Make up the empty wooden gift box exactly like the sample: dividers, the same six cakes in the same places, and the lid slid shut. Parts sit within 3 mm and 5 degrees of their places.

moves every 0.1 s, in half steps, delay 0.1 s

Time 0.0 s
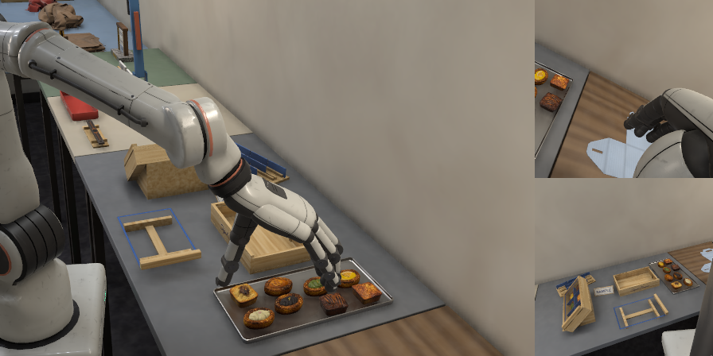C527 R511643462500600500598500518136t521485675i530648677m506649678r482650673l460647646e388565496

hold
Ri499500500m500498500
Ri497500500m500473498r500485502l500497502
Ri494500500m501437479r501441491l502469509
Ri493500499m502424446r502417458l509424494
Rm503447440r503432425l510415454
Rm502479459r502471436l506448436
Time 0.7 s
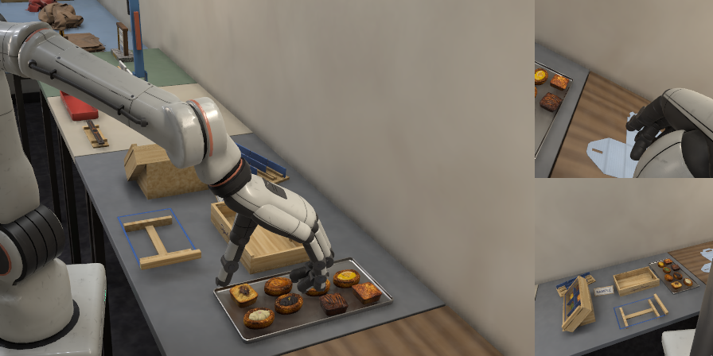C527 R511643462500600500598500518103t521484675i523645677m507572638r484571644l467585649e388565496

Rr501495468l501487452
R500500500m500499491l500501483
Ri500501500m500500493r501500497l501502492
R498494506t500506501i500496500
R497486514500502500500t500511501i500490500
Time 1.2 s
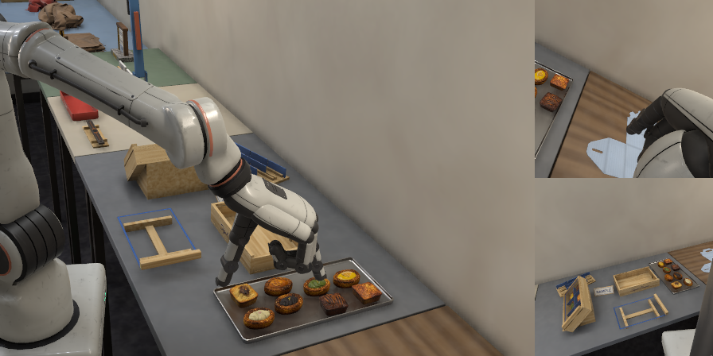C527 R511643462500600500598500518097t521485675i522643678m509562606r486557595l470555587e388565497

R495474530t500514501i500488500
R494460547500504500500t500513500i500489500
R491446559500506500500t500512500i500488500
R491436571500506500500t500512500i500488500
R491432578500506500500t500513500i500489500
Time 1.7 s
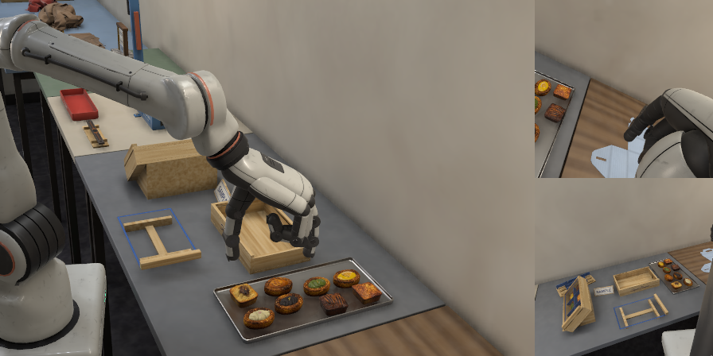C527 R510633473500600500599500514066t522505677i522623678m509562605r486557594l470556585e379567498

R491434578500506500500t500511500i500489500
R489434577502506501500t500510500i500488500
R489434577502506501500t500510500i500495500
R492434576502506501500t500502500
R491432578502506501500t500506500i500491499m500500499r500500499l500500498
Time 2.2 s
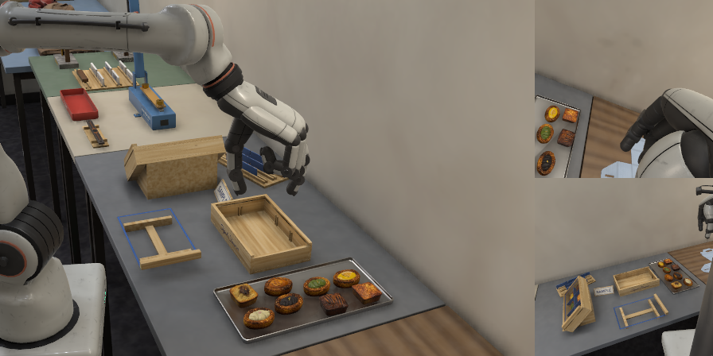C527 R507614495500600499600500507041t522523677i522608678m509562605r486557594l470556585e372568492

R488436579502506501500t500501500i500497500m500500501r499500500l500500499
R484446579502506501500t500502500i500498500m500500501
R476460583502506501500t500502500i500503500m500500501r500500501l500500501
R469474586502506501500i499501500
R462486588502506501500
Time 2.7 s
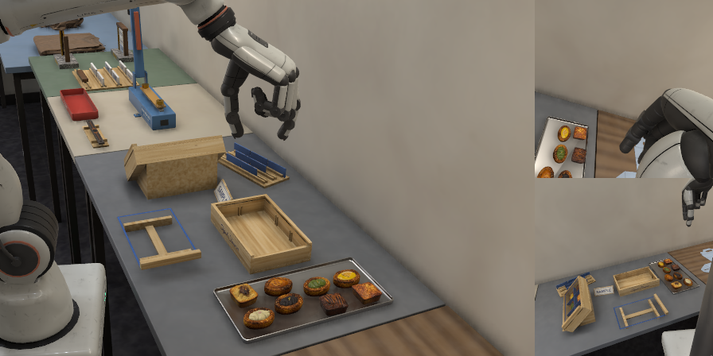C527 R502600517501600500600499500037t522526677i522606678m509562606r486557594l469556584e374568483

R456494591502506501500
R454500592501506503500
R455502590501506503500
R454502592501506503500
R453502589501506503500
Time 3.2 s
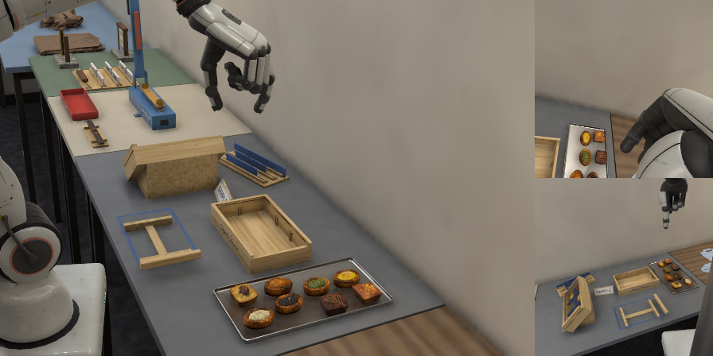C527 R489599542501600499600499493036t522527677i521606678m509562606r486557594l469556585e382567476

R455502590501506503500
R454502592501506503500
R454502592501506503500
R453502594501506503500
R453504589501506504500
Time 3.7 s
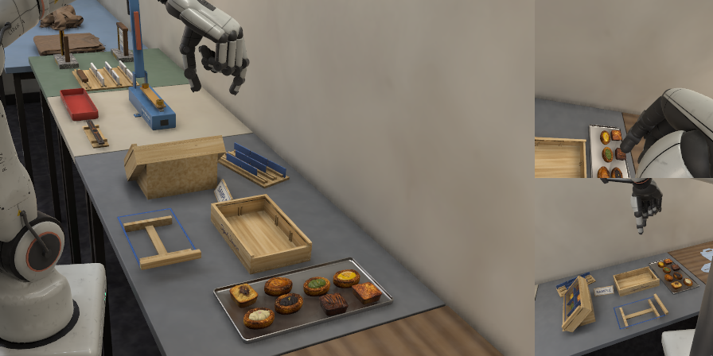C527 R476599568502600499599498486036t522527677i521606678m509562606r486557594l469556585e394565483

R451510587501506504500
R452520580501506503500
R450534573501506503500
R449548564501506503500
R448558556501506503500
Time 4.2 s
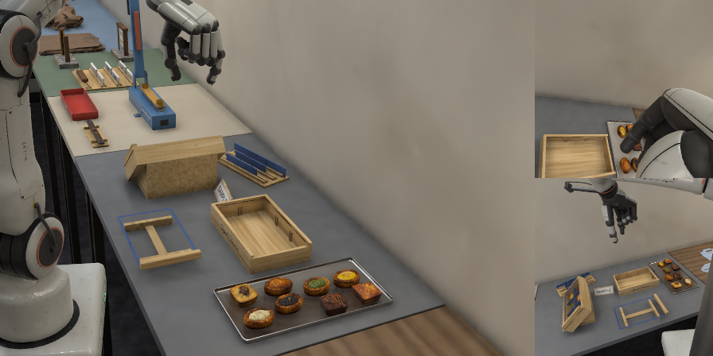C527 R462604591501600499598498479036t522527677i521606678m509562606r486557594l469556585e400564497

R447566551501506503500
R445568550501506503500
R445568552501506503500
R445566552501506503500
R445566552501506503500
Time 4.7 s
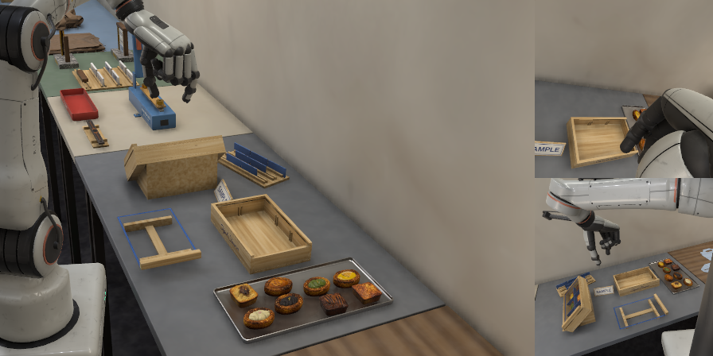C527 R447622606501600499596499472036t522527677i521606678m509562606r486557594l469556585e401566509

R445566550501506503500
R451562546501506503500
R457554542502506501500
R467540533502504501500
R478524520501502503500
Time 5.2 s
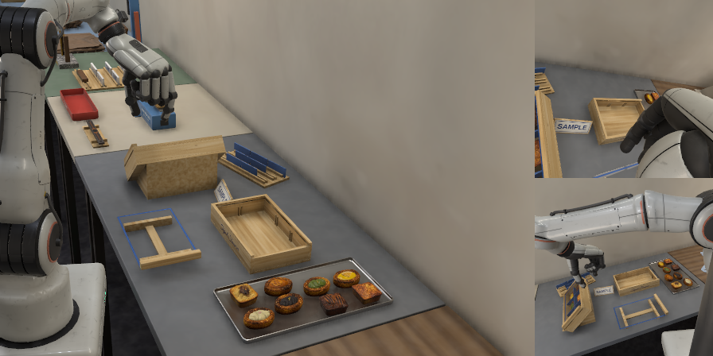C527 R433639619501600499594499467036t522527677i521606678m509562606r486557594l469556585e399570523

R488512509
hold
R501498498502500501500
hold
hold
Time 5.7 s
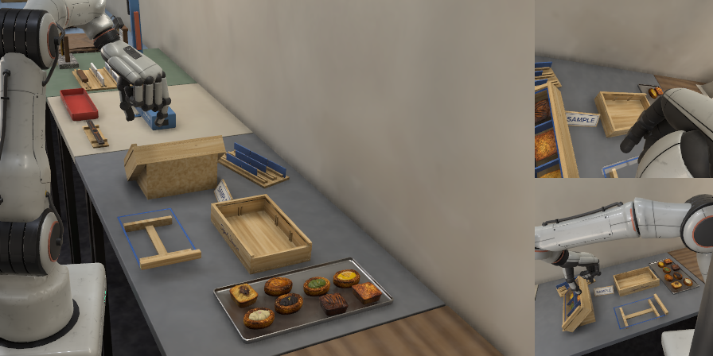C527 R431641621500600500594500466036t522527677i521606678m509562606r486557594l469556585e399571525

hold
hold
R501498496
hold
R501498496
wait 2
R508502490t500501500i500499500
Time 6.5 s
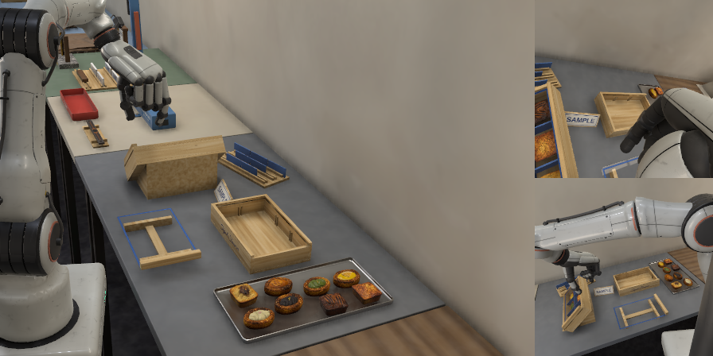C527 R431641621500600500594500466036t522527677i521606678m509562606r486557594l469556585e399570524

R516506478t500505499i500495499m500500498r500500498l501500499
R530510460500502500500t500502500i500499500m500501500r499500500l501500500
R541514447500504500500m500500501
R549518435500504500500m500500501r500500501
R557522425500504500500
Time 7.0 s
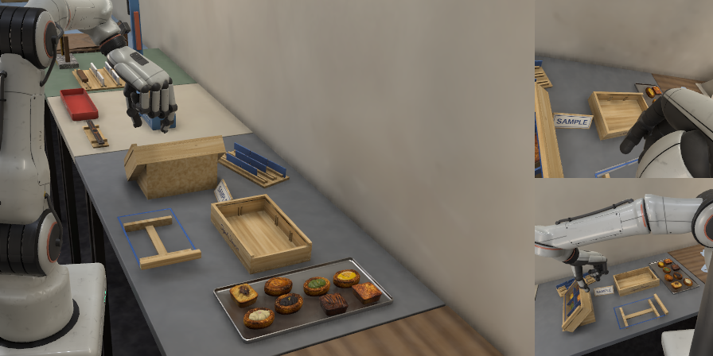C527 R439645612500600500593500464033t522529677i521605678m509562606r485557594l470556585e400567515

R561522420500504500500
R560522422499504497500
R561524420499506497500
R561524420499506497500
R561524420
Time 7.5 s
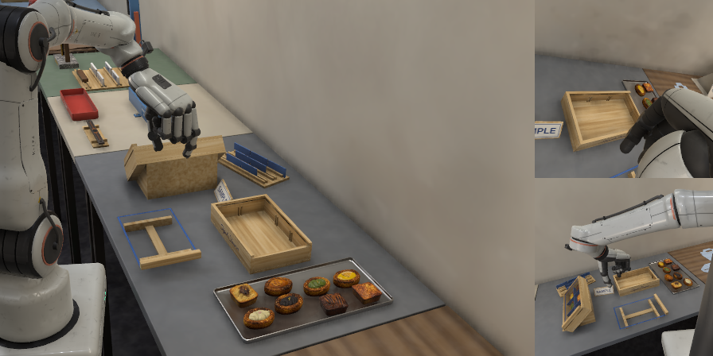C527 R455651591500600501592500461033t521529677i521605678m509562605r486557594l470556585e401564499

R560522422497504497500
R561522420497506497500
R560524422499506497500
R560524422499504497500
R561524420499504497500
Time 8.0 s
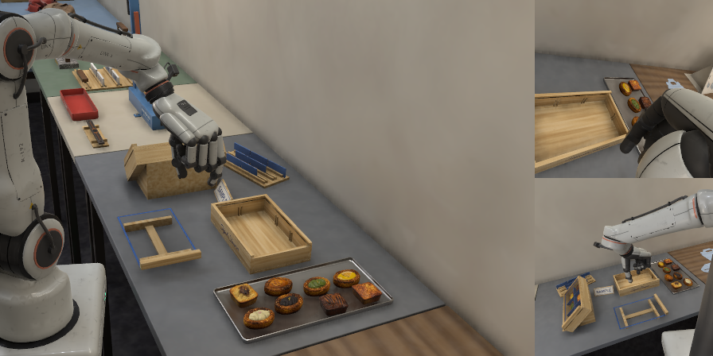C527 R472659570500600500590500457033t521529677i521605678m509562605r486557594l470556585e397564489

R560522422499504497500
R561524420497506497500
R561524420
R561524420499504497500
R560522422499506497500
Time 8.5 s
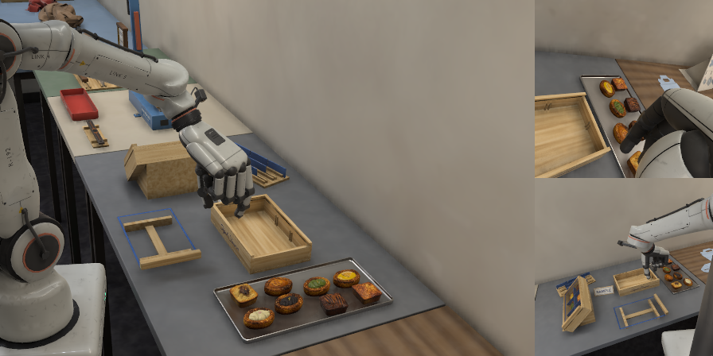C527 R489666549500600500589500454033t521529677i521605678m509562605r486557594l470556585e394564486

R562522423498506495500
R563524421498504495500
R561524420497504497500
R560524422497506497500
R560524424
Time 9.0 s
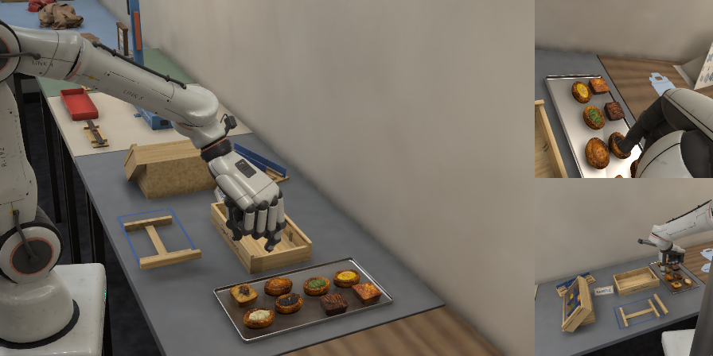C527 R506673527500600500587500450033t521529677i521605678m509562605r486557594l470556585e396564490

R552520432499504497500
R547516441499504497500
R535510457
R520506473497502497500
R509502486497502497500
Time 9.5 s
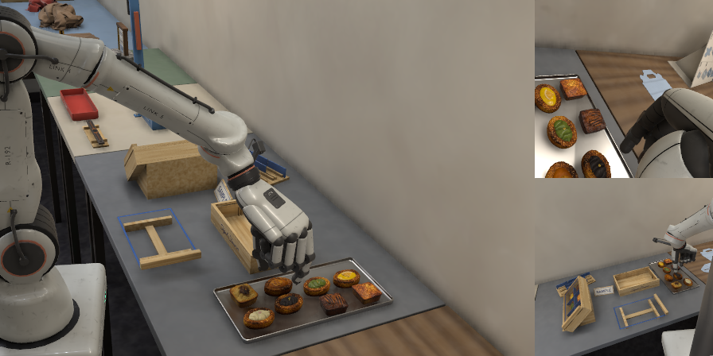C527 R518678512501600500585499448033t521529677i521605678m509562605r486557594l470556585e402564493

hold
hold
hold
hold
hold
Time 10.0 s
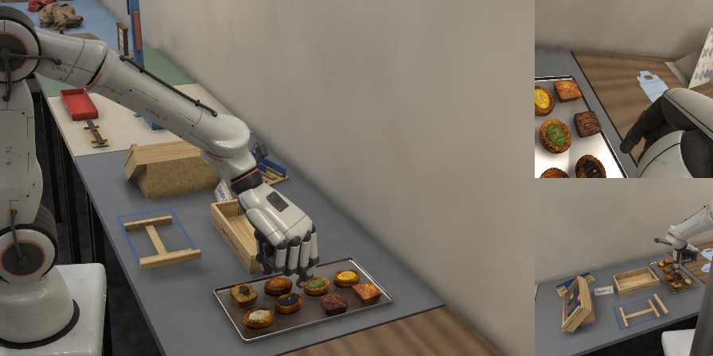C527 R519678511502600499585498447033t521529677i521605678m509562605r486557594l470556585e403564493

R497498501
hold
hold
R501500498
hold
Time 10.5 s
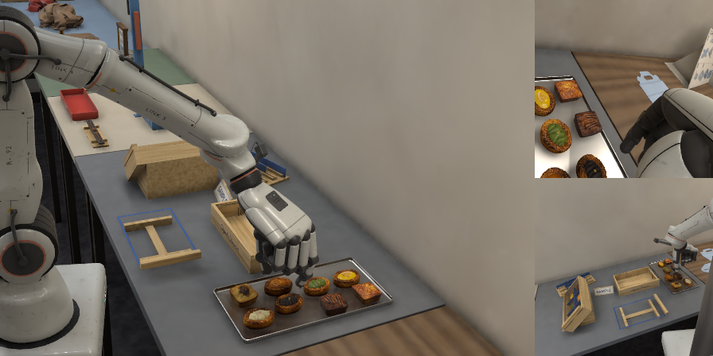C527 R519678511502600499585498447033t521529677i521605678m509562605r486557594l470556585e402564493

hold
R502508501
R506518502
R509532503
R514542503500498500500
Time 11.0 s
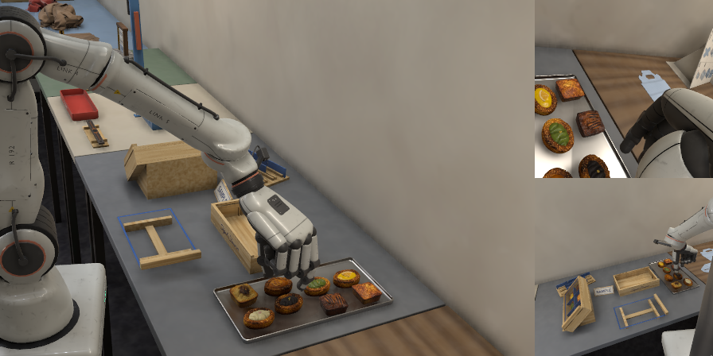C527 R520682512502600498585498447033t521529677i521605678m509562605r486557594l470556585e406564494

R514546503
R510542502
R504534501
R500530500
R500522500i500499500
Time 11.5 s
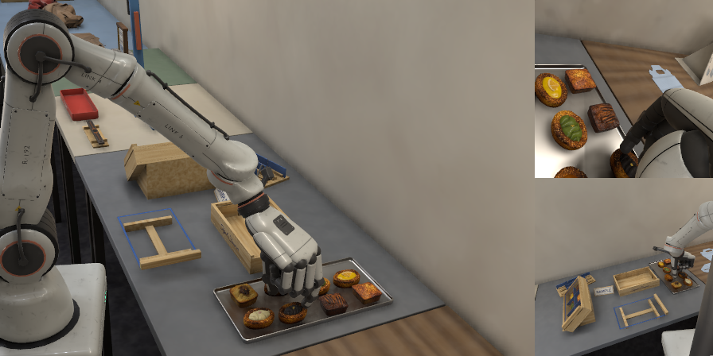C527 R523692513502600498585497448034t521529677i521606678m509562605r486557594l470556585e414566497

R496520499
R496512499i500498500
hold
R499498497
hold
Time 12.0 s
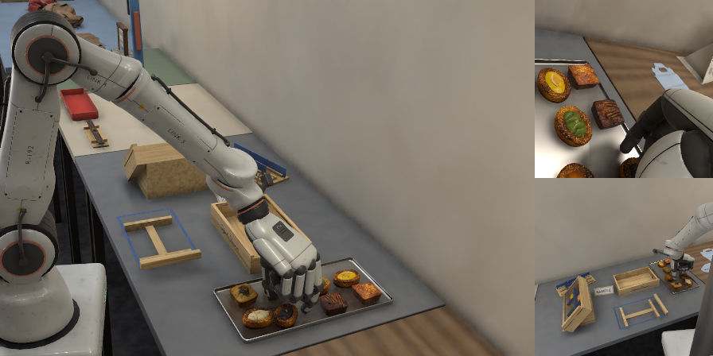C527 R523695513502600498585498448033t522529677i521605678m509562605r486557594l470556585e416566498

hold
hold
R500492500
R499484497
R495472490500502500500
R490464479500506500500
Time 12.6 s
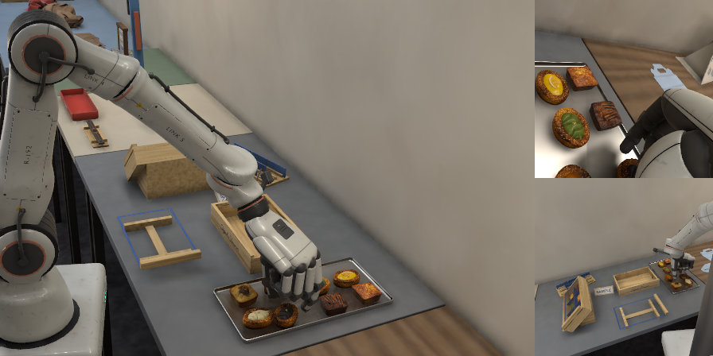C527 R522692512502600498585498447033t522529677i521605678m509562605r486557594l470556585e414565497

R487462472500510500500
R484464467500512500500
R486472467500510500500
R489484472500508500500
R493492485
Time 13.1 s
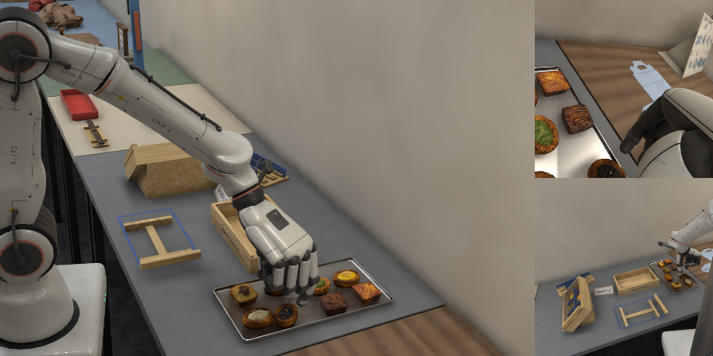C527 R519684504502600499580498440033t522529677i521605678m509562605r486557594l470556585e406564493

hold
hold
hold
R503508499
R505518498500502500500
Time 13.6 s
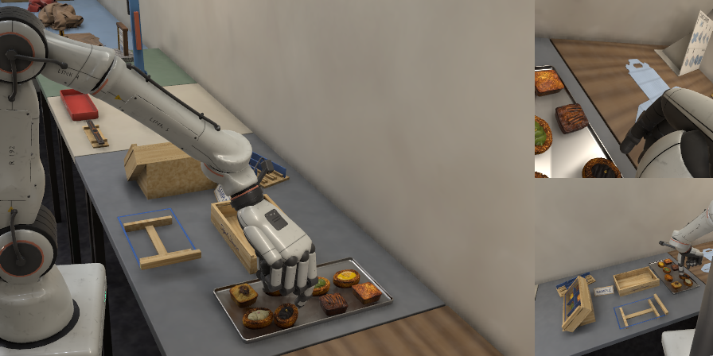C527 R519684504502600499580498439033t522529677i521605678m509562605r486557594l470556585e406564494

R508528496
R508532496500502500500
R505534498
R500530500
R498520499
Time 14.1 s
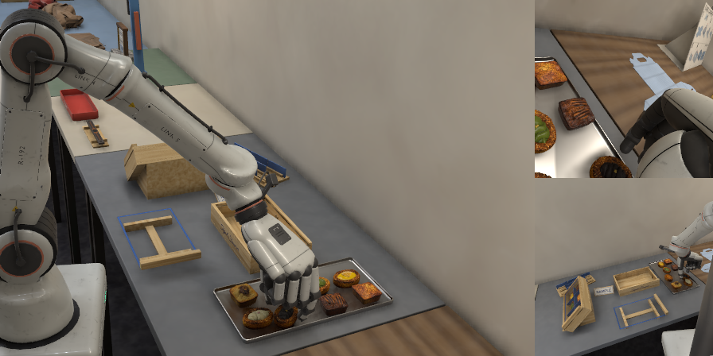C527 R521693503501600499579498438033t522529677i521605678m509562605r486557594l470556585e413565496

R498512499
hold
hold
Rt500503500i500497500
Rt500505500i500495500
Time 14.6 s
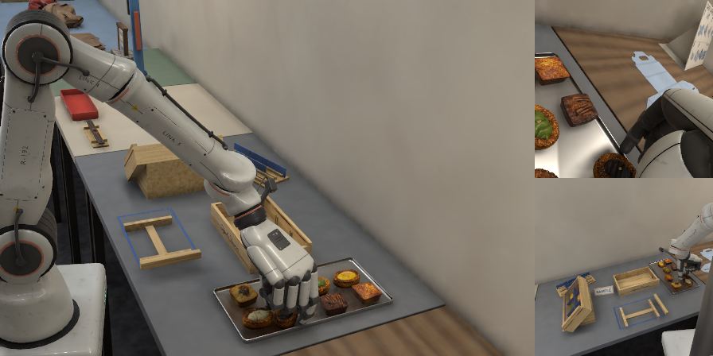C527 R521694503502600498579497438032t522529677i521604678m509562605r486557594l470556585e414565496

Rt500505500
R498502499t500504500i500495500
Rt500504500i500494500
Rt500504500
Rt500504500i500493500
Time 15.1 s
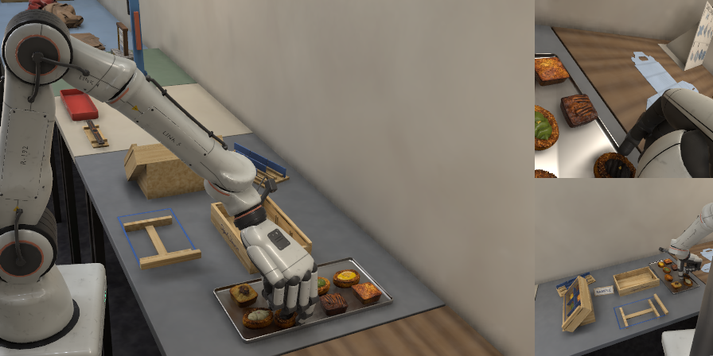C527 R521694503502600498579497438023t522536677i521599678m509562605r486557594l470556585e414566496

Rt500502499i500496499r500500499
Rt500503499i501495499m500500496r500501496l500500497
Rr500500496l500500496
Ri500497499m500500495r500500496
Rm500500496r500501496l501501497
hold
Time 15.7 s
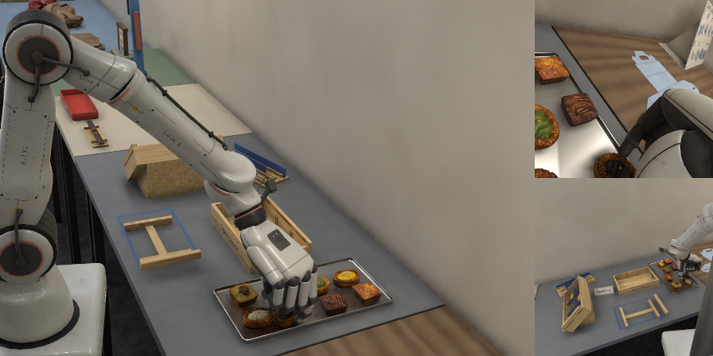C527 R521694503502600498579498438022t522536676i522598678m509562600r486557589l470556580e414566496

hold
R498494499m500500498r500501499l500500499
R498486499
R499472502
R501460509500496500500
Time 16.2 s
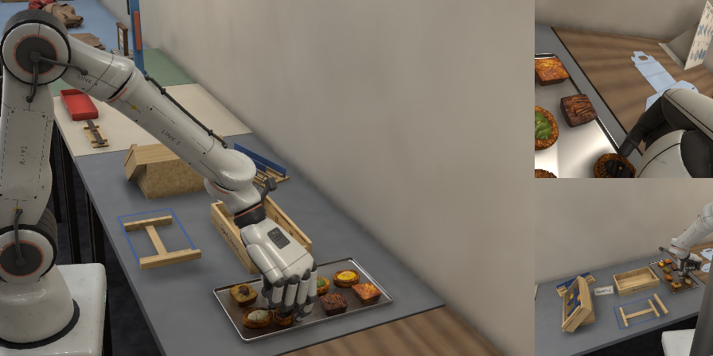C527 R521691503502600499579498438022t522536676i521598678m509562597r486559587l470557578e412565495

R497452525499490502500
R495446538501482503500
R494442557501474503500
R493446572501468504500
R491458584502464505500
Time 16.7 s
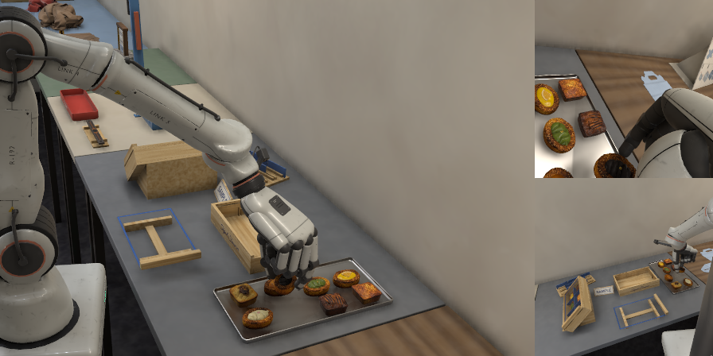C527 R519677516500600498589499454022t522536676i521598678m509562597r486559587l470557578e403564493

R491470590502462505500
R491484595502460505500
R492494599502458507500
R490504598502458507500
R489510600502458505500
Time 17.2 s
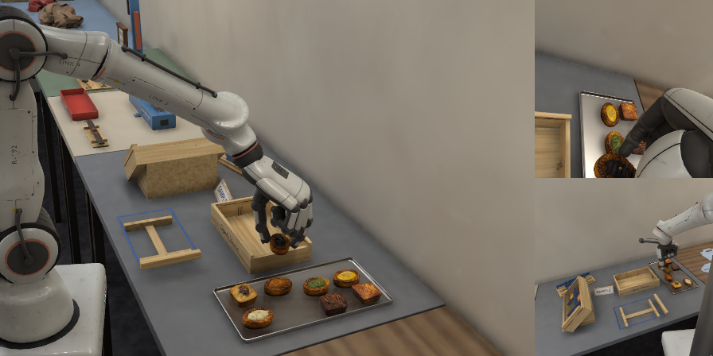C527 R517674542496600497599504490022t522536676i521598678m509562597r486559587l470557578e405564495

R491514588502462505500
R493512572502468505500
R494510551503478503500
R495508532504486501500
R497504514
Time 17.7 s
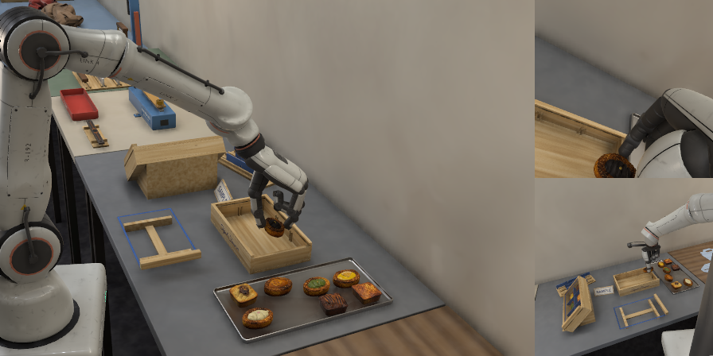C527 R514677560493600495598508516022t522537676i521598678m509562597r486559587l470557578e411565499

R499500504502498501500
hold
hold
hold
hold
R499498496
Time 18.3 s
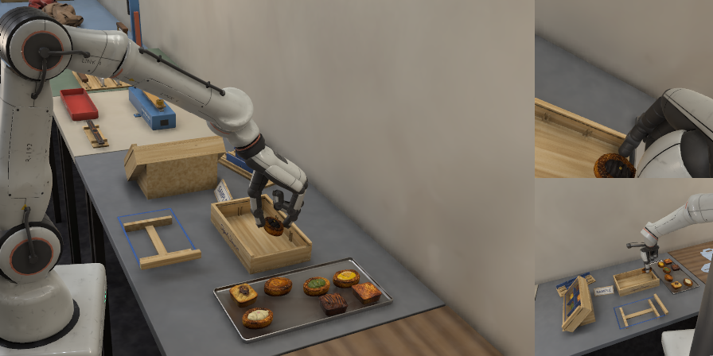C527 R514677561493600496598508517022t522537676i521598678m509562597r486559587l470557578e411565500

hold
hold
hold
R499506497
R497518497
R497532497503498499500
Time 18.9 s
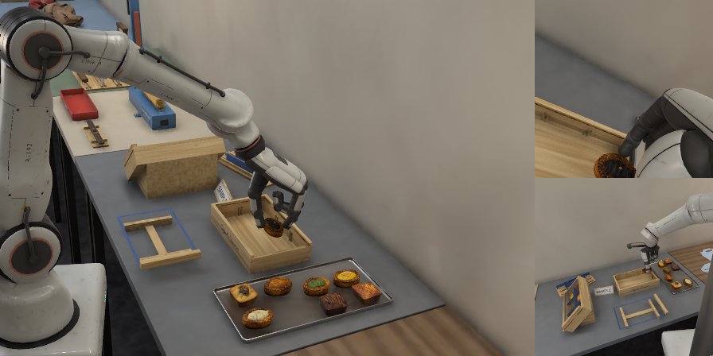C527 R514679560493600495598508517022t522537676i521598678m509562597r486559587l470557578e411565500

R495540496
R495542496
R497540497501498498500
R499534497
R499528497
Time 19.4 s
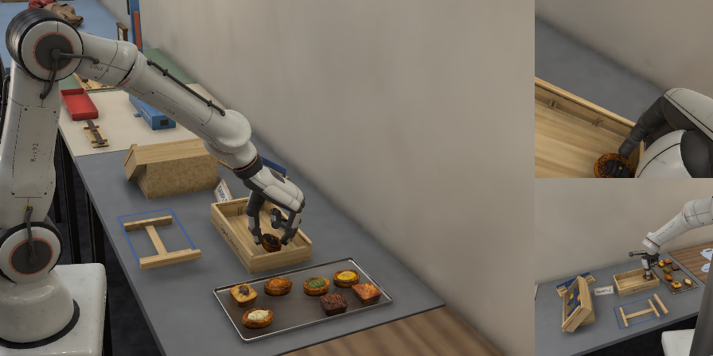C527 R514690560494600496598507519022t522537676i521598678m509562597r486559587l470557578e415566502

R499520497
R499510497
hold
hold
hold
Rt500501500i500499500
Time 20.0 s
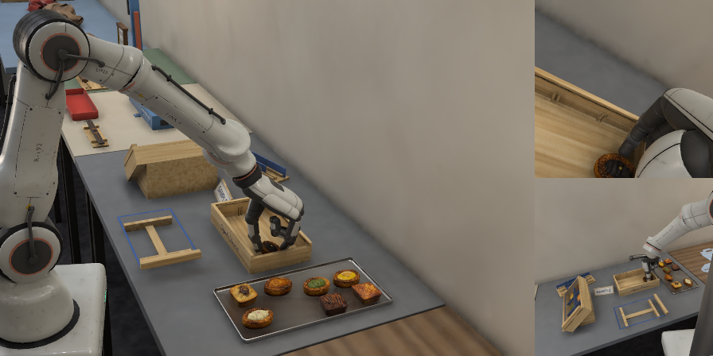C527 R514693560494600497598507519022t522536676i521598678m509562597r486559587l470557578e417567503

Rt499500500i500499500
Rt500499500i500501500
Rt500498500i500502500
Rt500497500i500503500
Rt500495500i500503500m500500503r500499503l500500502
Ri500502500m500499505r500500503l501499503
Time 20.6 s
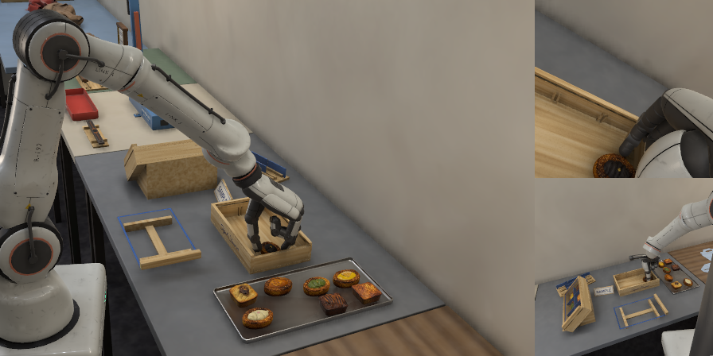C527 R514693560494600497598507519027t521533676i521601678m509562597r486558587l469557579e417567503

Ri500502500m500500507r500500503l501498504
Rm500500503r499500503l500500502
Rm500501503r499500503l500500503
Rr500500503
Rr500499502
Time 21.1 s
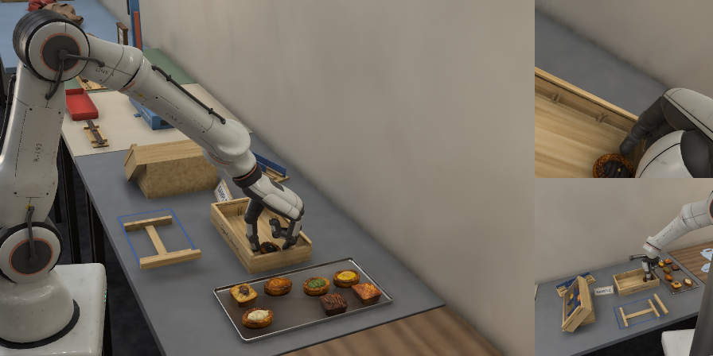C527 R514693560494600497598507519030t521531676i521603678m509562604r486558593l470555584e417567503

Rm500500501
R501498498499496504500
R501496498498488512500
R501494496496480516500
R503494497498478518500
R503492499498478518500
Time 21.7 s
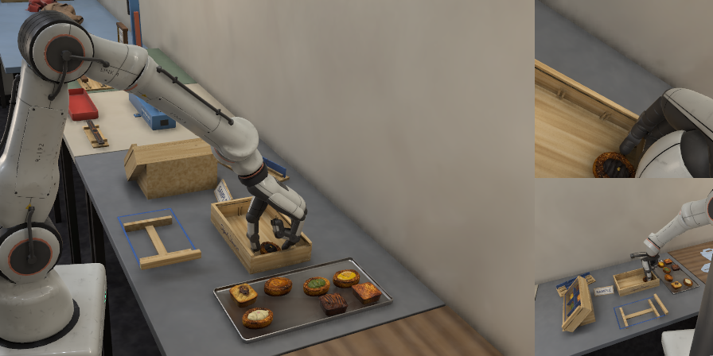C527 R514692560486599493594516529030t521531676i521603678m509561605r486557594l470555584e420568504

R502494501498478518500
R501494498497484514500
R497496497500492506500
R495496496498498506500
R495494496495500513500
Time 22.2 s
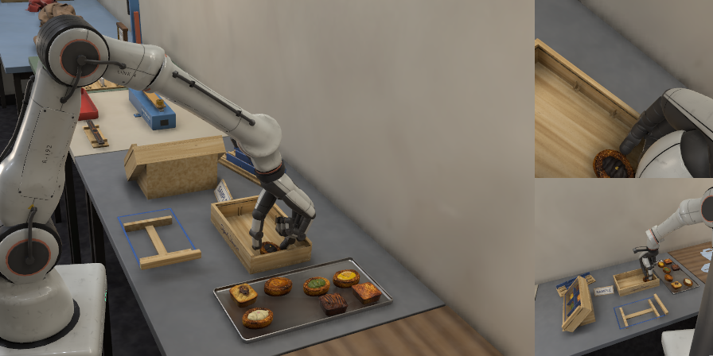C527 R513691560475596488587528541030t521531676i521603678m509561605r486557594l470555584e425569505

R495494496491500518500
R495494496491500520500
R497494497491500520500
R497496497491500520500
R495496496491500520500
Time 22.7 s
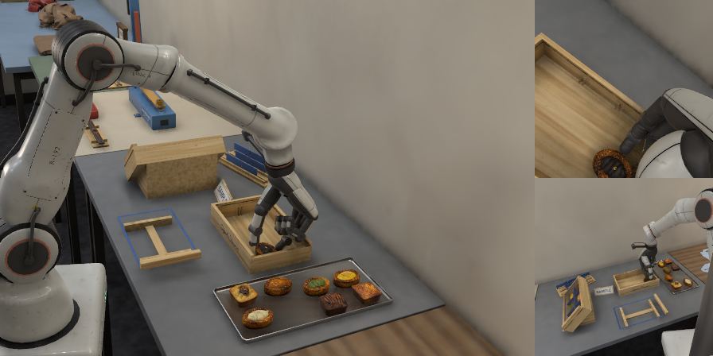C527 R512690559459589481581545538030t521531676i521603678m509561605r486557594l470555584e432573509

R494496498491500520500
R497496497493500514500
hold
R499496497499500502500
hold
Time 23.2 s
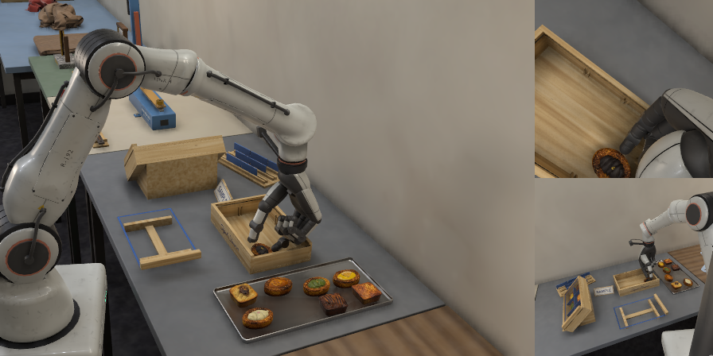C527 R510689558449582476574557535030t521531676i521603678m509562605r486557594l470555584e438576512

hold
R499500502
R499498504
hold
R495498496
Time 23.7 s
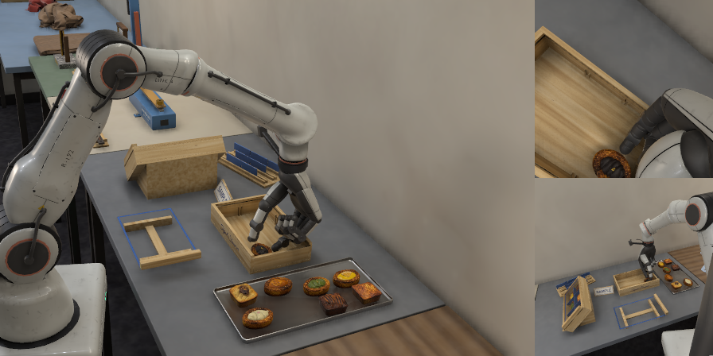C527 R511689559448582475574557535030t521531676i521603678m509562605r486557594l470555584e438576512

R493498495
R491498495
R491498495
R491498495
hold
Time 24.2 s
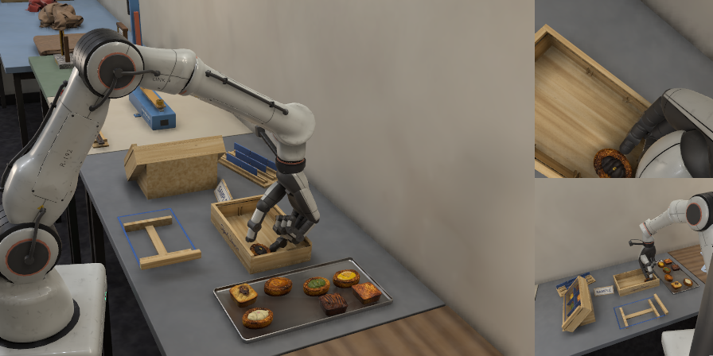C527 R509689558449582476574557535030t521531676i521603678m509562605r486557594l470555584e437575512

hold
hold
R500494500
R502490501
R503480499
R504468499500498500500
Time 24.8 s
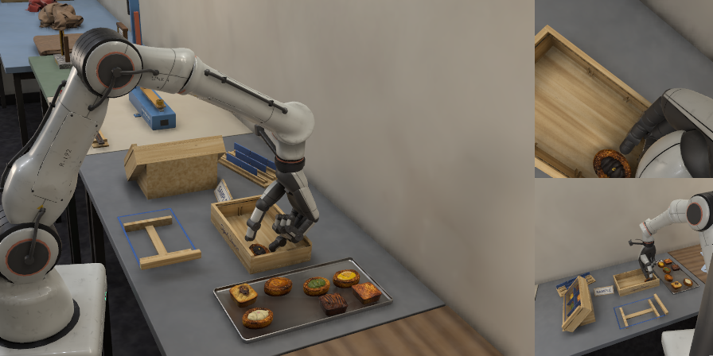C527 R509688558448582476574557535030t521531676i521603678m509562605r486557594l470555584e436575512

R510456497501494496500
R514452492504490495500
R524454485505482491500
R537462480509472486500
R549470471512462483500
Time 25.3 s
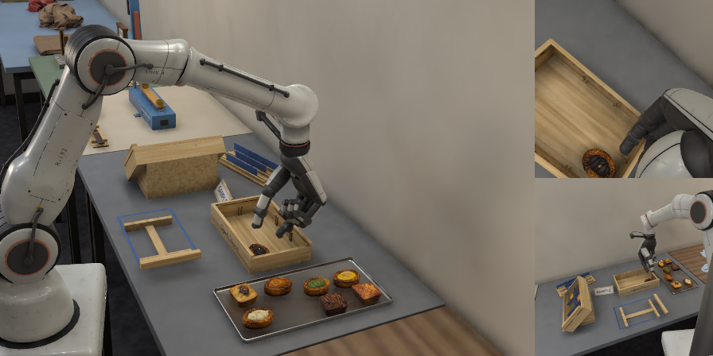C527 R515677556457586473573551545030t521531676i521603678m509562605r486557594l470555584e433573508

R558478464516456480500
R564486459520454480500
R564492459524454481500
R564500457525454484500
R564506457524454485500
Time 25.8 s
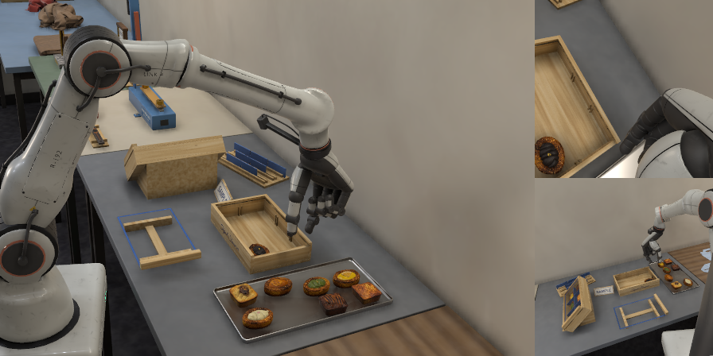C527 R533673547484596476552529580030t521531676i521603678m509562605r486557594l470555584e437573502

R564518457526454488500
R565528456527454491500
R557536459525460494500
R548536467523466496500
R534528476516476497500
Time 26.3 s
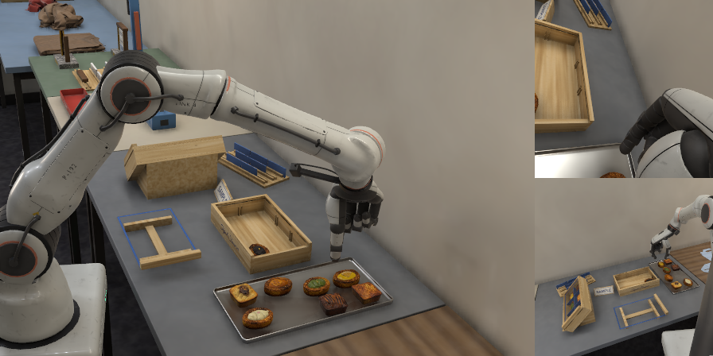C527 R551680538499600496516504599030t521531676i521603678m509562605r486557594l470555584e455585496

R523518485511484500500
R509508493504492499500
hold
hold
hold
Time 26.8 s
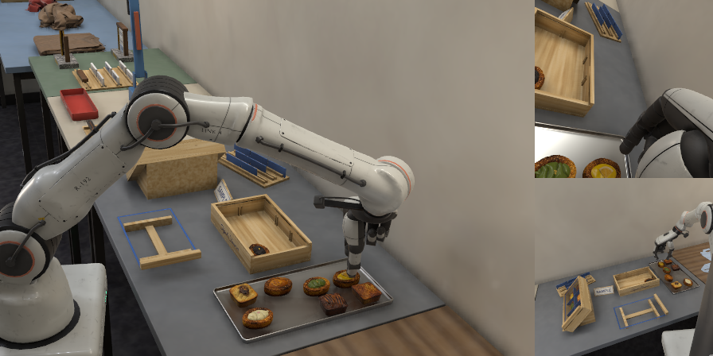C527 R556683535500600502505498600030t521531676i521603678m509561605r486557594l470555584e461589494

hold
R497498501
hold
R497498501
hold
hold
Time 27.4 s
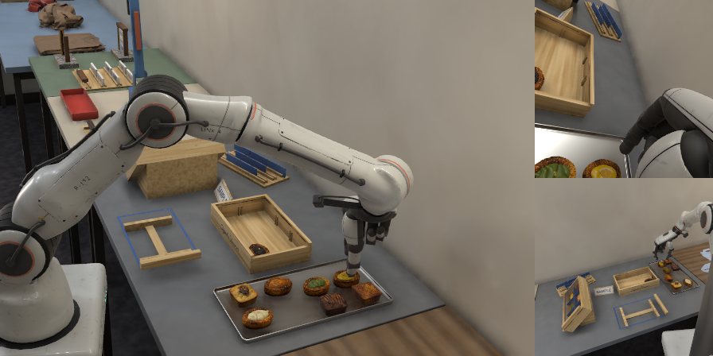C527 R556683536500600502505498600030t521531676i521603678m509561605r486557594l470555584e460589495

hold
R497506501t500496500i500503500
R497516501
R495528502
R495534502
R495534502
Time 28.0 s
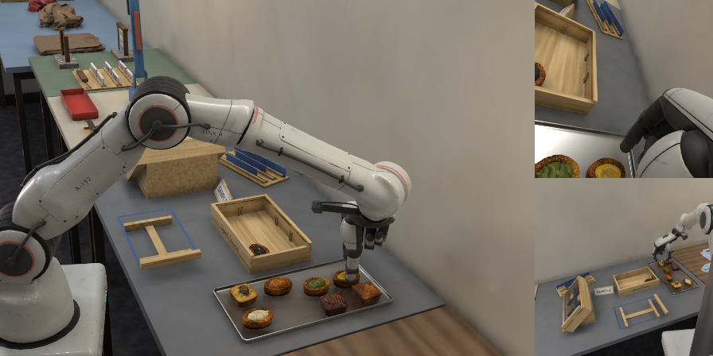C527 R555689536500600502505498600035t521527676i521606678m509562605r486557594l470555584e462590495

R498528499
R496518499
R496512499
hold
hold
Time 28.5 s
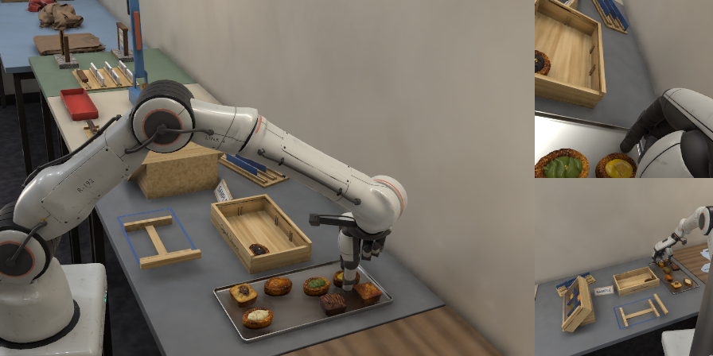C527 R555694537500600502505498600036t521527676i521606678m509562605r486557594l470555584e463592495

hold
Rt500506500i500496500
hold
Ri500496500
Rt500504500i500496500
Ri500496500
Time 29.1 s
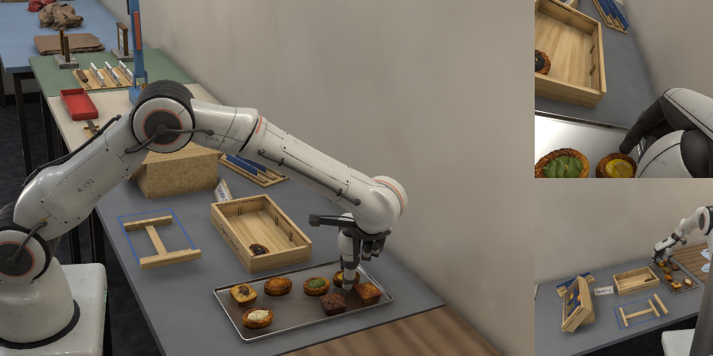C527 R555694537500600502505498600028t521532676i522602678m509562605r486557594l470555584e463592495

Rt500499500i500499500
Rt500502499i500497499m500500498r500500498l501500498
Rm500500496r500500496l501501497
Rt500504500i500497500m500500495r500500496l501500496
Rm500500496r500501496l500501497
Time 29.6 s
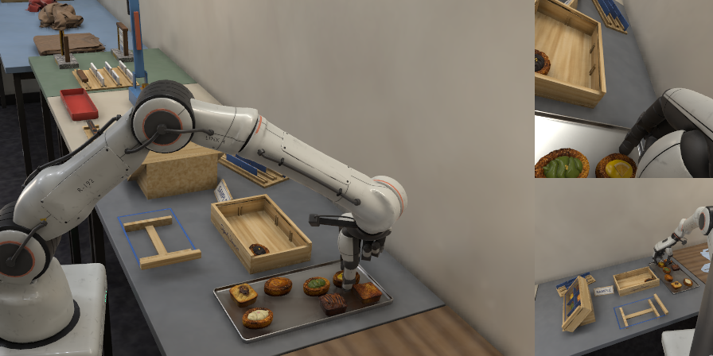C527 R555694537500600502505498600027t521533676i522601678m509562602r486557591l470556582e463592495

Rm500500496r500501497l500501497
Rt500504499i500496499r500501497
hold
R498496499
R498490499
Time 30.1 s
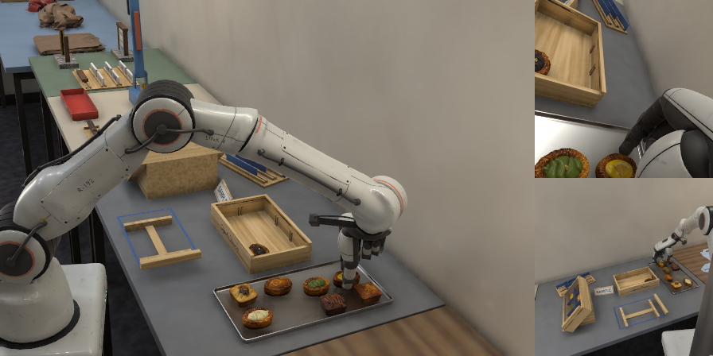C527 R555694537500600502505498600026t521534676i521600678m509562597r486558586l470557578e463591495

R497478501
R494468504500504500500
R484458513500510500500
R471454526498520499500
R460452541498530499500
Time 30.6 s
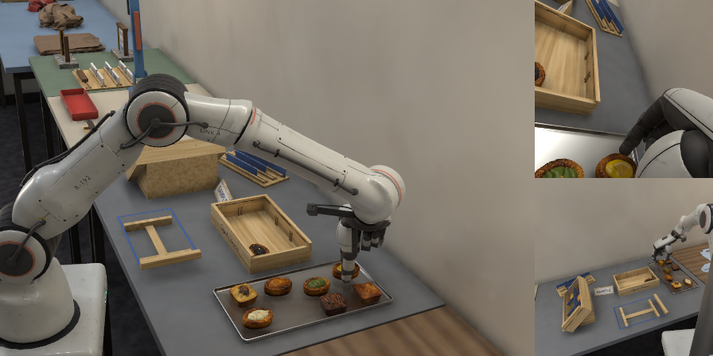C527 R553687539500600502511498599026t521534676i521600678m509562597r486558586l470557578e456585496

R446452555496540499500
R437456562496546499500
R434464565496548499500
R439476561496546499500
R446482555498540499500
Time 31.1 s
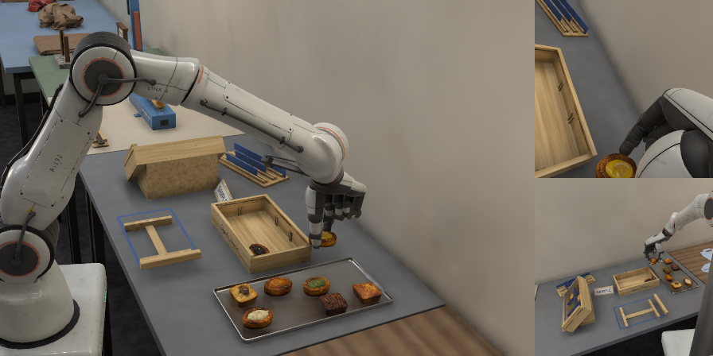C527 R538677554500600498550501587026t521534676i521600678m509562597r486558586l470557578e431571500

R453490547498536499500
R456494544497534501500
R457494542497530501500
R461496537498528499500
R464498536498528499500
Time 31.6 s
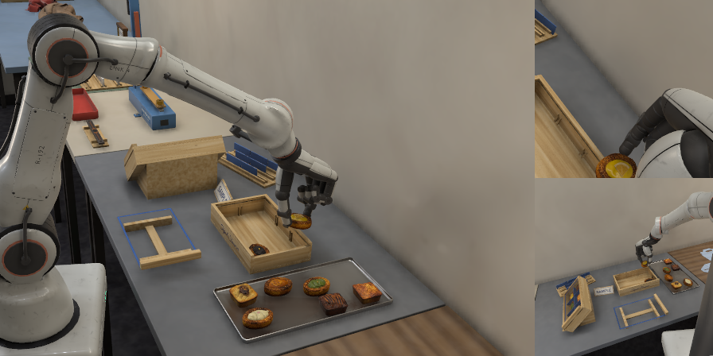C527 R526675567499600496575503566026t521534676i521600678m509562597r486558586l470557578e419567502

R463498538499528502500
R463500538499528502500
R464500536497528501500
R464500536497528501500
R462502539499530502500
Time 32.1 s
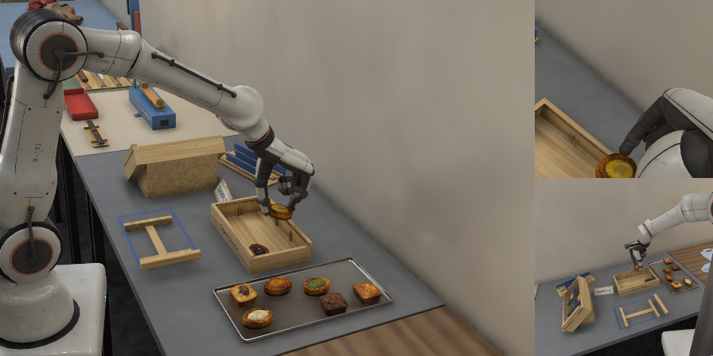C527 R515675577497600495590505544026t521534676i521600678m509562597r486558586l470557578e415566504

R453506547499536502500
R446508555497542501500
R449508554497542501500
R452510551497540503500
R463508538499530504500
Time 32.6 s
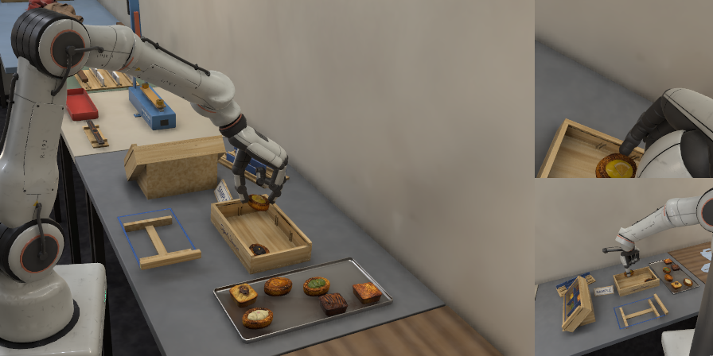C527 R502677591494600495599506509026t521534676i521600678m509562597r486558586l470557578e415568513

R475504523499518502500
R486500508499508502500
hold
hold
hold
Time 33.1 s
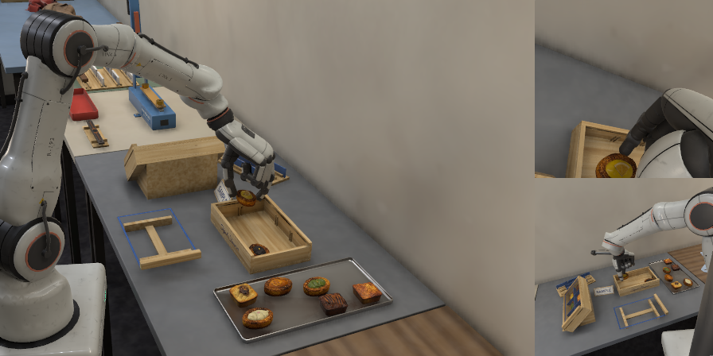C527 R497678596493600495600507496026t521534676i521600678m509562597r486558586l470557578e416569516

hold
hold
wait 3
R501508498
R499516497
R499528497
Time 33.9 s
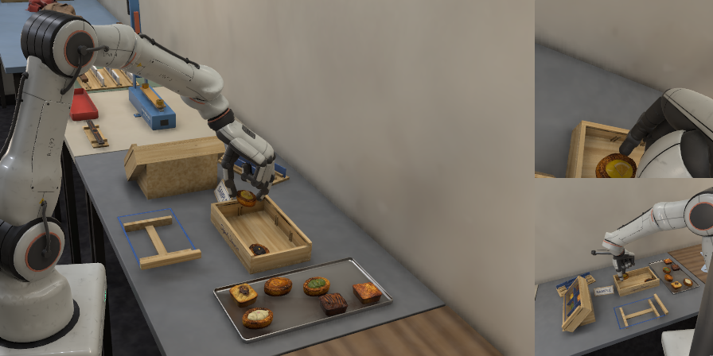C527 R498680596492600495600508497026t521534676i521600678m509562597r486558586l470557578e417570517

R499534497
R499540497
R498538499
R498532499
R499524497
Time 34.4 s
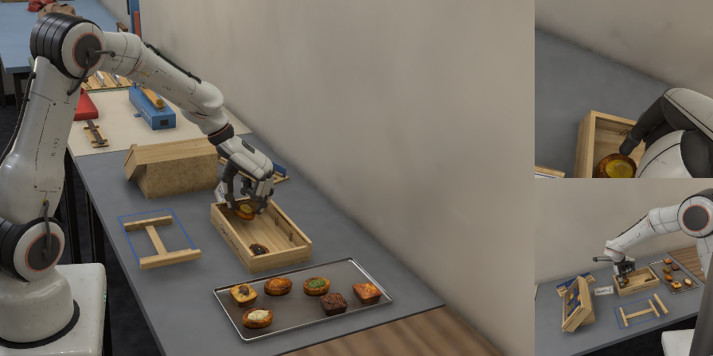C527 R498690596492600495600508497026t521534676i521600678m509562597r486558586l470557578e419572521

R499516497
R499506497
R499502497
hold
hold
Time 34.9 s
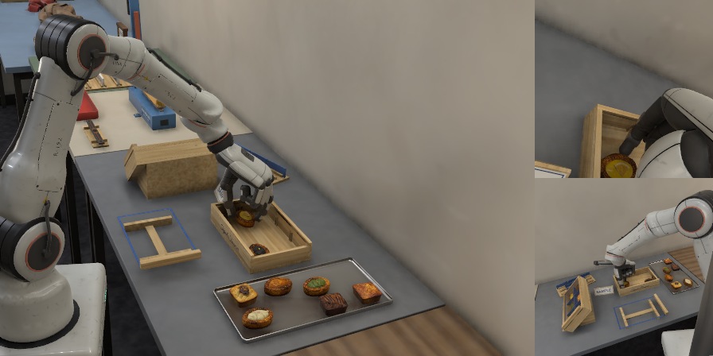C527 R497693596492600495600508497026t521534676i521600678m509562597r486558586l470557578e420572522

hold
Rt499502500i500498500
Rt500499500i500499500
Ri500501500
Rt500498500i500502500
Ri500502500
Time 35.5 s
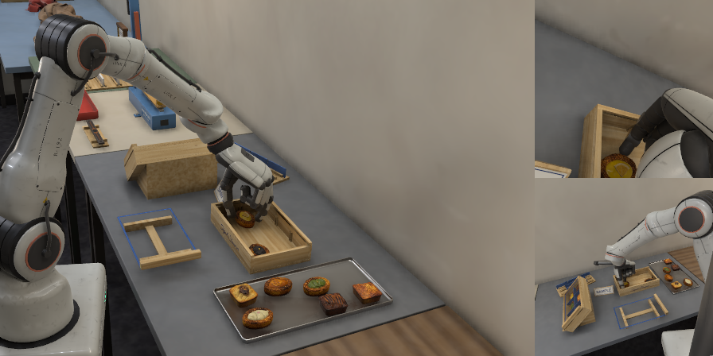C527 R497693596492600495600508497028t521532676i521602678m509562597r486558586l470557578e420572522

Rt500498500m500500502r500500502l500500501
Rt500498500i500501500m500500505r500500503l500500502
Rm500500506l501498504
Rm500500503r500500503l501498504
Rm499500503r500500503l501499503
Rr500500503l500500502
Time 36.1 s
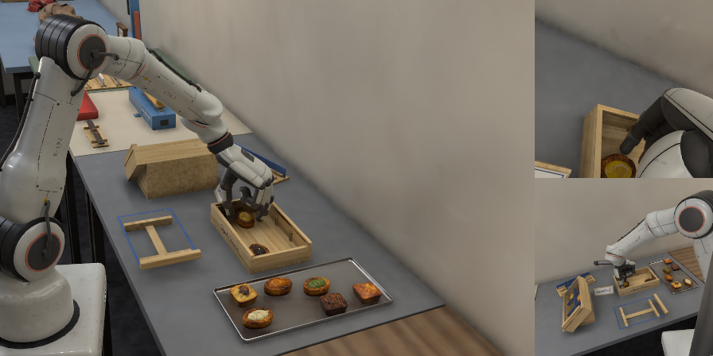C527 R498693596492600495600508497031t521530676i521604678m509561603r486558591l470555583e420572522

hold
Rm500501501r500499502
R499496497501494503500
R499494496502482507500
R500494494500472511500
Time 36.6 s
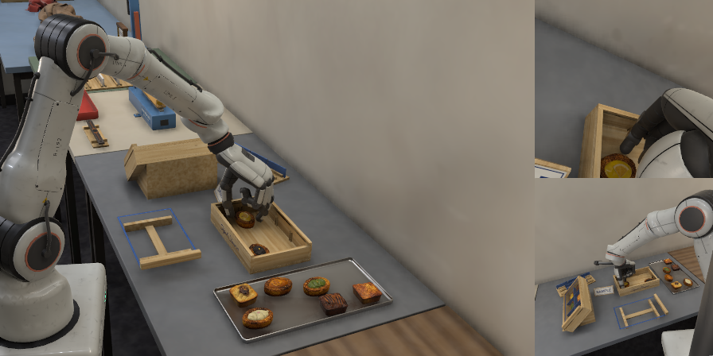C527 R497693596490599495599510503031t521530676i521604678m509562605r486557594l470555584e420572520

R500494494502468511500
R500494494502468511500
R502494494502470511500
R501494496502470511500
R501494496502470511500
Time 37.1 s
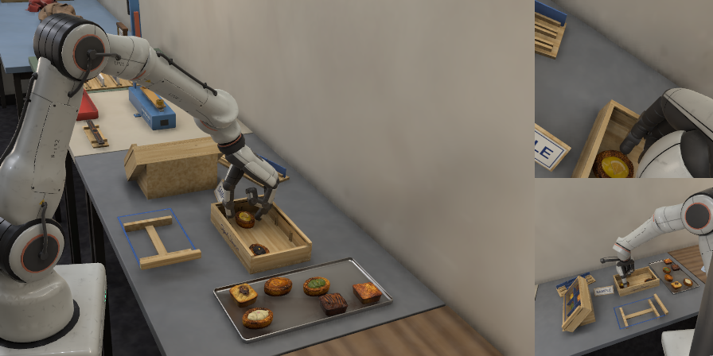C527 R497692594481598491593520532032t521530676i521604678m509562605r486557594l470555584e421571517

R501494496501478509500
R499496496503490503500
R495496496500498506500
R495494496495500513500
R496494499491500520500
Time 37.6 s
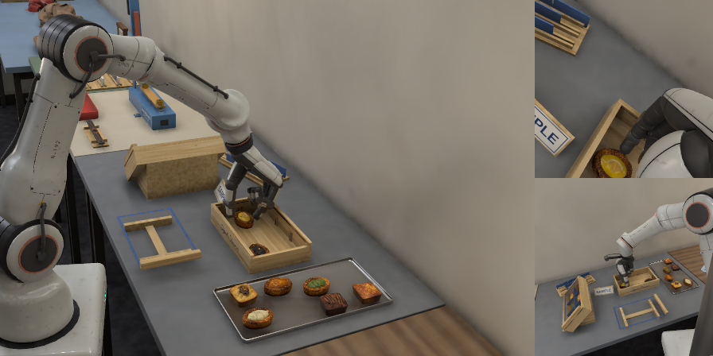C527 R497691594474596488587528541032t521530676i521604678m509562605r486557594l470555584e424572517

R494494498490500522500
R494494498490500522500
R494494498490500522500
R496494499490500522500
R496494499490500522500
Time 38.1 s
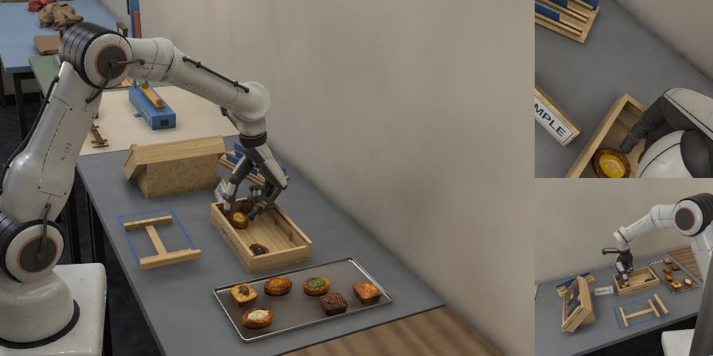C527 R494689593456587479579549537032t521530676i521604678m509562605r486557594l470555584e431577523

R496496499491500518500
hold
hold
hold
R499498502
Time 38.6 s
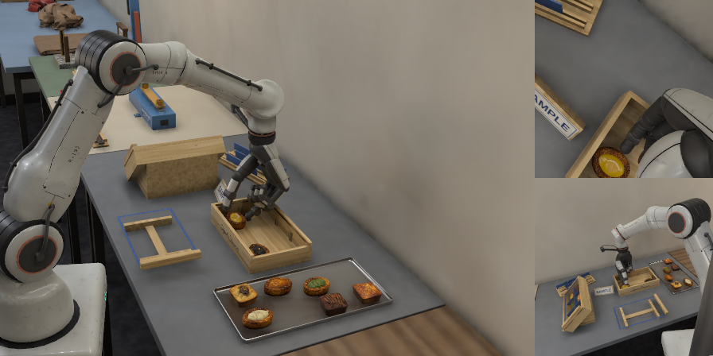C527 R494689593449582475574557535032t521530676i521604678m509562605r486557594l470555584e435579526

R500498506
R497498503
R494498498
R493496495
R491498495
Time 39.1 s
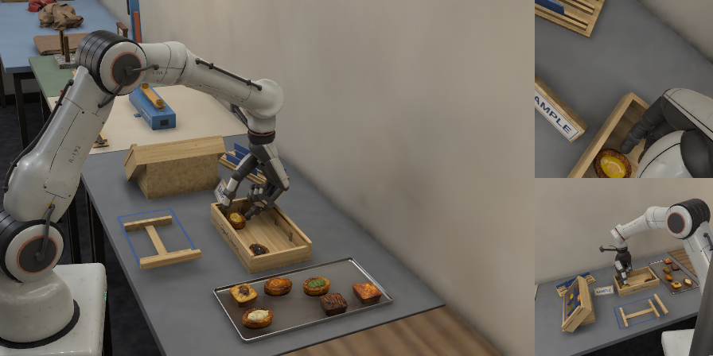C527 R493689594449582475574557535032t521530676i521604678m509562605r486557594l470555584e435579526

R489498496
R491498497
R495498496
hold
hold
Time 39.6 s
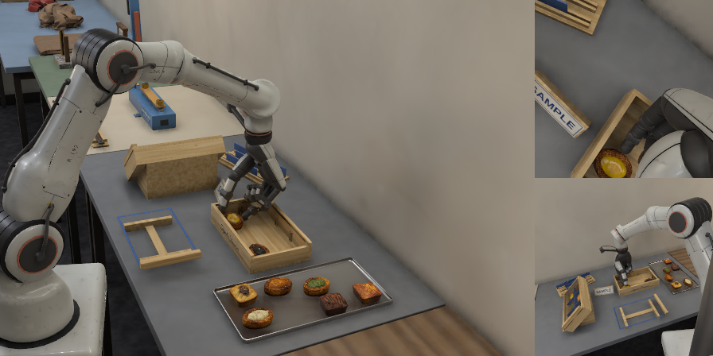C527 R492689594449582475574557535032t521530676i521604678m509562605r486557594l470555584e434579525

hold
R501494498
R502488501
R502478501
R503468499
R507458492501500498500
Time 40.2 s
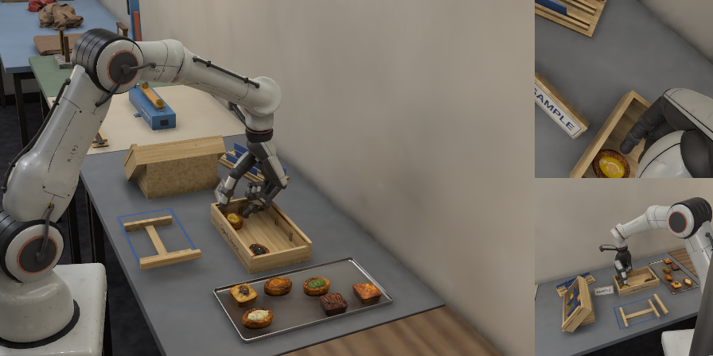C527 R492686594449582475574557535032t521530676i521604678m509562605r486557594l470555584e433578525

R512454483501500496500
R521458465504502495500
R528464446505502491500
R539474429505502487500
R545480418506502483500
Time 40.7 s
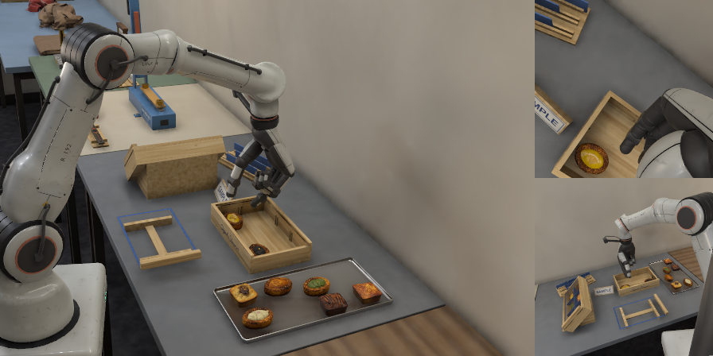C527 R499676585454586479578551536032t521530676i521604678m509562605r486557594l470555584e429573516

R547486411508504484500
R547488411508504484500
R550490410507502481500
R549492412505502481500
R549496412505504481500
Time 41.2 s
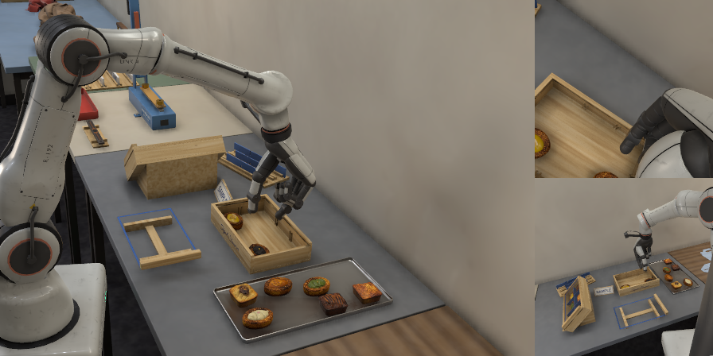C527 R513673562468594487586535537032t521530676i521604678m509562605r486557594l470555584e422568504

R547498411507504481500
R547500413506504483500
R547504411506504483500
R548510415505502481500
R545518416505502481500
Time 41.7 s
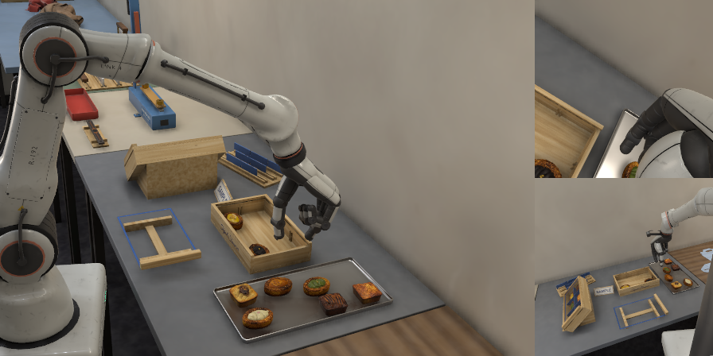C527 R528674538483598494592518536032t521530676i521604678m509562605r486557594l470555584e419567497

R546524415505504481500
R545530416504504482500
R539528427504504484500
R533526440505504487500
R522518457503502491500
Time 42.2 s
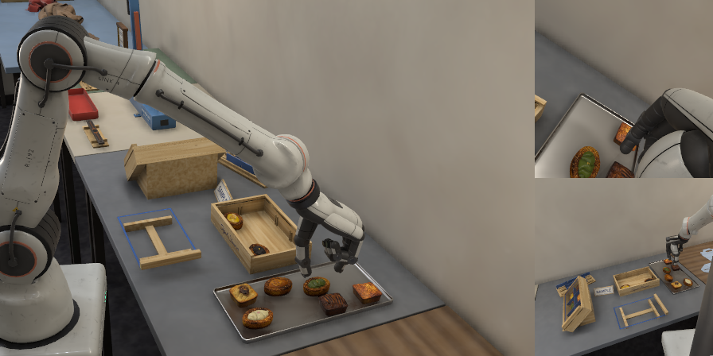C527 R541681517498600500594502533032t521530676i521604678m509562605r486557594l470555584e423567493

R514510473501500492500
R507504488
hold
hold
hold
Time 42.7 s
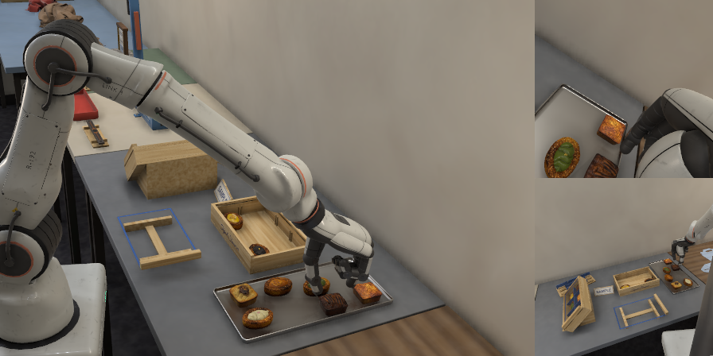C527 R545683512502600501594498533032t521530676i521604678m509562605r486557594l470555584e425568492

hold
hold
R496498501
hold
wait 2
R499508502t501497500i500502500
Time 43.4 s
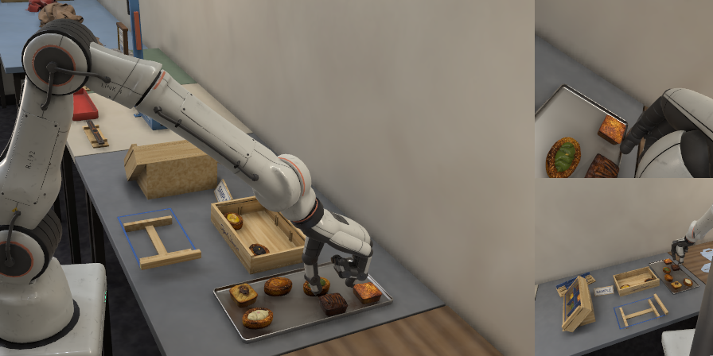C527 R545683513502600501594497533032t521530676i521604678m509562605r486557594l470555584e424568492

R501518504
R501528504500502500500i500502500
R501532504
R499534502t500499500
R500528500
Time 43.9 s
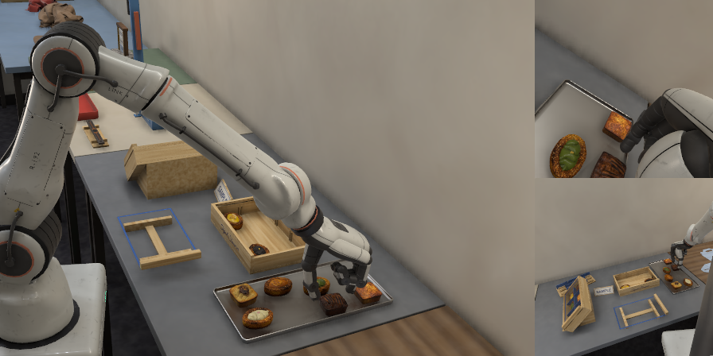C527 R545690514502600501595498532036t522527676i521606678m509562605r486557594l470555584e429569493

R500518500
R498512499
hold
R498500499
hold
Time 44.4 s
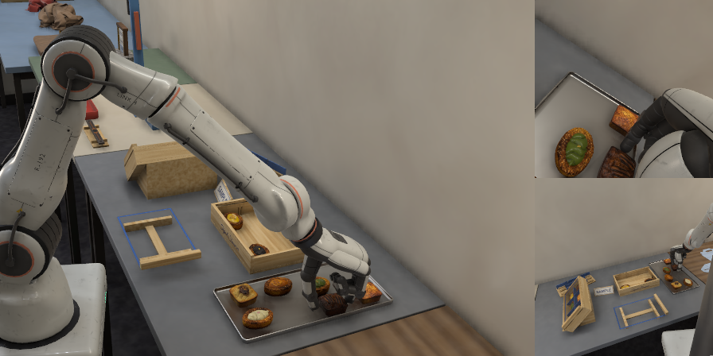C527 R545694514502600501595498532036t522527676i521606678m509562605r486557594l470555584e431570493

hold
Rt500503500i500497500
Rt500505500i500495500
Ri500495500
Rt500504500i500495500
Rt500504500i500495500
Rt499500500i500499500
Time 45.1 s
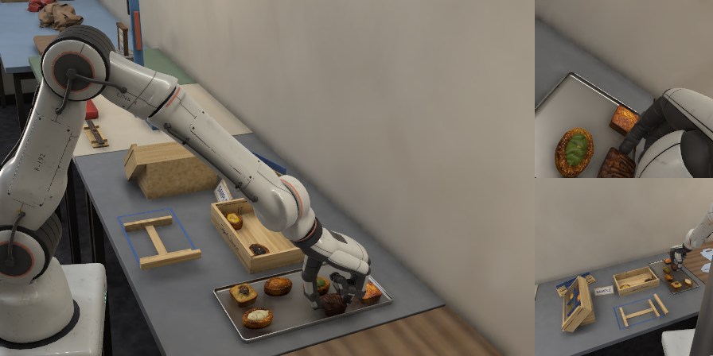C527 R545694514502600501595498532028t522532677i522601678m509562605r486557594l470555584e431570493

Rt500502499i500496499m500500498r500501498l501501498
Rm500500496r500500496l501501497
Rt501504499i500495499m500500495r500500496l501501496
Rm500500495r500500496l500501497
Ri500497500r499501497l500501497
Rm500500498r499501497
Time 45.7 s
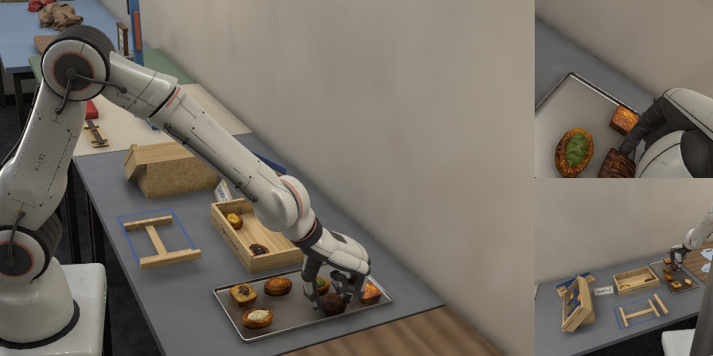C527 R545694514502600501595498532028t522531676i522600678m509562599r486557589l470557580e431570493

Rt500504500
hold
R498492499
R498486499
R497474503500498500500
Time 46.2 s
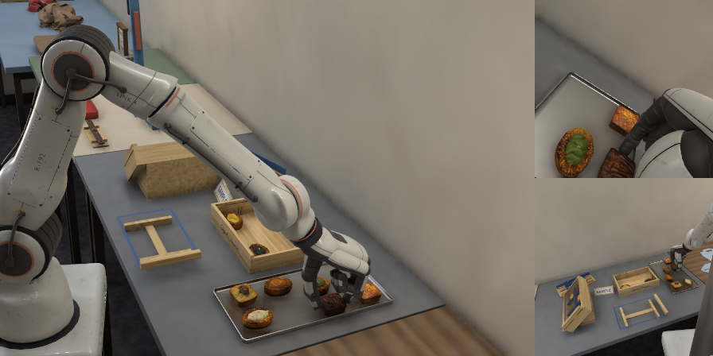C527 R545693514502600501595498532028t522532676i521600678m509562598r486558587l470557578e430570493

R495466509500494500500
R488458521500486500500
R481456536501478498500
R474456554501466498500
R466460569503458499500
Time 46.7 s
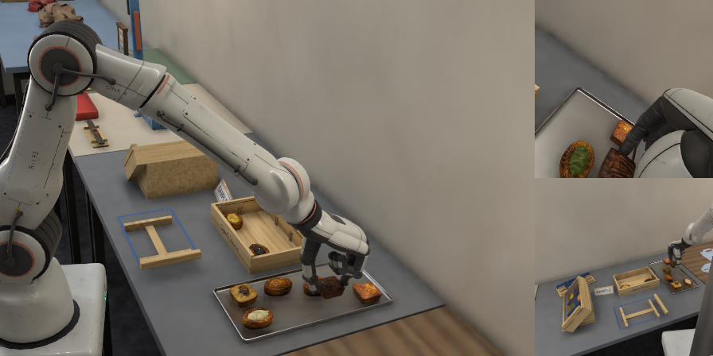C527 R542684520503600501589497545028t522532676i521600678m509562598r486558587l469557578e424568493

R463464578504454499500
R462468582504450499500
R460474586504448499500
R460482586504448499500
R458492587506446500500
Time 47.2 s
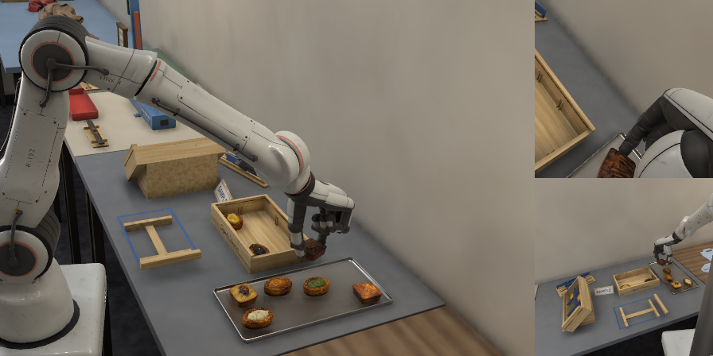C527 R532675542504600504560494580028t522532676i521600678m509562598r486558587l469557578e423567495

R460496586506448500500
R460500587506446502500
R459502589506446502500
R460504587508446503500
R457506589508446503500
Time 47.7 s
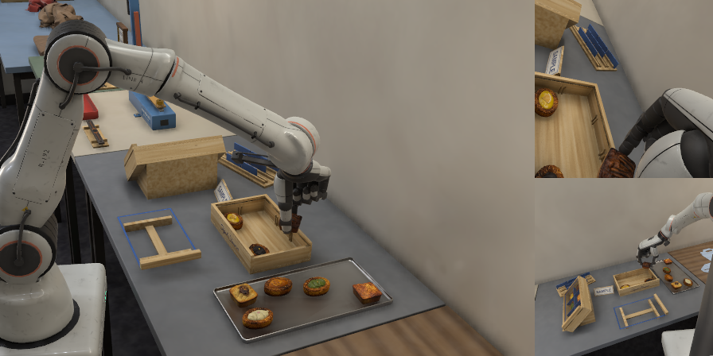C527 R521675567502600508514492599028t522532676i521600678m509562598r486558587l469557578e432571501

R460510586506448502500
R460512586506448502500
R466512577505454504500
R471510562505462504500
R480506544504474501500
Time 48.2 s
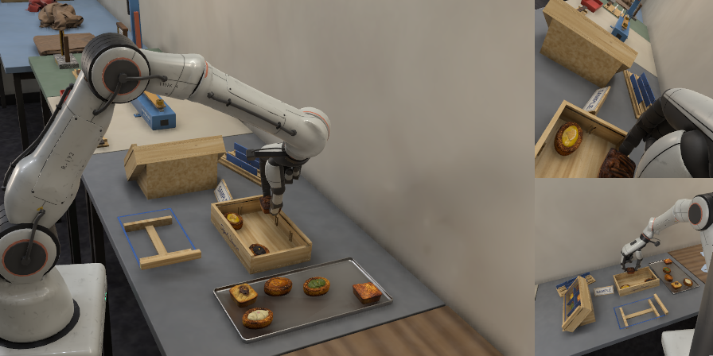C527 R511678589496599511468489594028t522532676i521600678m509562598r486558587l469557578e443579513

R486504527504484501500
R491500512504492501500
R497500501
hold
hold
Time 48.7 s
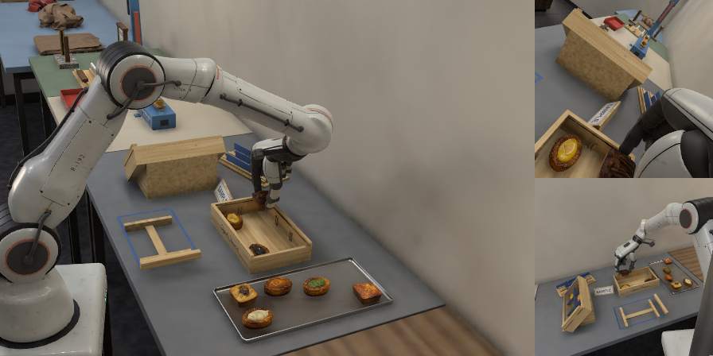C527 R508679595495599512458487590028t522532676i521600678m509562598r486558587l469557578e445581515

hold
hold
R499498496
hold
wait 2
R501508498
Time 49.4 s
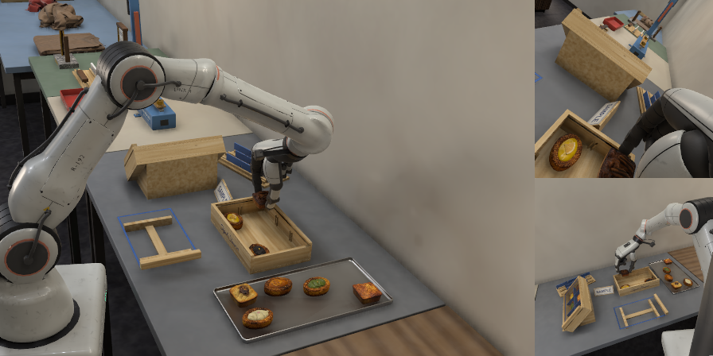C527 R509679595494599512458486590028t522532676i521600678m509562598r486558587l469557578e446581515

R501522498
R501536498
R501542498501498498500
R499542497
R499538497
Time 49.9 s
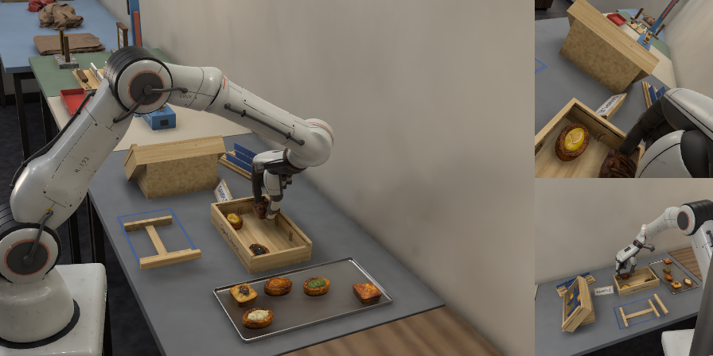C527 R509689595495599512457487589028t522532676i521600678m509562598r486558587l469557578e449584517

R499526497
R499514497
R499502497
hold
hold
Rt499503500m500500499
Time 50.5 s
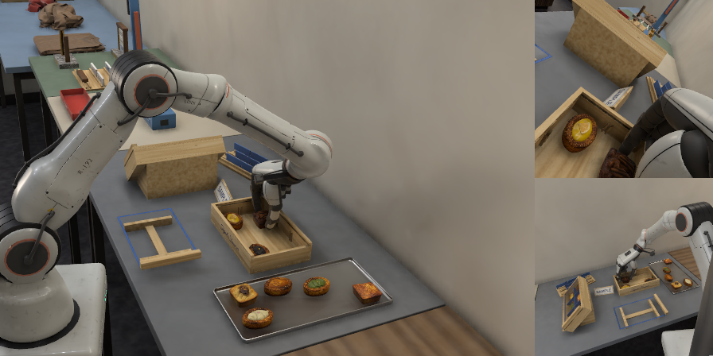C527 R509693595495599512457487589028t522532676i521600678m509562598r486558587l469557578e450585517

Rt500501500i500499500m500500499
Rt500499500i500501500m500500501
Ri500502500m500500501
Rt500498500i500502500
Rt500497500i500503500
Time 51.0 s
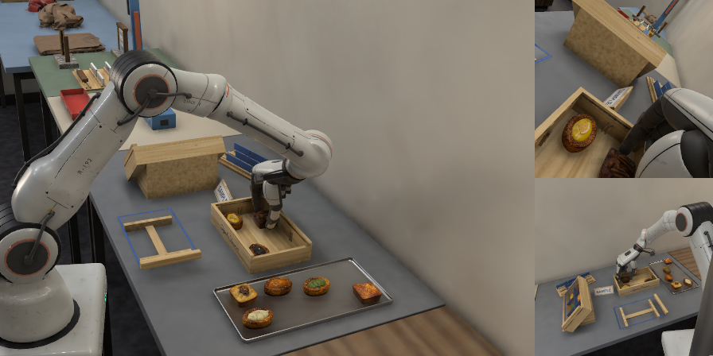C527 R509693595495599512457487589030t521531677i521602678m509562598r486558587l469557578e450585517

Rt500496500i500505500m500500503r500500503l500499502
Ri500503500m500500505l501498504
Rm500500506r500499504l501498504
Rr500500503l500500502
Rr500500503l500500502
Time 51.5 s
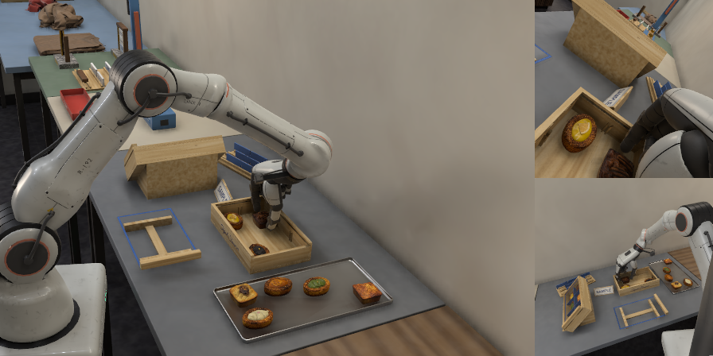C527 R509693595495599512457487589036t521527677i521606678m509562604r486557591l469556582e450585517

Rm500500501l500500502
Rm500500501r500500502l501500502
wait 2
R500494494512500507500
R503490491525500513500
R505490487531500515500
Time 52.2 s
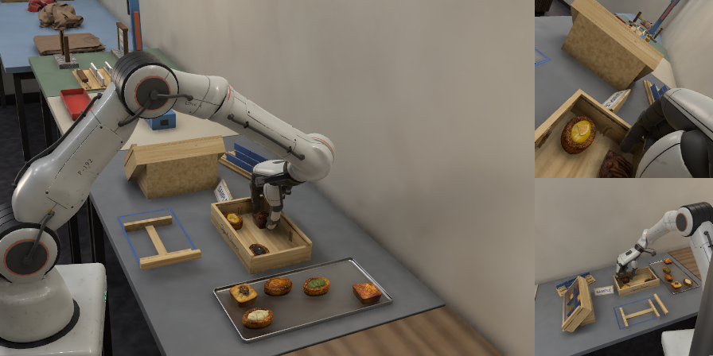C527 R509692594490597521458477588036t521527677i521606678m509562605r486557594l470556585e453587516

R504492489529500515500
R502494494518500509500
R497498501507500505500
R495496502509500505500
R495496502514500507500
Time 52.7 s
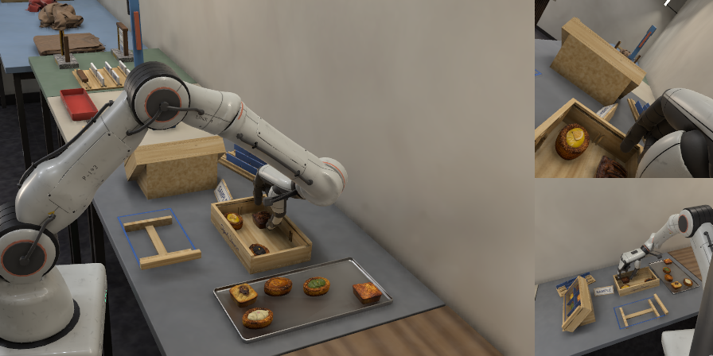C527 R509690595483592536460460582036t521527677i521606678m509562605r486557594l470556585e457590514

R496496501516500508500
R495496502516500508500
R495494502516500508500
R497496503516500508500
hold
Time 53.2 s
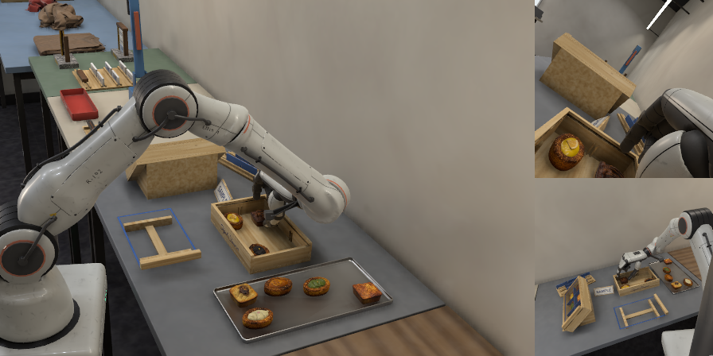C527 R508689596476583550464445575036t521527677i521606678m509562605r486557594l470556585e461594513

R498498499504500501500
hold
hold
R499496496
R500494494
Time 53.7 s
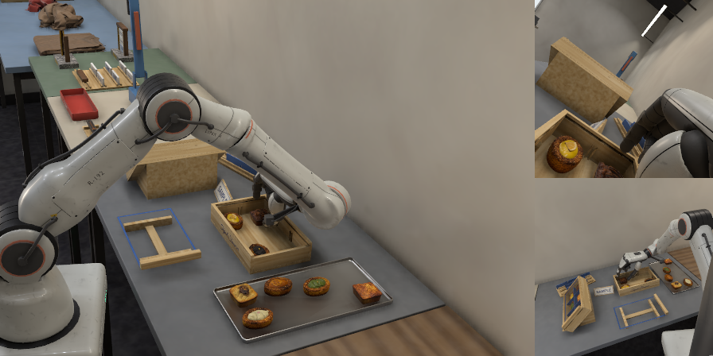C527 R508689596476582551464443574036t521527677i521606678m509562605r486557594l470556585e462594513

hold
R497498501
R496498505
R495498507
R495498507
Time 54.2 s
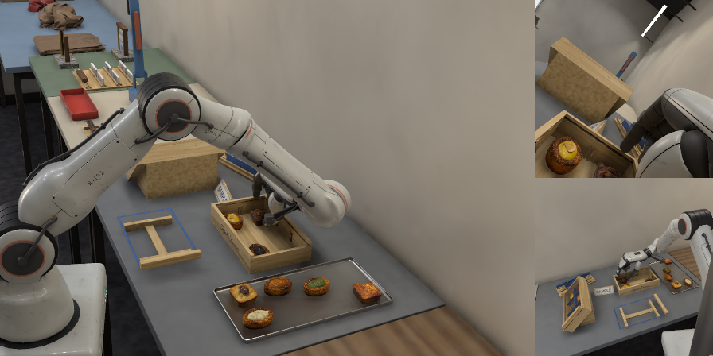C527 R508689597476582551464443574036t521527677i521606678m509562605r486557594l470556585e461594513

R494498506
hold
R498498499
hold
hold
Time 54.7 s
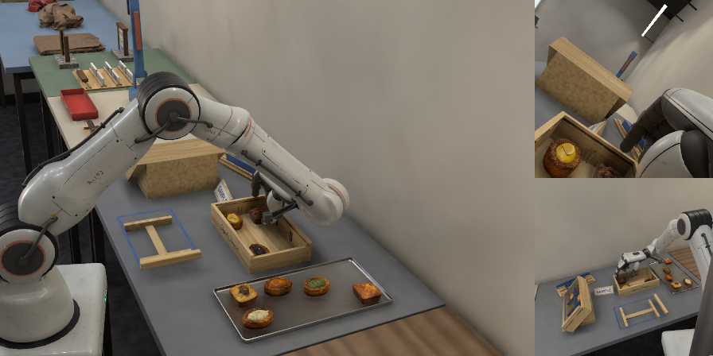C527 R507689598476582551464443574036t521527677i521606678m509562605r486557594l470556585e461594514

R499494496
R500490494
R501478492
R501466492
R503456486498500499500
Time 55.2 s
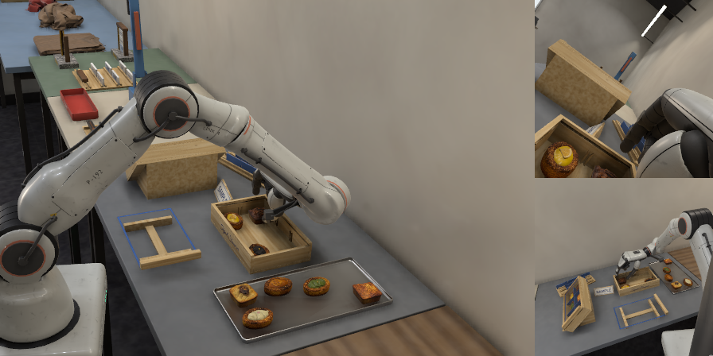C527 R508685597476582551464443574036t521527677i521606678m509562605r486557594l470556585e460592513

R509452476494500498500
R517456459491498495500
R525462443489498494500
R532470424485498495500
R536480413481498493500
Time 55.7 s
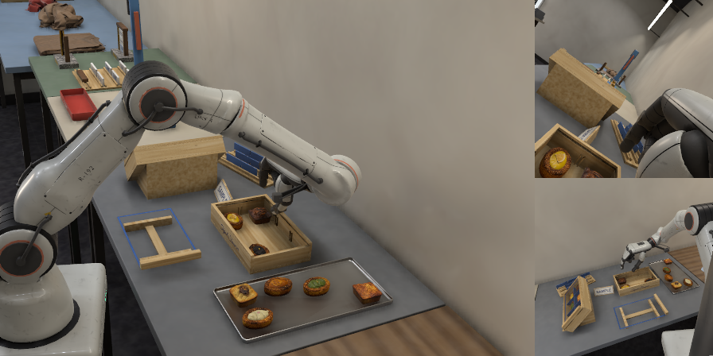C527 R514674584479588543461452579036t521527677i521606678m509562605r486557594l470556585e456587507

R537486409480498491500
R540490408478496490500
R540494408478496490500
R539500410478498490500
R537506409478498490500
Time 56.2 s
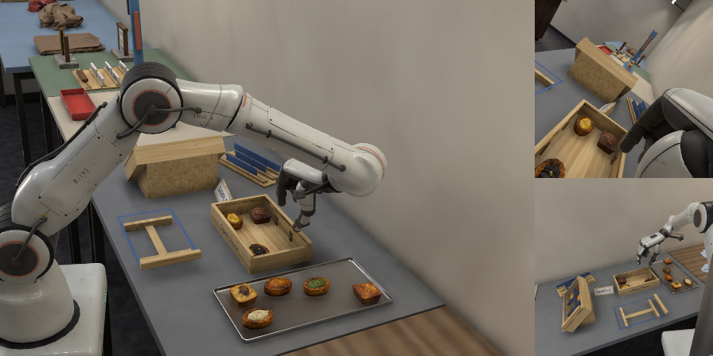C527 R526673559488596526456472585036t521527677i521606678m509562605r486557594l470556585e457586500

R537514411478496490500
R536524413478496490500
R535532415480498491500
R532532424482498491500
R526532435484498492500
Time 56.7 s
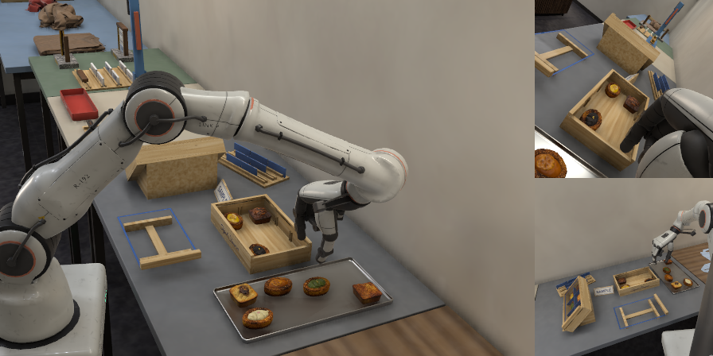C527 R536680535496600508453491588036t521527677i521606678m509562605r486557594l470556585e460589495

R518522457489498494500
R510516472492498497500
R503506486494500498500
R499502496
hold
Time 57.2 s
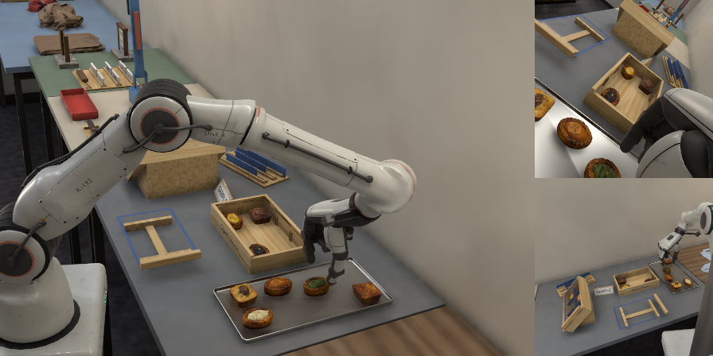C527 R539683527499600502452498588036t521527677i521606678m509562605r486557594l470556585e462590494

hold
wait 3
R497498501
hold
hold
hold
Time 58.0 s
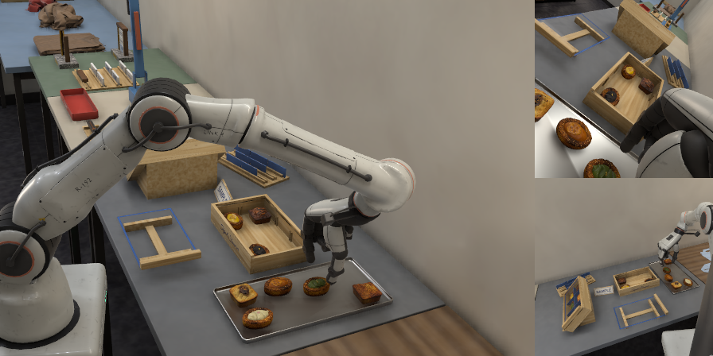C527 R539684528499600502452498588036t521527677i521606678m509562605r486557594l470556585e462590494

R497506501
R496516501
R493528502
R493534502
R496532501
R498526499
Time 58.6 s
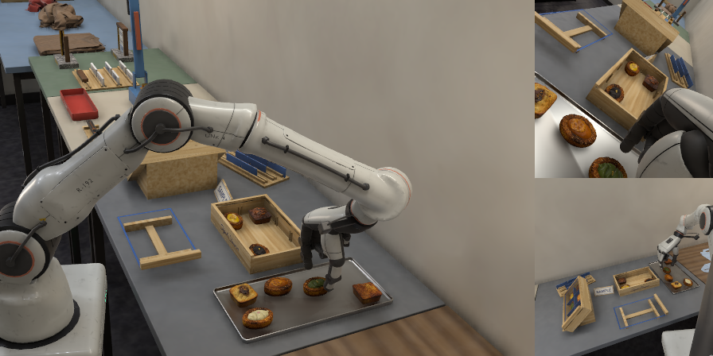C527 R538690528498600502452498588036t521527677i521606678m509562605r486557594l470556585e463592495

R498520499
R498514499
hold
hold
hold
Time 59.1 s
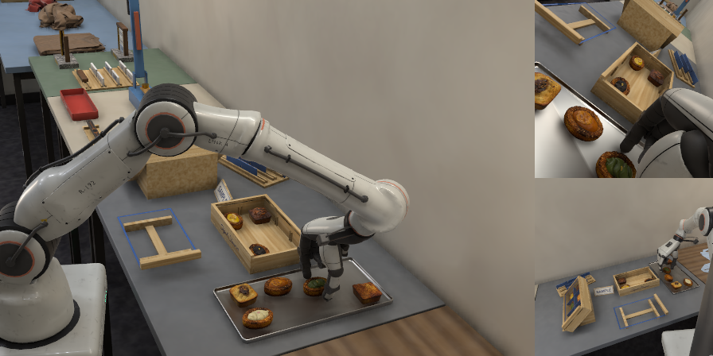C527 R538695529499600502452498588036t521527677i521606678m509562605r486557594l470556585e464593495

R498498499
Rt500503500i500496500
Rt500505500i500493500
Rt500505500
Rt500505500i500493500
Rt500504500i500493499
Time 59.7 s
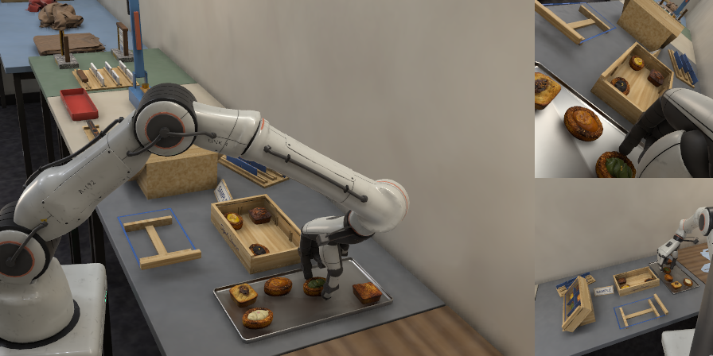C527 R538695529499600502452498588028t521531677i522600679m509562605r486557594l470556585e464593495

Rt500504500i500493499
Rt500502499i500496499r500500499l500500499
Rt500503499i500496499m500500496r500500496l500500497
Rt500505499i500495499l501500496
Rm500500495r500500496l501501496
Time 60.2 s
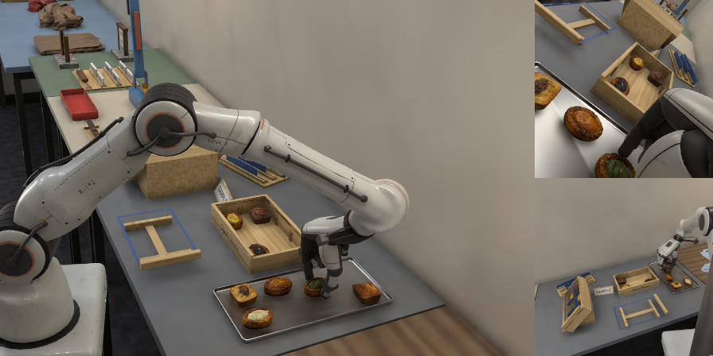C527 R538695529499600502452498588025t521532676i522596678m509562603r486557591l469556582e464593495

Rm500500496r500501496
hold
Rm500500498l500500498
hold
R498492499
R498484499
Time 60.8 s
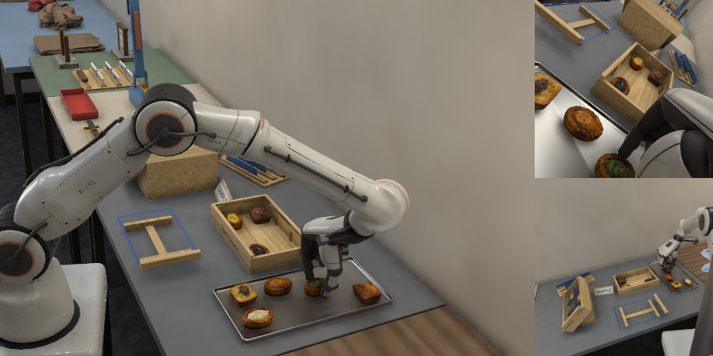C527 R538695529499600502452498588024t521534676i521596678m509562597r486558587l469557578e464593495

R497472503500504500500
R493462508500508500500
R485454518500518500500
R478452530498530499500
R470452542498542499500
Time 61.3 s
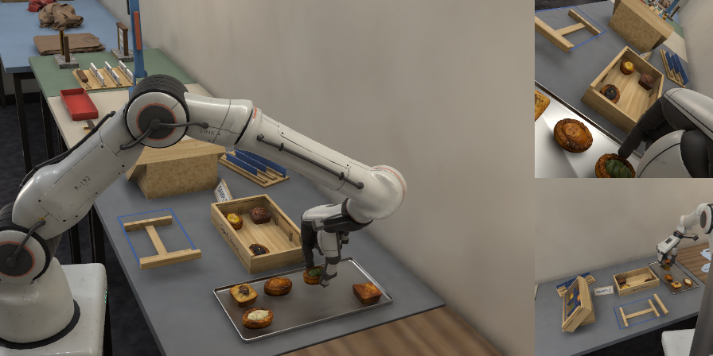C527 R536686532499600502462498592023t521534676i521595678m509562597r486558587l469556578e456585495

R464454551496552499500
R462462557496556499500
R462470558499556497500
R460482558499556497500
R460488558498558499500
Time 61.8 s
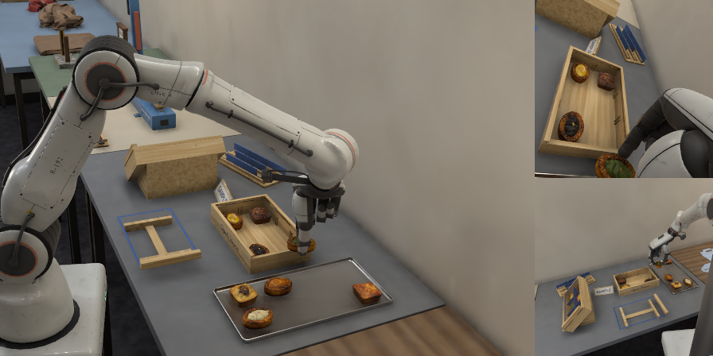C527 R527676546499600498511502599023t521534676i521595678m509562597r486558587l469556578e433571497

R462494557498556499500
R463498555498554499500
R466500547498548499500
R470500540497540497500
R474502537499536497500
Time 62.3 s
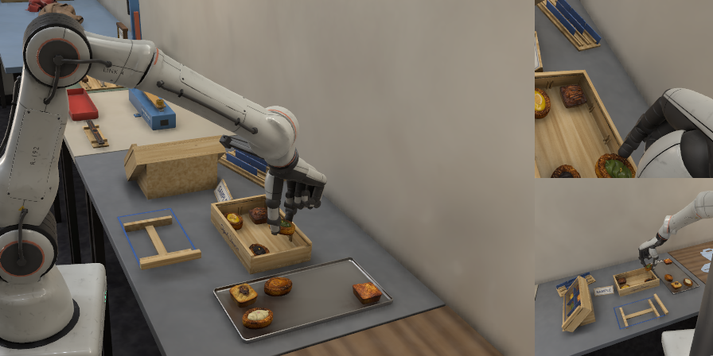C527 R518676560496600497557505582023t521534676i521595678m509562597r486558587l469556578e417566499

R476504536498534499500
R480504531497532501500
R480504531500532500500
R478504530500530500500
R478506530499530502500
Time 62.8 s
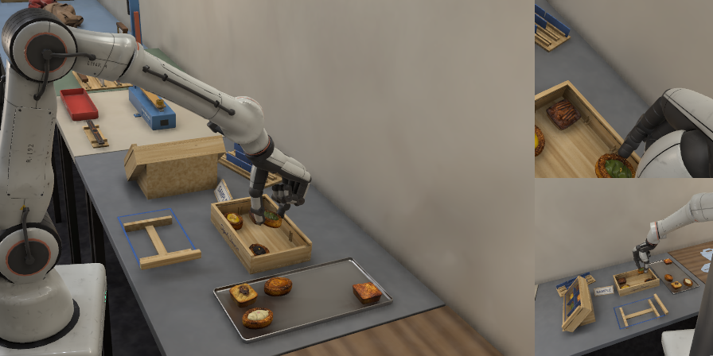C527 R512677570495600497580506560023t521534676i521595678m509562597r486558587l469556578e412566500

R478506530499530502500
R482506527500528500500
R486502520500522500500
R491500512500514500500
hold
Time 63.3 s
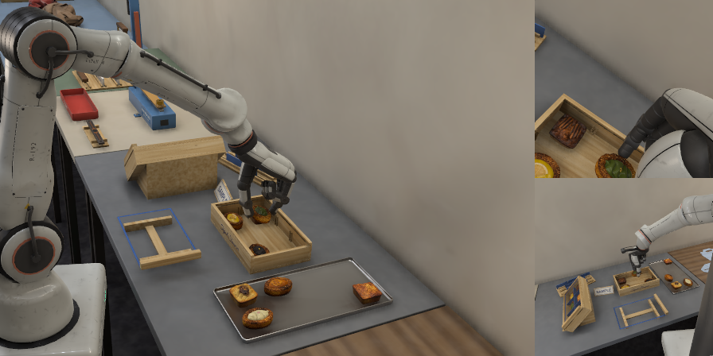C527 R507679577493600498592508539023t521534676i521595678m509562597r486558587l469556578e412566502

hold
hold
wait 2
R499498496
hold
hold
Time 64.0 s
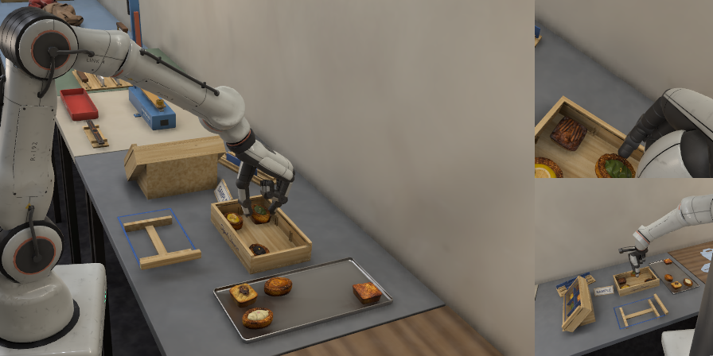C527 R507679577493600498592507537023t521534676i521595678m509562597r486558587l469556578e412566502

hold
R498510499
R496524501
R494538500
R494542500501500498500
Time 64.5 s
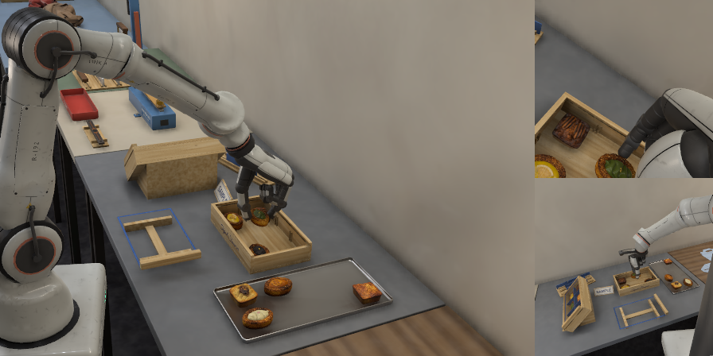C527 R506684578493600498592508537023t521534676i521595678m509562597r486558587l469556578e414566504

R496544501
R498538499
R499526497
R499514497
R499504497
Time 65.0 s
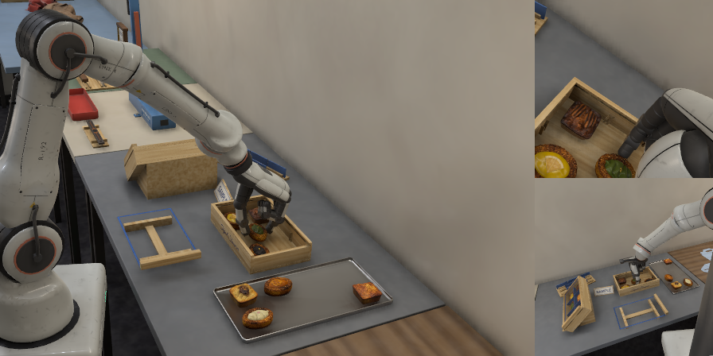C527 R506693578493600498592507537023t521534676i521595678m509562597r486558587l469556578e417567507

hold
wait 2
Rt500502500i500498500
Rt500499500i500499500
Ri500501500
Rt500498500i500502500
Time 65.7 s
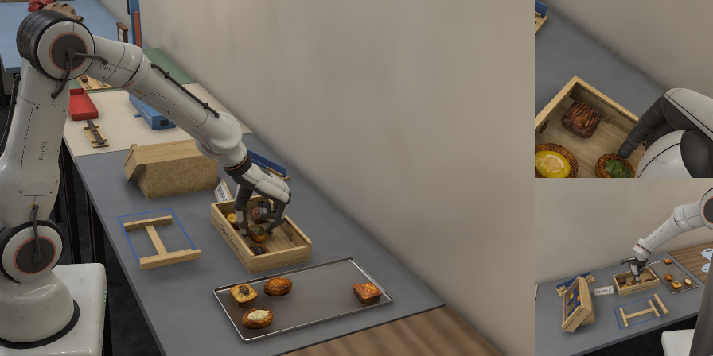C527 R506693578494600498592507537024t521534676i521596678m509562597r486558587l469556578e417567507

Rt500498500i500503500
Rt500497500i500504500
Rt500498500i500505500m500500503r500500503l500500502
Rm500499505l500499505
Rm500499505r500500503l501499505
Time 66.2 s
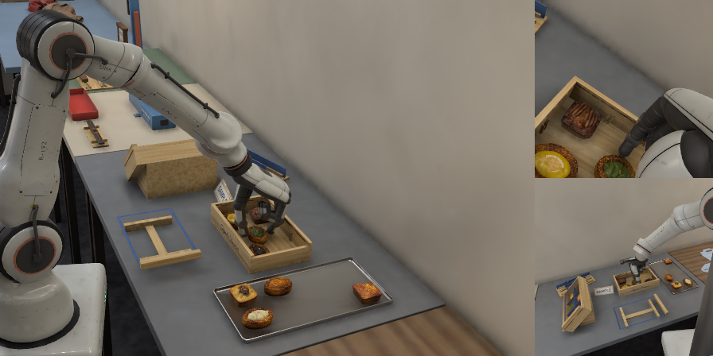C527 R506693578494600498592507537030t521531676i521601678m509562599r486558588l469556579e417567507

Rm500500503r500500503
Rm500501503r500500503l501500502
hold
Rr500499502l500500501
hold
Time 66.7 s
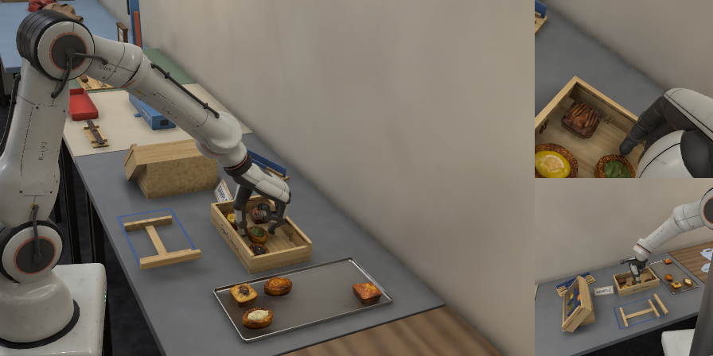C527 R506693578494600498592507537030t521530676i521603678m509562605r486557593l470555584e417567507

hold
R501494496495496509500m499500501
R505492493491494518500
R505492493490492522500
R502492494490494522500
R499492496495496515500
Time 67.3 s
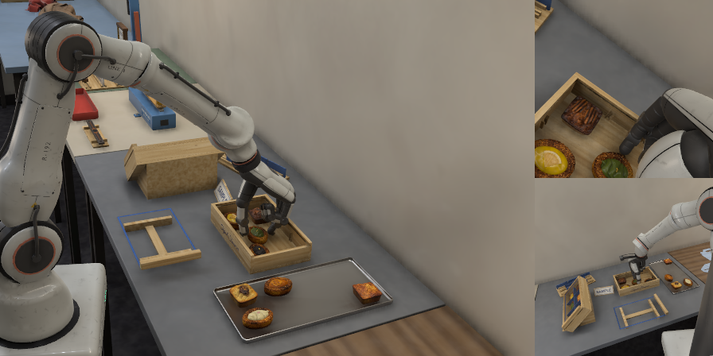C527 R506692577481598491589521541030t521530676i522603678m508562605r486557594l470555585e422569510

R497494497
R495496496497500509500
R495494496492500516500
R497494497491500520500
R497494497491500520500
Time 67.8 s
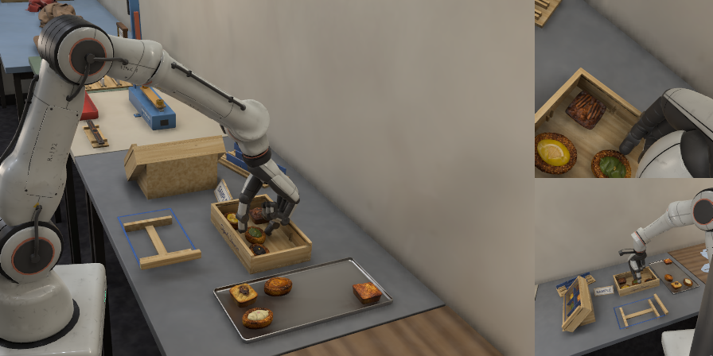C527 R505691576469594485585534540030t521530676i522603678m508562605r486557594l470555585e426571512

R497494497490500522500
R495494496490500522500
R497494497491500520500
R497494497491500518500
R497496497495500513500
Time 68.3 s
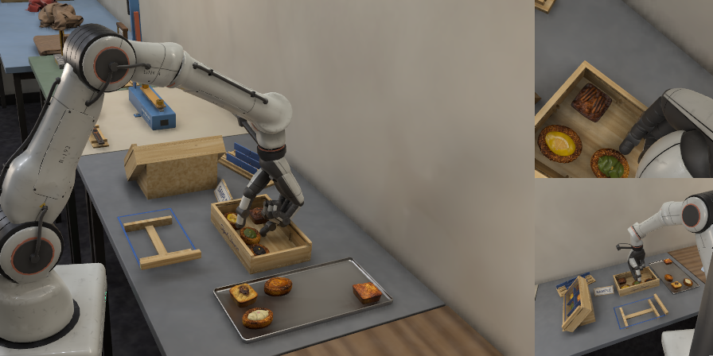C527 R503689575452585477577553536031t521530676i522603678m508562605r486557594l470555585e435576517

hold
hold
R500498500
R501498503
R499498502
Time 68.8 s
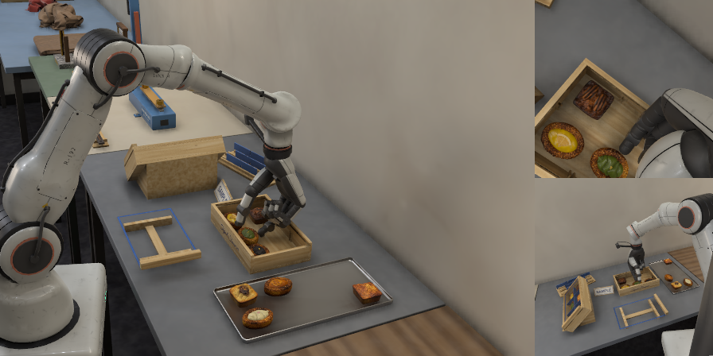C527 R503689575448582476574557535031t521530676i522603678m508562605r486557594l470555585e436577518

R494498498
R493498495
R491498495
R491498495
R491498495
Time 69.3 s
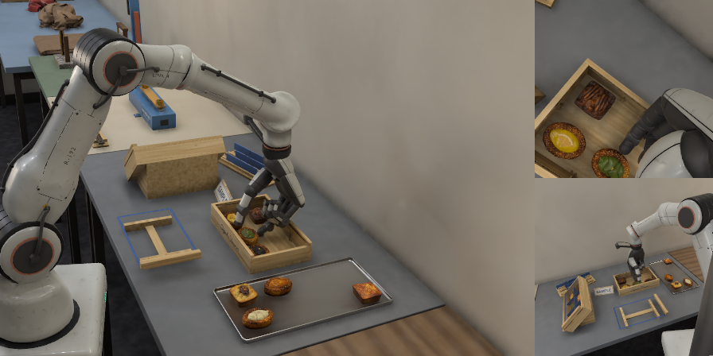C527 R502689575448582476574557535031t521530676i522603678m508562605r486557594l470555585e435576518

hold
hold
hold
R501494498
R503490499
R503480499
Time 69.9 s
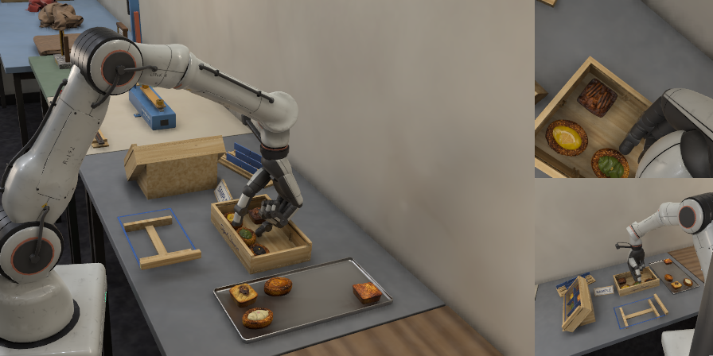C527 R501688575448582476574557535031t521530676i522603678m508562605r486557594l470555585e435576518

R503468499
R504456501500504500500
R505452504500510500500
R506458506501520498500
R507464511501532498500
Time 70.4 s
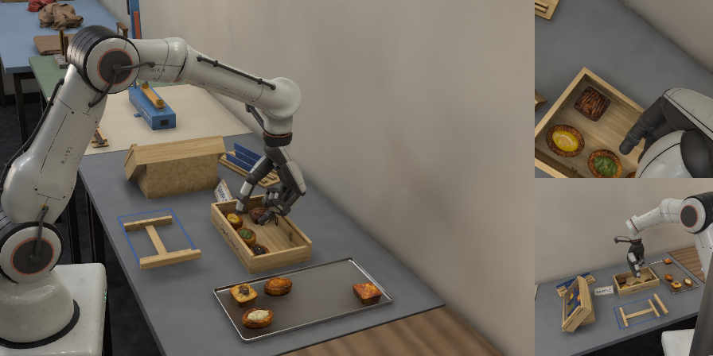C527 R503679576448583479576556531031t521530676i522603678m508562605r486557594l470555585e433575516

R508474514500544500500
R509482516498550499500
R508488518499554497500
R508490518499554497500
R506494517501554498500
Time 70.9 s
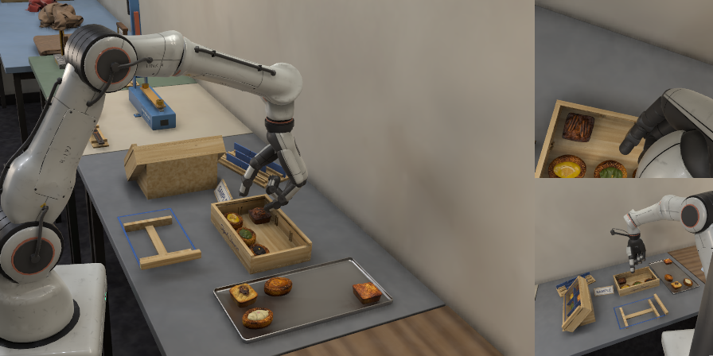C527 R505674582445583504583555494031t521530676i522603678m508562605r486557594l470555585e433575517

R506496519501554498500
R506498519499554497500
R506500519499554497500
R506506519498554499500
R506510519498554499500
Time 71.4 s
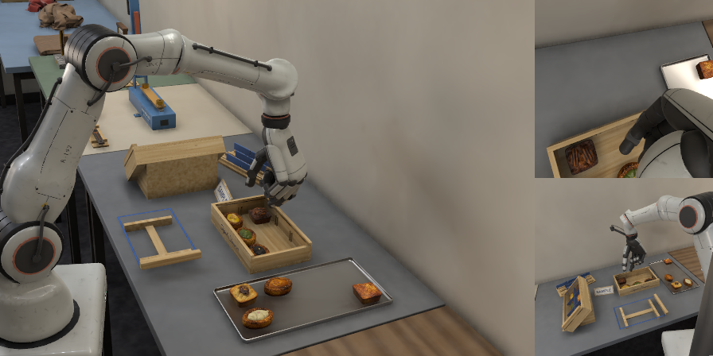C527 R508674590455584530570554453031t521530676i522603678m508562605r486557594l470555585e433576519

R505514521499554497500
R502518518499550497500
R501526515500542500500
R502530511500532500500
R502532507500520500500
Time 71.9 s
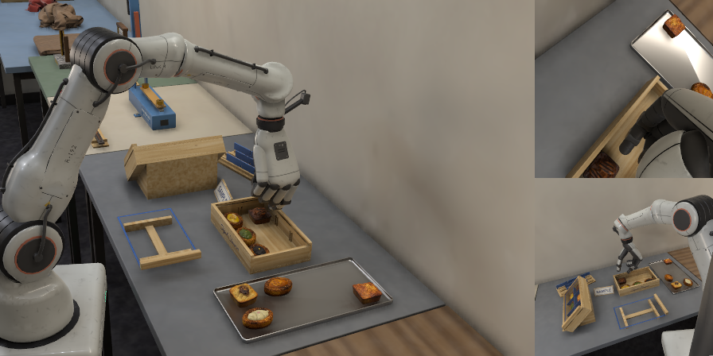C527 R510680596474585546542553426031t521530676i522603678m508562605r486557594l470555585e435578523

R499534502500510500500
R498530499
R497526497
R497518497
R499508497
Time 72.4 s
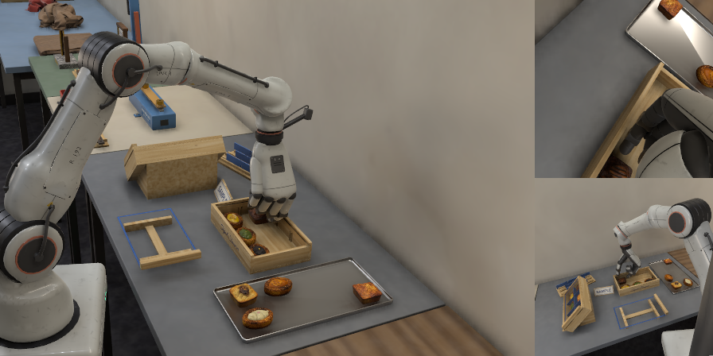C527 R510689597477585547536552423031t521530676i522603678m508562605r486557594l470555585e437580525

hold
R499498497
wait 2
R501498504
R503498510
R501498509
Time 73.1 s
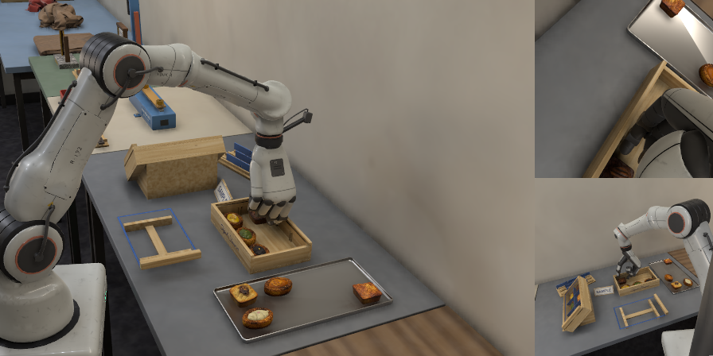C527 R511689598477585547536552423031t521530676i522603678m508562605r486557594l470555585e437581526

R498498506
R495498502
R495498502
R496498501
R496498501
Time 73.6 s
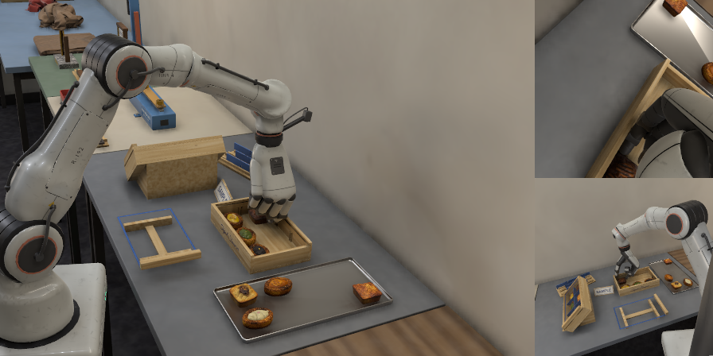C527 R511689600477585547536552423031t521530676i522603678m508562605r486557594l470555585e437581527

hold
hold
hold
R499494496
R500490494
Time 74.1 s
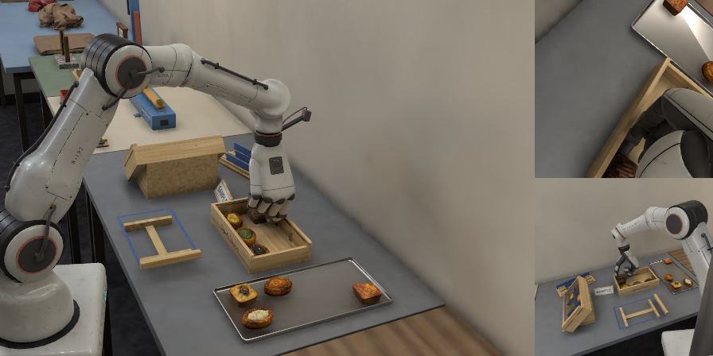C527 R510689600477585547536552423031t521530676i522603678m508562605r486557594l470555585e437581527

R501480492
R501470492
R500460487498500499500
R497454478496500499500
R492456463494498498500
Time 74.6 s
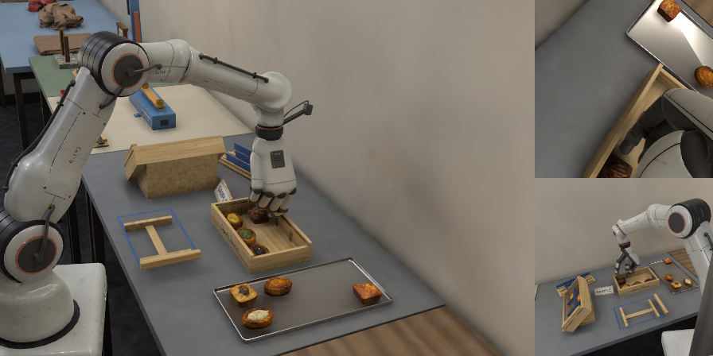C527 R511682598478586546536552422031t521530676i522603678m508562605r486557594l470555585e435579524

R489462447491498495500
R486470429486496493500
R482478415484496492500
R480486408481496493500
R480488403479496492500
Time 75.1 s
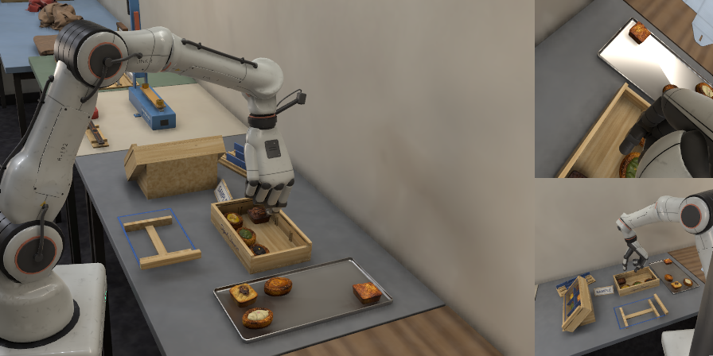C527 R508674580482591537541541419031t521530676i522603678m508562605r486557594l470555585e425571514

R480492403480496491500
R479496405480496491500
R479500405480494491500
R481502406480494491500
R479508405480496491500
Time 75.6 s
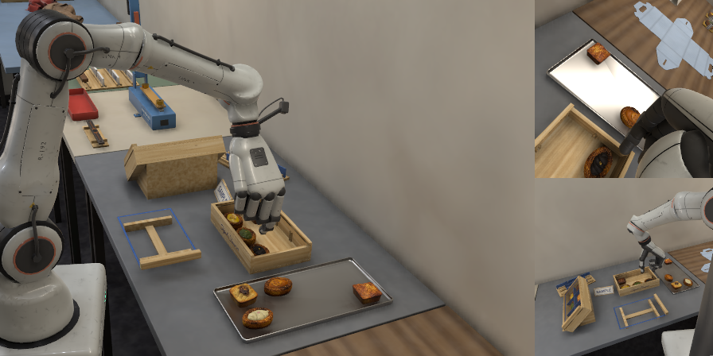C527 R503673553489597520548523415031t521530676i522603678m508562605r486557594l470555585e414566503

R480516408480496491500
R480524408482496491500
R482530410482498491500
R483530424484498492500
R485528437486498493500
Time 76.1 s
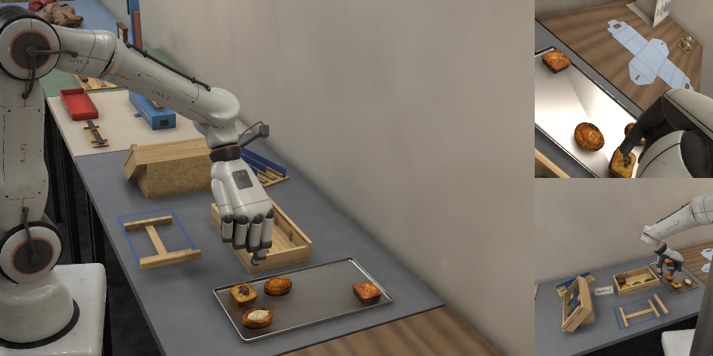C527 R499679528498600505552505415031t521530676i522603678m508562605r486557594l470555585e405564496

R489520454489498494500
R495512468493498495500
R497504486
R498502495
hold
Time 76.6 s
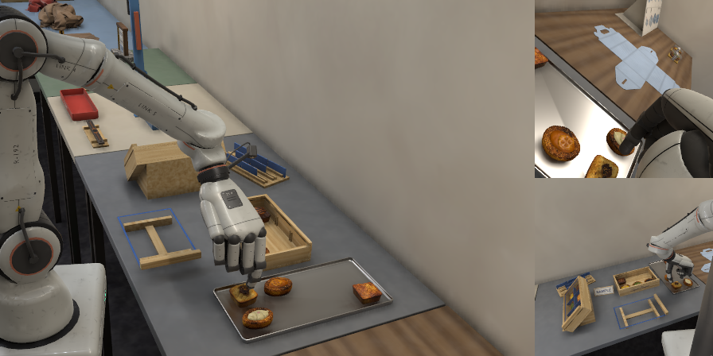C527 R497683519502600499554498416031t521530676i522603678m508562605r486557594l470555585e403564494

hold
hold
hold
R501508498t501496500i500504500
R503518497
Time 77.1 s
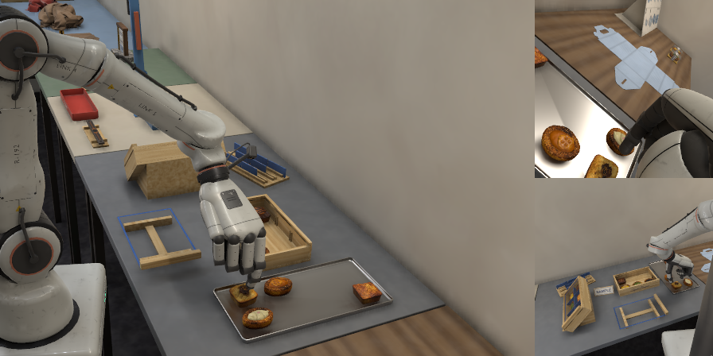C527 R497684519501600498554498416032t521530676i522604678m508562605r486557594l470555585e404564495

R506528496t500496500
R506534496500498500500
R503534497
R501528498
R498520499
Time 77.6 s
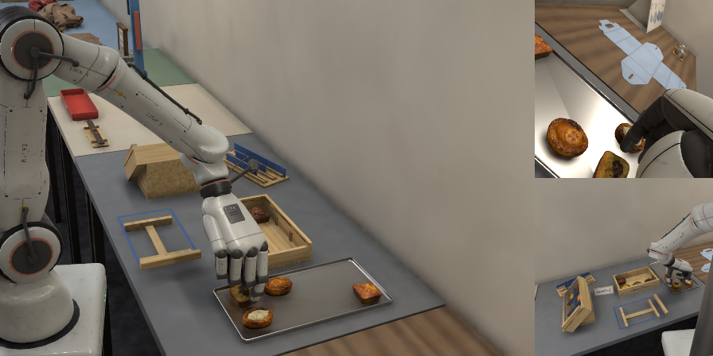C527 R499693518501600498554498416037t521526676i522607678m508562606r486557594l470555585e409565498

R498512499
hold
R499504497
hold
hold
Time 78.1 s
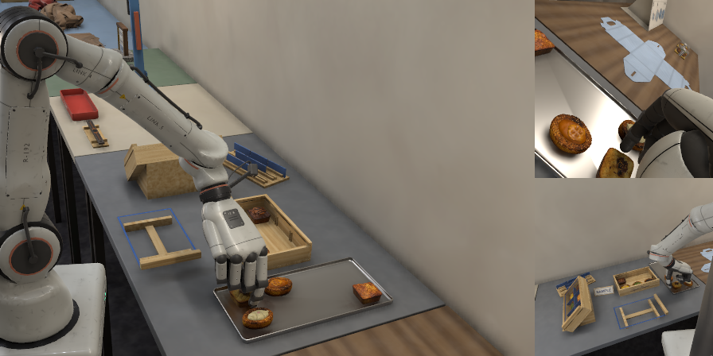C527 R499694518501600499555498416037t521526676i522607678m508562606r486557594l470555585e409565499

R499500497t501505501i500495500
R499498497
Rt500506500i499495500
Rt499506500i499494500
Rt500505500i500494500
Rt500502499i500497499
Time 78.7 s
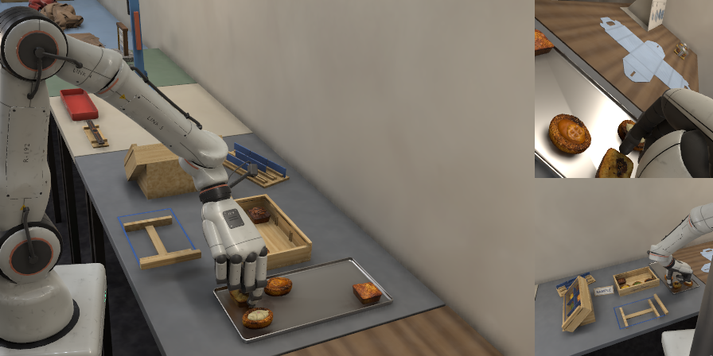C527 R498694518501600498554498416028t521532677i521602679m508562605r486557594l470555585e409565499

Rt501503499i501496499m500500497r500501497l501501498
Ri500496499m501500495r500500496l501500496
Rt500506499i500494499r500500496l501500496
Ri500495499m500500496r500501496l500500497
hold
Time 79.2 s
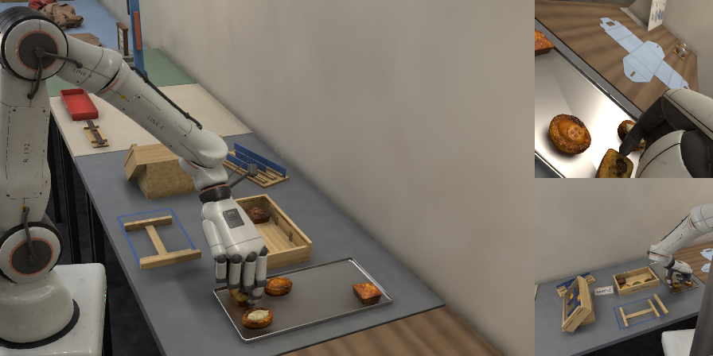C527 R498694518501600498555498416027t521533677i521600678m509562601r486557589l470556581e409565499

Rm500500497r499501498l500501498
hold
hold
R500492500
R500486500
R501476503
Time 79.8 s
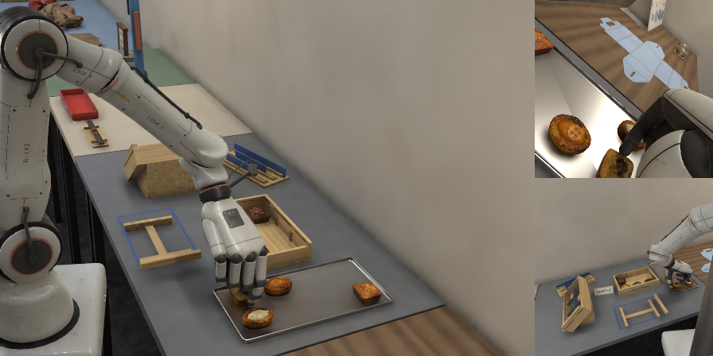C527 R499693518501600498555498416025t521534676i521600678m509562597r486558587l469557578e409565498

R504466508
R508456520498502499500
R514450533
R522448551496504499500
R527454565496504499500
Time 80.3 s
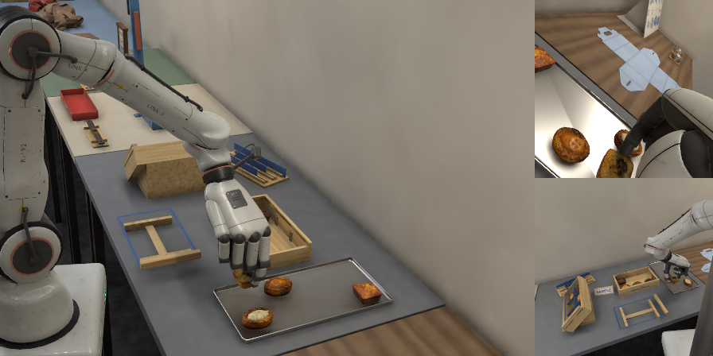C527 R501682524502600497553496415025t521534676i521600678m509562597r486558587l469557578e408565499

R532466576496504499500
R536476583496506499500
R536488588497506497500
R538498588497506497500
R536506588499506497500
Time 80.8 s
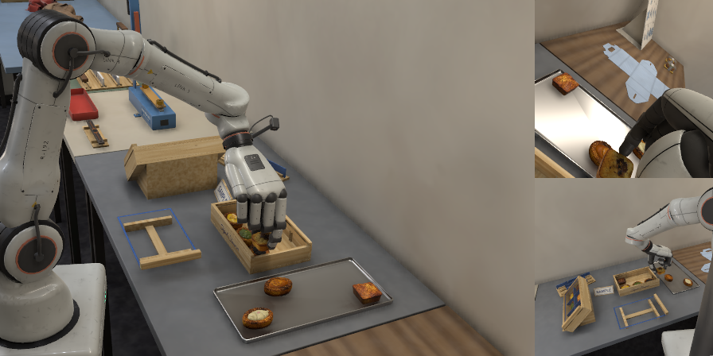C527 R510674546504600492548491413025t521534676i521599678m509562597r486558587l469557578e422570514

R537510586499504497500
R533512574499504497500
R526514563499504497500
R518510543
R510504525t501503500r500501499
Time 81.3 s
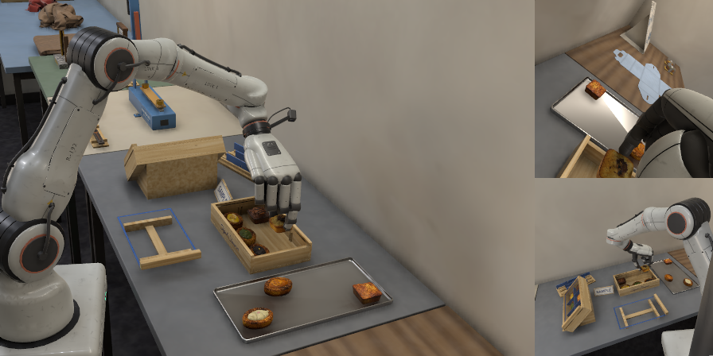C527 R519678567505599489544488411025t521534676i521599678m509562597r486558587l469557578e433581530

R503500510
hold
hold
R499498497
R499500497
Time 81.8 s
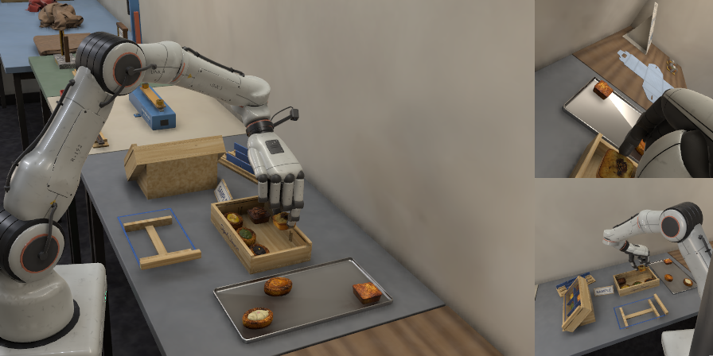C527 R520678570505599490544488411025t522534677i521599678m509562597r486559586l469557578e434581531

R499510497
R499522497498500499500
R499536497
R496544499
R496544499500498500500
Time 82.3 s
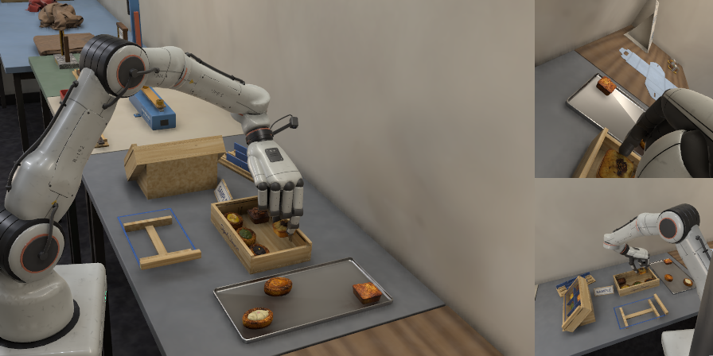C527 R520686569505599488544487411025t522534677i521599678m509562597r486559586l469557578e435584533

R499536497
R499524497
R499512497
R498504499
hold
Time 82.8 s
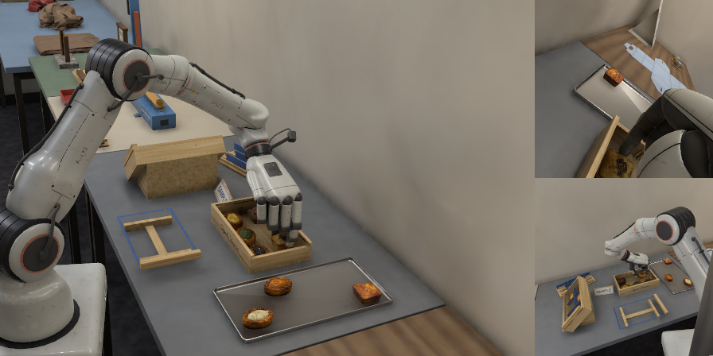C527 R520693569506599488545487412025t522534677i521599678m509562597r486559586l469557578e437585535

hold
R499496497
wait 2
Rt500502500i500498500
Rt500499500i500499500
Ri500501500
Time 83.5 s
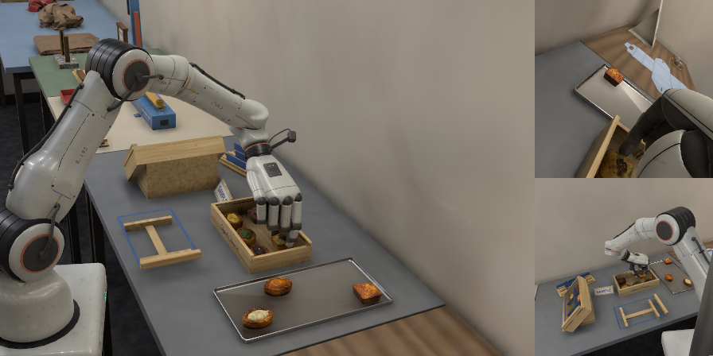C527 R520693570506599488545487412025t522534677i521600678m509562597r486559586l469557578e437585535

Rt500498500i500502500
Rt500495500i500505500m500500502r500499502l500500502
Rt500495500m500500505r500500503
Rt500496500i500503500m500500506r500500503l500500502
Rm500500505r500500503l500500502
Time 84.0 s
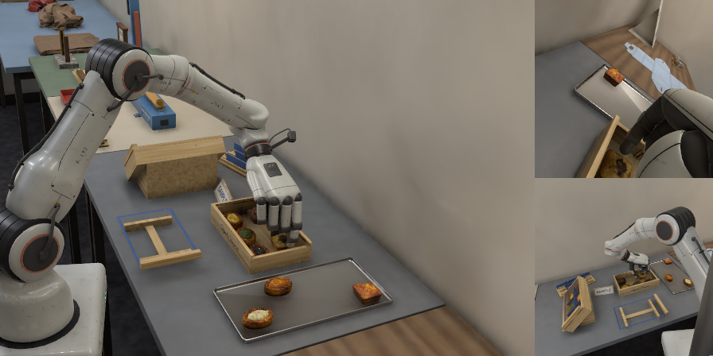C527 R520693570506599488545487412032t521529677i521604678m509561601r486558588l469557580e437585535

Rr500500503l500500502
Rm499500502r500500503l501500502
Rr500499502l501500502
Rr500499502
Rl501499501
hold
Rl500499501
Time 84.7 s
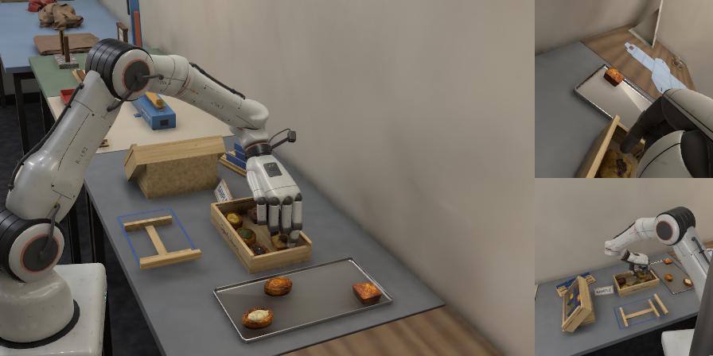C527 R520693570506599488545487412034t521528677i522605678m508561605r486557593l470556584e437585535

R498496499493502495500
R495494502480502491500
R492492504471502487500
R492492505468504484500l501500500
R495494502477504487500
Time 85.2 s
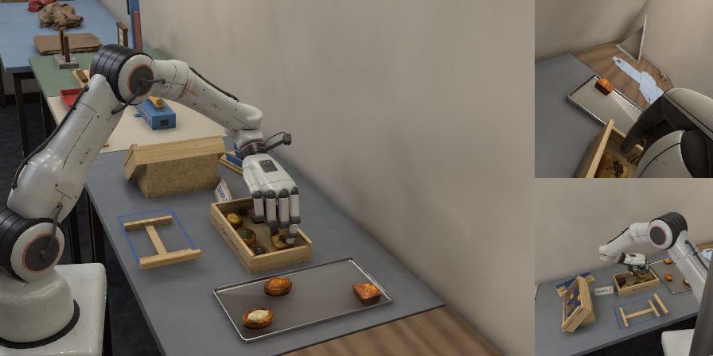C527 R519691570514595471541467415034t521528677i522605678m508561605r486557593l469555585e437591542

R498498499488502493500
R500498494494500498500
R501498492494500498500
R502498490493500495500
R503498491491500495500
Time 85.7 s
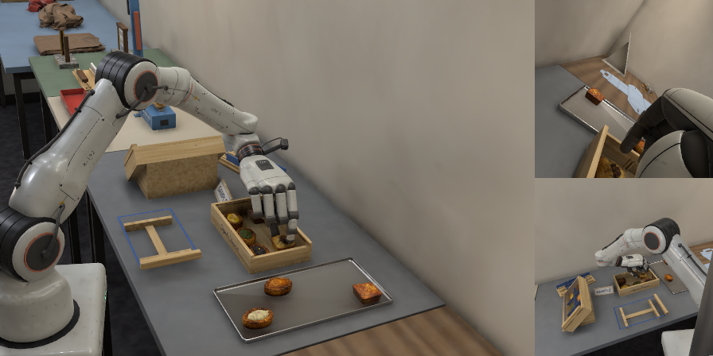C527 R520690568518591463539459418034t521528677i522605678m508561605r486557594l470555585e438594545

R501498492492500497500
R499498496
hold
hold
R500498500
hold
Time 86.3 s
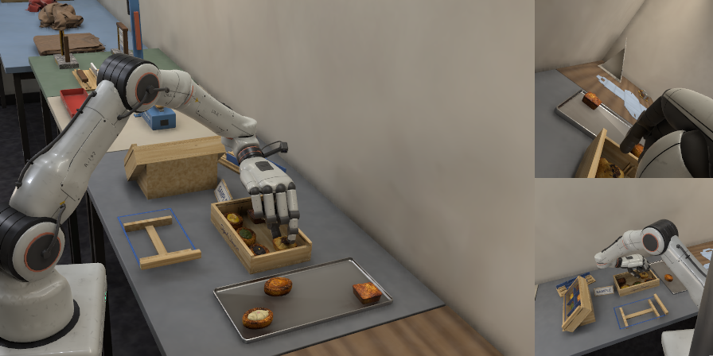C527 R521690568519589460538455419034t521528677i522605678m508561605r486557594l470555585e439595546

R501498498
R501498496
R503498492
R503498491
R503498491
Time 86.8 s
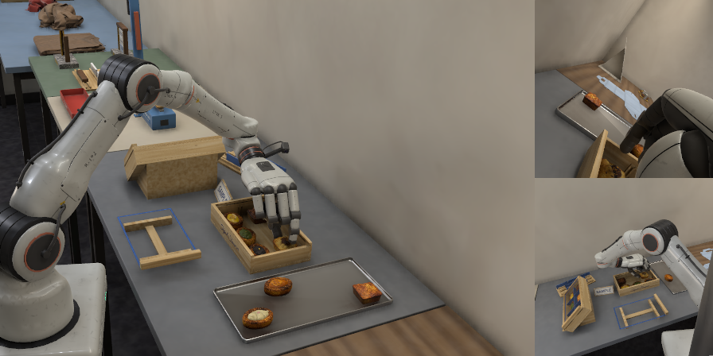C527 R521690567519589459538455419034t521528677i522605678m508561605r486557594l470555585e439595545

R503498491
hold
hold
hold
R498494499
R497490501
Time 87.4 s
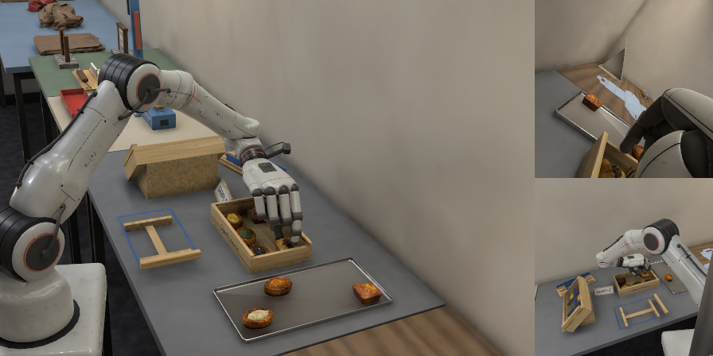C527 R522690566519589459538455419034t521528677i522605678m508561605r486557594l470555585e439595545

R495480502
R497472501
R501460496502500501500
R509454488504500501500
R522454474508500503500
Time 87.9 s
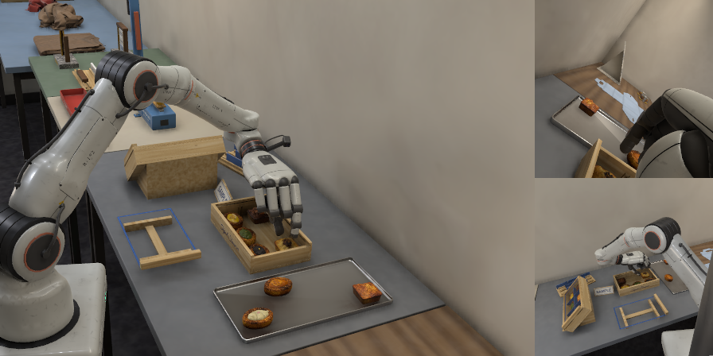C527 R522683566519590460539456419034t521528677i522605678m508561605r486557594l470555585e438591542

R536462460509500503500
R551468442512500507500
R561476433516500508500
R567484427519500507500
R567490427521500508500
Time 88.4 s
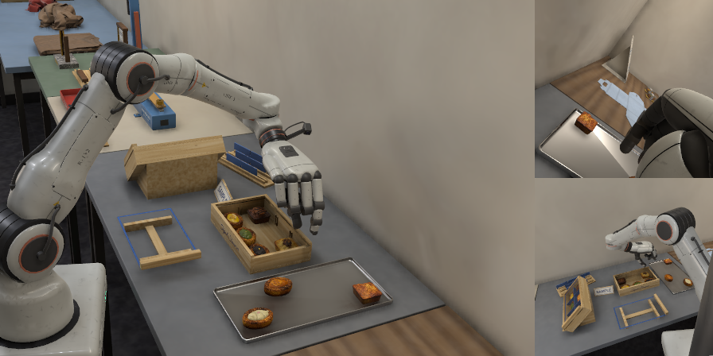C527 R535675553513595471541469414034t521528677i522605678m508561605r486557594l470555585e441585530

R568498425521500508500
R567504427519500507500
R567514428517500506500
R563522432517500506500
R554528439515500505500
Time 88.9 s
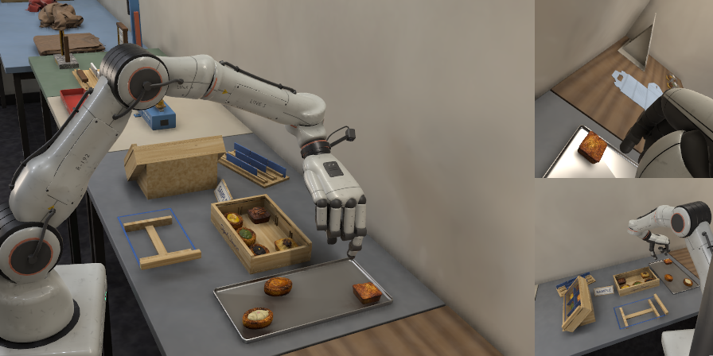C527 R554677535504599488542488410034t521528677i522605678m508561605r486557594l470555585e449585519

R546528449514500503500
R530520464508500501500
R518512479504500499500
R507504492503500499500
hold
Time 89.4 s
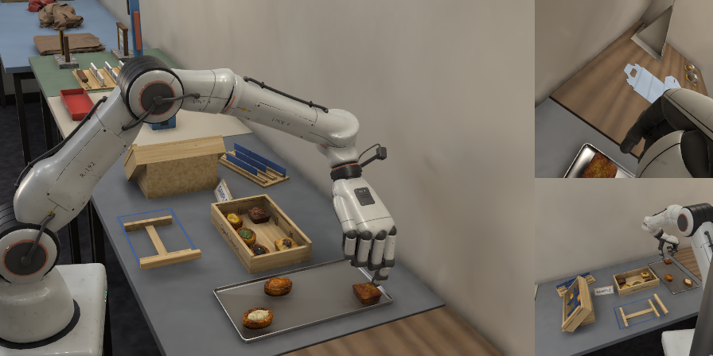C527 R563683525501600498543498410034t521528677i522605678m508561605r486557594l470555585e454587515

hold
hold
R499500497
hold
R499502497500502500500t500498500i500502500
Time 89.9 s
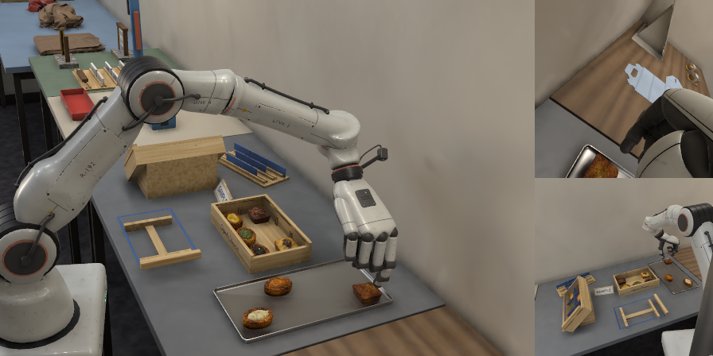C527 R563683525501600498543497410034t521528677i522605678m508561605r486557594l470555585e454587515

R501510498500506500500
R505522498500508500500
R506532496500510500500
R504532495500508500500
R501532496
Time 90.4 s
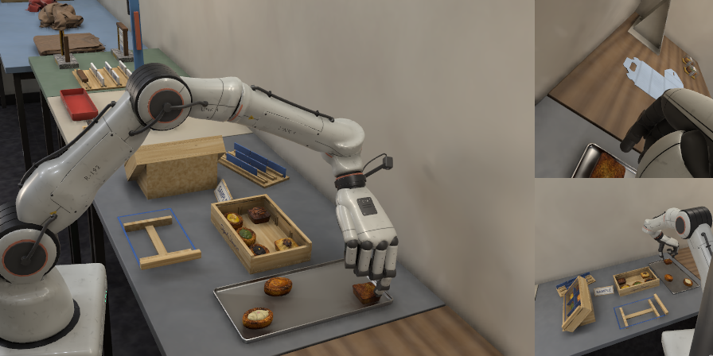C527 R565690525500600497536497407037t521526677i522607678m508561605r486557594l470555585e458592516

R501524498
R498516499
R496508499
hold
hold
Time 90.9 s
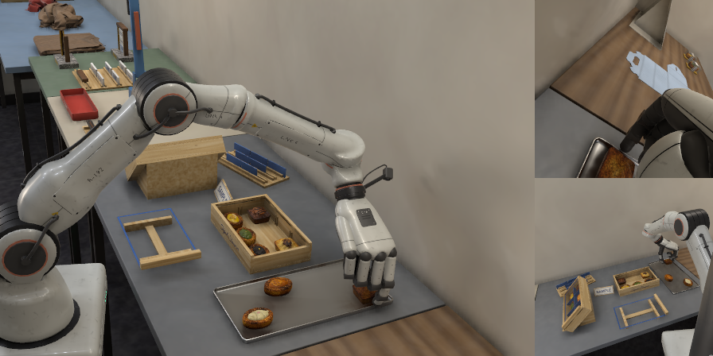C527 R565694525501600497536497407037t521526677i522607678m508561605r486557594l470555585e459593517

hold
Rt500506500i500495500
hold
Rt500506500i500495500
Rt500505500i499495500
Rt500505500i499500500
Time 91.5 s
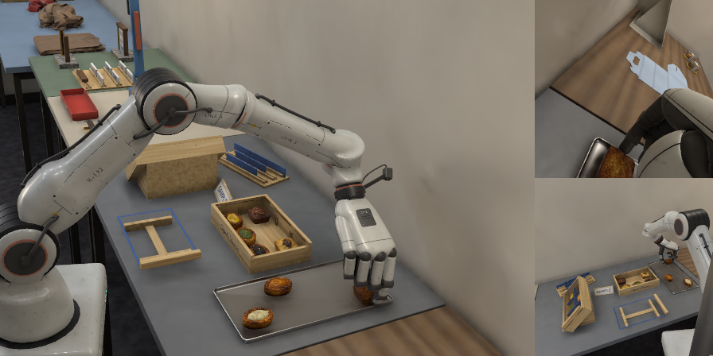C527 R565694525501600497536497407028t521533677i522603678m508561605r486557594l470555585e459593517

Rt500501500i500498500
Rt500502499i500495499m500501498r500500498l500500498
Rm501500496r500500496l500500496
Rt500504499i500494499m501500495r500500496
Rm500500496r500500496l501501497
Rm500501496r500501497l501501497
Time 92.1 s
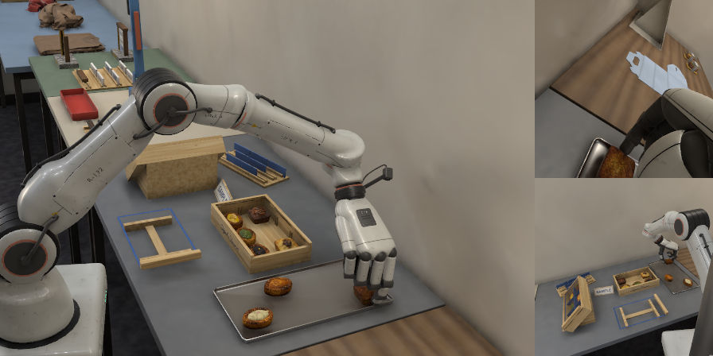C527 R565694525501600497536497407026t521534676i521602678m509562600r486557590l470556581e459593517

Rr500501497
hold
R498496499
R498490499
R498480499
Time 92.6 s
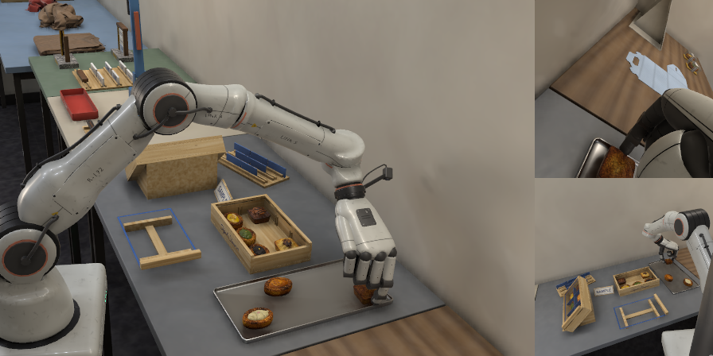C527 R565694525501600497536497407026t521535676i521601678m509563597r486558586l470557578e459593517

R497470501500498500500
R494464504500490500500
R488464510500480500500
R479464518500468500500
R474470525500458500500
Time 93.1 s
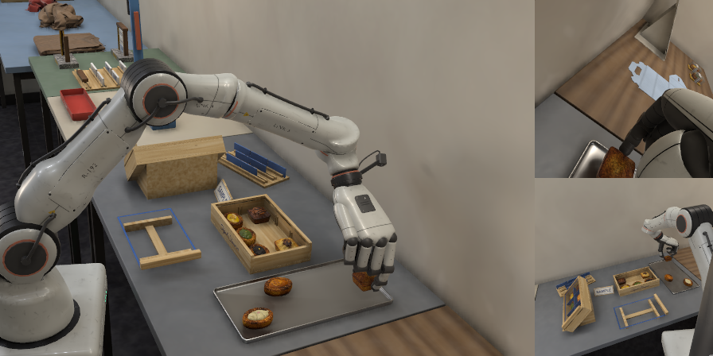C527 R562685527501600497550497413025t521535676i521601678m509563597r486558586l470557578e452586515

R470474530503450499500
R469476531502448501500
R469476531500448500500
R469476531500446500500
R468476531503446499500
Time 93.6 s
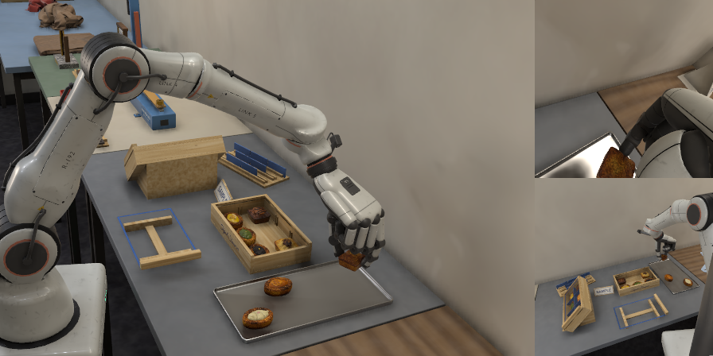C527 R555679536502600497585497448025t521535676i521600678m509563597r486558586l470557578e437575509

R468480531503446499500
R468484531502446501500
R470488530504446501500
R470492530504446501500
R470494530502448501500
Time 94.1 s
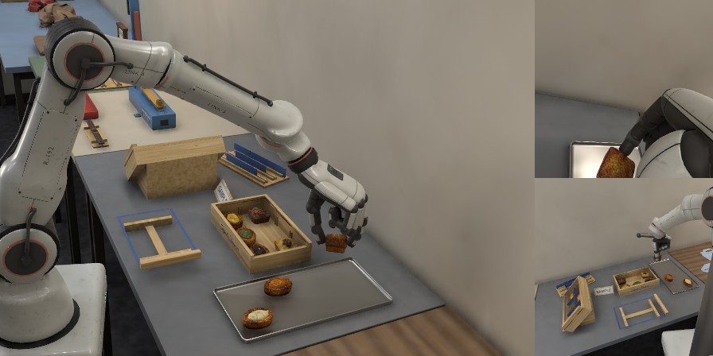C527 R546676545503600499600497497025t521535676i521600678m509563597r486558586l470557578e426569503

R473496528502452501500
R475498523504456501500
R478498520504462501500
R480498520504464501500
R480498520502464501500
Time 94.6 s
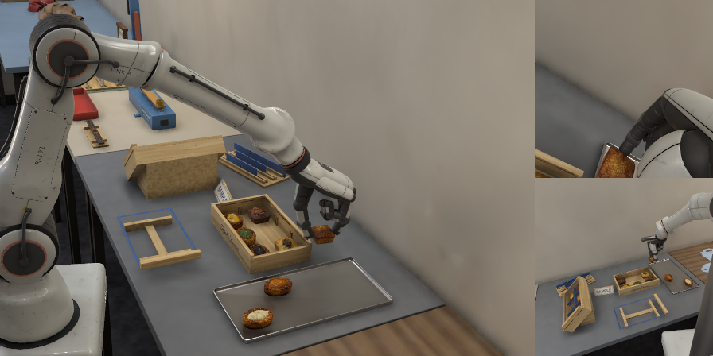C527 R540676553503600500593498537025t521535676i521600678m509563597r486558586l470557578e422568501

R481498518502464501500
R480498520504462501500
R478498524504460501500
R475498527504456501500
R473498528503452503500
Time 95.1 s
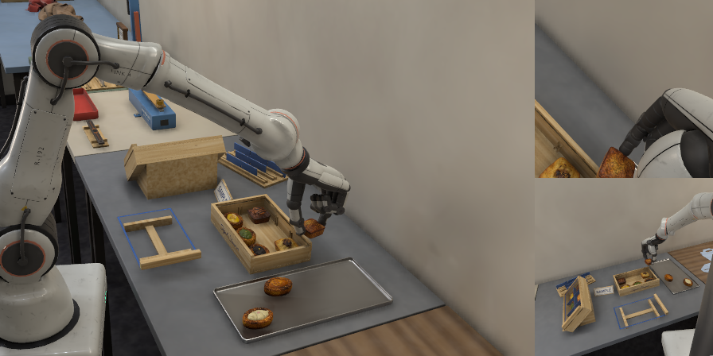C527 R534676559503600501573497569025t521535676i521600678m509563597r486558586l470557578e423568500

R472498530503448503500
R471500534504446501500
R471502534504444501500
R471502532501446503500
R469504533501446503500
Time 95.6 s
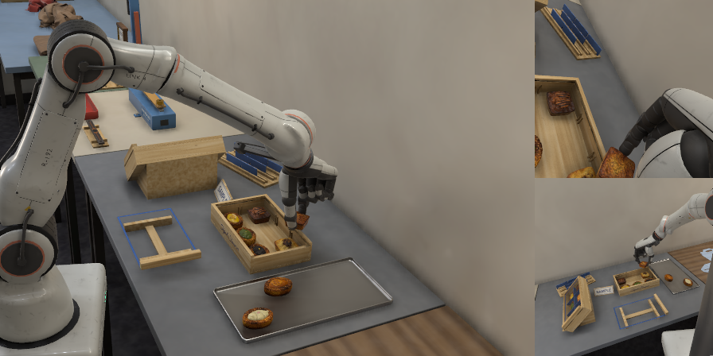C527 R526676568503600502530497595025t521535676i521600678m509563597r486558586l470557578e430571502

R469506533503444503500
R469506533502446505500
R471506532501446504500
R471506532501446503500
R473504528503452503500
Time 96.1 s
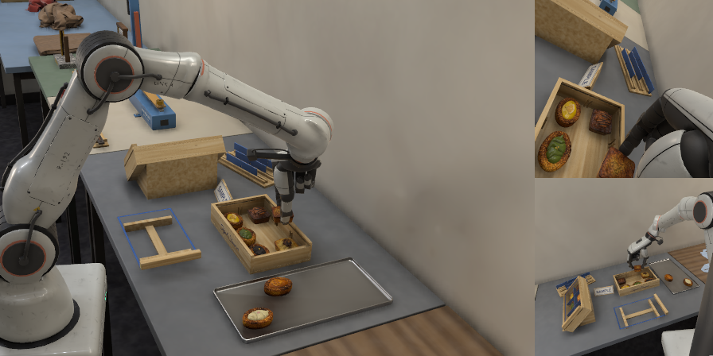C527 R518678577501600503479498598025t521535676i521600678m509563597r486558586l470557578e441576508

R477504523501460504500
R484502515501472504500
R488502510501482503500
hold
hold
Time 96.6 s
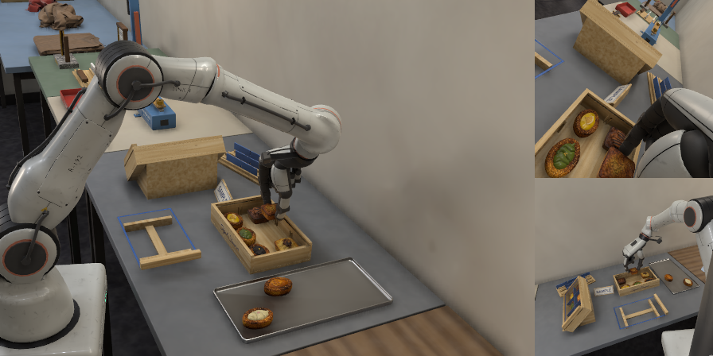C527 R514679581499600503456497590025t521535676i521600678m509563597r486558586l470557578e445580512

hold
R501508498
R501522498
R501536496
R501544496502498501500
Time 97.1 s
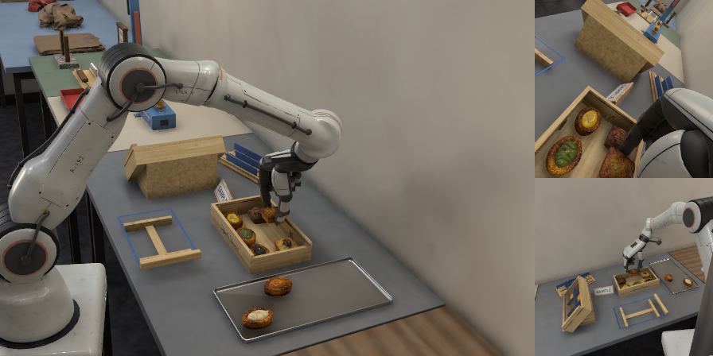C527 R515684581499600503457497590025t521535676i521600678m509563597r486558586l470557578e447582513

R499542497
R499536497
R499524497
R499514497
hold
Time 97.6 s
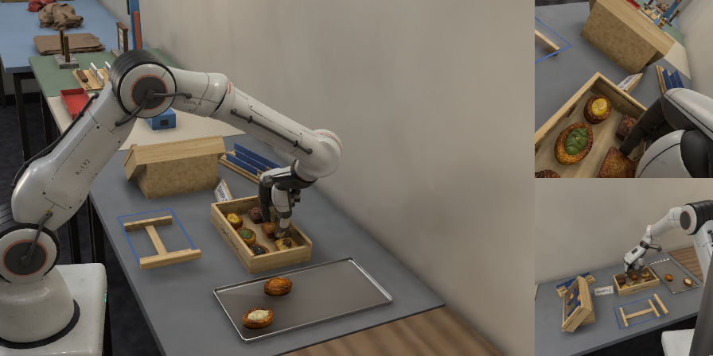C527 R515693581498600504456496590025t521535676i521600678m509563597r486558586l470557578e451585514

hold
hold
Rt499501500i500498500
Rt500499500i500500501
Ri500501500
Rt500498500i500502500
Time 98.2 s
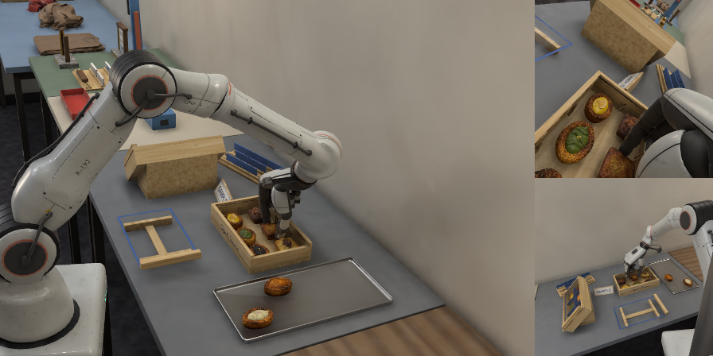C527 R515693581499600504456496590026t521534676i521601679m509563597r486558586l470557578e451584514

Rt500498500i500502499
Rt500498500i500503500
Rt500497500i500501500m500500504r500500503l500500502
Rt501497500i500501500m500499506
Rm500499506r499501504l500500504
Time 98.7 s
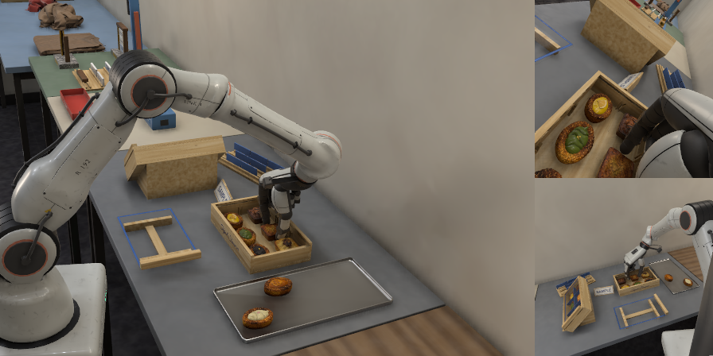C527 R515693581499600504456496590031t521531676i521604678m509562599r486558588l470557579e451584514

Rm500500503r500500503
Rm500500502r500500503l500500502
Rr500499502l500499502
Rt500499500r500499502
Rt500504500i500496500m499500501l501499502
Rl501500501
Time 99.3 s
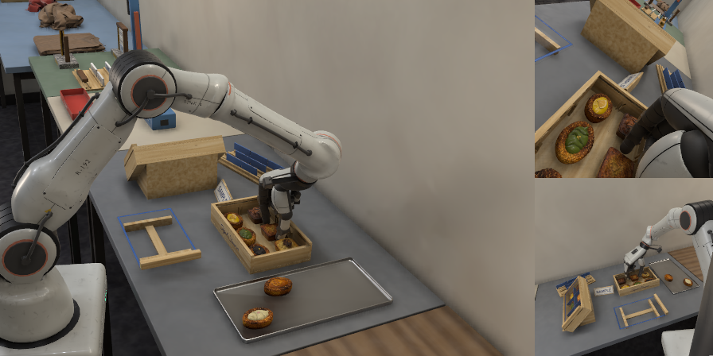C527 R515693581499600504456496590032t521529676i521604678m509561604r486557593l469556584e451584514

Rt500504500i500496500
Rt500499500i500495500
Rt500502500i500497500m500501499r500500499l500500499
Rm500501497r500501496l500501497
Rt500505499i500497499m500500496r500500496l501500496
Ri500496499m500500495r500500496l501501496
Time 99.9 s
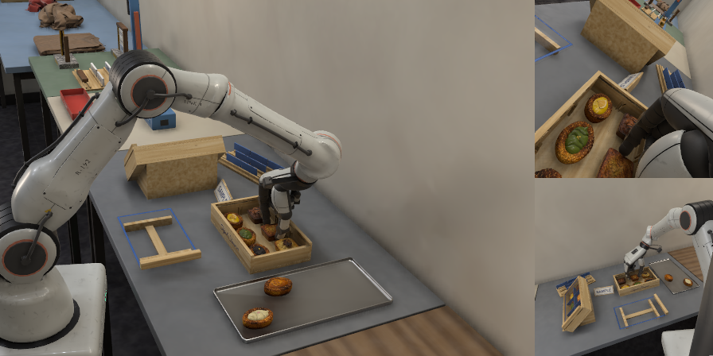C527 R515693581499600504456496590027t522533677i522600678m509562602r486557590l470556582e451584514

Rr500501497l500501497
Rt500504500m500501497r499501497
Rl500500499
hold
R498496499
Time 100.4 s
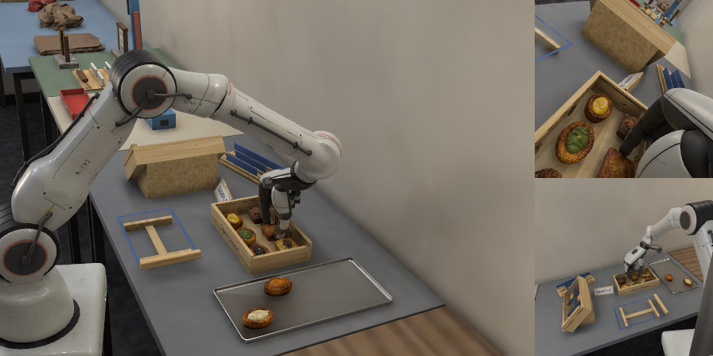C527 R515693581499600504456496590026t522534677i521600678m509563597r486558587l469557579e451584514

R497496501500502500500
R495496502500506500500
R495498502500506500500
hold
R498500499
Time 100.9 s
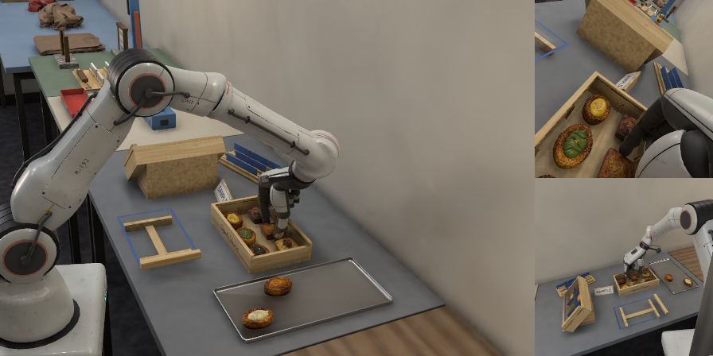C527 R514693582498600504459496591025t522534677i521600678m509563597r486558587l469557579e450584514

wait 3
Rt500502500i500498500
Rt500499500i500501500
hold
Rt500498500i500502500
Rt500498500i500502500
Rt500497500i500503500
Rt500497500
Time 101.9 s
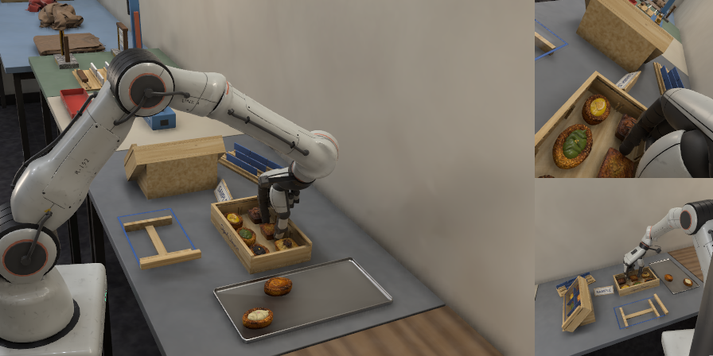C527 R514693582499600504459496591029t521532677i522603678m509563597r486558587l469557579e450584514

Rt500497500i500501500m500500503r500500503l500500502
Rm500499506r500499504
Rm500499506r500499504l500500502
Rm500500503r500500503l500500502
Rm500500502r500500503l501500502
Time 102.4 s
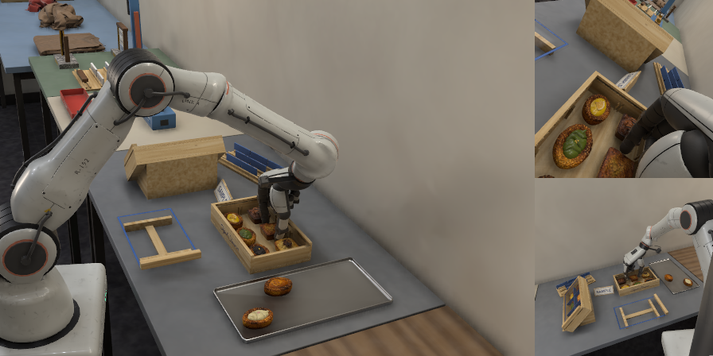C527 R514693582499600504459496591032t521529677i522604678m509562603r486557592l469557582e450584514

Rm500500502l501500502
Rl501499502
Rr500500501
R499490497
R499478497
R499462497
R498448499500502500500
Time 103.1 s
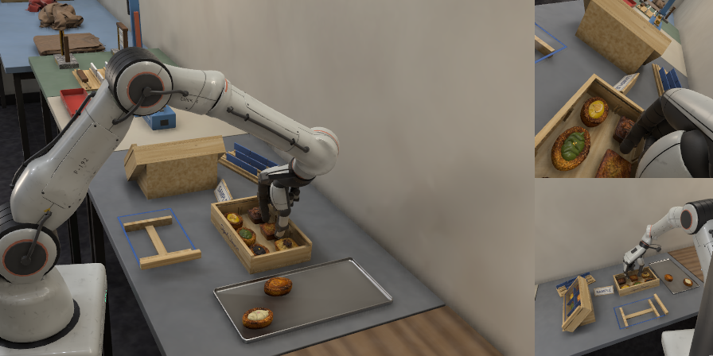C527 R514689582499600504459496591032t521529677i522604678m509561605r486557594l470556584e448583513

R498446499
R501456498
R499472497
R499488497
hold
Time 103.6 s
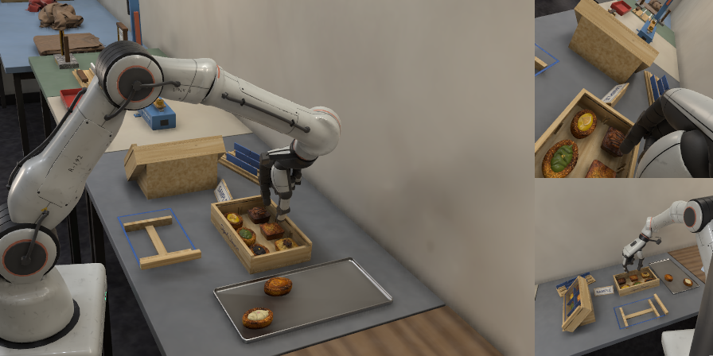C527 R514680582499600504460496591032t521529677i522604678m509561605r486557594l470556584e445580512

hold
R497498509501504498500t500503500i500498500
R497498526501510498500t500509500i500492500
R495496549501518496500t500512500i500489500
R492496567502526494500t500512500i500488500
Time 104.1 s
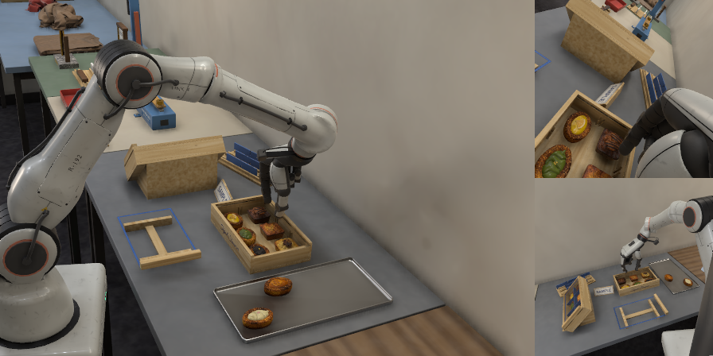C527 R514680588500600504466496594021t521537677i522597678m509561605r486557594l470556584e444580513

R491496584503532492500t500511500i500488500
R490496597503538491500t500503500i500495500
R490494603504540489500t501507498i501492498m500500499r500501498l501500499
R490494605504540489500t500501500i500497500m500501500r500501500l500500501
R491494601504538489500t500503500i500497500
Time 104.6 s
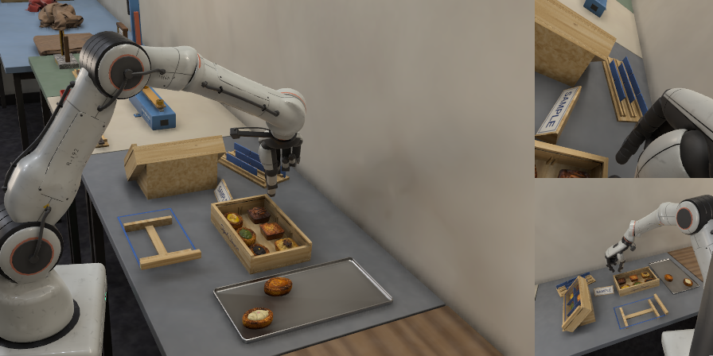C527 R512679615507600503500497600003t522548676i523584677m509562605r486557593l470556584e437578520

R492496597502538488500i500499501m500500501r500500501
R491494588502534488500t500505499i501495499m500499500r500500499l501500499
R491494582504530489500t501515495i502485495m500500496r500500496l501500496
R492494574503528491500t499500500i500499500m499500500r500499500l501500500
R493494572501526492500t500504499i500496499m500500499r500500499l500500499
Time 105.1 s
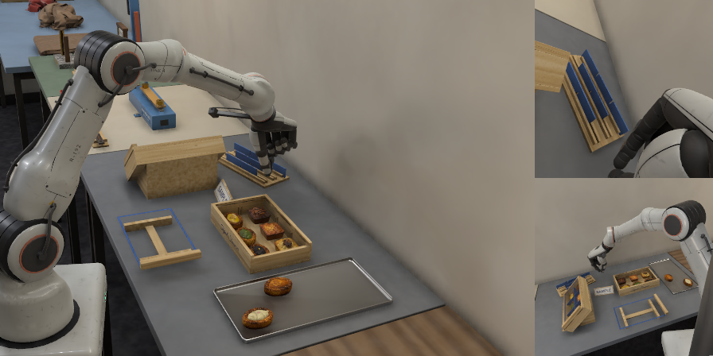C527 R511679638514599500531496595000t522556674i524576676m509562603r486557592l470556582e433581531

R493494572501526492500t500503499i500497499m500500495r500500496l501501496
R494496574501526492500t500496502i499505502m500500501r500500501l500500501
R495496579499528491500
R494496585497532490500m500500503r500500503l500499503
R493494585498532489500i500502500m500500502r500500501l500500501
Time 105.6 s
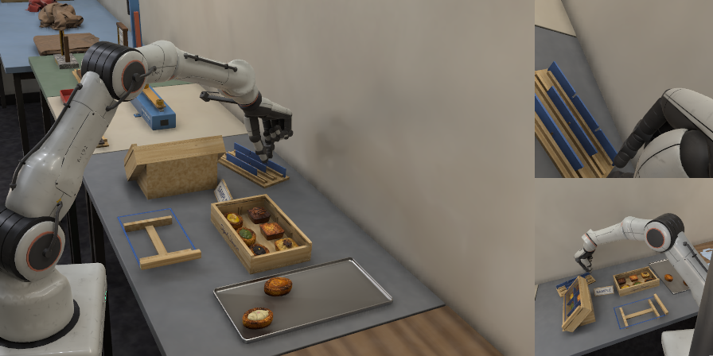C527 R510678659518598493555496584000t521551677i522582679m509562604r486557593l470556584e432592546

R495494579499530491500
R496496564498524493500m500500501
R497498544498516493500
R497498525500510494500
R499496508
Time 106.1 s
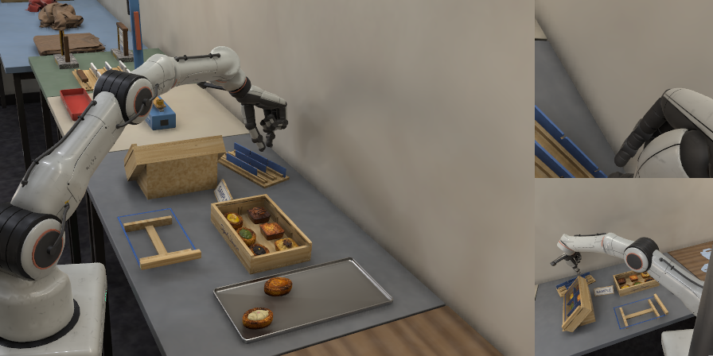C527 R509678675521597487570494571000t521550677i523582678m509562606r486557593l469556584e432610561

hold
hold
hold
R499504497
R501512498
R504526501
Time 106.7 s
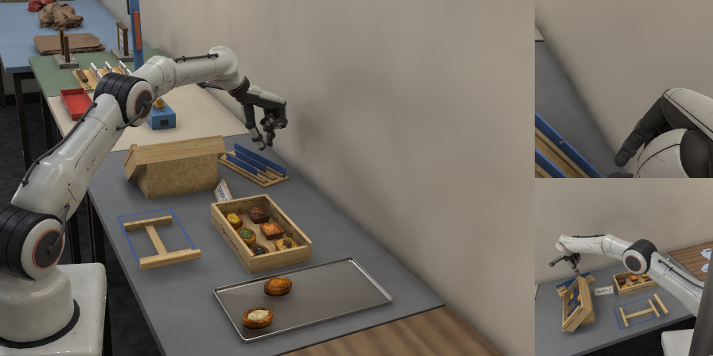C527 R509679675522597488570493571000t521550677i523582678m509562606r486557593l469556584e432610562

R506534500
R505536498
R505532498
R504528495500498500500
R502524494
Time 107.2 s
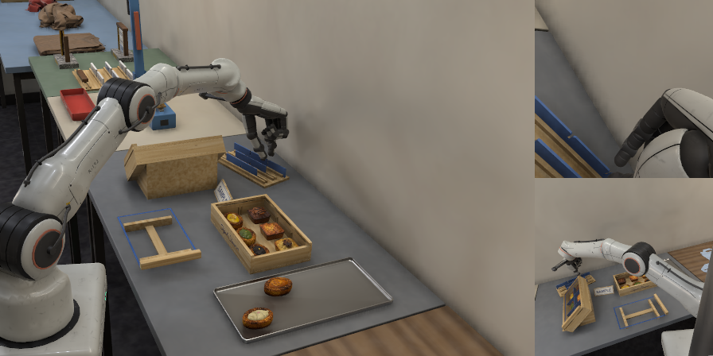C527 R511688675522597487570494571000t521550677i523582678m509562606r486557593l469556584e434614563

R500514494
R499508496
hold
R499498497
hold
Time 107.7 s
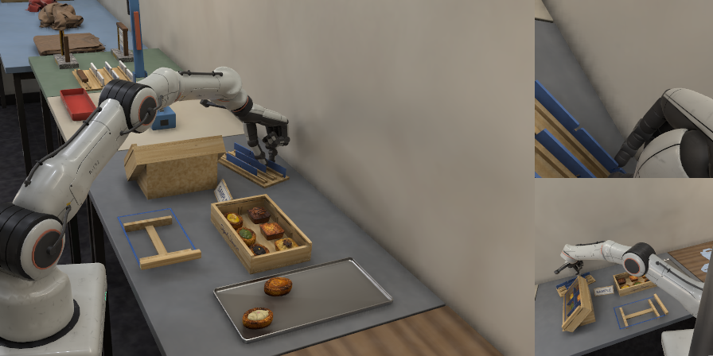C527 R512692675522597487569494572000t521550677i523582678m509562606r486557593l469556584e434614563

hold
hold
hold
R496496499
hold
hold
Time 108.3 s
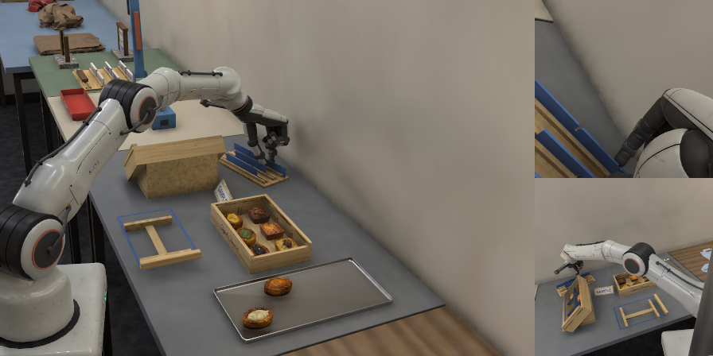C527 R511692675522597487569494572000t521550677i523582678m509562606r486557593l469556584e434614563

hold
Rt500506499i500496500
hold
Rt500505500i500495500
Rt500503500i501495500
Rt500503500i501495500
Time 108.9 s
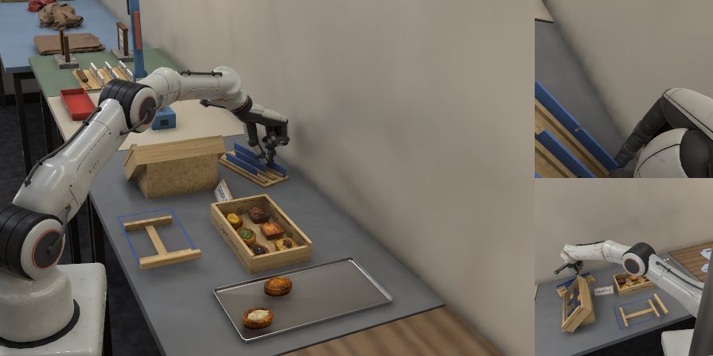C527 R511692675522597488569494572000t521556677i523578679m509562606r486557593l469556584e434614563

Rt501509497i502490496m500500498r500501499l501500499
Rt502520492i503480491m500499495r500500496l501501496
Rt503529487i505472486r500500496
R499496497t503527488i505473487m500500495r500500496l501501496
Ri505472487m500500495r500500496l501501497
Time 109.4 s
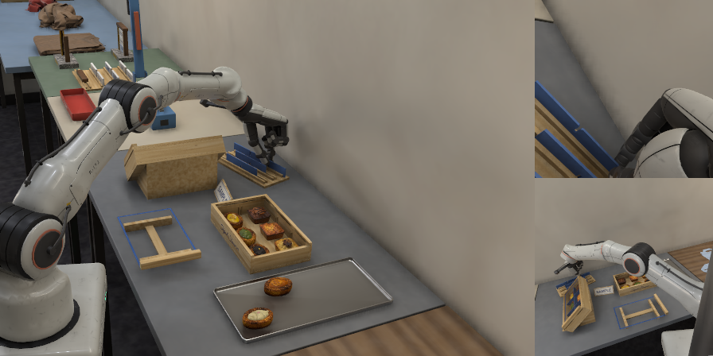C527 R511692675522597487569494572000t522558676i524576678m509561601r486557590l470557581e434614563

Rr500500496l501501497
Rt502526489m500500496r500501496l500501497
Rm500500496r500501496l500501497
R499494497m500500496r499501496l500501497
R496490499m500501496r499501496l500501497
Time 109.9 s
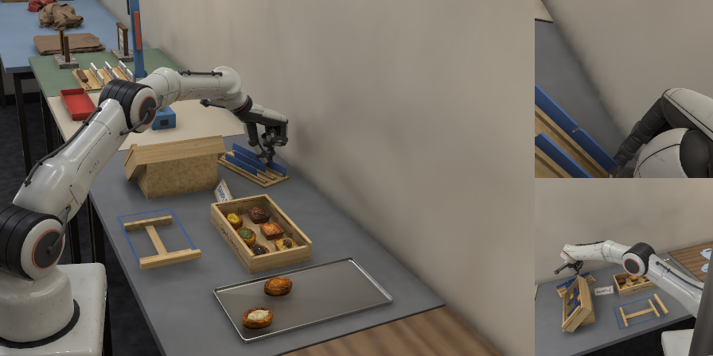C527 R511692675522597487570494572000t523559675i525576678m509561594r486558583l470558575e434614563

R496482499
R494470500m500502498r500502498l500501498
R493462491500502500500
R494456476500504500500
R497454456503506499500t503526489m500501499r499502499
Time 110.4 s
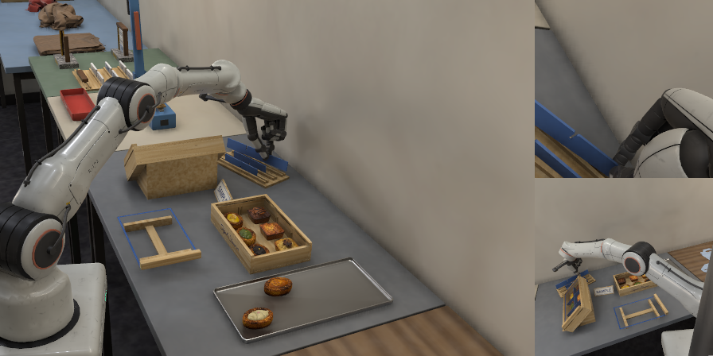C527 R510685674522597487570493571000t522559675i525576678m509563590r486560580l469560572e432609561

R499456434503508499500
R499462416501510498500
R502466407501512498500
R503468403500512500500
R504468401500514500500
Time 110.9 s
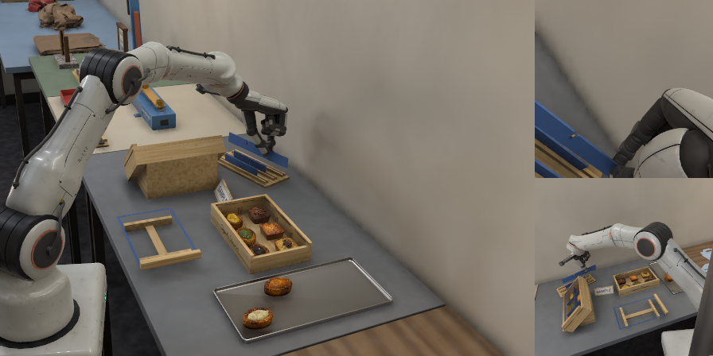C527 R511675654523597488576490564000t522559675i525576678m509564589r485561579l469560572e428588545

R502468401499514497500
R501468403499514497500
R503470405499514497500
R503472405499516497500
R501482404499518497500t504526489
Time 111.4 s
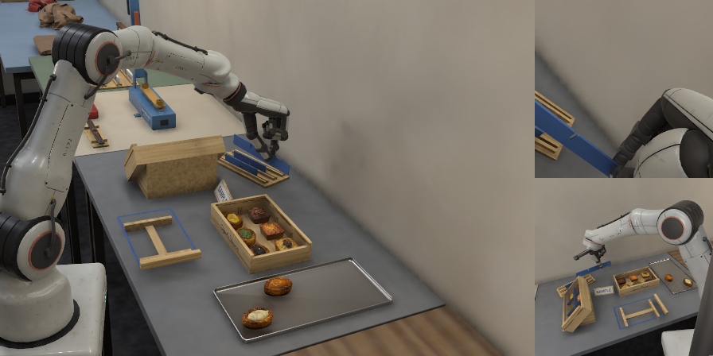C527 R512667628524596487583487554000t522559675i525576678m509564589r485561579l469560572e421575528

R498494406500516500500
R497506403498514499500
R497516403499512497500
R495524402499510497500
R495524402498508499500
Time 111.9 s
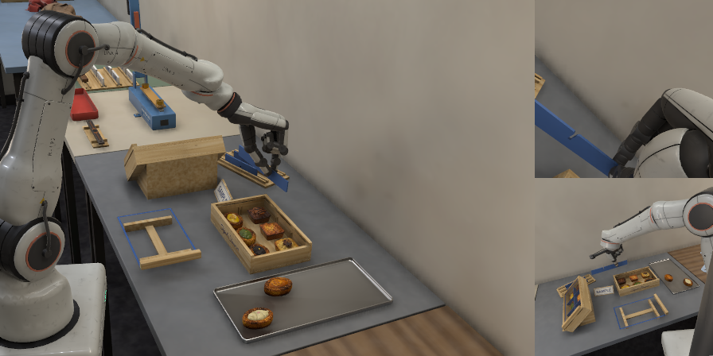C527 R511668602524596486589484543000t522559675i525576678m509564589r485561579l469560572e414568513

R495524402498508499500
R495524402498508499500
R494524411498508499500
R495520420500508500500
R497516437500506500500t505526489
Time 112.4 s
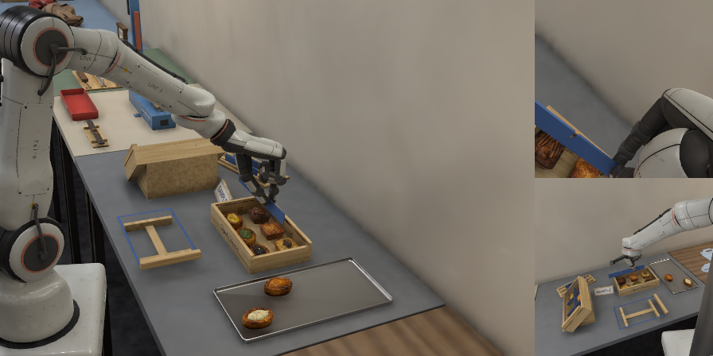C527 R510675577524596484591483537000t522559675i525576678m509564589r485561579l469560572e408565502

R499510457498504499500
R497504478
hold
R499500496
hold
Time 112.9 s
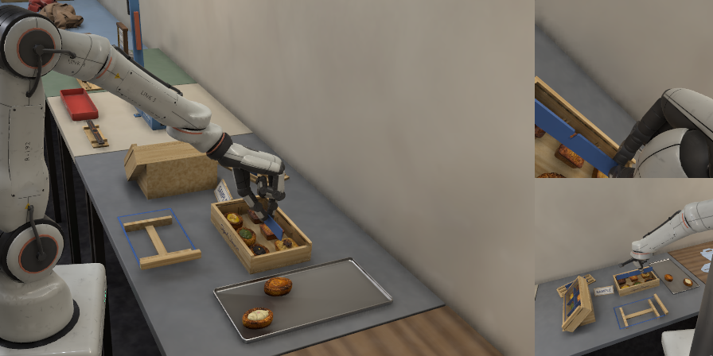C527 R510677569524596483592483535000t523559675i525576678m509564589r485561579l469560572e406565499

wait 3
R500498500
hold
R501500498
hold
Rt506526489
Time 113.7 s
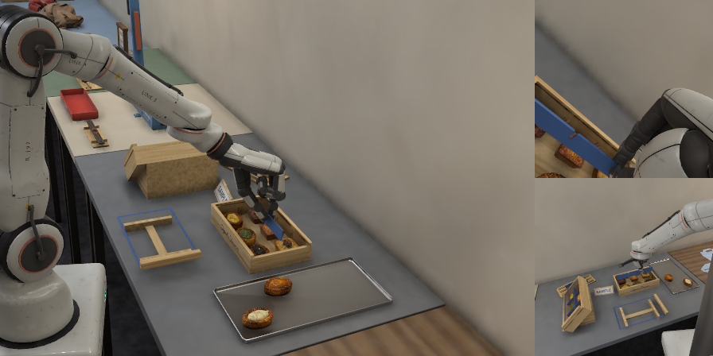C527 R510678569524596483592483535000t523559675i525576678m509564589r485561579l469560572e407565500

hold
R499502497501502498500
R499508497499504496500
R498514495
R498518495499502496500
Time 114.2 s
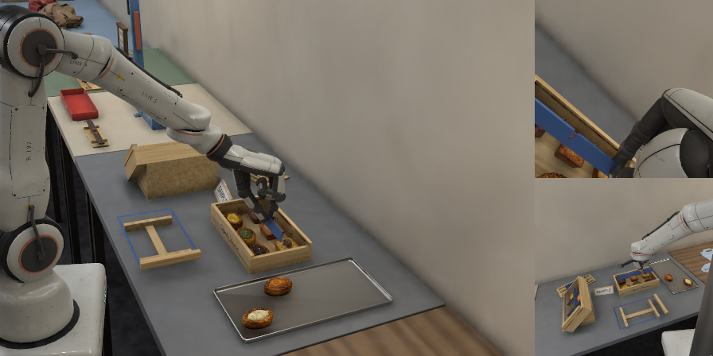C527 R510679569525595482593482533000t523559675i526576678m509564589r485561579l469560572e407565501

R499516497
R498512499
R499504497
hold
hold
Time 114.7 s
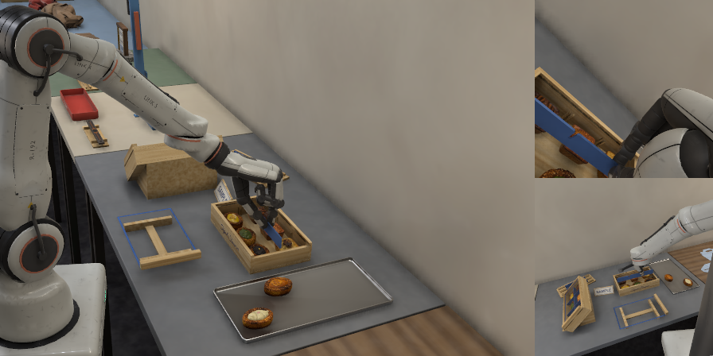C527 R510682568527595482592480533000t523559675i526576678m509564589r485561579l469560572e408565502

hold
R499500502499500502500
R499500504499498502500
hold
R499500497
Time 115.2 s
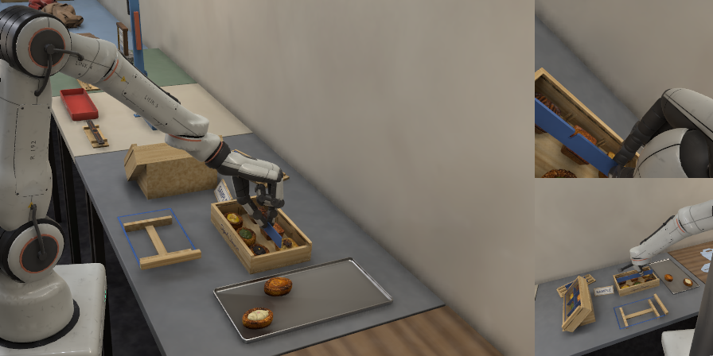C527 R510682569526595482592481534000t523559675i526576678m509564589r485561579l469560572e409565503

R499506497
R499510497
R499512497t507526489i503472487
R499510497498500499500
R498506499
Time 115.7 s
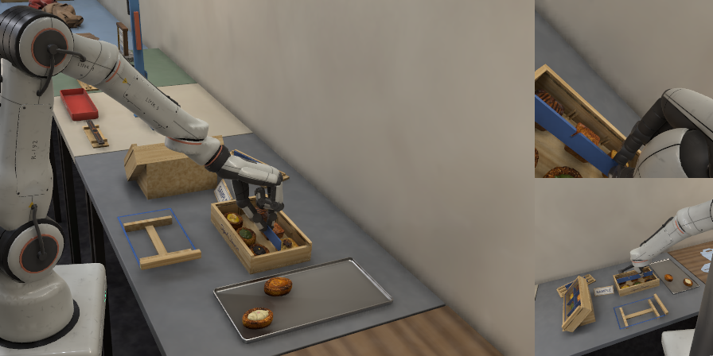C527 R510685569526595481592481534000t523558675i525576678m509564589r485561579l469560572e410566504

hold
hold
hold
R501502496
R501510496
R499518497
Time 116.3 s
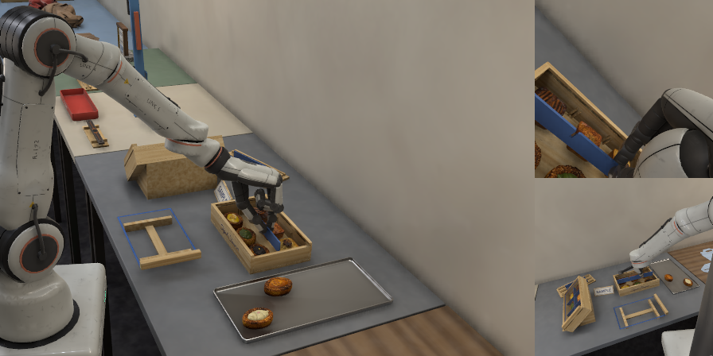C527 R510687569526595481592481534000t523558675i525576678m509564589r485561579l469560572e411566505

R499520497
R499520497
R499516497
R499508497
hold
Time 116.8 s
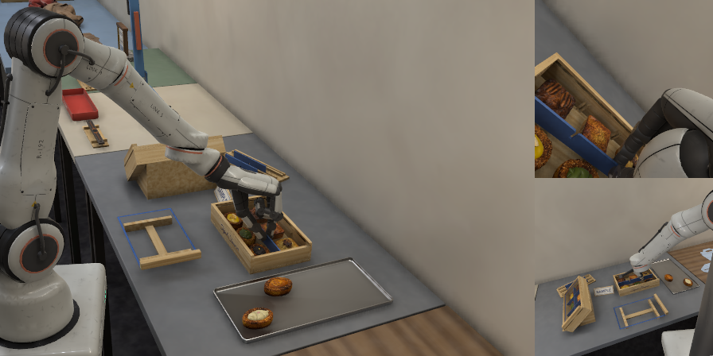C527 R510691569526595481592481534000t523558675i525576678m509564589r485561579l469560572e413567507

hold
Rt506520492i503479491
Rt502507498i501493498
Rt500499500i499500500
Rt500499500i499501500
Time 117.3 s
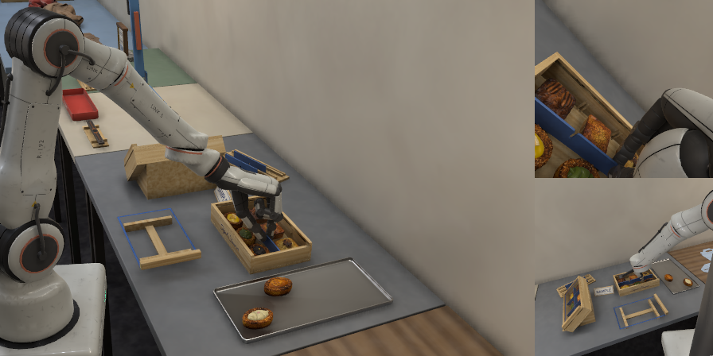C527 R510691569526595481592481534000t523557676i525577678m509564589r485561579l469560572e413567507

Rt500498500i499501500
Ri500502499
Rt501497499i500504499
Rt500497499
Rt500497500m500499502r500499502l500499502
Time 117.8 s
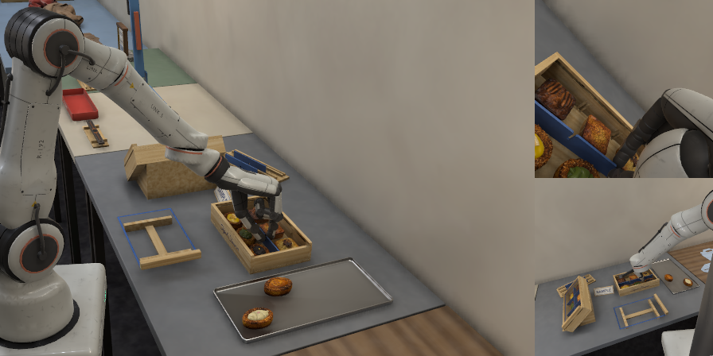C527 R510691569526595481592481534000t523554675i524581677m509564589r485561579l469560572e413567507

Rt499497501i499502501m500501505r501499502l501496504
Rm500500507r501497508l501495506
Rt499498501m500496508r501498505l500499505
Ri499500500m500498509r500496506l500500504
Rm500499507r500498505l501500502
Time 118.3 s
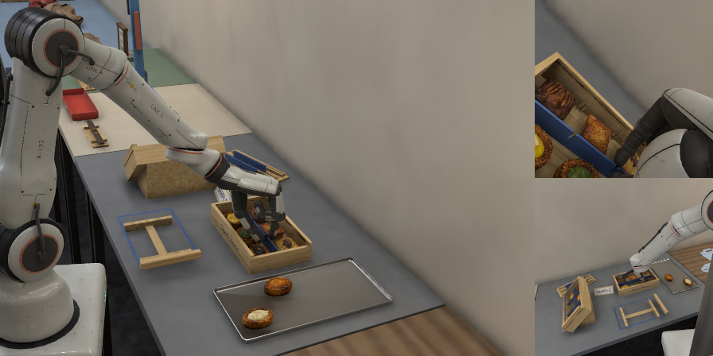C527 R510691569526595481592481534001t522550676i523583678m509561600r487557587l469556579e413567507

Rm500500503r499500503l501500502
Rm500500503r500500503l501500502
R501494498r500500503l500500502
R501486498r500500503l500500503
R500474500r499501502
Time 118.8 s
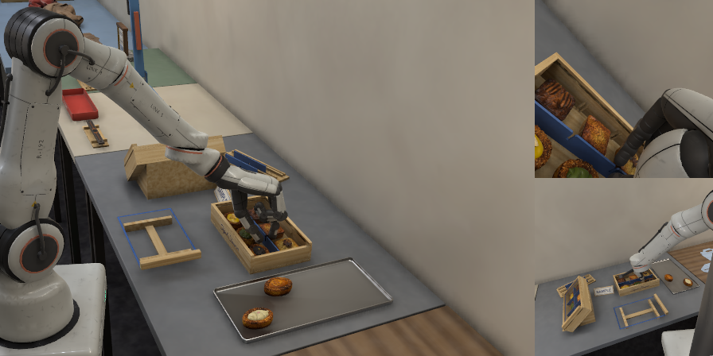C527 R510690569526595481592481534001t522549677i523583678m509562605r486556593l469556583e412567507

R499464502502500501500l501500502
R497458514502498501500
R497460531502496501500
R495470556503492503500
R495482573504490506500
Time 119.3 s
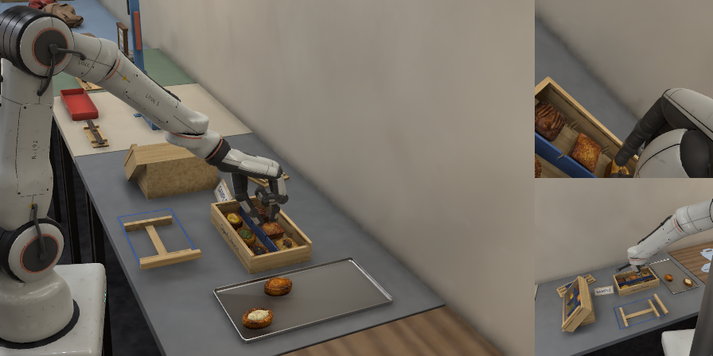C527 R509681576526595484591482536001t522549677i523583678m509562605r486557594l470556584e410566505

R494492587504488506500
R491496595507486505500
R490498597507486505500
R492498597508486507500
R494498598508486507500
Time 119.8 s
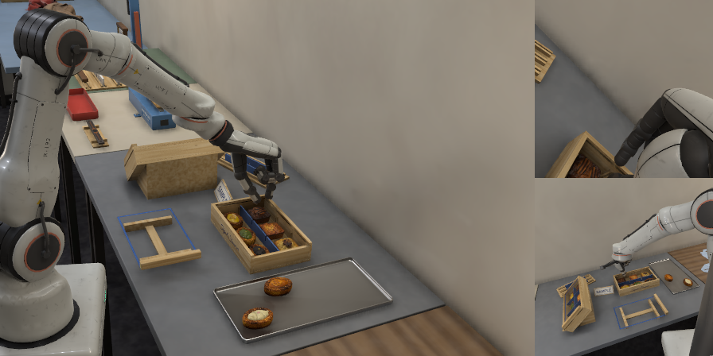C527 R507680603521597490587485547001t522549677i523583678m509562605r486557594l470556584e416569516

R493498595509486505500
R492498597507486505500
R492498597506486506500
R493498600508486507500
R494498598508486507500
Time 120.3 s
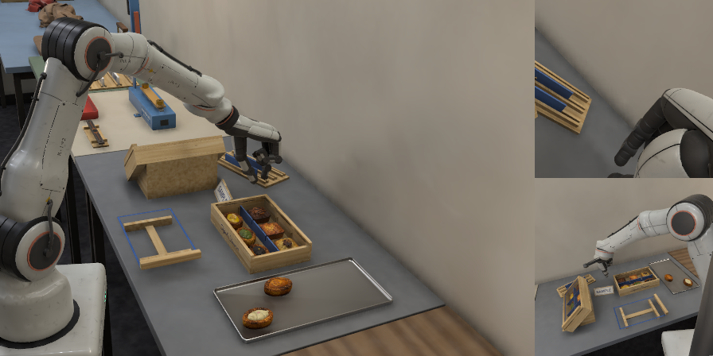C527 R505681631516599497582489557001t522549677i523583678m509562605r486557594l470556584e422576529

R492496597506486506500
R492496597507486505500
R494498598509488505500
R495498596508488507500
R494498585506488506500
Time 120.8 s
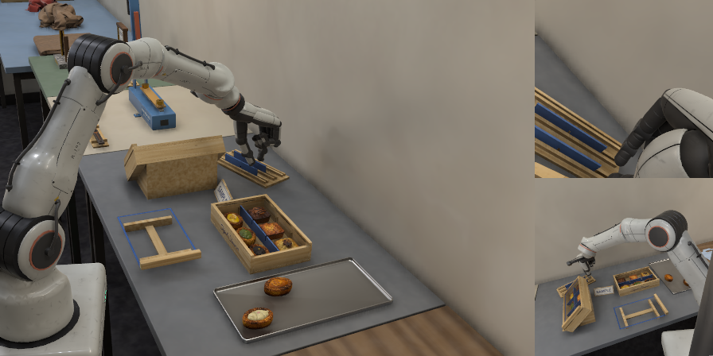C527 R502681659509600502574492566001t522549677i523583678m509562605r486557594l470556584e428588544

R496498569507490505500
R497496550506494502500
R497496531504496501500
R500498513504498501500
hold
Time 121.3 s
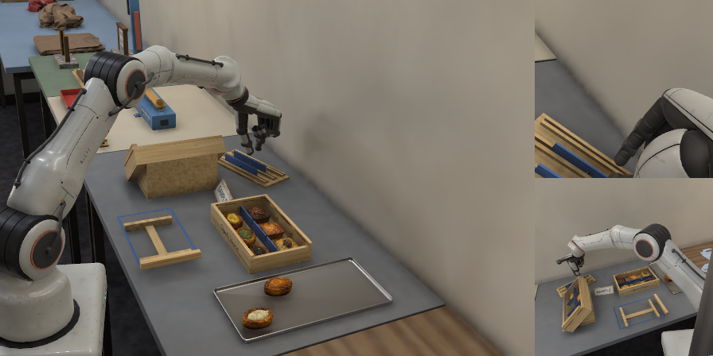C527 R501681672506600505571493570001t522549677i523583678m509562605r486557594l470556584e431596552

hold
R499496497
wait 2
R498504499500498500500t500501500
R497514501500496500500
R497526501500494500500
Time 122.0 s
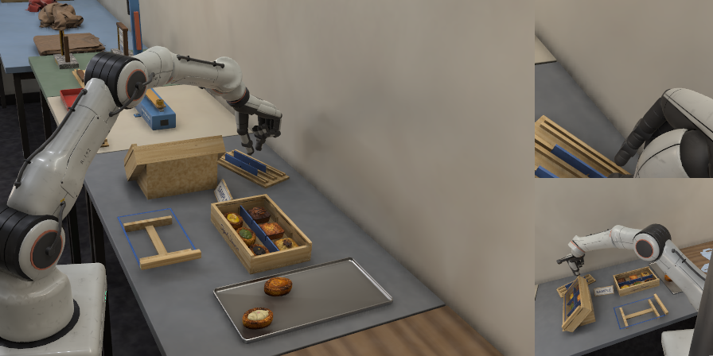C527 R501682672505600505570492571001t522550677i523583678m509562605r486557594l470556584e431597552

R497532501500494500500
R497530501
R498526499
R499518497
R499510497
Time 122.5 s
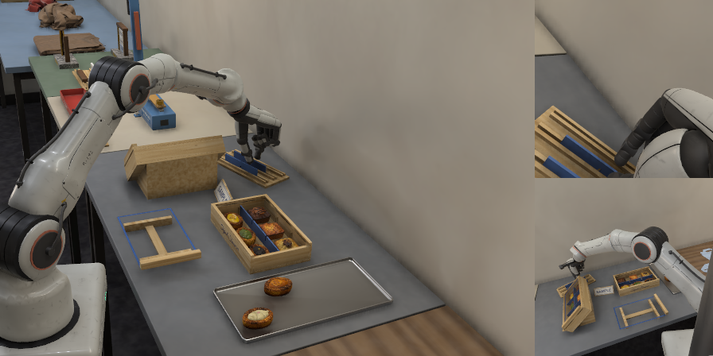C527 R501690673505600505568493573001t522550677i523583678m509562605r486557594l470556584e433599553

R499502497
hold
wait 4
R497496497
hold
hold
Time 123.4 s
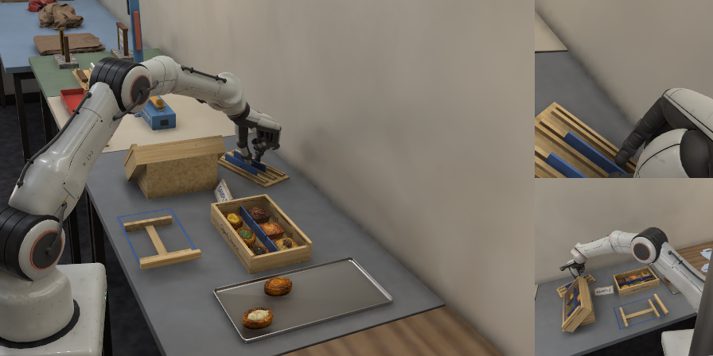C527 R501691673505600505568493573001t522550677i523583678m509562605r486557594l470556584e432599553

hold
Rt500502500i500497500
Rt500505500i500495500
Ri500495500
Rt500505500i501494500
Rt500504500i501494500
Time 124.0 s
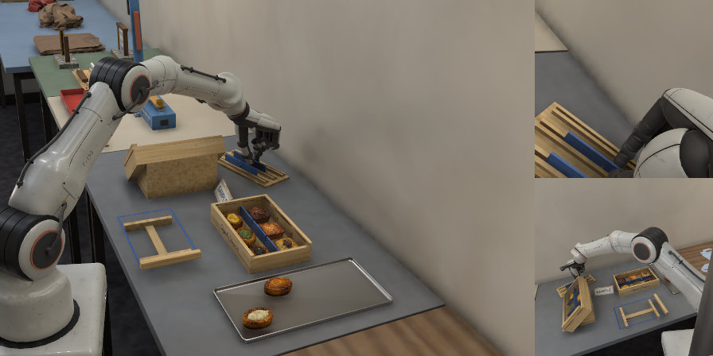C527 R501691673505600505568493573000t522555677i523578679m509562605r486557594l470556584e432599553

Rt499500500i500498500
Rt501510496i502488495m500500498r500501498l500500499
R499498497t502522491i504479490m500499495r500500496l500500496
Rt503531487i505473486r500500496l501500496
Rt503528488i505472487m500500495r500500496l501501496
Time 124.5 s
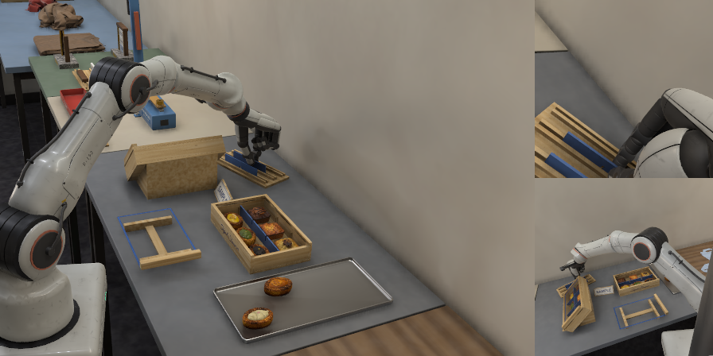C527 R501691673505600505568493573000t522558676i524576678m509561601r486557590l470556581e432599553

Rt502527489m500500495r500500496l501501497
Ri504471487r500501496l501501497
Rm500500496r500501496l500501497
Rt503526489m500500496r500501496l500501497
R498492499
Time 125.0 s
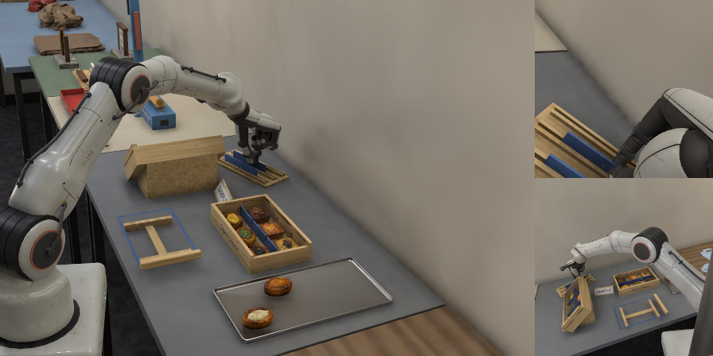C527 R501691672505600505568493573000t522558676i524576678m509561594r486558584l469558576e432599553

R499486497m500501496r500501496l500501497
R498472495
R499462491500504500500
R497456478500514500500m500502498r499502499l500500499
R497456463501524498500
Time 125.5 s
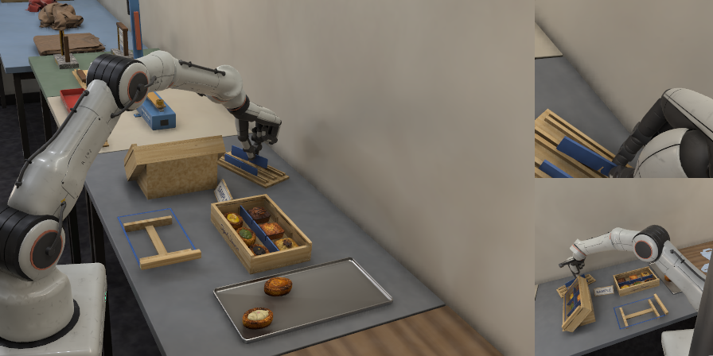C527 R501684671505600505571492570000t522558676i524576678m509563590r486559580l469559573e431596551

R495458445501534498500
R494464430500546500500r500502499
R493468419498554499500
R495472413497556497500
R495478413497556497500
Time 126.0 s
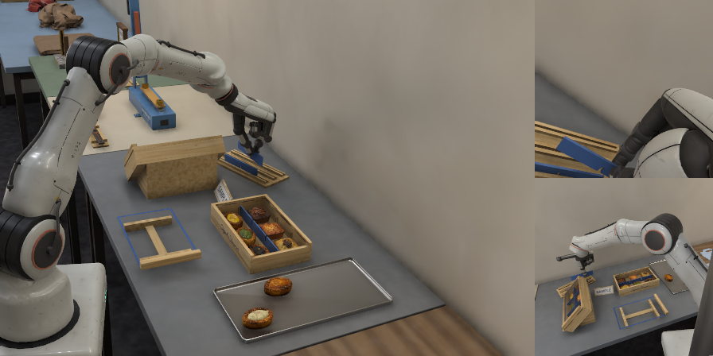C527 R500675652508600505594491534000t522558676i524576678m509564589r486561579l469559572e423585543

R495484413496556499500
R495492415496556499500
R495496415496558499500
R495498415496558501500
R495500415496556501500
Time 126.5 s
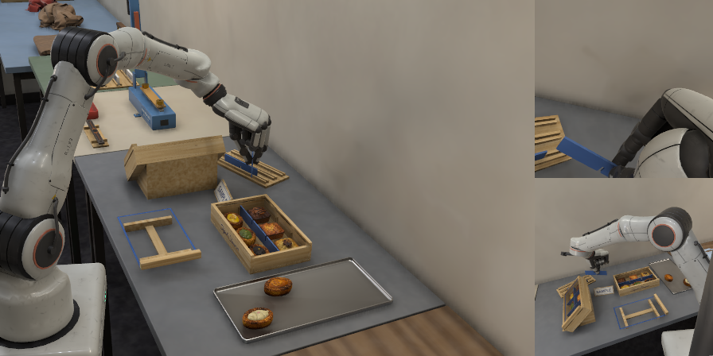C527 R499672629510599500598490481000t522558676i524576678m509564589r486561579l469559572e420581539

R497502414494556500500t504526489
R497504414494556500500
R497506416496556501500
R497508416496556501500
R497510414496558501500
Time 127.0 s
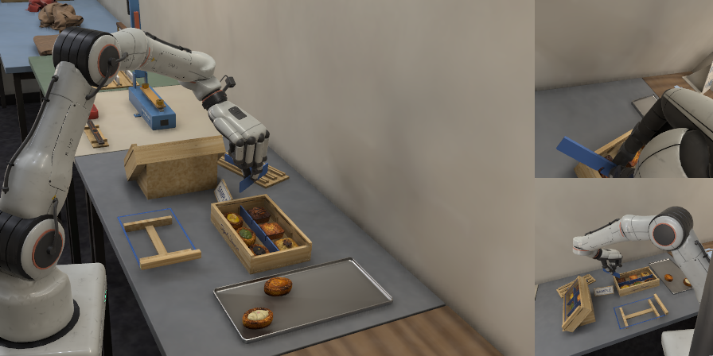C527 R499673606509599494575489434000t522558676i524576678m509564589r486561579l469559572e422581539

R497512416496556501500
R496512422496550501500
R496510435496542501500
R496506452496532501500
R498504470496520501500
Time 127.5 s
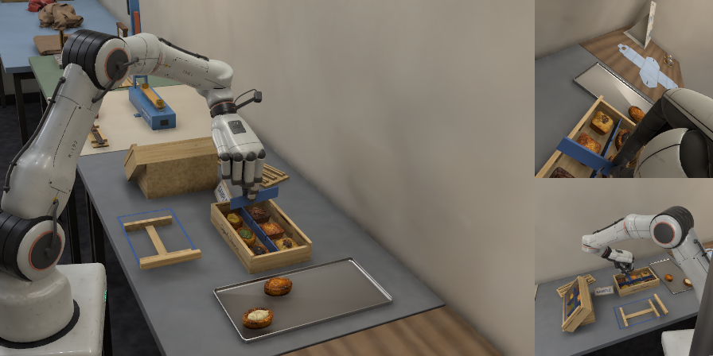C527 R498676588506599490541488410000t522558676i524576678m509564589r486561579l469559572e426582538

R500502483497510501500t505526489
hold
hold
R498498499497500501500
hold
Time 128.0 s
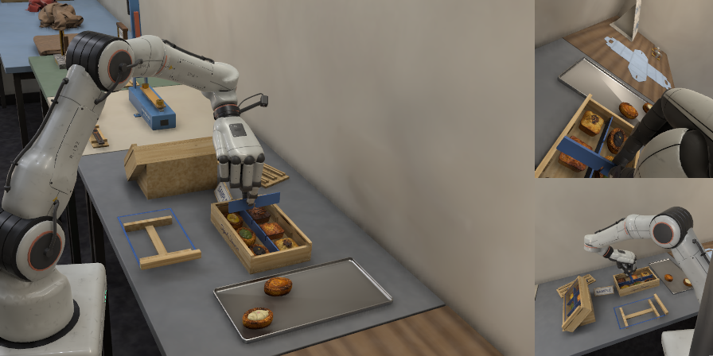C527 R498676586505599488537487408000t522558676i524576678m509564589r486561579l469559572e427583538

R499500497500500500500
hold
hold
R496502499501502498500
R496506499501502496500
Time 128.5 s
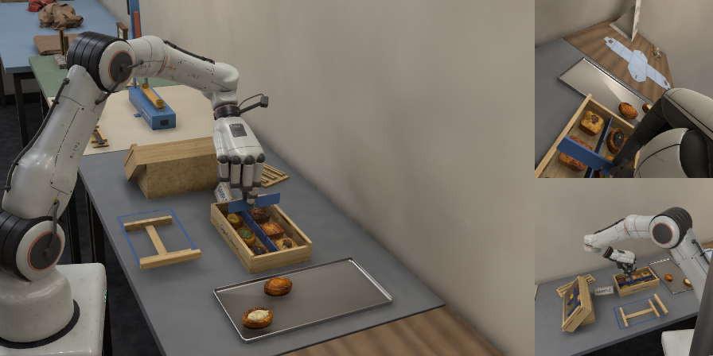C527 R498677586505599488536487408000t522558676i524576678m509564589r486561579l469559572e427583538

R494514498502502494500
R492516497503502491500
R492514497503502491500
R494508498502500494500
R498504499503500497500
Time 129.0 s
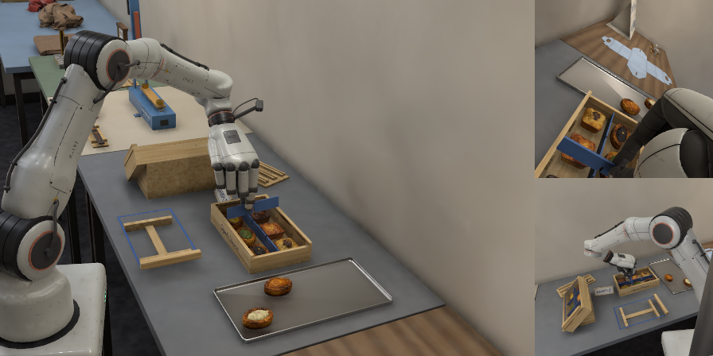C527 R497681586512599490534487407000t522558676i524576678m509564589r486561579l469559572e426583538

R499500497
hold
Rt506526489
hold
R497498497497500501500
hold
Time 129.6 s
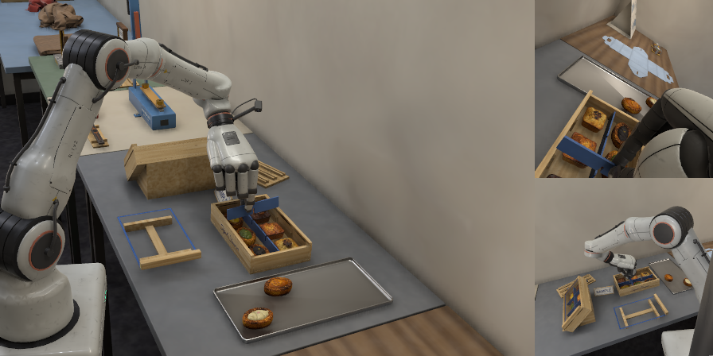C527 R497681586512599490534487407000t523558676i524575678m509564589r486561579l469559572e426582538

R496500499497500501500
R497502497499500504500
R501504498499500504500
R503504499498500506500
R502504501497500508500
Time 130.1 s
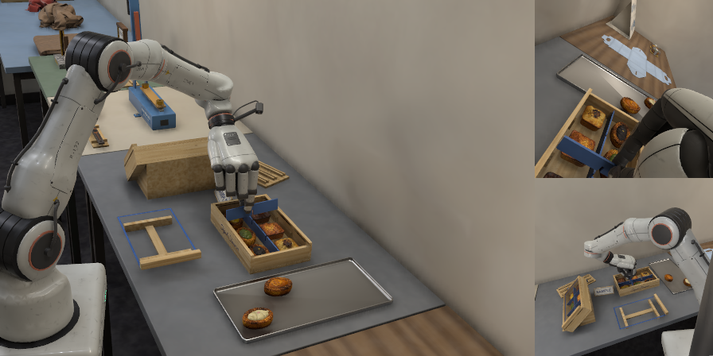C527 R497682586508599488535486407000t523558676i524575678m509564589r486561579l469559572e427584539

R503502499498500506500
R501502498
hold
R499498497500500500500
R499498497
hold
R499504497
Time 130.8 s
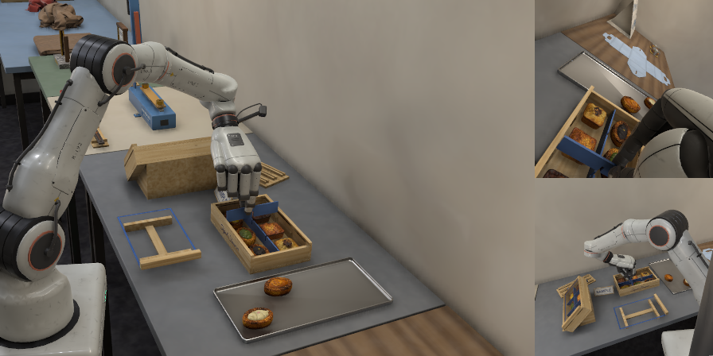C527 R497683586506599487535486407000t523558676i524575678m509564589r486561579l469559572e428585541

R501510498500502500500
R501518498
R498522499
R499522497
R499516497
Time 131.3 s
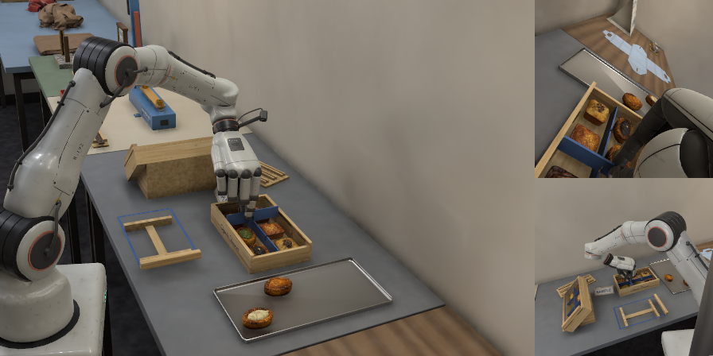C527 R497687586505599487534486407000t523558676i524575678m509564589r486561579l469559572e429587542

R499508497
hold
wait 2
Rt504513495i502485494
Rt499500500i500499500
Rt500499500i500501500
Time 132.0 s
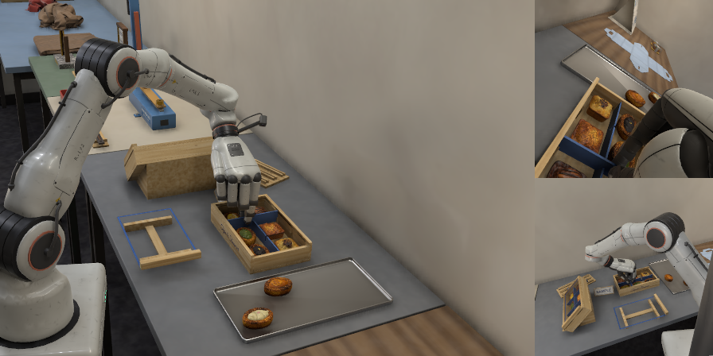C527 R497689586505599487534486407000t523557676i524576678m509564589r486561579l469559572e430587543

Rt500499500i500502500
Rt501499499i500502499
Rt501498500i500502500
Rt500494500i499506499m500498506r500497504l501498504
Rt499494501i498505500m500499506r500496505
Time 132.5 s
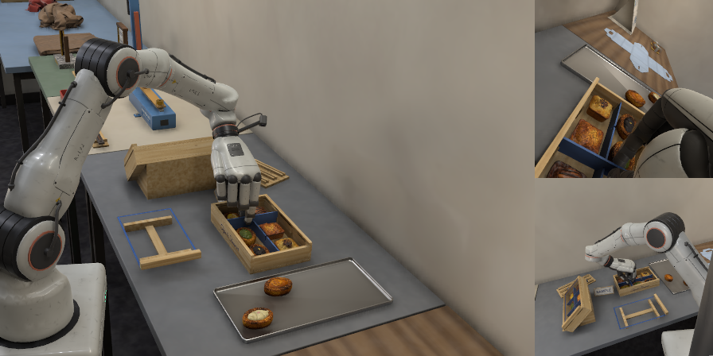C527 R497689586505599487534486407000t523554676i524579678m509564589r486561580l469559572e430587543

Rt499497501m500498511r500497509l501498508
Rt499499501m500500506r500499507l501499506
Rm500501505r500500506
Rm500500503l500500502
Rm499500503r500500503l500500503
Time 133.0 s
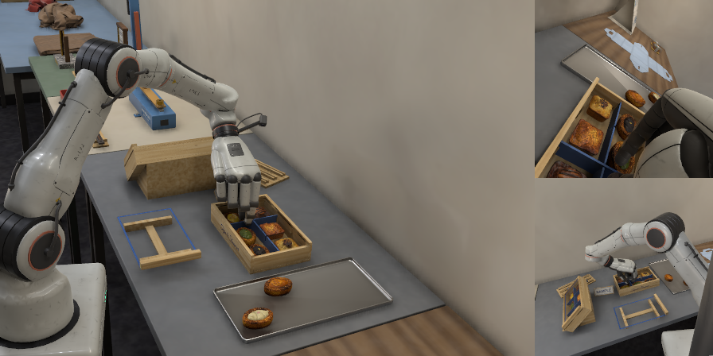C527 R497689586505599487534486407002t521550677i522584678m509563601r486557591l470556581e430587543

Rm499500503r500500503
Rm500500503
Rl501499501
hold
R499500497
hold
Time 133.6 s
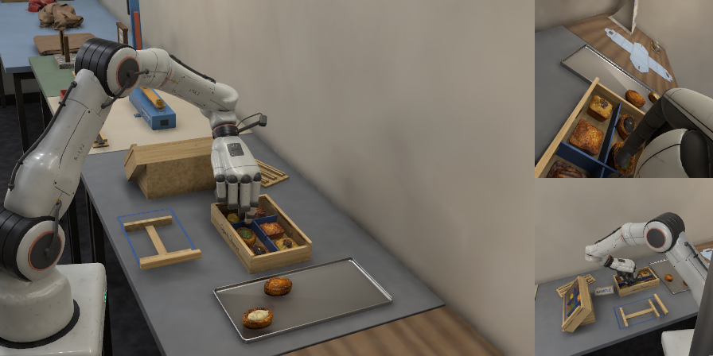C527 R497689586505599487534486407002t521550677i522584678m509562605r486557594l470555585e430587543

hold
hold
R498492499
R498484499
R500472500
R499460502500496500500
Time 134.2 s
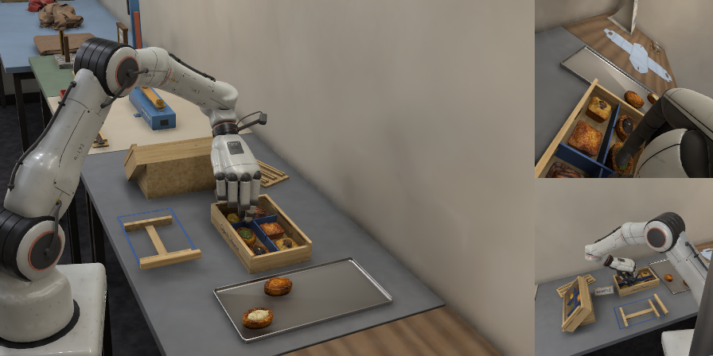C527 R497686586505599487534486407002t521550677i522584678m509562605r486557594l470555585e429587542

R498446512501488503500
R497440526501478503500
R497438544502466501500
R498440559504456501500
R496442569506450502500
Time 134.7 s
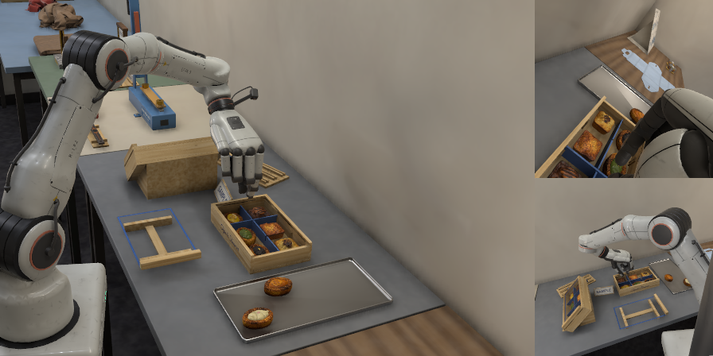C527 R497671596506599490557488419002t521550677i522584678m509562605r486557594l470555585e424582539

R497446573506444502500
R497456573506442502500
R496468575505442504500
R498480576505442504500
R498490576505442504500
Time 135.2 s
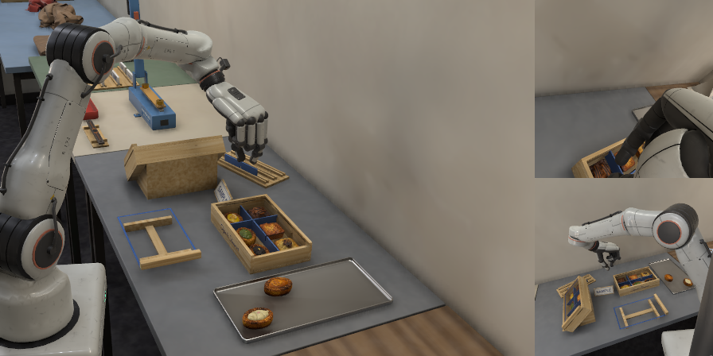C527 R496661617506600496591493459002t521550677i522584678m509562605r486557594l470555585e419579536

R498496576505442504500
R496498575507444505500
R497504578506442506500
R498510576504442506500
R500524577504442506500
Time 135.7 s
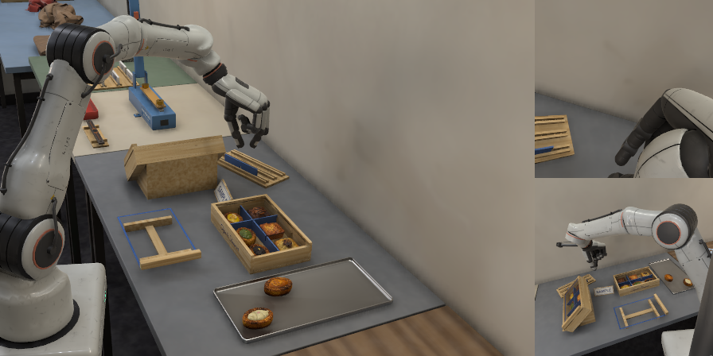C527 R496662639502600498599499513002t521550677i522584678m509562605r486557594l470555585e420580537

R500536577504444506500
R500550577502444505500
R500560577502444505500
R499558568503450503500
R501548556505458504500
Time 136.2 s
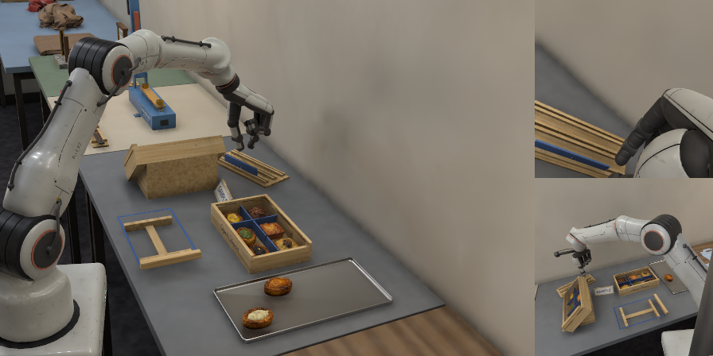C527 R495675660498600496579504561002t521550677i522584678m509562605r486557594l470555585e427590547

R500534540505470504500
R500522523504482501500
R498510510504490501500
hold
R501498498
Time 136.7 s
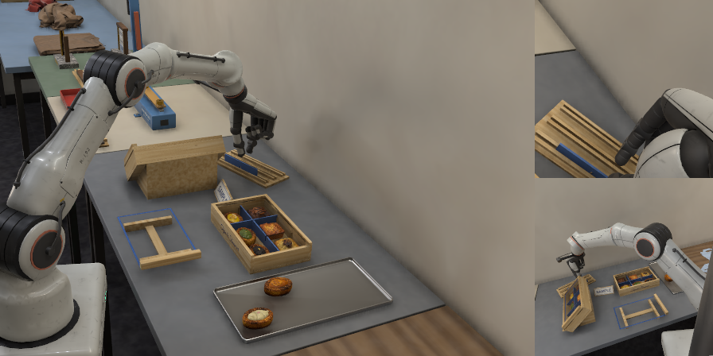C527 R495681667497600497567505574002t521550677i522584678m509562605r486557594l470555585e431595551

hold
R499500497t500501500
R497506497i500499500
R497514497
R497524497500498500500
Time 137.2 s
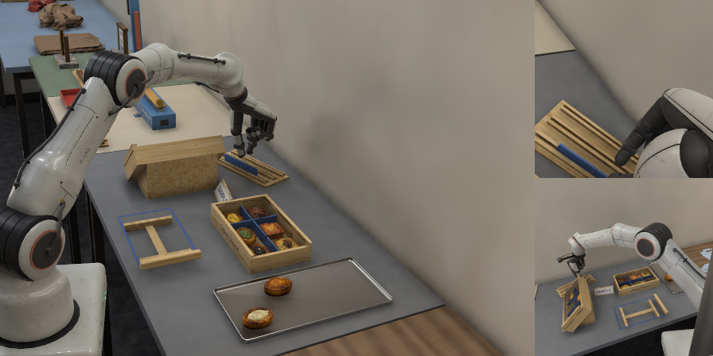C527 R495682667497600497568504574001t521550677i523583678m509562605r486557594l470555585e431595551

R499530497
R499530496
R498528495
R499520497
R498510499
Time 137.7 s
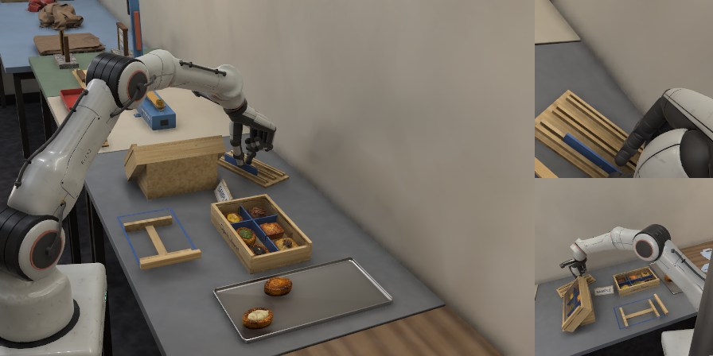C527 R495690666496600497567505574001t521551677i523583678m509562605r486557594l470555585e432597552

R499502497
hold
hold
hold
Rt500504500i500497500
Rt500506500i500495500
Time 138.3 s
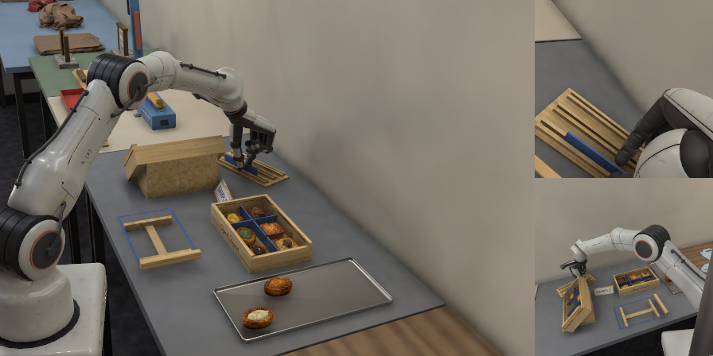C527 R495691666497600497567504574000t521551677i523582678m509562605r486557594l470555585e432597552

Rt500506500
Rt500506500i501495500
Ri501495500
Rt500506498i501494498r500500499
Rt502517493i503483493m500500496r500500496l500501497
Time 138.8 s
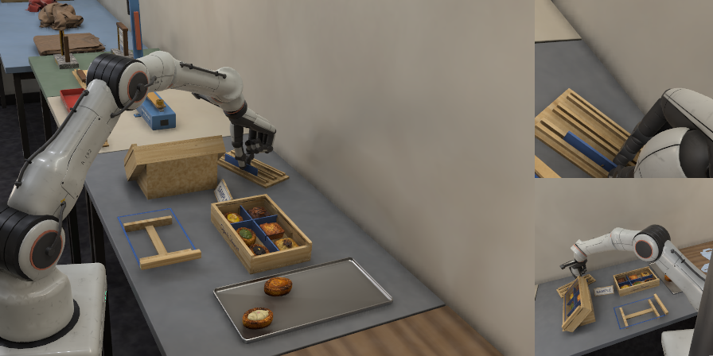C527 R495691666497600497567504574000t521557678i523578679m509562605r486557594l470555585e432597552

Rt503527488i505474488l501501496
Rt503529487i505472487m500500495r500500496l501501496
Rt503529488i505472487m500500495r500500496l501501496
Rr500500496
R498492499m500500496r500501496l500501497
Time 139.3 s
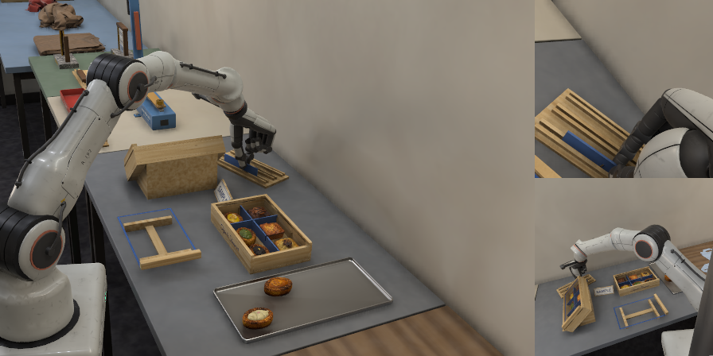C527 R495691666497600497567504574000t523559676i525577678m509562598r486557587l470557578e432597552

R498486499m500500496r500501496l500501497
R499474496500498500500
R502462490t502528488m500500496r499501496l500501497
R509452480500498500500
R517448464500496500500i503472487m500501496r499501497l500501497
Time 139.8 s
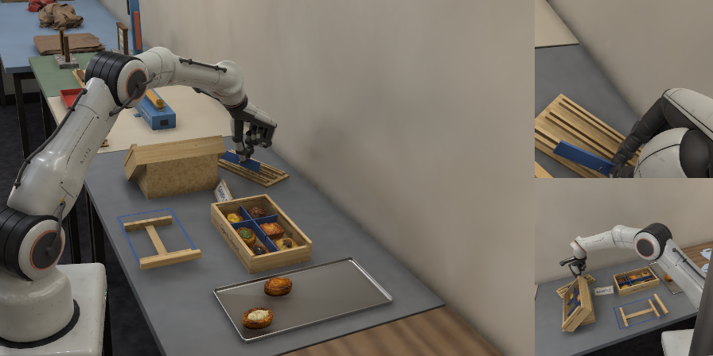C527 R496684665497600497566505575000t522559676i526576678m509562592r486559581l469559574e431594549

R529448444501496498500
R536452430502494501500t504528488m500501498r500502499
R540456421502492501500
R536460417500488500500
R528468410501480498500
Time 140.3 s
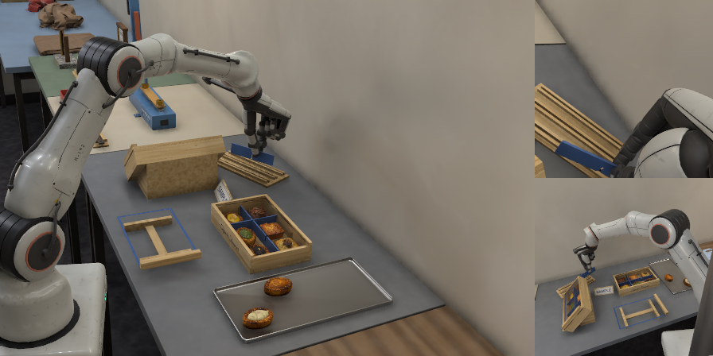C527 R506672646498600498561503580000t521559676i523576678m509564589r486560580l469559572e432583536

R519478407503474499500
R509488410504468499500
R501496415505464498500
R496500418504462499500
R493502419504462501500
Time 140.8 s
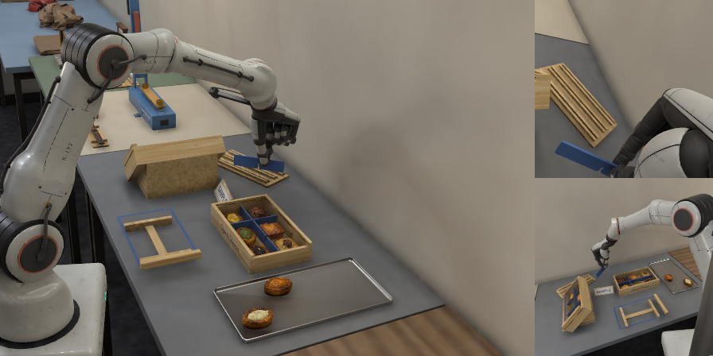C527 R508669623501600503533497594000t521559676i523576678m509564589r486560580l469559572e430575520

R493502419504462501500
R492504410506458500500
R493502402508454503500
R498504399507454505500
R503508399505456504500
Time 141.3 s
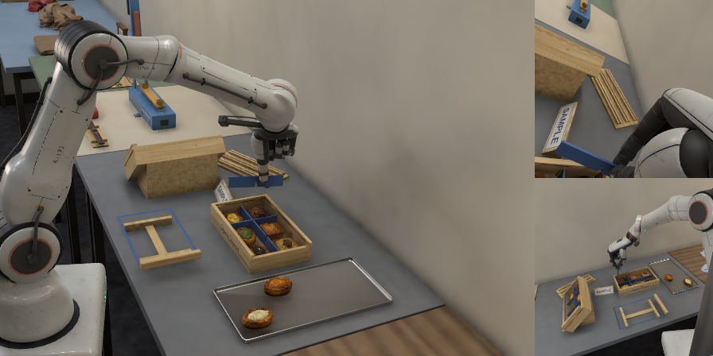C527 R508670598501599510494490599000t521559676i523576678m509564589r486560580l469559572e431572510

R508516401503462503500t506528488r500501499
R515520406502472505500
R523524413500480506500
R526524429498488506500
R521520448497494503500
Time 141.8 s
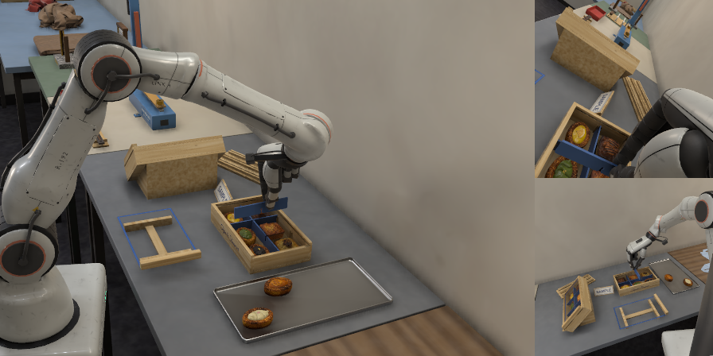C527 R513675575497599514471486594000t521559676i523576678m509564589r486561579l469559572e440575505

R513512464
R504506482
R500502494
hold
hold
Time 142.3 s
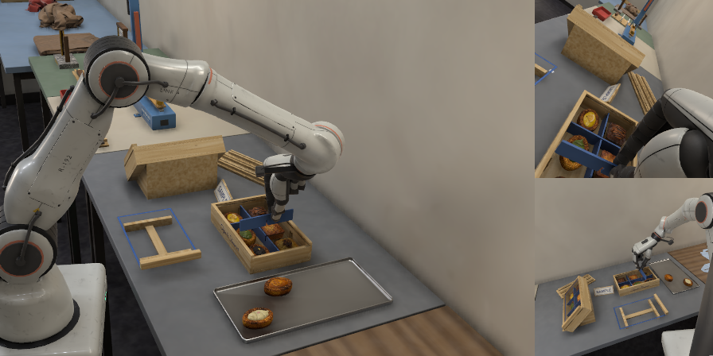C527 R515677570496599513470487594000t521559676i523576678m509564589r486561579l469559572e442576504

R498502499499500502500
R500508500499500504500
R500516500498502506500
R500518500497504509500
R502514501497502509500
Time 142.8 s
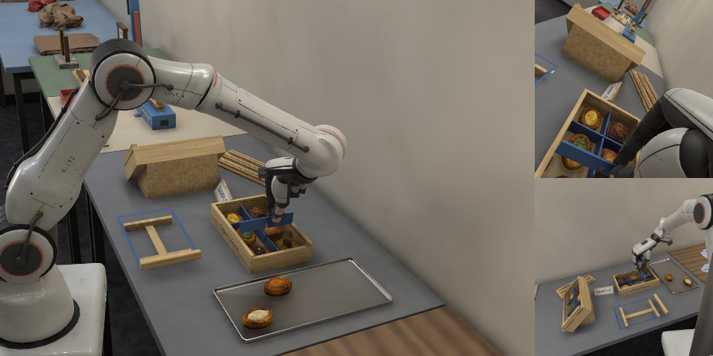C527 R515680571491599511472487595000t521559676i523576678m509564589r486561579l469559572e445579505

R502508501498500506500
hold
hold
R499498497t507528488
hold
hold
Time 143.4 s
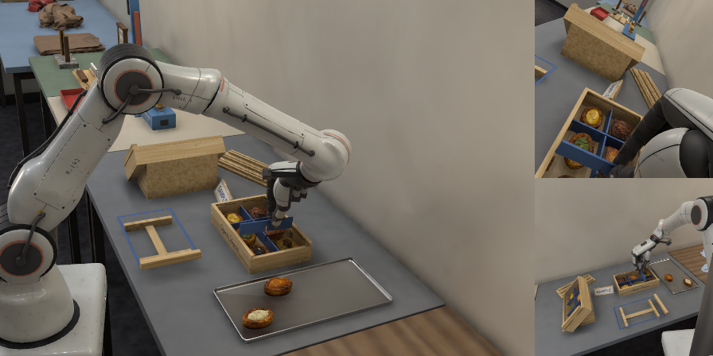C527 R515682571489599510472487595000t521559676i523576678m509564589r486561579l469559572e447580506

R500498500
R502500501
hold
R499500497501500498500
R497502497502500494500
R497504497505500493500
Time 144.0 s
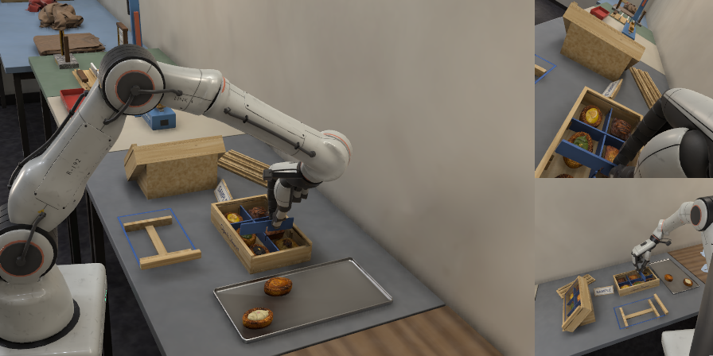C527 R516682571490599510472487595000t521559676i523576678m509564589r486561579l469559572e447580506

R494504498505502493500
R497504497502500494500
R496502499501500496500
hold
hold
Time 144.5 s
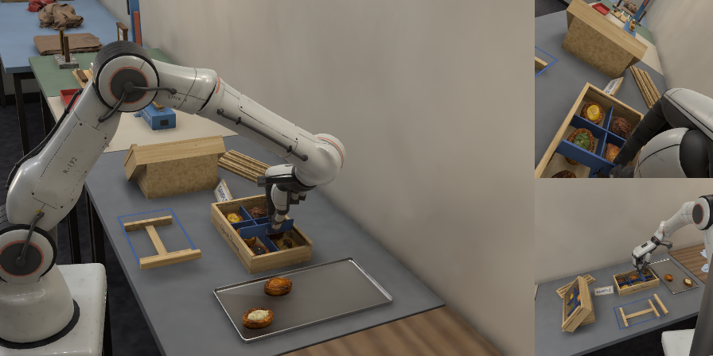C527 R515684571494599513472486595000t521559676i523576678m509564589r486561579l469559572e445578505

R499504497
R499510497
R498516499
R496520499
R496522499
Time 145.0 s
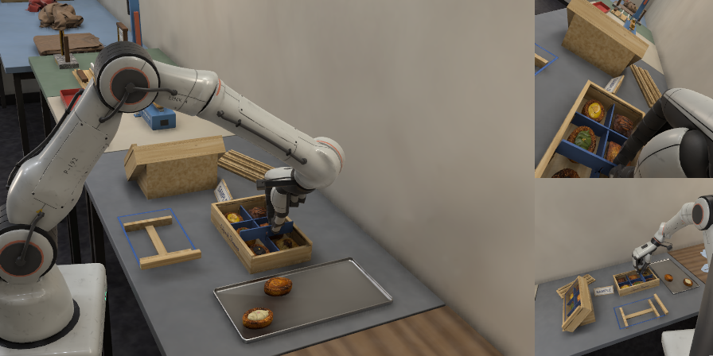C527 R515686571494599513472486595000t521559676i523576678m509564589r486561579l469559572e446579506

R498518499
R498508499
hold
hold
Rt506521492i504479491
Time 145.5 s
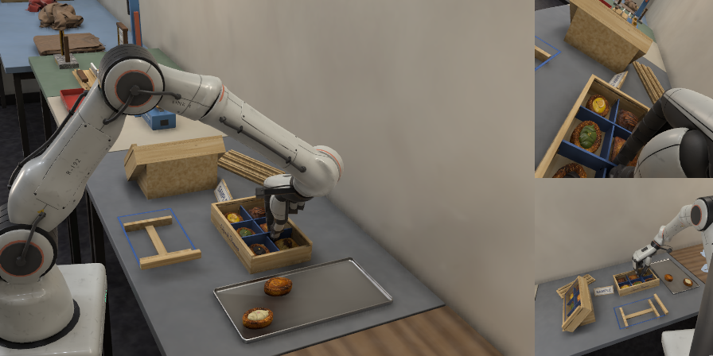C527 R515690571494599513472486595000t521559676i523576678m509564589r486561579l469559572e447580506

Rt502507498i501493498
Rt500499500i500501500
Rt500499500i500501500
Rt500499500i499501500
Rt501498500i500502500
Rt500494499i499505499m500499502r500499502l500499502
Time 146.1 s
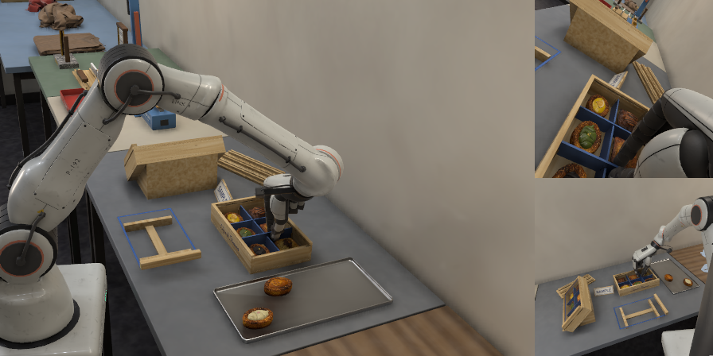C527 R515690571494599513472486595000t521556677i523579678m509564589r486561579l469559572e447580506

Rt501493499i499506499m500500503
Rt500495500i499504500m500498510r500497508l500499506
Ri500501501m500499506r500498506l502496506
Rt500499501m500497507l501498508
Rm500498505r500500503l501499506
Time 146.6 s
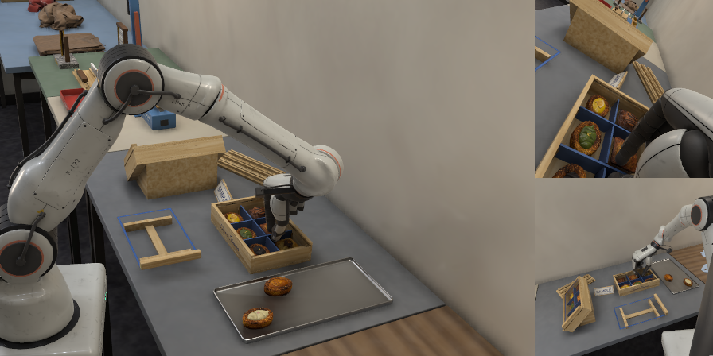C527 R515690571494599513472486595001t521550676i522584678m509562597r486558587l470555579e447580506

Rt500499501m500499505r500500503
Rr500500503l501500502
Rm499501502r500500503
Rm499501502r500500503
Rt500498500
R499496497m500501502r500499502
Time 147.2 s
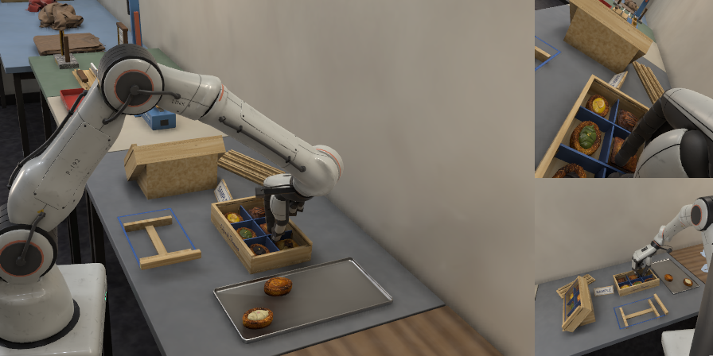C527 R515690571494599513472486595001t521550677i523583678m509561604r486558592l470555584e447580506

R499488497
R498480499t501500500
R498476499t500501500
R498478499
R498484499
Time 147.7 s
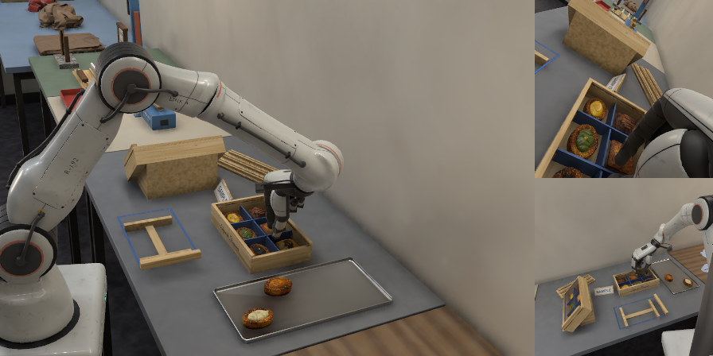C527 R515686571495599513472486595002t521549677i523583678m509562606r486557594l470555584e446579505

hold
hold
hold
R502494494498498499500t500495500i499505500
R506490489496498499500t500493500i499508500
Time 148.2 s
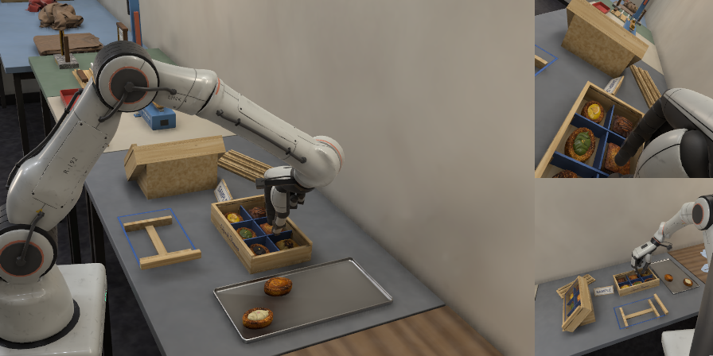C527 R515685571495599512471487595003t521548677i523584678m509562606r486557594l470555584e445579505

R516490480491496497500
R527492472487492495500
R535496464484490492500
R533500461482492491500t500499500
R534498459480492491500
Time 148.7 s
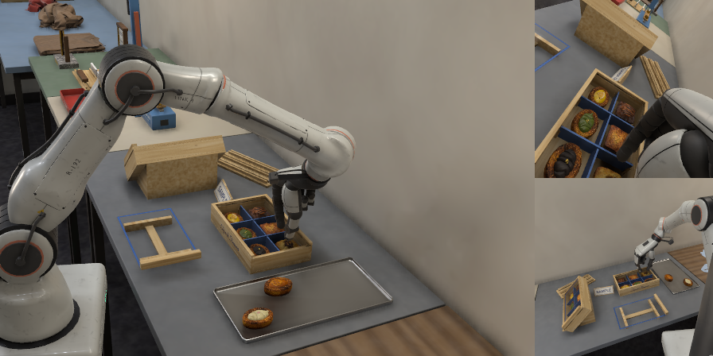C527 R523684563500600499465500594012t521542677i522591678m509562606r486557594l470555584e448581506

R533498461482492491500
R528504470486492493500
R522508476489494496500
R512510485492498497500
R503508492
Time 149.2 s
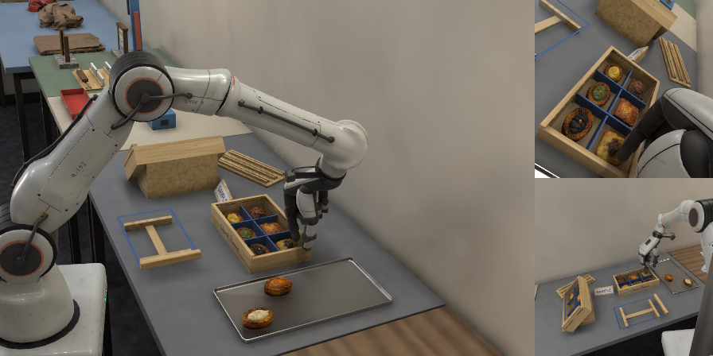C527 R531685555505599487460514591013t521542677i522591678m509562606r486557594l470555584e452583507

R499504497
hold
hold
hold
R492502499
R487508500
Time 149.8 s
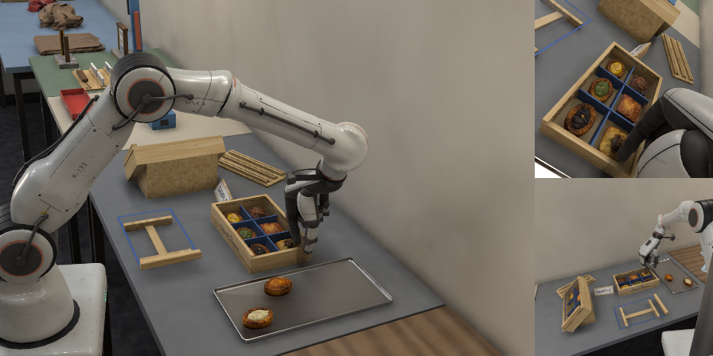C527 R531686555506599487460514591013t521542677i522591678m509562606r486557594l470555584e452583507

R490508498m499500500
R494506498
R496504499
R496504499
R496502499i500501500
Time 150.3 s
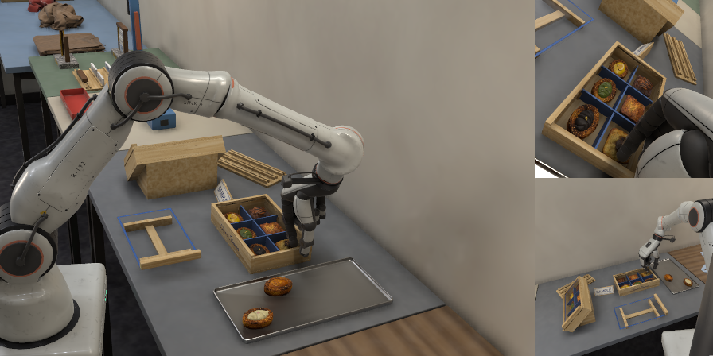C527 R529688555506599487460514591013t521542677i522591678m508562606r486557594l470555584e451583507

R494500500
R493498502i500501500
R493498502m499500500
hold
R498498499i500502500
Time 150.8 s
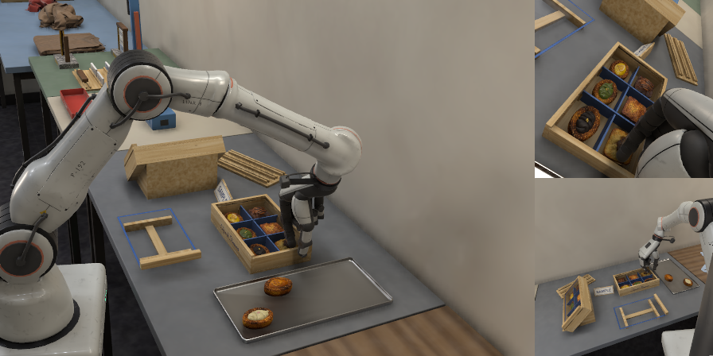C527 R528689555506599487460514591013t521542677i523590678m508562606r486557594l470555584e451582507

Rm499500499
Ri500502500m498500499
Ri501501500
R496498499500502500500i501501500
R496498499500506500500i502501501
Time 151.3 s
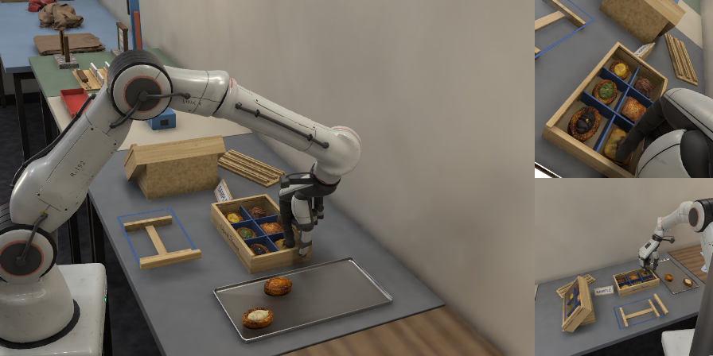C527 R528689555505599487461514591013t521542677i525590678m506563606r486557594l470555584e450582507

R496498499500506500500m499499500
R496498499500506500500i500502500
R496498499m499500500
hold
R499494496i500501500m499500500
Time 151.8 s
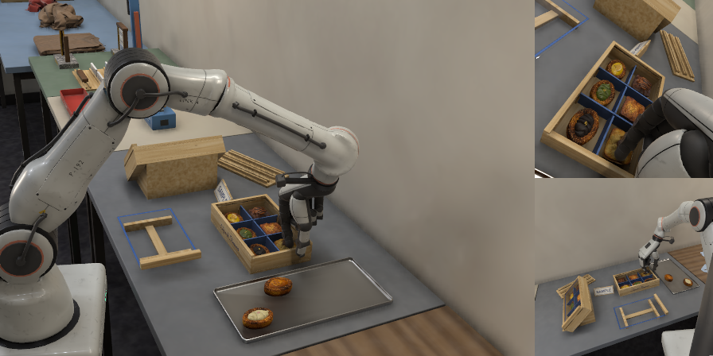C527 R527689555505599487464514592013t521542677i526590678m505562606r486557594l470555584e450582507

R500490494i501501500m498500500
R499482496
R499476496
R499468497i500501501m498499499
R499462497i501501501
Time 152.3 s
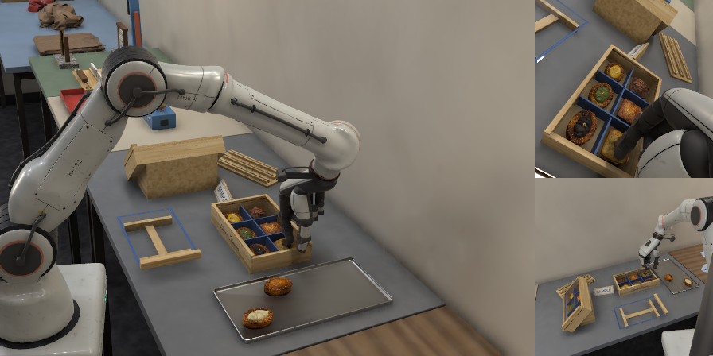C527 R527684554505599487464514592013t521542677i528590678m503562606r486557594l470555584e448580506

R498466499i501501500
R499474497i501501500m498500500
R499486497
hold
R498498499
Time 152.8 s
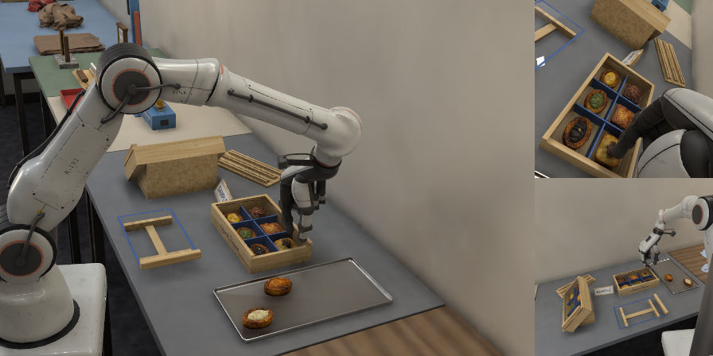C527 R528678555505599487464514592013t521542677i530590678m502562606r486557594l470555584e447579505

hold
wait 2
R489500496503500499500t500502500i499500500
R475498493506500500500
R457496489509500503500t500502500r499500500
R443496486511500504500
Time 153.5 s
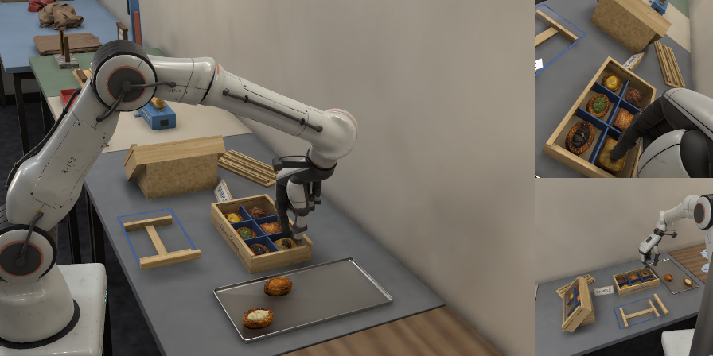C527 R523678554504599491464510593011t521544677i530590678m502562606r486557594l470555584e443577504

R435498485511500504500
R437498486511500506500i499503500
R452500487509500505500t500506499i500499499m499500499r500500499
R469498491507500505500t500501500i499503500m499500500r501500500
R482498496t500499500i499501500
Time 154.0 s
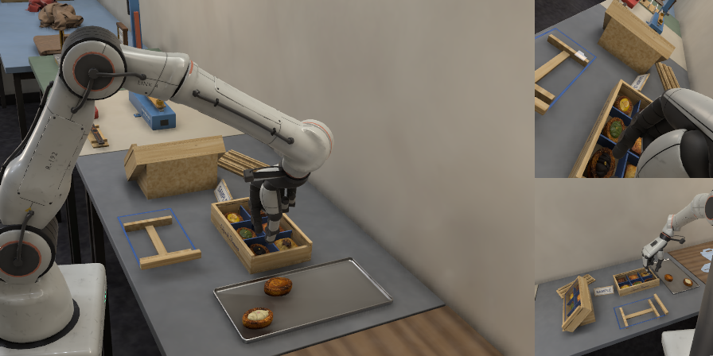C527 R508678551501600500464500593007t521547676i530590678m501562605r485557594l470555584e433572499

Ri499502500
Ri499501500
Rr499500500
Ri499502500
Rt501504499i500503499
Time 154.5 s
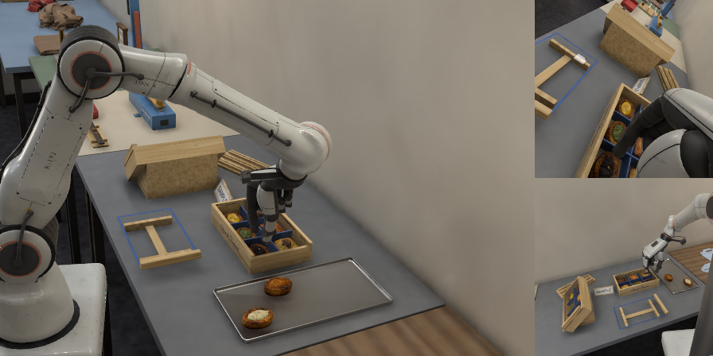C527 R508678551500600500464500593011t521545677i530592678m501562606r485557594l470555584e433572499

Rt501514496i501492497m499500497r500501497l500500498 B497494500
Rt502524492i502481494m500499495r500500496l501500496 B491482500
Rt503524491i503477493m500499495r500500496l501501496 B484467500
Rt502515494i502486495m500499495r500500496l501501496 B479457500
Rt501507497i499494498m500499495r500501496l501501496 B477454500
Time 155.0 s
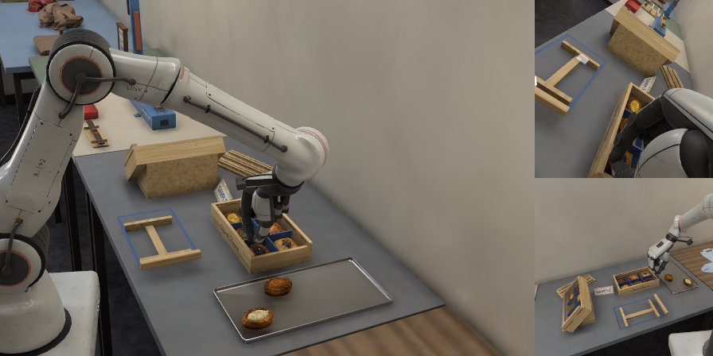C527 R504678538500600500464500593000t523565670i536577673m501561600r485557589l470556580e429571486

Rt500499501i496503501m500499495r500501496 B479457500
Rt499491503i495509503m500500495r500501496l500501497 B483465500
Rt499484505i496513504m500500495r500501496l500501497 B489478500
Rt499481505i496515504m499502510r500499509l500498508
Ri496505502
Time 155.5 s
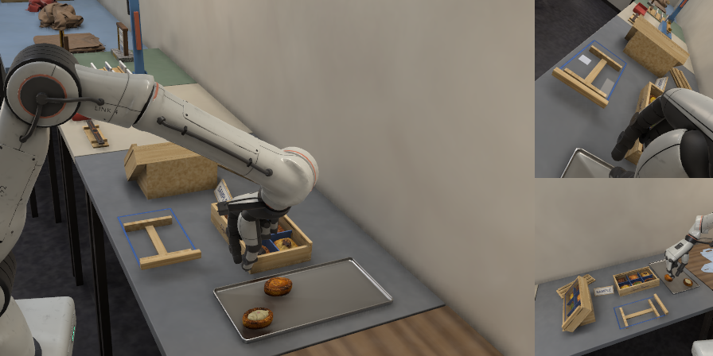C527 R499678520500600501464499593004t522550675i530591677m501560596r485557585l469557577e425571469

Rt500499500i496502500m500501508r500500508l501499507
Rt501515496i498487496m500501499r500501498l501501499
Rt503525492i501476492m500500496r500500496l502501496
Rt503523492i502475492m500499495r500500496
Rt502513495i501484495m500500495r500501496l501501496
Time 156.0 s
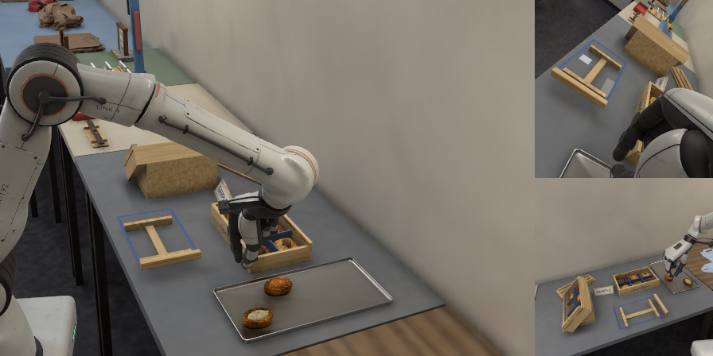C527 R499678521500600500464500593000t523565670i531580673m502560599r485557589l470556580e425572470

Rt500504499i499496499m500500495r499501496
Rt499496501i497504501m500500495r499501496l500501497
Rt499489503i497509503m500500495r499501496l500501497
R496498501t498479505i496514504m499502511r500499508l501498507
R486498503502500501500i497510503m499502513r500499510
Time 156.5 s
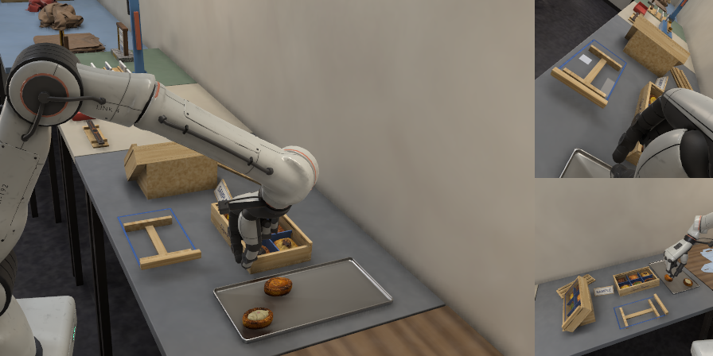C527 R499678522500600500464500593000t522553674i528589677m501560595r485558586l469557578e425571470

R473498509504500501500t499490503l501498507
R455498518506500502500i497496500
R437498526508500503500t501503500i498501499
R423498531511500504500t502514497i500490497m500502500r500501497l501501498
R414498537513498505500t502524492i501478493m500501498r500500496l501501496
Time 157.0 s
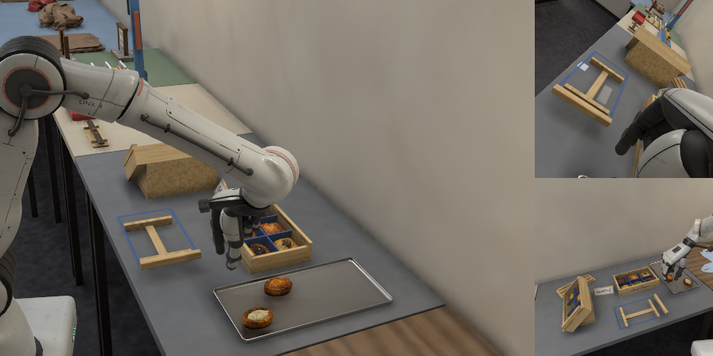C527 R485678528497600506464493593009t522548676i528597678m501560602r485557593l469556584e416568469

R410498537513498505500t503526490i502473492m500500495r500500496l502501496
R412498536511500504500t501516493i501481494m500500495r500500496l502501496
R424498532511500504500t501506497i500492497m500500495r500501496l501501497
R437500526511500506500t500499501i498500500m500500495r500501496l500501497
R456500516507500505500t499492503i497506502m500500495r500501496l500501497
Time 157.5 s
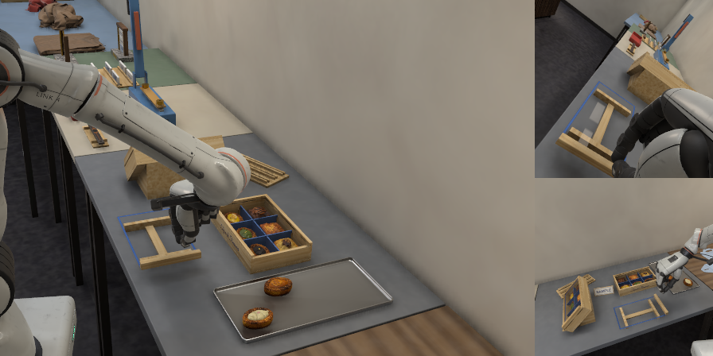C527 R463678538494599516464483592000t523565670i530581673m502560594r485558586l469557578e403565467

R476498508t499485505i497512504m500500495r500501496l500501497
R488498504504500501500t499485504i498512503m500501497r500501496l500501497
Rt501500500i499498500m499503500r500502497l501500498
Rt502515495i501484495m499503501
Rt502522492i501478492m499502500l501500499
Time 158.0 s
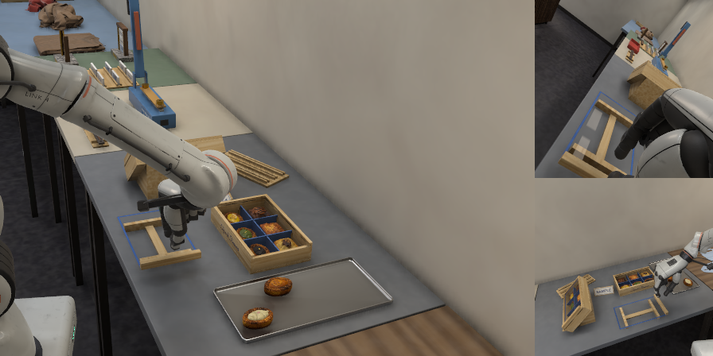C527 R460678540493598518464481591000t523558673i527585675m501562590r485560581l469559574e401565466

Rt501515494i500485494m500502499r500501498
Rt500506498i499493498m500502498l500501498
Rt500498501i499500501m500501497r500501497l500501497
Rt499491503i498507503m500501496r500501497l499501497
R498504499t499480505i497516504m499500499r501500500l500499500
R497510503i497510504m499498519r501496516l501496514
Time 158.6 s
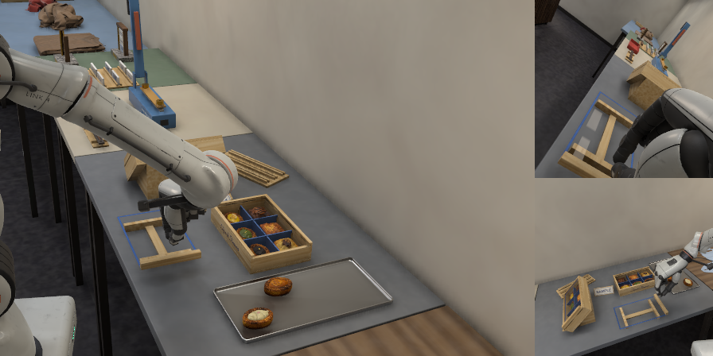C527 R460678540493598518464481591000t522558673i526585676m502564586r485562578l467560570e402565466

R494522506500498500500i498504502l502496514
R490530509t500497501i499498500
R490534509r500500503
R494532506500500500500i498492499
R496532501i498494499m501504505
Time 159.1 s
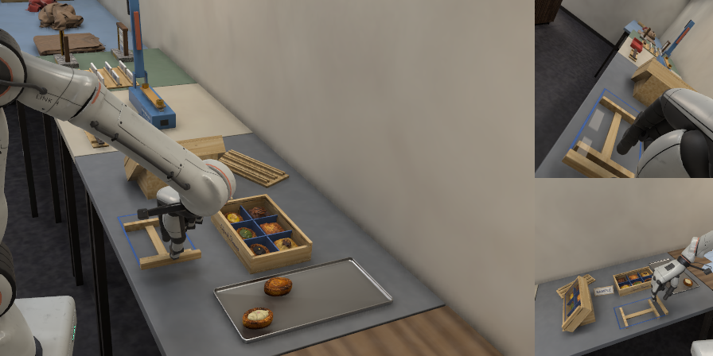C527 R458686542493598518463481591015t521544676i525601679m501558601r485557594l469556584e406566469

R498528499r499500500l501500500
R499520497i499493499
R499512497t500499500i499497499
R498506499t501509498i501488497m500503502r500500498l501500498
Rt502520494i502477494m500502499r500500496l501501496
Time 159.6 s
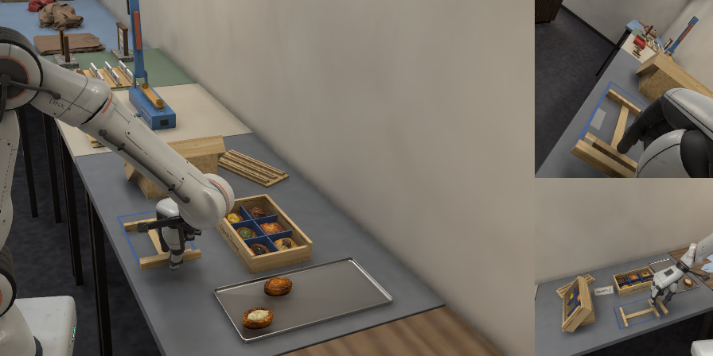C527 R458692542493598518463481591016t521544676i526603679m501559602r484557594l469556584e410567470

Rt503527491i503469491m500500496r500500496
Ri502477493m500500496r500500496l501501496
Rt501513495i500483495m502500496r500501496l501501497
Rt501514494i498484494m503500496r501501496l501501497
R501494498t502515494i497483494m503501496r501501496l501501497
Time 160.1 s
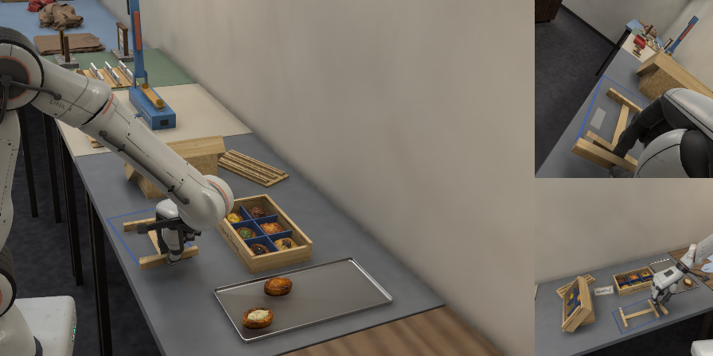C527 R458692542493598518463481591000t522558673i530587676m503559596r485558587l469557578e410567470

R501490498t504516494i498482494m503501497r500501496l500501497
R501480498m502501497r500501496l500501497
R500470500500498500500i500482494m502502498r500501496l500501497
R499464502t505513496i499484495r500501497l500501497
R501462503500498500500t505511497i499486496m501502499r500502498
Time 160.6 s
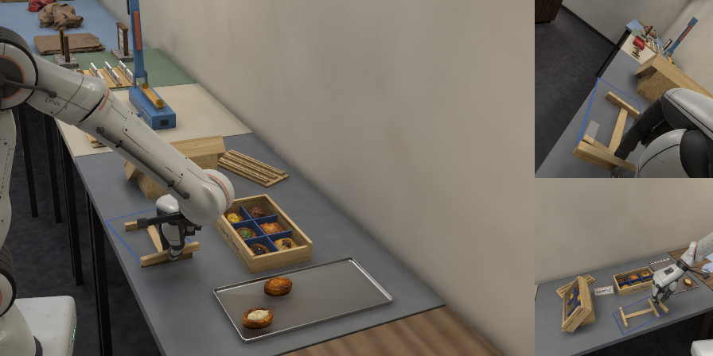C527 R458687543493598517462481591000t520559672i526587676m507562591r486559581l469559573e406566469

R501468503502498501500t505508498i500487496m501502498
R501476503502498501500t504505499i500489497r499502499
R500486500t502501500i500493498m501501499
Rt501499501i499496499
Rt501497501i500498499
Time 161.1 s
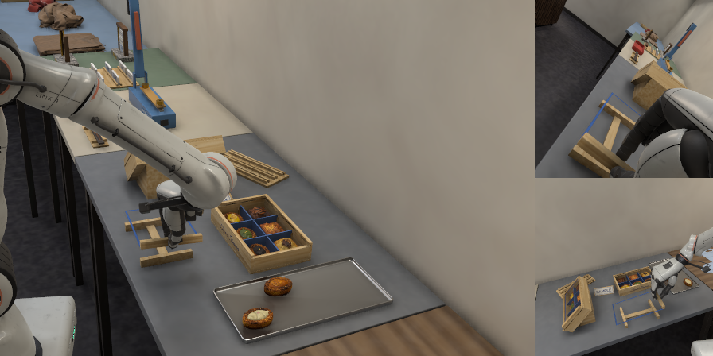C527 R458681543493598517461481590000t522557674i523589677m508564588r485561579l468560572e404565468

Rt500498501i500498500m501500501
Rt499498501i500500501m500499503r500499502l501499502
Rt499490502i499501502m500498512r501497509l501497508
Ri499501501l501497508
hold
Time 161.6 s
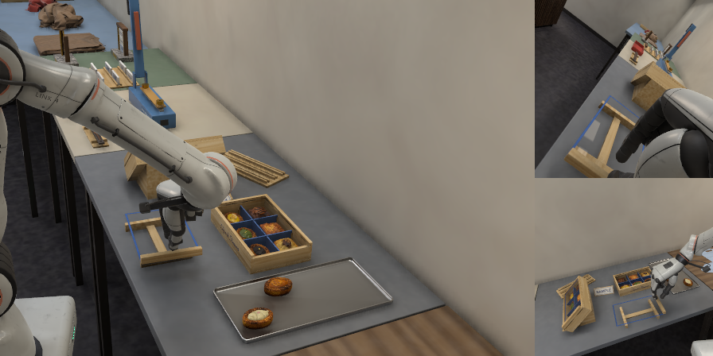C527 R458681543493598518461481590005t521549676i522589678m509562596r486559585l469557577e404565468

Rm500500503r500500503l500500502
R498502499m500500503r500500503l500500502
R498510499500506500500m500500503l501500502
R500510500m500500503r500500503l501500502
Rm500500503l501500502
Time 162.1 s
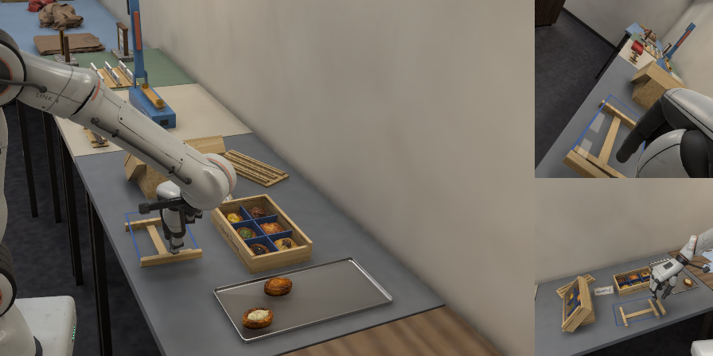C527 R458683544493598518464481591009t521545677i522589678m509561603r486558591l469556582e404565468

Rr500499502l500499502
hold
R498502499500502500500
R498510499500506500500
R500518500500508500500l501500500
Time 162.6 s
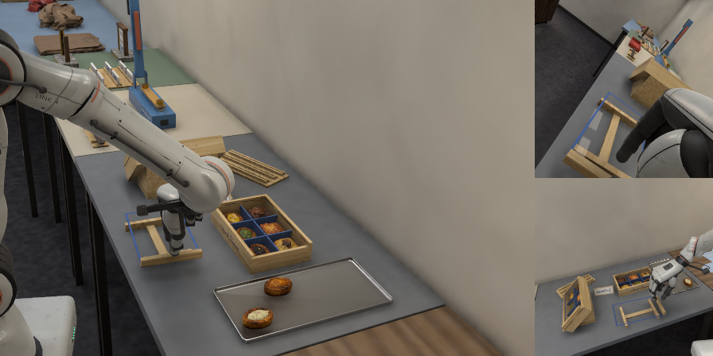C527 R458684544493598518466481592009t521545677i522589678m509561605r486557594l469555584e404565468

R500524500500508500500
R498526499500506500500
R498526499
R498522499
R499514497
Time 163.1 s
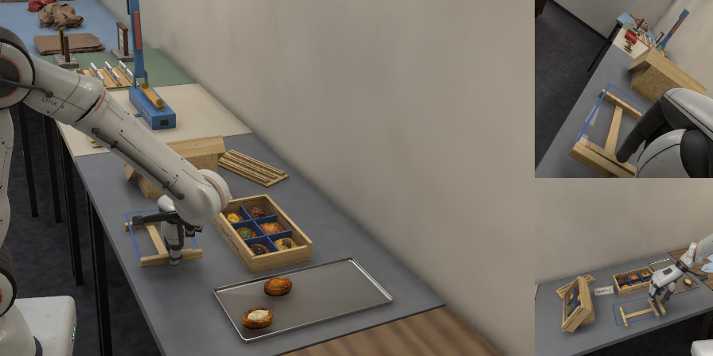C527 R458691544494598518470481593009t521545677i522589678m509561605r486557594l470556584e408566470

R499508497
R501502498
hold
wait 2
Rt500506500i500494500
hold
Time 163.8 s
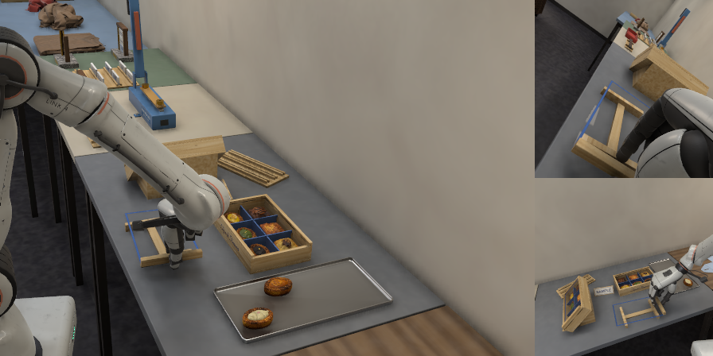C527 R459692544494598518470481593008t521546677i522588679m509561605r486557594l470556584e408566470

Rt500506500i501493500
Rt500500499i501493499
Rt500500499i501492499
Ri501493499
Ri500498500
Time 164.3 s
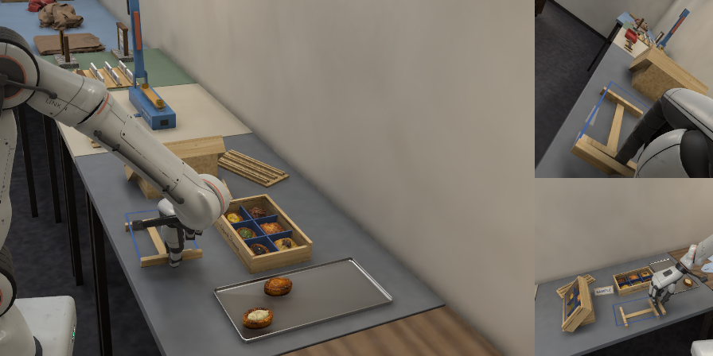C527 R459692544494598518470481593002t521547677i523580679m509561605r486557594l470556584e408566470

Rt501512497i502489496m500500498r500500498l500500499
Rt502523493i504478491m500499495r500500496l500500496
Rt503530489i506471487r500500496l501501496
Rm500500495r500500496l501501496
Rt503530489i505471487m500500495r500500496l501501496
Rr500500496
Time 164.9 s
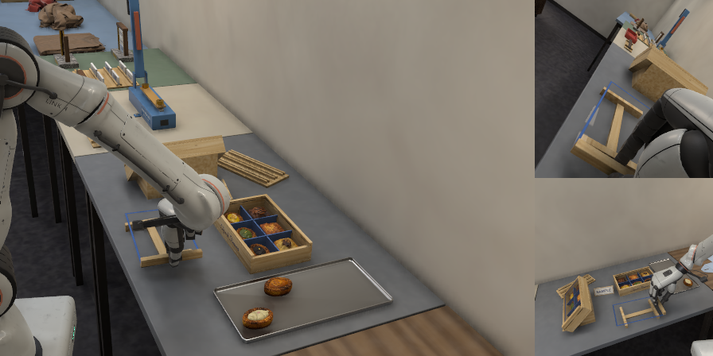C527 R459692544494598518470481593000t521550676i523579678m509561599r486557588l470556579e408566470

Rm500500496r500501496l500501497
R497502497500500500500t501529489m500500496r499501496l500501497
hold
Rm500501496r499501497l500501497
R498500499
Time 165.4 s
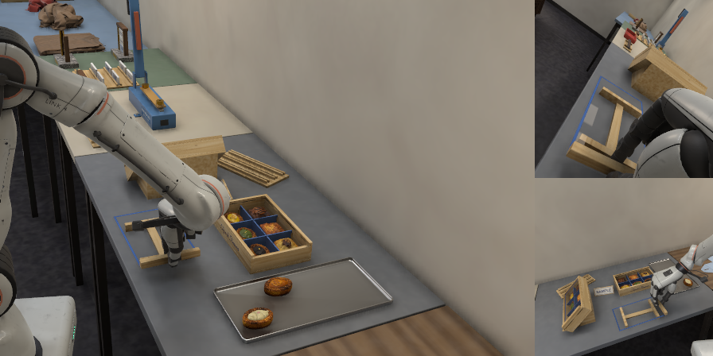C527 R459692544494598519470480593000t523550676i529579679m509561593r486558583l470558575e408566470

R498494499t502529489r500502498l500501498
R499484497m500502498
R501472498
R506460496t503528489i499470486r499502499
R514446490t506528489
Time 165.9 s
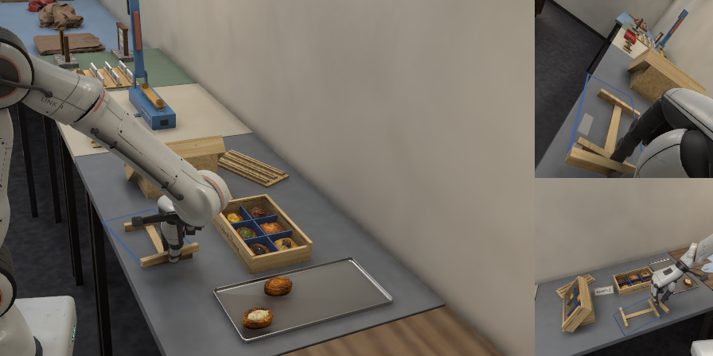C527 R459688544494598518470481593000t520551676i529579679m509564589r486560580l469559572e405566468

R528438482498502499500
R541438475t510527490
R555440467498500499500
R565438462496500499500
R571442458496502501500
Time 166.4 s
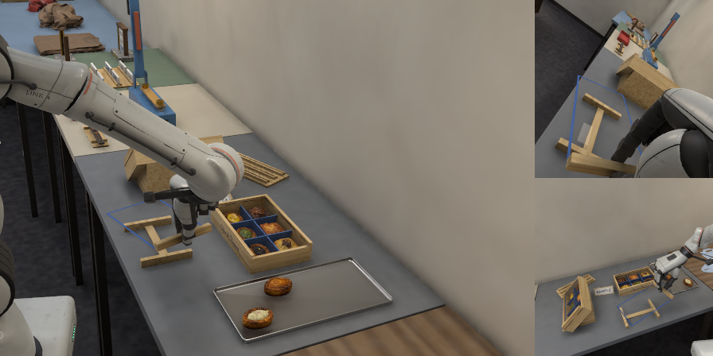C527 R470672538496599517470483594000t520551676i527579679m509564589r485561580l469559572e402565466

R573446456496502501500t509528489
R578456456496502499500
R580466455496502499500
R581480453494502498500
R584490452494502498500
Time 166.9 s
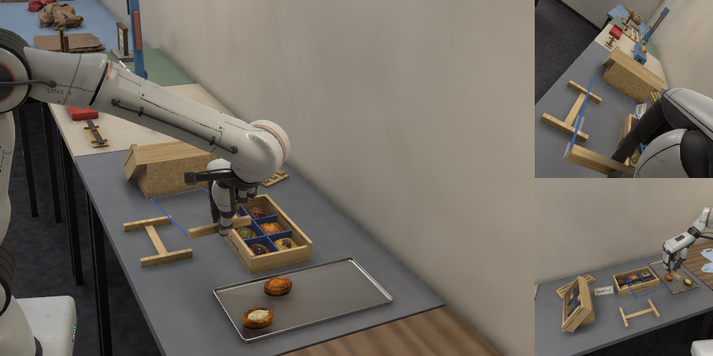C527 R491659526497599513472487595000t523551676i527579679m509564589r485561580l469559572e413567466

R584496450494502498500
R587498449t508528489
R586500450497502497500
R584500450495502496500
R584500450495502496500
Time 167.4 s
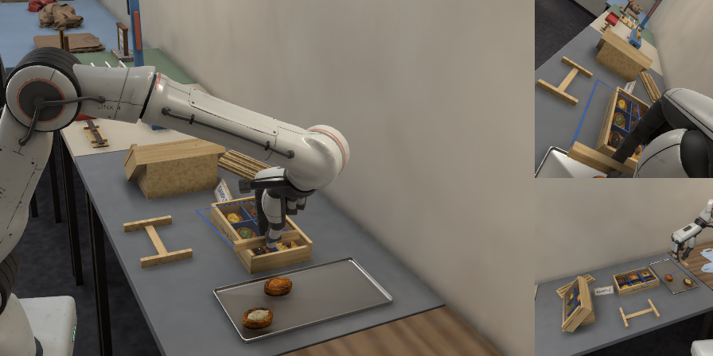C527 R515659512499600509473491596000t524551676i527579679m509564589r485561580l469559572e431574465

R587502449495502496500
R582508451495502496500
R579518452495502496500
R570530460497502497500
R557536466497502497500
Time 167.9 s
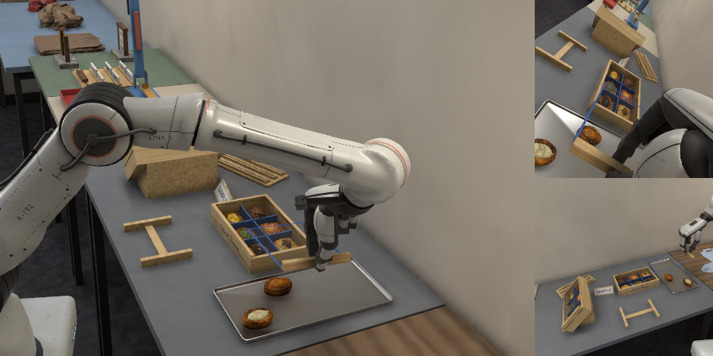C527 R538662499501600504475496597000t525551676i527579679m509564589r485561580l469559572e450587462

R543532475
R527522484
R514514490
R504504495499500497500
hold
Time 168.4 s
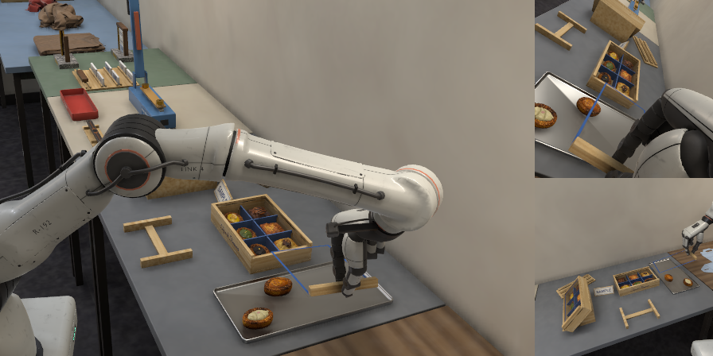C527 R547669493502600503475498597000t525551676i527579679m509564589r485561580l469559572e457594461

hold
hold
hold
hold
R499498502
Rt507528489
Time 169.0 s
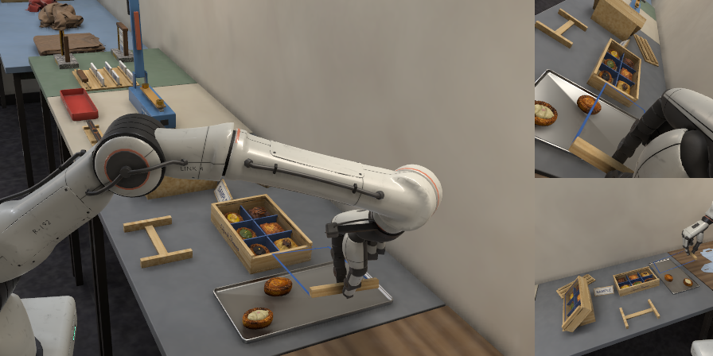C527 R547669493502600502475499597000t525551676i527579679m509564589r485561580l469559572e456594461

hold
hold
R494504504506492502500
R493512508508484503500
R494518511508482503500
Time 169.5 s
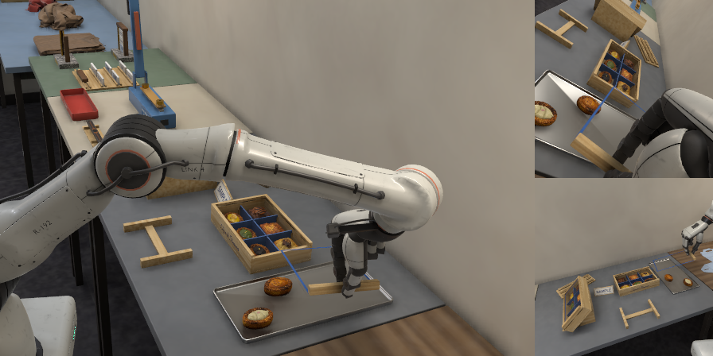C527 R547670494501600504471496596000t527551676i527579679m509564589r485561580l469559572e458596461

R496514511508482503500
hold
hold
R496496499
hold
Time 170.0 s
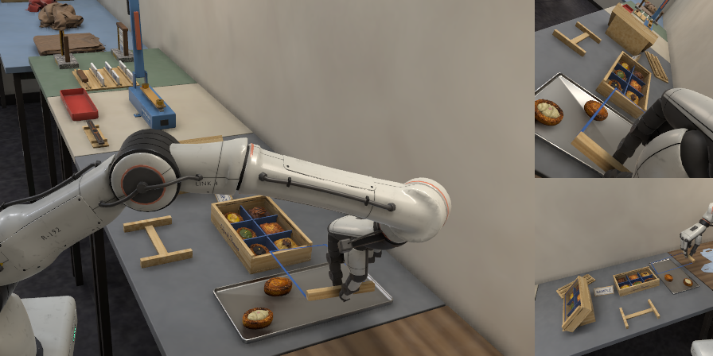C527 R546673496500600508462493592000t527551676i527579679m509564589r485561580l469559572e461600462

R498498499500498500500t504528489
R499496502500492500500
R499496502500486500500
R499498502497482501500
R499498502497484501500
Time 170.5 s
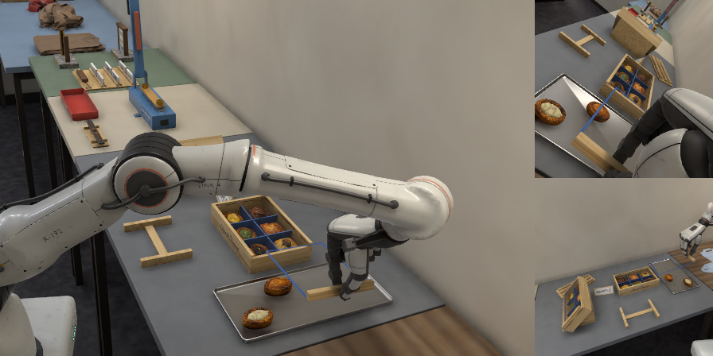C527 R546673496499600507455494589000t527551676i527579679m509564589r485561580l469559572e464604463

R497498501500490500500
hold
Rt503528490i502469486
hold
hold
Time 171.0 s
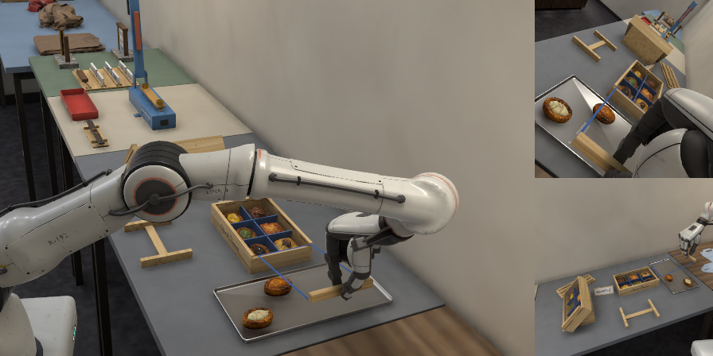C527 R547673497499600506450494586000t526551676i523579678m509564589r485561580l469559572e465605463

R498498499i505471487
R499498497500500500500
Rt500528490
R496498499i501468485
R496498499
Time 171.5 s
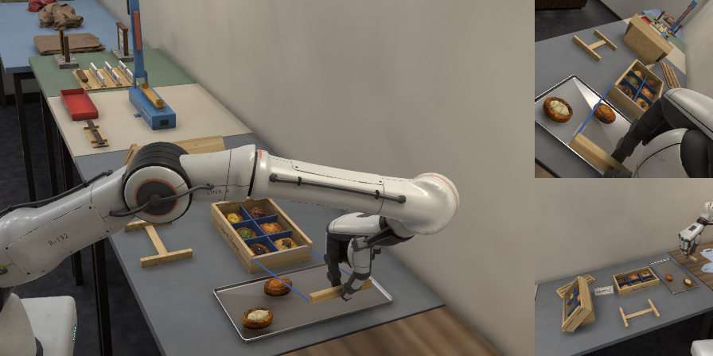C527 R547673496499600506450495586000t525551676i529580679m509564589r485561580l469559572e465605463

Rt507527489
Rt509528489i506471487
R498498499500504500500t504528489
R497498497500508500500
R497498497500516500500
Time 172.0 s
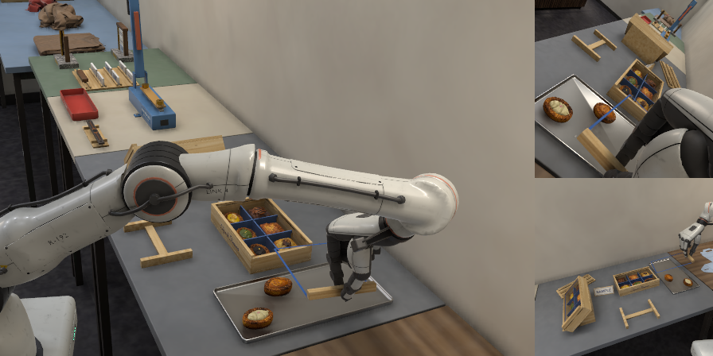C527 R547673496499600505452495587000t527551676i523579678m509564589r485561580l469559572e464604463

R498498495502524501500t501527490i506470487
R495498496502526501500
R495498496500520500500
R497496497500512500500t500527490
hold
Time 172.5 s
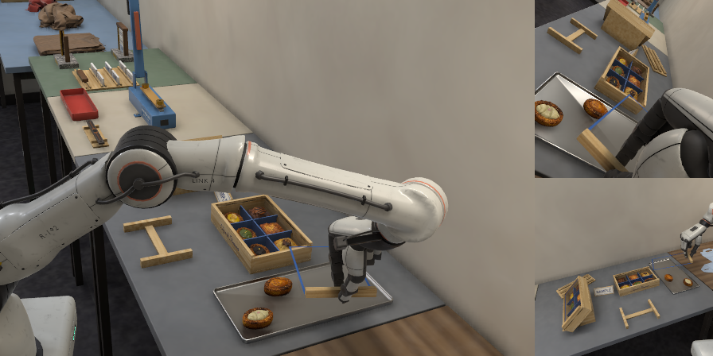C527 R546673495499600505469495595000t527551676i523580678m509564589r485561580l469559572e459597461

R498498499503502499500
R498498499
R498496499501500498500
R498496499
Rt499527489i506469486
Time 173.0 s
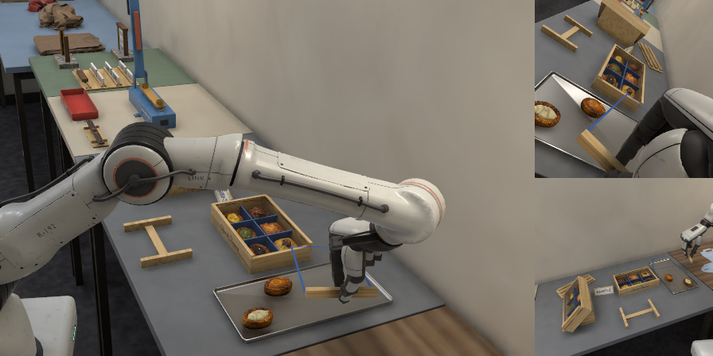C527 R546673495500600506471495595000t526551676i523580678m509564589r485561580l469559572e459597461

hold
hold
hold
hold
hold
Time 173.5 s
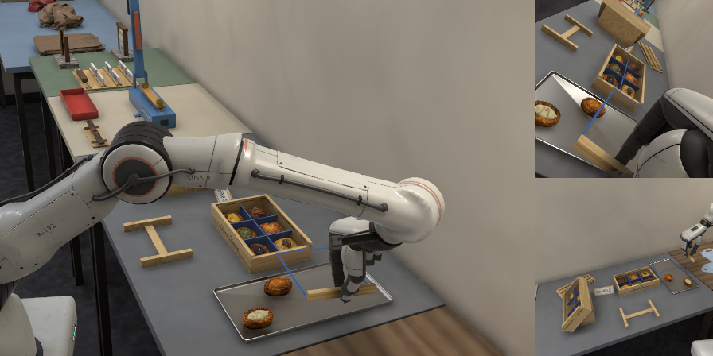C527 R546673495500600505471495595000t523551676i523580678m509564589r485561580l469559572e459597461

hold
hold
hold
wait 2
R498496499500498500500
hold
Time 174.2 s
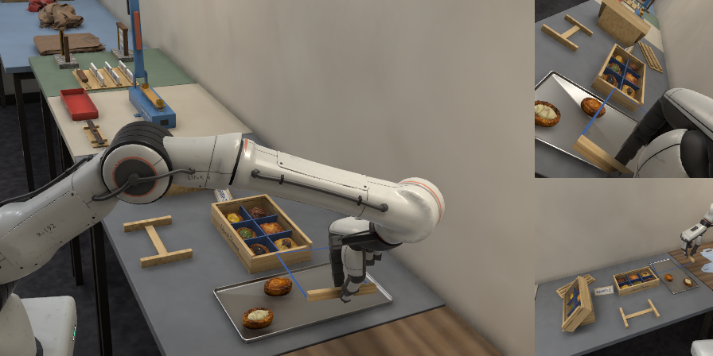C527 R546673495500600505470495595000t523551676i523580678m509564589r485561580l469559572e459597461

R498498499502496501500t501527490
R498498499502494501500
R498496499501492503500
R497496501501490503500
R497496501501490503500
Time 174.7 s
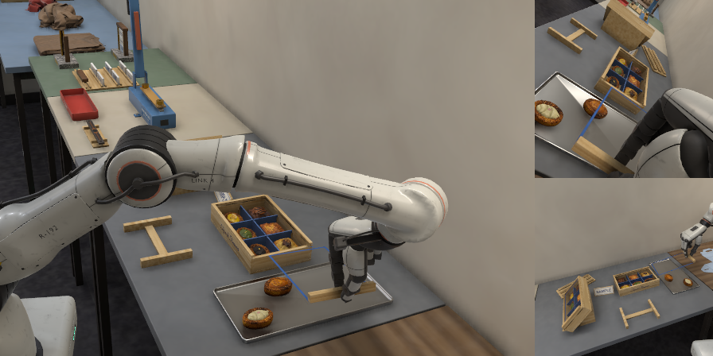C527 R546673495498600506465494593000t522551676i523580678m509564589r485561580l469559572e461600462

R497496501502490501500
R497496501500488500500
R498498499499490502500
R497496501501492503500
R497498501501492503500
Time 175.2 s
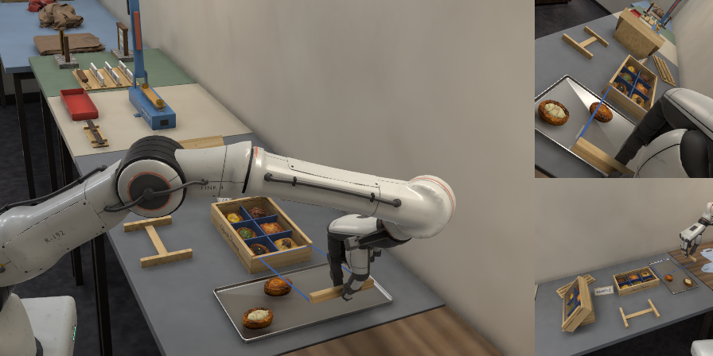C527 R546673496497600506456494590000t522551676i523580678m509564589r485561580l469559572e464604462

hold
R498498499500498500500
R496498499500498500500
hold
R498498499
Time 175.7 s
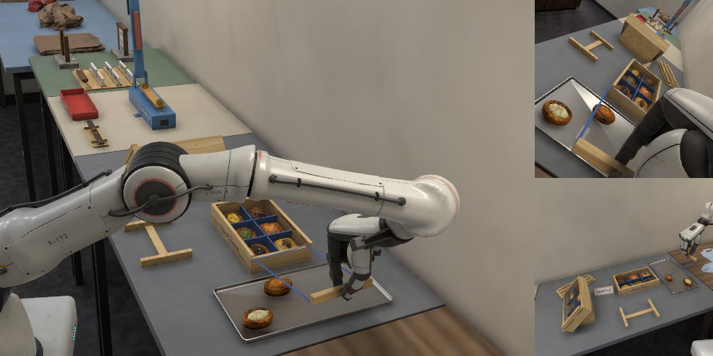C527 R546673496497600505453494588000t522551676i523580678m509564589r485561580l469559572e465605463

hold
hold
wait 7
R496496499502502501500
R496498499502504501500
R496498499500504500500
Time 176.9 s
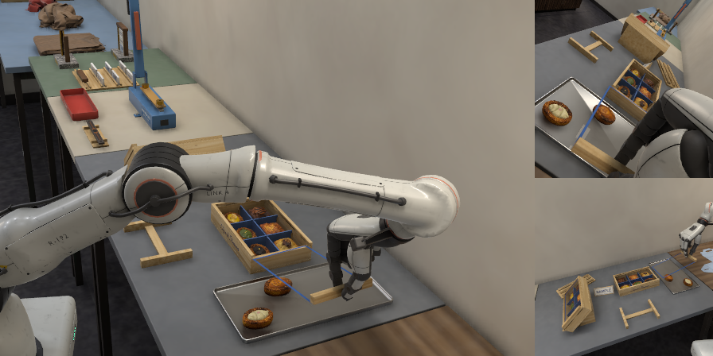C527 R546673496496600506454493588000t522551676i523580678m509564589r485561580l469559572e465605463

R497498501500504500500
R497496501502504501500
R496498501502504501500
R496498499503504499500
R498496499501504498500
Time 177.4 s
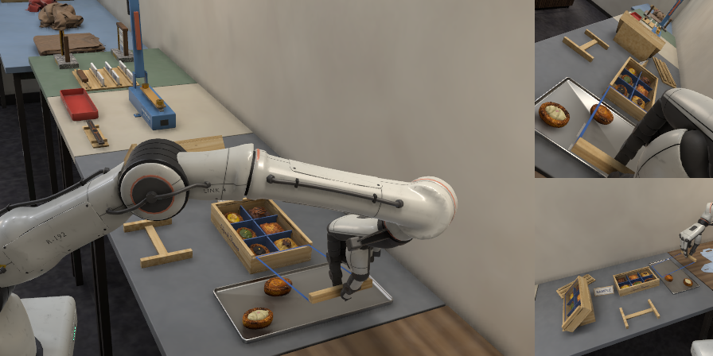C527 R545673496496600506457493590000t522551676i523580678m509564589r485561580l469559572e464603462

R498496499500504500500
hold
hold
hold
hold
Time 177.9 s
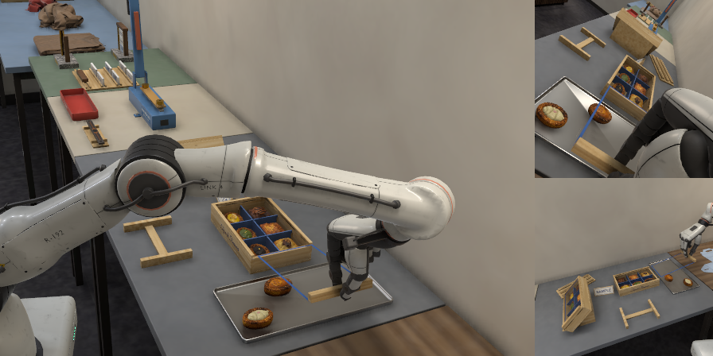C527 R546673496497600506459493591000t522551676i523580678m509564589r485561580l469559572e463602462

R497498501
R497498503
R494500504
R494502504
R496502505
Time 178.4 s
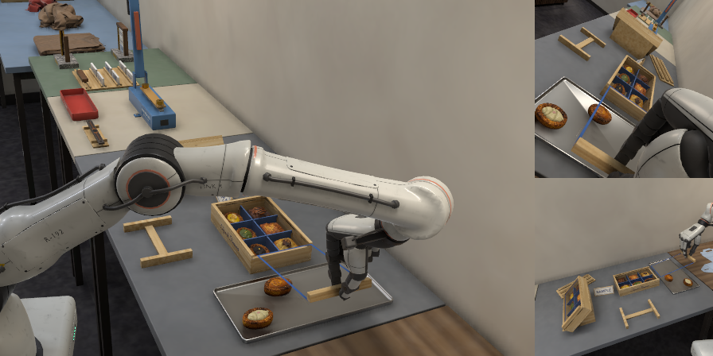C527 R545673497497600506459493591000t522551676i523580678m509564589r485561580l469559572e463602463

R496502505
R495504502
R496506501
R498506499t501526491i506468486
R498506499
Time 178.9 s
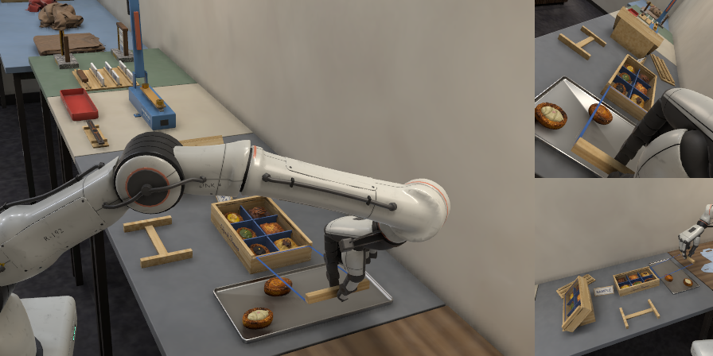C527 R545675498497600506459493591000t522551676i523579678m509564589r485561580l469559572e463602463

R498506499
R498506499
Rt504527490
hold
hold
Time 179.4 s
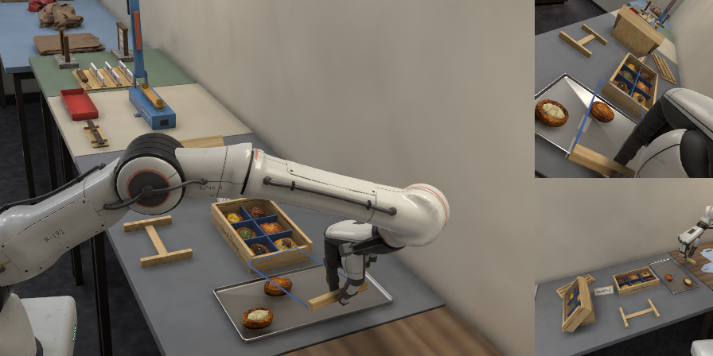C527 R545677498497600506459493591000t520550676i523579678m509564589r485561580l469559572e463602463

hold
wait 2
R498498499501502498500
R498498499501504498500
R498496499500506500500
R497498501502506501500
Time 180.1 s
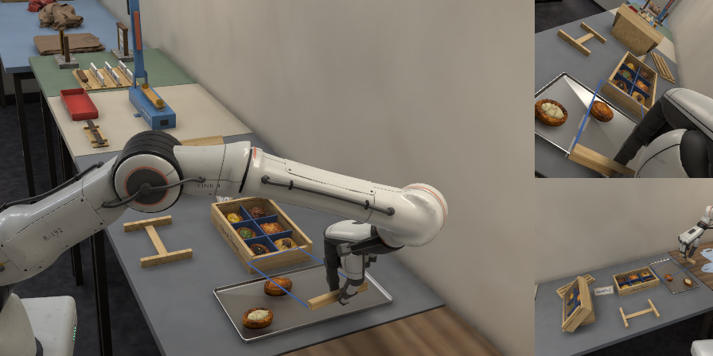C527 R545677498498600506461493592000t520550676i523579678m509564589r485561580l469559572e462600463

R497498501502504501500
R496496499500504500500t505528490
hold
hold
hold
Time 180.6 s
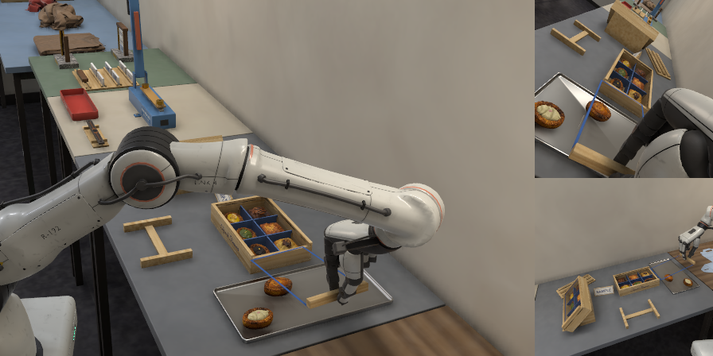C527 R545677498498600506464493593000t520550676i523579678m509564589r485561580l469559572e461599463

R498498499502502501500
hold
R498498499500502500500
R497498501500504500500
hold
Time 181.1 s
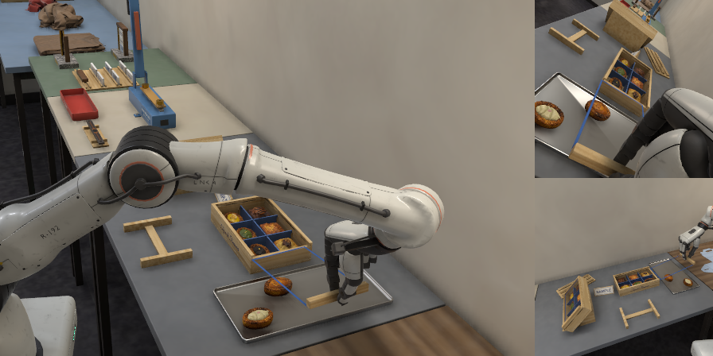C527 R545677498497600506466493594000t520550676i523579678m509564589r485561580l469559572e460599462

R498496499500504500500t506528490i505470486
R498498499500506500500
hold
R497498501503502499500
R497496501503502499500
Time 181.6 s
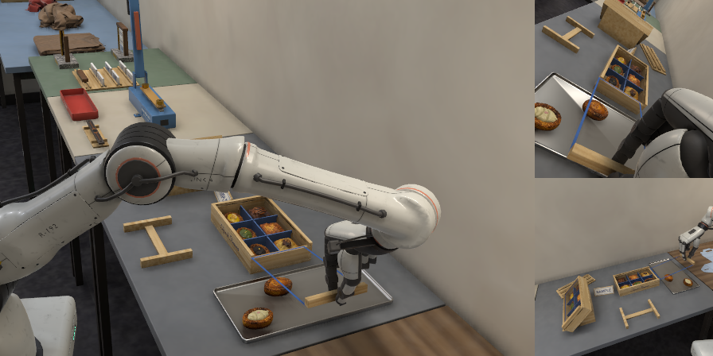C527 R545677498498600507470493595000t522550676i526578678m509564589r485561580l469559572e459597462

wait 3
R498498499
hold
R501498498t506528490i503470486
R501498498500502500500
R501498498
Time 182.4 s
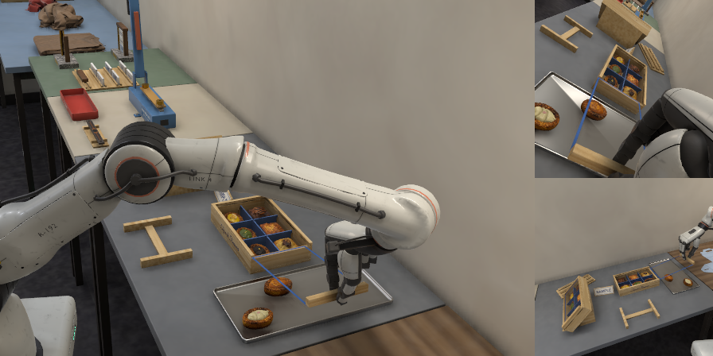C527 R545677498498600507471493595000t520550676i523578678m509564589r485561580l469559572e459597462

R502496501503502499500
R502498501503502499500
R500498500501502498500
R500498500501502498500
hold
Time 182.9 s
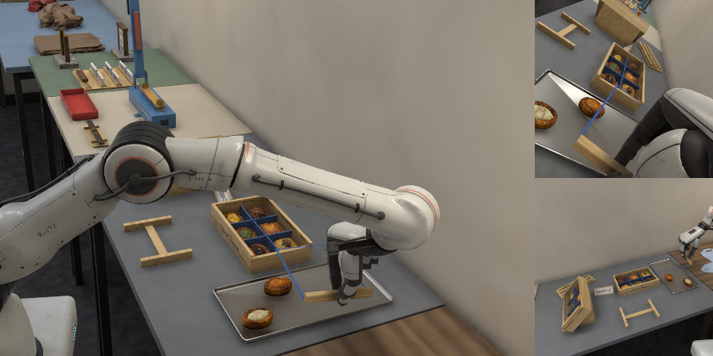C527 R546677499499600507472493596000t524549677i523578678m509564589r485561580l469559572e459597462

R500498500
hold
hold
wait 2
R496498499
R494498498
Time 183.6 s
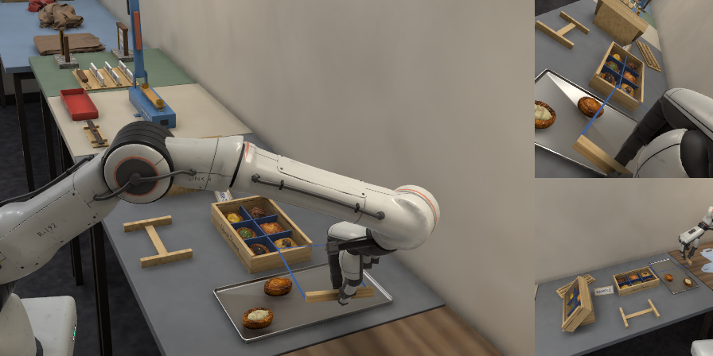C527 R546677499499600507472493596000t524549677i523578678m509564589r485561580l469559572e459597462

R492496497
R491496495502498501500t503529490
R491498495500496500500
R491498495500496500500
R492496497
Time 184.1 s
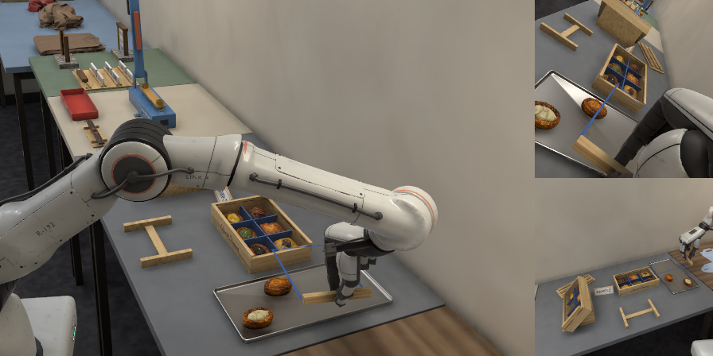C527 R544677498499600507470493595000t524550677i523578678m509564589r485561580l469559572e458596462

R494498498
R496498499
R496496499502498501500t502528490
hold
R498498499
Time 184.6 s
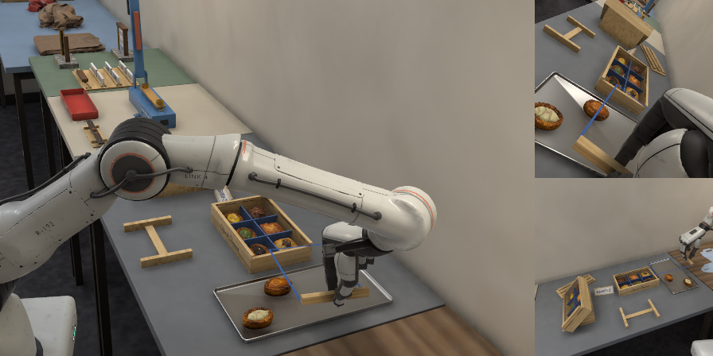C527 R543677498499600508469492595000t523550677i523578678m509564589r485561580l469559572e458596462

hold
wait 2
R496498499500500500500
R496500499
R496500499498498499500
R496500499498496499500
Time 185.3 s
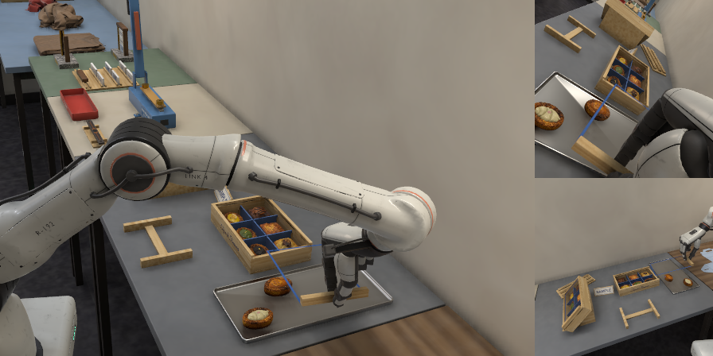C527 R543678497499600507468494595000t523550677i523578678m509564589r485561580l469559572e458596462

R494500498498496499500
R495500496500496500500
R495500496500496500500
R495502496498496499500
R494500498498496499500
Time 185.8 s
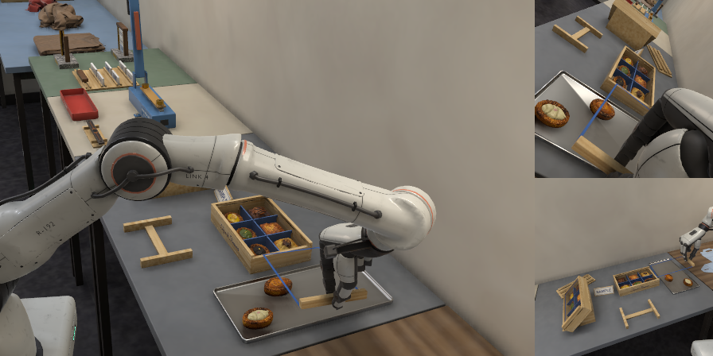C527 R543679497500600505465495593000t523550677i523578678m509564589r485561580l469559572e458596462

R494500498498496499500t502529489
hold
R496500499498498499500
hold
hold
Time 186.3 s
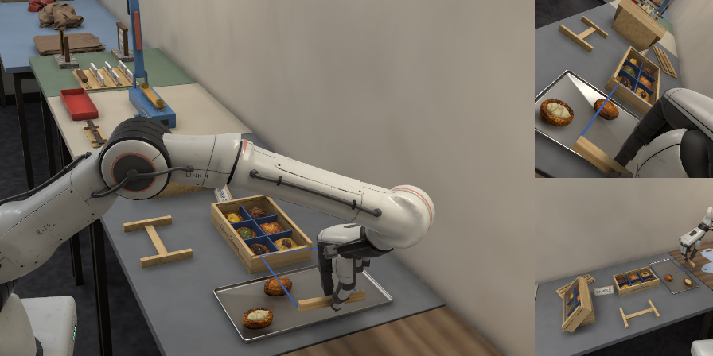C527 R542679496500600504463497593000t523549677i523578678m509564589r485561580l469559572e458596463

R498498499500498500500
hold
R496498499498498499500t501529489
R496498501498496499500
R495498502498494499500
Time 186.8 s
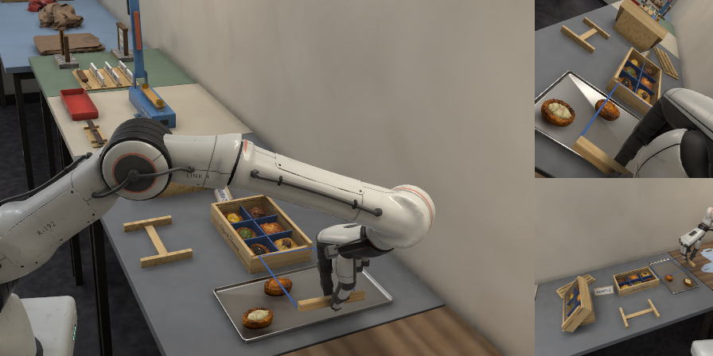C527 R542679496500600504461497592000t523549677i523578678m509564589r485561580l469559572e458596463

R497500501500494500500
R497498501500494500500
R496498499
R496498499498496499500
R496498499498494499500
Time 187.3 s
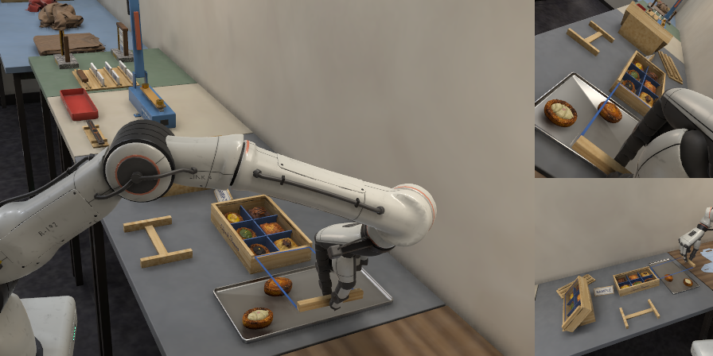C527 R541679497499600503457497590000t523549677i523578678m509564589r485561580l469559572e459597463

hold
R498498499500498500500
Rt499529489
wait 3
R499498502
R501498503
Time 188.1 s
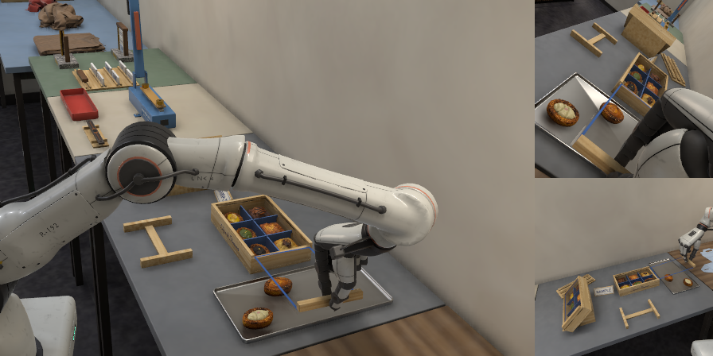C527 R541679497499600503455497589000t523549677i523578678m509564589r485561580l469559572e460598463

R503498503500496500500
R503498503
R505498504498496499500
R505498504499496497500
R504498506
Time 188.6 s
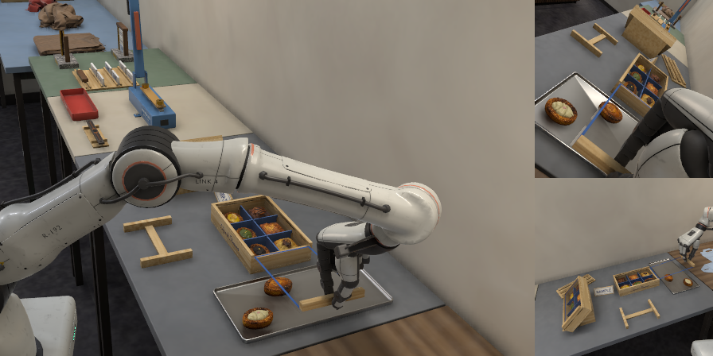C527 R543679498499600503453497588000t523549677i523578678m509564589r485561580l469559572e461600464

R504498506500498500500
R502498505500496500500
R501500503
R499498504
hold
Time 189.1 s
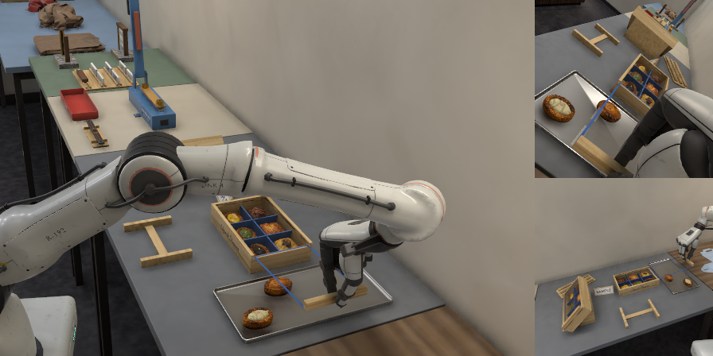C527 R544679499499600503451497587000t523549677i523578678m509564589r485561580l469559572e463602465

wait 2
Rt499529489
R496502501502500501500
R496506501504500501500
R498510499504500501500
R498512499506502502500
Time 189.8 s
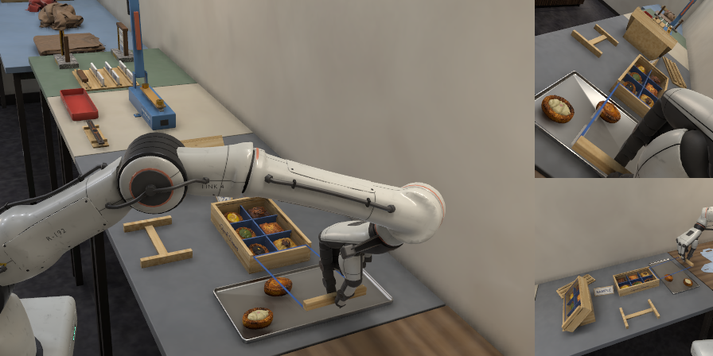C527 R544680500498600505452495587000t523549677i523578678m509564589r485561580l469559572e464603465

R498514499509502503500
R497516497509502503500
R497516497509502503500
R495514502508502503500
R493512508506502502500
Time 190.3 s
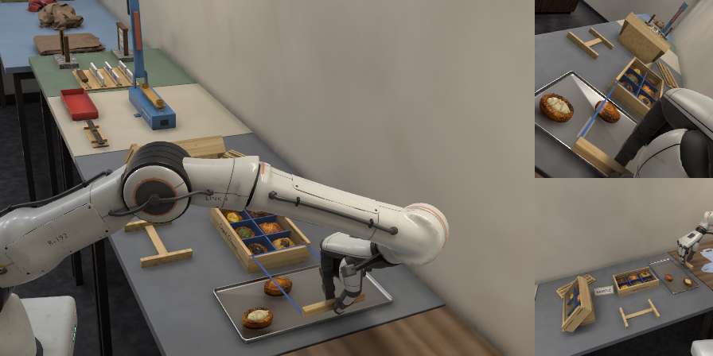C527 R543685500495599513454486587000t522549677i523578678m509564589r485561580l469559572e465606462

R492504510504500501500
R492498510
R494498511
R494498511501500498500
hold
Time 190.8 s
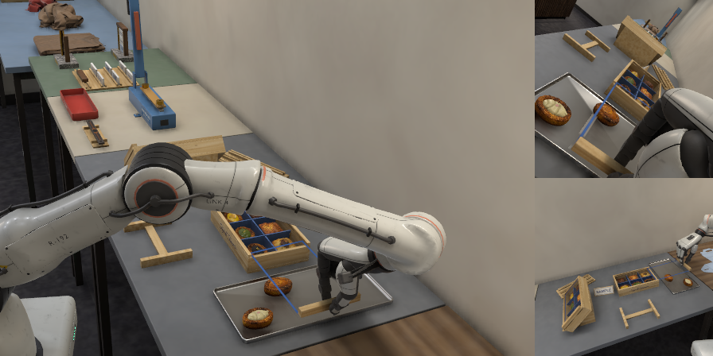C527 R542686503494599515454483587000t522549677i523578678m509564589r485561580l469559572e465605463

hold
hold
R497498497500502500500
R492498497
R491496497500502500500
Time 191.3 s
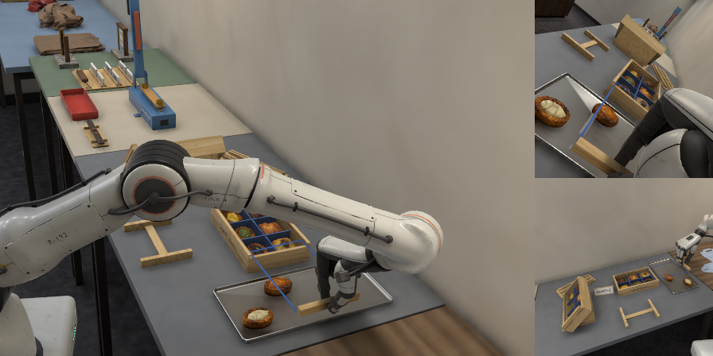C527 R541686503494599516455483588000t522549677i523578678m509564589r485561580l469559572e464604463

R490496498500504500500
R490496503500504500500
R489498507
R490498511
R491498512500500500500
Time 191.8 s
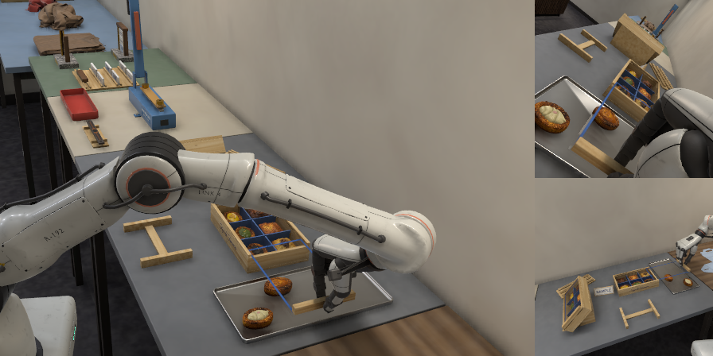C527 R539686504494599516457483589000t522549677i523578678m509564589r485561580l469559572e462601464

R490496516t499529489
R488498521
R488498521
R490496516
hold
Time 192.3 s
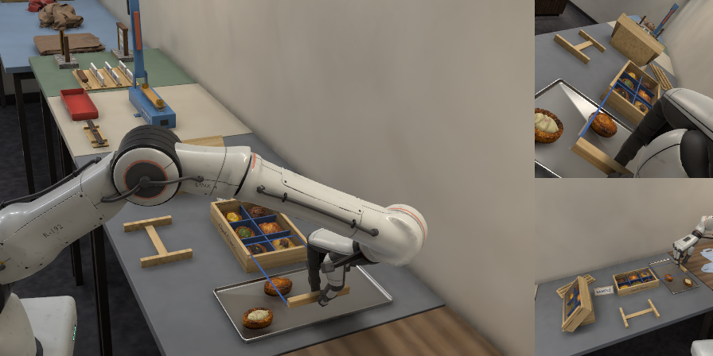C527 R537686509494599515457483589000t522550677i523578678m509564589r485561580l469559572e461599466

R497498501
hold
hold
R497498501
R494498504500502500500
R490496511
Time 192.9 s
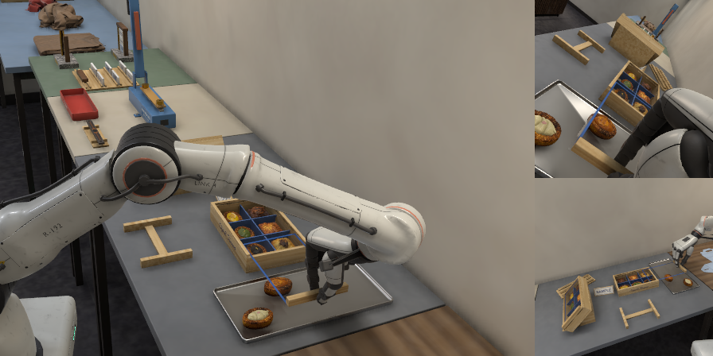C527 R537686510494599515458483589000t522550677i523578678m509564589r485561580l469559572e460599466

R488496515
R488496517500502500500
R488496515
R489496513
R491498507
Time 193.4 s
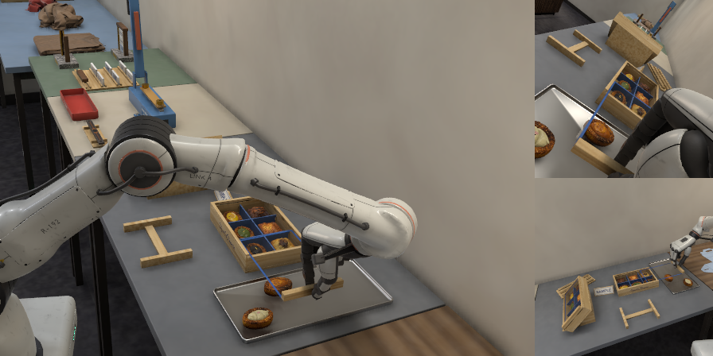C527 R534686514493599515460483590000t522550677i523578678m509564589r485561580l469559572e458596467

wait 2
R498498499
hold
R498498499500500500500t499522492i504477491
R498498499t499508498i501492498
R497498501t500499500i500501500
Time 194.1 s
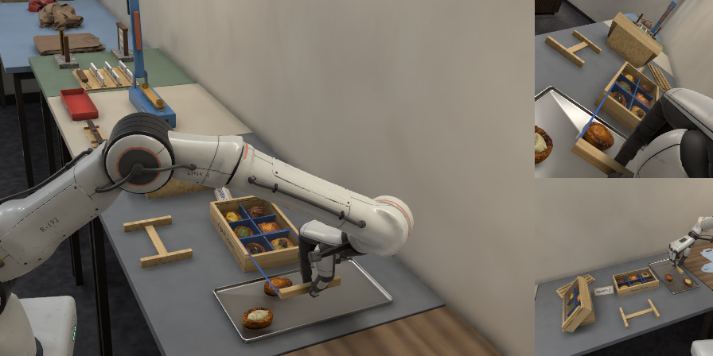C527 R533686515493599515460484590001t522549677i523579678m509564589r485561580l469559572e458596468

R497498503
R496498505t500498499i500501499
R495498507t500498500i500502500
R492498510t500495500i499507500m500499502r500499502l500499502
R489498517i499507500m500501505r500500505
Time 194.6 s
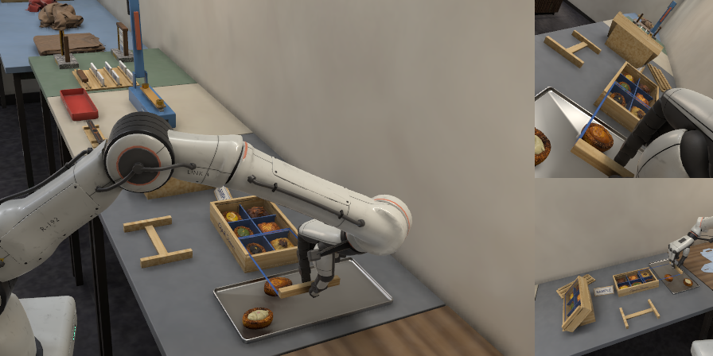C527 R533686516493599515460483590006t521545677i523581678m509564589r485561580l469559572e457595468

R487498523m500500507r500499506l501497507
R485498529t500502499m500496508r500499504l501499504
R483498528t500504499m499498509r501496506l502497505
R485498522t500505499m499500507r501497505l501498504
R491498512m499502505r500498505l501498504
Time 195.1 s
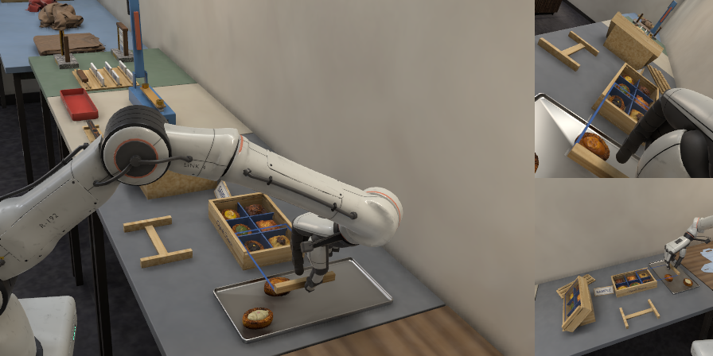C527 R529686523493599515460484590012t521541677i522588678m509561601r486557589l470555580e455593471

R496498505t500504500m500500503
Rr500500503l501501502
R498498499m500500501
Rl500501502
hold
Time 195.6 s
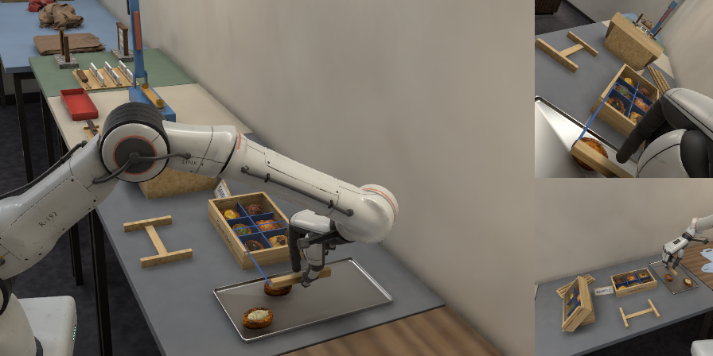C527 R529686524493599515460483590008t522545677i522588678m509562605r486557594l470555584e455593471

Rt500499500
hold
R499500497
R500504494t500501500
R503506491
R505506487
R507504481
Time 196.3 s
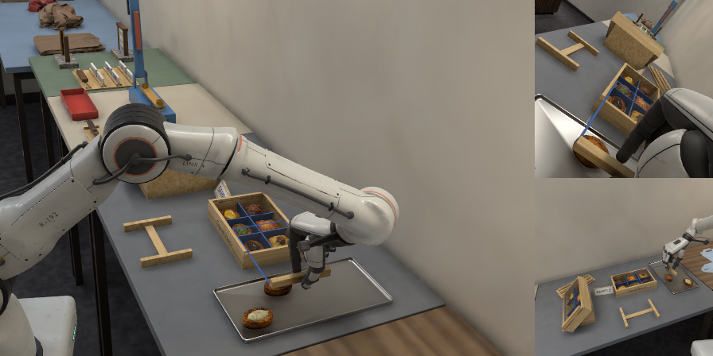C527 R530687523493599515460483590008t522545677i522588678m509562605r486557594l470555585e456594471

R507504475m499500500
R511504470i501497500
R512502466i501495499
R512502466i501494499
R512502468i501493498
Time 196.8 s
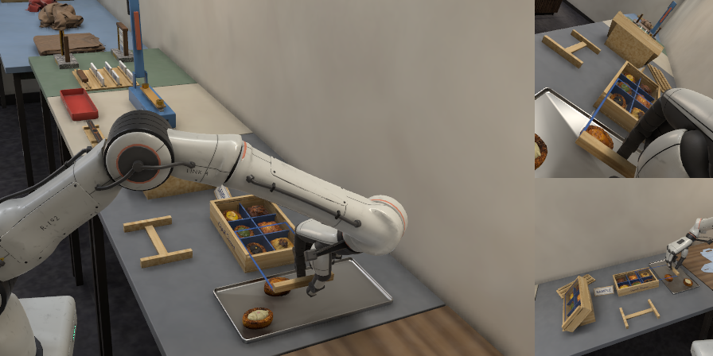C527 R532687517493599516460483590010t522545677i522591679m508562606r486557594l470555585e458596468

R510504472
R506504477i501493498
R503502486
Ri500493498m499500500
hold
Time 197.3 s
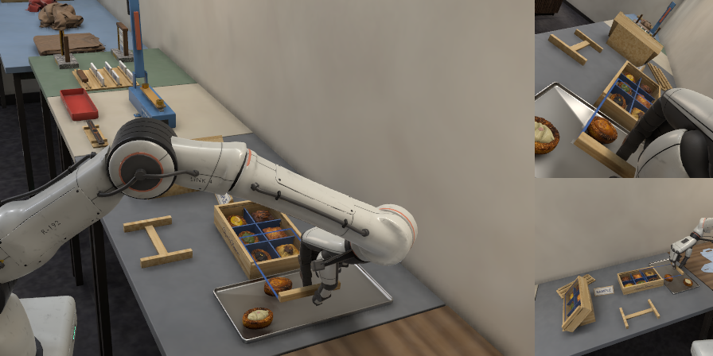C527 R534687512493598516460483590009t522545677i523589678m508562605r486557594l470555585e459597466

hold
Rm499500500
Ri501494499
Rm498500500
R499500496
Rm498500500
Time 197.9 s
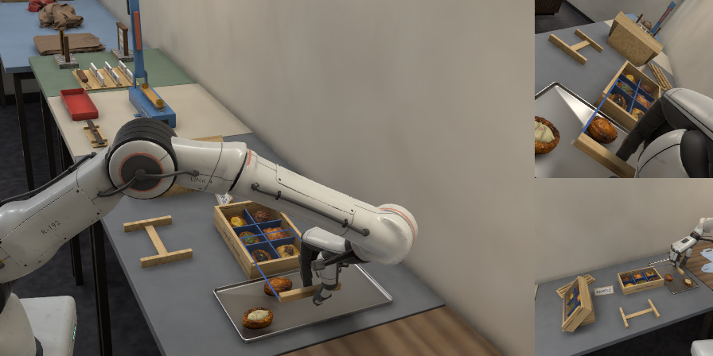C527 R535687512493599516460483590008t522545677i524587678m506562605r486557594l470555585e459597466

R499498497i501495499
R497496497m498500500
Rm498500500
R499498497i500496498m498500500
R498498499m498500500
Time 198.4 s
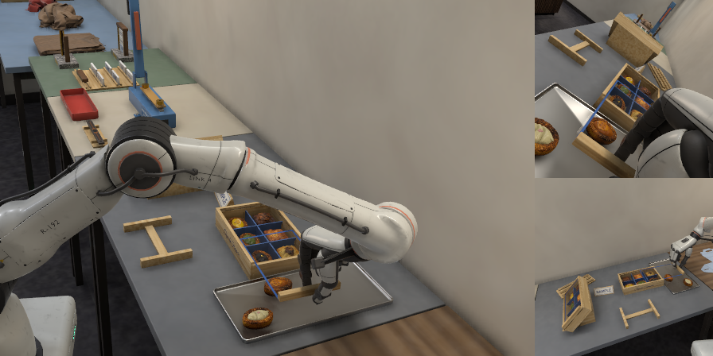C527 R534687512493599516460483590007t522545677i525584678m504562606r486557594l470555585e459597466

R497498501m497500500
R494498504i499501500
R495500507i502505501m497500500
R496500505i503507502m497500500
hold
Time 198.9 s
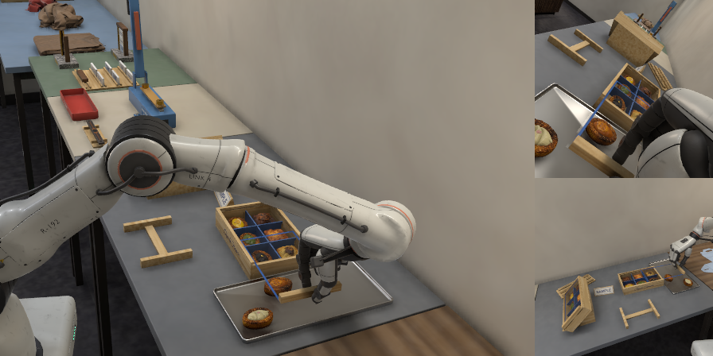C527 R534687513493599515460483590006t522545677i529582677m502563606r486557594l470555585e459597467

Ri500507502
Ri498507501m498499499
Rt500505500i500501501m499499499
Rt500506500i499500501m501499499
Rt500501500i498499501m502499499
Ri497497500m503500500
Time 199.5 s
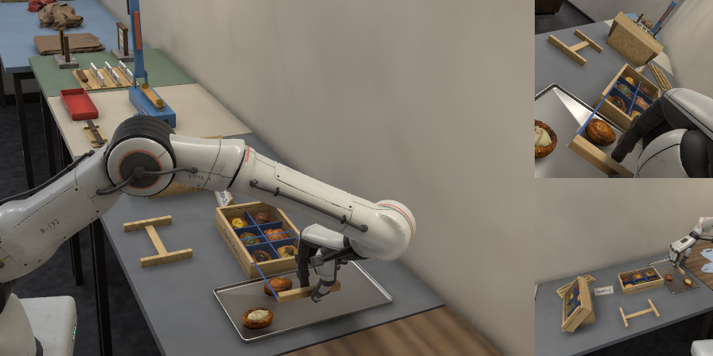C527 R534687513493599515460483590005t521547677i529584678m503562606r486557594l470555585e459597467

Ri497496500
Ri498496500m502500500
Ri498495500m502500500
Ri499495500
Ri499494500m501500500
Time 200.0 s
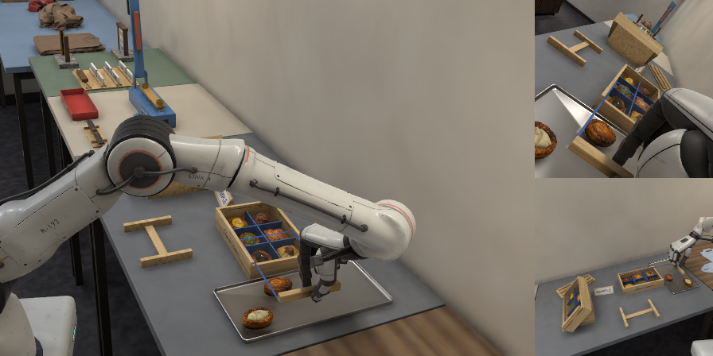C527 R534686513493599516460483590004t521545677i525579679m507562606r486557594l470555585e459597467

Rt500505499i499497499m501500499
Rt501508498i500495497m501500496r500501497l501501497
Rm501500495r500500496l501501496
Rt501509498i501493498m501500495r500500496
Rt500508498i500493498m501500496r500500496l500500496
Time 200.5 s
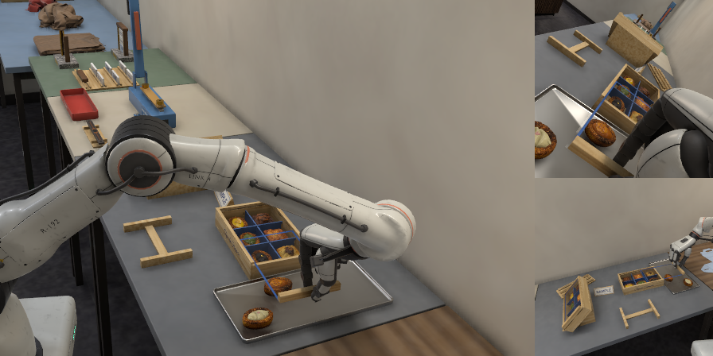C527 R534686513493599516460483590002t521547677i524578679m508562601r486557590l470556581e459597467

Rm501500496r500500496
Ri500493498m500500496r499501496l500501497
hold
Rm500501497r499502498l500501498
R500500500
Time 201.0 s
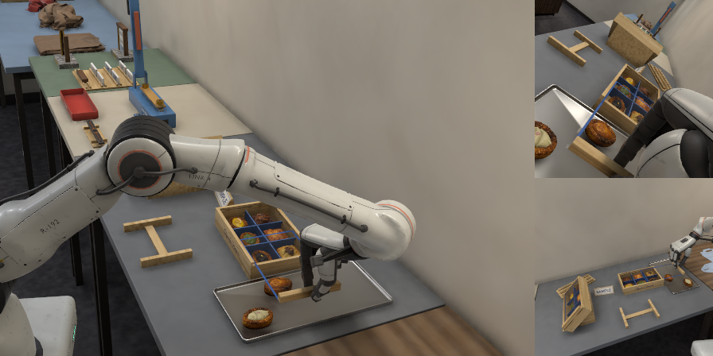C527 R534686513493599516460483590002t521547677i523578679m509562595r486558585l469558577e459597467

R501498498
R499496496
R501494492
R502494488
R505494485
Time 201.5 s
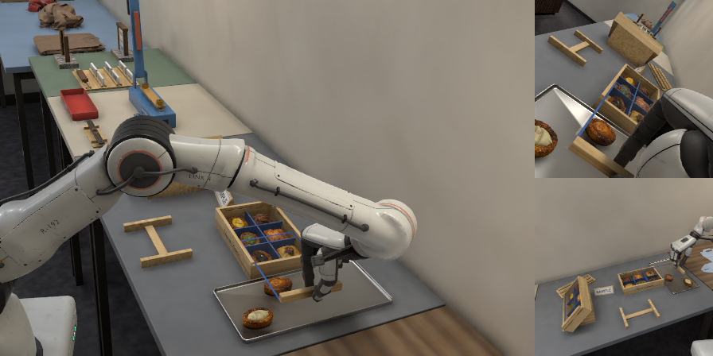C527 R534686512494599515459483590002t521547677i523578679m509563594r486559585l469558576e459597466

R506496483
R504496482
R503496486
R503496491
Rt499508499r500501499
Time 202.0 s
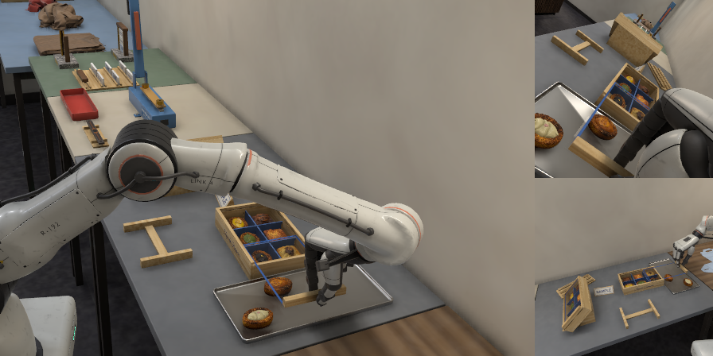C527 R536685508494599515460483590002t521547677i523578679m509563594r486559585l469558576e460598465

hold
hold
hold
R498498493
R502498484
R507500475
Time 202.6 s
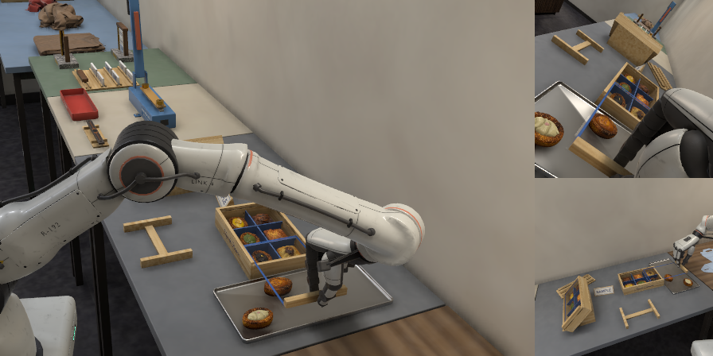C527 R536685507494599515460484590002t520548678i523579679m509563594r486559584l469558576e460598464

R509500469
R510500465
R510500465
R509502469
R508502473
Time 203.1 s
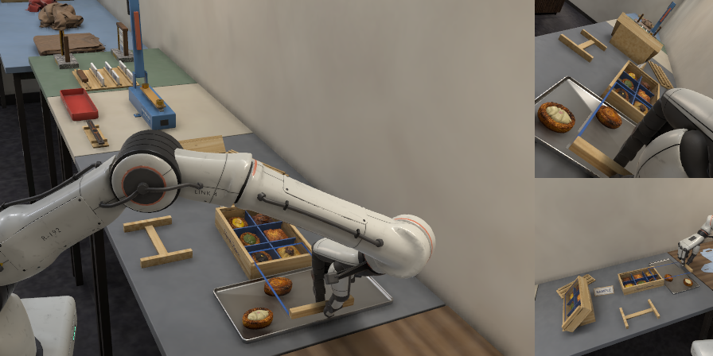C527 R540686499494599515460483590002t520548678i523579679m509563594r486559584l469558576e462601461

R505506481
R502510488
R500510494
R499508496
hold
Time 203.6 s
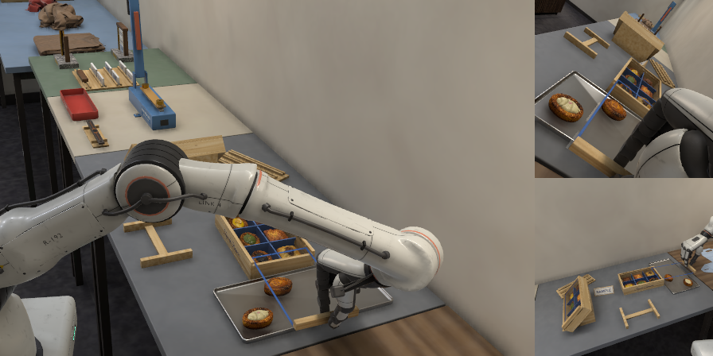C527 R541688495493599515460483590002t520547678i523578679m509563594r486559584l469558576e464603459

hold
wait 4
R497500501t500505499i501495499
R497498501t500501500i500499500
Rt500499500i500501500
R498498499t500499500i500502500
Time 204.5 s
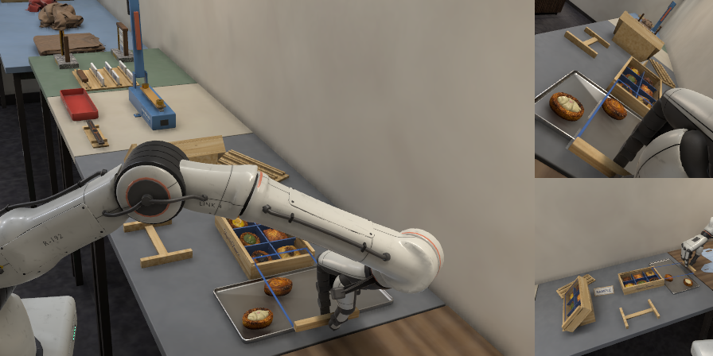C527 R541688495493599515460483590003t520546678i523578679m509563594r486559584l469558576e464603459

R498498499t500498500i500503500
Rt500498500i500503500
Rt500495499i498511499m500500503r500499503l500499502
Rt501491499i498517499r500498506l501498504
Rt501488499i498524498m500500503r500498507l501498504
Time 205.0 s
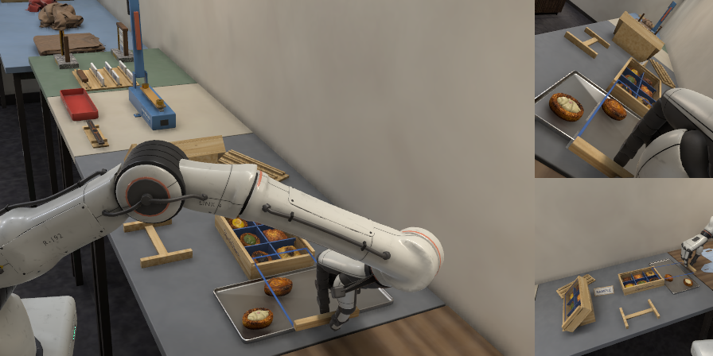C527 R541688495493599515460483590011t520542677i522585678m509563596r486559586l469557577e464603459

Ri499513500m500500503r500499506l501498504
Rt501497500i500503501m500500503r500500503l500500502
Rm500500503r500500502l501500503
R498492499m500500503
R498482499m499500503r500500501l501500502
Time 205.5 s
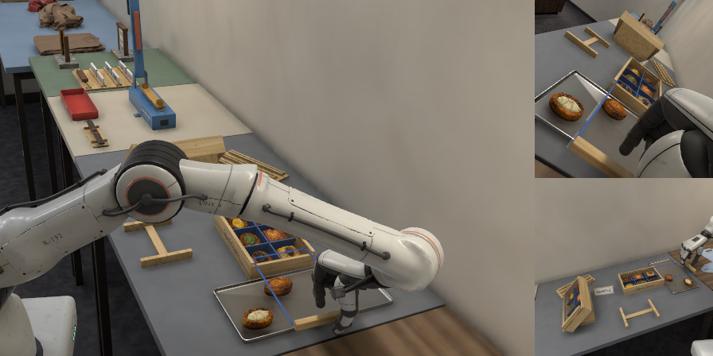C527 R541688495493599515460483590028t521532677i521601678m509563600r486557593l470555583e464603459

R497468501m499500503
R496454505498500499500m500500503
R489450519494502498500
R477458540491502497500m500499502
R463474565487502495500
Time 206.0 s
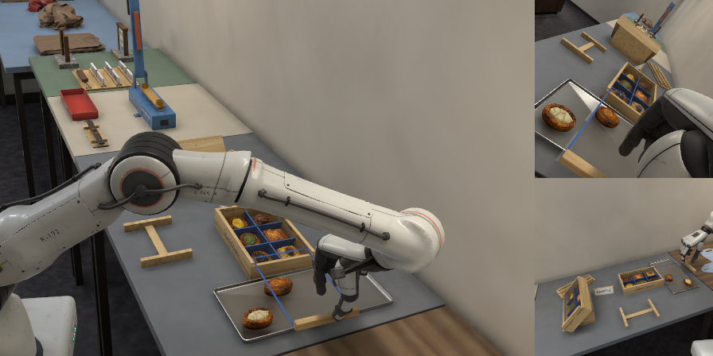C527 R540678498495599513460486591027t521533677i522600679m509562604r486557594l470555584e459596462

R456488586482504491500
R448494600478506490500
R445496604478506490500
R447496604478506490500
R449498600478506490500
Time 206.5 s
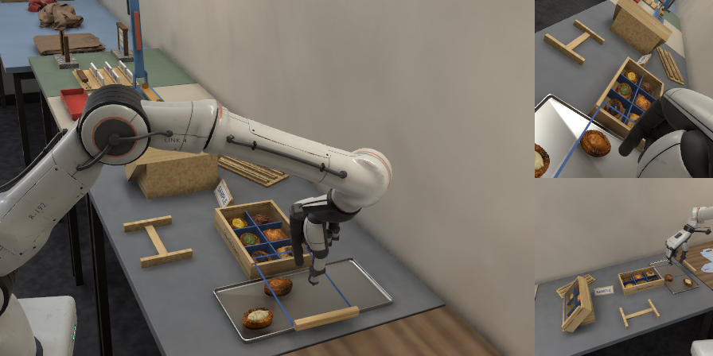C527 R527677522502600493464507593027t521533677i522600679m509561605r486557594l470555584e444584476

R449498599480506491500
R448498602479504492500
R449498600479504492500
R449500600480504491500
R453502594482504491500
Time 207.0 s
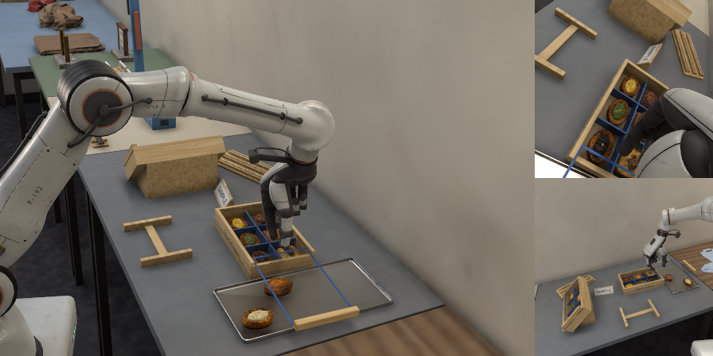C527 R514677549508595471471530591027t521533677i522600679m509561605r486557594l470555584e435582490

R461508579483504494500
R471518556489504496500
R483530530
R493530508501500498500
R498522499
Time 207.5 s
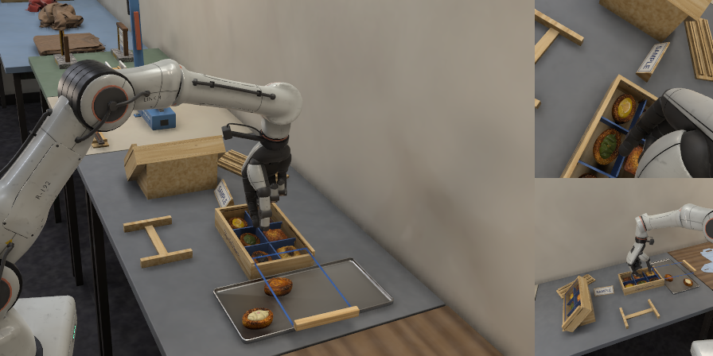C527 R506682565511591459475542587027t521533677i522600679m509561605r486557594l470555584e435586499

R499512497
R499504497
hold
hold
hold
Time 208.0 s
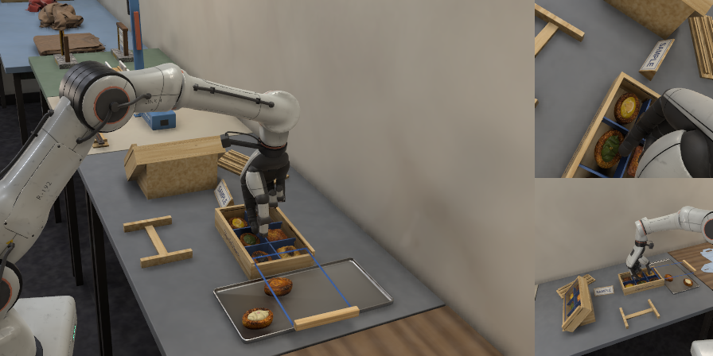C527 R506684565512591460475542587027t521533677i522600679m509561605r486557594l470555584e435586499

hold
hold
R499498496
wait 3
R497502501
R498508506499500502500
R496510505
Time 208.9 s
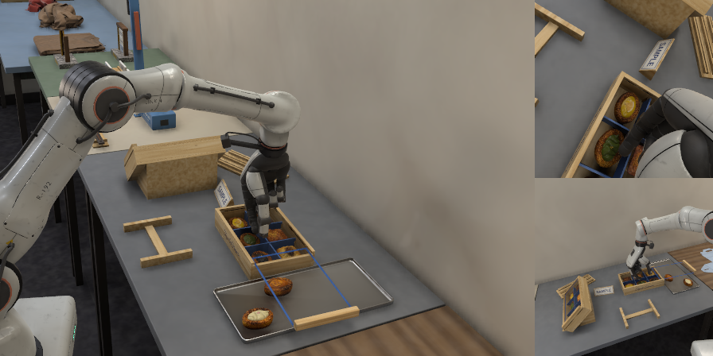C527 R506685565512591460475542587027t521533677i522600679m509561605r486557594l470555584e436587499

R497510501
R495504496
R494500494
hold
R496500494
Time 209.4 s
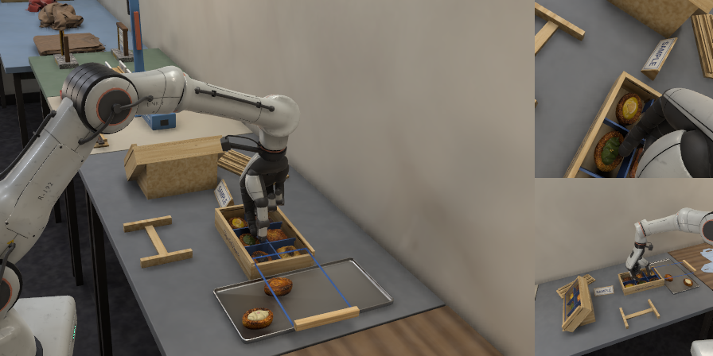C527 R505687565511591459475542587026t521533677i522600678m509561605r486557594l470555584e435587499

Ri499500499
hold
hold
hold
hold
R497496497
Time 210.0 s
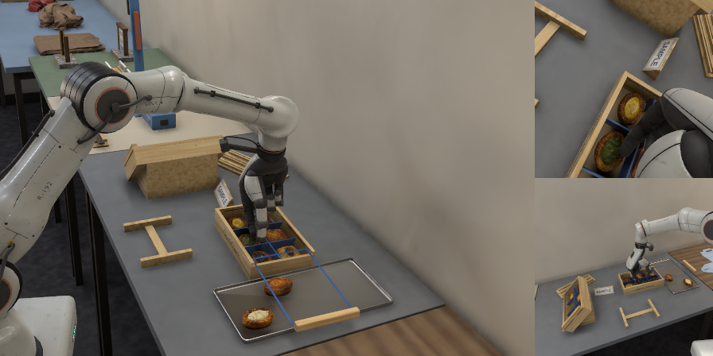C527 R505687565511591459475542587026t521533677i521599677m509562605r486557594l470555584e435586499

R497494497i500500501
R497490497
R498484499
R497480503
R491480518508500501500
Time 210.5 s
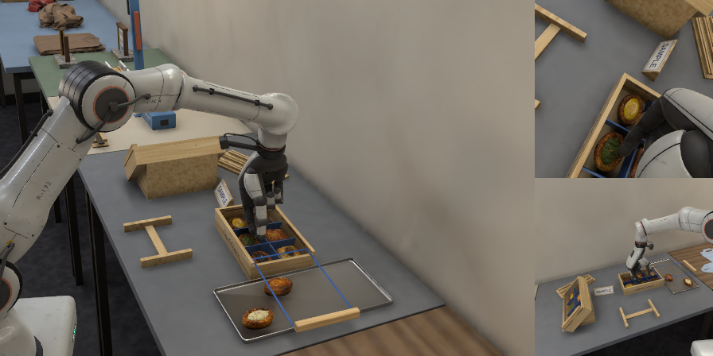C527 R504684565511591460475542587027t521533677i521600679m509561605r486557594l470555584e435586499

R483486534516500504500
R479494546519500505500
R477500551519500505500
R478506547519500505500
R481508540518500504500
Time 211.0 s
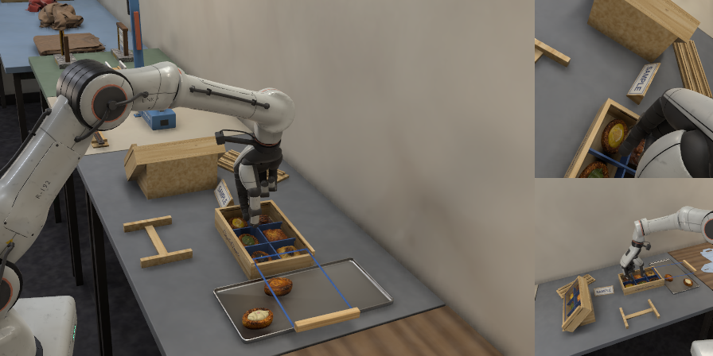C527 R499684579507596474473527593027t521533677i521600679m509561605r486557594l470555584e434586500

R489512524514500503500
R494512511
hold
hold
R499498497
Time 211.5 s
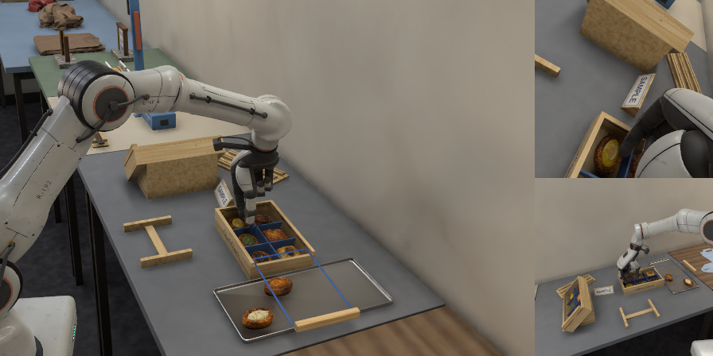C527 R498686583506598480473521594027t521533677i521600679m509561605r486557594l470555584e434586500

hold
R499500497
R499502497500502500500
R497506497
R496508499
R497506497
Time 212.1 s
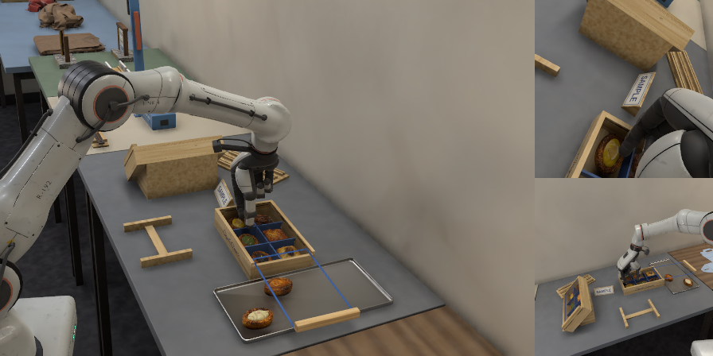C527 R497688583506598480473521594027t521533677i521600679m509561605r486557594l470555584e434586500

R496504494
R495502492
R495500492i500499499
hold
R498500495
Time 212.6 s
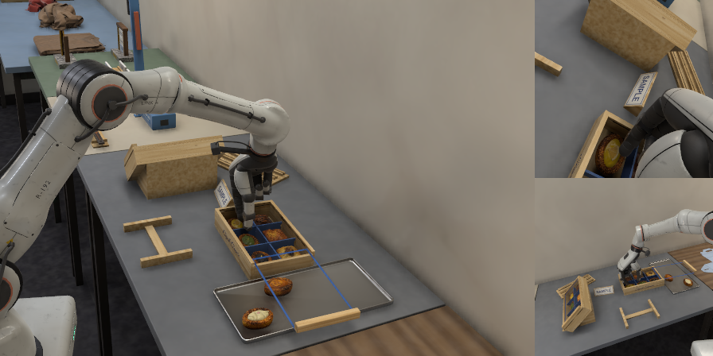C527 R497689582506598480473521594026t521533677i521599678m509561605r486557594l470555584e434585500

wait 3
R499496497
R499490497
R501484496i500500501
R506480494498500499500
R523480485494500498500
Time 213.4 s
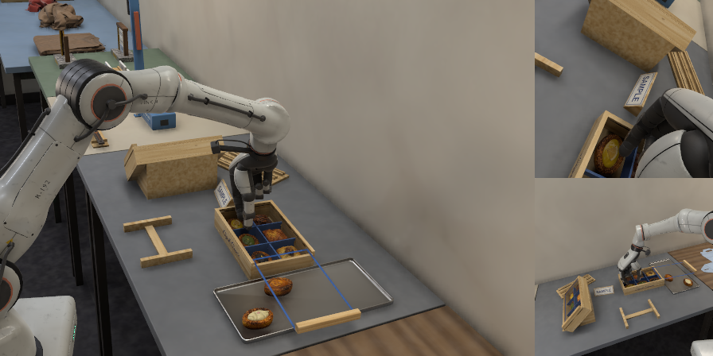C527 R497687581506598480473521594026t521533677i521600678m509561605r486557594l470555584e434585499

R540484478492500497500
R553488472490500498500
R556492469488500498500
R558494468487500495500
R548498473489498496500
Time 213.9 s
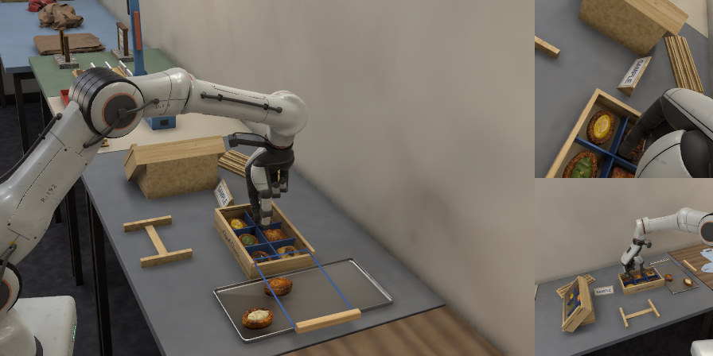C527 R510683574508595471474530592027t521533677i522600679m509561605r486557594l470555584e441591501

R530504483
R514506490496500499500
hold
R499500497
hold
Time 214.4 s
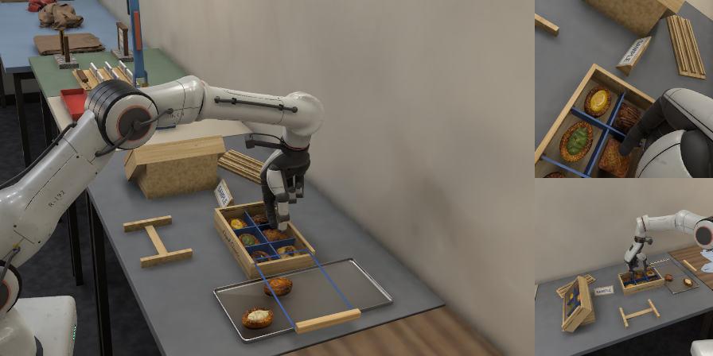C527 R516684571509594467474534590027t521533677i522600679m509561605r486557594l470555584e443594502

hold
R496504499
R494508498
R497508497501500498500
R499504496
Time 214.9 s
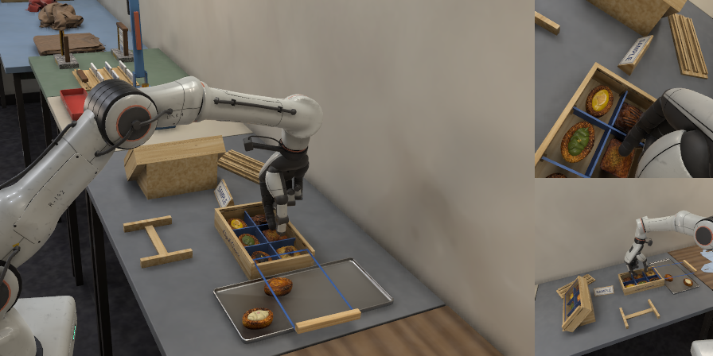C527 R516686571510594467474534590026t521533677i522599679m509561605r486557594l470555584e443594502

R500504494i500500499
R501502492
Ri499501500
hold
hold
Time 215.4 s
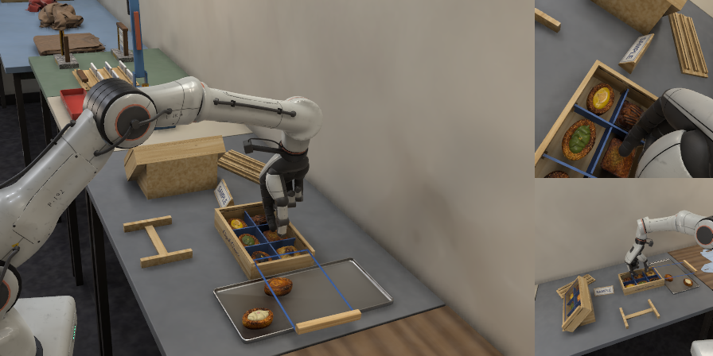C527 R516687570510594467474534590026t521533677i521599678m509561605r486557594l470555584e443594501

hold
R501500498
hold
R499496496i499502500
R499490496
R498484493
R497480486i500499500
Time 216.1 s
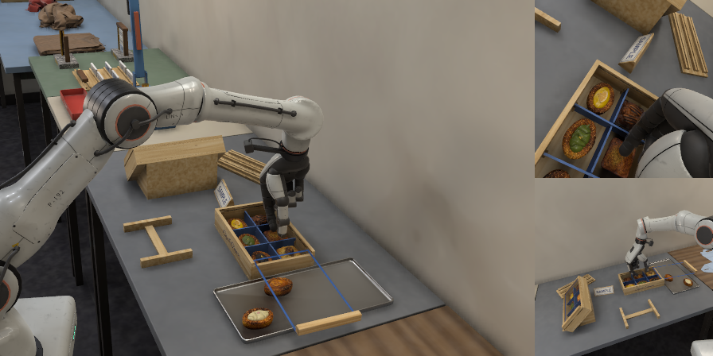C527 R517686570510594467474534590027t521533677i521601678m509562605r486557594l470555584e443593501

R495482462
R494488436
R491494420
R490498417
R491502420499500502500
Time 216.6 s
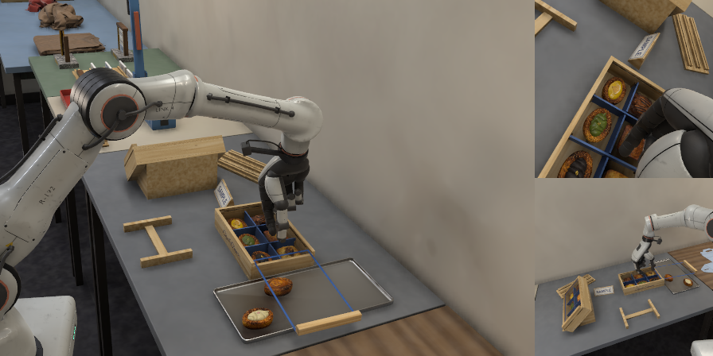C527 R515683556510594468474534590026t521533677i521600678m509561605r486557594l470555584e438584492

R492504429
R494506453
R496508475
R499506491
hold
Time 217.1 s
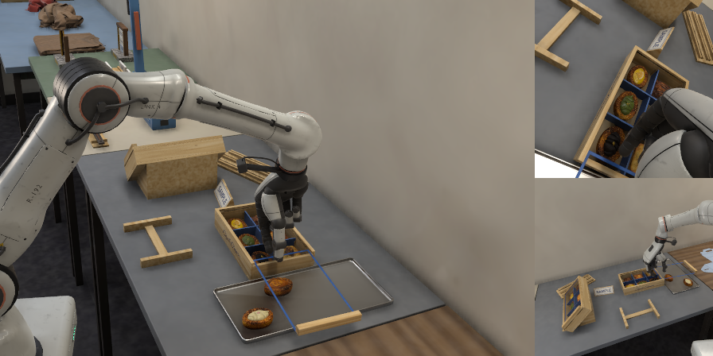C527 R514685543510594468474534590026t521533677i521600678m509561605r486557594l470555584e436581487

hold
hold
R496504499
R494510498
R494512498
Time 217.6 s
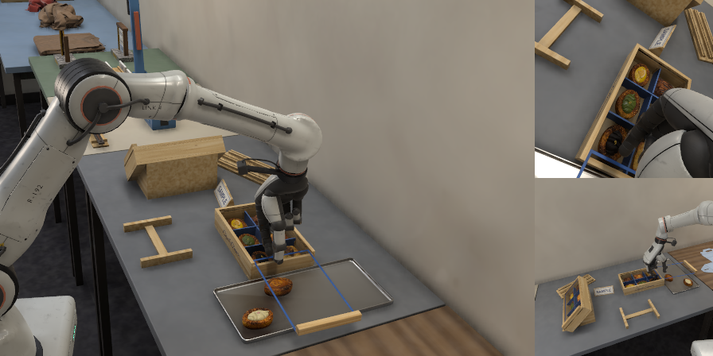C527 R514687543509594467474534590026t521533677i521600678m509561605r486557594l470555584e436581487

R496508499
R494504498
R492502497i500501500
hold
hold
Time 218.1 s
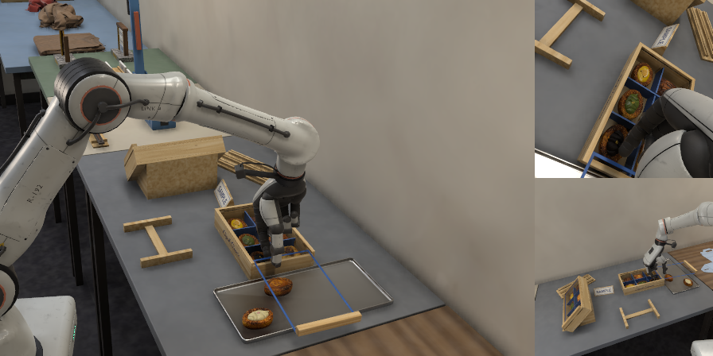C527 R513688543509594467474534590026t521533677i522599678m509561605r486557594l470555584e436581487

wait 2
R500498500i500502501
R500494500
R499490497
R499482497i499500500
R499476497
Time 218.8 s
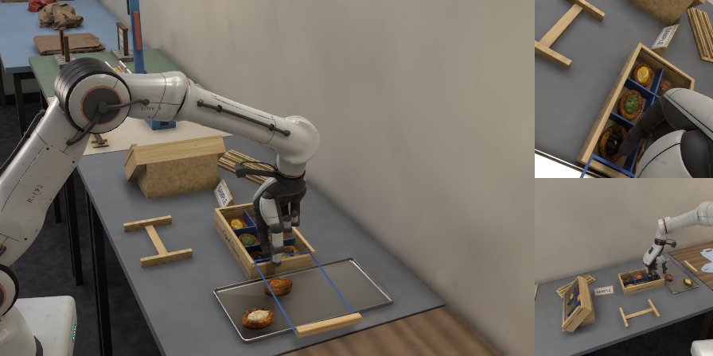C527 R513687543509594467474534590027t521533677i522601679m509561605r486557594l470555584e436581487

hold
R499494497
hold
hold
R502490488t500507500i500493500
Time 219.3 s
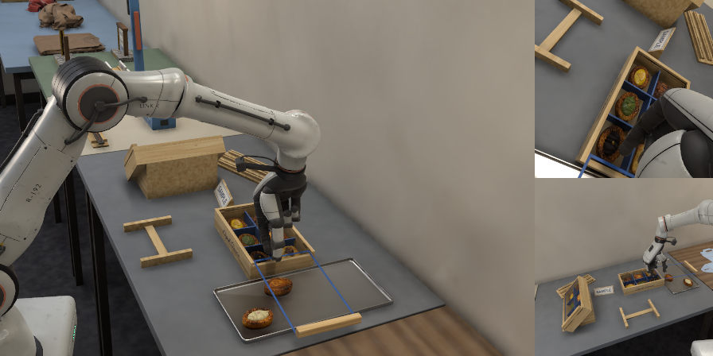C527 R513684543509594467474534590027t521533677i521601679m509561605r486557594l470555584e435581487

R509484476504500501500t500512500
R523482449511498504500t500506499i500492499
R539486423518498504500t500505499i500493499
R549492405525498507500t500505498i501491498m500500499r500500499
R551498400528496510500t500500501i500498500m500501500r500500501
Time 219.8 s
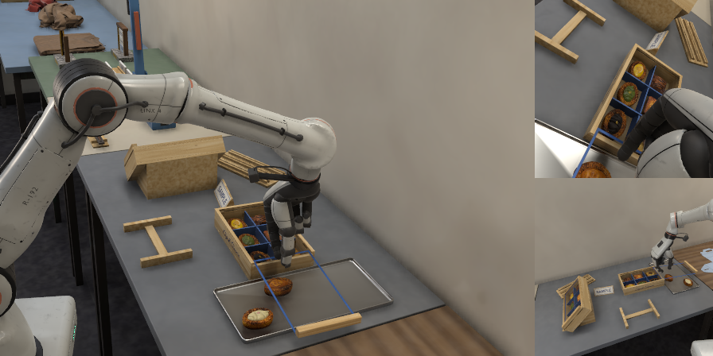C527 R521681528507598480471521593010t521544676i522589678m509561605r486557593l470555584e438580478

R555500396528496510500t500502499i500497499r500500499
R555502396528496510500t501511497i502488497m500500497r500500497l500501497
R553502396528496510500t500501500i500499500m500500501r499500500l500501500
R552504398526496510500t500507499i500495499m500500498r500500498l500500499
R549508407524496511500t499494502i498508502m500500502r500500502l500500502
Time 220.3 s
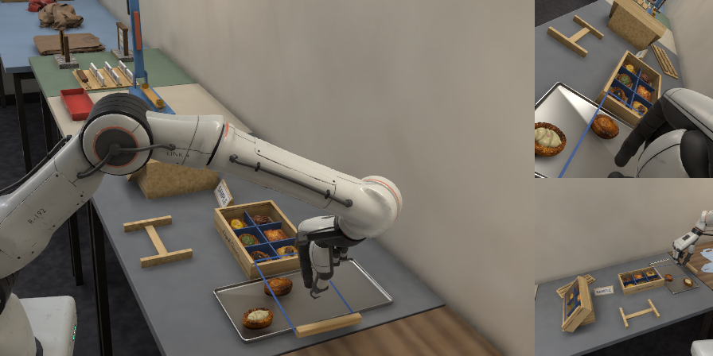C527 R536681501498600508467492594002t522549675i523583677m509562604r486557592l470556583e454591463

R541514423520498509500
R526516452511498506500
R510516478503498503500
R501510496
hold
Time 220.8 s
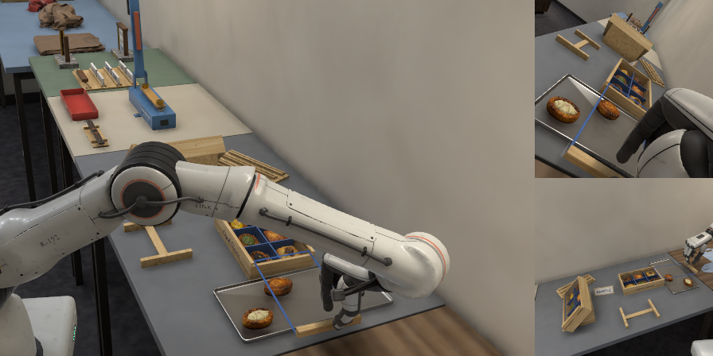C527 R542685490493598519466480592009t521545676i522588678m509562605r486557594l469556585e463603456

hold
Ri500501500m499500500
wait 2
R497498501i500501500
R497498503
hold
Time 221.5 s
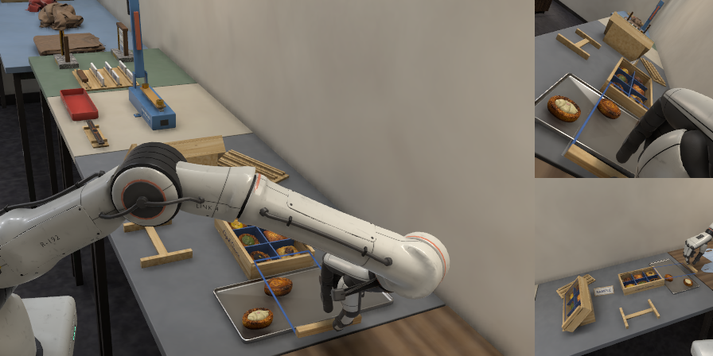C527 R542685491493598518466481592009t521545676i522588678m508562606r486557594l469556585e463603457

Ri500501500m499500500
hold
hold
R496506501i500501500
R493514502i501501501m499499500
R493522502
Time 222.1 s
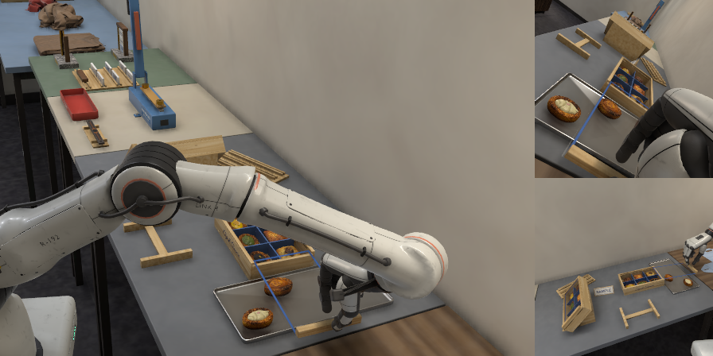C527 R542687491493598518466481592009t521545676i523588678m507562606r486557594l469556585e463603457

R496524501m499500499
R496520499i501500500m499500499
R498514499m499500500
Rm499500500
Rm499500500
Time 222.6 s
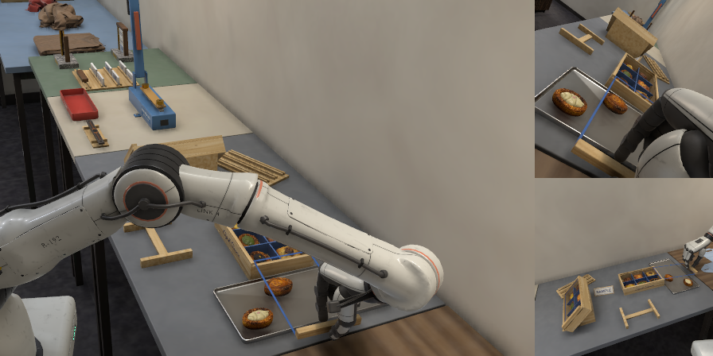C527 R541691491493598518466481592009t521545676i525588678m506562606r486557594l469556585e464604457

Ri499501500
Rm499500500
Rt500502500i500499500
Rt500504500i501497500
R498498499t500504500
R498496499t500504500i501496500m499499500
Rt500504500i500496500
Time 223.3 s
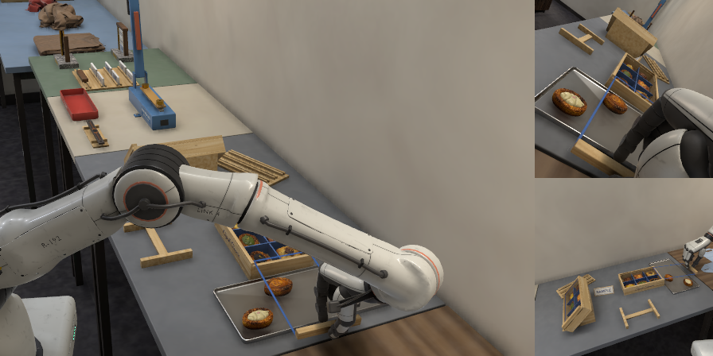C527 R541691491493598518466481592004t521548676i526586678m505562606r486557594l469556585e464604457

Rt500499500i499496500m501500500
R498496499i498496500
Ri498495500m502500500
Rt501503499i499498499
R498498499t501506499i500497498m501500496r500500497l501500497
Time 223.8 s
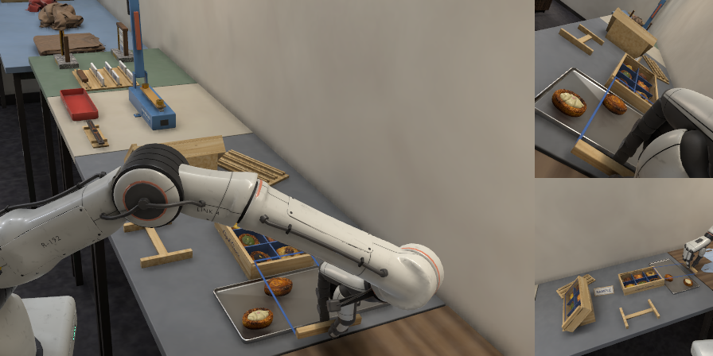C527 R541691491493598518466481592002t521547677i524581679m507562606r486557594l469556585e464603457

R498496499i500497498m501499495r500500496
Rm501500495r500500496l501501496
R498496499t500504499i499496499m501500495r500500496l501501496
R498496499m501500496r500501496
R498494499m501500496r500501497l500501497
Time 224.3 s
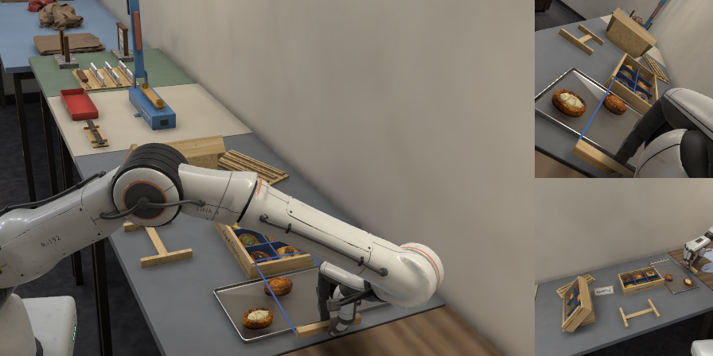C527 R541690491493598518466481592001t521550676i523581678m508562599r486557588l470557579e463603457

hold
Rm500501498r500501498
hold
hold
R497492501
R497486503498500499500
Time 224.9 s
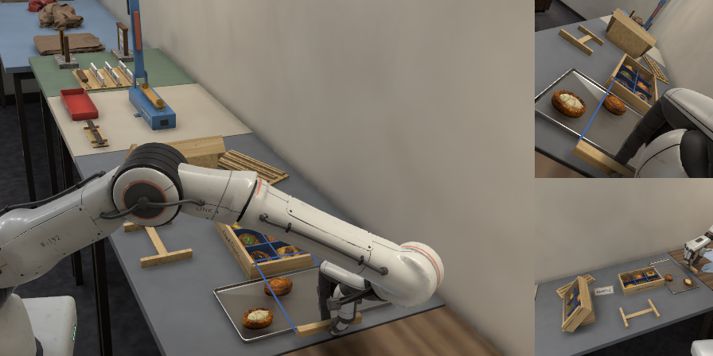C527 R541690491493598518466481592001t520550676i523581678m509563595r486558585l469558577e463603457

R497480503495500496500
R497478503493500495500
R495478509
R495484515496500499500
R493490519
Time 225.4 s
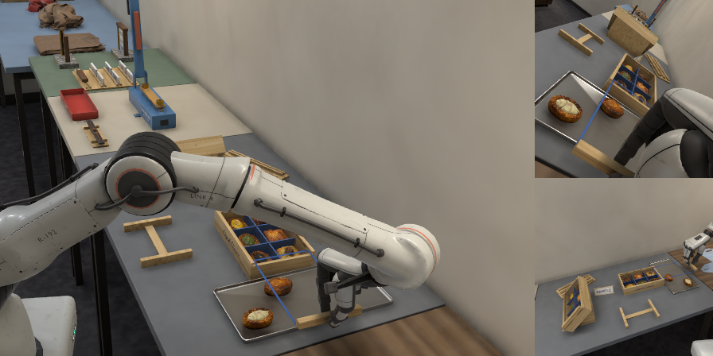C527 R541685493495599513465486593001t520550676i523581678m509563595r486558585l469558577e460599459

R489494519
R490498516
R493498512
hold
R497496501502500501500
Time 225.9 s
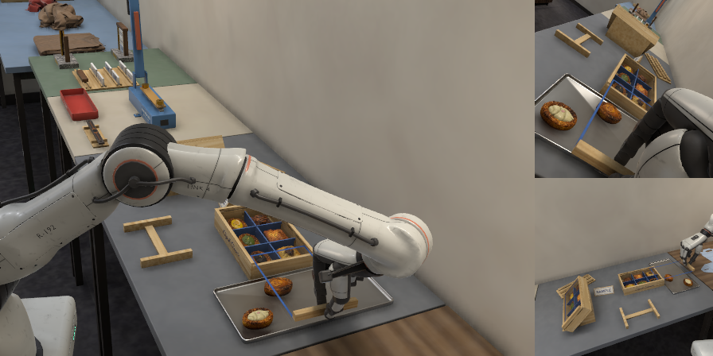C527 R539685497495599513465486593001t520550676i523581678m509563595r486558585l469558577e459597460

hold
hold
R495498507
R490498516
R486498527
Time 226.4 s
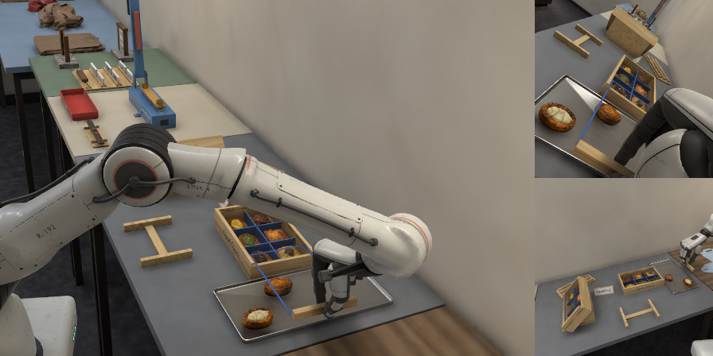C527 R538685499495599514465486593001t520550676i523581678m509563595r486558585l469558577e459597461

R483498534
R481500540
R480500544
R480498542
R482498538
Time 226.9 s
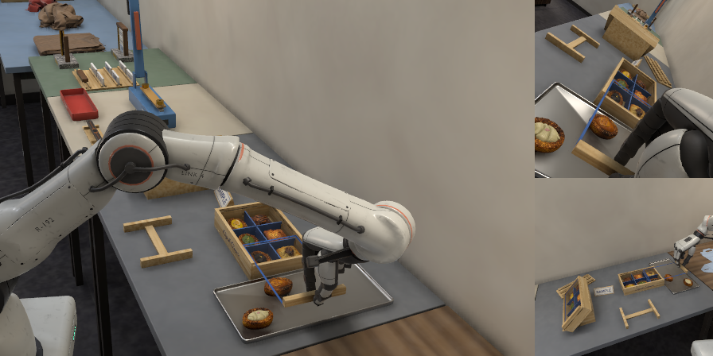C527 R534685509495599513465486593001t520550676i523581678m509563595r486558585l469558577e456593465

R485498529
R489498517
R493498508
hold
hold
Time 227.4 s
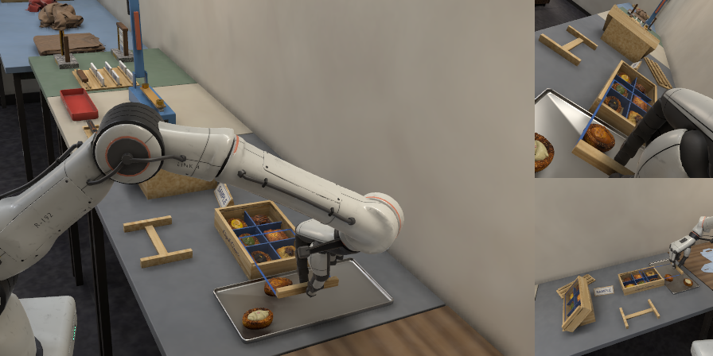C527 R532685514495599513465486593001t520550676i523581678m509563595r486558585l469558577e454592467

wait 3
R499496497
hold
R499498497
hold
hold
R495498509
R491498518
R486496531
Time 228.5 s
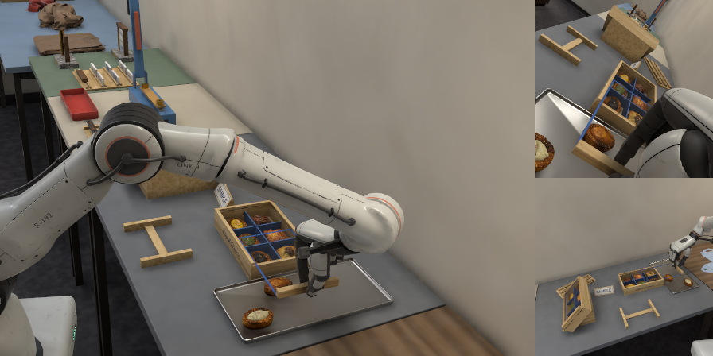C527 R531685515495599514465485593001t520550676i523581678m509563595r486558585l469558577e454591468

R483496536
R483498534
R489496524
R494498511
hold
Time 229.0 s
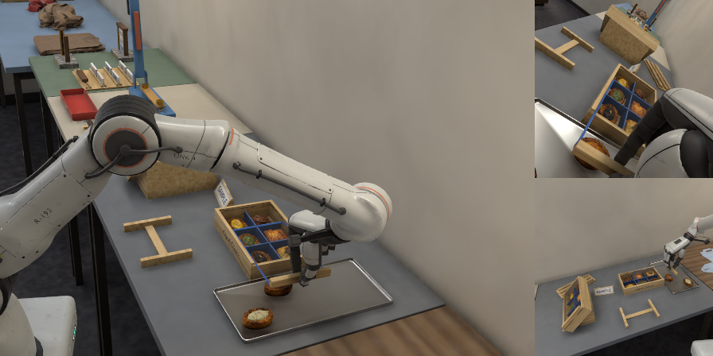C527 R528685523495599513465486593001t520549676i523581678m509563595r486558585l469558577e452590471

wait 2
Rt500502499i500498499
Rt500499500i500499500
Ri500501500
Rt500499500i500502500
Rt501498500i500503500
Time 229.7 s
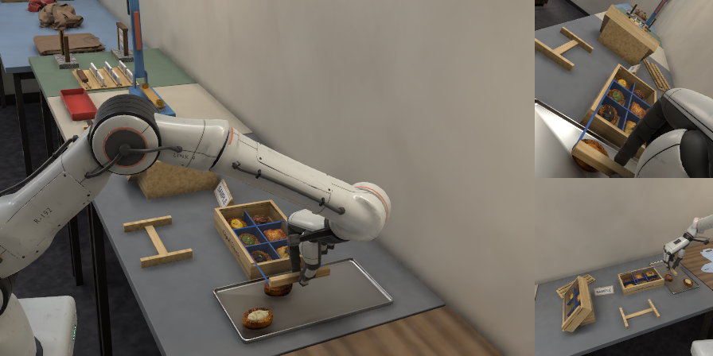C527 R528685524495599514465486593003t520548676i523582678m509563595r486558585l469558577e452590471

Rt500497500i499503500
Rt501492500i499509500m500500503r500500503l500499502
Rt501487500i499514500r500498504
Ri499514500m500501505r500498505l500499502
Rm500500503r500499504l500500502
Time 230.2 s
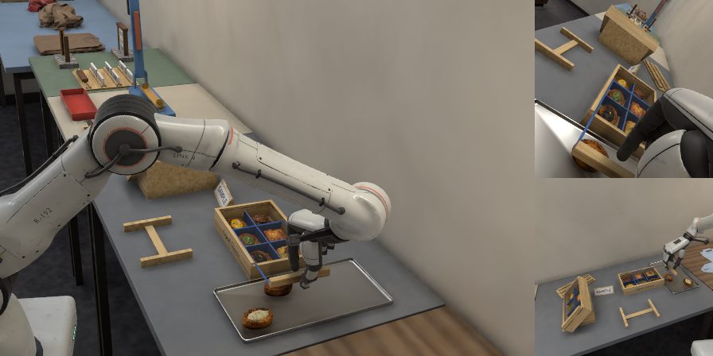C527 R528685524495599514465486593023t521535676i522596678m509563599r486557589l469557579e452590471

Rm500500503l500500502
Rm500500503r500500503l500500502
Rl501500502
R498496499m500500502r499501502l501500502
Rm500499502l500500502
R498496499l500499502
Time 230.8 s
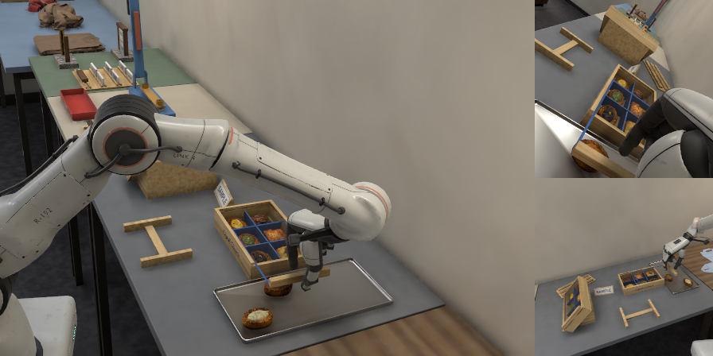C527 R528685524495599514465486593027t521533676i522600678m509563604r486557594l469557583e452590471

R498490499
R499480497l501499501
R497470503498500499500
R493460512496502499500
R485462535491502497500
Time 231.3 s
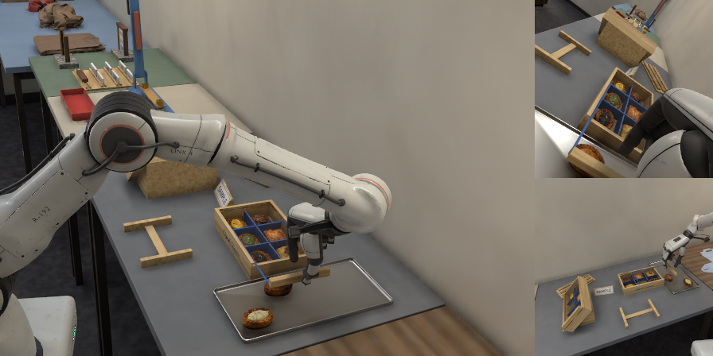C527 R527679525495599512466487593026t521533676i522600678m509562605r486557594l470555584e450588471

R475478563485502495500
R469494586481502493500
R464500598479502492500
R462502599478504490500
R461504601480504491500
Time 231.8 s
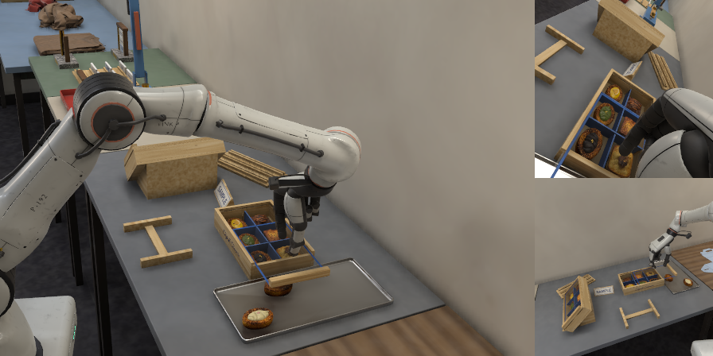C527 R520677547501600494468506595026t521533676i522600678m509562605r486557594l470555584e442584483

R460504603480504491500
R463504601479504492500
R464504600479502492500
R465506596480502491500
R469512580484502492500
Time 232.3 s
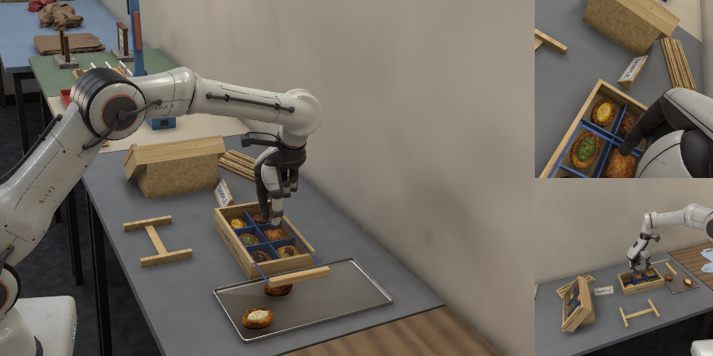C527 R510679573507596473472528592026t521533676i522600678m509562605r486557594l470555584e439589499

R478520556489502494500
R487524529
R495518509501500498500
R499510497
hold
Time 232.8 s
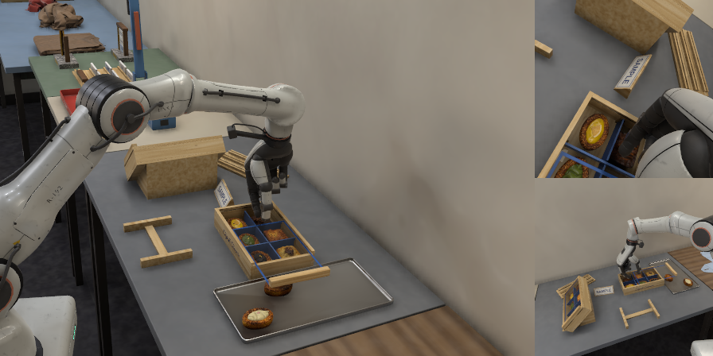C527 R507684581510594467474534590026t521533676i522600678m509562605r486557594l470555584e439593505

R499498497500500500500
hold
hold
R498504499
R498508499
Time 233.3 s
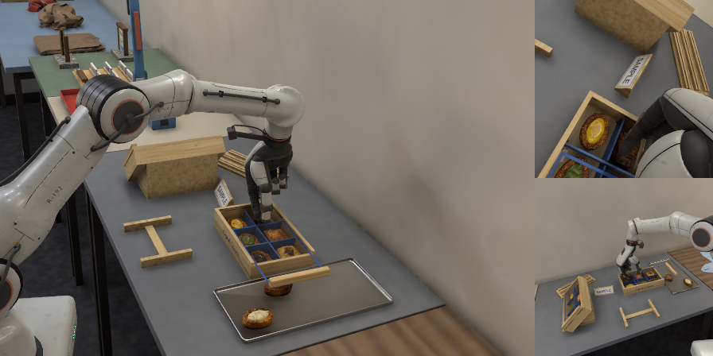C527 R507685582510594467474534590026t521533676i522600678m509562605r486557594l470555584e439594506

R500508500
R502504501
R503504503
R503502503
R504502506
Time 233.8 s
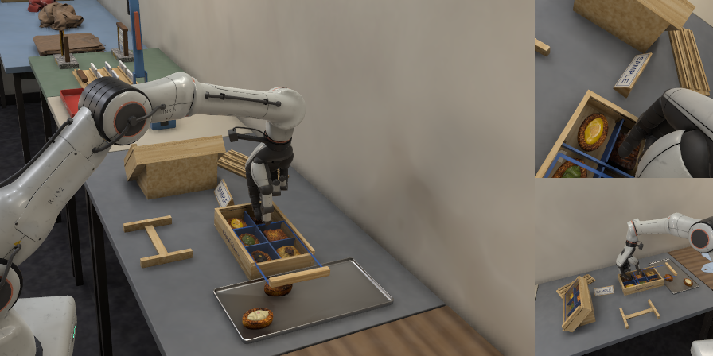C527 R508686583509594467474534590025t521533676i522597678m509562605r486557594l470555584e440595507

R504502506i499504501
R504502506
Ri498505501
R500502500i498506501
R501502498i498506501
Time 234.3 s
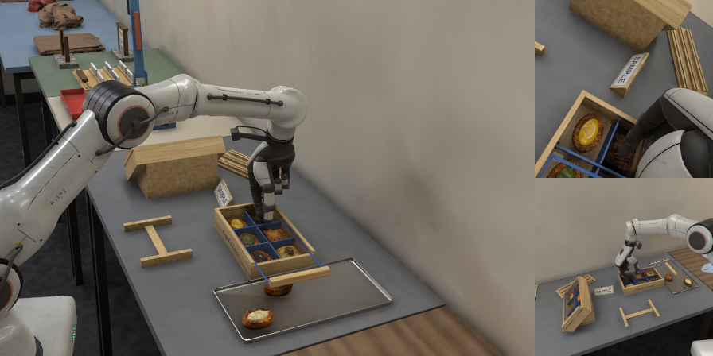C527 R509686584509594467474534590025t521533676i521597678m509562605r486557594l470555584e441597508

Ri499506501
Ri499506501
R499502496500500500500
Ri499506500
hold
hold
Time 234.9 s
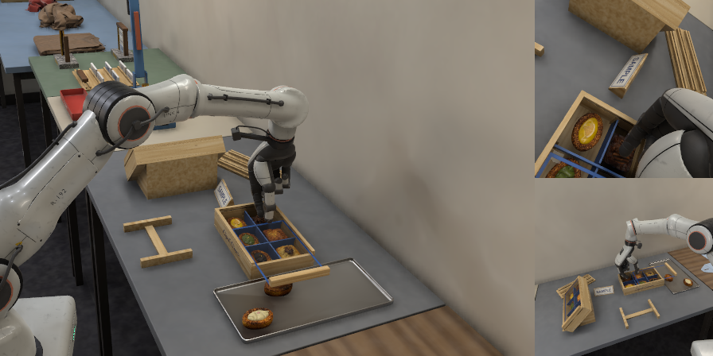C527 R509686584509594468474533591026t521533676i521600678m509562605r486557594l470555584e441597508

R499500497
R499498497i499504501
R499494497
R497490497
R496490494
R496490488i501497500
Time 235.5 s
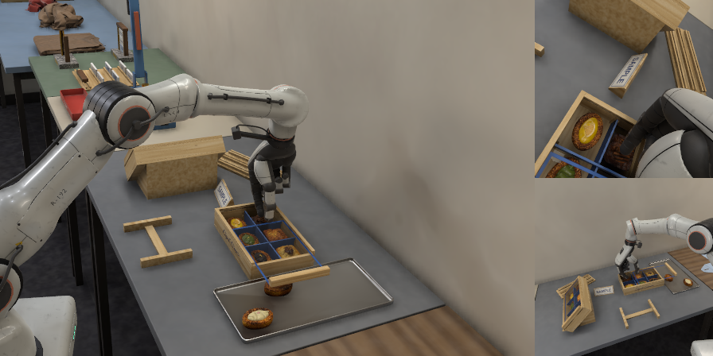C527 R509685584509594467474534590028t521533676i520604679m509562605r486557594l470555584e441596507

R493494478
R491498471i501496499
R491498471
R495498479i500499500
R495498490
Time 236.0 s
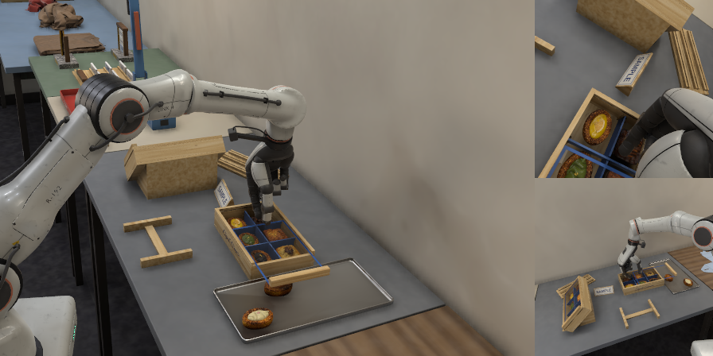C527 R507684579509594468474534590026t521533676i522600678m509562605r486557594l470555584e439592503

hold
hold
hold
R499502497
R499506497
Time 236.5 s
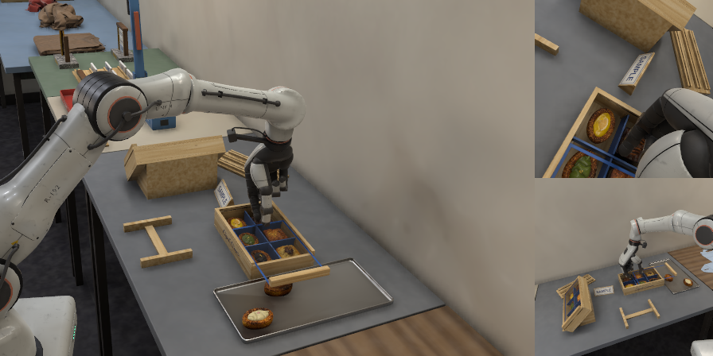C527 R507684578509594467474534590027t521533676i522600678m509562605r486557594l470555584e439592504

R498506499
R499502502
R501500504
R502500505
hold
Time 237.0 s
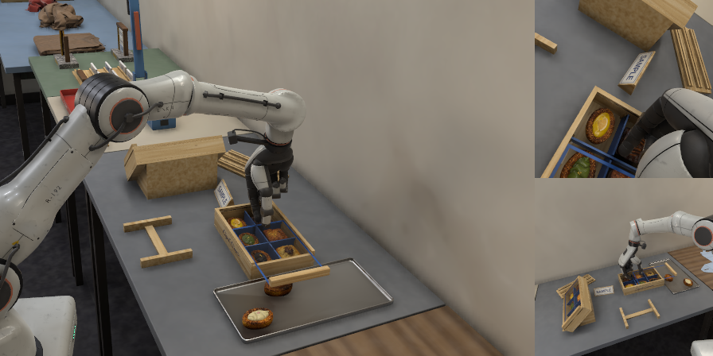C527 R507686579509594467474534590027t521533676i522600678m509562605r486557594l470555584e439593505

R501498503
hold
hold
hold
R498498499499502497500
R499498502
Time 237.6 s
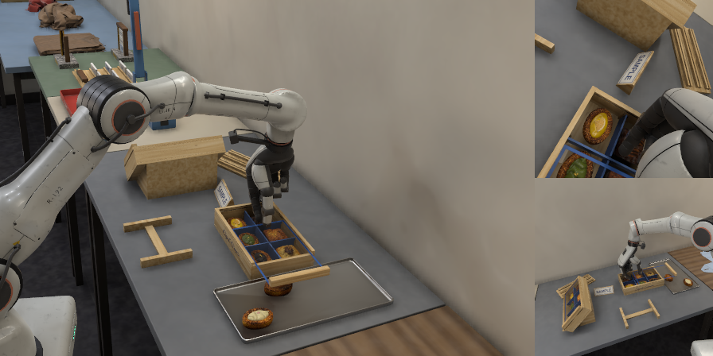C527 R508686580509594467474534590027t521533676i522600678m509562605r486557594l470555584e440593505

R499498504
R501498503
R501498503
R501498503
hold
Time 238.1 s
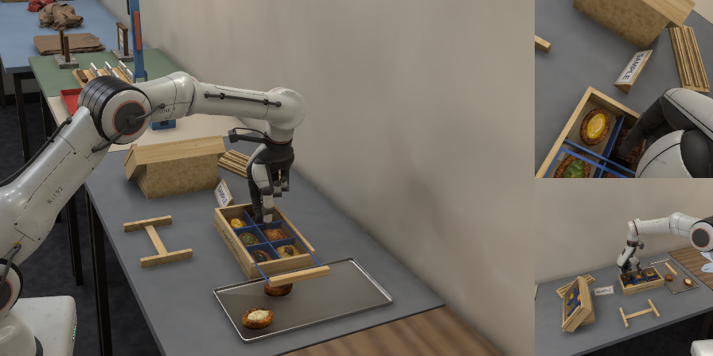C527 R508686581510594467475535590026t521533676i522600678m509562605r486557594l470555584e440594506

hold
Ri499500499
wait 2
R498498499
R499498502i500500501
R499498502
hold
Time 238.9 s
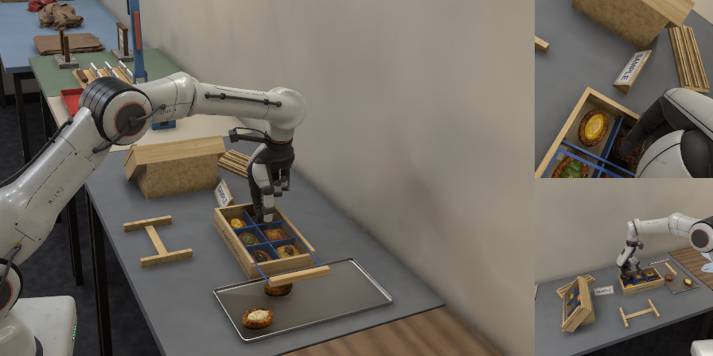C527 R509686582510594467475535590026t521533676i521599678m509562605r486557594l470555584e440595506

R498494499
R497492497i500501500
hold
hold
hold
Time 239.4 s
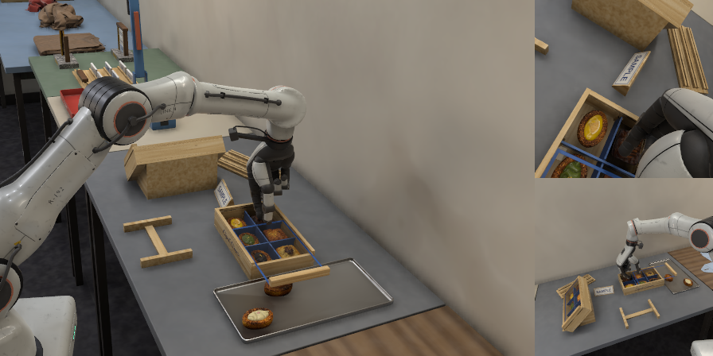C527 R508685582510594467475535590026t521533676i522600678m509562605r486557594l470555584e440595506

R495498502
R490498505501498503500
R488500509
R490502509
R495502507
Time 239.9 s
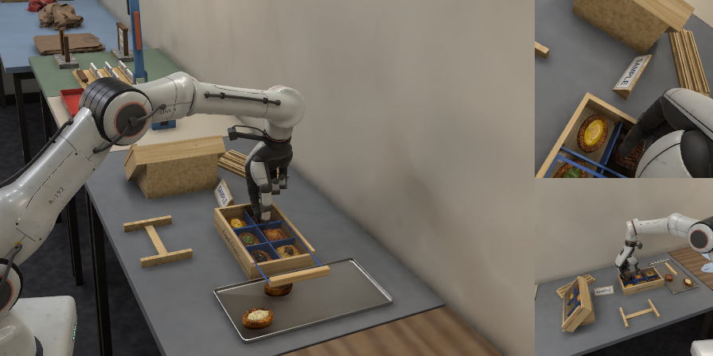C527 R506686584509594467474534590026t521533676i522599678m509562605r486557594l470555584e440595507

R501500504
R503500503
R503500503
R501500503
hold
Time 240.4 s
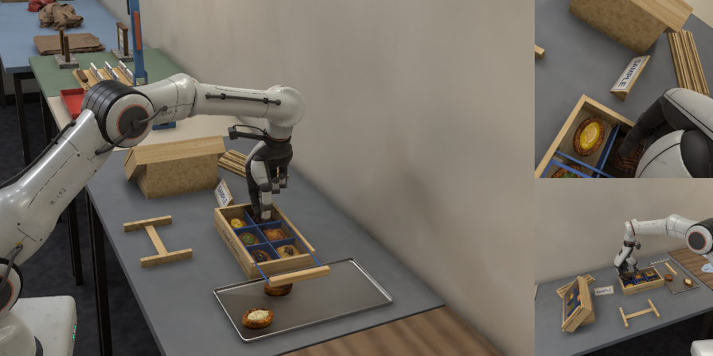C527 R507686586509594467474534590025t521533676i522598678m509562605r486557594l470555584e441597508

R500498500i499502500
Ri499503500
hold
hold
R497498497500502500500
R495498496500504500500i499503501
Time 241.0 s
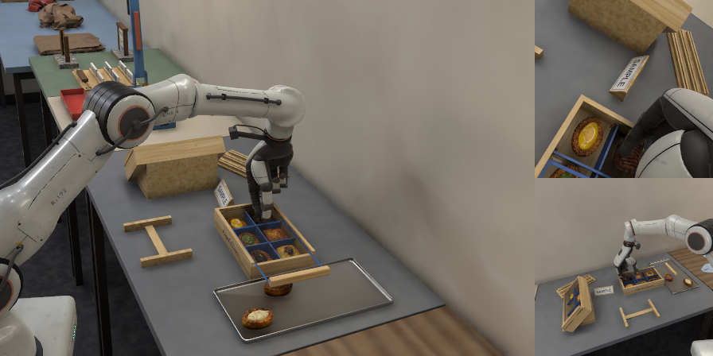C527 R507686586509594467474534590026t521533676i521599678m509562605r486557594l470555584e441597508

R495498496500506500500
R494498498501506498500
R494500498501504498500
R495500496500504500500i500501500
R497498497
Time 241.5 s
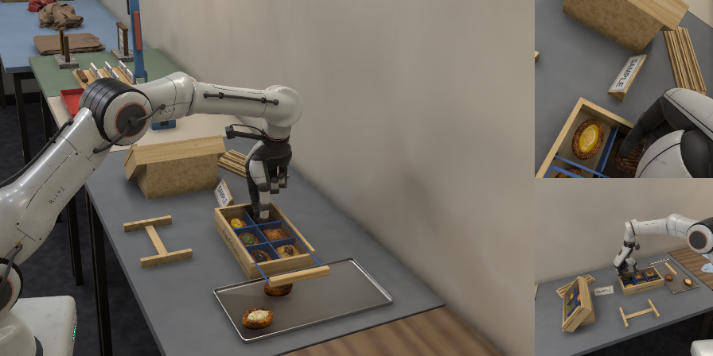C527 R506686586508594467478534591027t521533676i521601678m509562605r486557594l470555584e440595508

hold
hold
R499490497i500499500
R503484497500498500500
R515486499500490500500
R526492503500482500500
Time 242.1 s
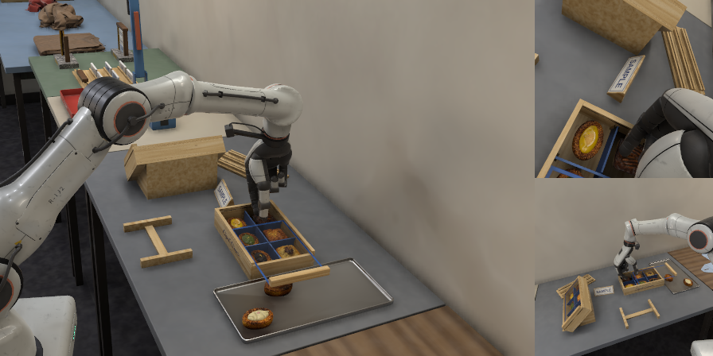C527 R507684586508594467477534591026t521533676i521600678m509562605r486557594l470555584e441596508

R532498505500480500500
R535498504500478500500
R531498503500480500500
R523498502500486500500
R511498500500492500500
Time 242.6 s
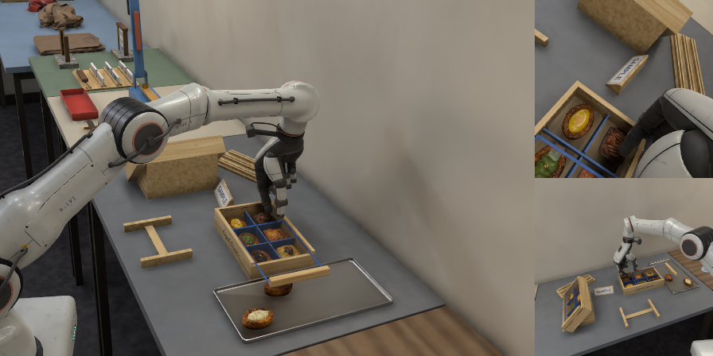C527 R516684588514594469460534585026t521533676i521600678m509562605r486557594l470555584e448609512

R503498499
hold
hold
R497502497
R497506497
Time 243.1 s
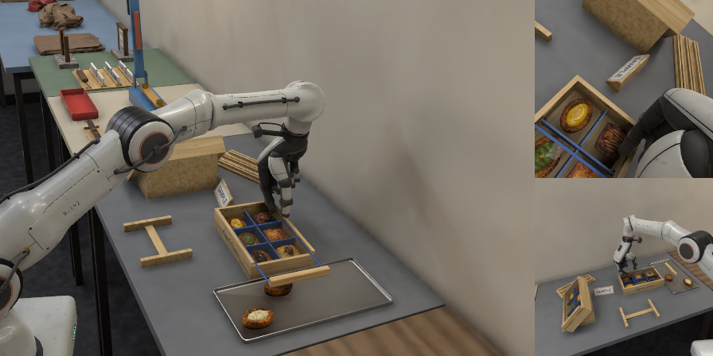C527 R517684588515594470459534584026t521533676i521600678m509562605r486557594l470555584e449610513

R497506497499502497500
R499506497
R498502495500500500500
R496500494
R494498494
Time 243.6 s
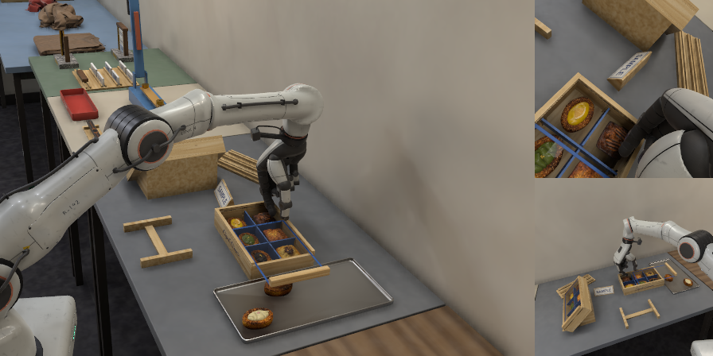C527 R517686587515594469459535584026t521533676i521599678m509562605r486557594l470555584e448609512

hold
hold
hold
R497498497
R497496497
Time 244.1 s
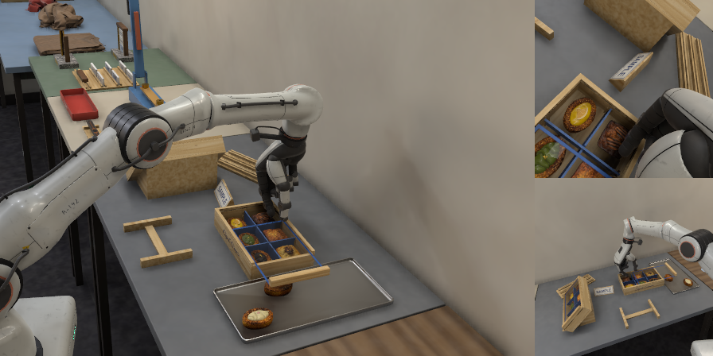C527 R516686587515594469459535584026t521533676i521600678m509562605r486557594l470555584e448608512

R499492497
R499492496500502500500
R495492490500508500500
R492492482500510500500
R487494472503508499500
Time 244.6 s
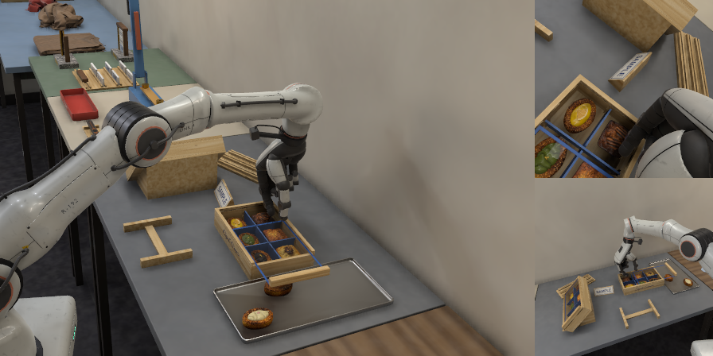C527 R516685586514594468462535586026t521533676i521600678m509562605r486557594l470555584e447605511

R487496465
R488496464500502500500
R492498469
R501498473
R505496474
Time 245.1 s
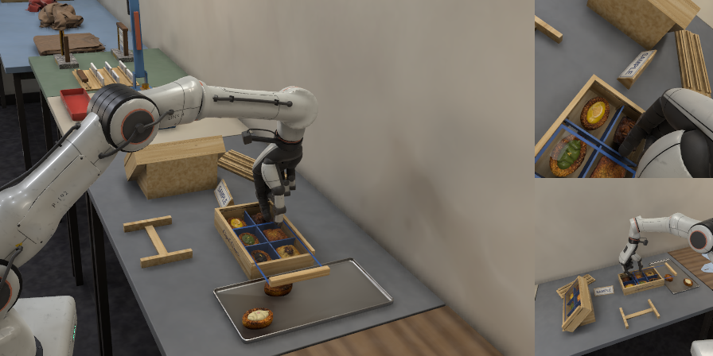C527 R514684578513594468465534587026t521533676i521600678m509562605r486557594l470555584e443596505

R507498475
R506500479
R506498483
R505498487
R501498492i500498499
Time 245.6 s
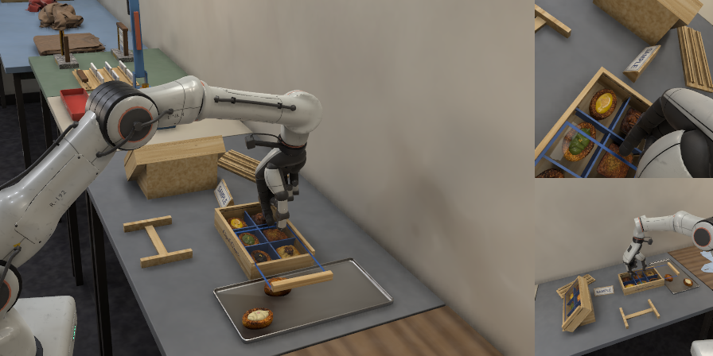C527 R516684573513594468465534587027t521533676i521600678m509562605r486557594l470555584e444595503

hold
hold
hold
R499500502
R502504505
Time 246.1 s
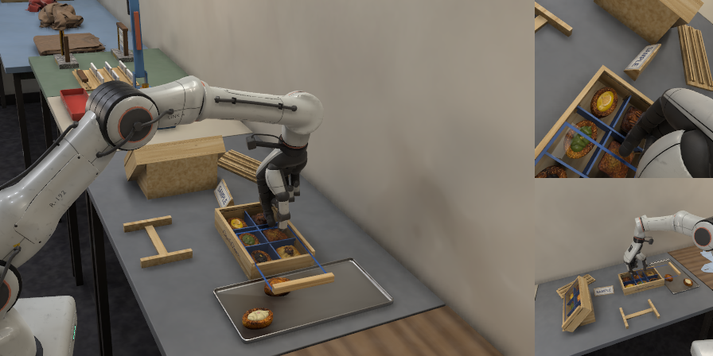C527 R516685572513594468465534587026t521533676i521599677m509562605r486557594l470555584e444595503

R502508505i500501500
R501510503
R499508502
R500504500
R499504496i499501501
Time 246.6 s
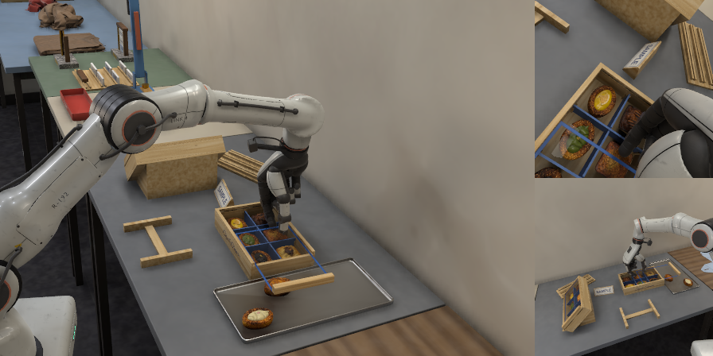C527 R517687574513594468465534587025t521533676i522598677m509562605r486557594l470555584e445597504

R501502492i499502501
R501502492i499503501
R501502492
hold
hold
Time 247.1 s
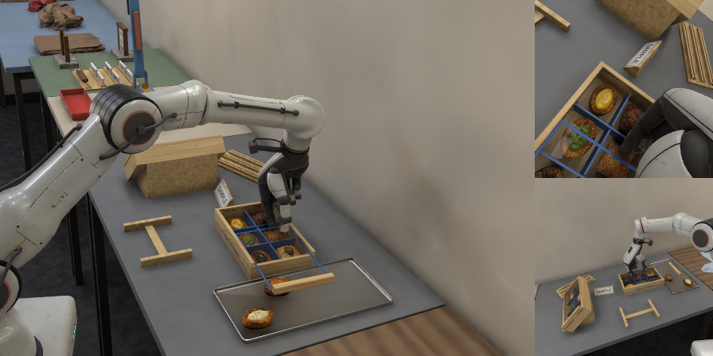C527 R517687573513594469465534587026t521533676i521599678m509562605r486557594l470555584e445597503

Ri500502501
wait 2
R499498497
R497492497500500500500
R492488497500506500500i499502500
R487486495500510500500i500500499
R474490490500508500500i500499499
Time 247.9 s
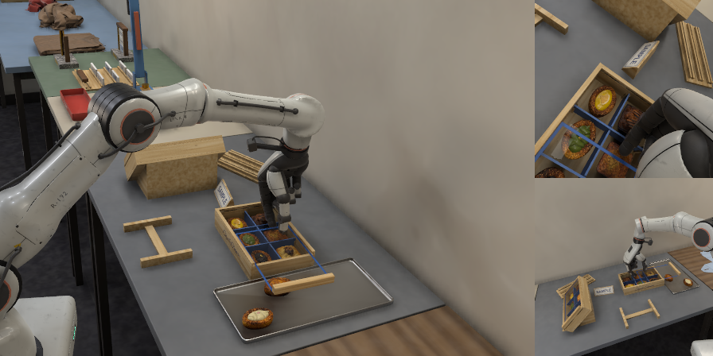C527 R516685573511594468468534589027t521533676i521601678m509562605r486557594l470555584e444595503

R463492484500506500500
R464494481
R476498478
R493500472
R506498466
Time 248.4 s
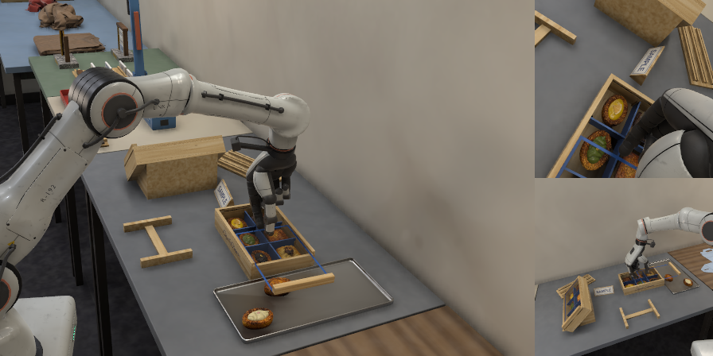C527 R509685567511594468471534589027t521533676i521601678m509562605r486557594l470555584e438588498

R512498462i500499500
R514498462
R513498464i500498500
R513498464
R509498469
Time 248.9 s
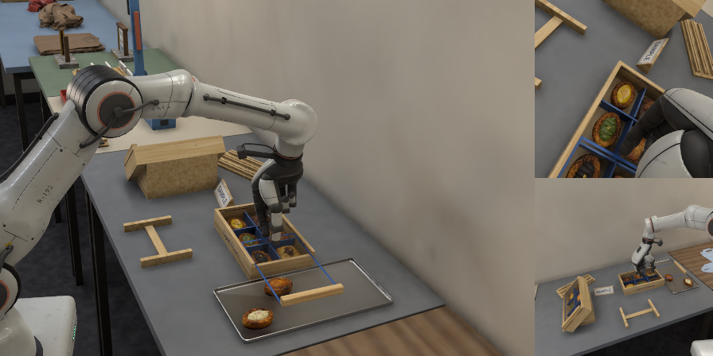C527 R513685558510594468471534589027t521533676i521600678m509562605r486557594l470555584e439586494

R507498475
R504498484i500498500
hold
hold
hold
R502498490
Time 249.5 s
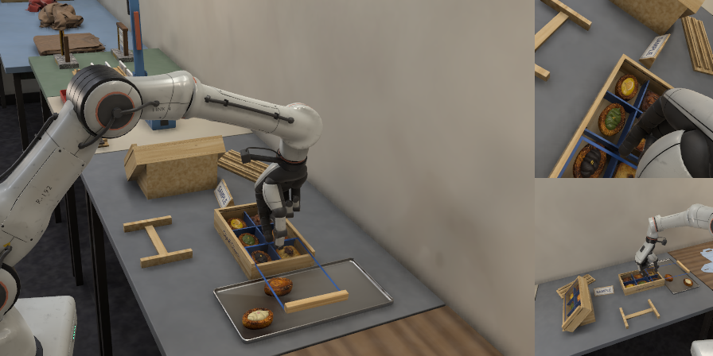C527 R514685555510594468471534589026t521533676i521600678m509562605r486557594l470555584e439586493

R505498481i500497499
R510498474
R511498470
R509498469
R509498469i500497500
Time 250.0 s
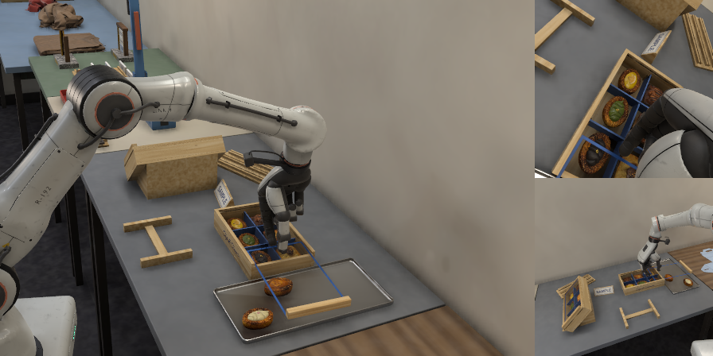C527 R517685550510594468471534589026t521533676i521600678m509562605r486557594l470555584e439585490

R509498469498500499500
R507500475
R503500486i500495500
hold
hold
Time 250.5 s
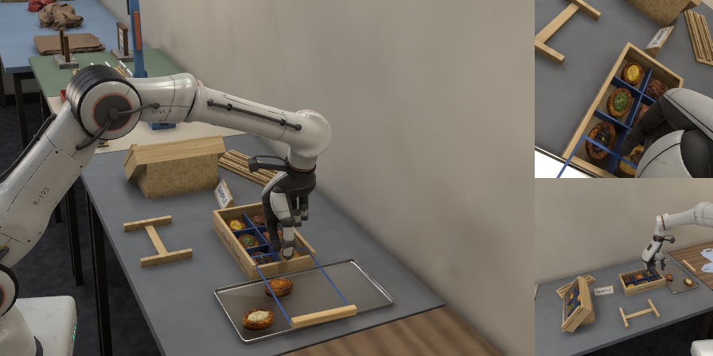C527 R518684545511594468471534589027t521533676i521601679m509562605r486557594l470555584e440584489

Ri501494499
hold
R494500498
R489498500
R480500501
R472502501i500496499
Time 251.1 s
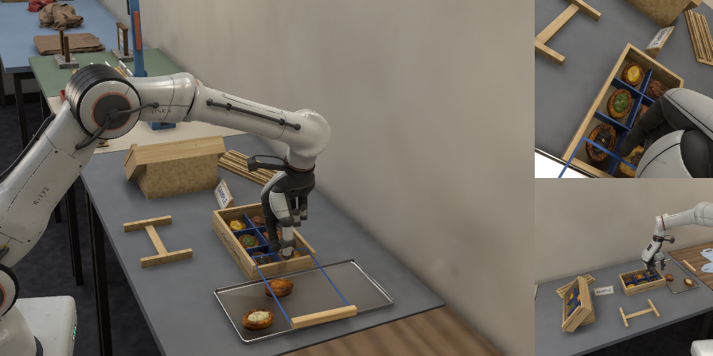C527 R517684545511594467471534589025t521533676i522598678m509562605r486557594l470555584e438583489

R470502500i500498499
R477500500i500501500
Ri500504500
R494498498i499504501
hold
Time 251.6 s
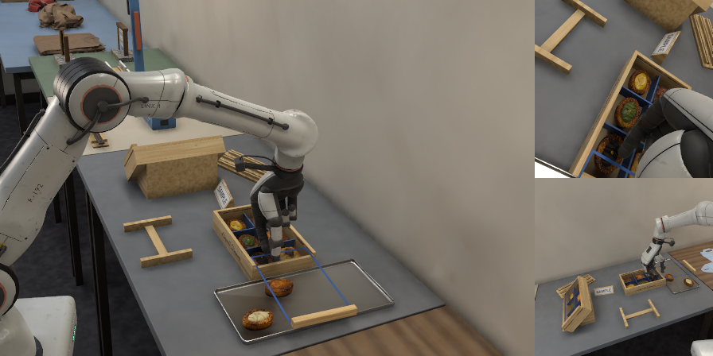C527 R512685545511594467471535589025t521533676i522598677m509562605r486557594l470555584e435581488

hold
R499502497501502498500
R499506497
R497508497
R497508497502500501500
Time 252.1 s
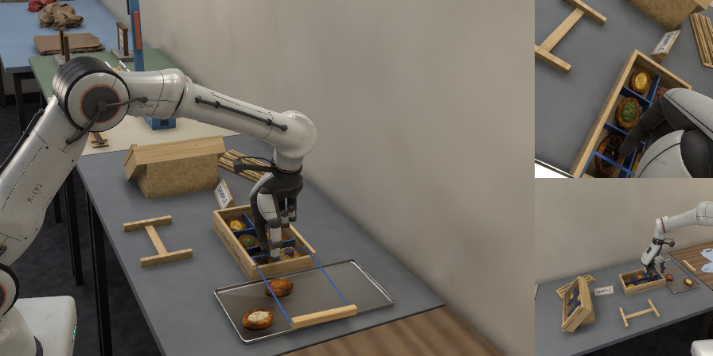C527 R512686545511594467472535589026t521533676i521600678m509562605r486557594l470555584e435581488

R496506494
R496502492
R496502492i500501500
R496500492
hold
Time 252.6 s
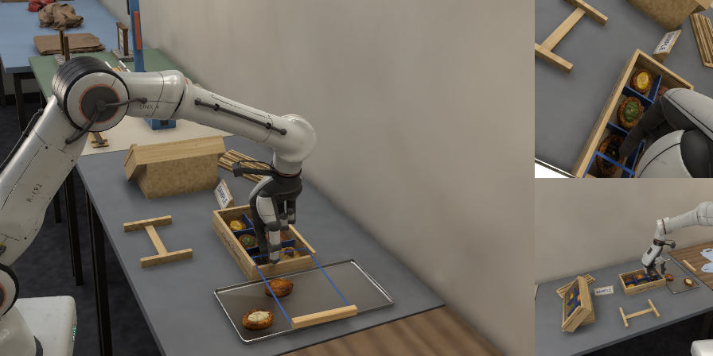C527 R511687545511594468472534590026t521533676i521599678m509562605r486557594l470555584e435581487

hold
hold
R499496497
R499492497i500501500
R498486499
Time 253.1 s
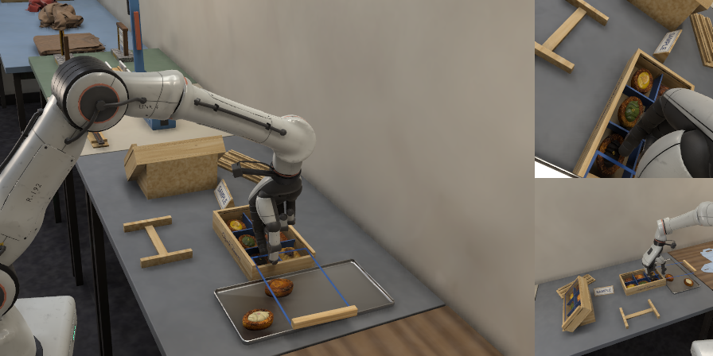C527 R511687544511594468472534590026t521533676i521600678m509562605r486557594l470555584e435581487

R494482506i500499500
R487482523i500499500
R481486540
R476490555498498499500
R473496563
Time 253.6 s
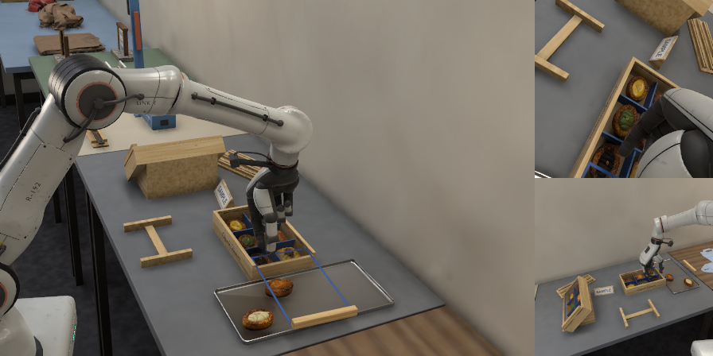C527 R508684551511594468472534590026t521533676i521599678m509562605r486557594l470555584e433581490

R474500559
R478504549
R487506529
R493508512502500501500
R497504501
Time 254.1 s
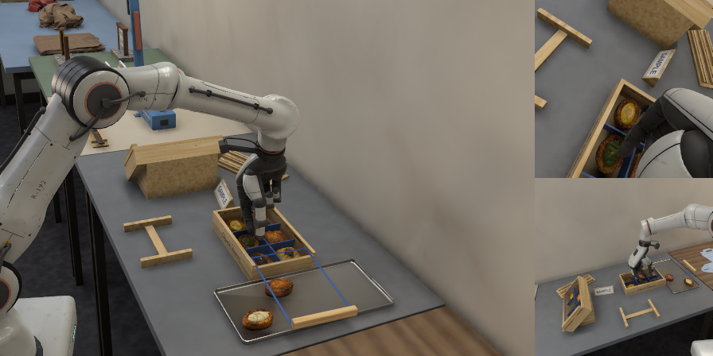C527 R503685564511594466471535589026t521533676i521599678m509562605r486557594l470555584e434583496

hold
hold
hold
R499504497
R499510497
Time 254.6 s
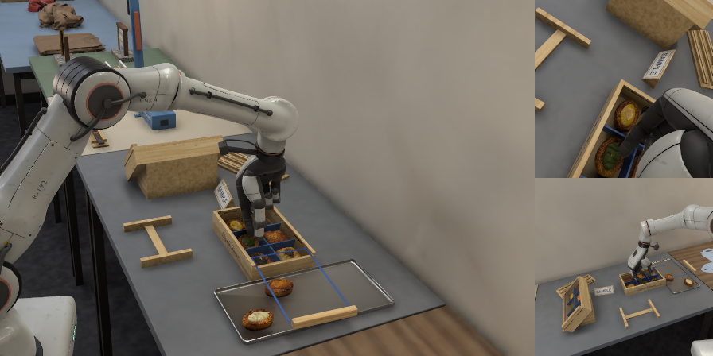C527 R503686564511594467471535589026t521533676i521599678m509562605r486557594l470555584e434583496

R498510495
R498504493
R497504490i500501500
R497502490
R497502490500500500500
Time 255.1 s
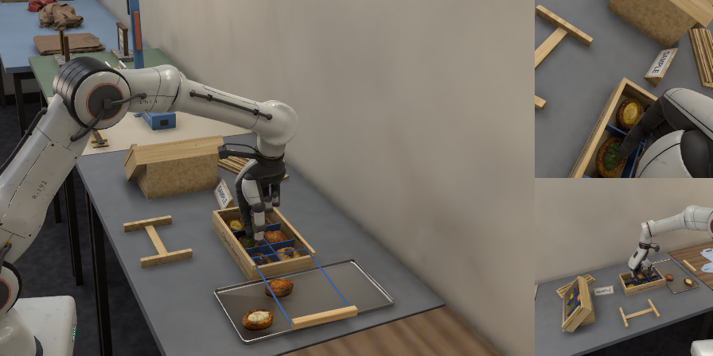C527 R503687563511594467471534589026t521533676i522599678m509562605r486557594l470555584e433583495

R497500490
Ri499501500
R498500495
hold
Ri500501501
hold
R499496497
R499492497
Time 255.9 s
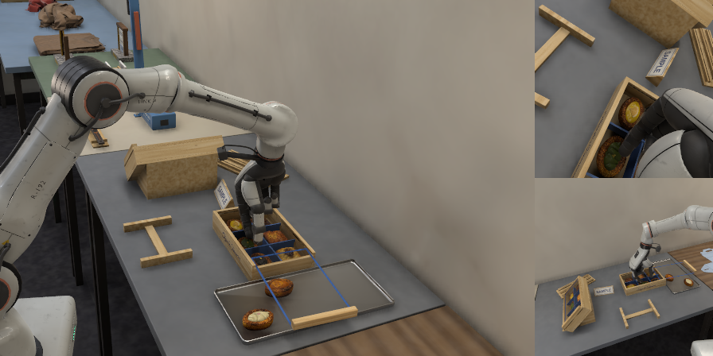C527 R503687562511594468471534589026t521533676i521599678m509562605r486557594l470555584e433583495

R498488499
R496482505502500501500
R491482520506500502500i500499499
R484486537508500503500
R478494549510500502500
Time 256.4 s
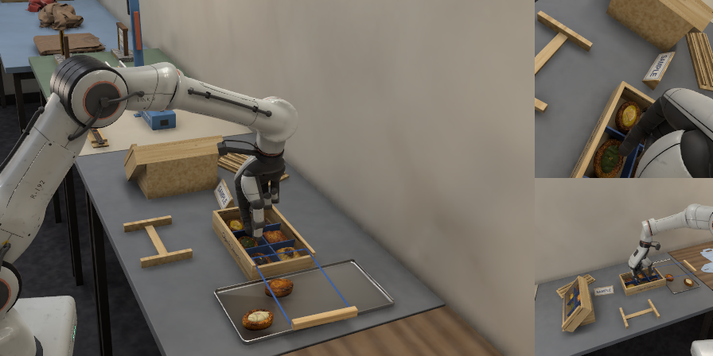C527 R501684566510595470471532590026t521533676i521600678m509562605r486557594l470555584e433583495

R475498557514500503500
R476502553513500505500
R482504544511500504500
R488508528
R494508511504500499500
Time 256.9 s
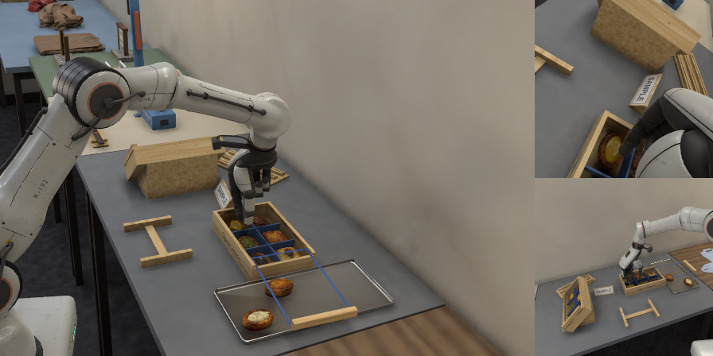C527 R496685580506598479469522593026t521533676i522599678m509562605r486557594l470555584e433585499

hold
hold
hold
hold
R499504497508500503500
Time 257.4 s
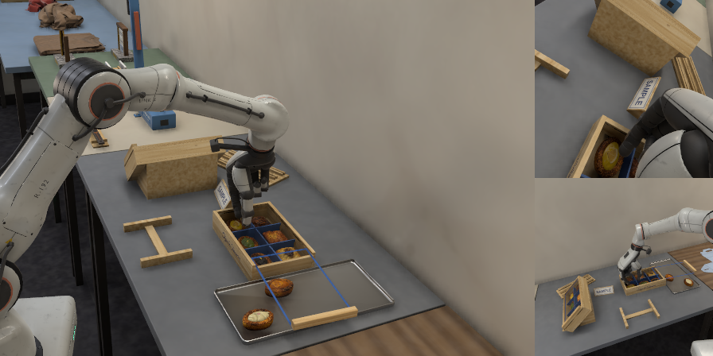C527 R496686581507598480470521593026t521533676i522599678m509562605r486557594l470555584e433585499

R499510496513500505500
R500512494513502505500
R500512494511502504500
R500508494508500501500
R498504493
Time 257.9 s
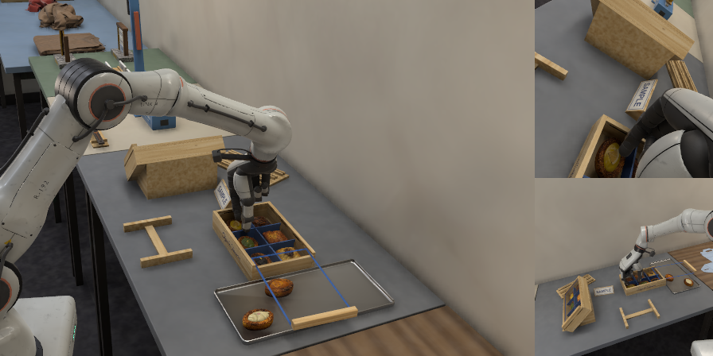C527 R496689581503599489470511595026t521533676i522599678m509562605r486557594l470555584e434584497

R496500494
R495500492
R495500492
R496500492i500500501
hold
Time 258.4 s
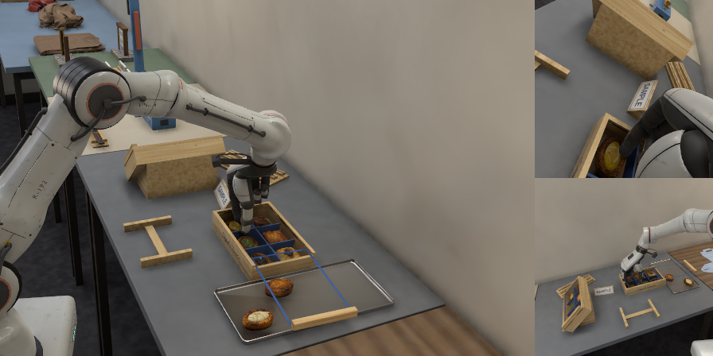C527 R495689580503600491470510595026t521533676i521600678m509562605r486557594l470555584e433583496

hold
R497498497i500499500
R499496497
R499490497
R499486497
hold
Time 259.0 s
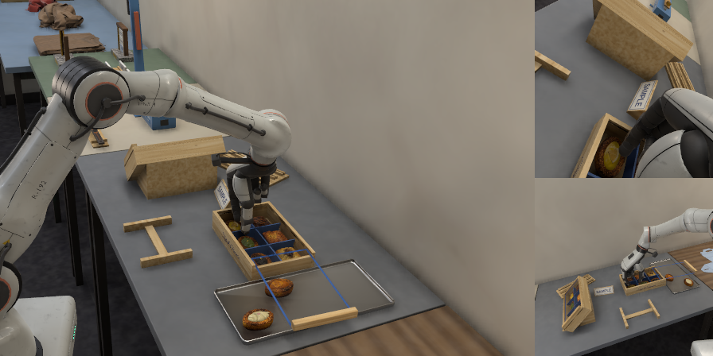C527 R495688579503599490470510595026t521533676i521600679m509562605r486557594l470555584e433583495

hold
hold
R499492497
R499488497
R501484496
R508482495498500499500
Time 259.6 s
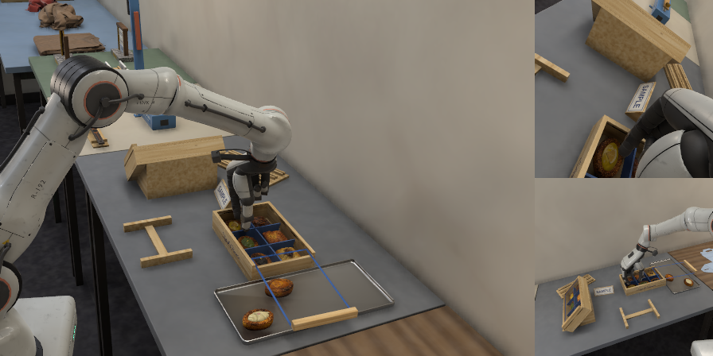C527 R495686579503599490469510595026t521533676i521600679m509562605r486557594l470555584e433582495

R530482488491500497500
R550486480484500496500
R562492476481500495500
R567496473479500494500
R567498473479500492500
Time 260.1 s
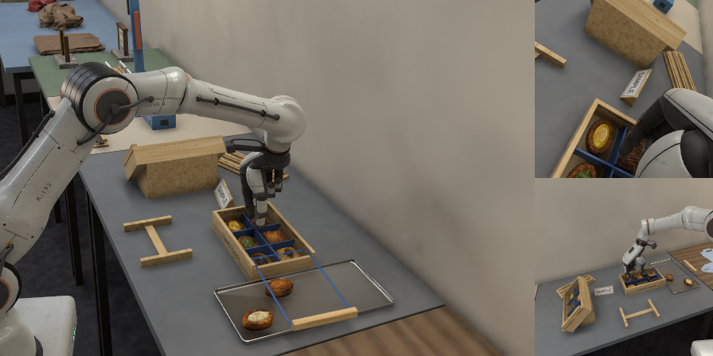C527 R507683574507597478470523593026t521533676i521600679m509562605r486557594l470555584e440589499

R558500476483500494500
R538504484489500496500
R515508493
R503506497497500497500
hold
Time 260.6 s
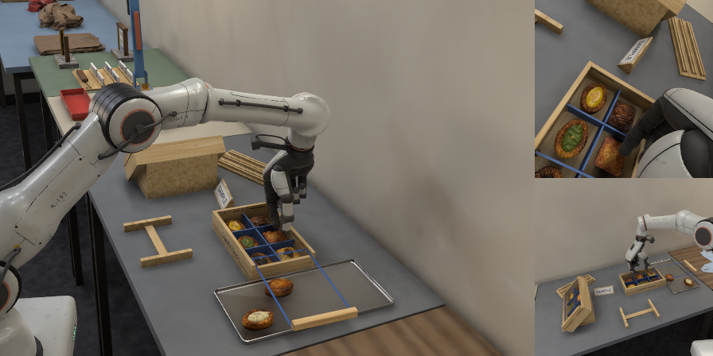C527 R519684570509594468471534590026t521533676i521600679m509562605r486557594l470555584e445596502

hold
hold
R499502497
R499508496503498499500
R499510496
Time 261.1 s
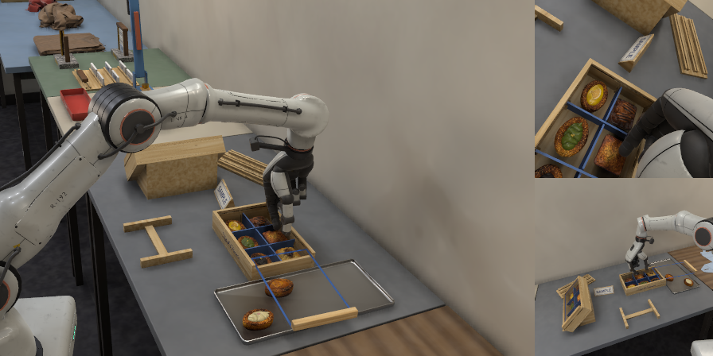C527 R519686570511594468471534589026t521533676i521600679m509562605r486557594l470555584e445596501

R498504493
R496502492
R496500492
hold
Ri500501499
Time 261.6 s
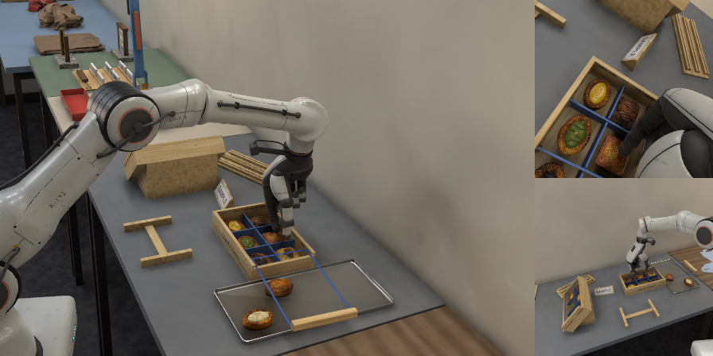C527 R519686569511594468471534590026t521533676i521599678m509562605r486557594l470555584e445595501

R499496497
R499492497
R499488497
R499486497
R499490497
hold
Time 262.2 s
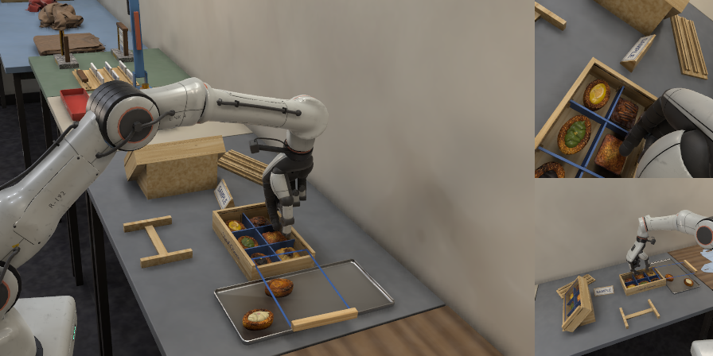C527 R519684569511594468471534589026t521533676i521600677m509562605r486557594l470555584e444594501

hold
R497494497
R497490497
R499488491
R502490482
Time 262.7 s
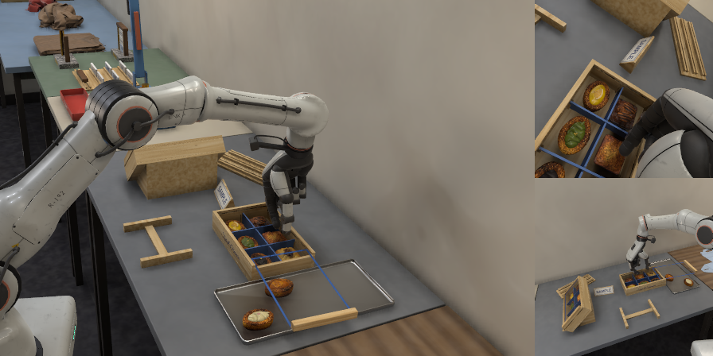C527 R519683568511594468471534589026t521533676i521600677m509562605r486557594l470555584e444594500

R505492462
R506496443
R508496433
R508498433
R507502439497502501500
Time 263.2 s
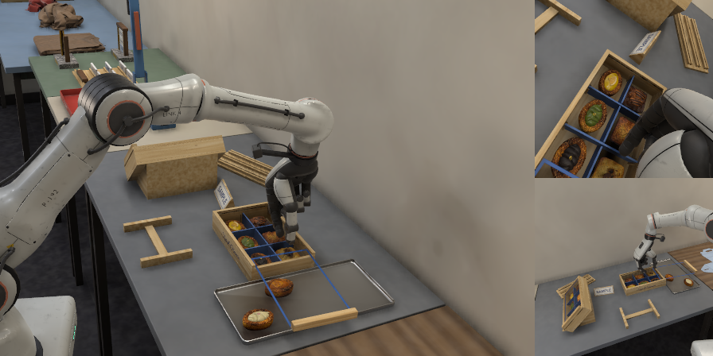C527 R521682554511594468471533590026t521533676i521600677m509562605r486557594l470555584e442588493

R507506447
R503508467
R502508484
hold
hold
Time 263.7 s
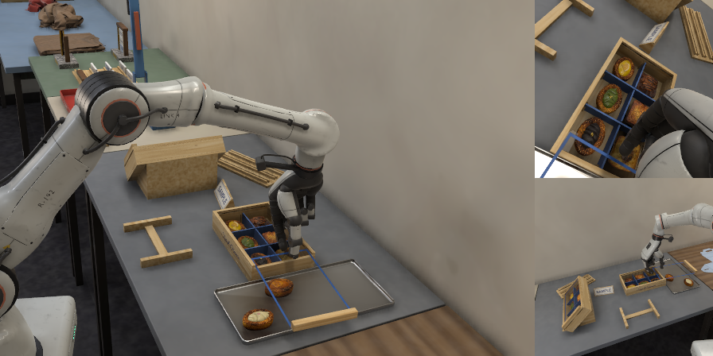C527 R522685546510594467471534589026t521533676i521600677m509562605r486557594l470555584e443587490

hold
hold
R497504497
R497508497
R499510497
R501506498i500500501
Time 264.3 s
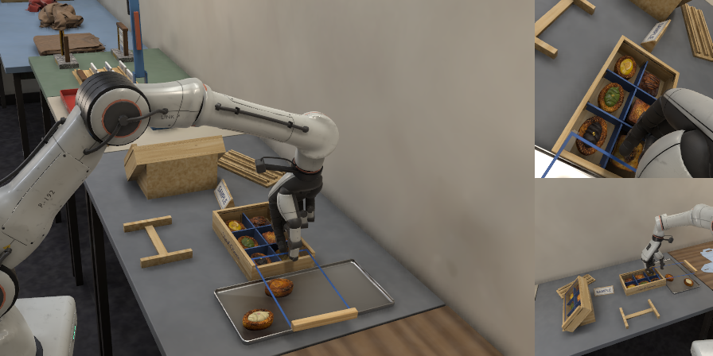C527 R522686546510594467471534589026t521533676i522599677m509562605r486557594l470555584e443587490

R503506499
hold
R501500498
Ri499501500
R499496497
R499492497
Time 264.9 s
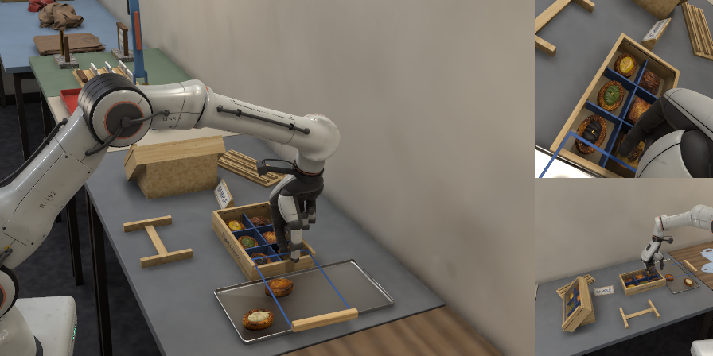C527 R523687546510594467471534589026t521533676i521599678m509562605r486557594l470555584e443588491

R499486497
R496482499
R488484498
R478486496
R456494492
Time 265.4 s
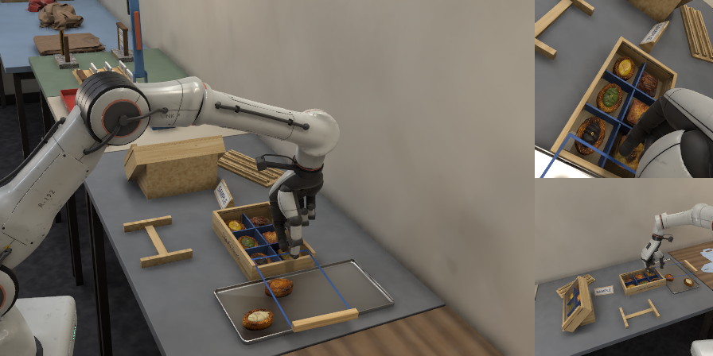C527 R521684546510594467471534589026t521533676i521600678m509562605r486557594l470555584e441586490

R440502489
R450506490
R472508494
hold
R497502497
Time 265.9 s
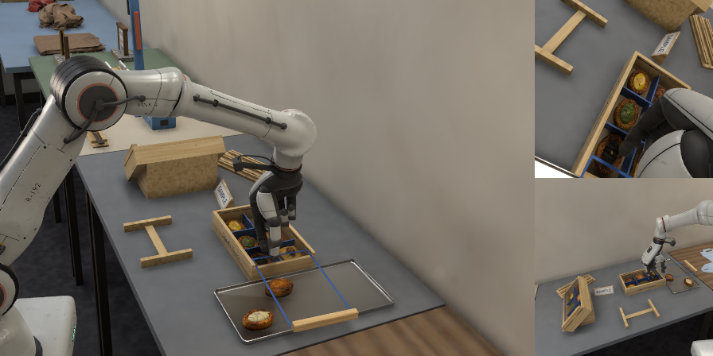C527 R511686544511594467471535589026t521533676i521600678m509562605r486557594l470555584e434580487

hold
hold
R498502499502498501500
R497506501
R496508499
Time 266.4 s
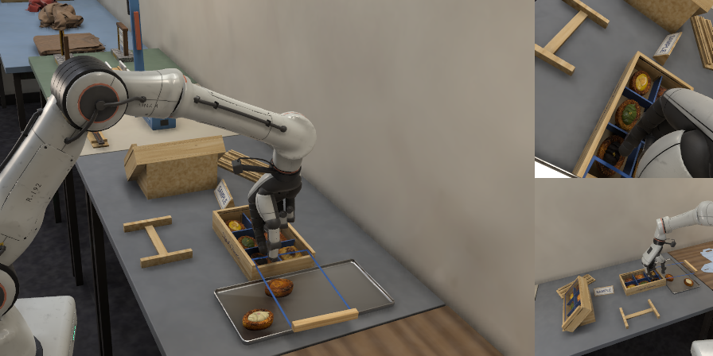C527 R511687545510594468470534589026t521533676i521600678m509562605r486557594l470555584e435581488

R497506497
R498504495
R498502495i500501500
hold
R498500495
R498498495
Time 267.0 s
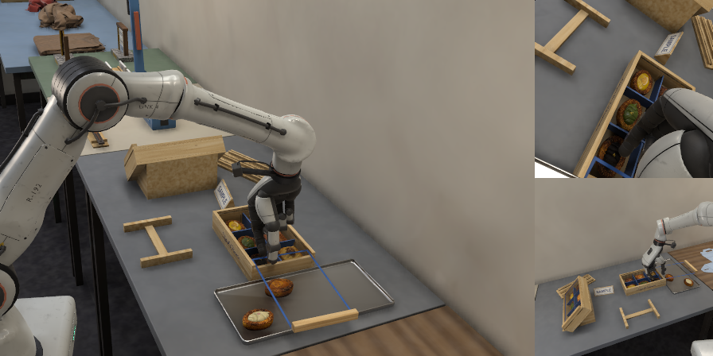C527 R511687544510594468470534589026t521533676i521599678m509562605r486557594l470555584e435581487

R497494497
R497488497
R498482499501500498500
R502478501
R508478501
R531482509
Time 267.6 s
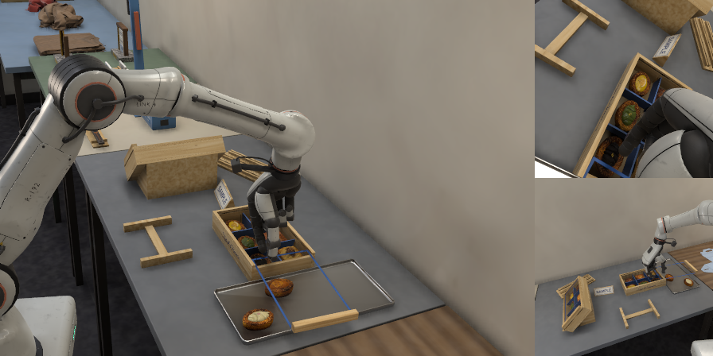C527 R511684544511594468471534589026t521533676i521600678m509562605r486557594l470555584e434580487

R551488517
R563496519
R565500520
R544506514
R523508506
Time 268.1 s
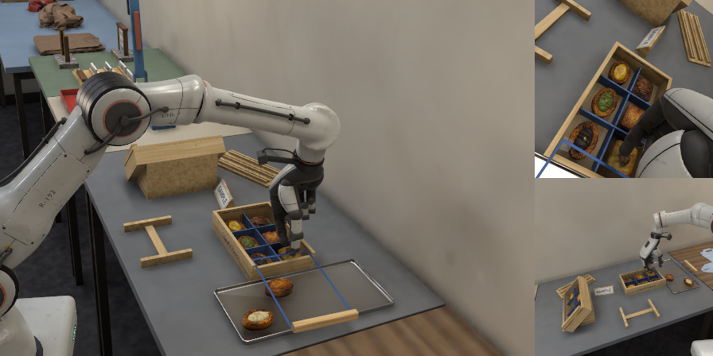C527 R526682550510594468470534589026t521533676i521600678m509562605r486557594l470555584e446591492

R506504500
hold
hold
R500502500
R501508504
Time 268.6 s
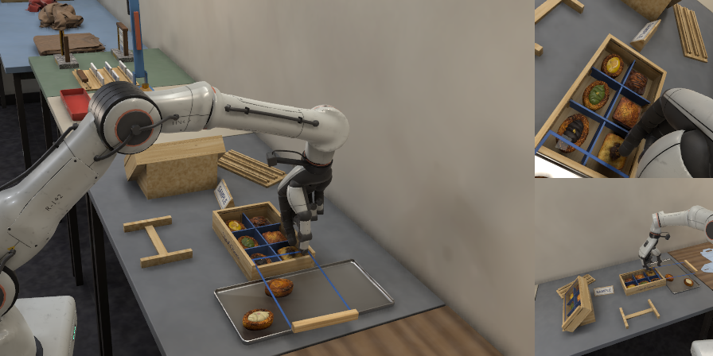C527 R527683550511594468471534589026t521533676i521600678m509562605r486557594l470555584e447592493

R501510504500502500500
R500508500
R498504495
R496502492
R496502492
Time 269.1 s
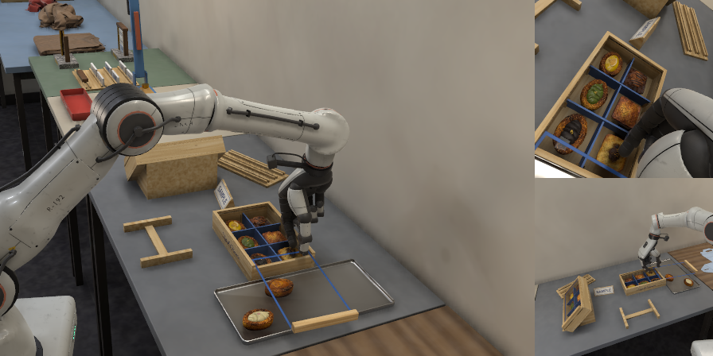C527 R528686551510594468471534590026t521533676i521599678m509562605r486557594l470555584e447593493

R496500492
R496500494
hold
Ri500501501
hold
hold
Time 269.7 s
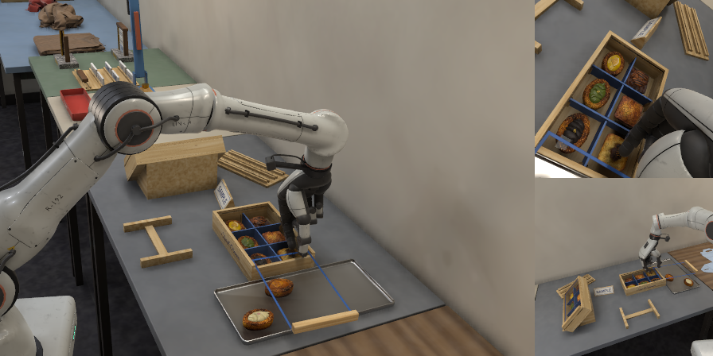C527 R527686550511594468471534590026t521533676i522599678m509562605r486557594l470555584e447592493

R497500497
R496500494i499502500
R496500494
R496500494
hold
hold
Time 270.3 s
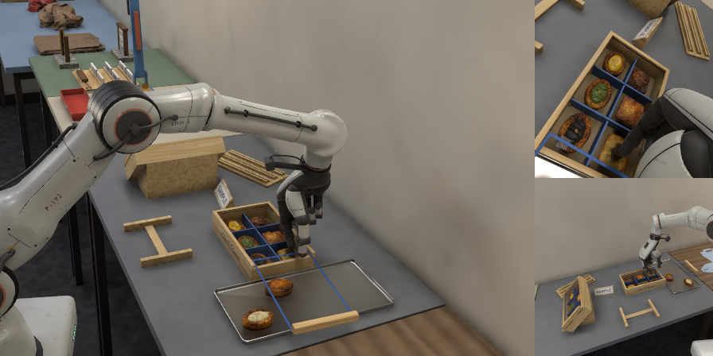C527 R527686550510594468471534590026t521533676i521600678m509562605r486557594l470555584e446592492

hold
R498500495
R496500494
R495498492
R495498492
Ri500501499
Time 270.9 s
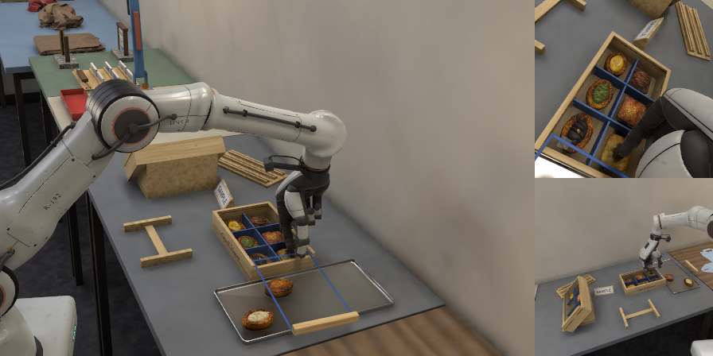C527 R526686549510594468471534590026t521533676i521600678m509562605r486557594l470555584e446591492

hold
R498496499
R498492499
R499488497i500500501
R497484497i500499501
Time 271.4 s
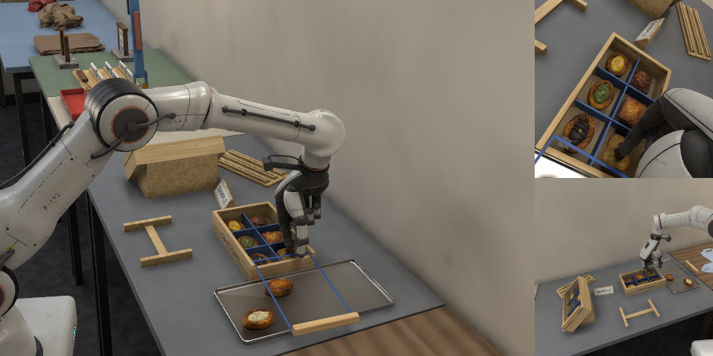C527 R526685549511594468471534590027t521533676i521601678m509562605r486557594l470555584e445590492

R490486503
R481492510
R463496519498500499500
R447496528
R438498535
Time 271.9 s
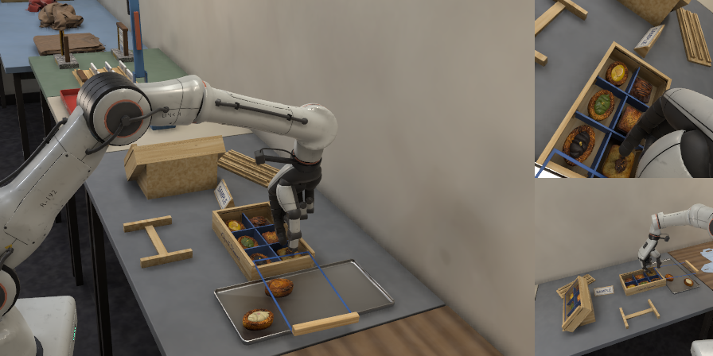C527 R518683553511594467472535589026t521533676i521600678m509562605r486557594l470555584e441587493

R440502536500498500500
R443504533
R449504528
R464506517
R483508506
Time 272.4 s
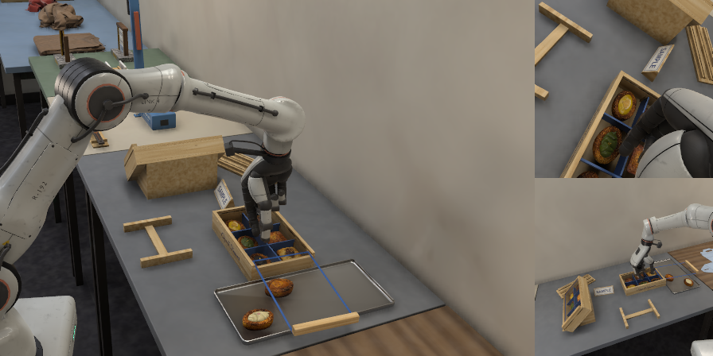C527 R505685561511594467471535589026t521533676i521600678m509562605r486557594l470555584e434583494

hold
hold
hold
R497502497
R497506497501502503500
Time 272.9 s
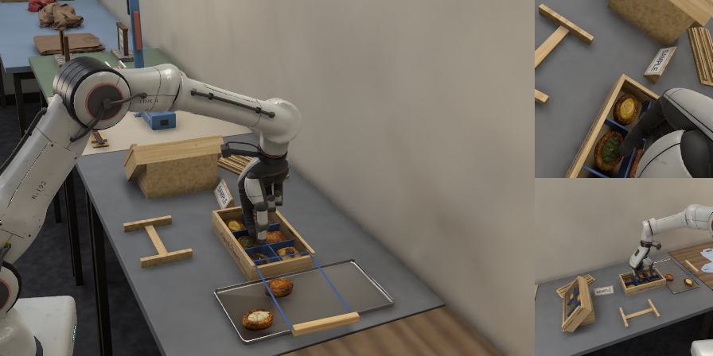C527 R504686562511594467471535589026t521533676i521600678m509562605r486557594l470555584e434583495

R497506497
R497504497500500500500
R495502496
R496502494
R498500495
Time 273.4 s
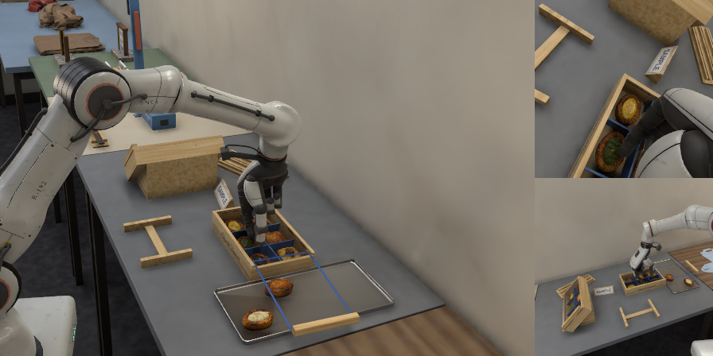C527 R504687561510594467471534589026t521533676i521599678m509562605r486557594l470555584e434583494

hold
R499496497
R499492497
R499488497
R499484497
R499480497
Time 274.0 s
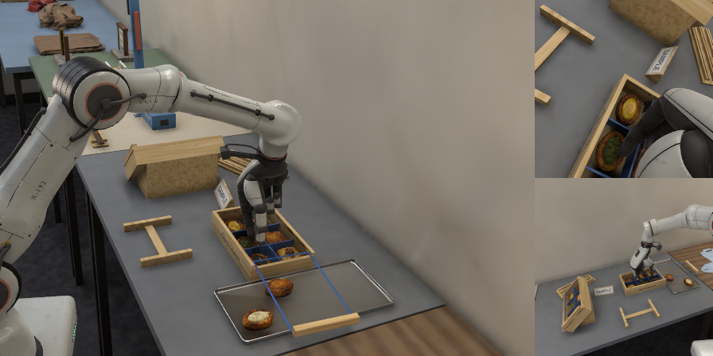C527 R504686561510594467471534589026t521533676i521600678m509562605r486557594l470555584e433583494

R503480497
R519482490
R537486481
R552492474
R560498471
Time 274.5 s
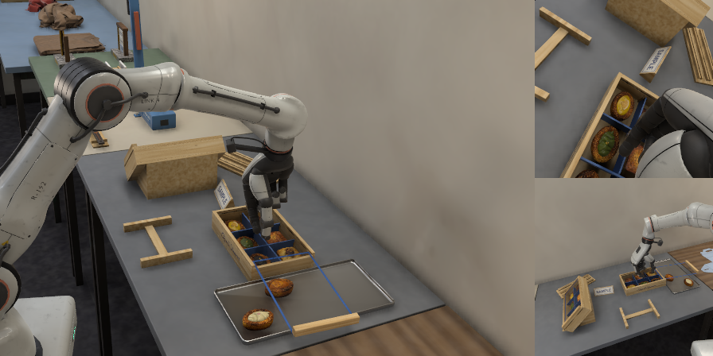C527 R510682559510594467471534589026t521533676i521600678m509562605r486557594l470555584e437585494

R564500470
R563500472
R559502473
R552504474
R531506484
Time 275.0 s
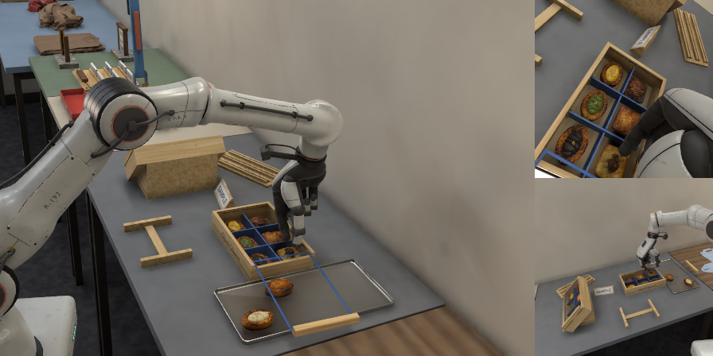C527 R527682551510594467471534589026t521533676i521600678m509562605r486557594l470555584e448593493

R514506492
R503504497
hold
hold
hold
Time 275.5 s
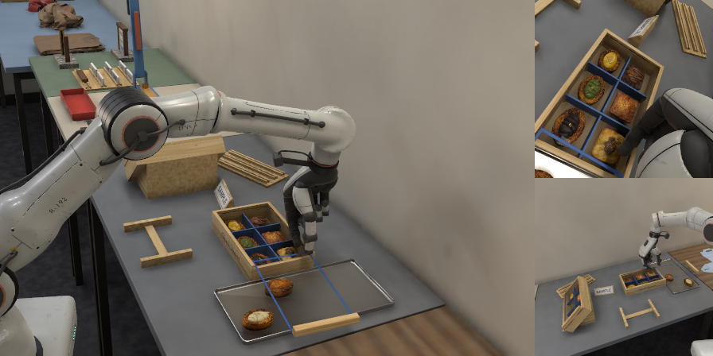C527 R530684550510594467471534589026t521533676i521600678m509562605r486557594l470555584e449595494

R499502497
R499506496501500498500
R498506495
R497504497
R496502499
R494500498
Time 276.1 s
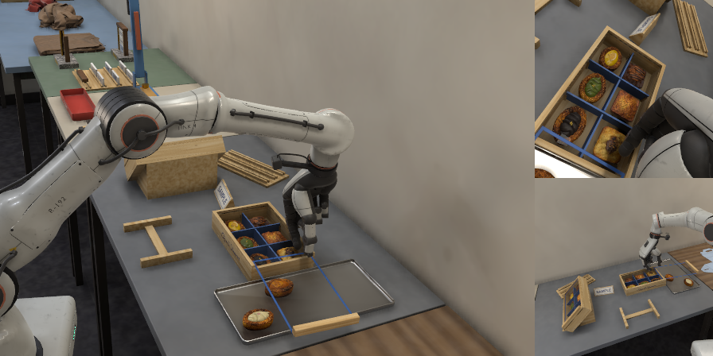C527 R530685550511594467471534589026t521533676i521600678m509562605r486557594l470555584e449594493

hold
hold
hold
R499496497
R499490497
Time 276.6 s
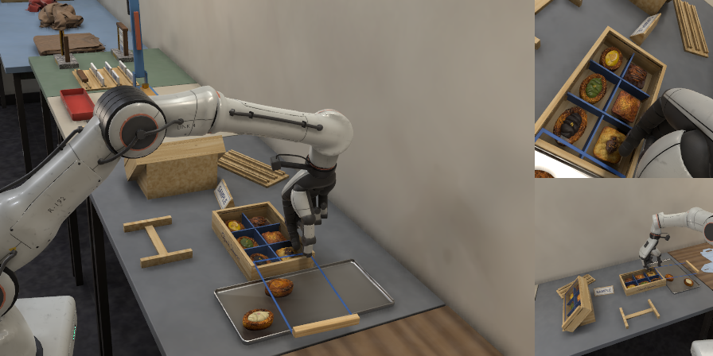C527 R530685550511594467471534589026t521533676i521600678m509562605r486557594l470555584e449594493

R499482497
R499478497
R499484497
hold
hold
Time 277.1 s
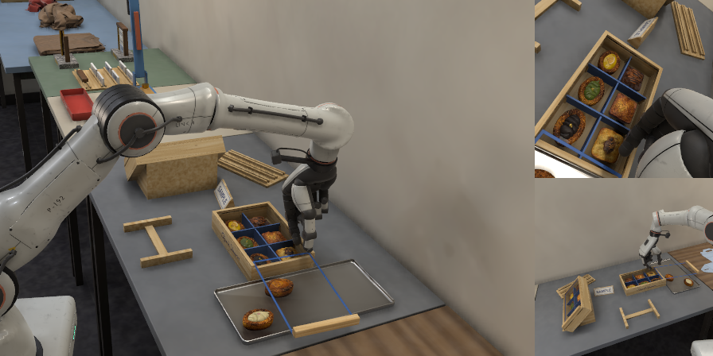C527 R530682550511594467471534589026t521533676i521600678m509562605r486557594l470555584e448593493

R499490491t500502500i500496500
R499480480t500508500i500494500
R500472460506500502500t500511500i500494499
R504472437511500504500t500504500i500493499
R512482415519500507500t500503500i500495500
R515492399523500508500t500502500
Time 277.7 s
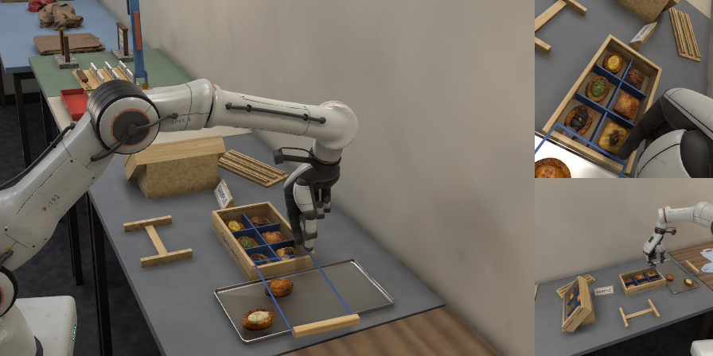C527 R531677540509596473470529591014t521542676i522592678m509562605r486557594l470555584e447588485

R519498390526500510500i500498500
R520500388528500510500t501511497i502490497m500500497r500500497l500501498
R520500388528500510500t500501500i500497500m499500501r501500500l501500500
R520502388526500510500t500506498i500493498m500500498r500500498l501500499
R519502390526500511500t499495501i499505501m500500502r500500501l500499501
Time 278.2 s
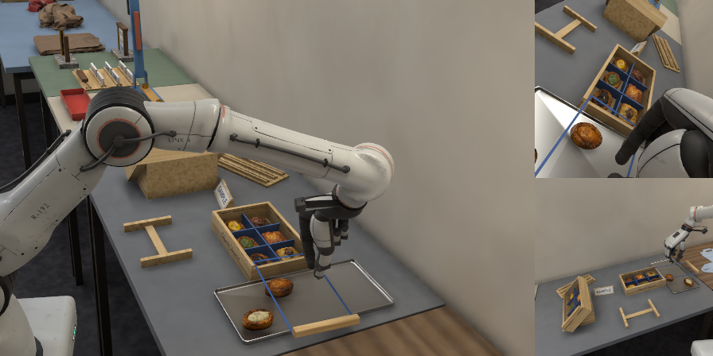C527 R536677512502600499469502595004t522548675i523585677m509562604r486557593l470556584e451589468

R517504394524500511500t499496501l500500501
R515512412520500509500
R510520438514500507500
R506524466
R500520487
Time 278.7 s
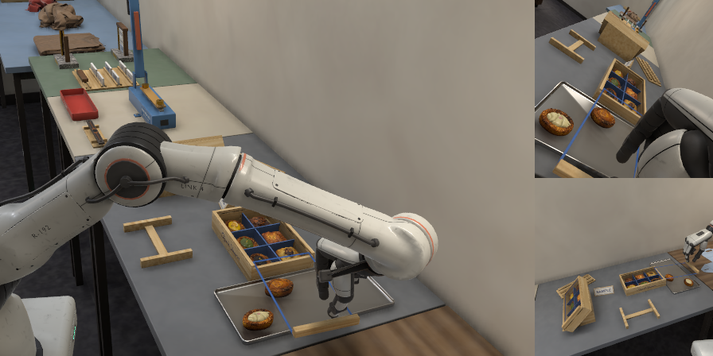C527 R540680490495598519469480593009t521544676i522588678m509562605r486557594l470556584e459598455

R498510499497498501500
R497502501
R497500501500500500500
hold
R498498499
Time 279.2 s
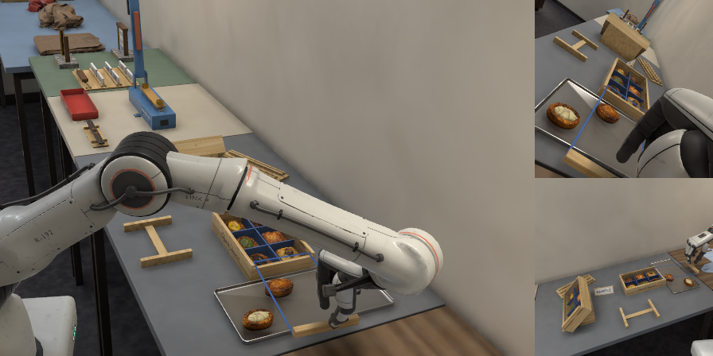C527 R540682489494598519469480593010t521544676i522588678m509562605r486557594l470556584e460598456

hold
hold
hold
R497498501
hold
hold
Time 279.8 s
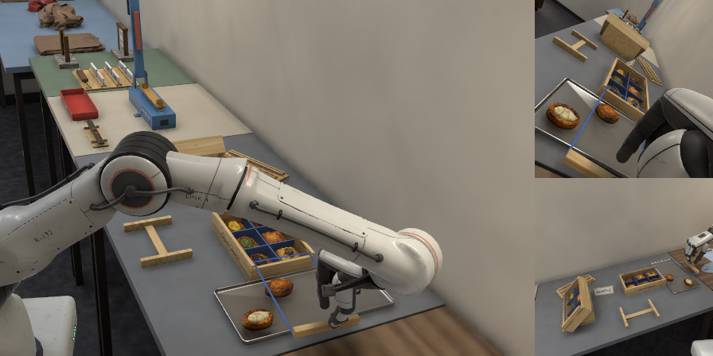C527 R540682489494598518469481593010t521544676i522588678m509562605r486557594l470556584e460598456

hold
R498510499
R496522501
R496528501
R497526501
R497520501
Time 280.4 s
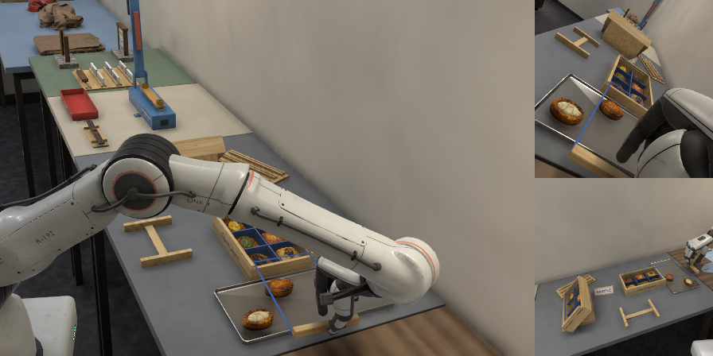C527 R540688489494598518469481593010t521544676i522588678m509562605r486557594l470556584e461600456

R497514501
R498504499
hold
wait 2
R498500499t500505500i500497500
R497502501
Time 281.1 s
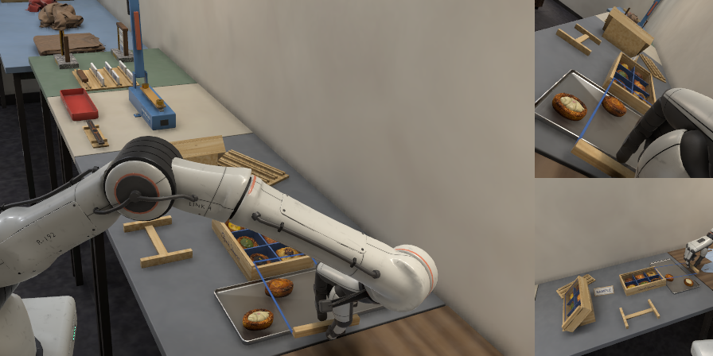C527 R540690489494598519469480593008t521545676i522588678m509562605r486557594l470556584e461600456

Rt500505500
R497500501t500499500i500497500
hold
Ri500497501
Ri500496500
Ri501495500
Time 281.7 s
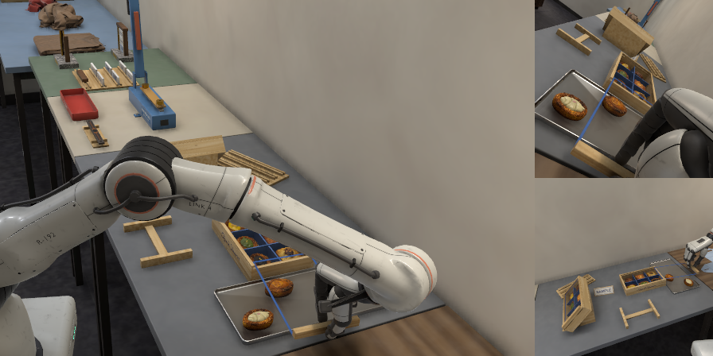C527 R540690490494598519469480593006t521546677i522583679m509562605r486557594l470556584e461600456

Ri501494500
Ri501494500
Ri501493500
Rt501504499i501496498m500500499
Rt501506499i501495498m500500496r500500496l500501497
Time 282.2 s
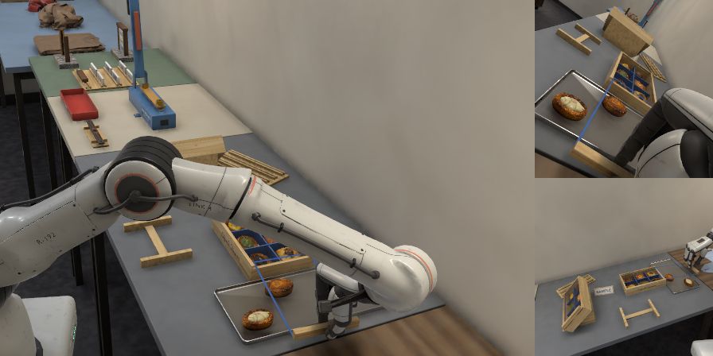C527 R540690490494598519469480593003t521545677i523577679m509562605r486557594l470556584e461600456

Rm500499495l501500496
R498500499t500507499i500494499m500500495r500500496l501501496
Rm500500495r500500496l501501497
Ri501494498r500501496l500501497
R498496499498500499500
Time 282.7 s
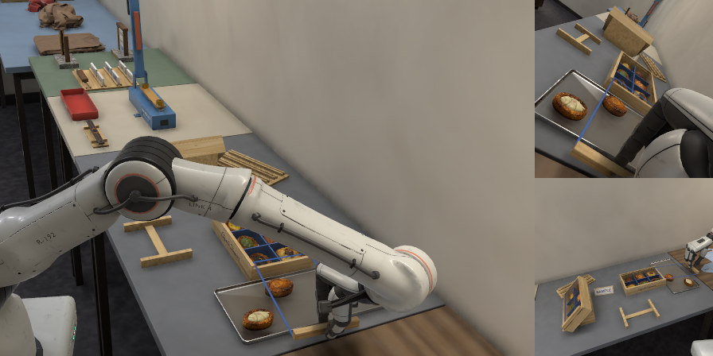C527 R540690490494598519469480593002t521547677i523578679m509562597r486557587l470557579e461600456

R499492502496500499500
R501488503496498499500m500501499r500501499
R501486503495498496500
R501484504495498496500
R502482505494496498500
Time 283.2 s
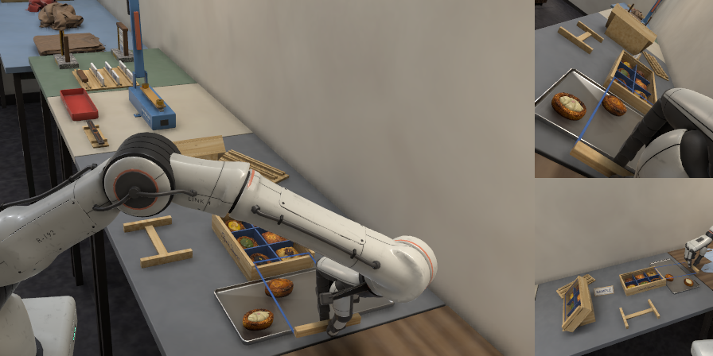C527 R540688490496599515467485593002t521547677i523578679m509563596r486559586l470557578e460599457

R506486506496494499500
R506492506498494499500
R504494506498496499500
R503494503
R501496503501498498500
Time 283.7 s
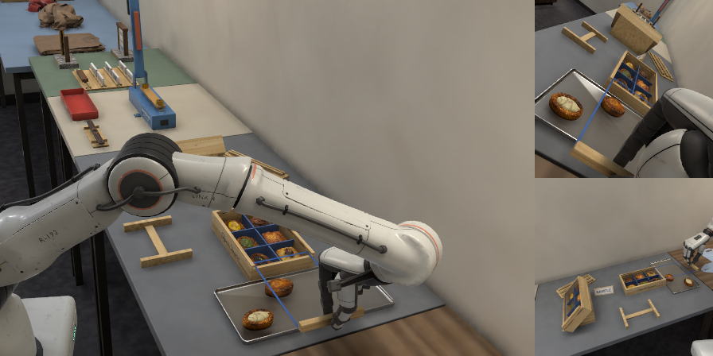C527 R542686492496599512464488592002t521547677i523578679m509563596r486559586l470557578e461600459

hold
R498498499500500500500
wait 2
R497496503
R495496509
R490498516
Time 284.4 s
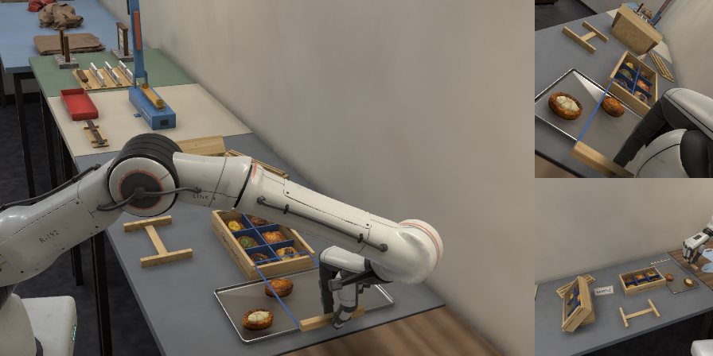C527 R542685492496599512463488592002t521547677i523578679m509563596r486559586l470557578e461600459

R488498521
R485496529
R483496534
R479498539
R479498539
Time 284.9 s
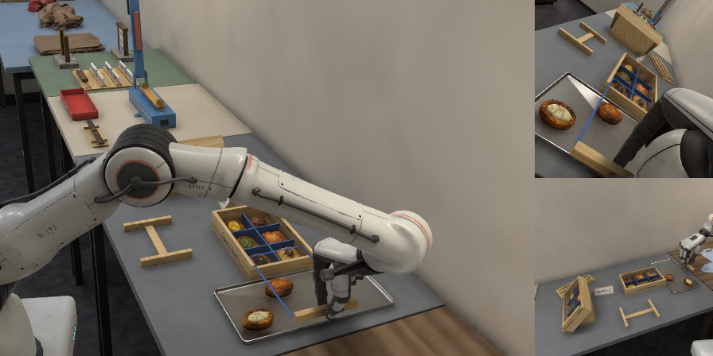C527 R539685500496599512463488592002t521547677i523578679m509563596r486559586l470557578e459596463

R479496539
R480498537
R480496537
R479498541
R482496538
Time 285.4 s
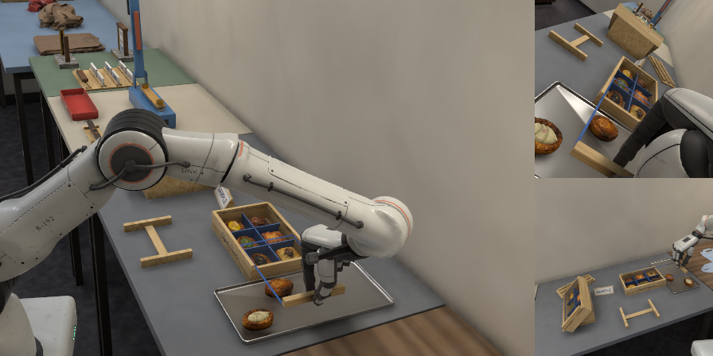C527 R533685511496599511463488592002t521547677i523578679m509563596r486559586l470557578e455592467

R482496538
R480498537
R480498537
R486496527
R489496517
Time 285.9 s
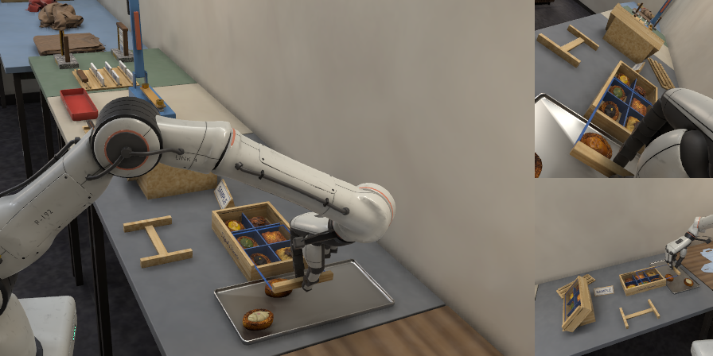C527 R529685522496599511463488592002t521547677i523578679m509563596r486559586l470557578e452590471

hold
R497498501
hold
hold
Rt500503499i500497499
Rt500499500i500499500
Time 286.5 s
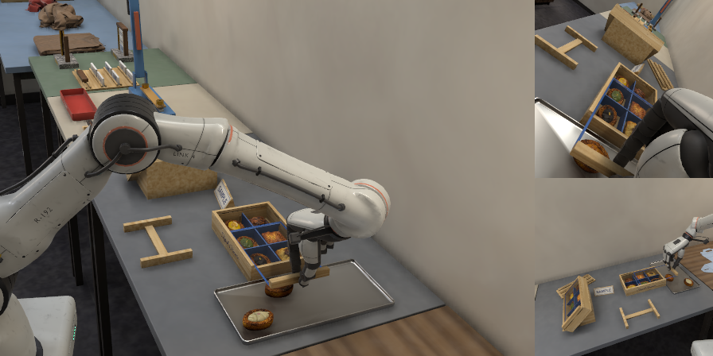C527 R528685523496599512463488592003t521546677i523579679m509563596r486559586l470557578e452590471

Ri500501500
Rt500498500i500502500
Rt500498500i500502500
Rt500497500i500503500
Rt501493500i499512500m500500503r500500503l500500502
Rt501489499i499515499m500498505r500498504
Rt501488499i499516499m500498506r500499506l500500504
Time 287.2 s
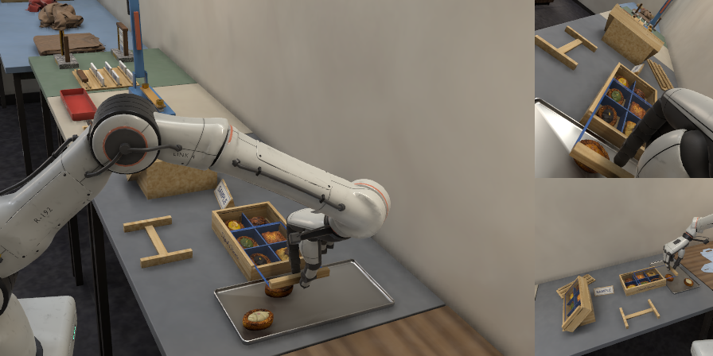C527 R528685523496599512463488592013t521540677i523587679m509563598r486558587l469557579e452590471

Rt500493500m500499505r500499504
Rt500499500i499505500r500500503
Rt500502500m499501502r500500502l500499502
hold
Rm500500501
Rm500500501l501499501
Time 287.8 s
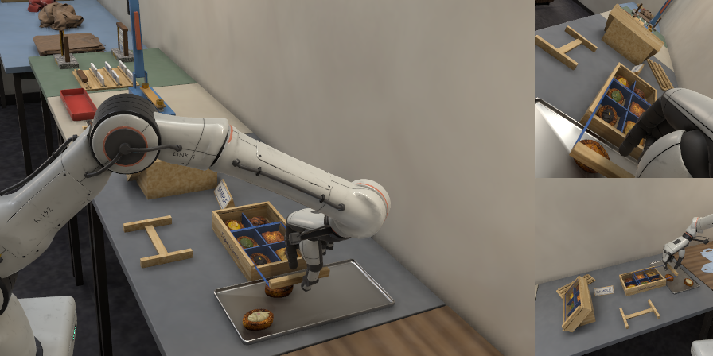C527 R528685523496599512463488592026t522533676i522600678m509561605r486557594l470555584e452590471

hold
Ri500499500
hold
R498492499
R498484499
R497476501
R496466505498500499500
R487466523494500498500
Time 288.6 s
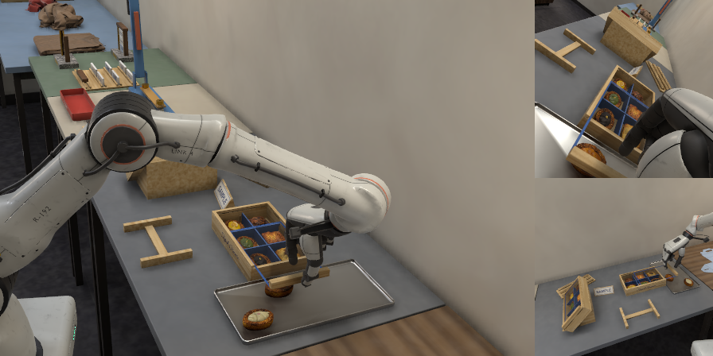C527 R528681524496599511463488592026t522533676i522600678m509561605r486557594l470555584e450588471

R475474551489502496500
R466488575481502493500
R461496590477502492500
R458498598478504490500
R456498599478504490500
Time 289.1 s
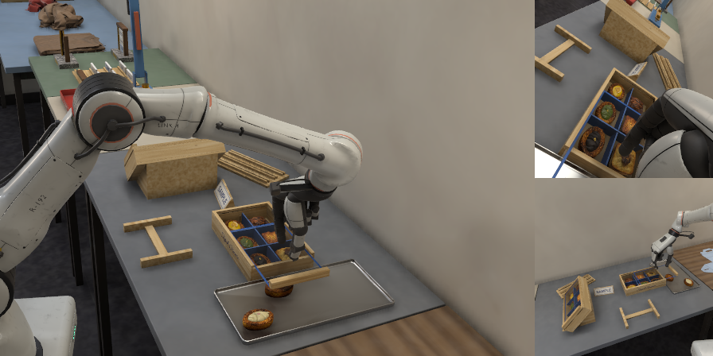C527 R519678544502600494465507594026t521533676i522600678m509561605r486557594l470555584e442584482

R456498599480502491500
R458498598480502491500
R459500596480504491500
R458502593479504492500
R466510575483502494500
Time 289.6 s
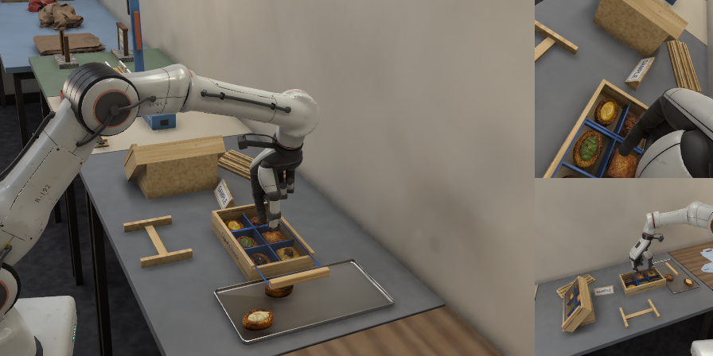C527 R508678569508596472470529591026t521533676i522600678m509561605r486557594l470555584e437587497

R478520547491500495500
R488522521497500497500
R494518504
R499510497
R499504496
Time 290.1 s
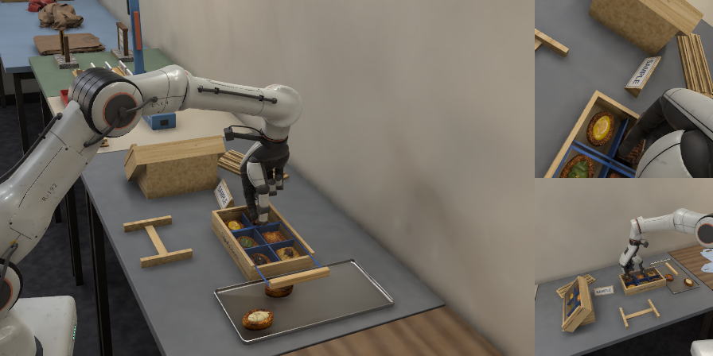C527 R505683576511594467471535589026t521533676i522600678m509561605r486557594l470555584e437590502

hold
hold
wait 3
R499498496
hold
hold
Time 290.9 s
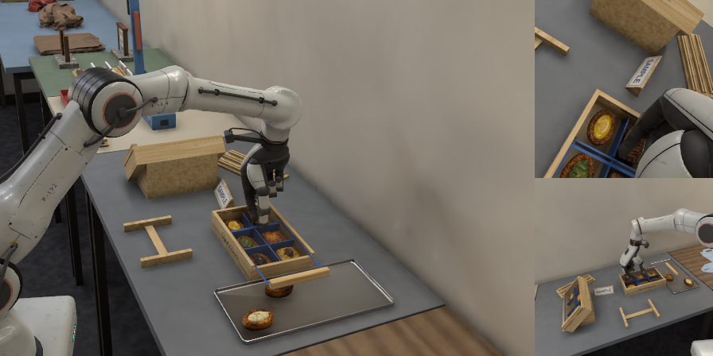C527 R505684576511594467471534589026t521533676i522600678m509561605r486557594l470555584e437589502

hold
R499502497
R501506496500502500500
R501508496
R501508498
R500504500
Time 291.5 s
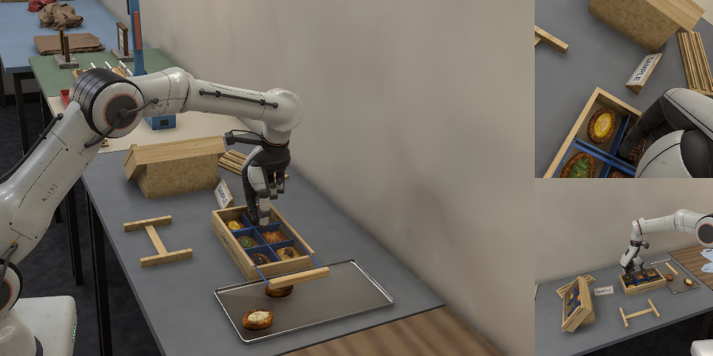C527 R506685576510594467471534589026t521533676i522600678m509561605r486557594l470555584e438590502

R499500502
R501498503
R501498503
R501498503
hold
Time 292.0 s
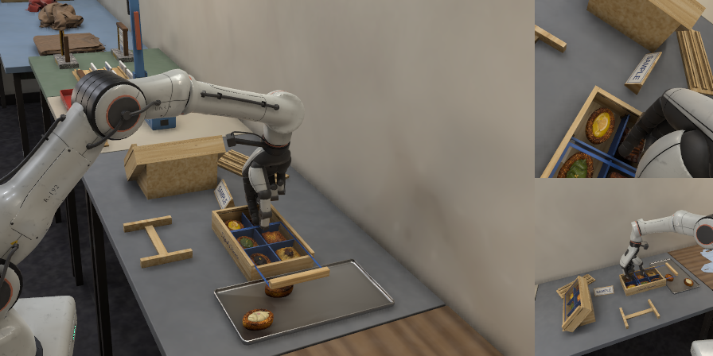C527 R506686577510594467471534589026t521533676i522600678m509561605r486557594l470555584e438591503

hold
hold
R498498499
R497498501
R497498503
R495498502
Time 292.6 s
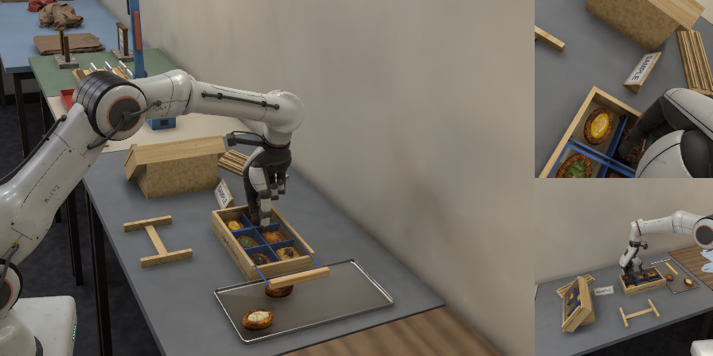C527 R506686577510594467471534589026t521533676i522600678m509561605r486557594l470555584e438591504

R495498502503498499500
R497498501i499500500
R499498502500500500500
R501498503
hold
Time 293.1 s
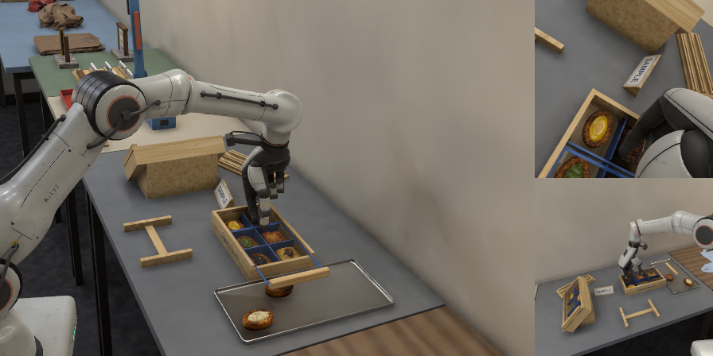C527 R506686579511594468471534589026t521533676i521599678m509561605r486557594l470555584e439592504

R500498500
hold
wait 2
R497496497
R495492496
R492492499
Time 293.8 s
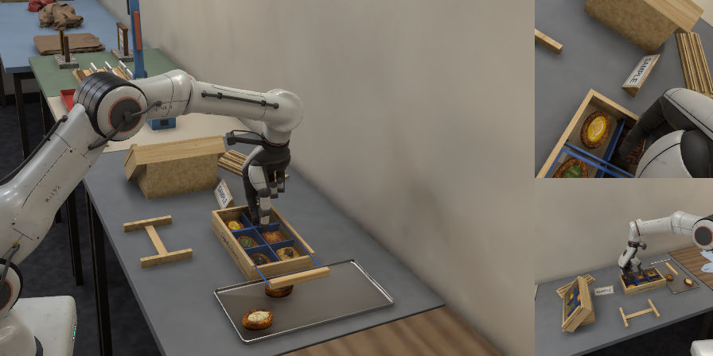C527 R506686579511594468471534589026t521533676i521600678m509561605r486557594l470555584e438592504

R490494505
R488496510
R487496512
R490500511
R494502506
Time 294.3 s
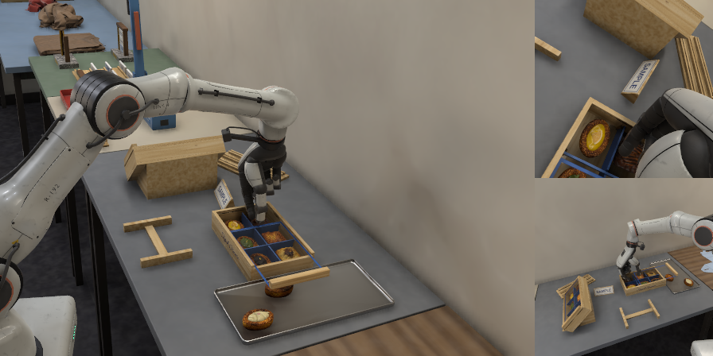C527 R503685582511594468471534589026t521533676i521600678m509561605r486557594l470555584e437592505

R499504502
hold
R503500499
R504500499
hold
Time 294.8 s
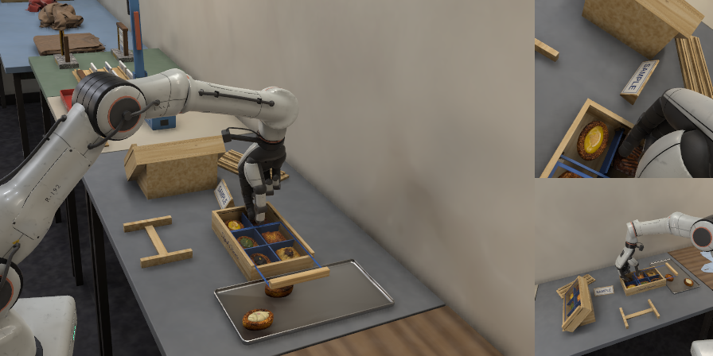C527 R504686583511594468471534589026t521533676i521599678m509561605r486557594l470555584e438593506

R503500499
Ri500501500
hold
R499498497
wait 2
R497496497502500501500
R493494495504500501500
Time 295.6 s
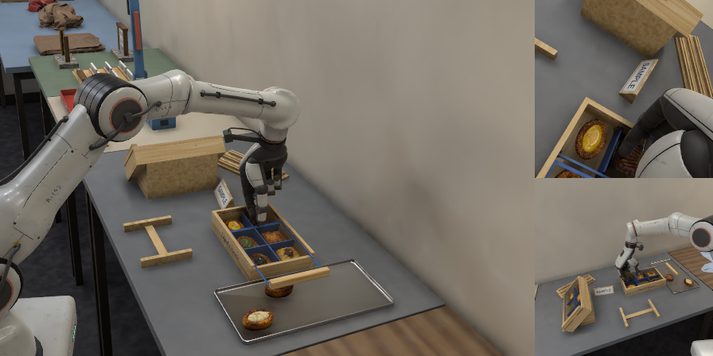C527 R504686583511594468471534590026t521533676i522599678m509561605r486557594l470555584e438593506

R492496497511502504500
R492502499519502505500
R496504499516500504500
R501504498
R502502501
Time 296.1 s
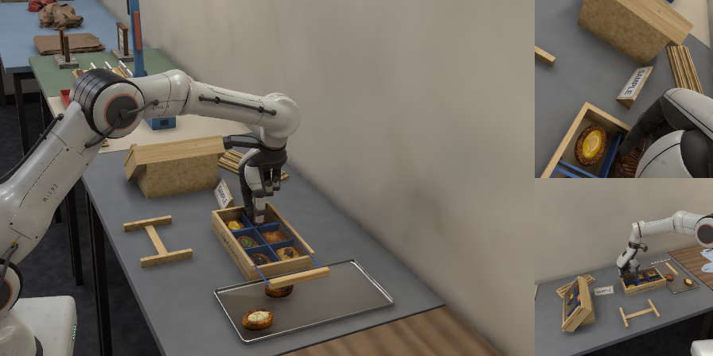C527 R503687583508597478470523593026t521533676i522600678m509562605r486557594l470555584e438590503

R504500501
hold
R503498499
hold
hold
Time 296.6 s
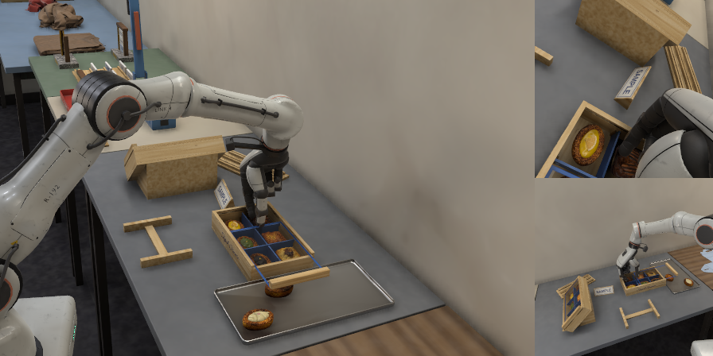C527 R504687584507597478470523593026t521533676i522600678m509562605r486557594l470555584e439591503

Ri499500500
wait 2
R499496497
R497490497
R499484497
R503478497
R518482498494500498500
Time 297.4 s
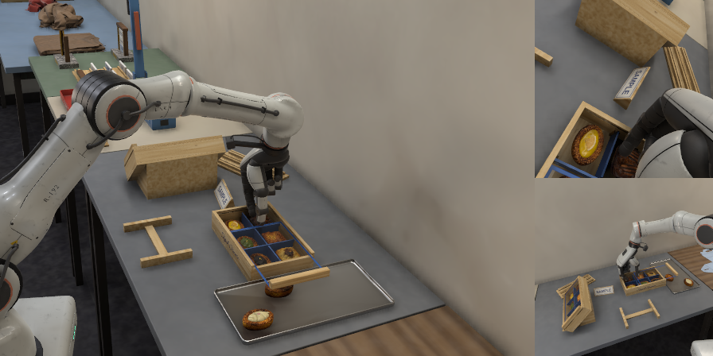C527 R504685584507597478470523593026t521533676i521600678m509562605r486557594l470555584e438591503

R533488497488500498500
R539494497486500497500
R539494497487500495500
R529498498491500497500
R516504497
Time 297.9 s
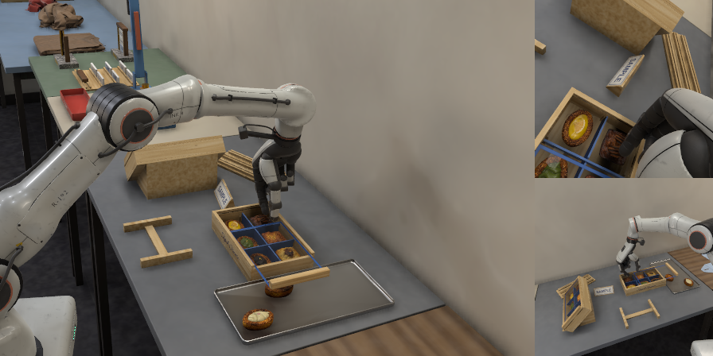C527 R514683583510594469471533590026t521533676i521600678m509562605r486557594l470555584e445600508

R507504498
hold
hold
hold
R499502497501498498500
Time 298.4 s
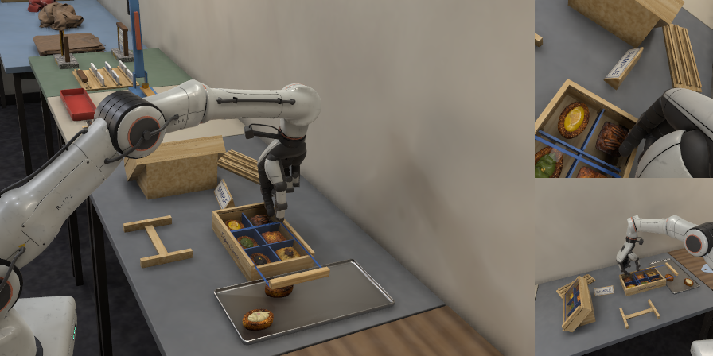C527 R515684583510594468471534590026t521533676i521600678m509562605r486557594l470555584e445602508

R498508499
R496508499
R497506497
R495502496
hold
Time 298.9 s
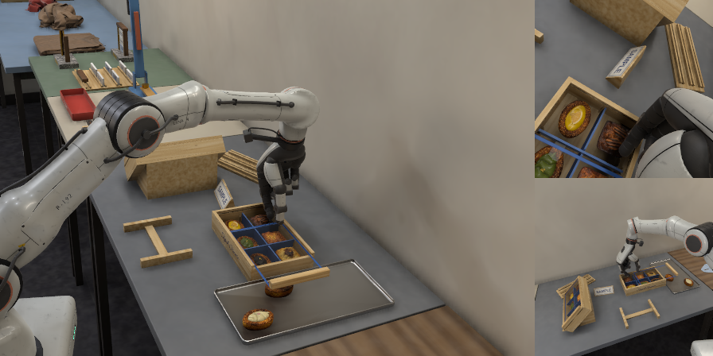C527 R515686583511594468471534589026t521533676i521600678m509562605r486557594l470555584e445601508

R497498497
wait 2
R497496497
hold
R498498495
R496498494
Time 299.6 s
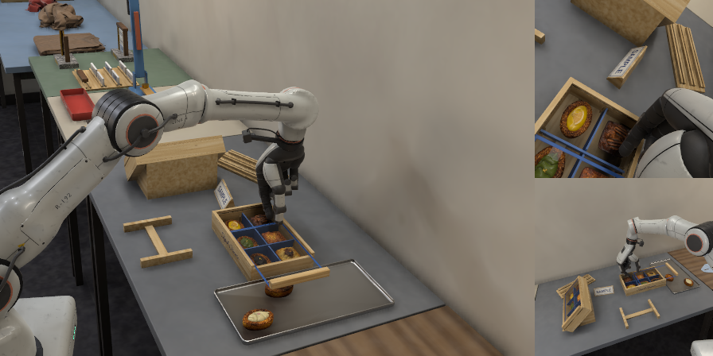C527 R514686583511594468471534589026t521533676i521600678m509562605r486557594l470555584e445600508

hold
hold
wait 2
R497498497
hold
R495498496
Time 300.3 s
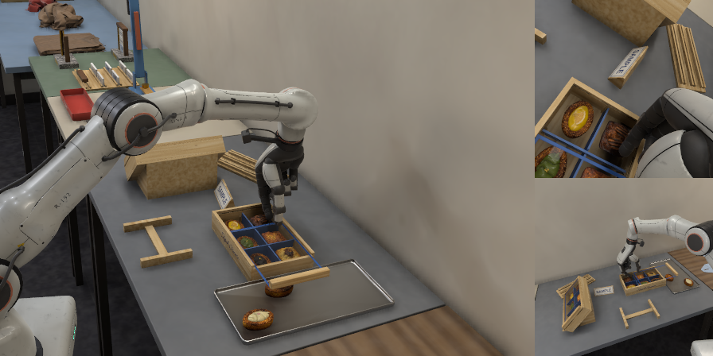C527 R514686582511594468471534589026t521533676i521600678m509562605r486557594l470555584e444600508

hold
R498498499i501500500
hold
hold
R499496497i499500500
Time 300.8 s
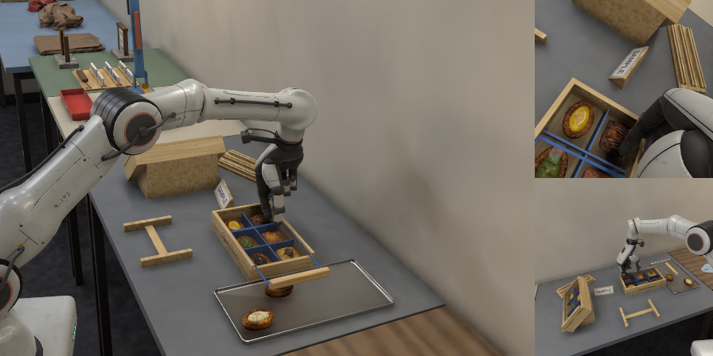C527 R514686582511594468471534589026t521533676i522600678m509562605r486557594l470555584e444600508

R499492497
R499482496
R499472491
R504468472504500499500
R510472448509498503500
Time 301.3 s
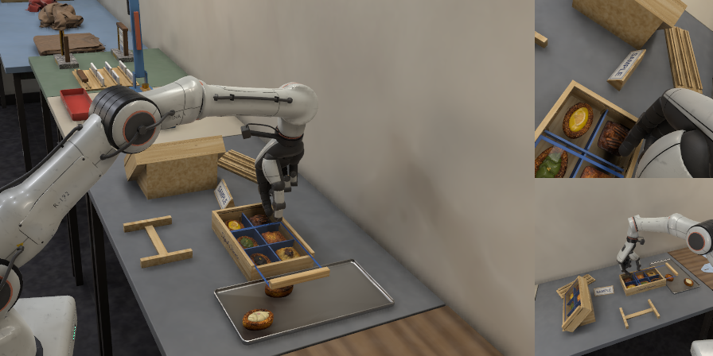C527 R514681580511594469471533590026t521533676i521600678m509562605r486557594l470555584e443597505

R517480419517498506500
R522490397523498508500
R524492387524498509500
R524494387522496510500
R523494389522496510500
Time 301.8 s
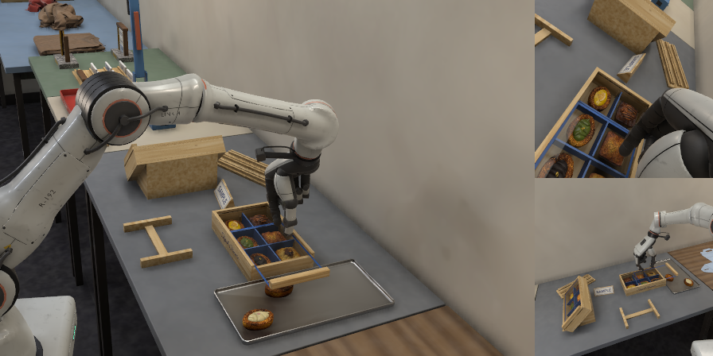C527 R520678555506599489466513593026t521533676i521600678m509562605r486557594l470555584e443587488

R525496390521498512500
R526496388521498512500
R524500394519496511500
R519508413516496508500
R514520439511498506500
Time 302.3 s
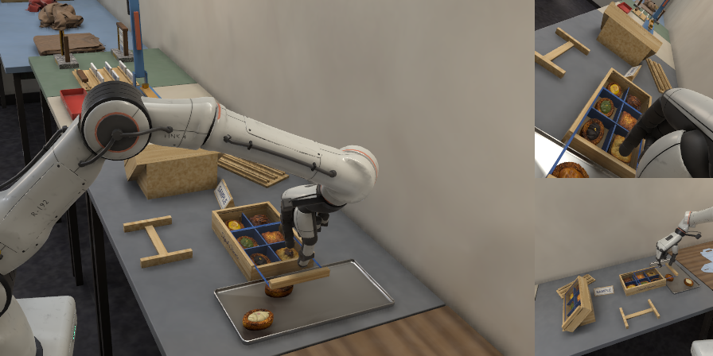C527 R527678529498600510463490592026t521533676i521600678m509562605r486557594l470555584e449587473

R506530466
R500532487499500502500
R498524499499500502500
R498514499
R499506497
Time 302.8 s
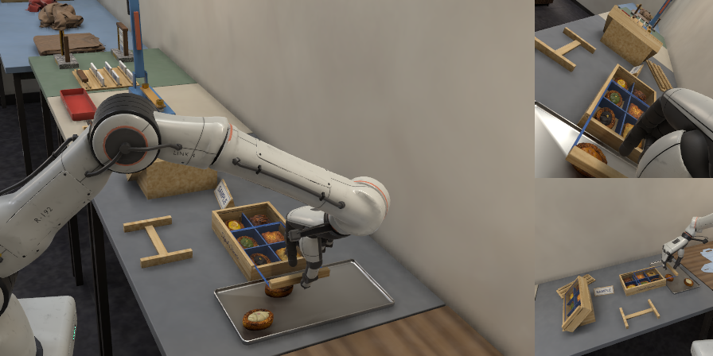C527 R528685525495599512463487592026t521533676i521600678m509562605r486557594l470555584e452590472

hold
hold
R498498499
hold
hold
R498498499
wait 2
R496498505
R493498508
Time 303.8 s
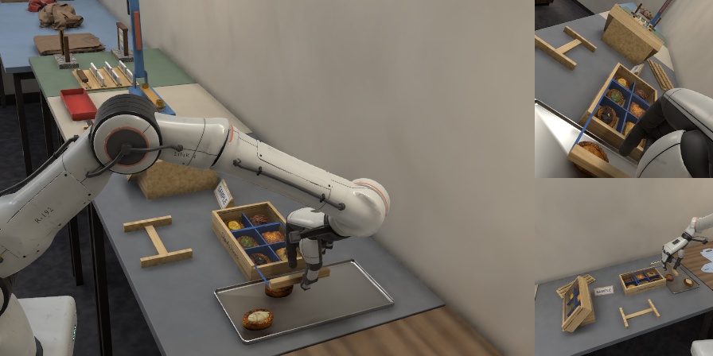C527 R528686525496599512463488592026t521533676i521600678m509562605r486557594l470555584e452590472

R490498516
R488498521
R487498523
R488496521
R489496517
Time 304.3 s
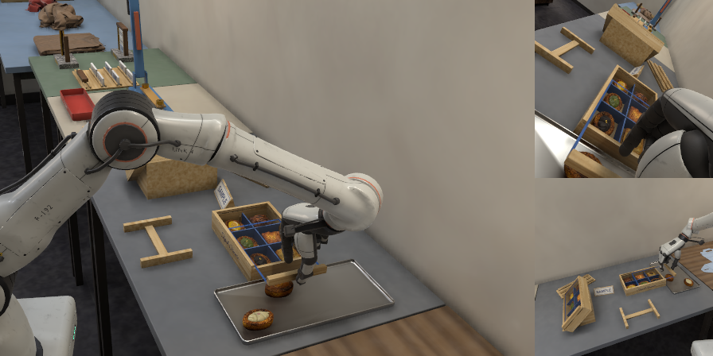C527 R525685530495599511463488592026t521533676i521600678m509562605r486557594l470555584e451589474

R493496512
R495498507
R497498501
hold
hold
hold
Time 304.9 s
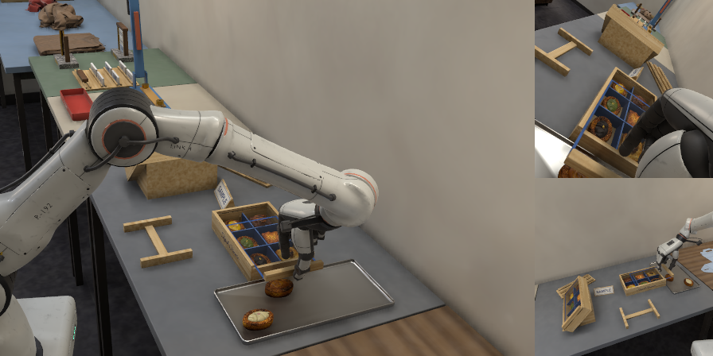C527 R524685533496599512463488592026t521533676i521600678m509562605r486557594l470555584e450589475

R494498506
R490498516
R485498529
R483498536
R480498537
R482498532
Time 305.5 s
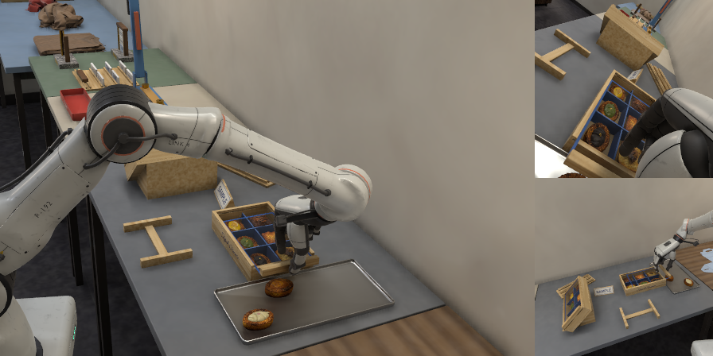C527 R521685539495599511463488592026t521533676i521600678m509562605r486557594l470555584e448588478

R487496523t500501500
R490496516
R492498510
R496498505
R497498501t500501500
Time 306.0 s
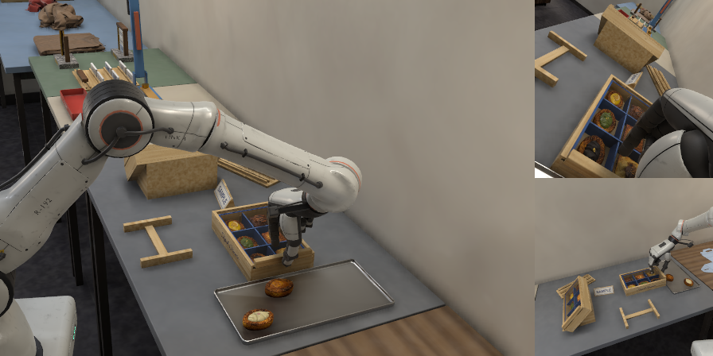C527 R518685545495599511463488592026t521533676i521600678m509562605r486557594l470555584e447587479

hold
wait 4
R499498497
hold
hold
R499494496
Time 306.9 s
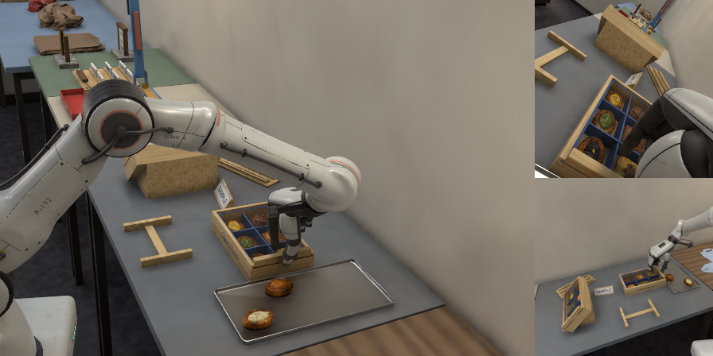C527 R518685545495599512463488592025t522534676i521600678m509562605r486557594l470555584e447587479

R500486494
R496472492
R490458492
R480446486
R471436481
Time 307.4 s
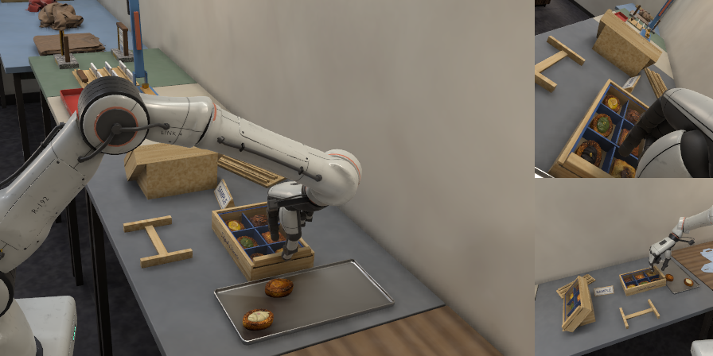C527 R517678544496599512463488592025t522534676i521600678m509562605r486557594l470555584e443583478

R463432478
R461434477
R467446479
R478464485
R490484492
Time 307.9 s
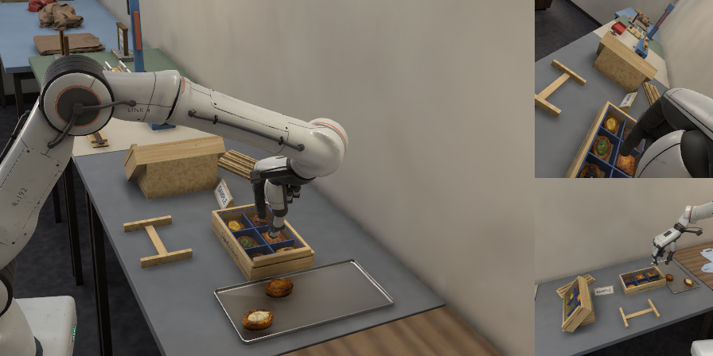C527 R509662538497599512463488592025t522534676i521600678m509562605r486557594l470555584e432576474

R497494497
hold
hold
hold
hold
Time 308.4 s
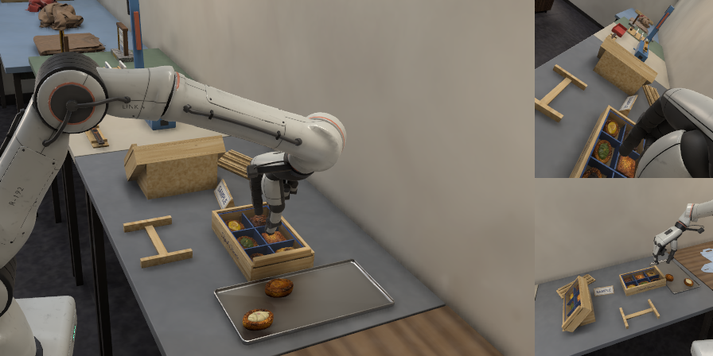C527 R508661538496599512463488592025t522534676i521600678m509562605r486557594l470555584e432576474

hold
hold
hold
hold
hold
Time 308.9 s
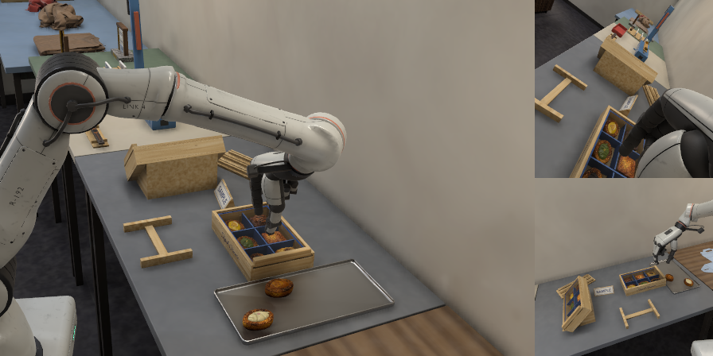C527 R508661538495599512463488592025t522534676i521600678m509562605r486557594l470555584e432576474

hold
hold
hold
hold
hold
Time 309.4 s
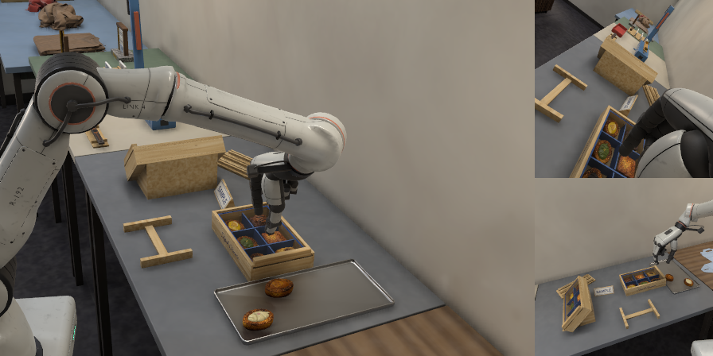C527 R508661538495599512463488592025t522534676i521600678m509562605r486557594l470555584e432576474

done
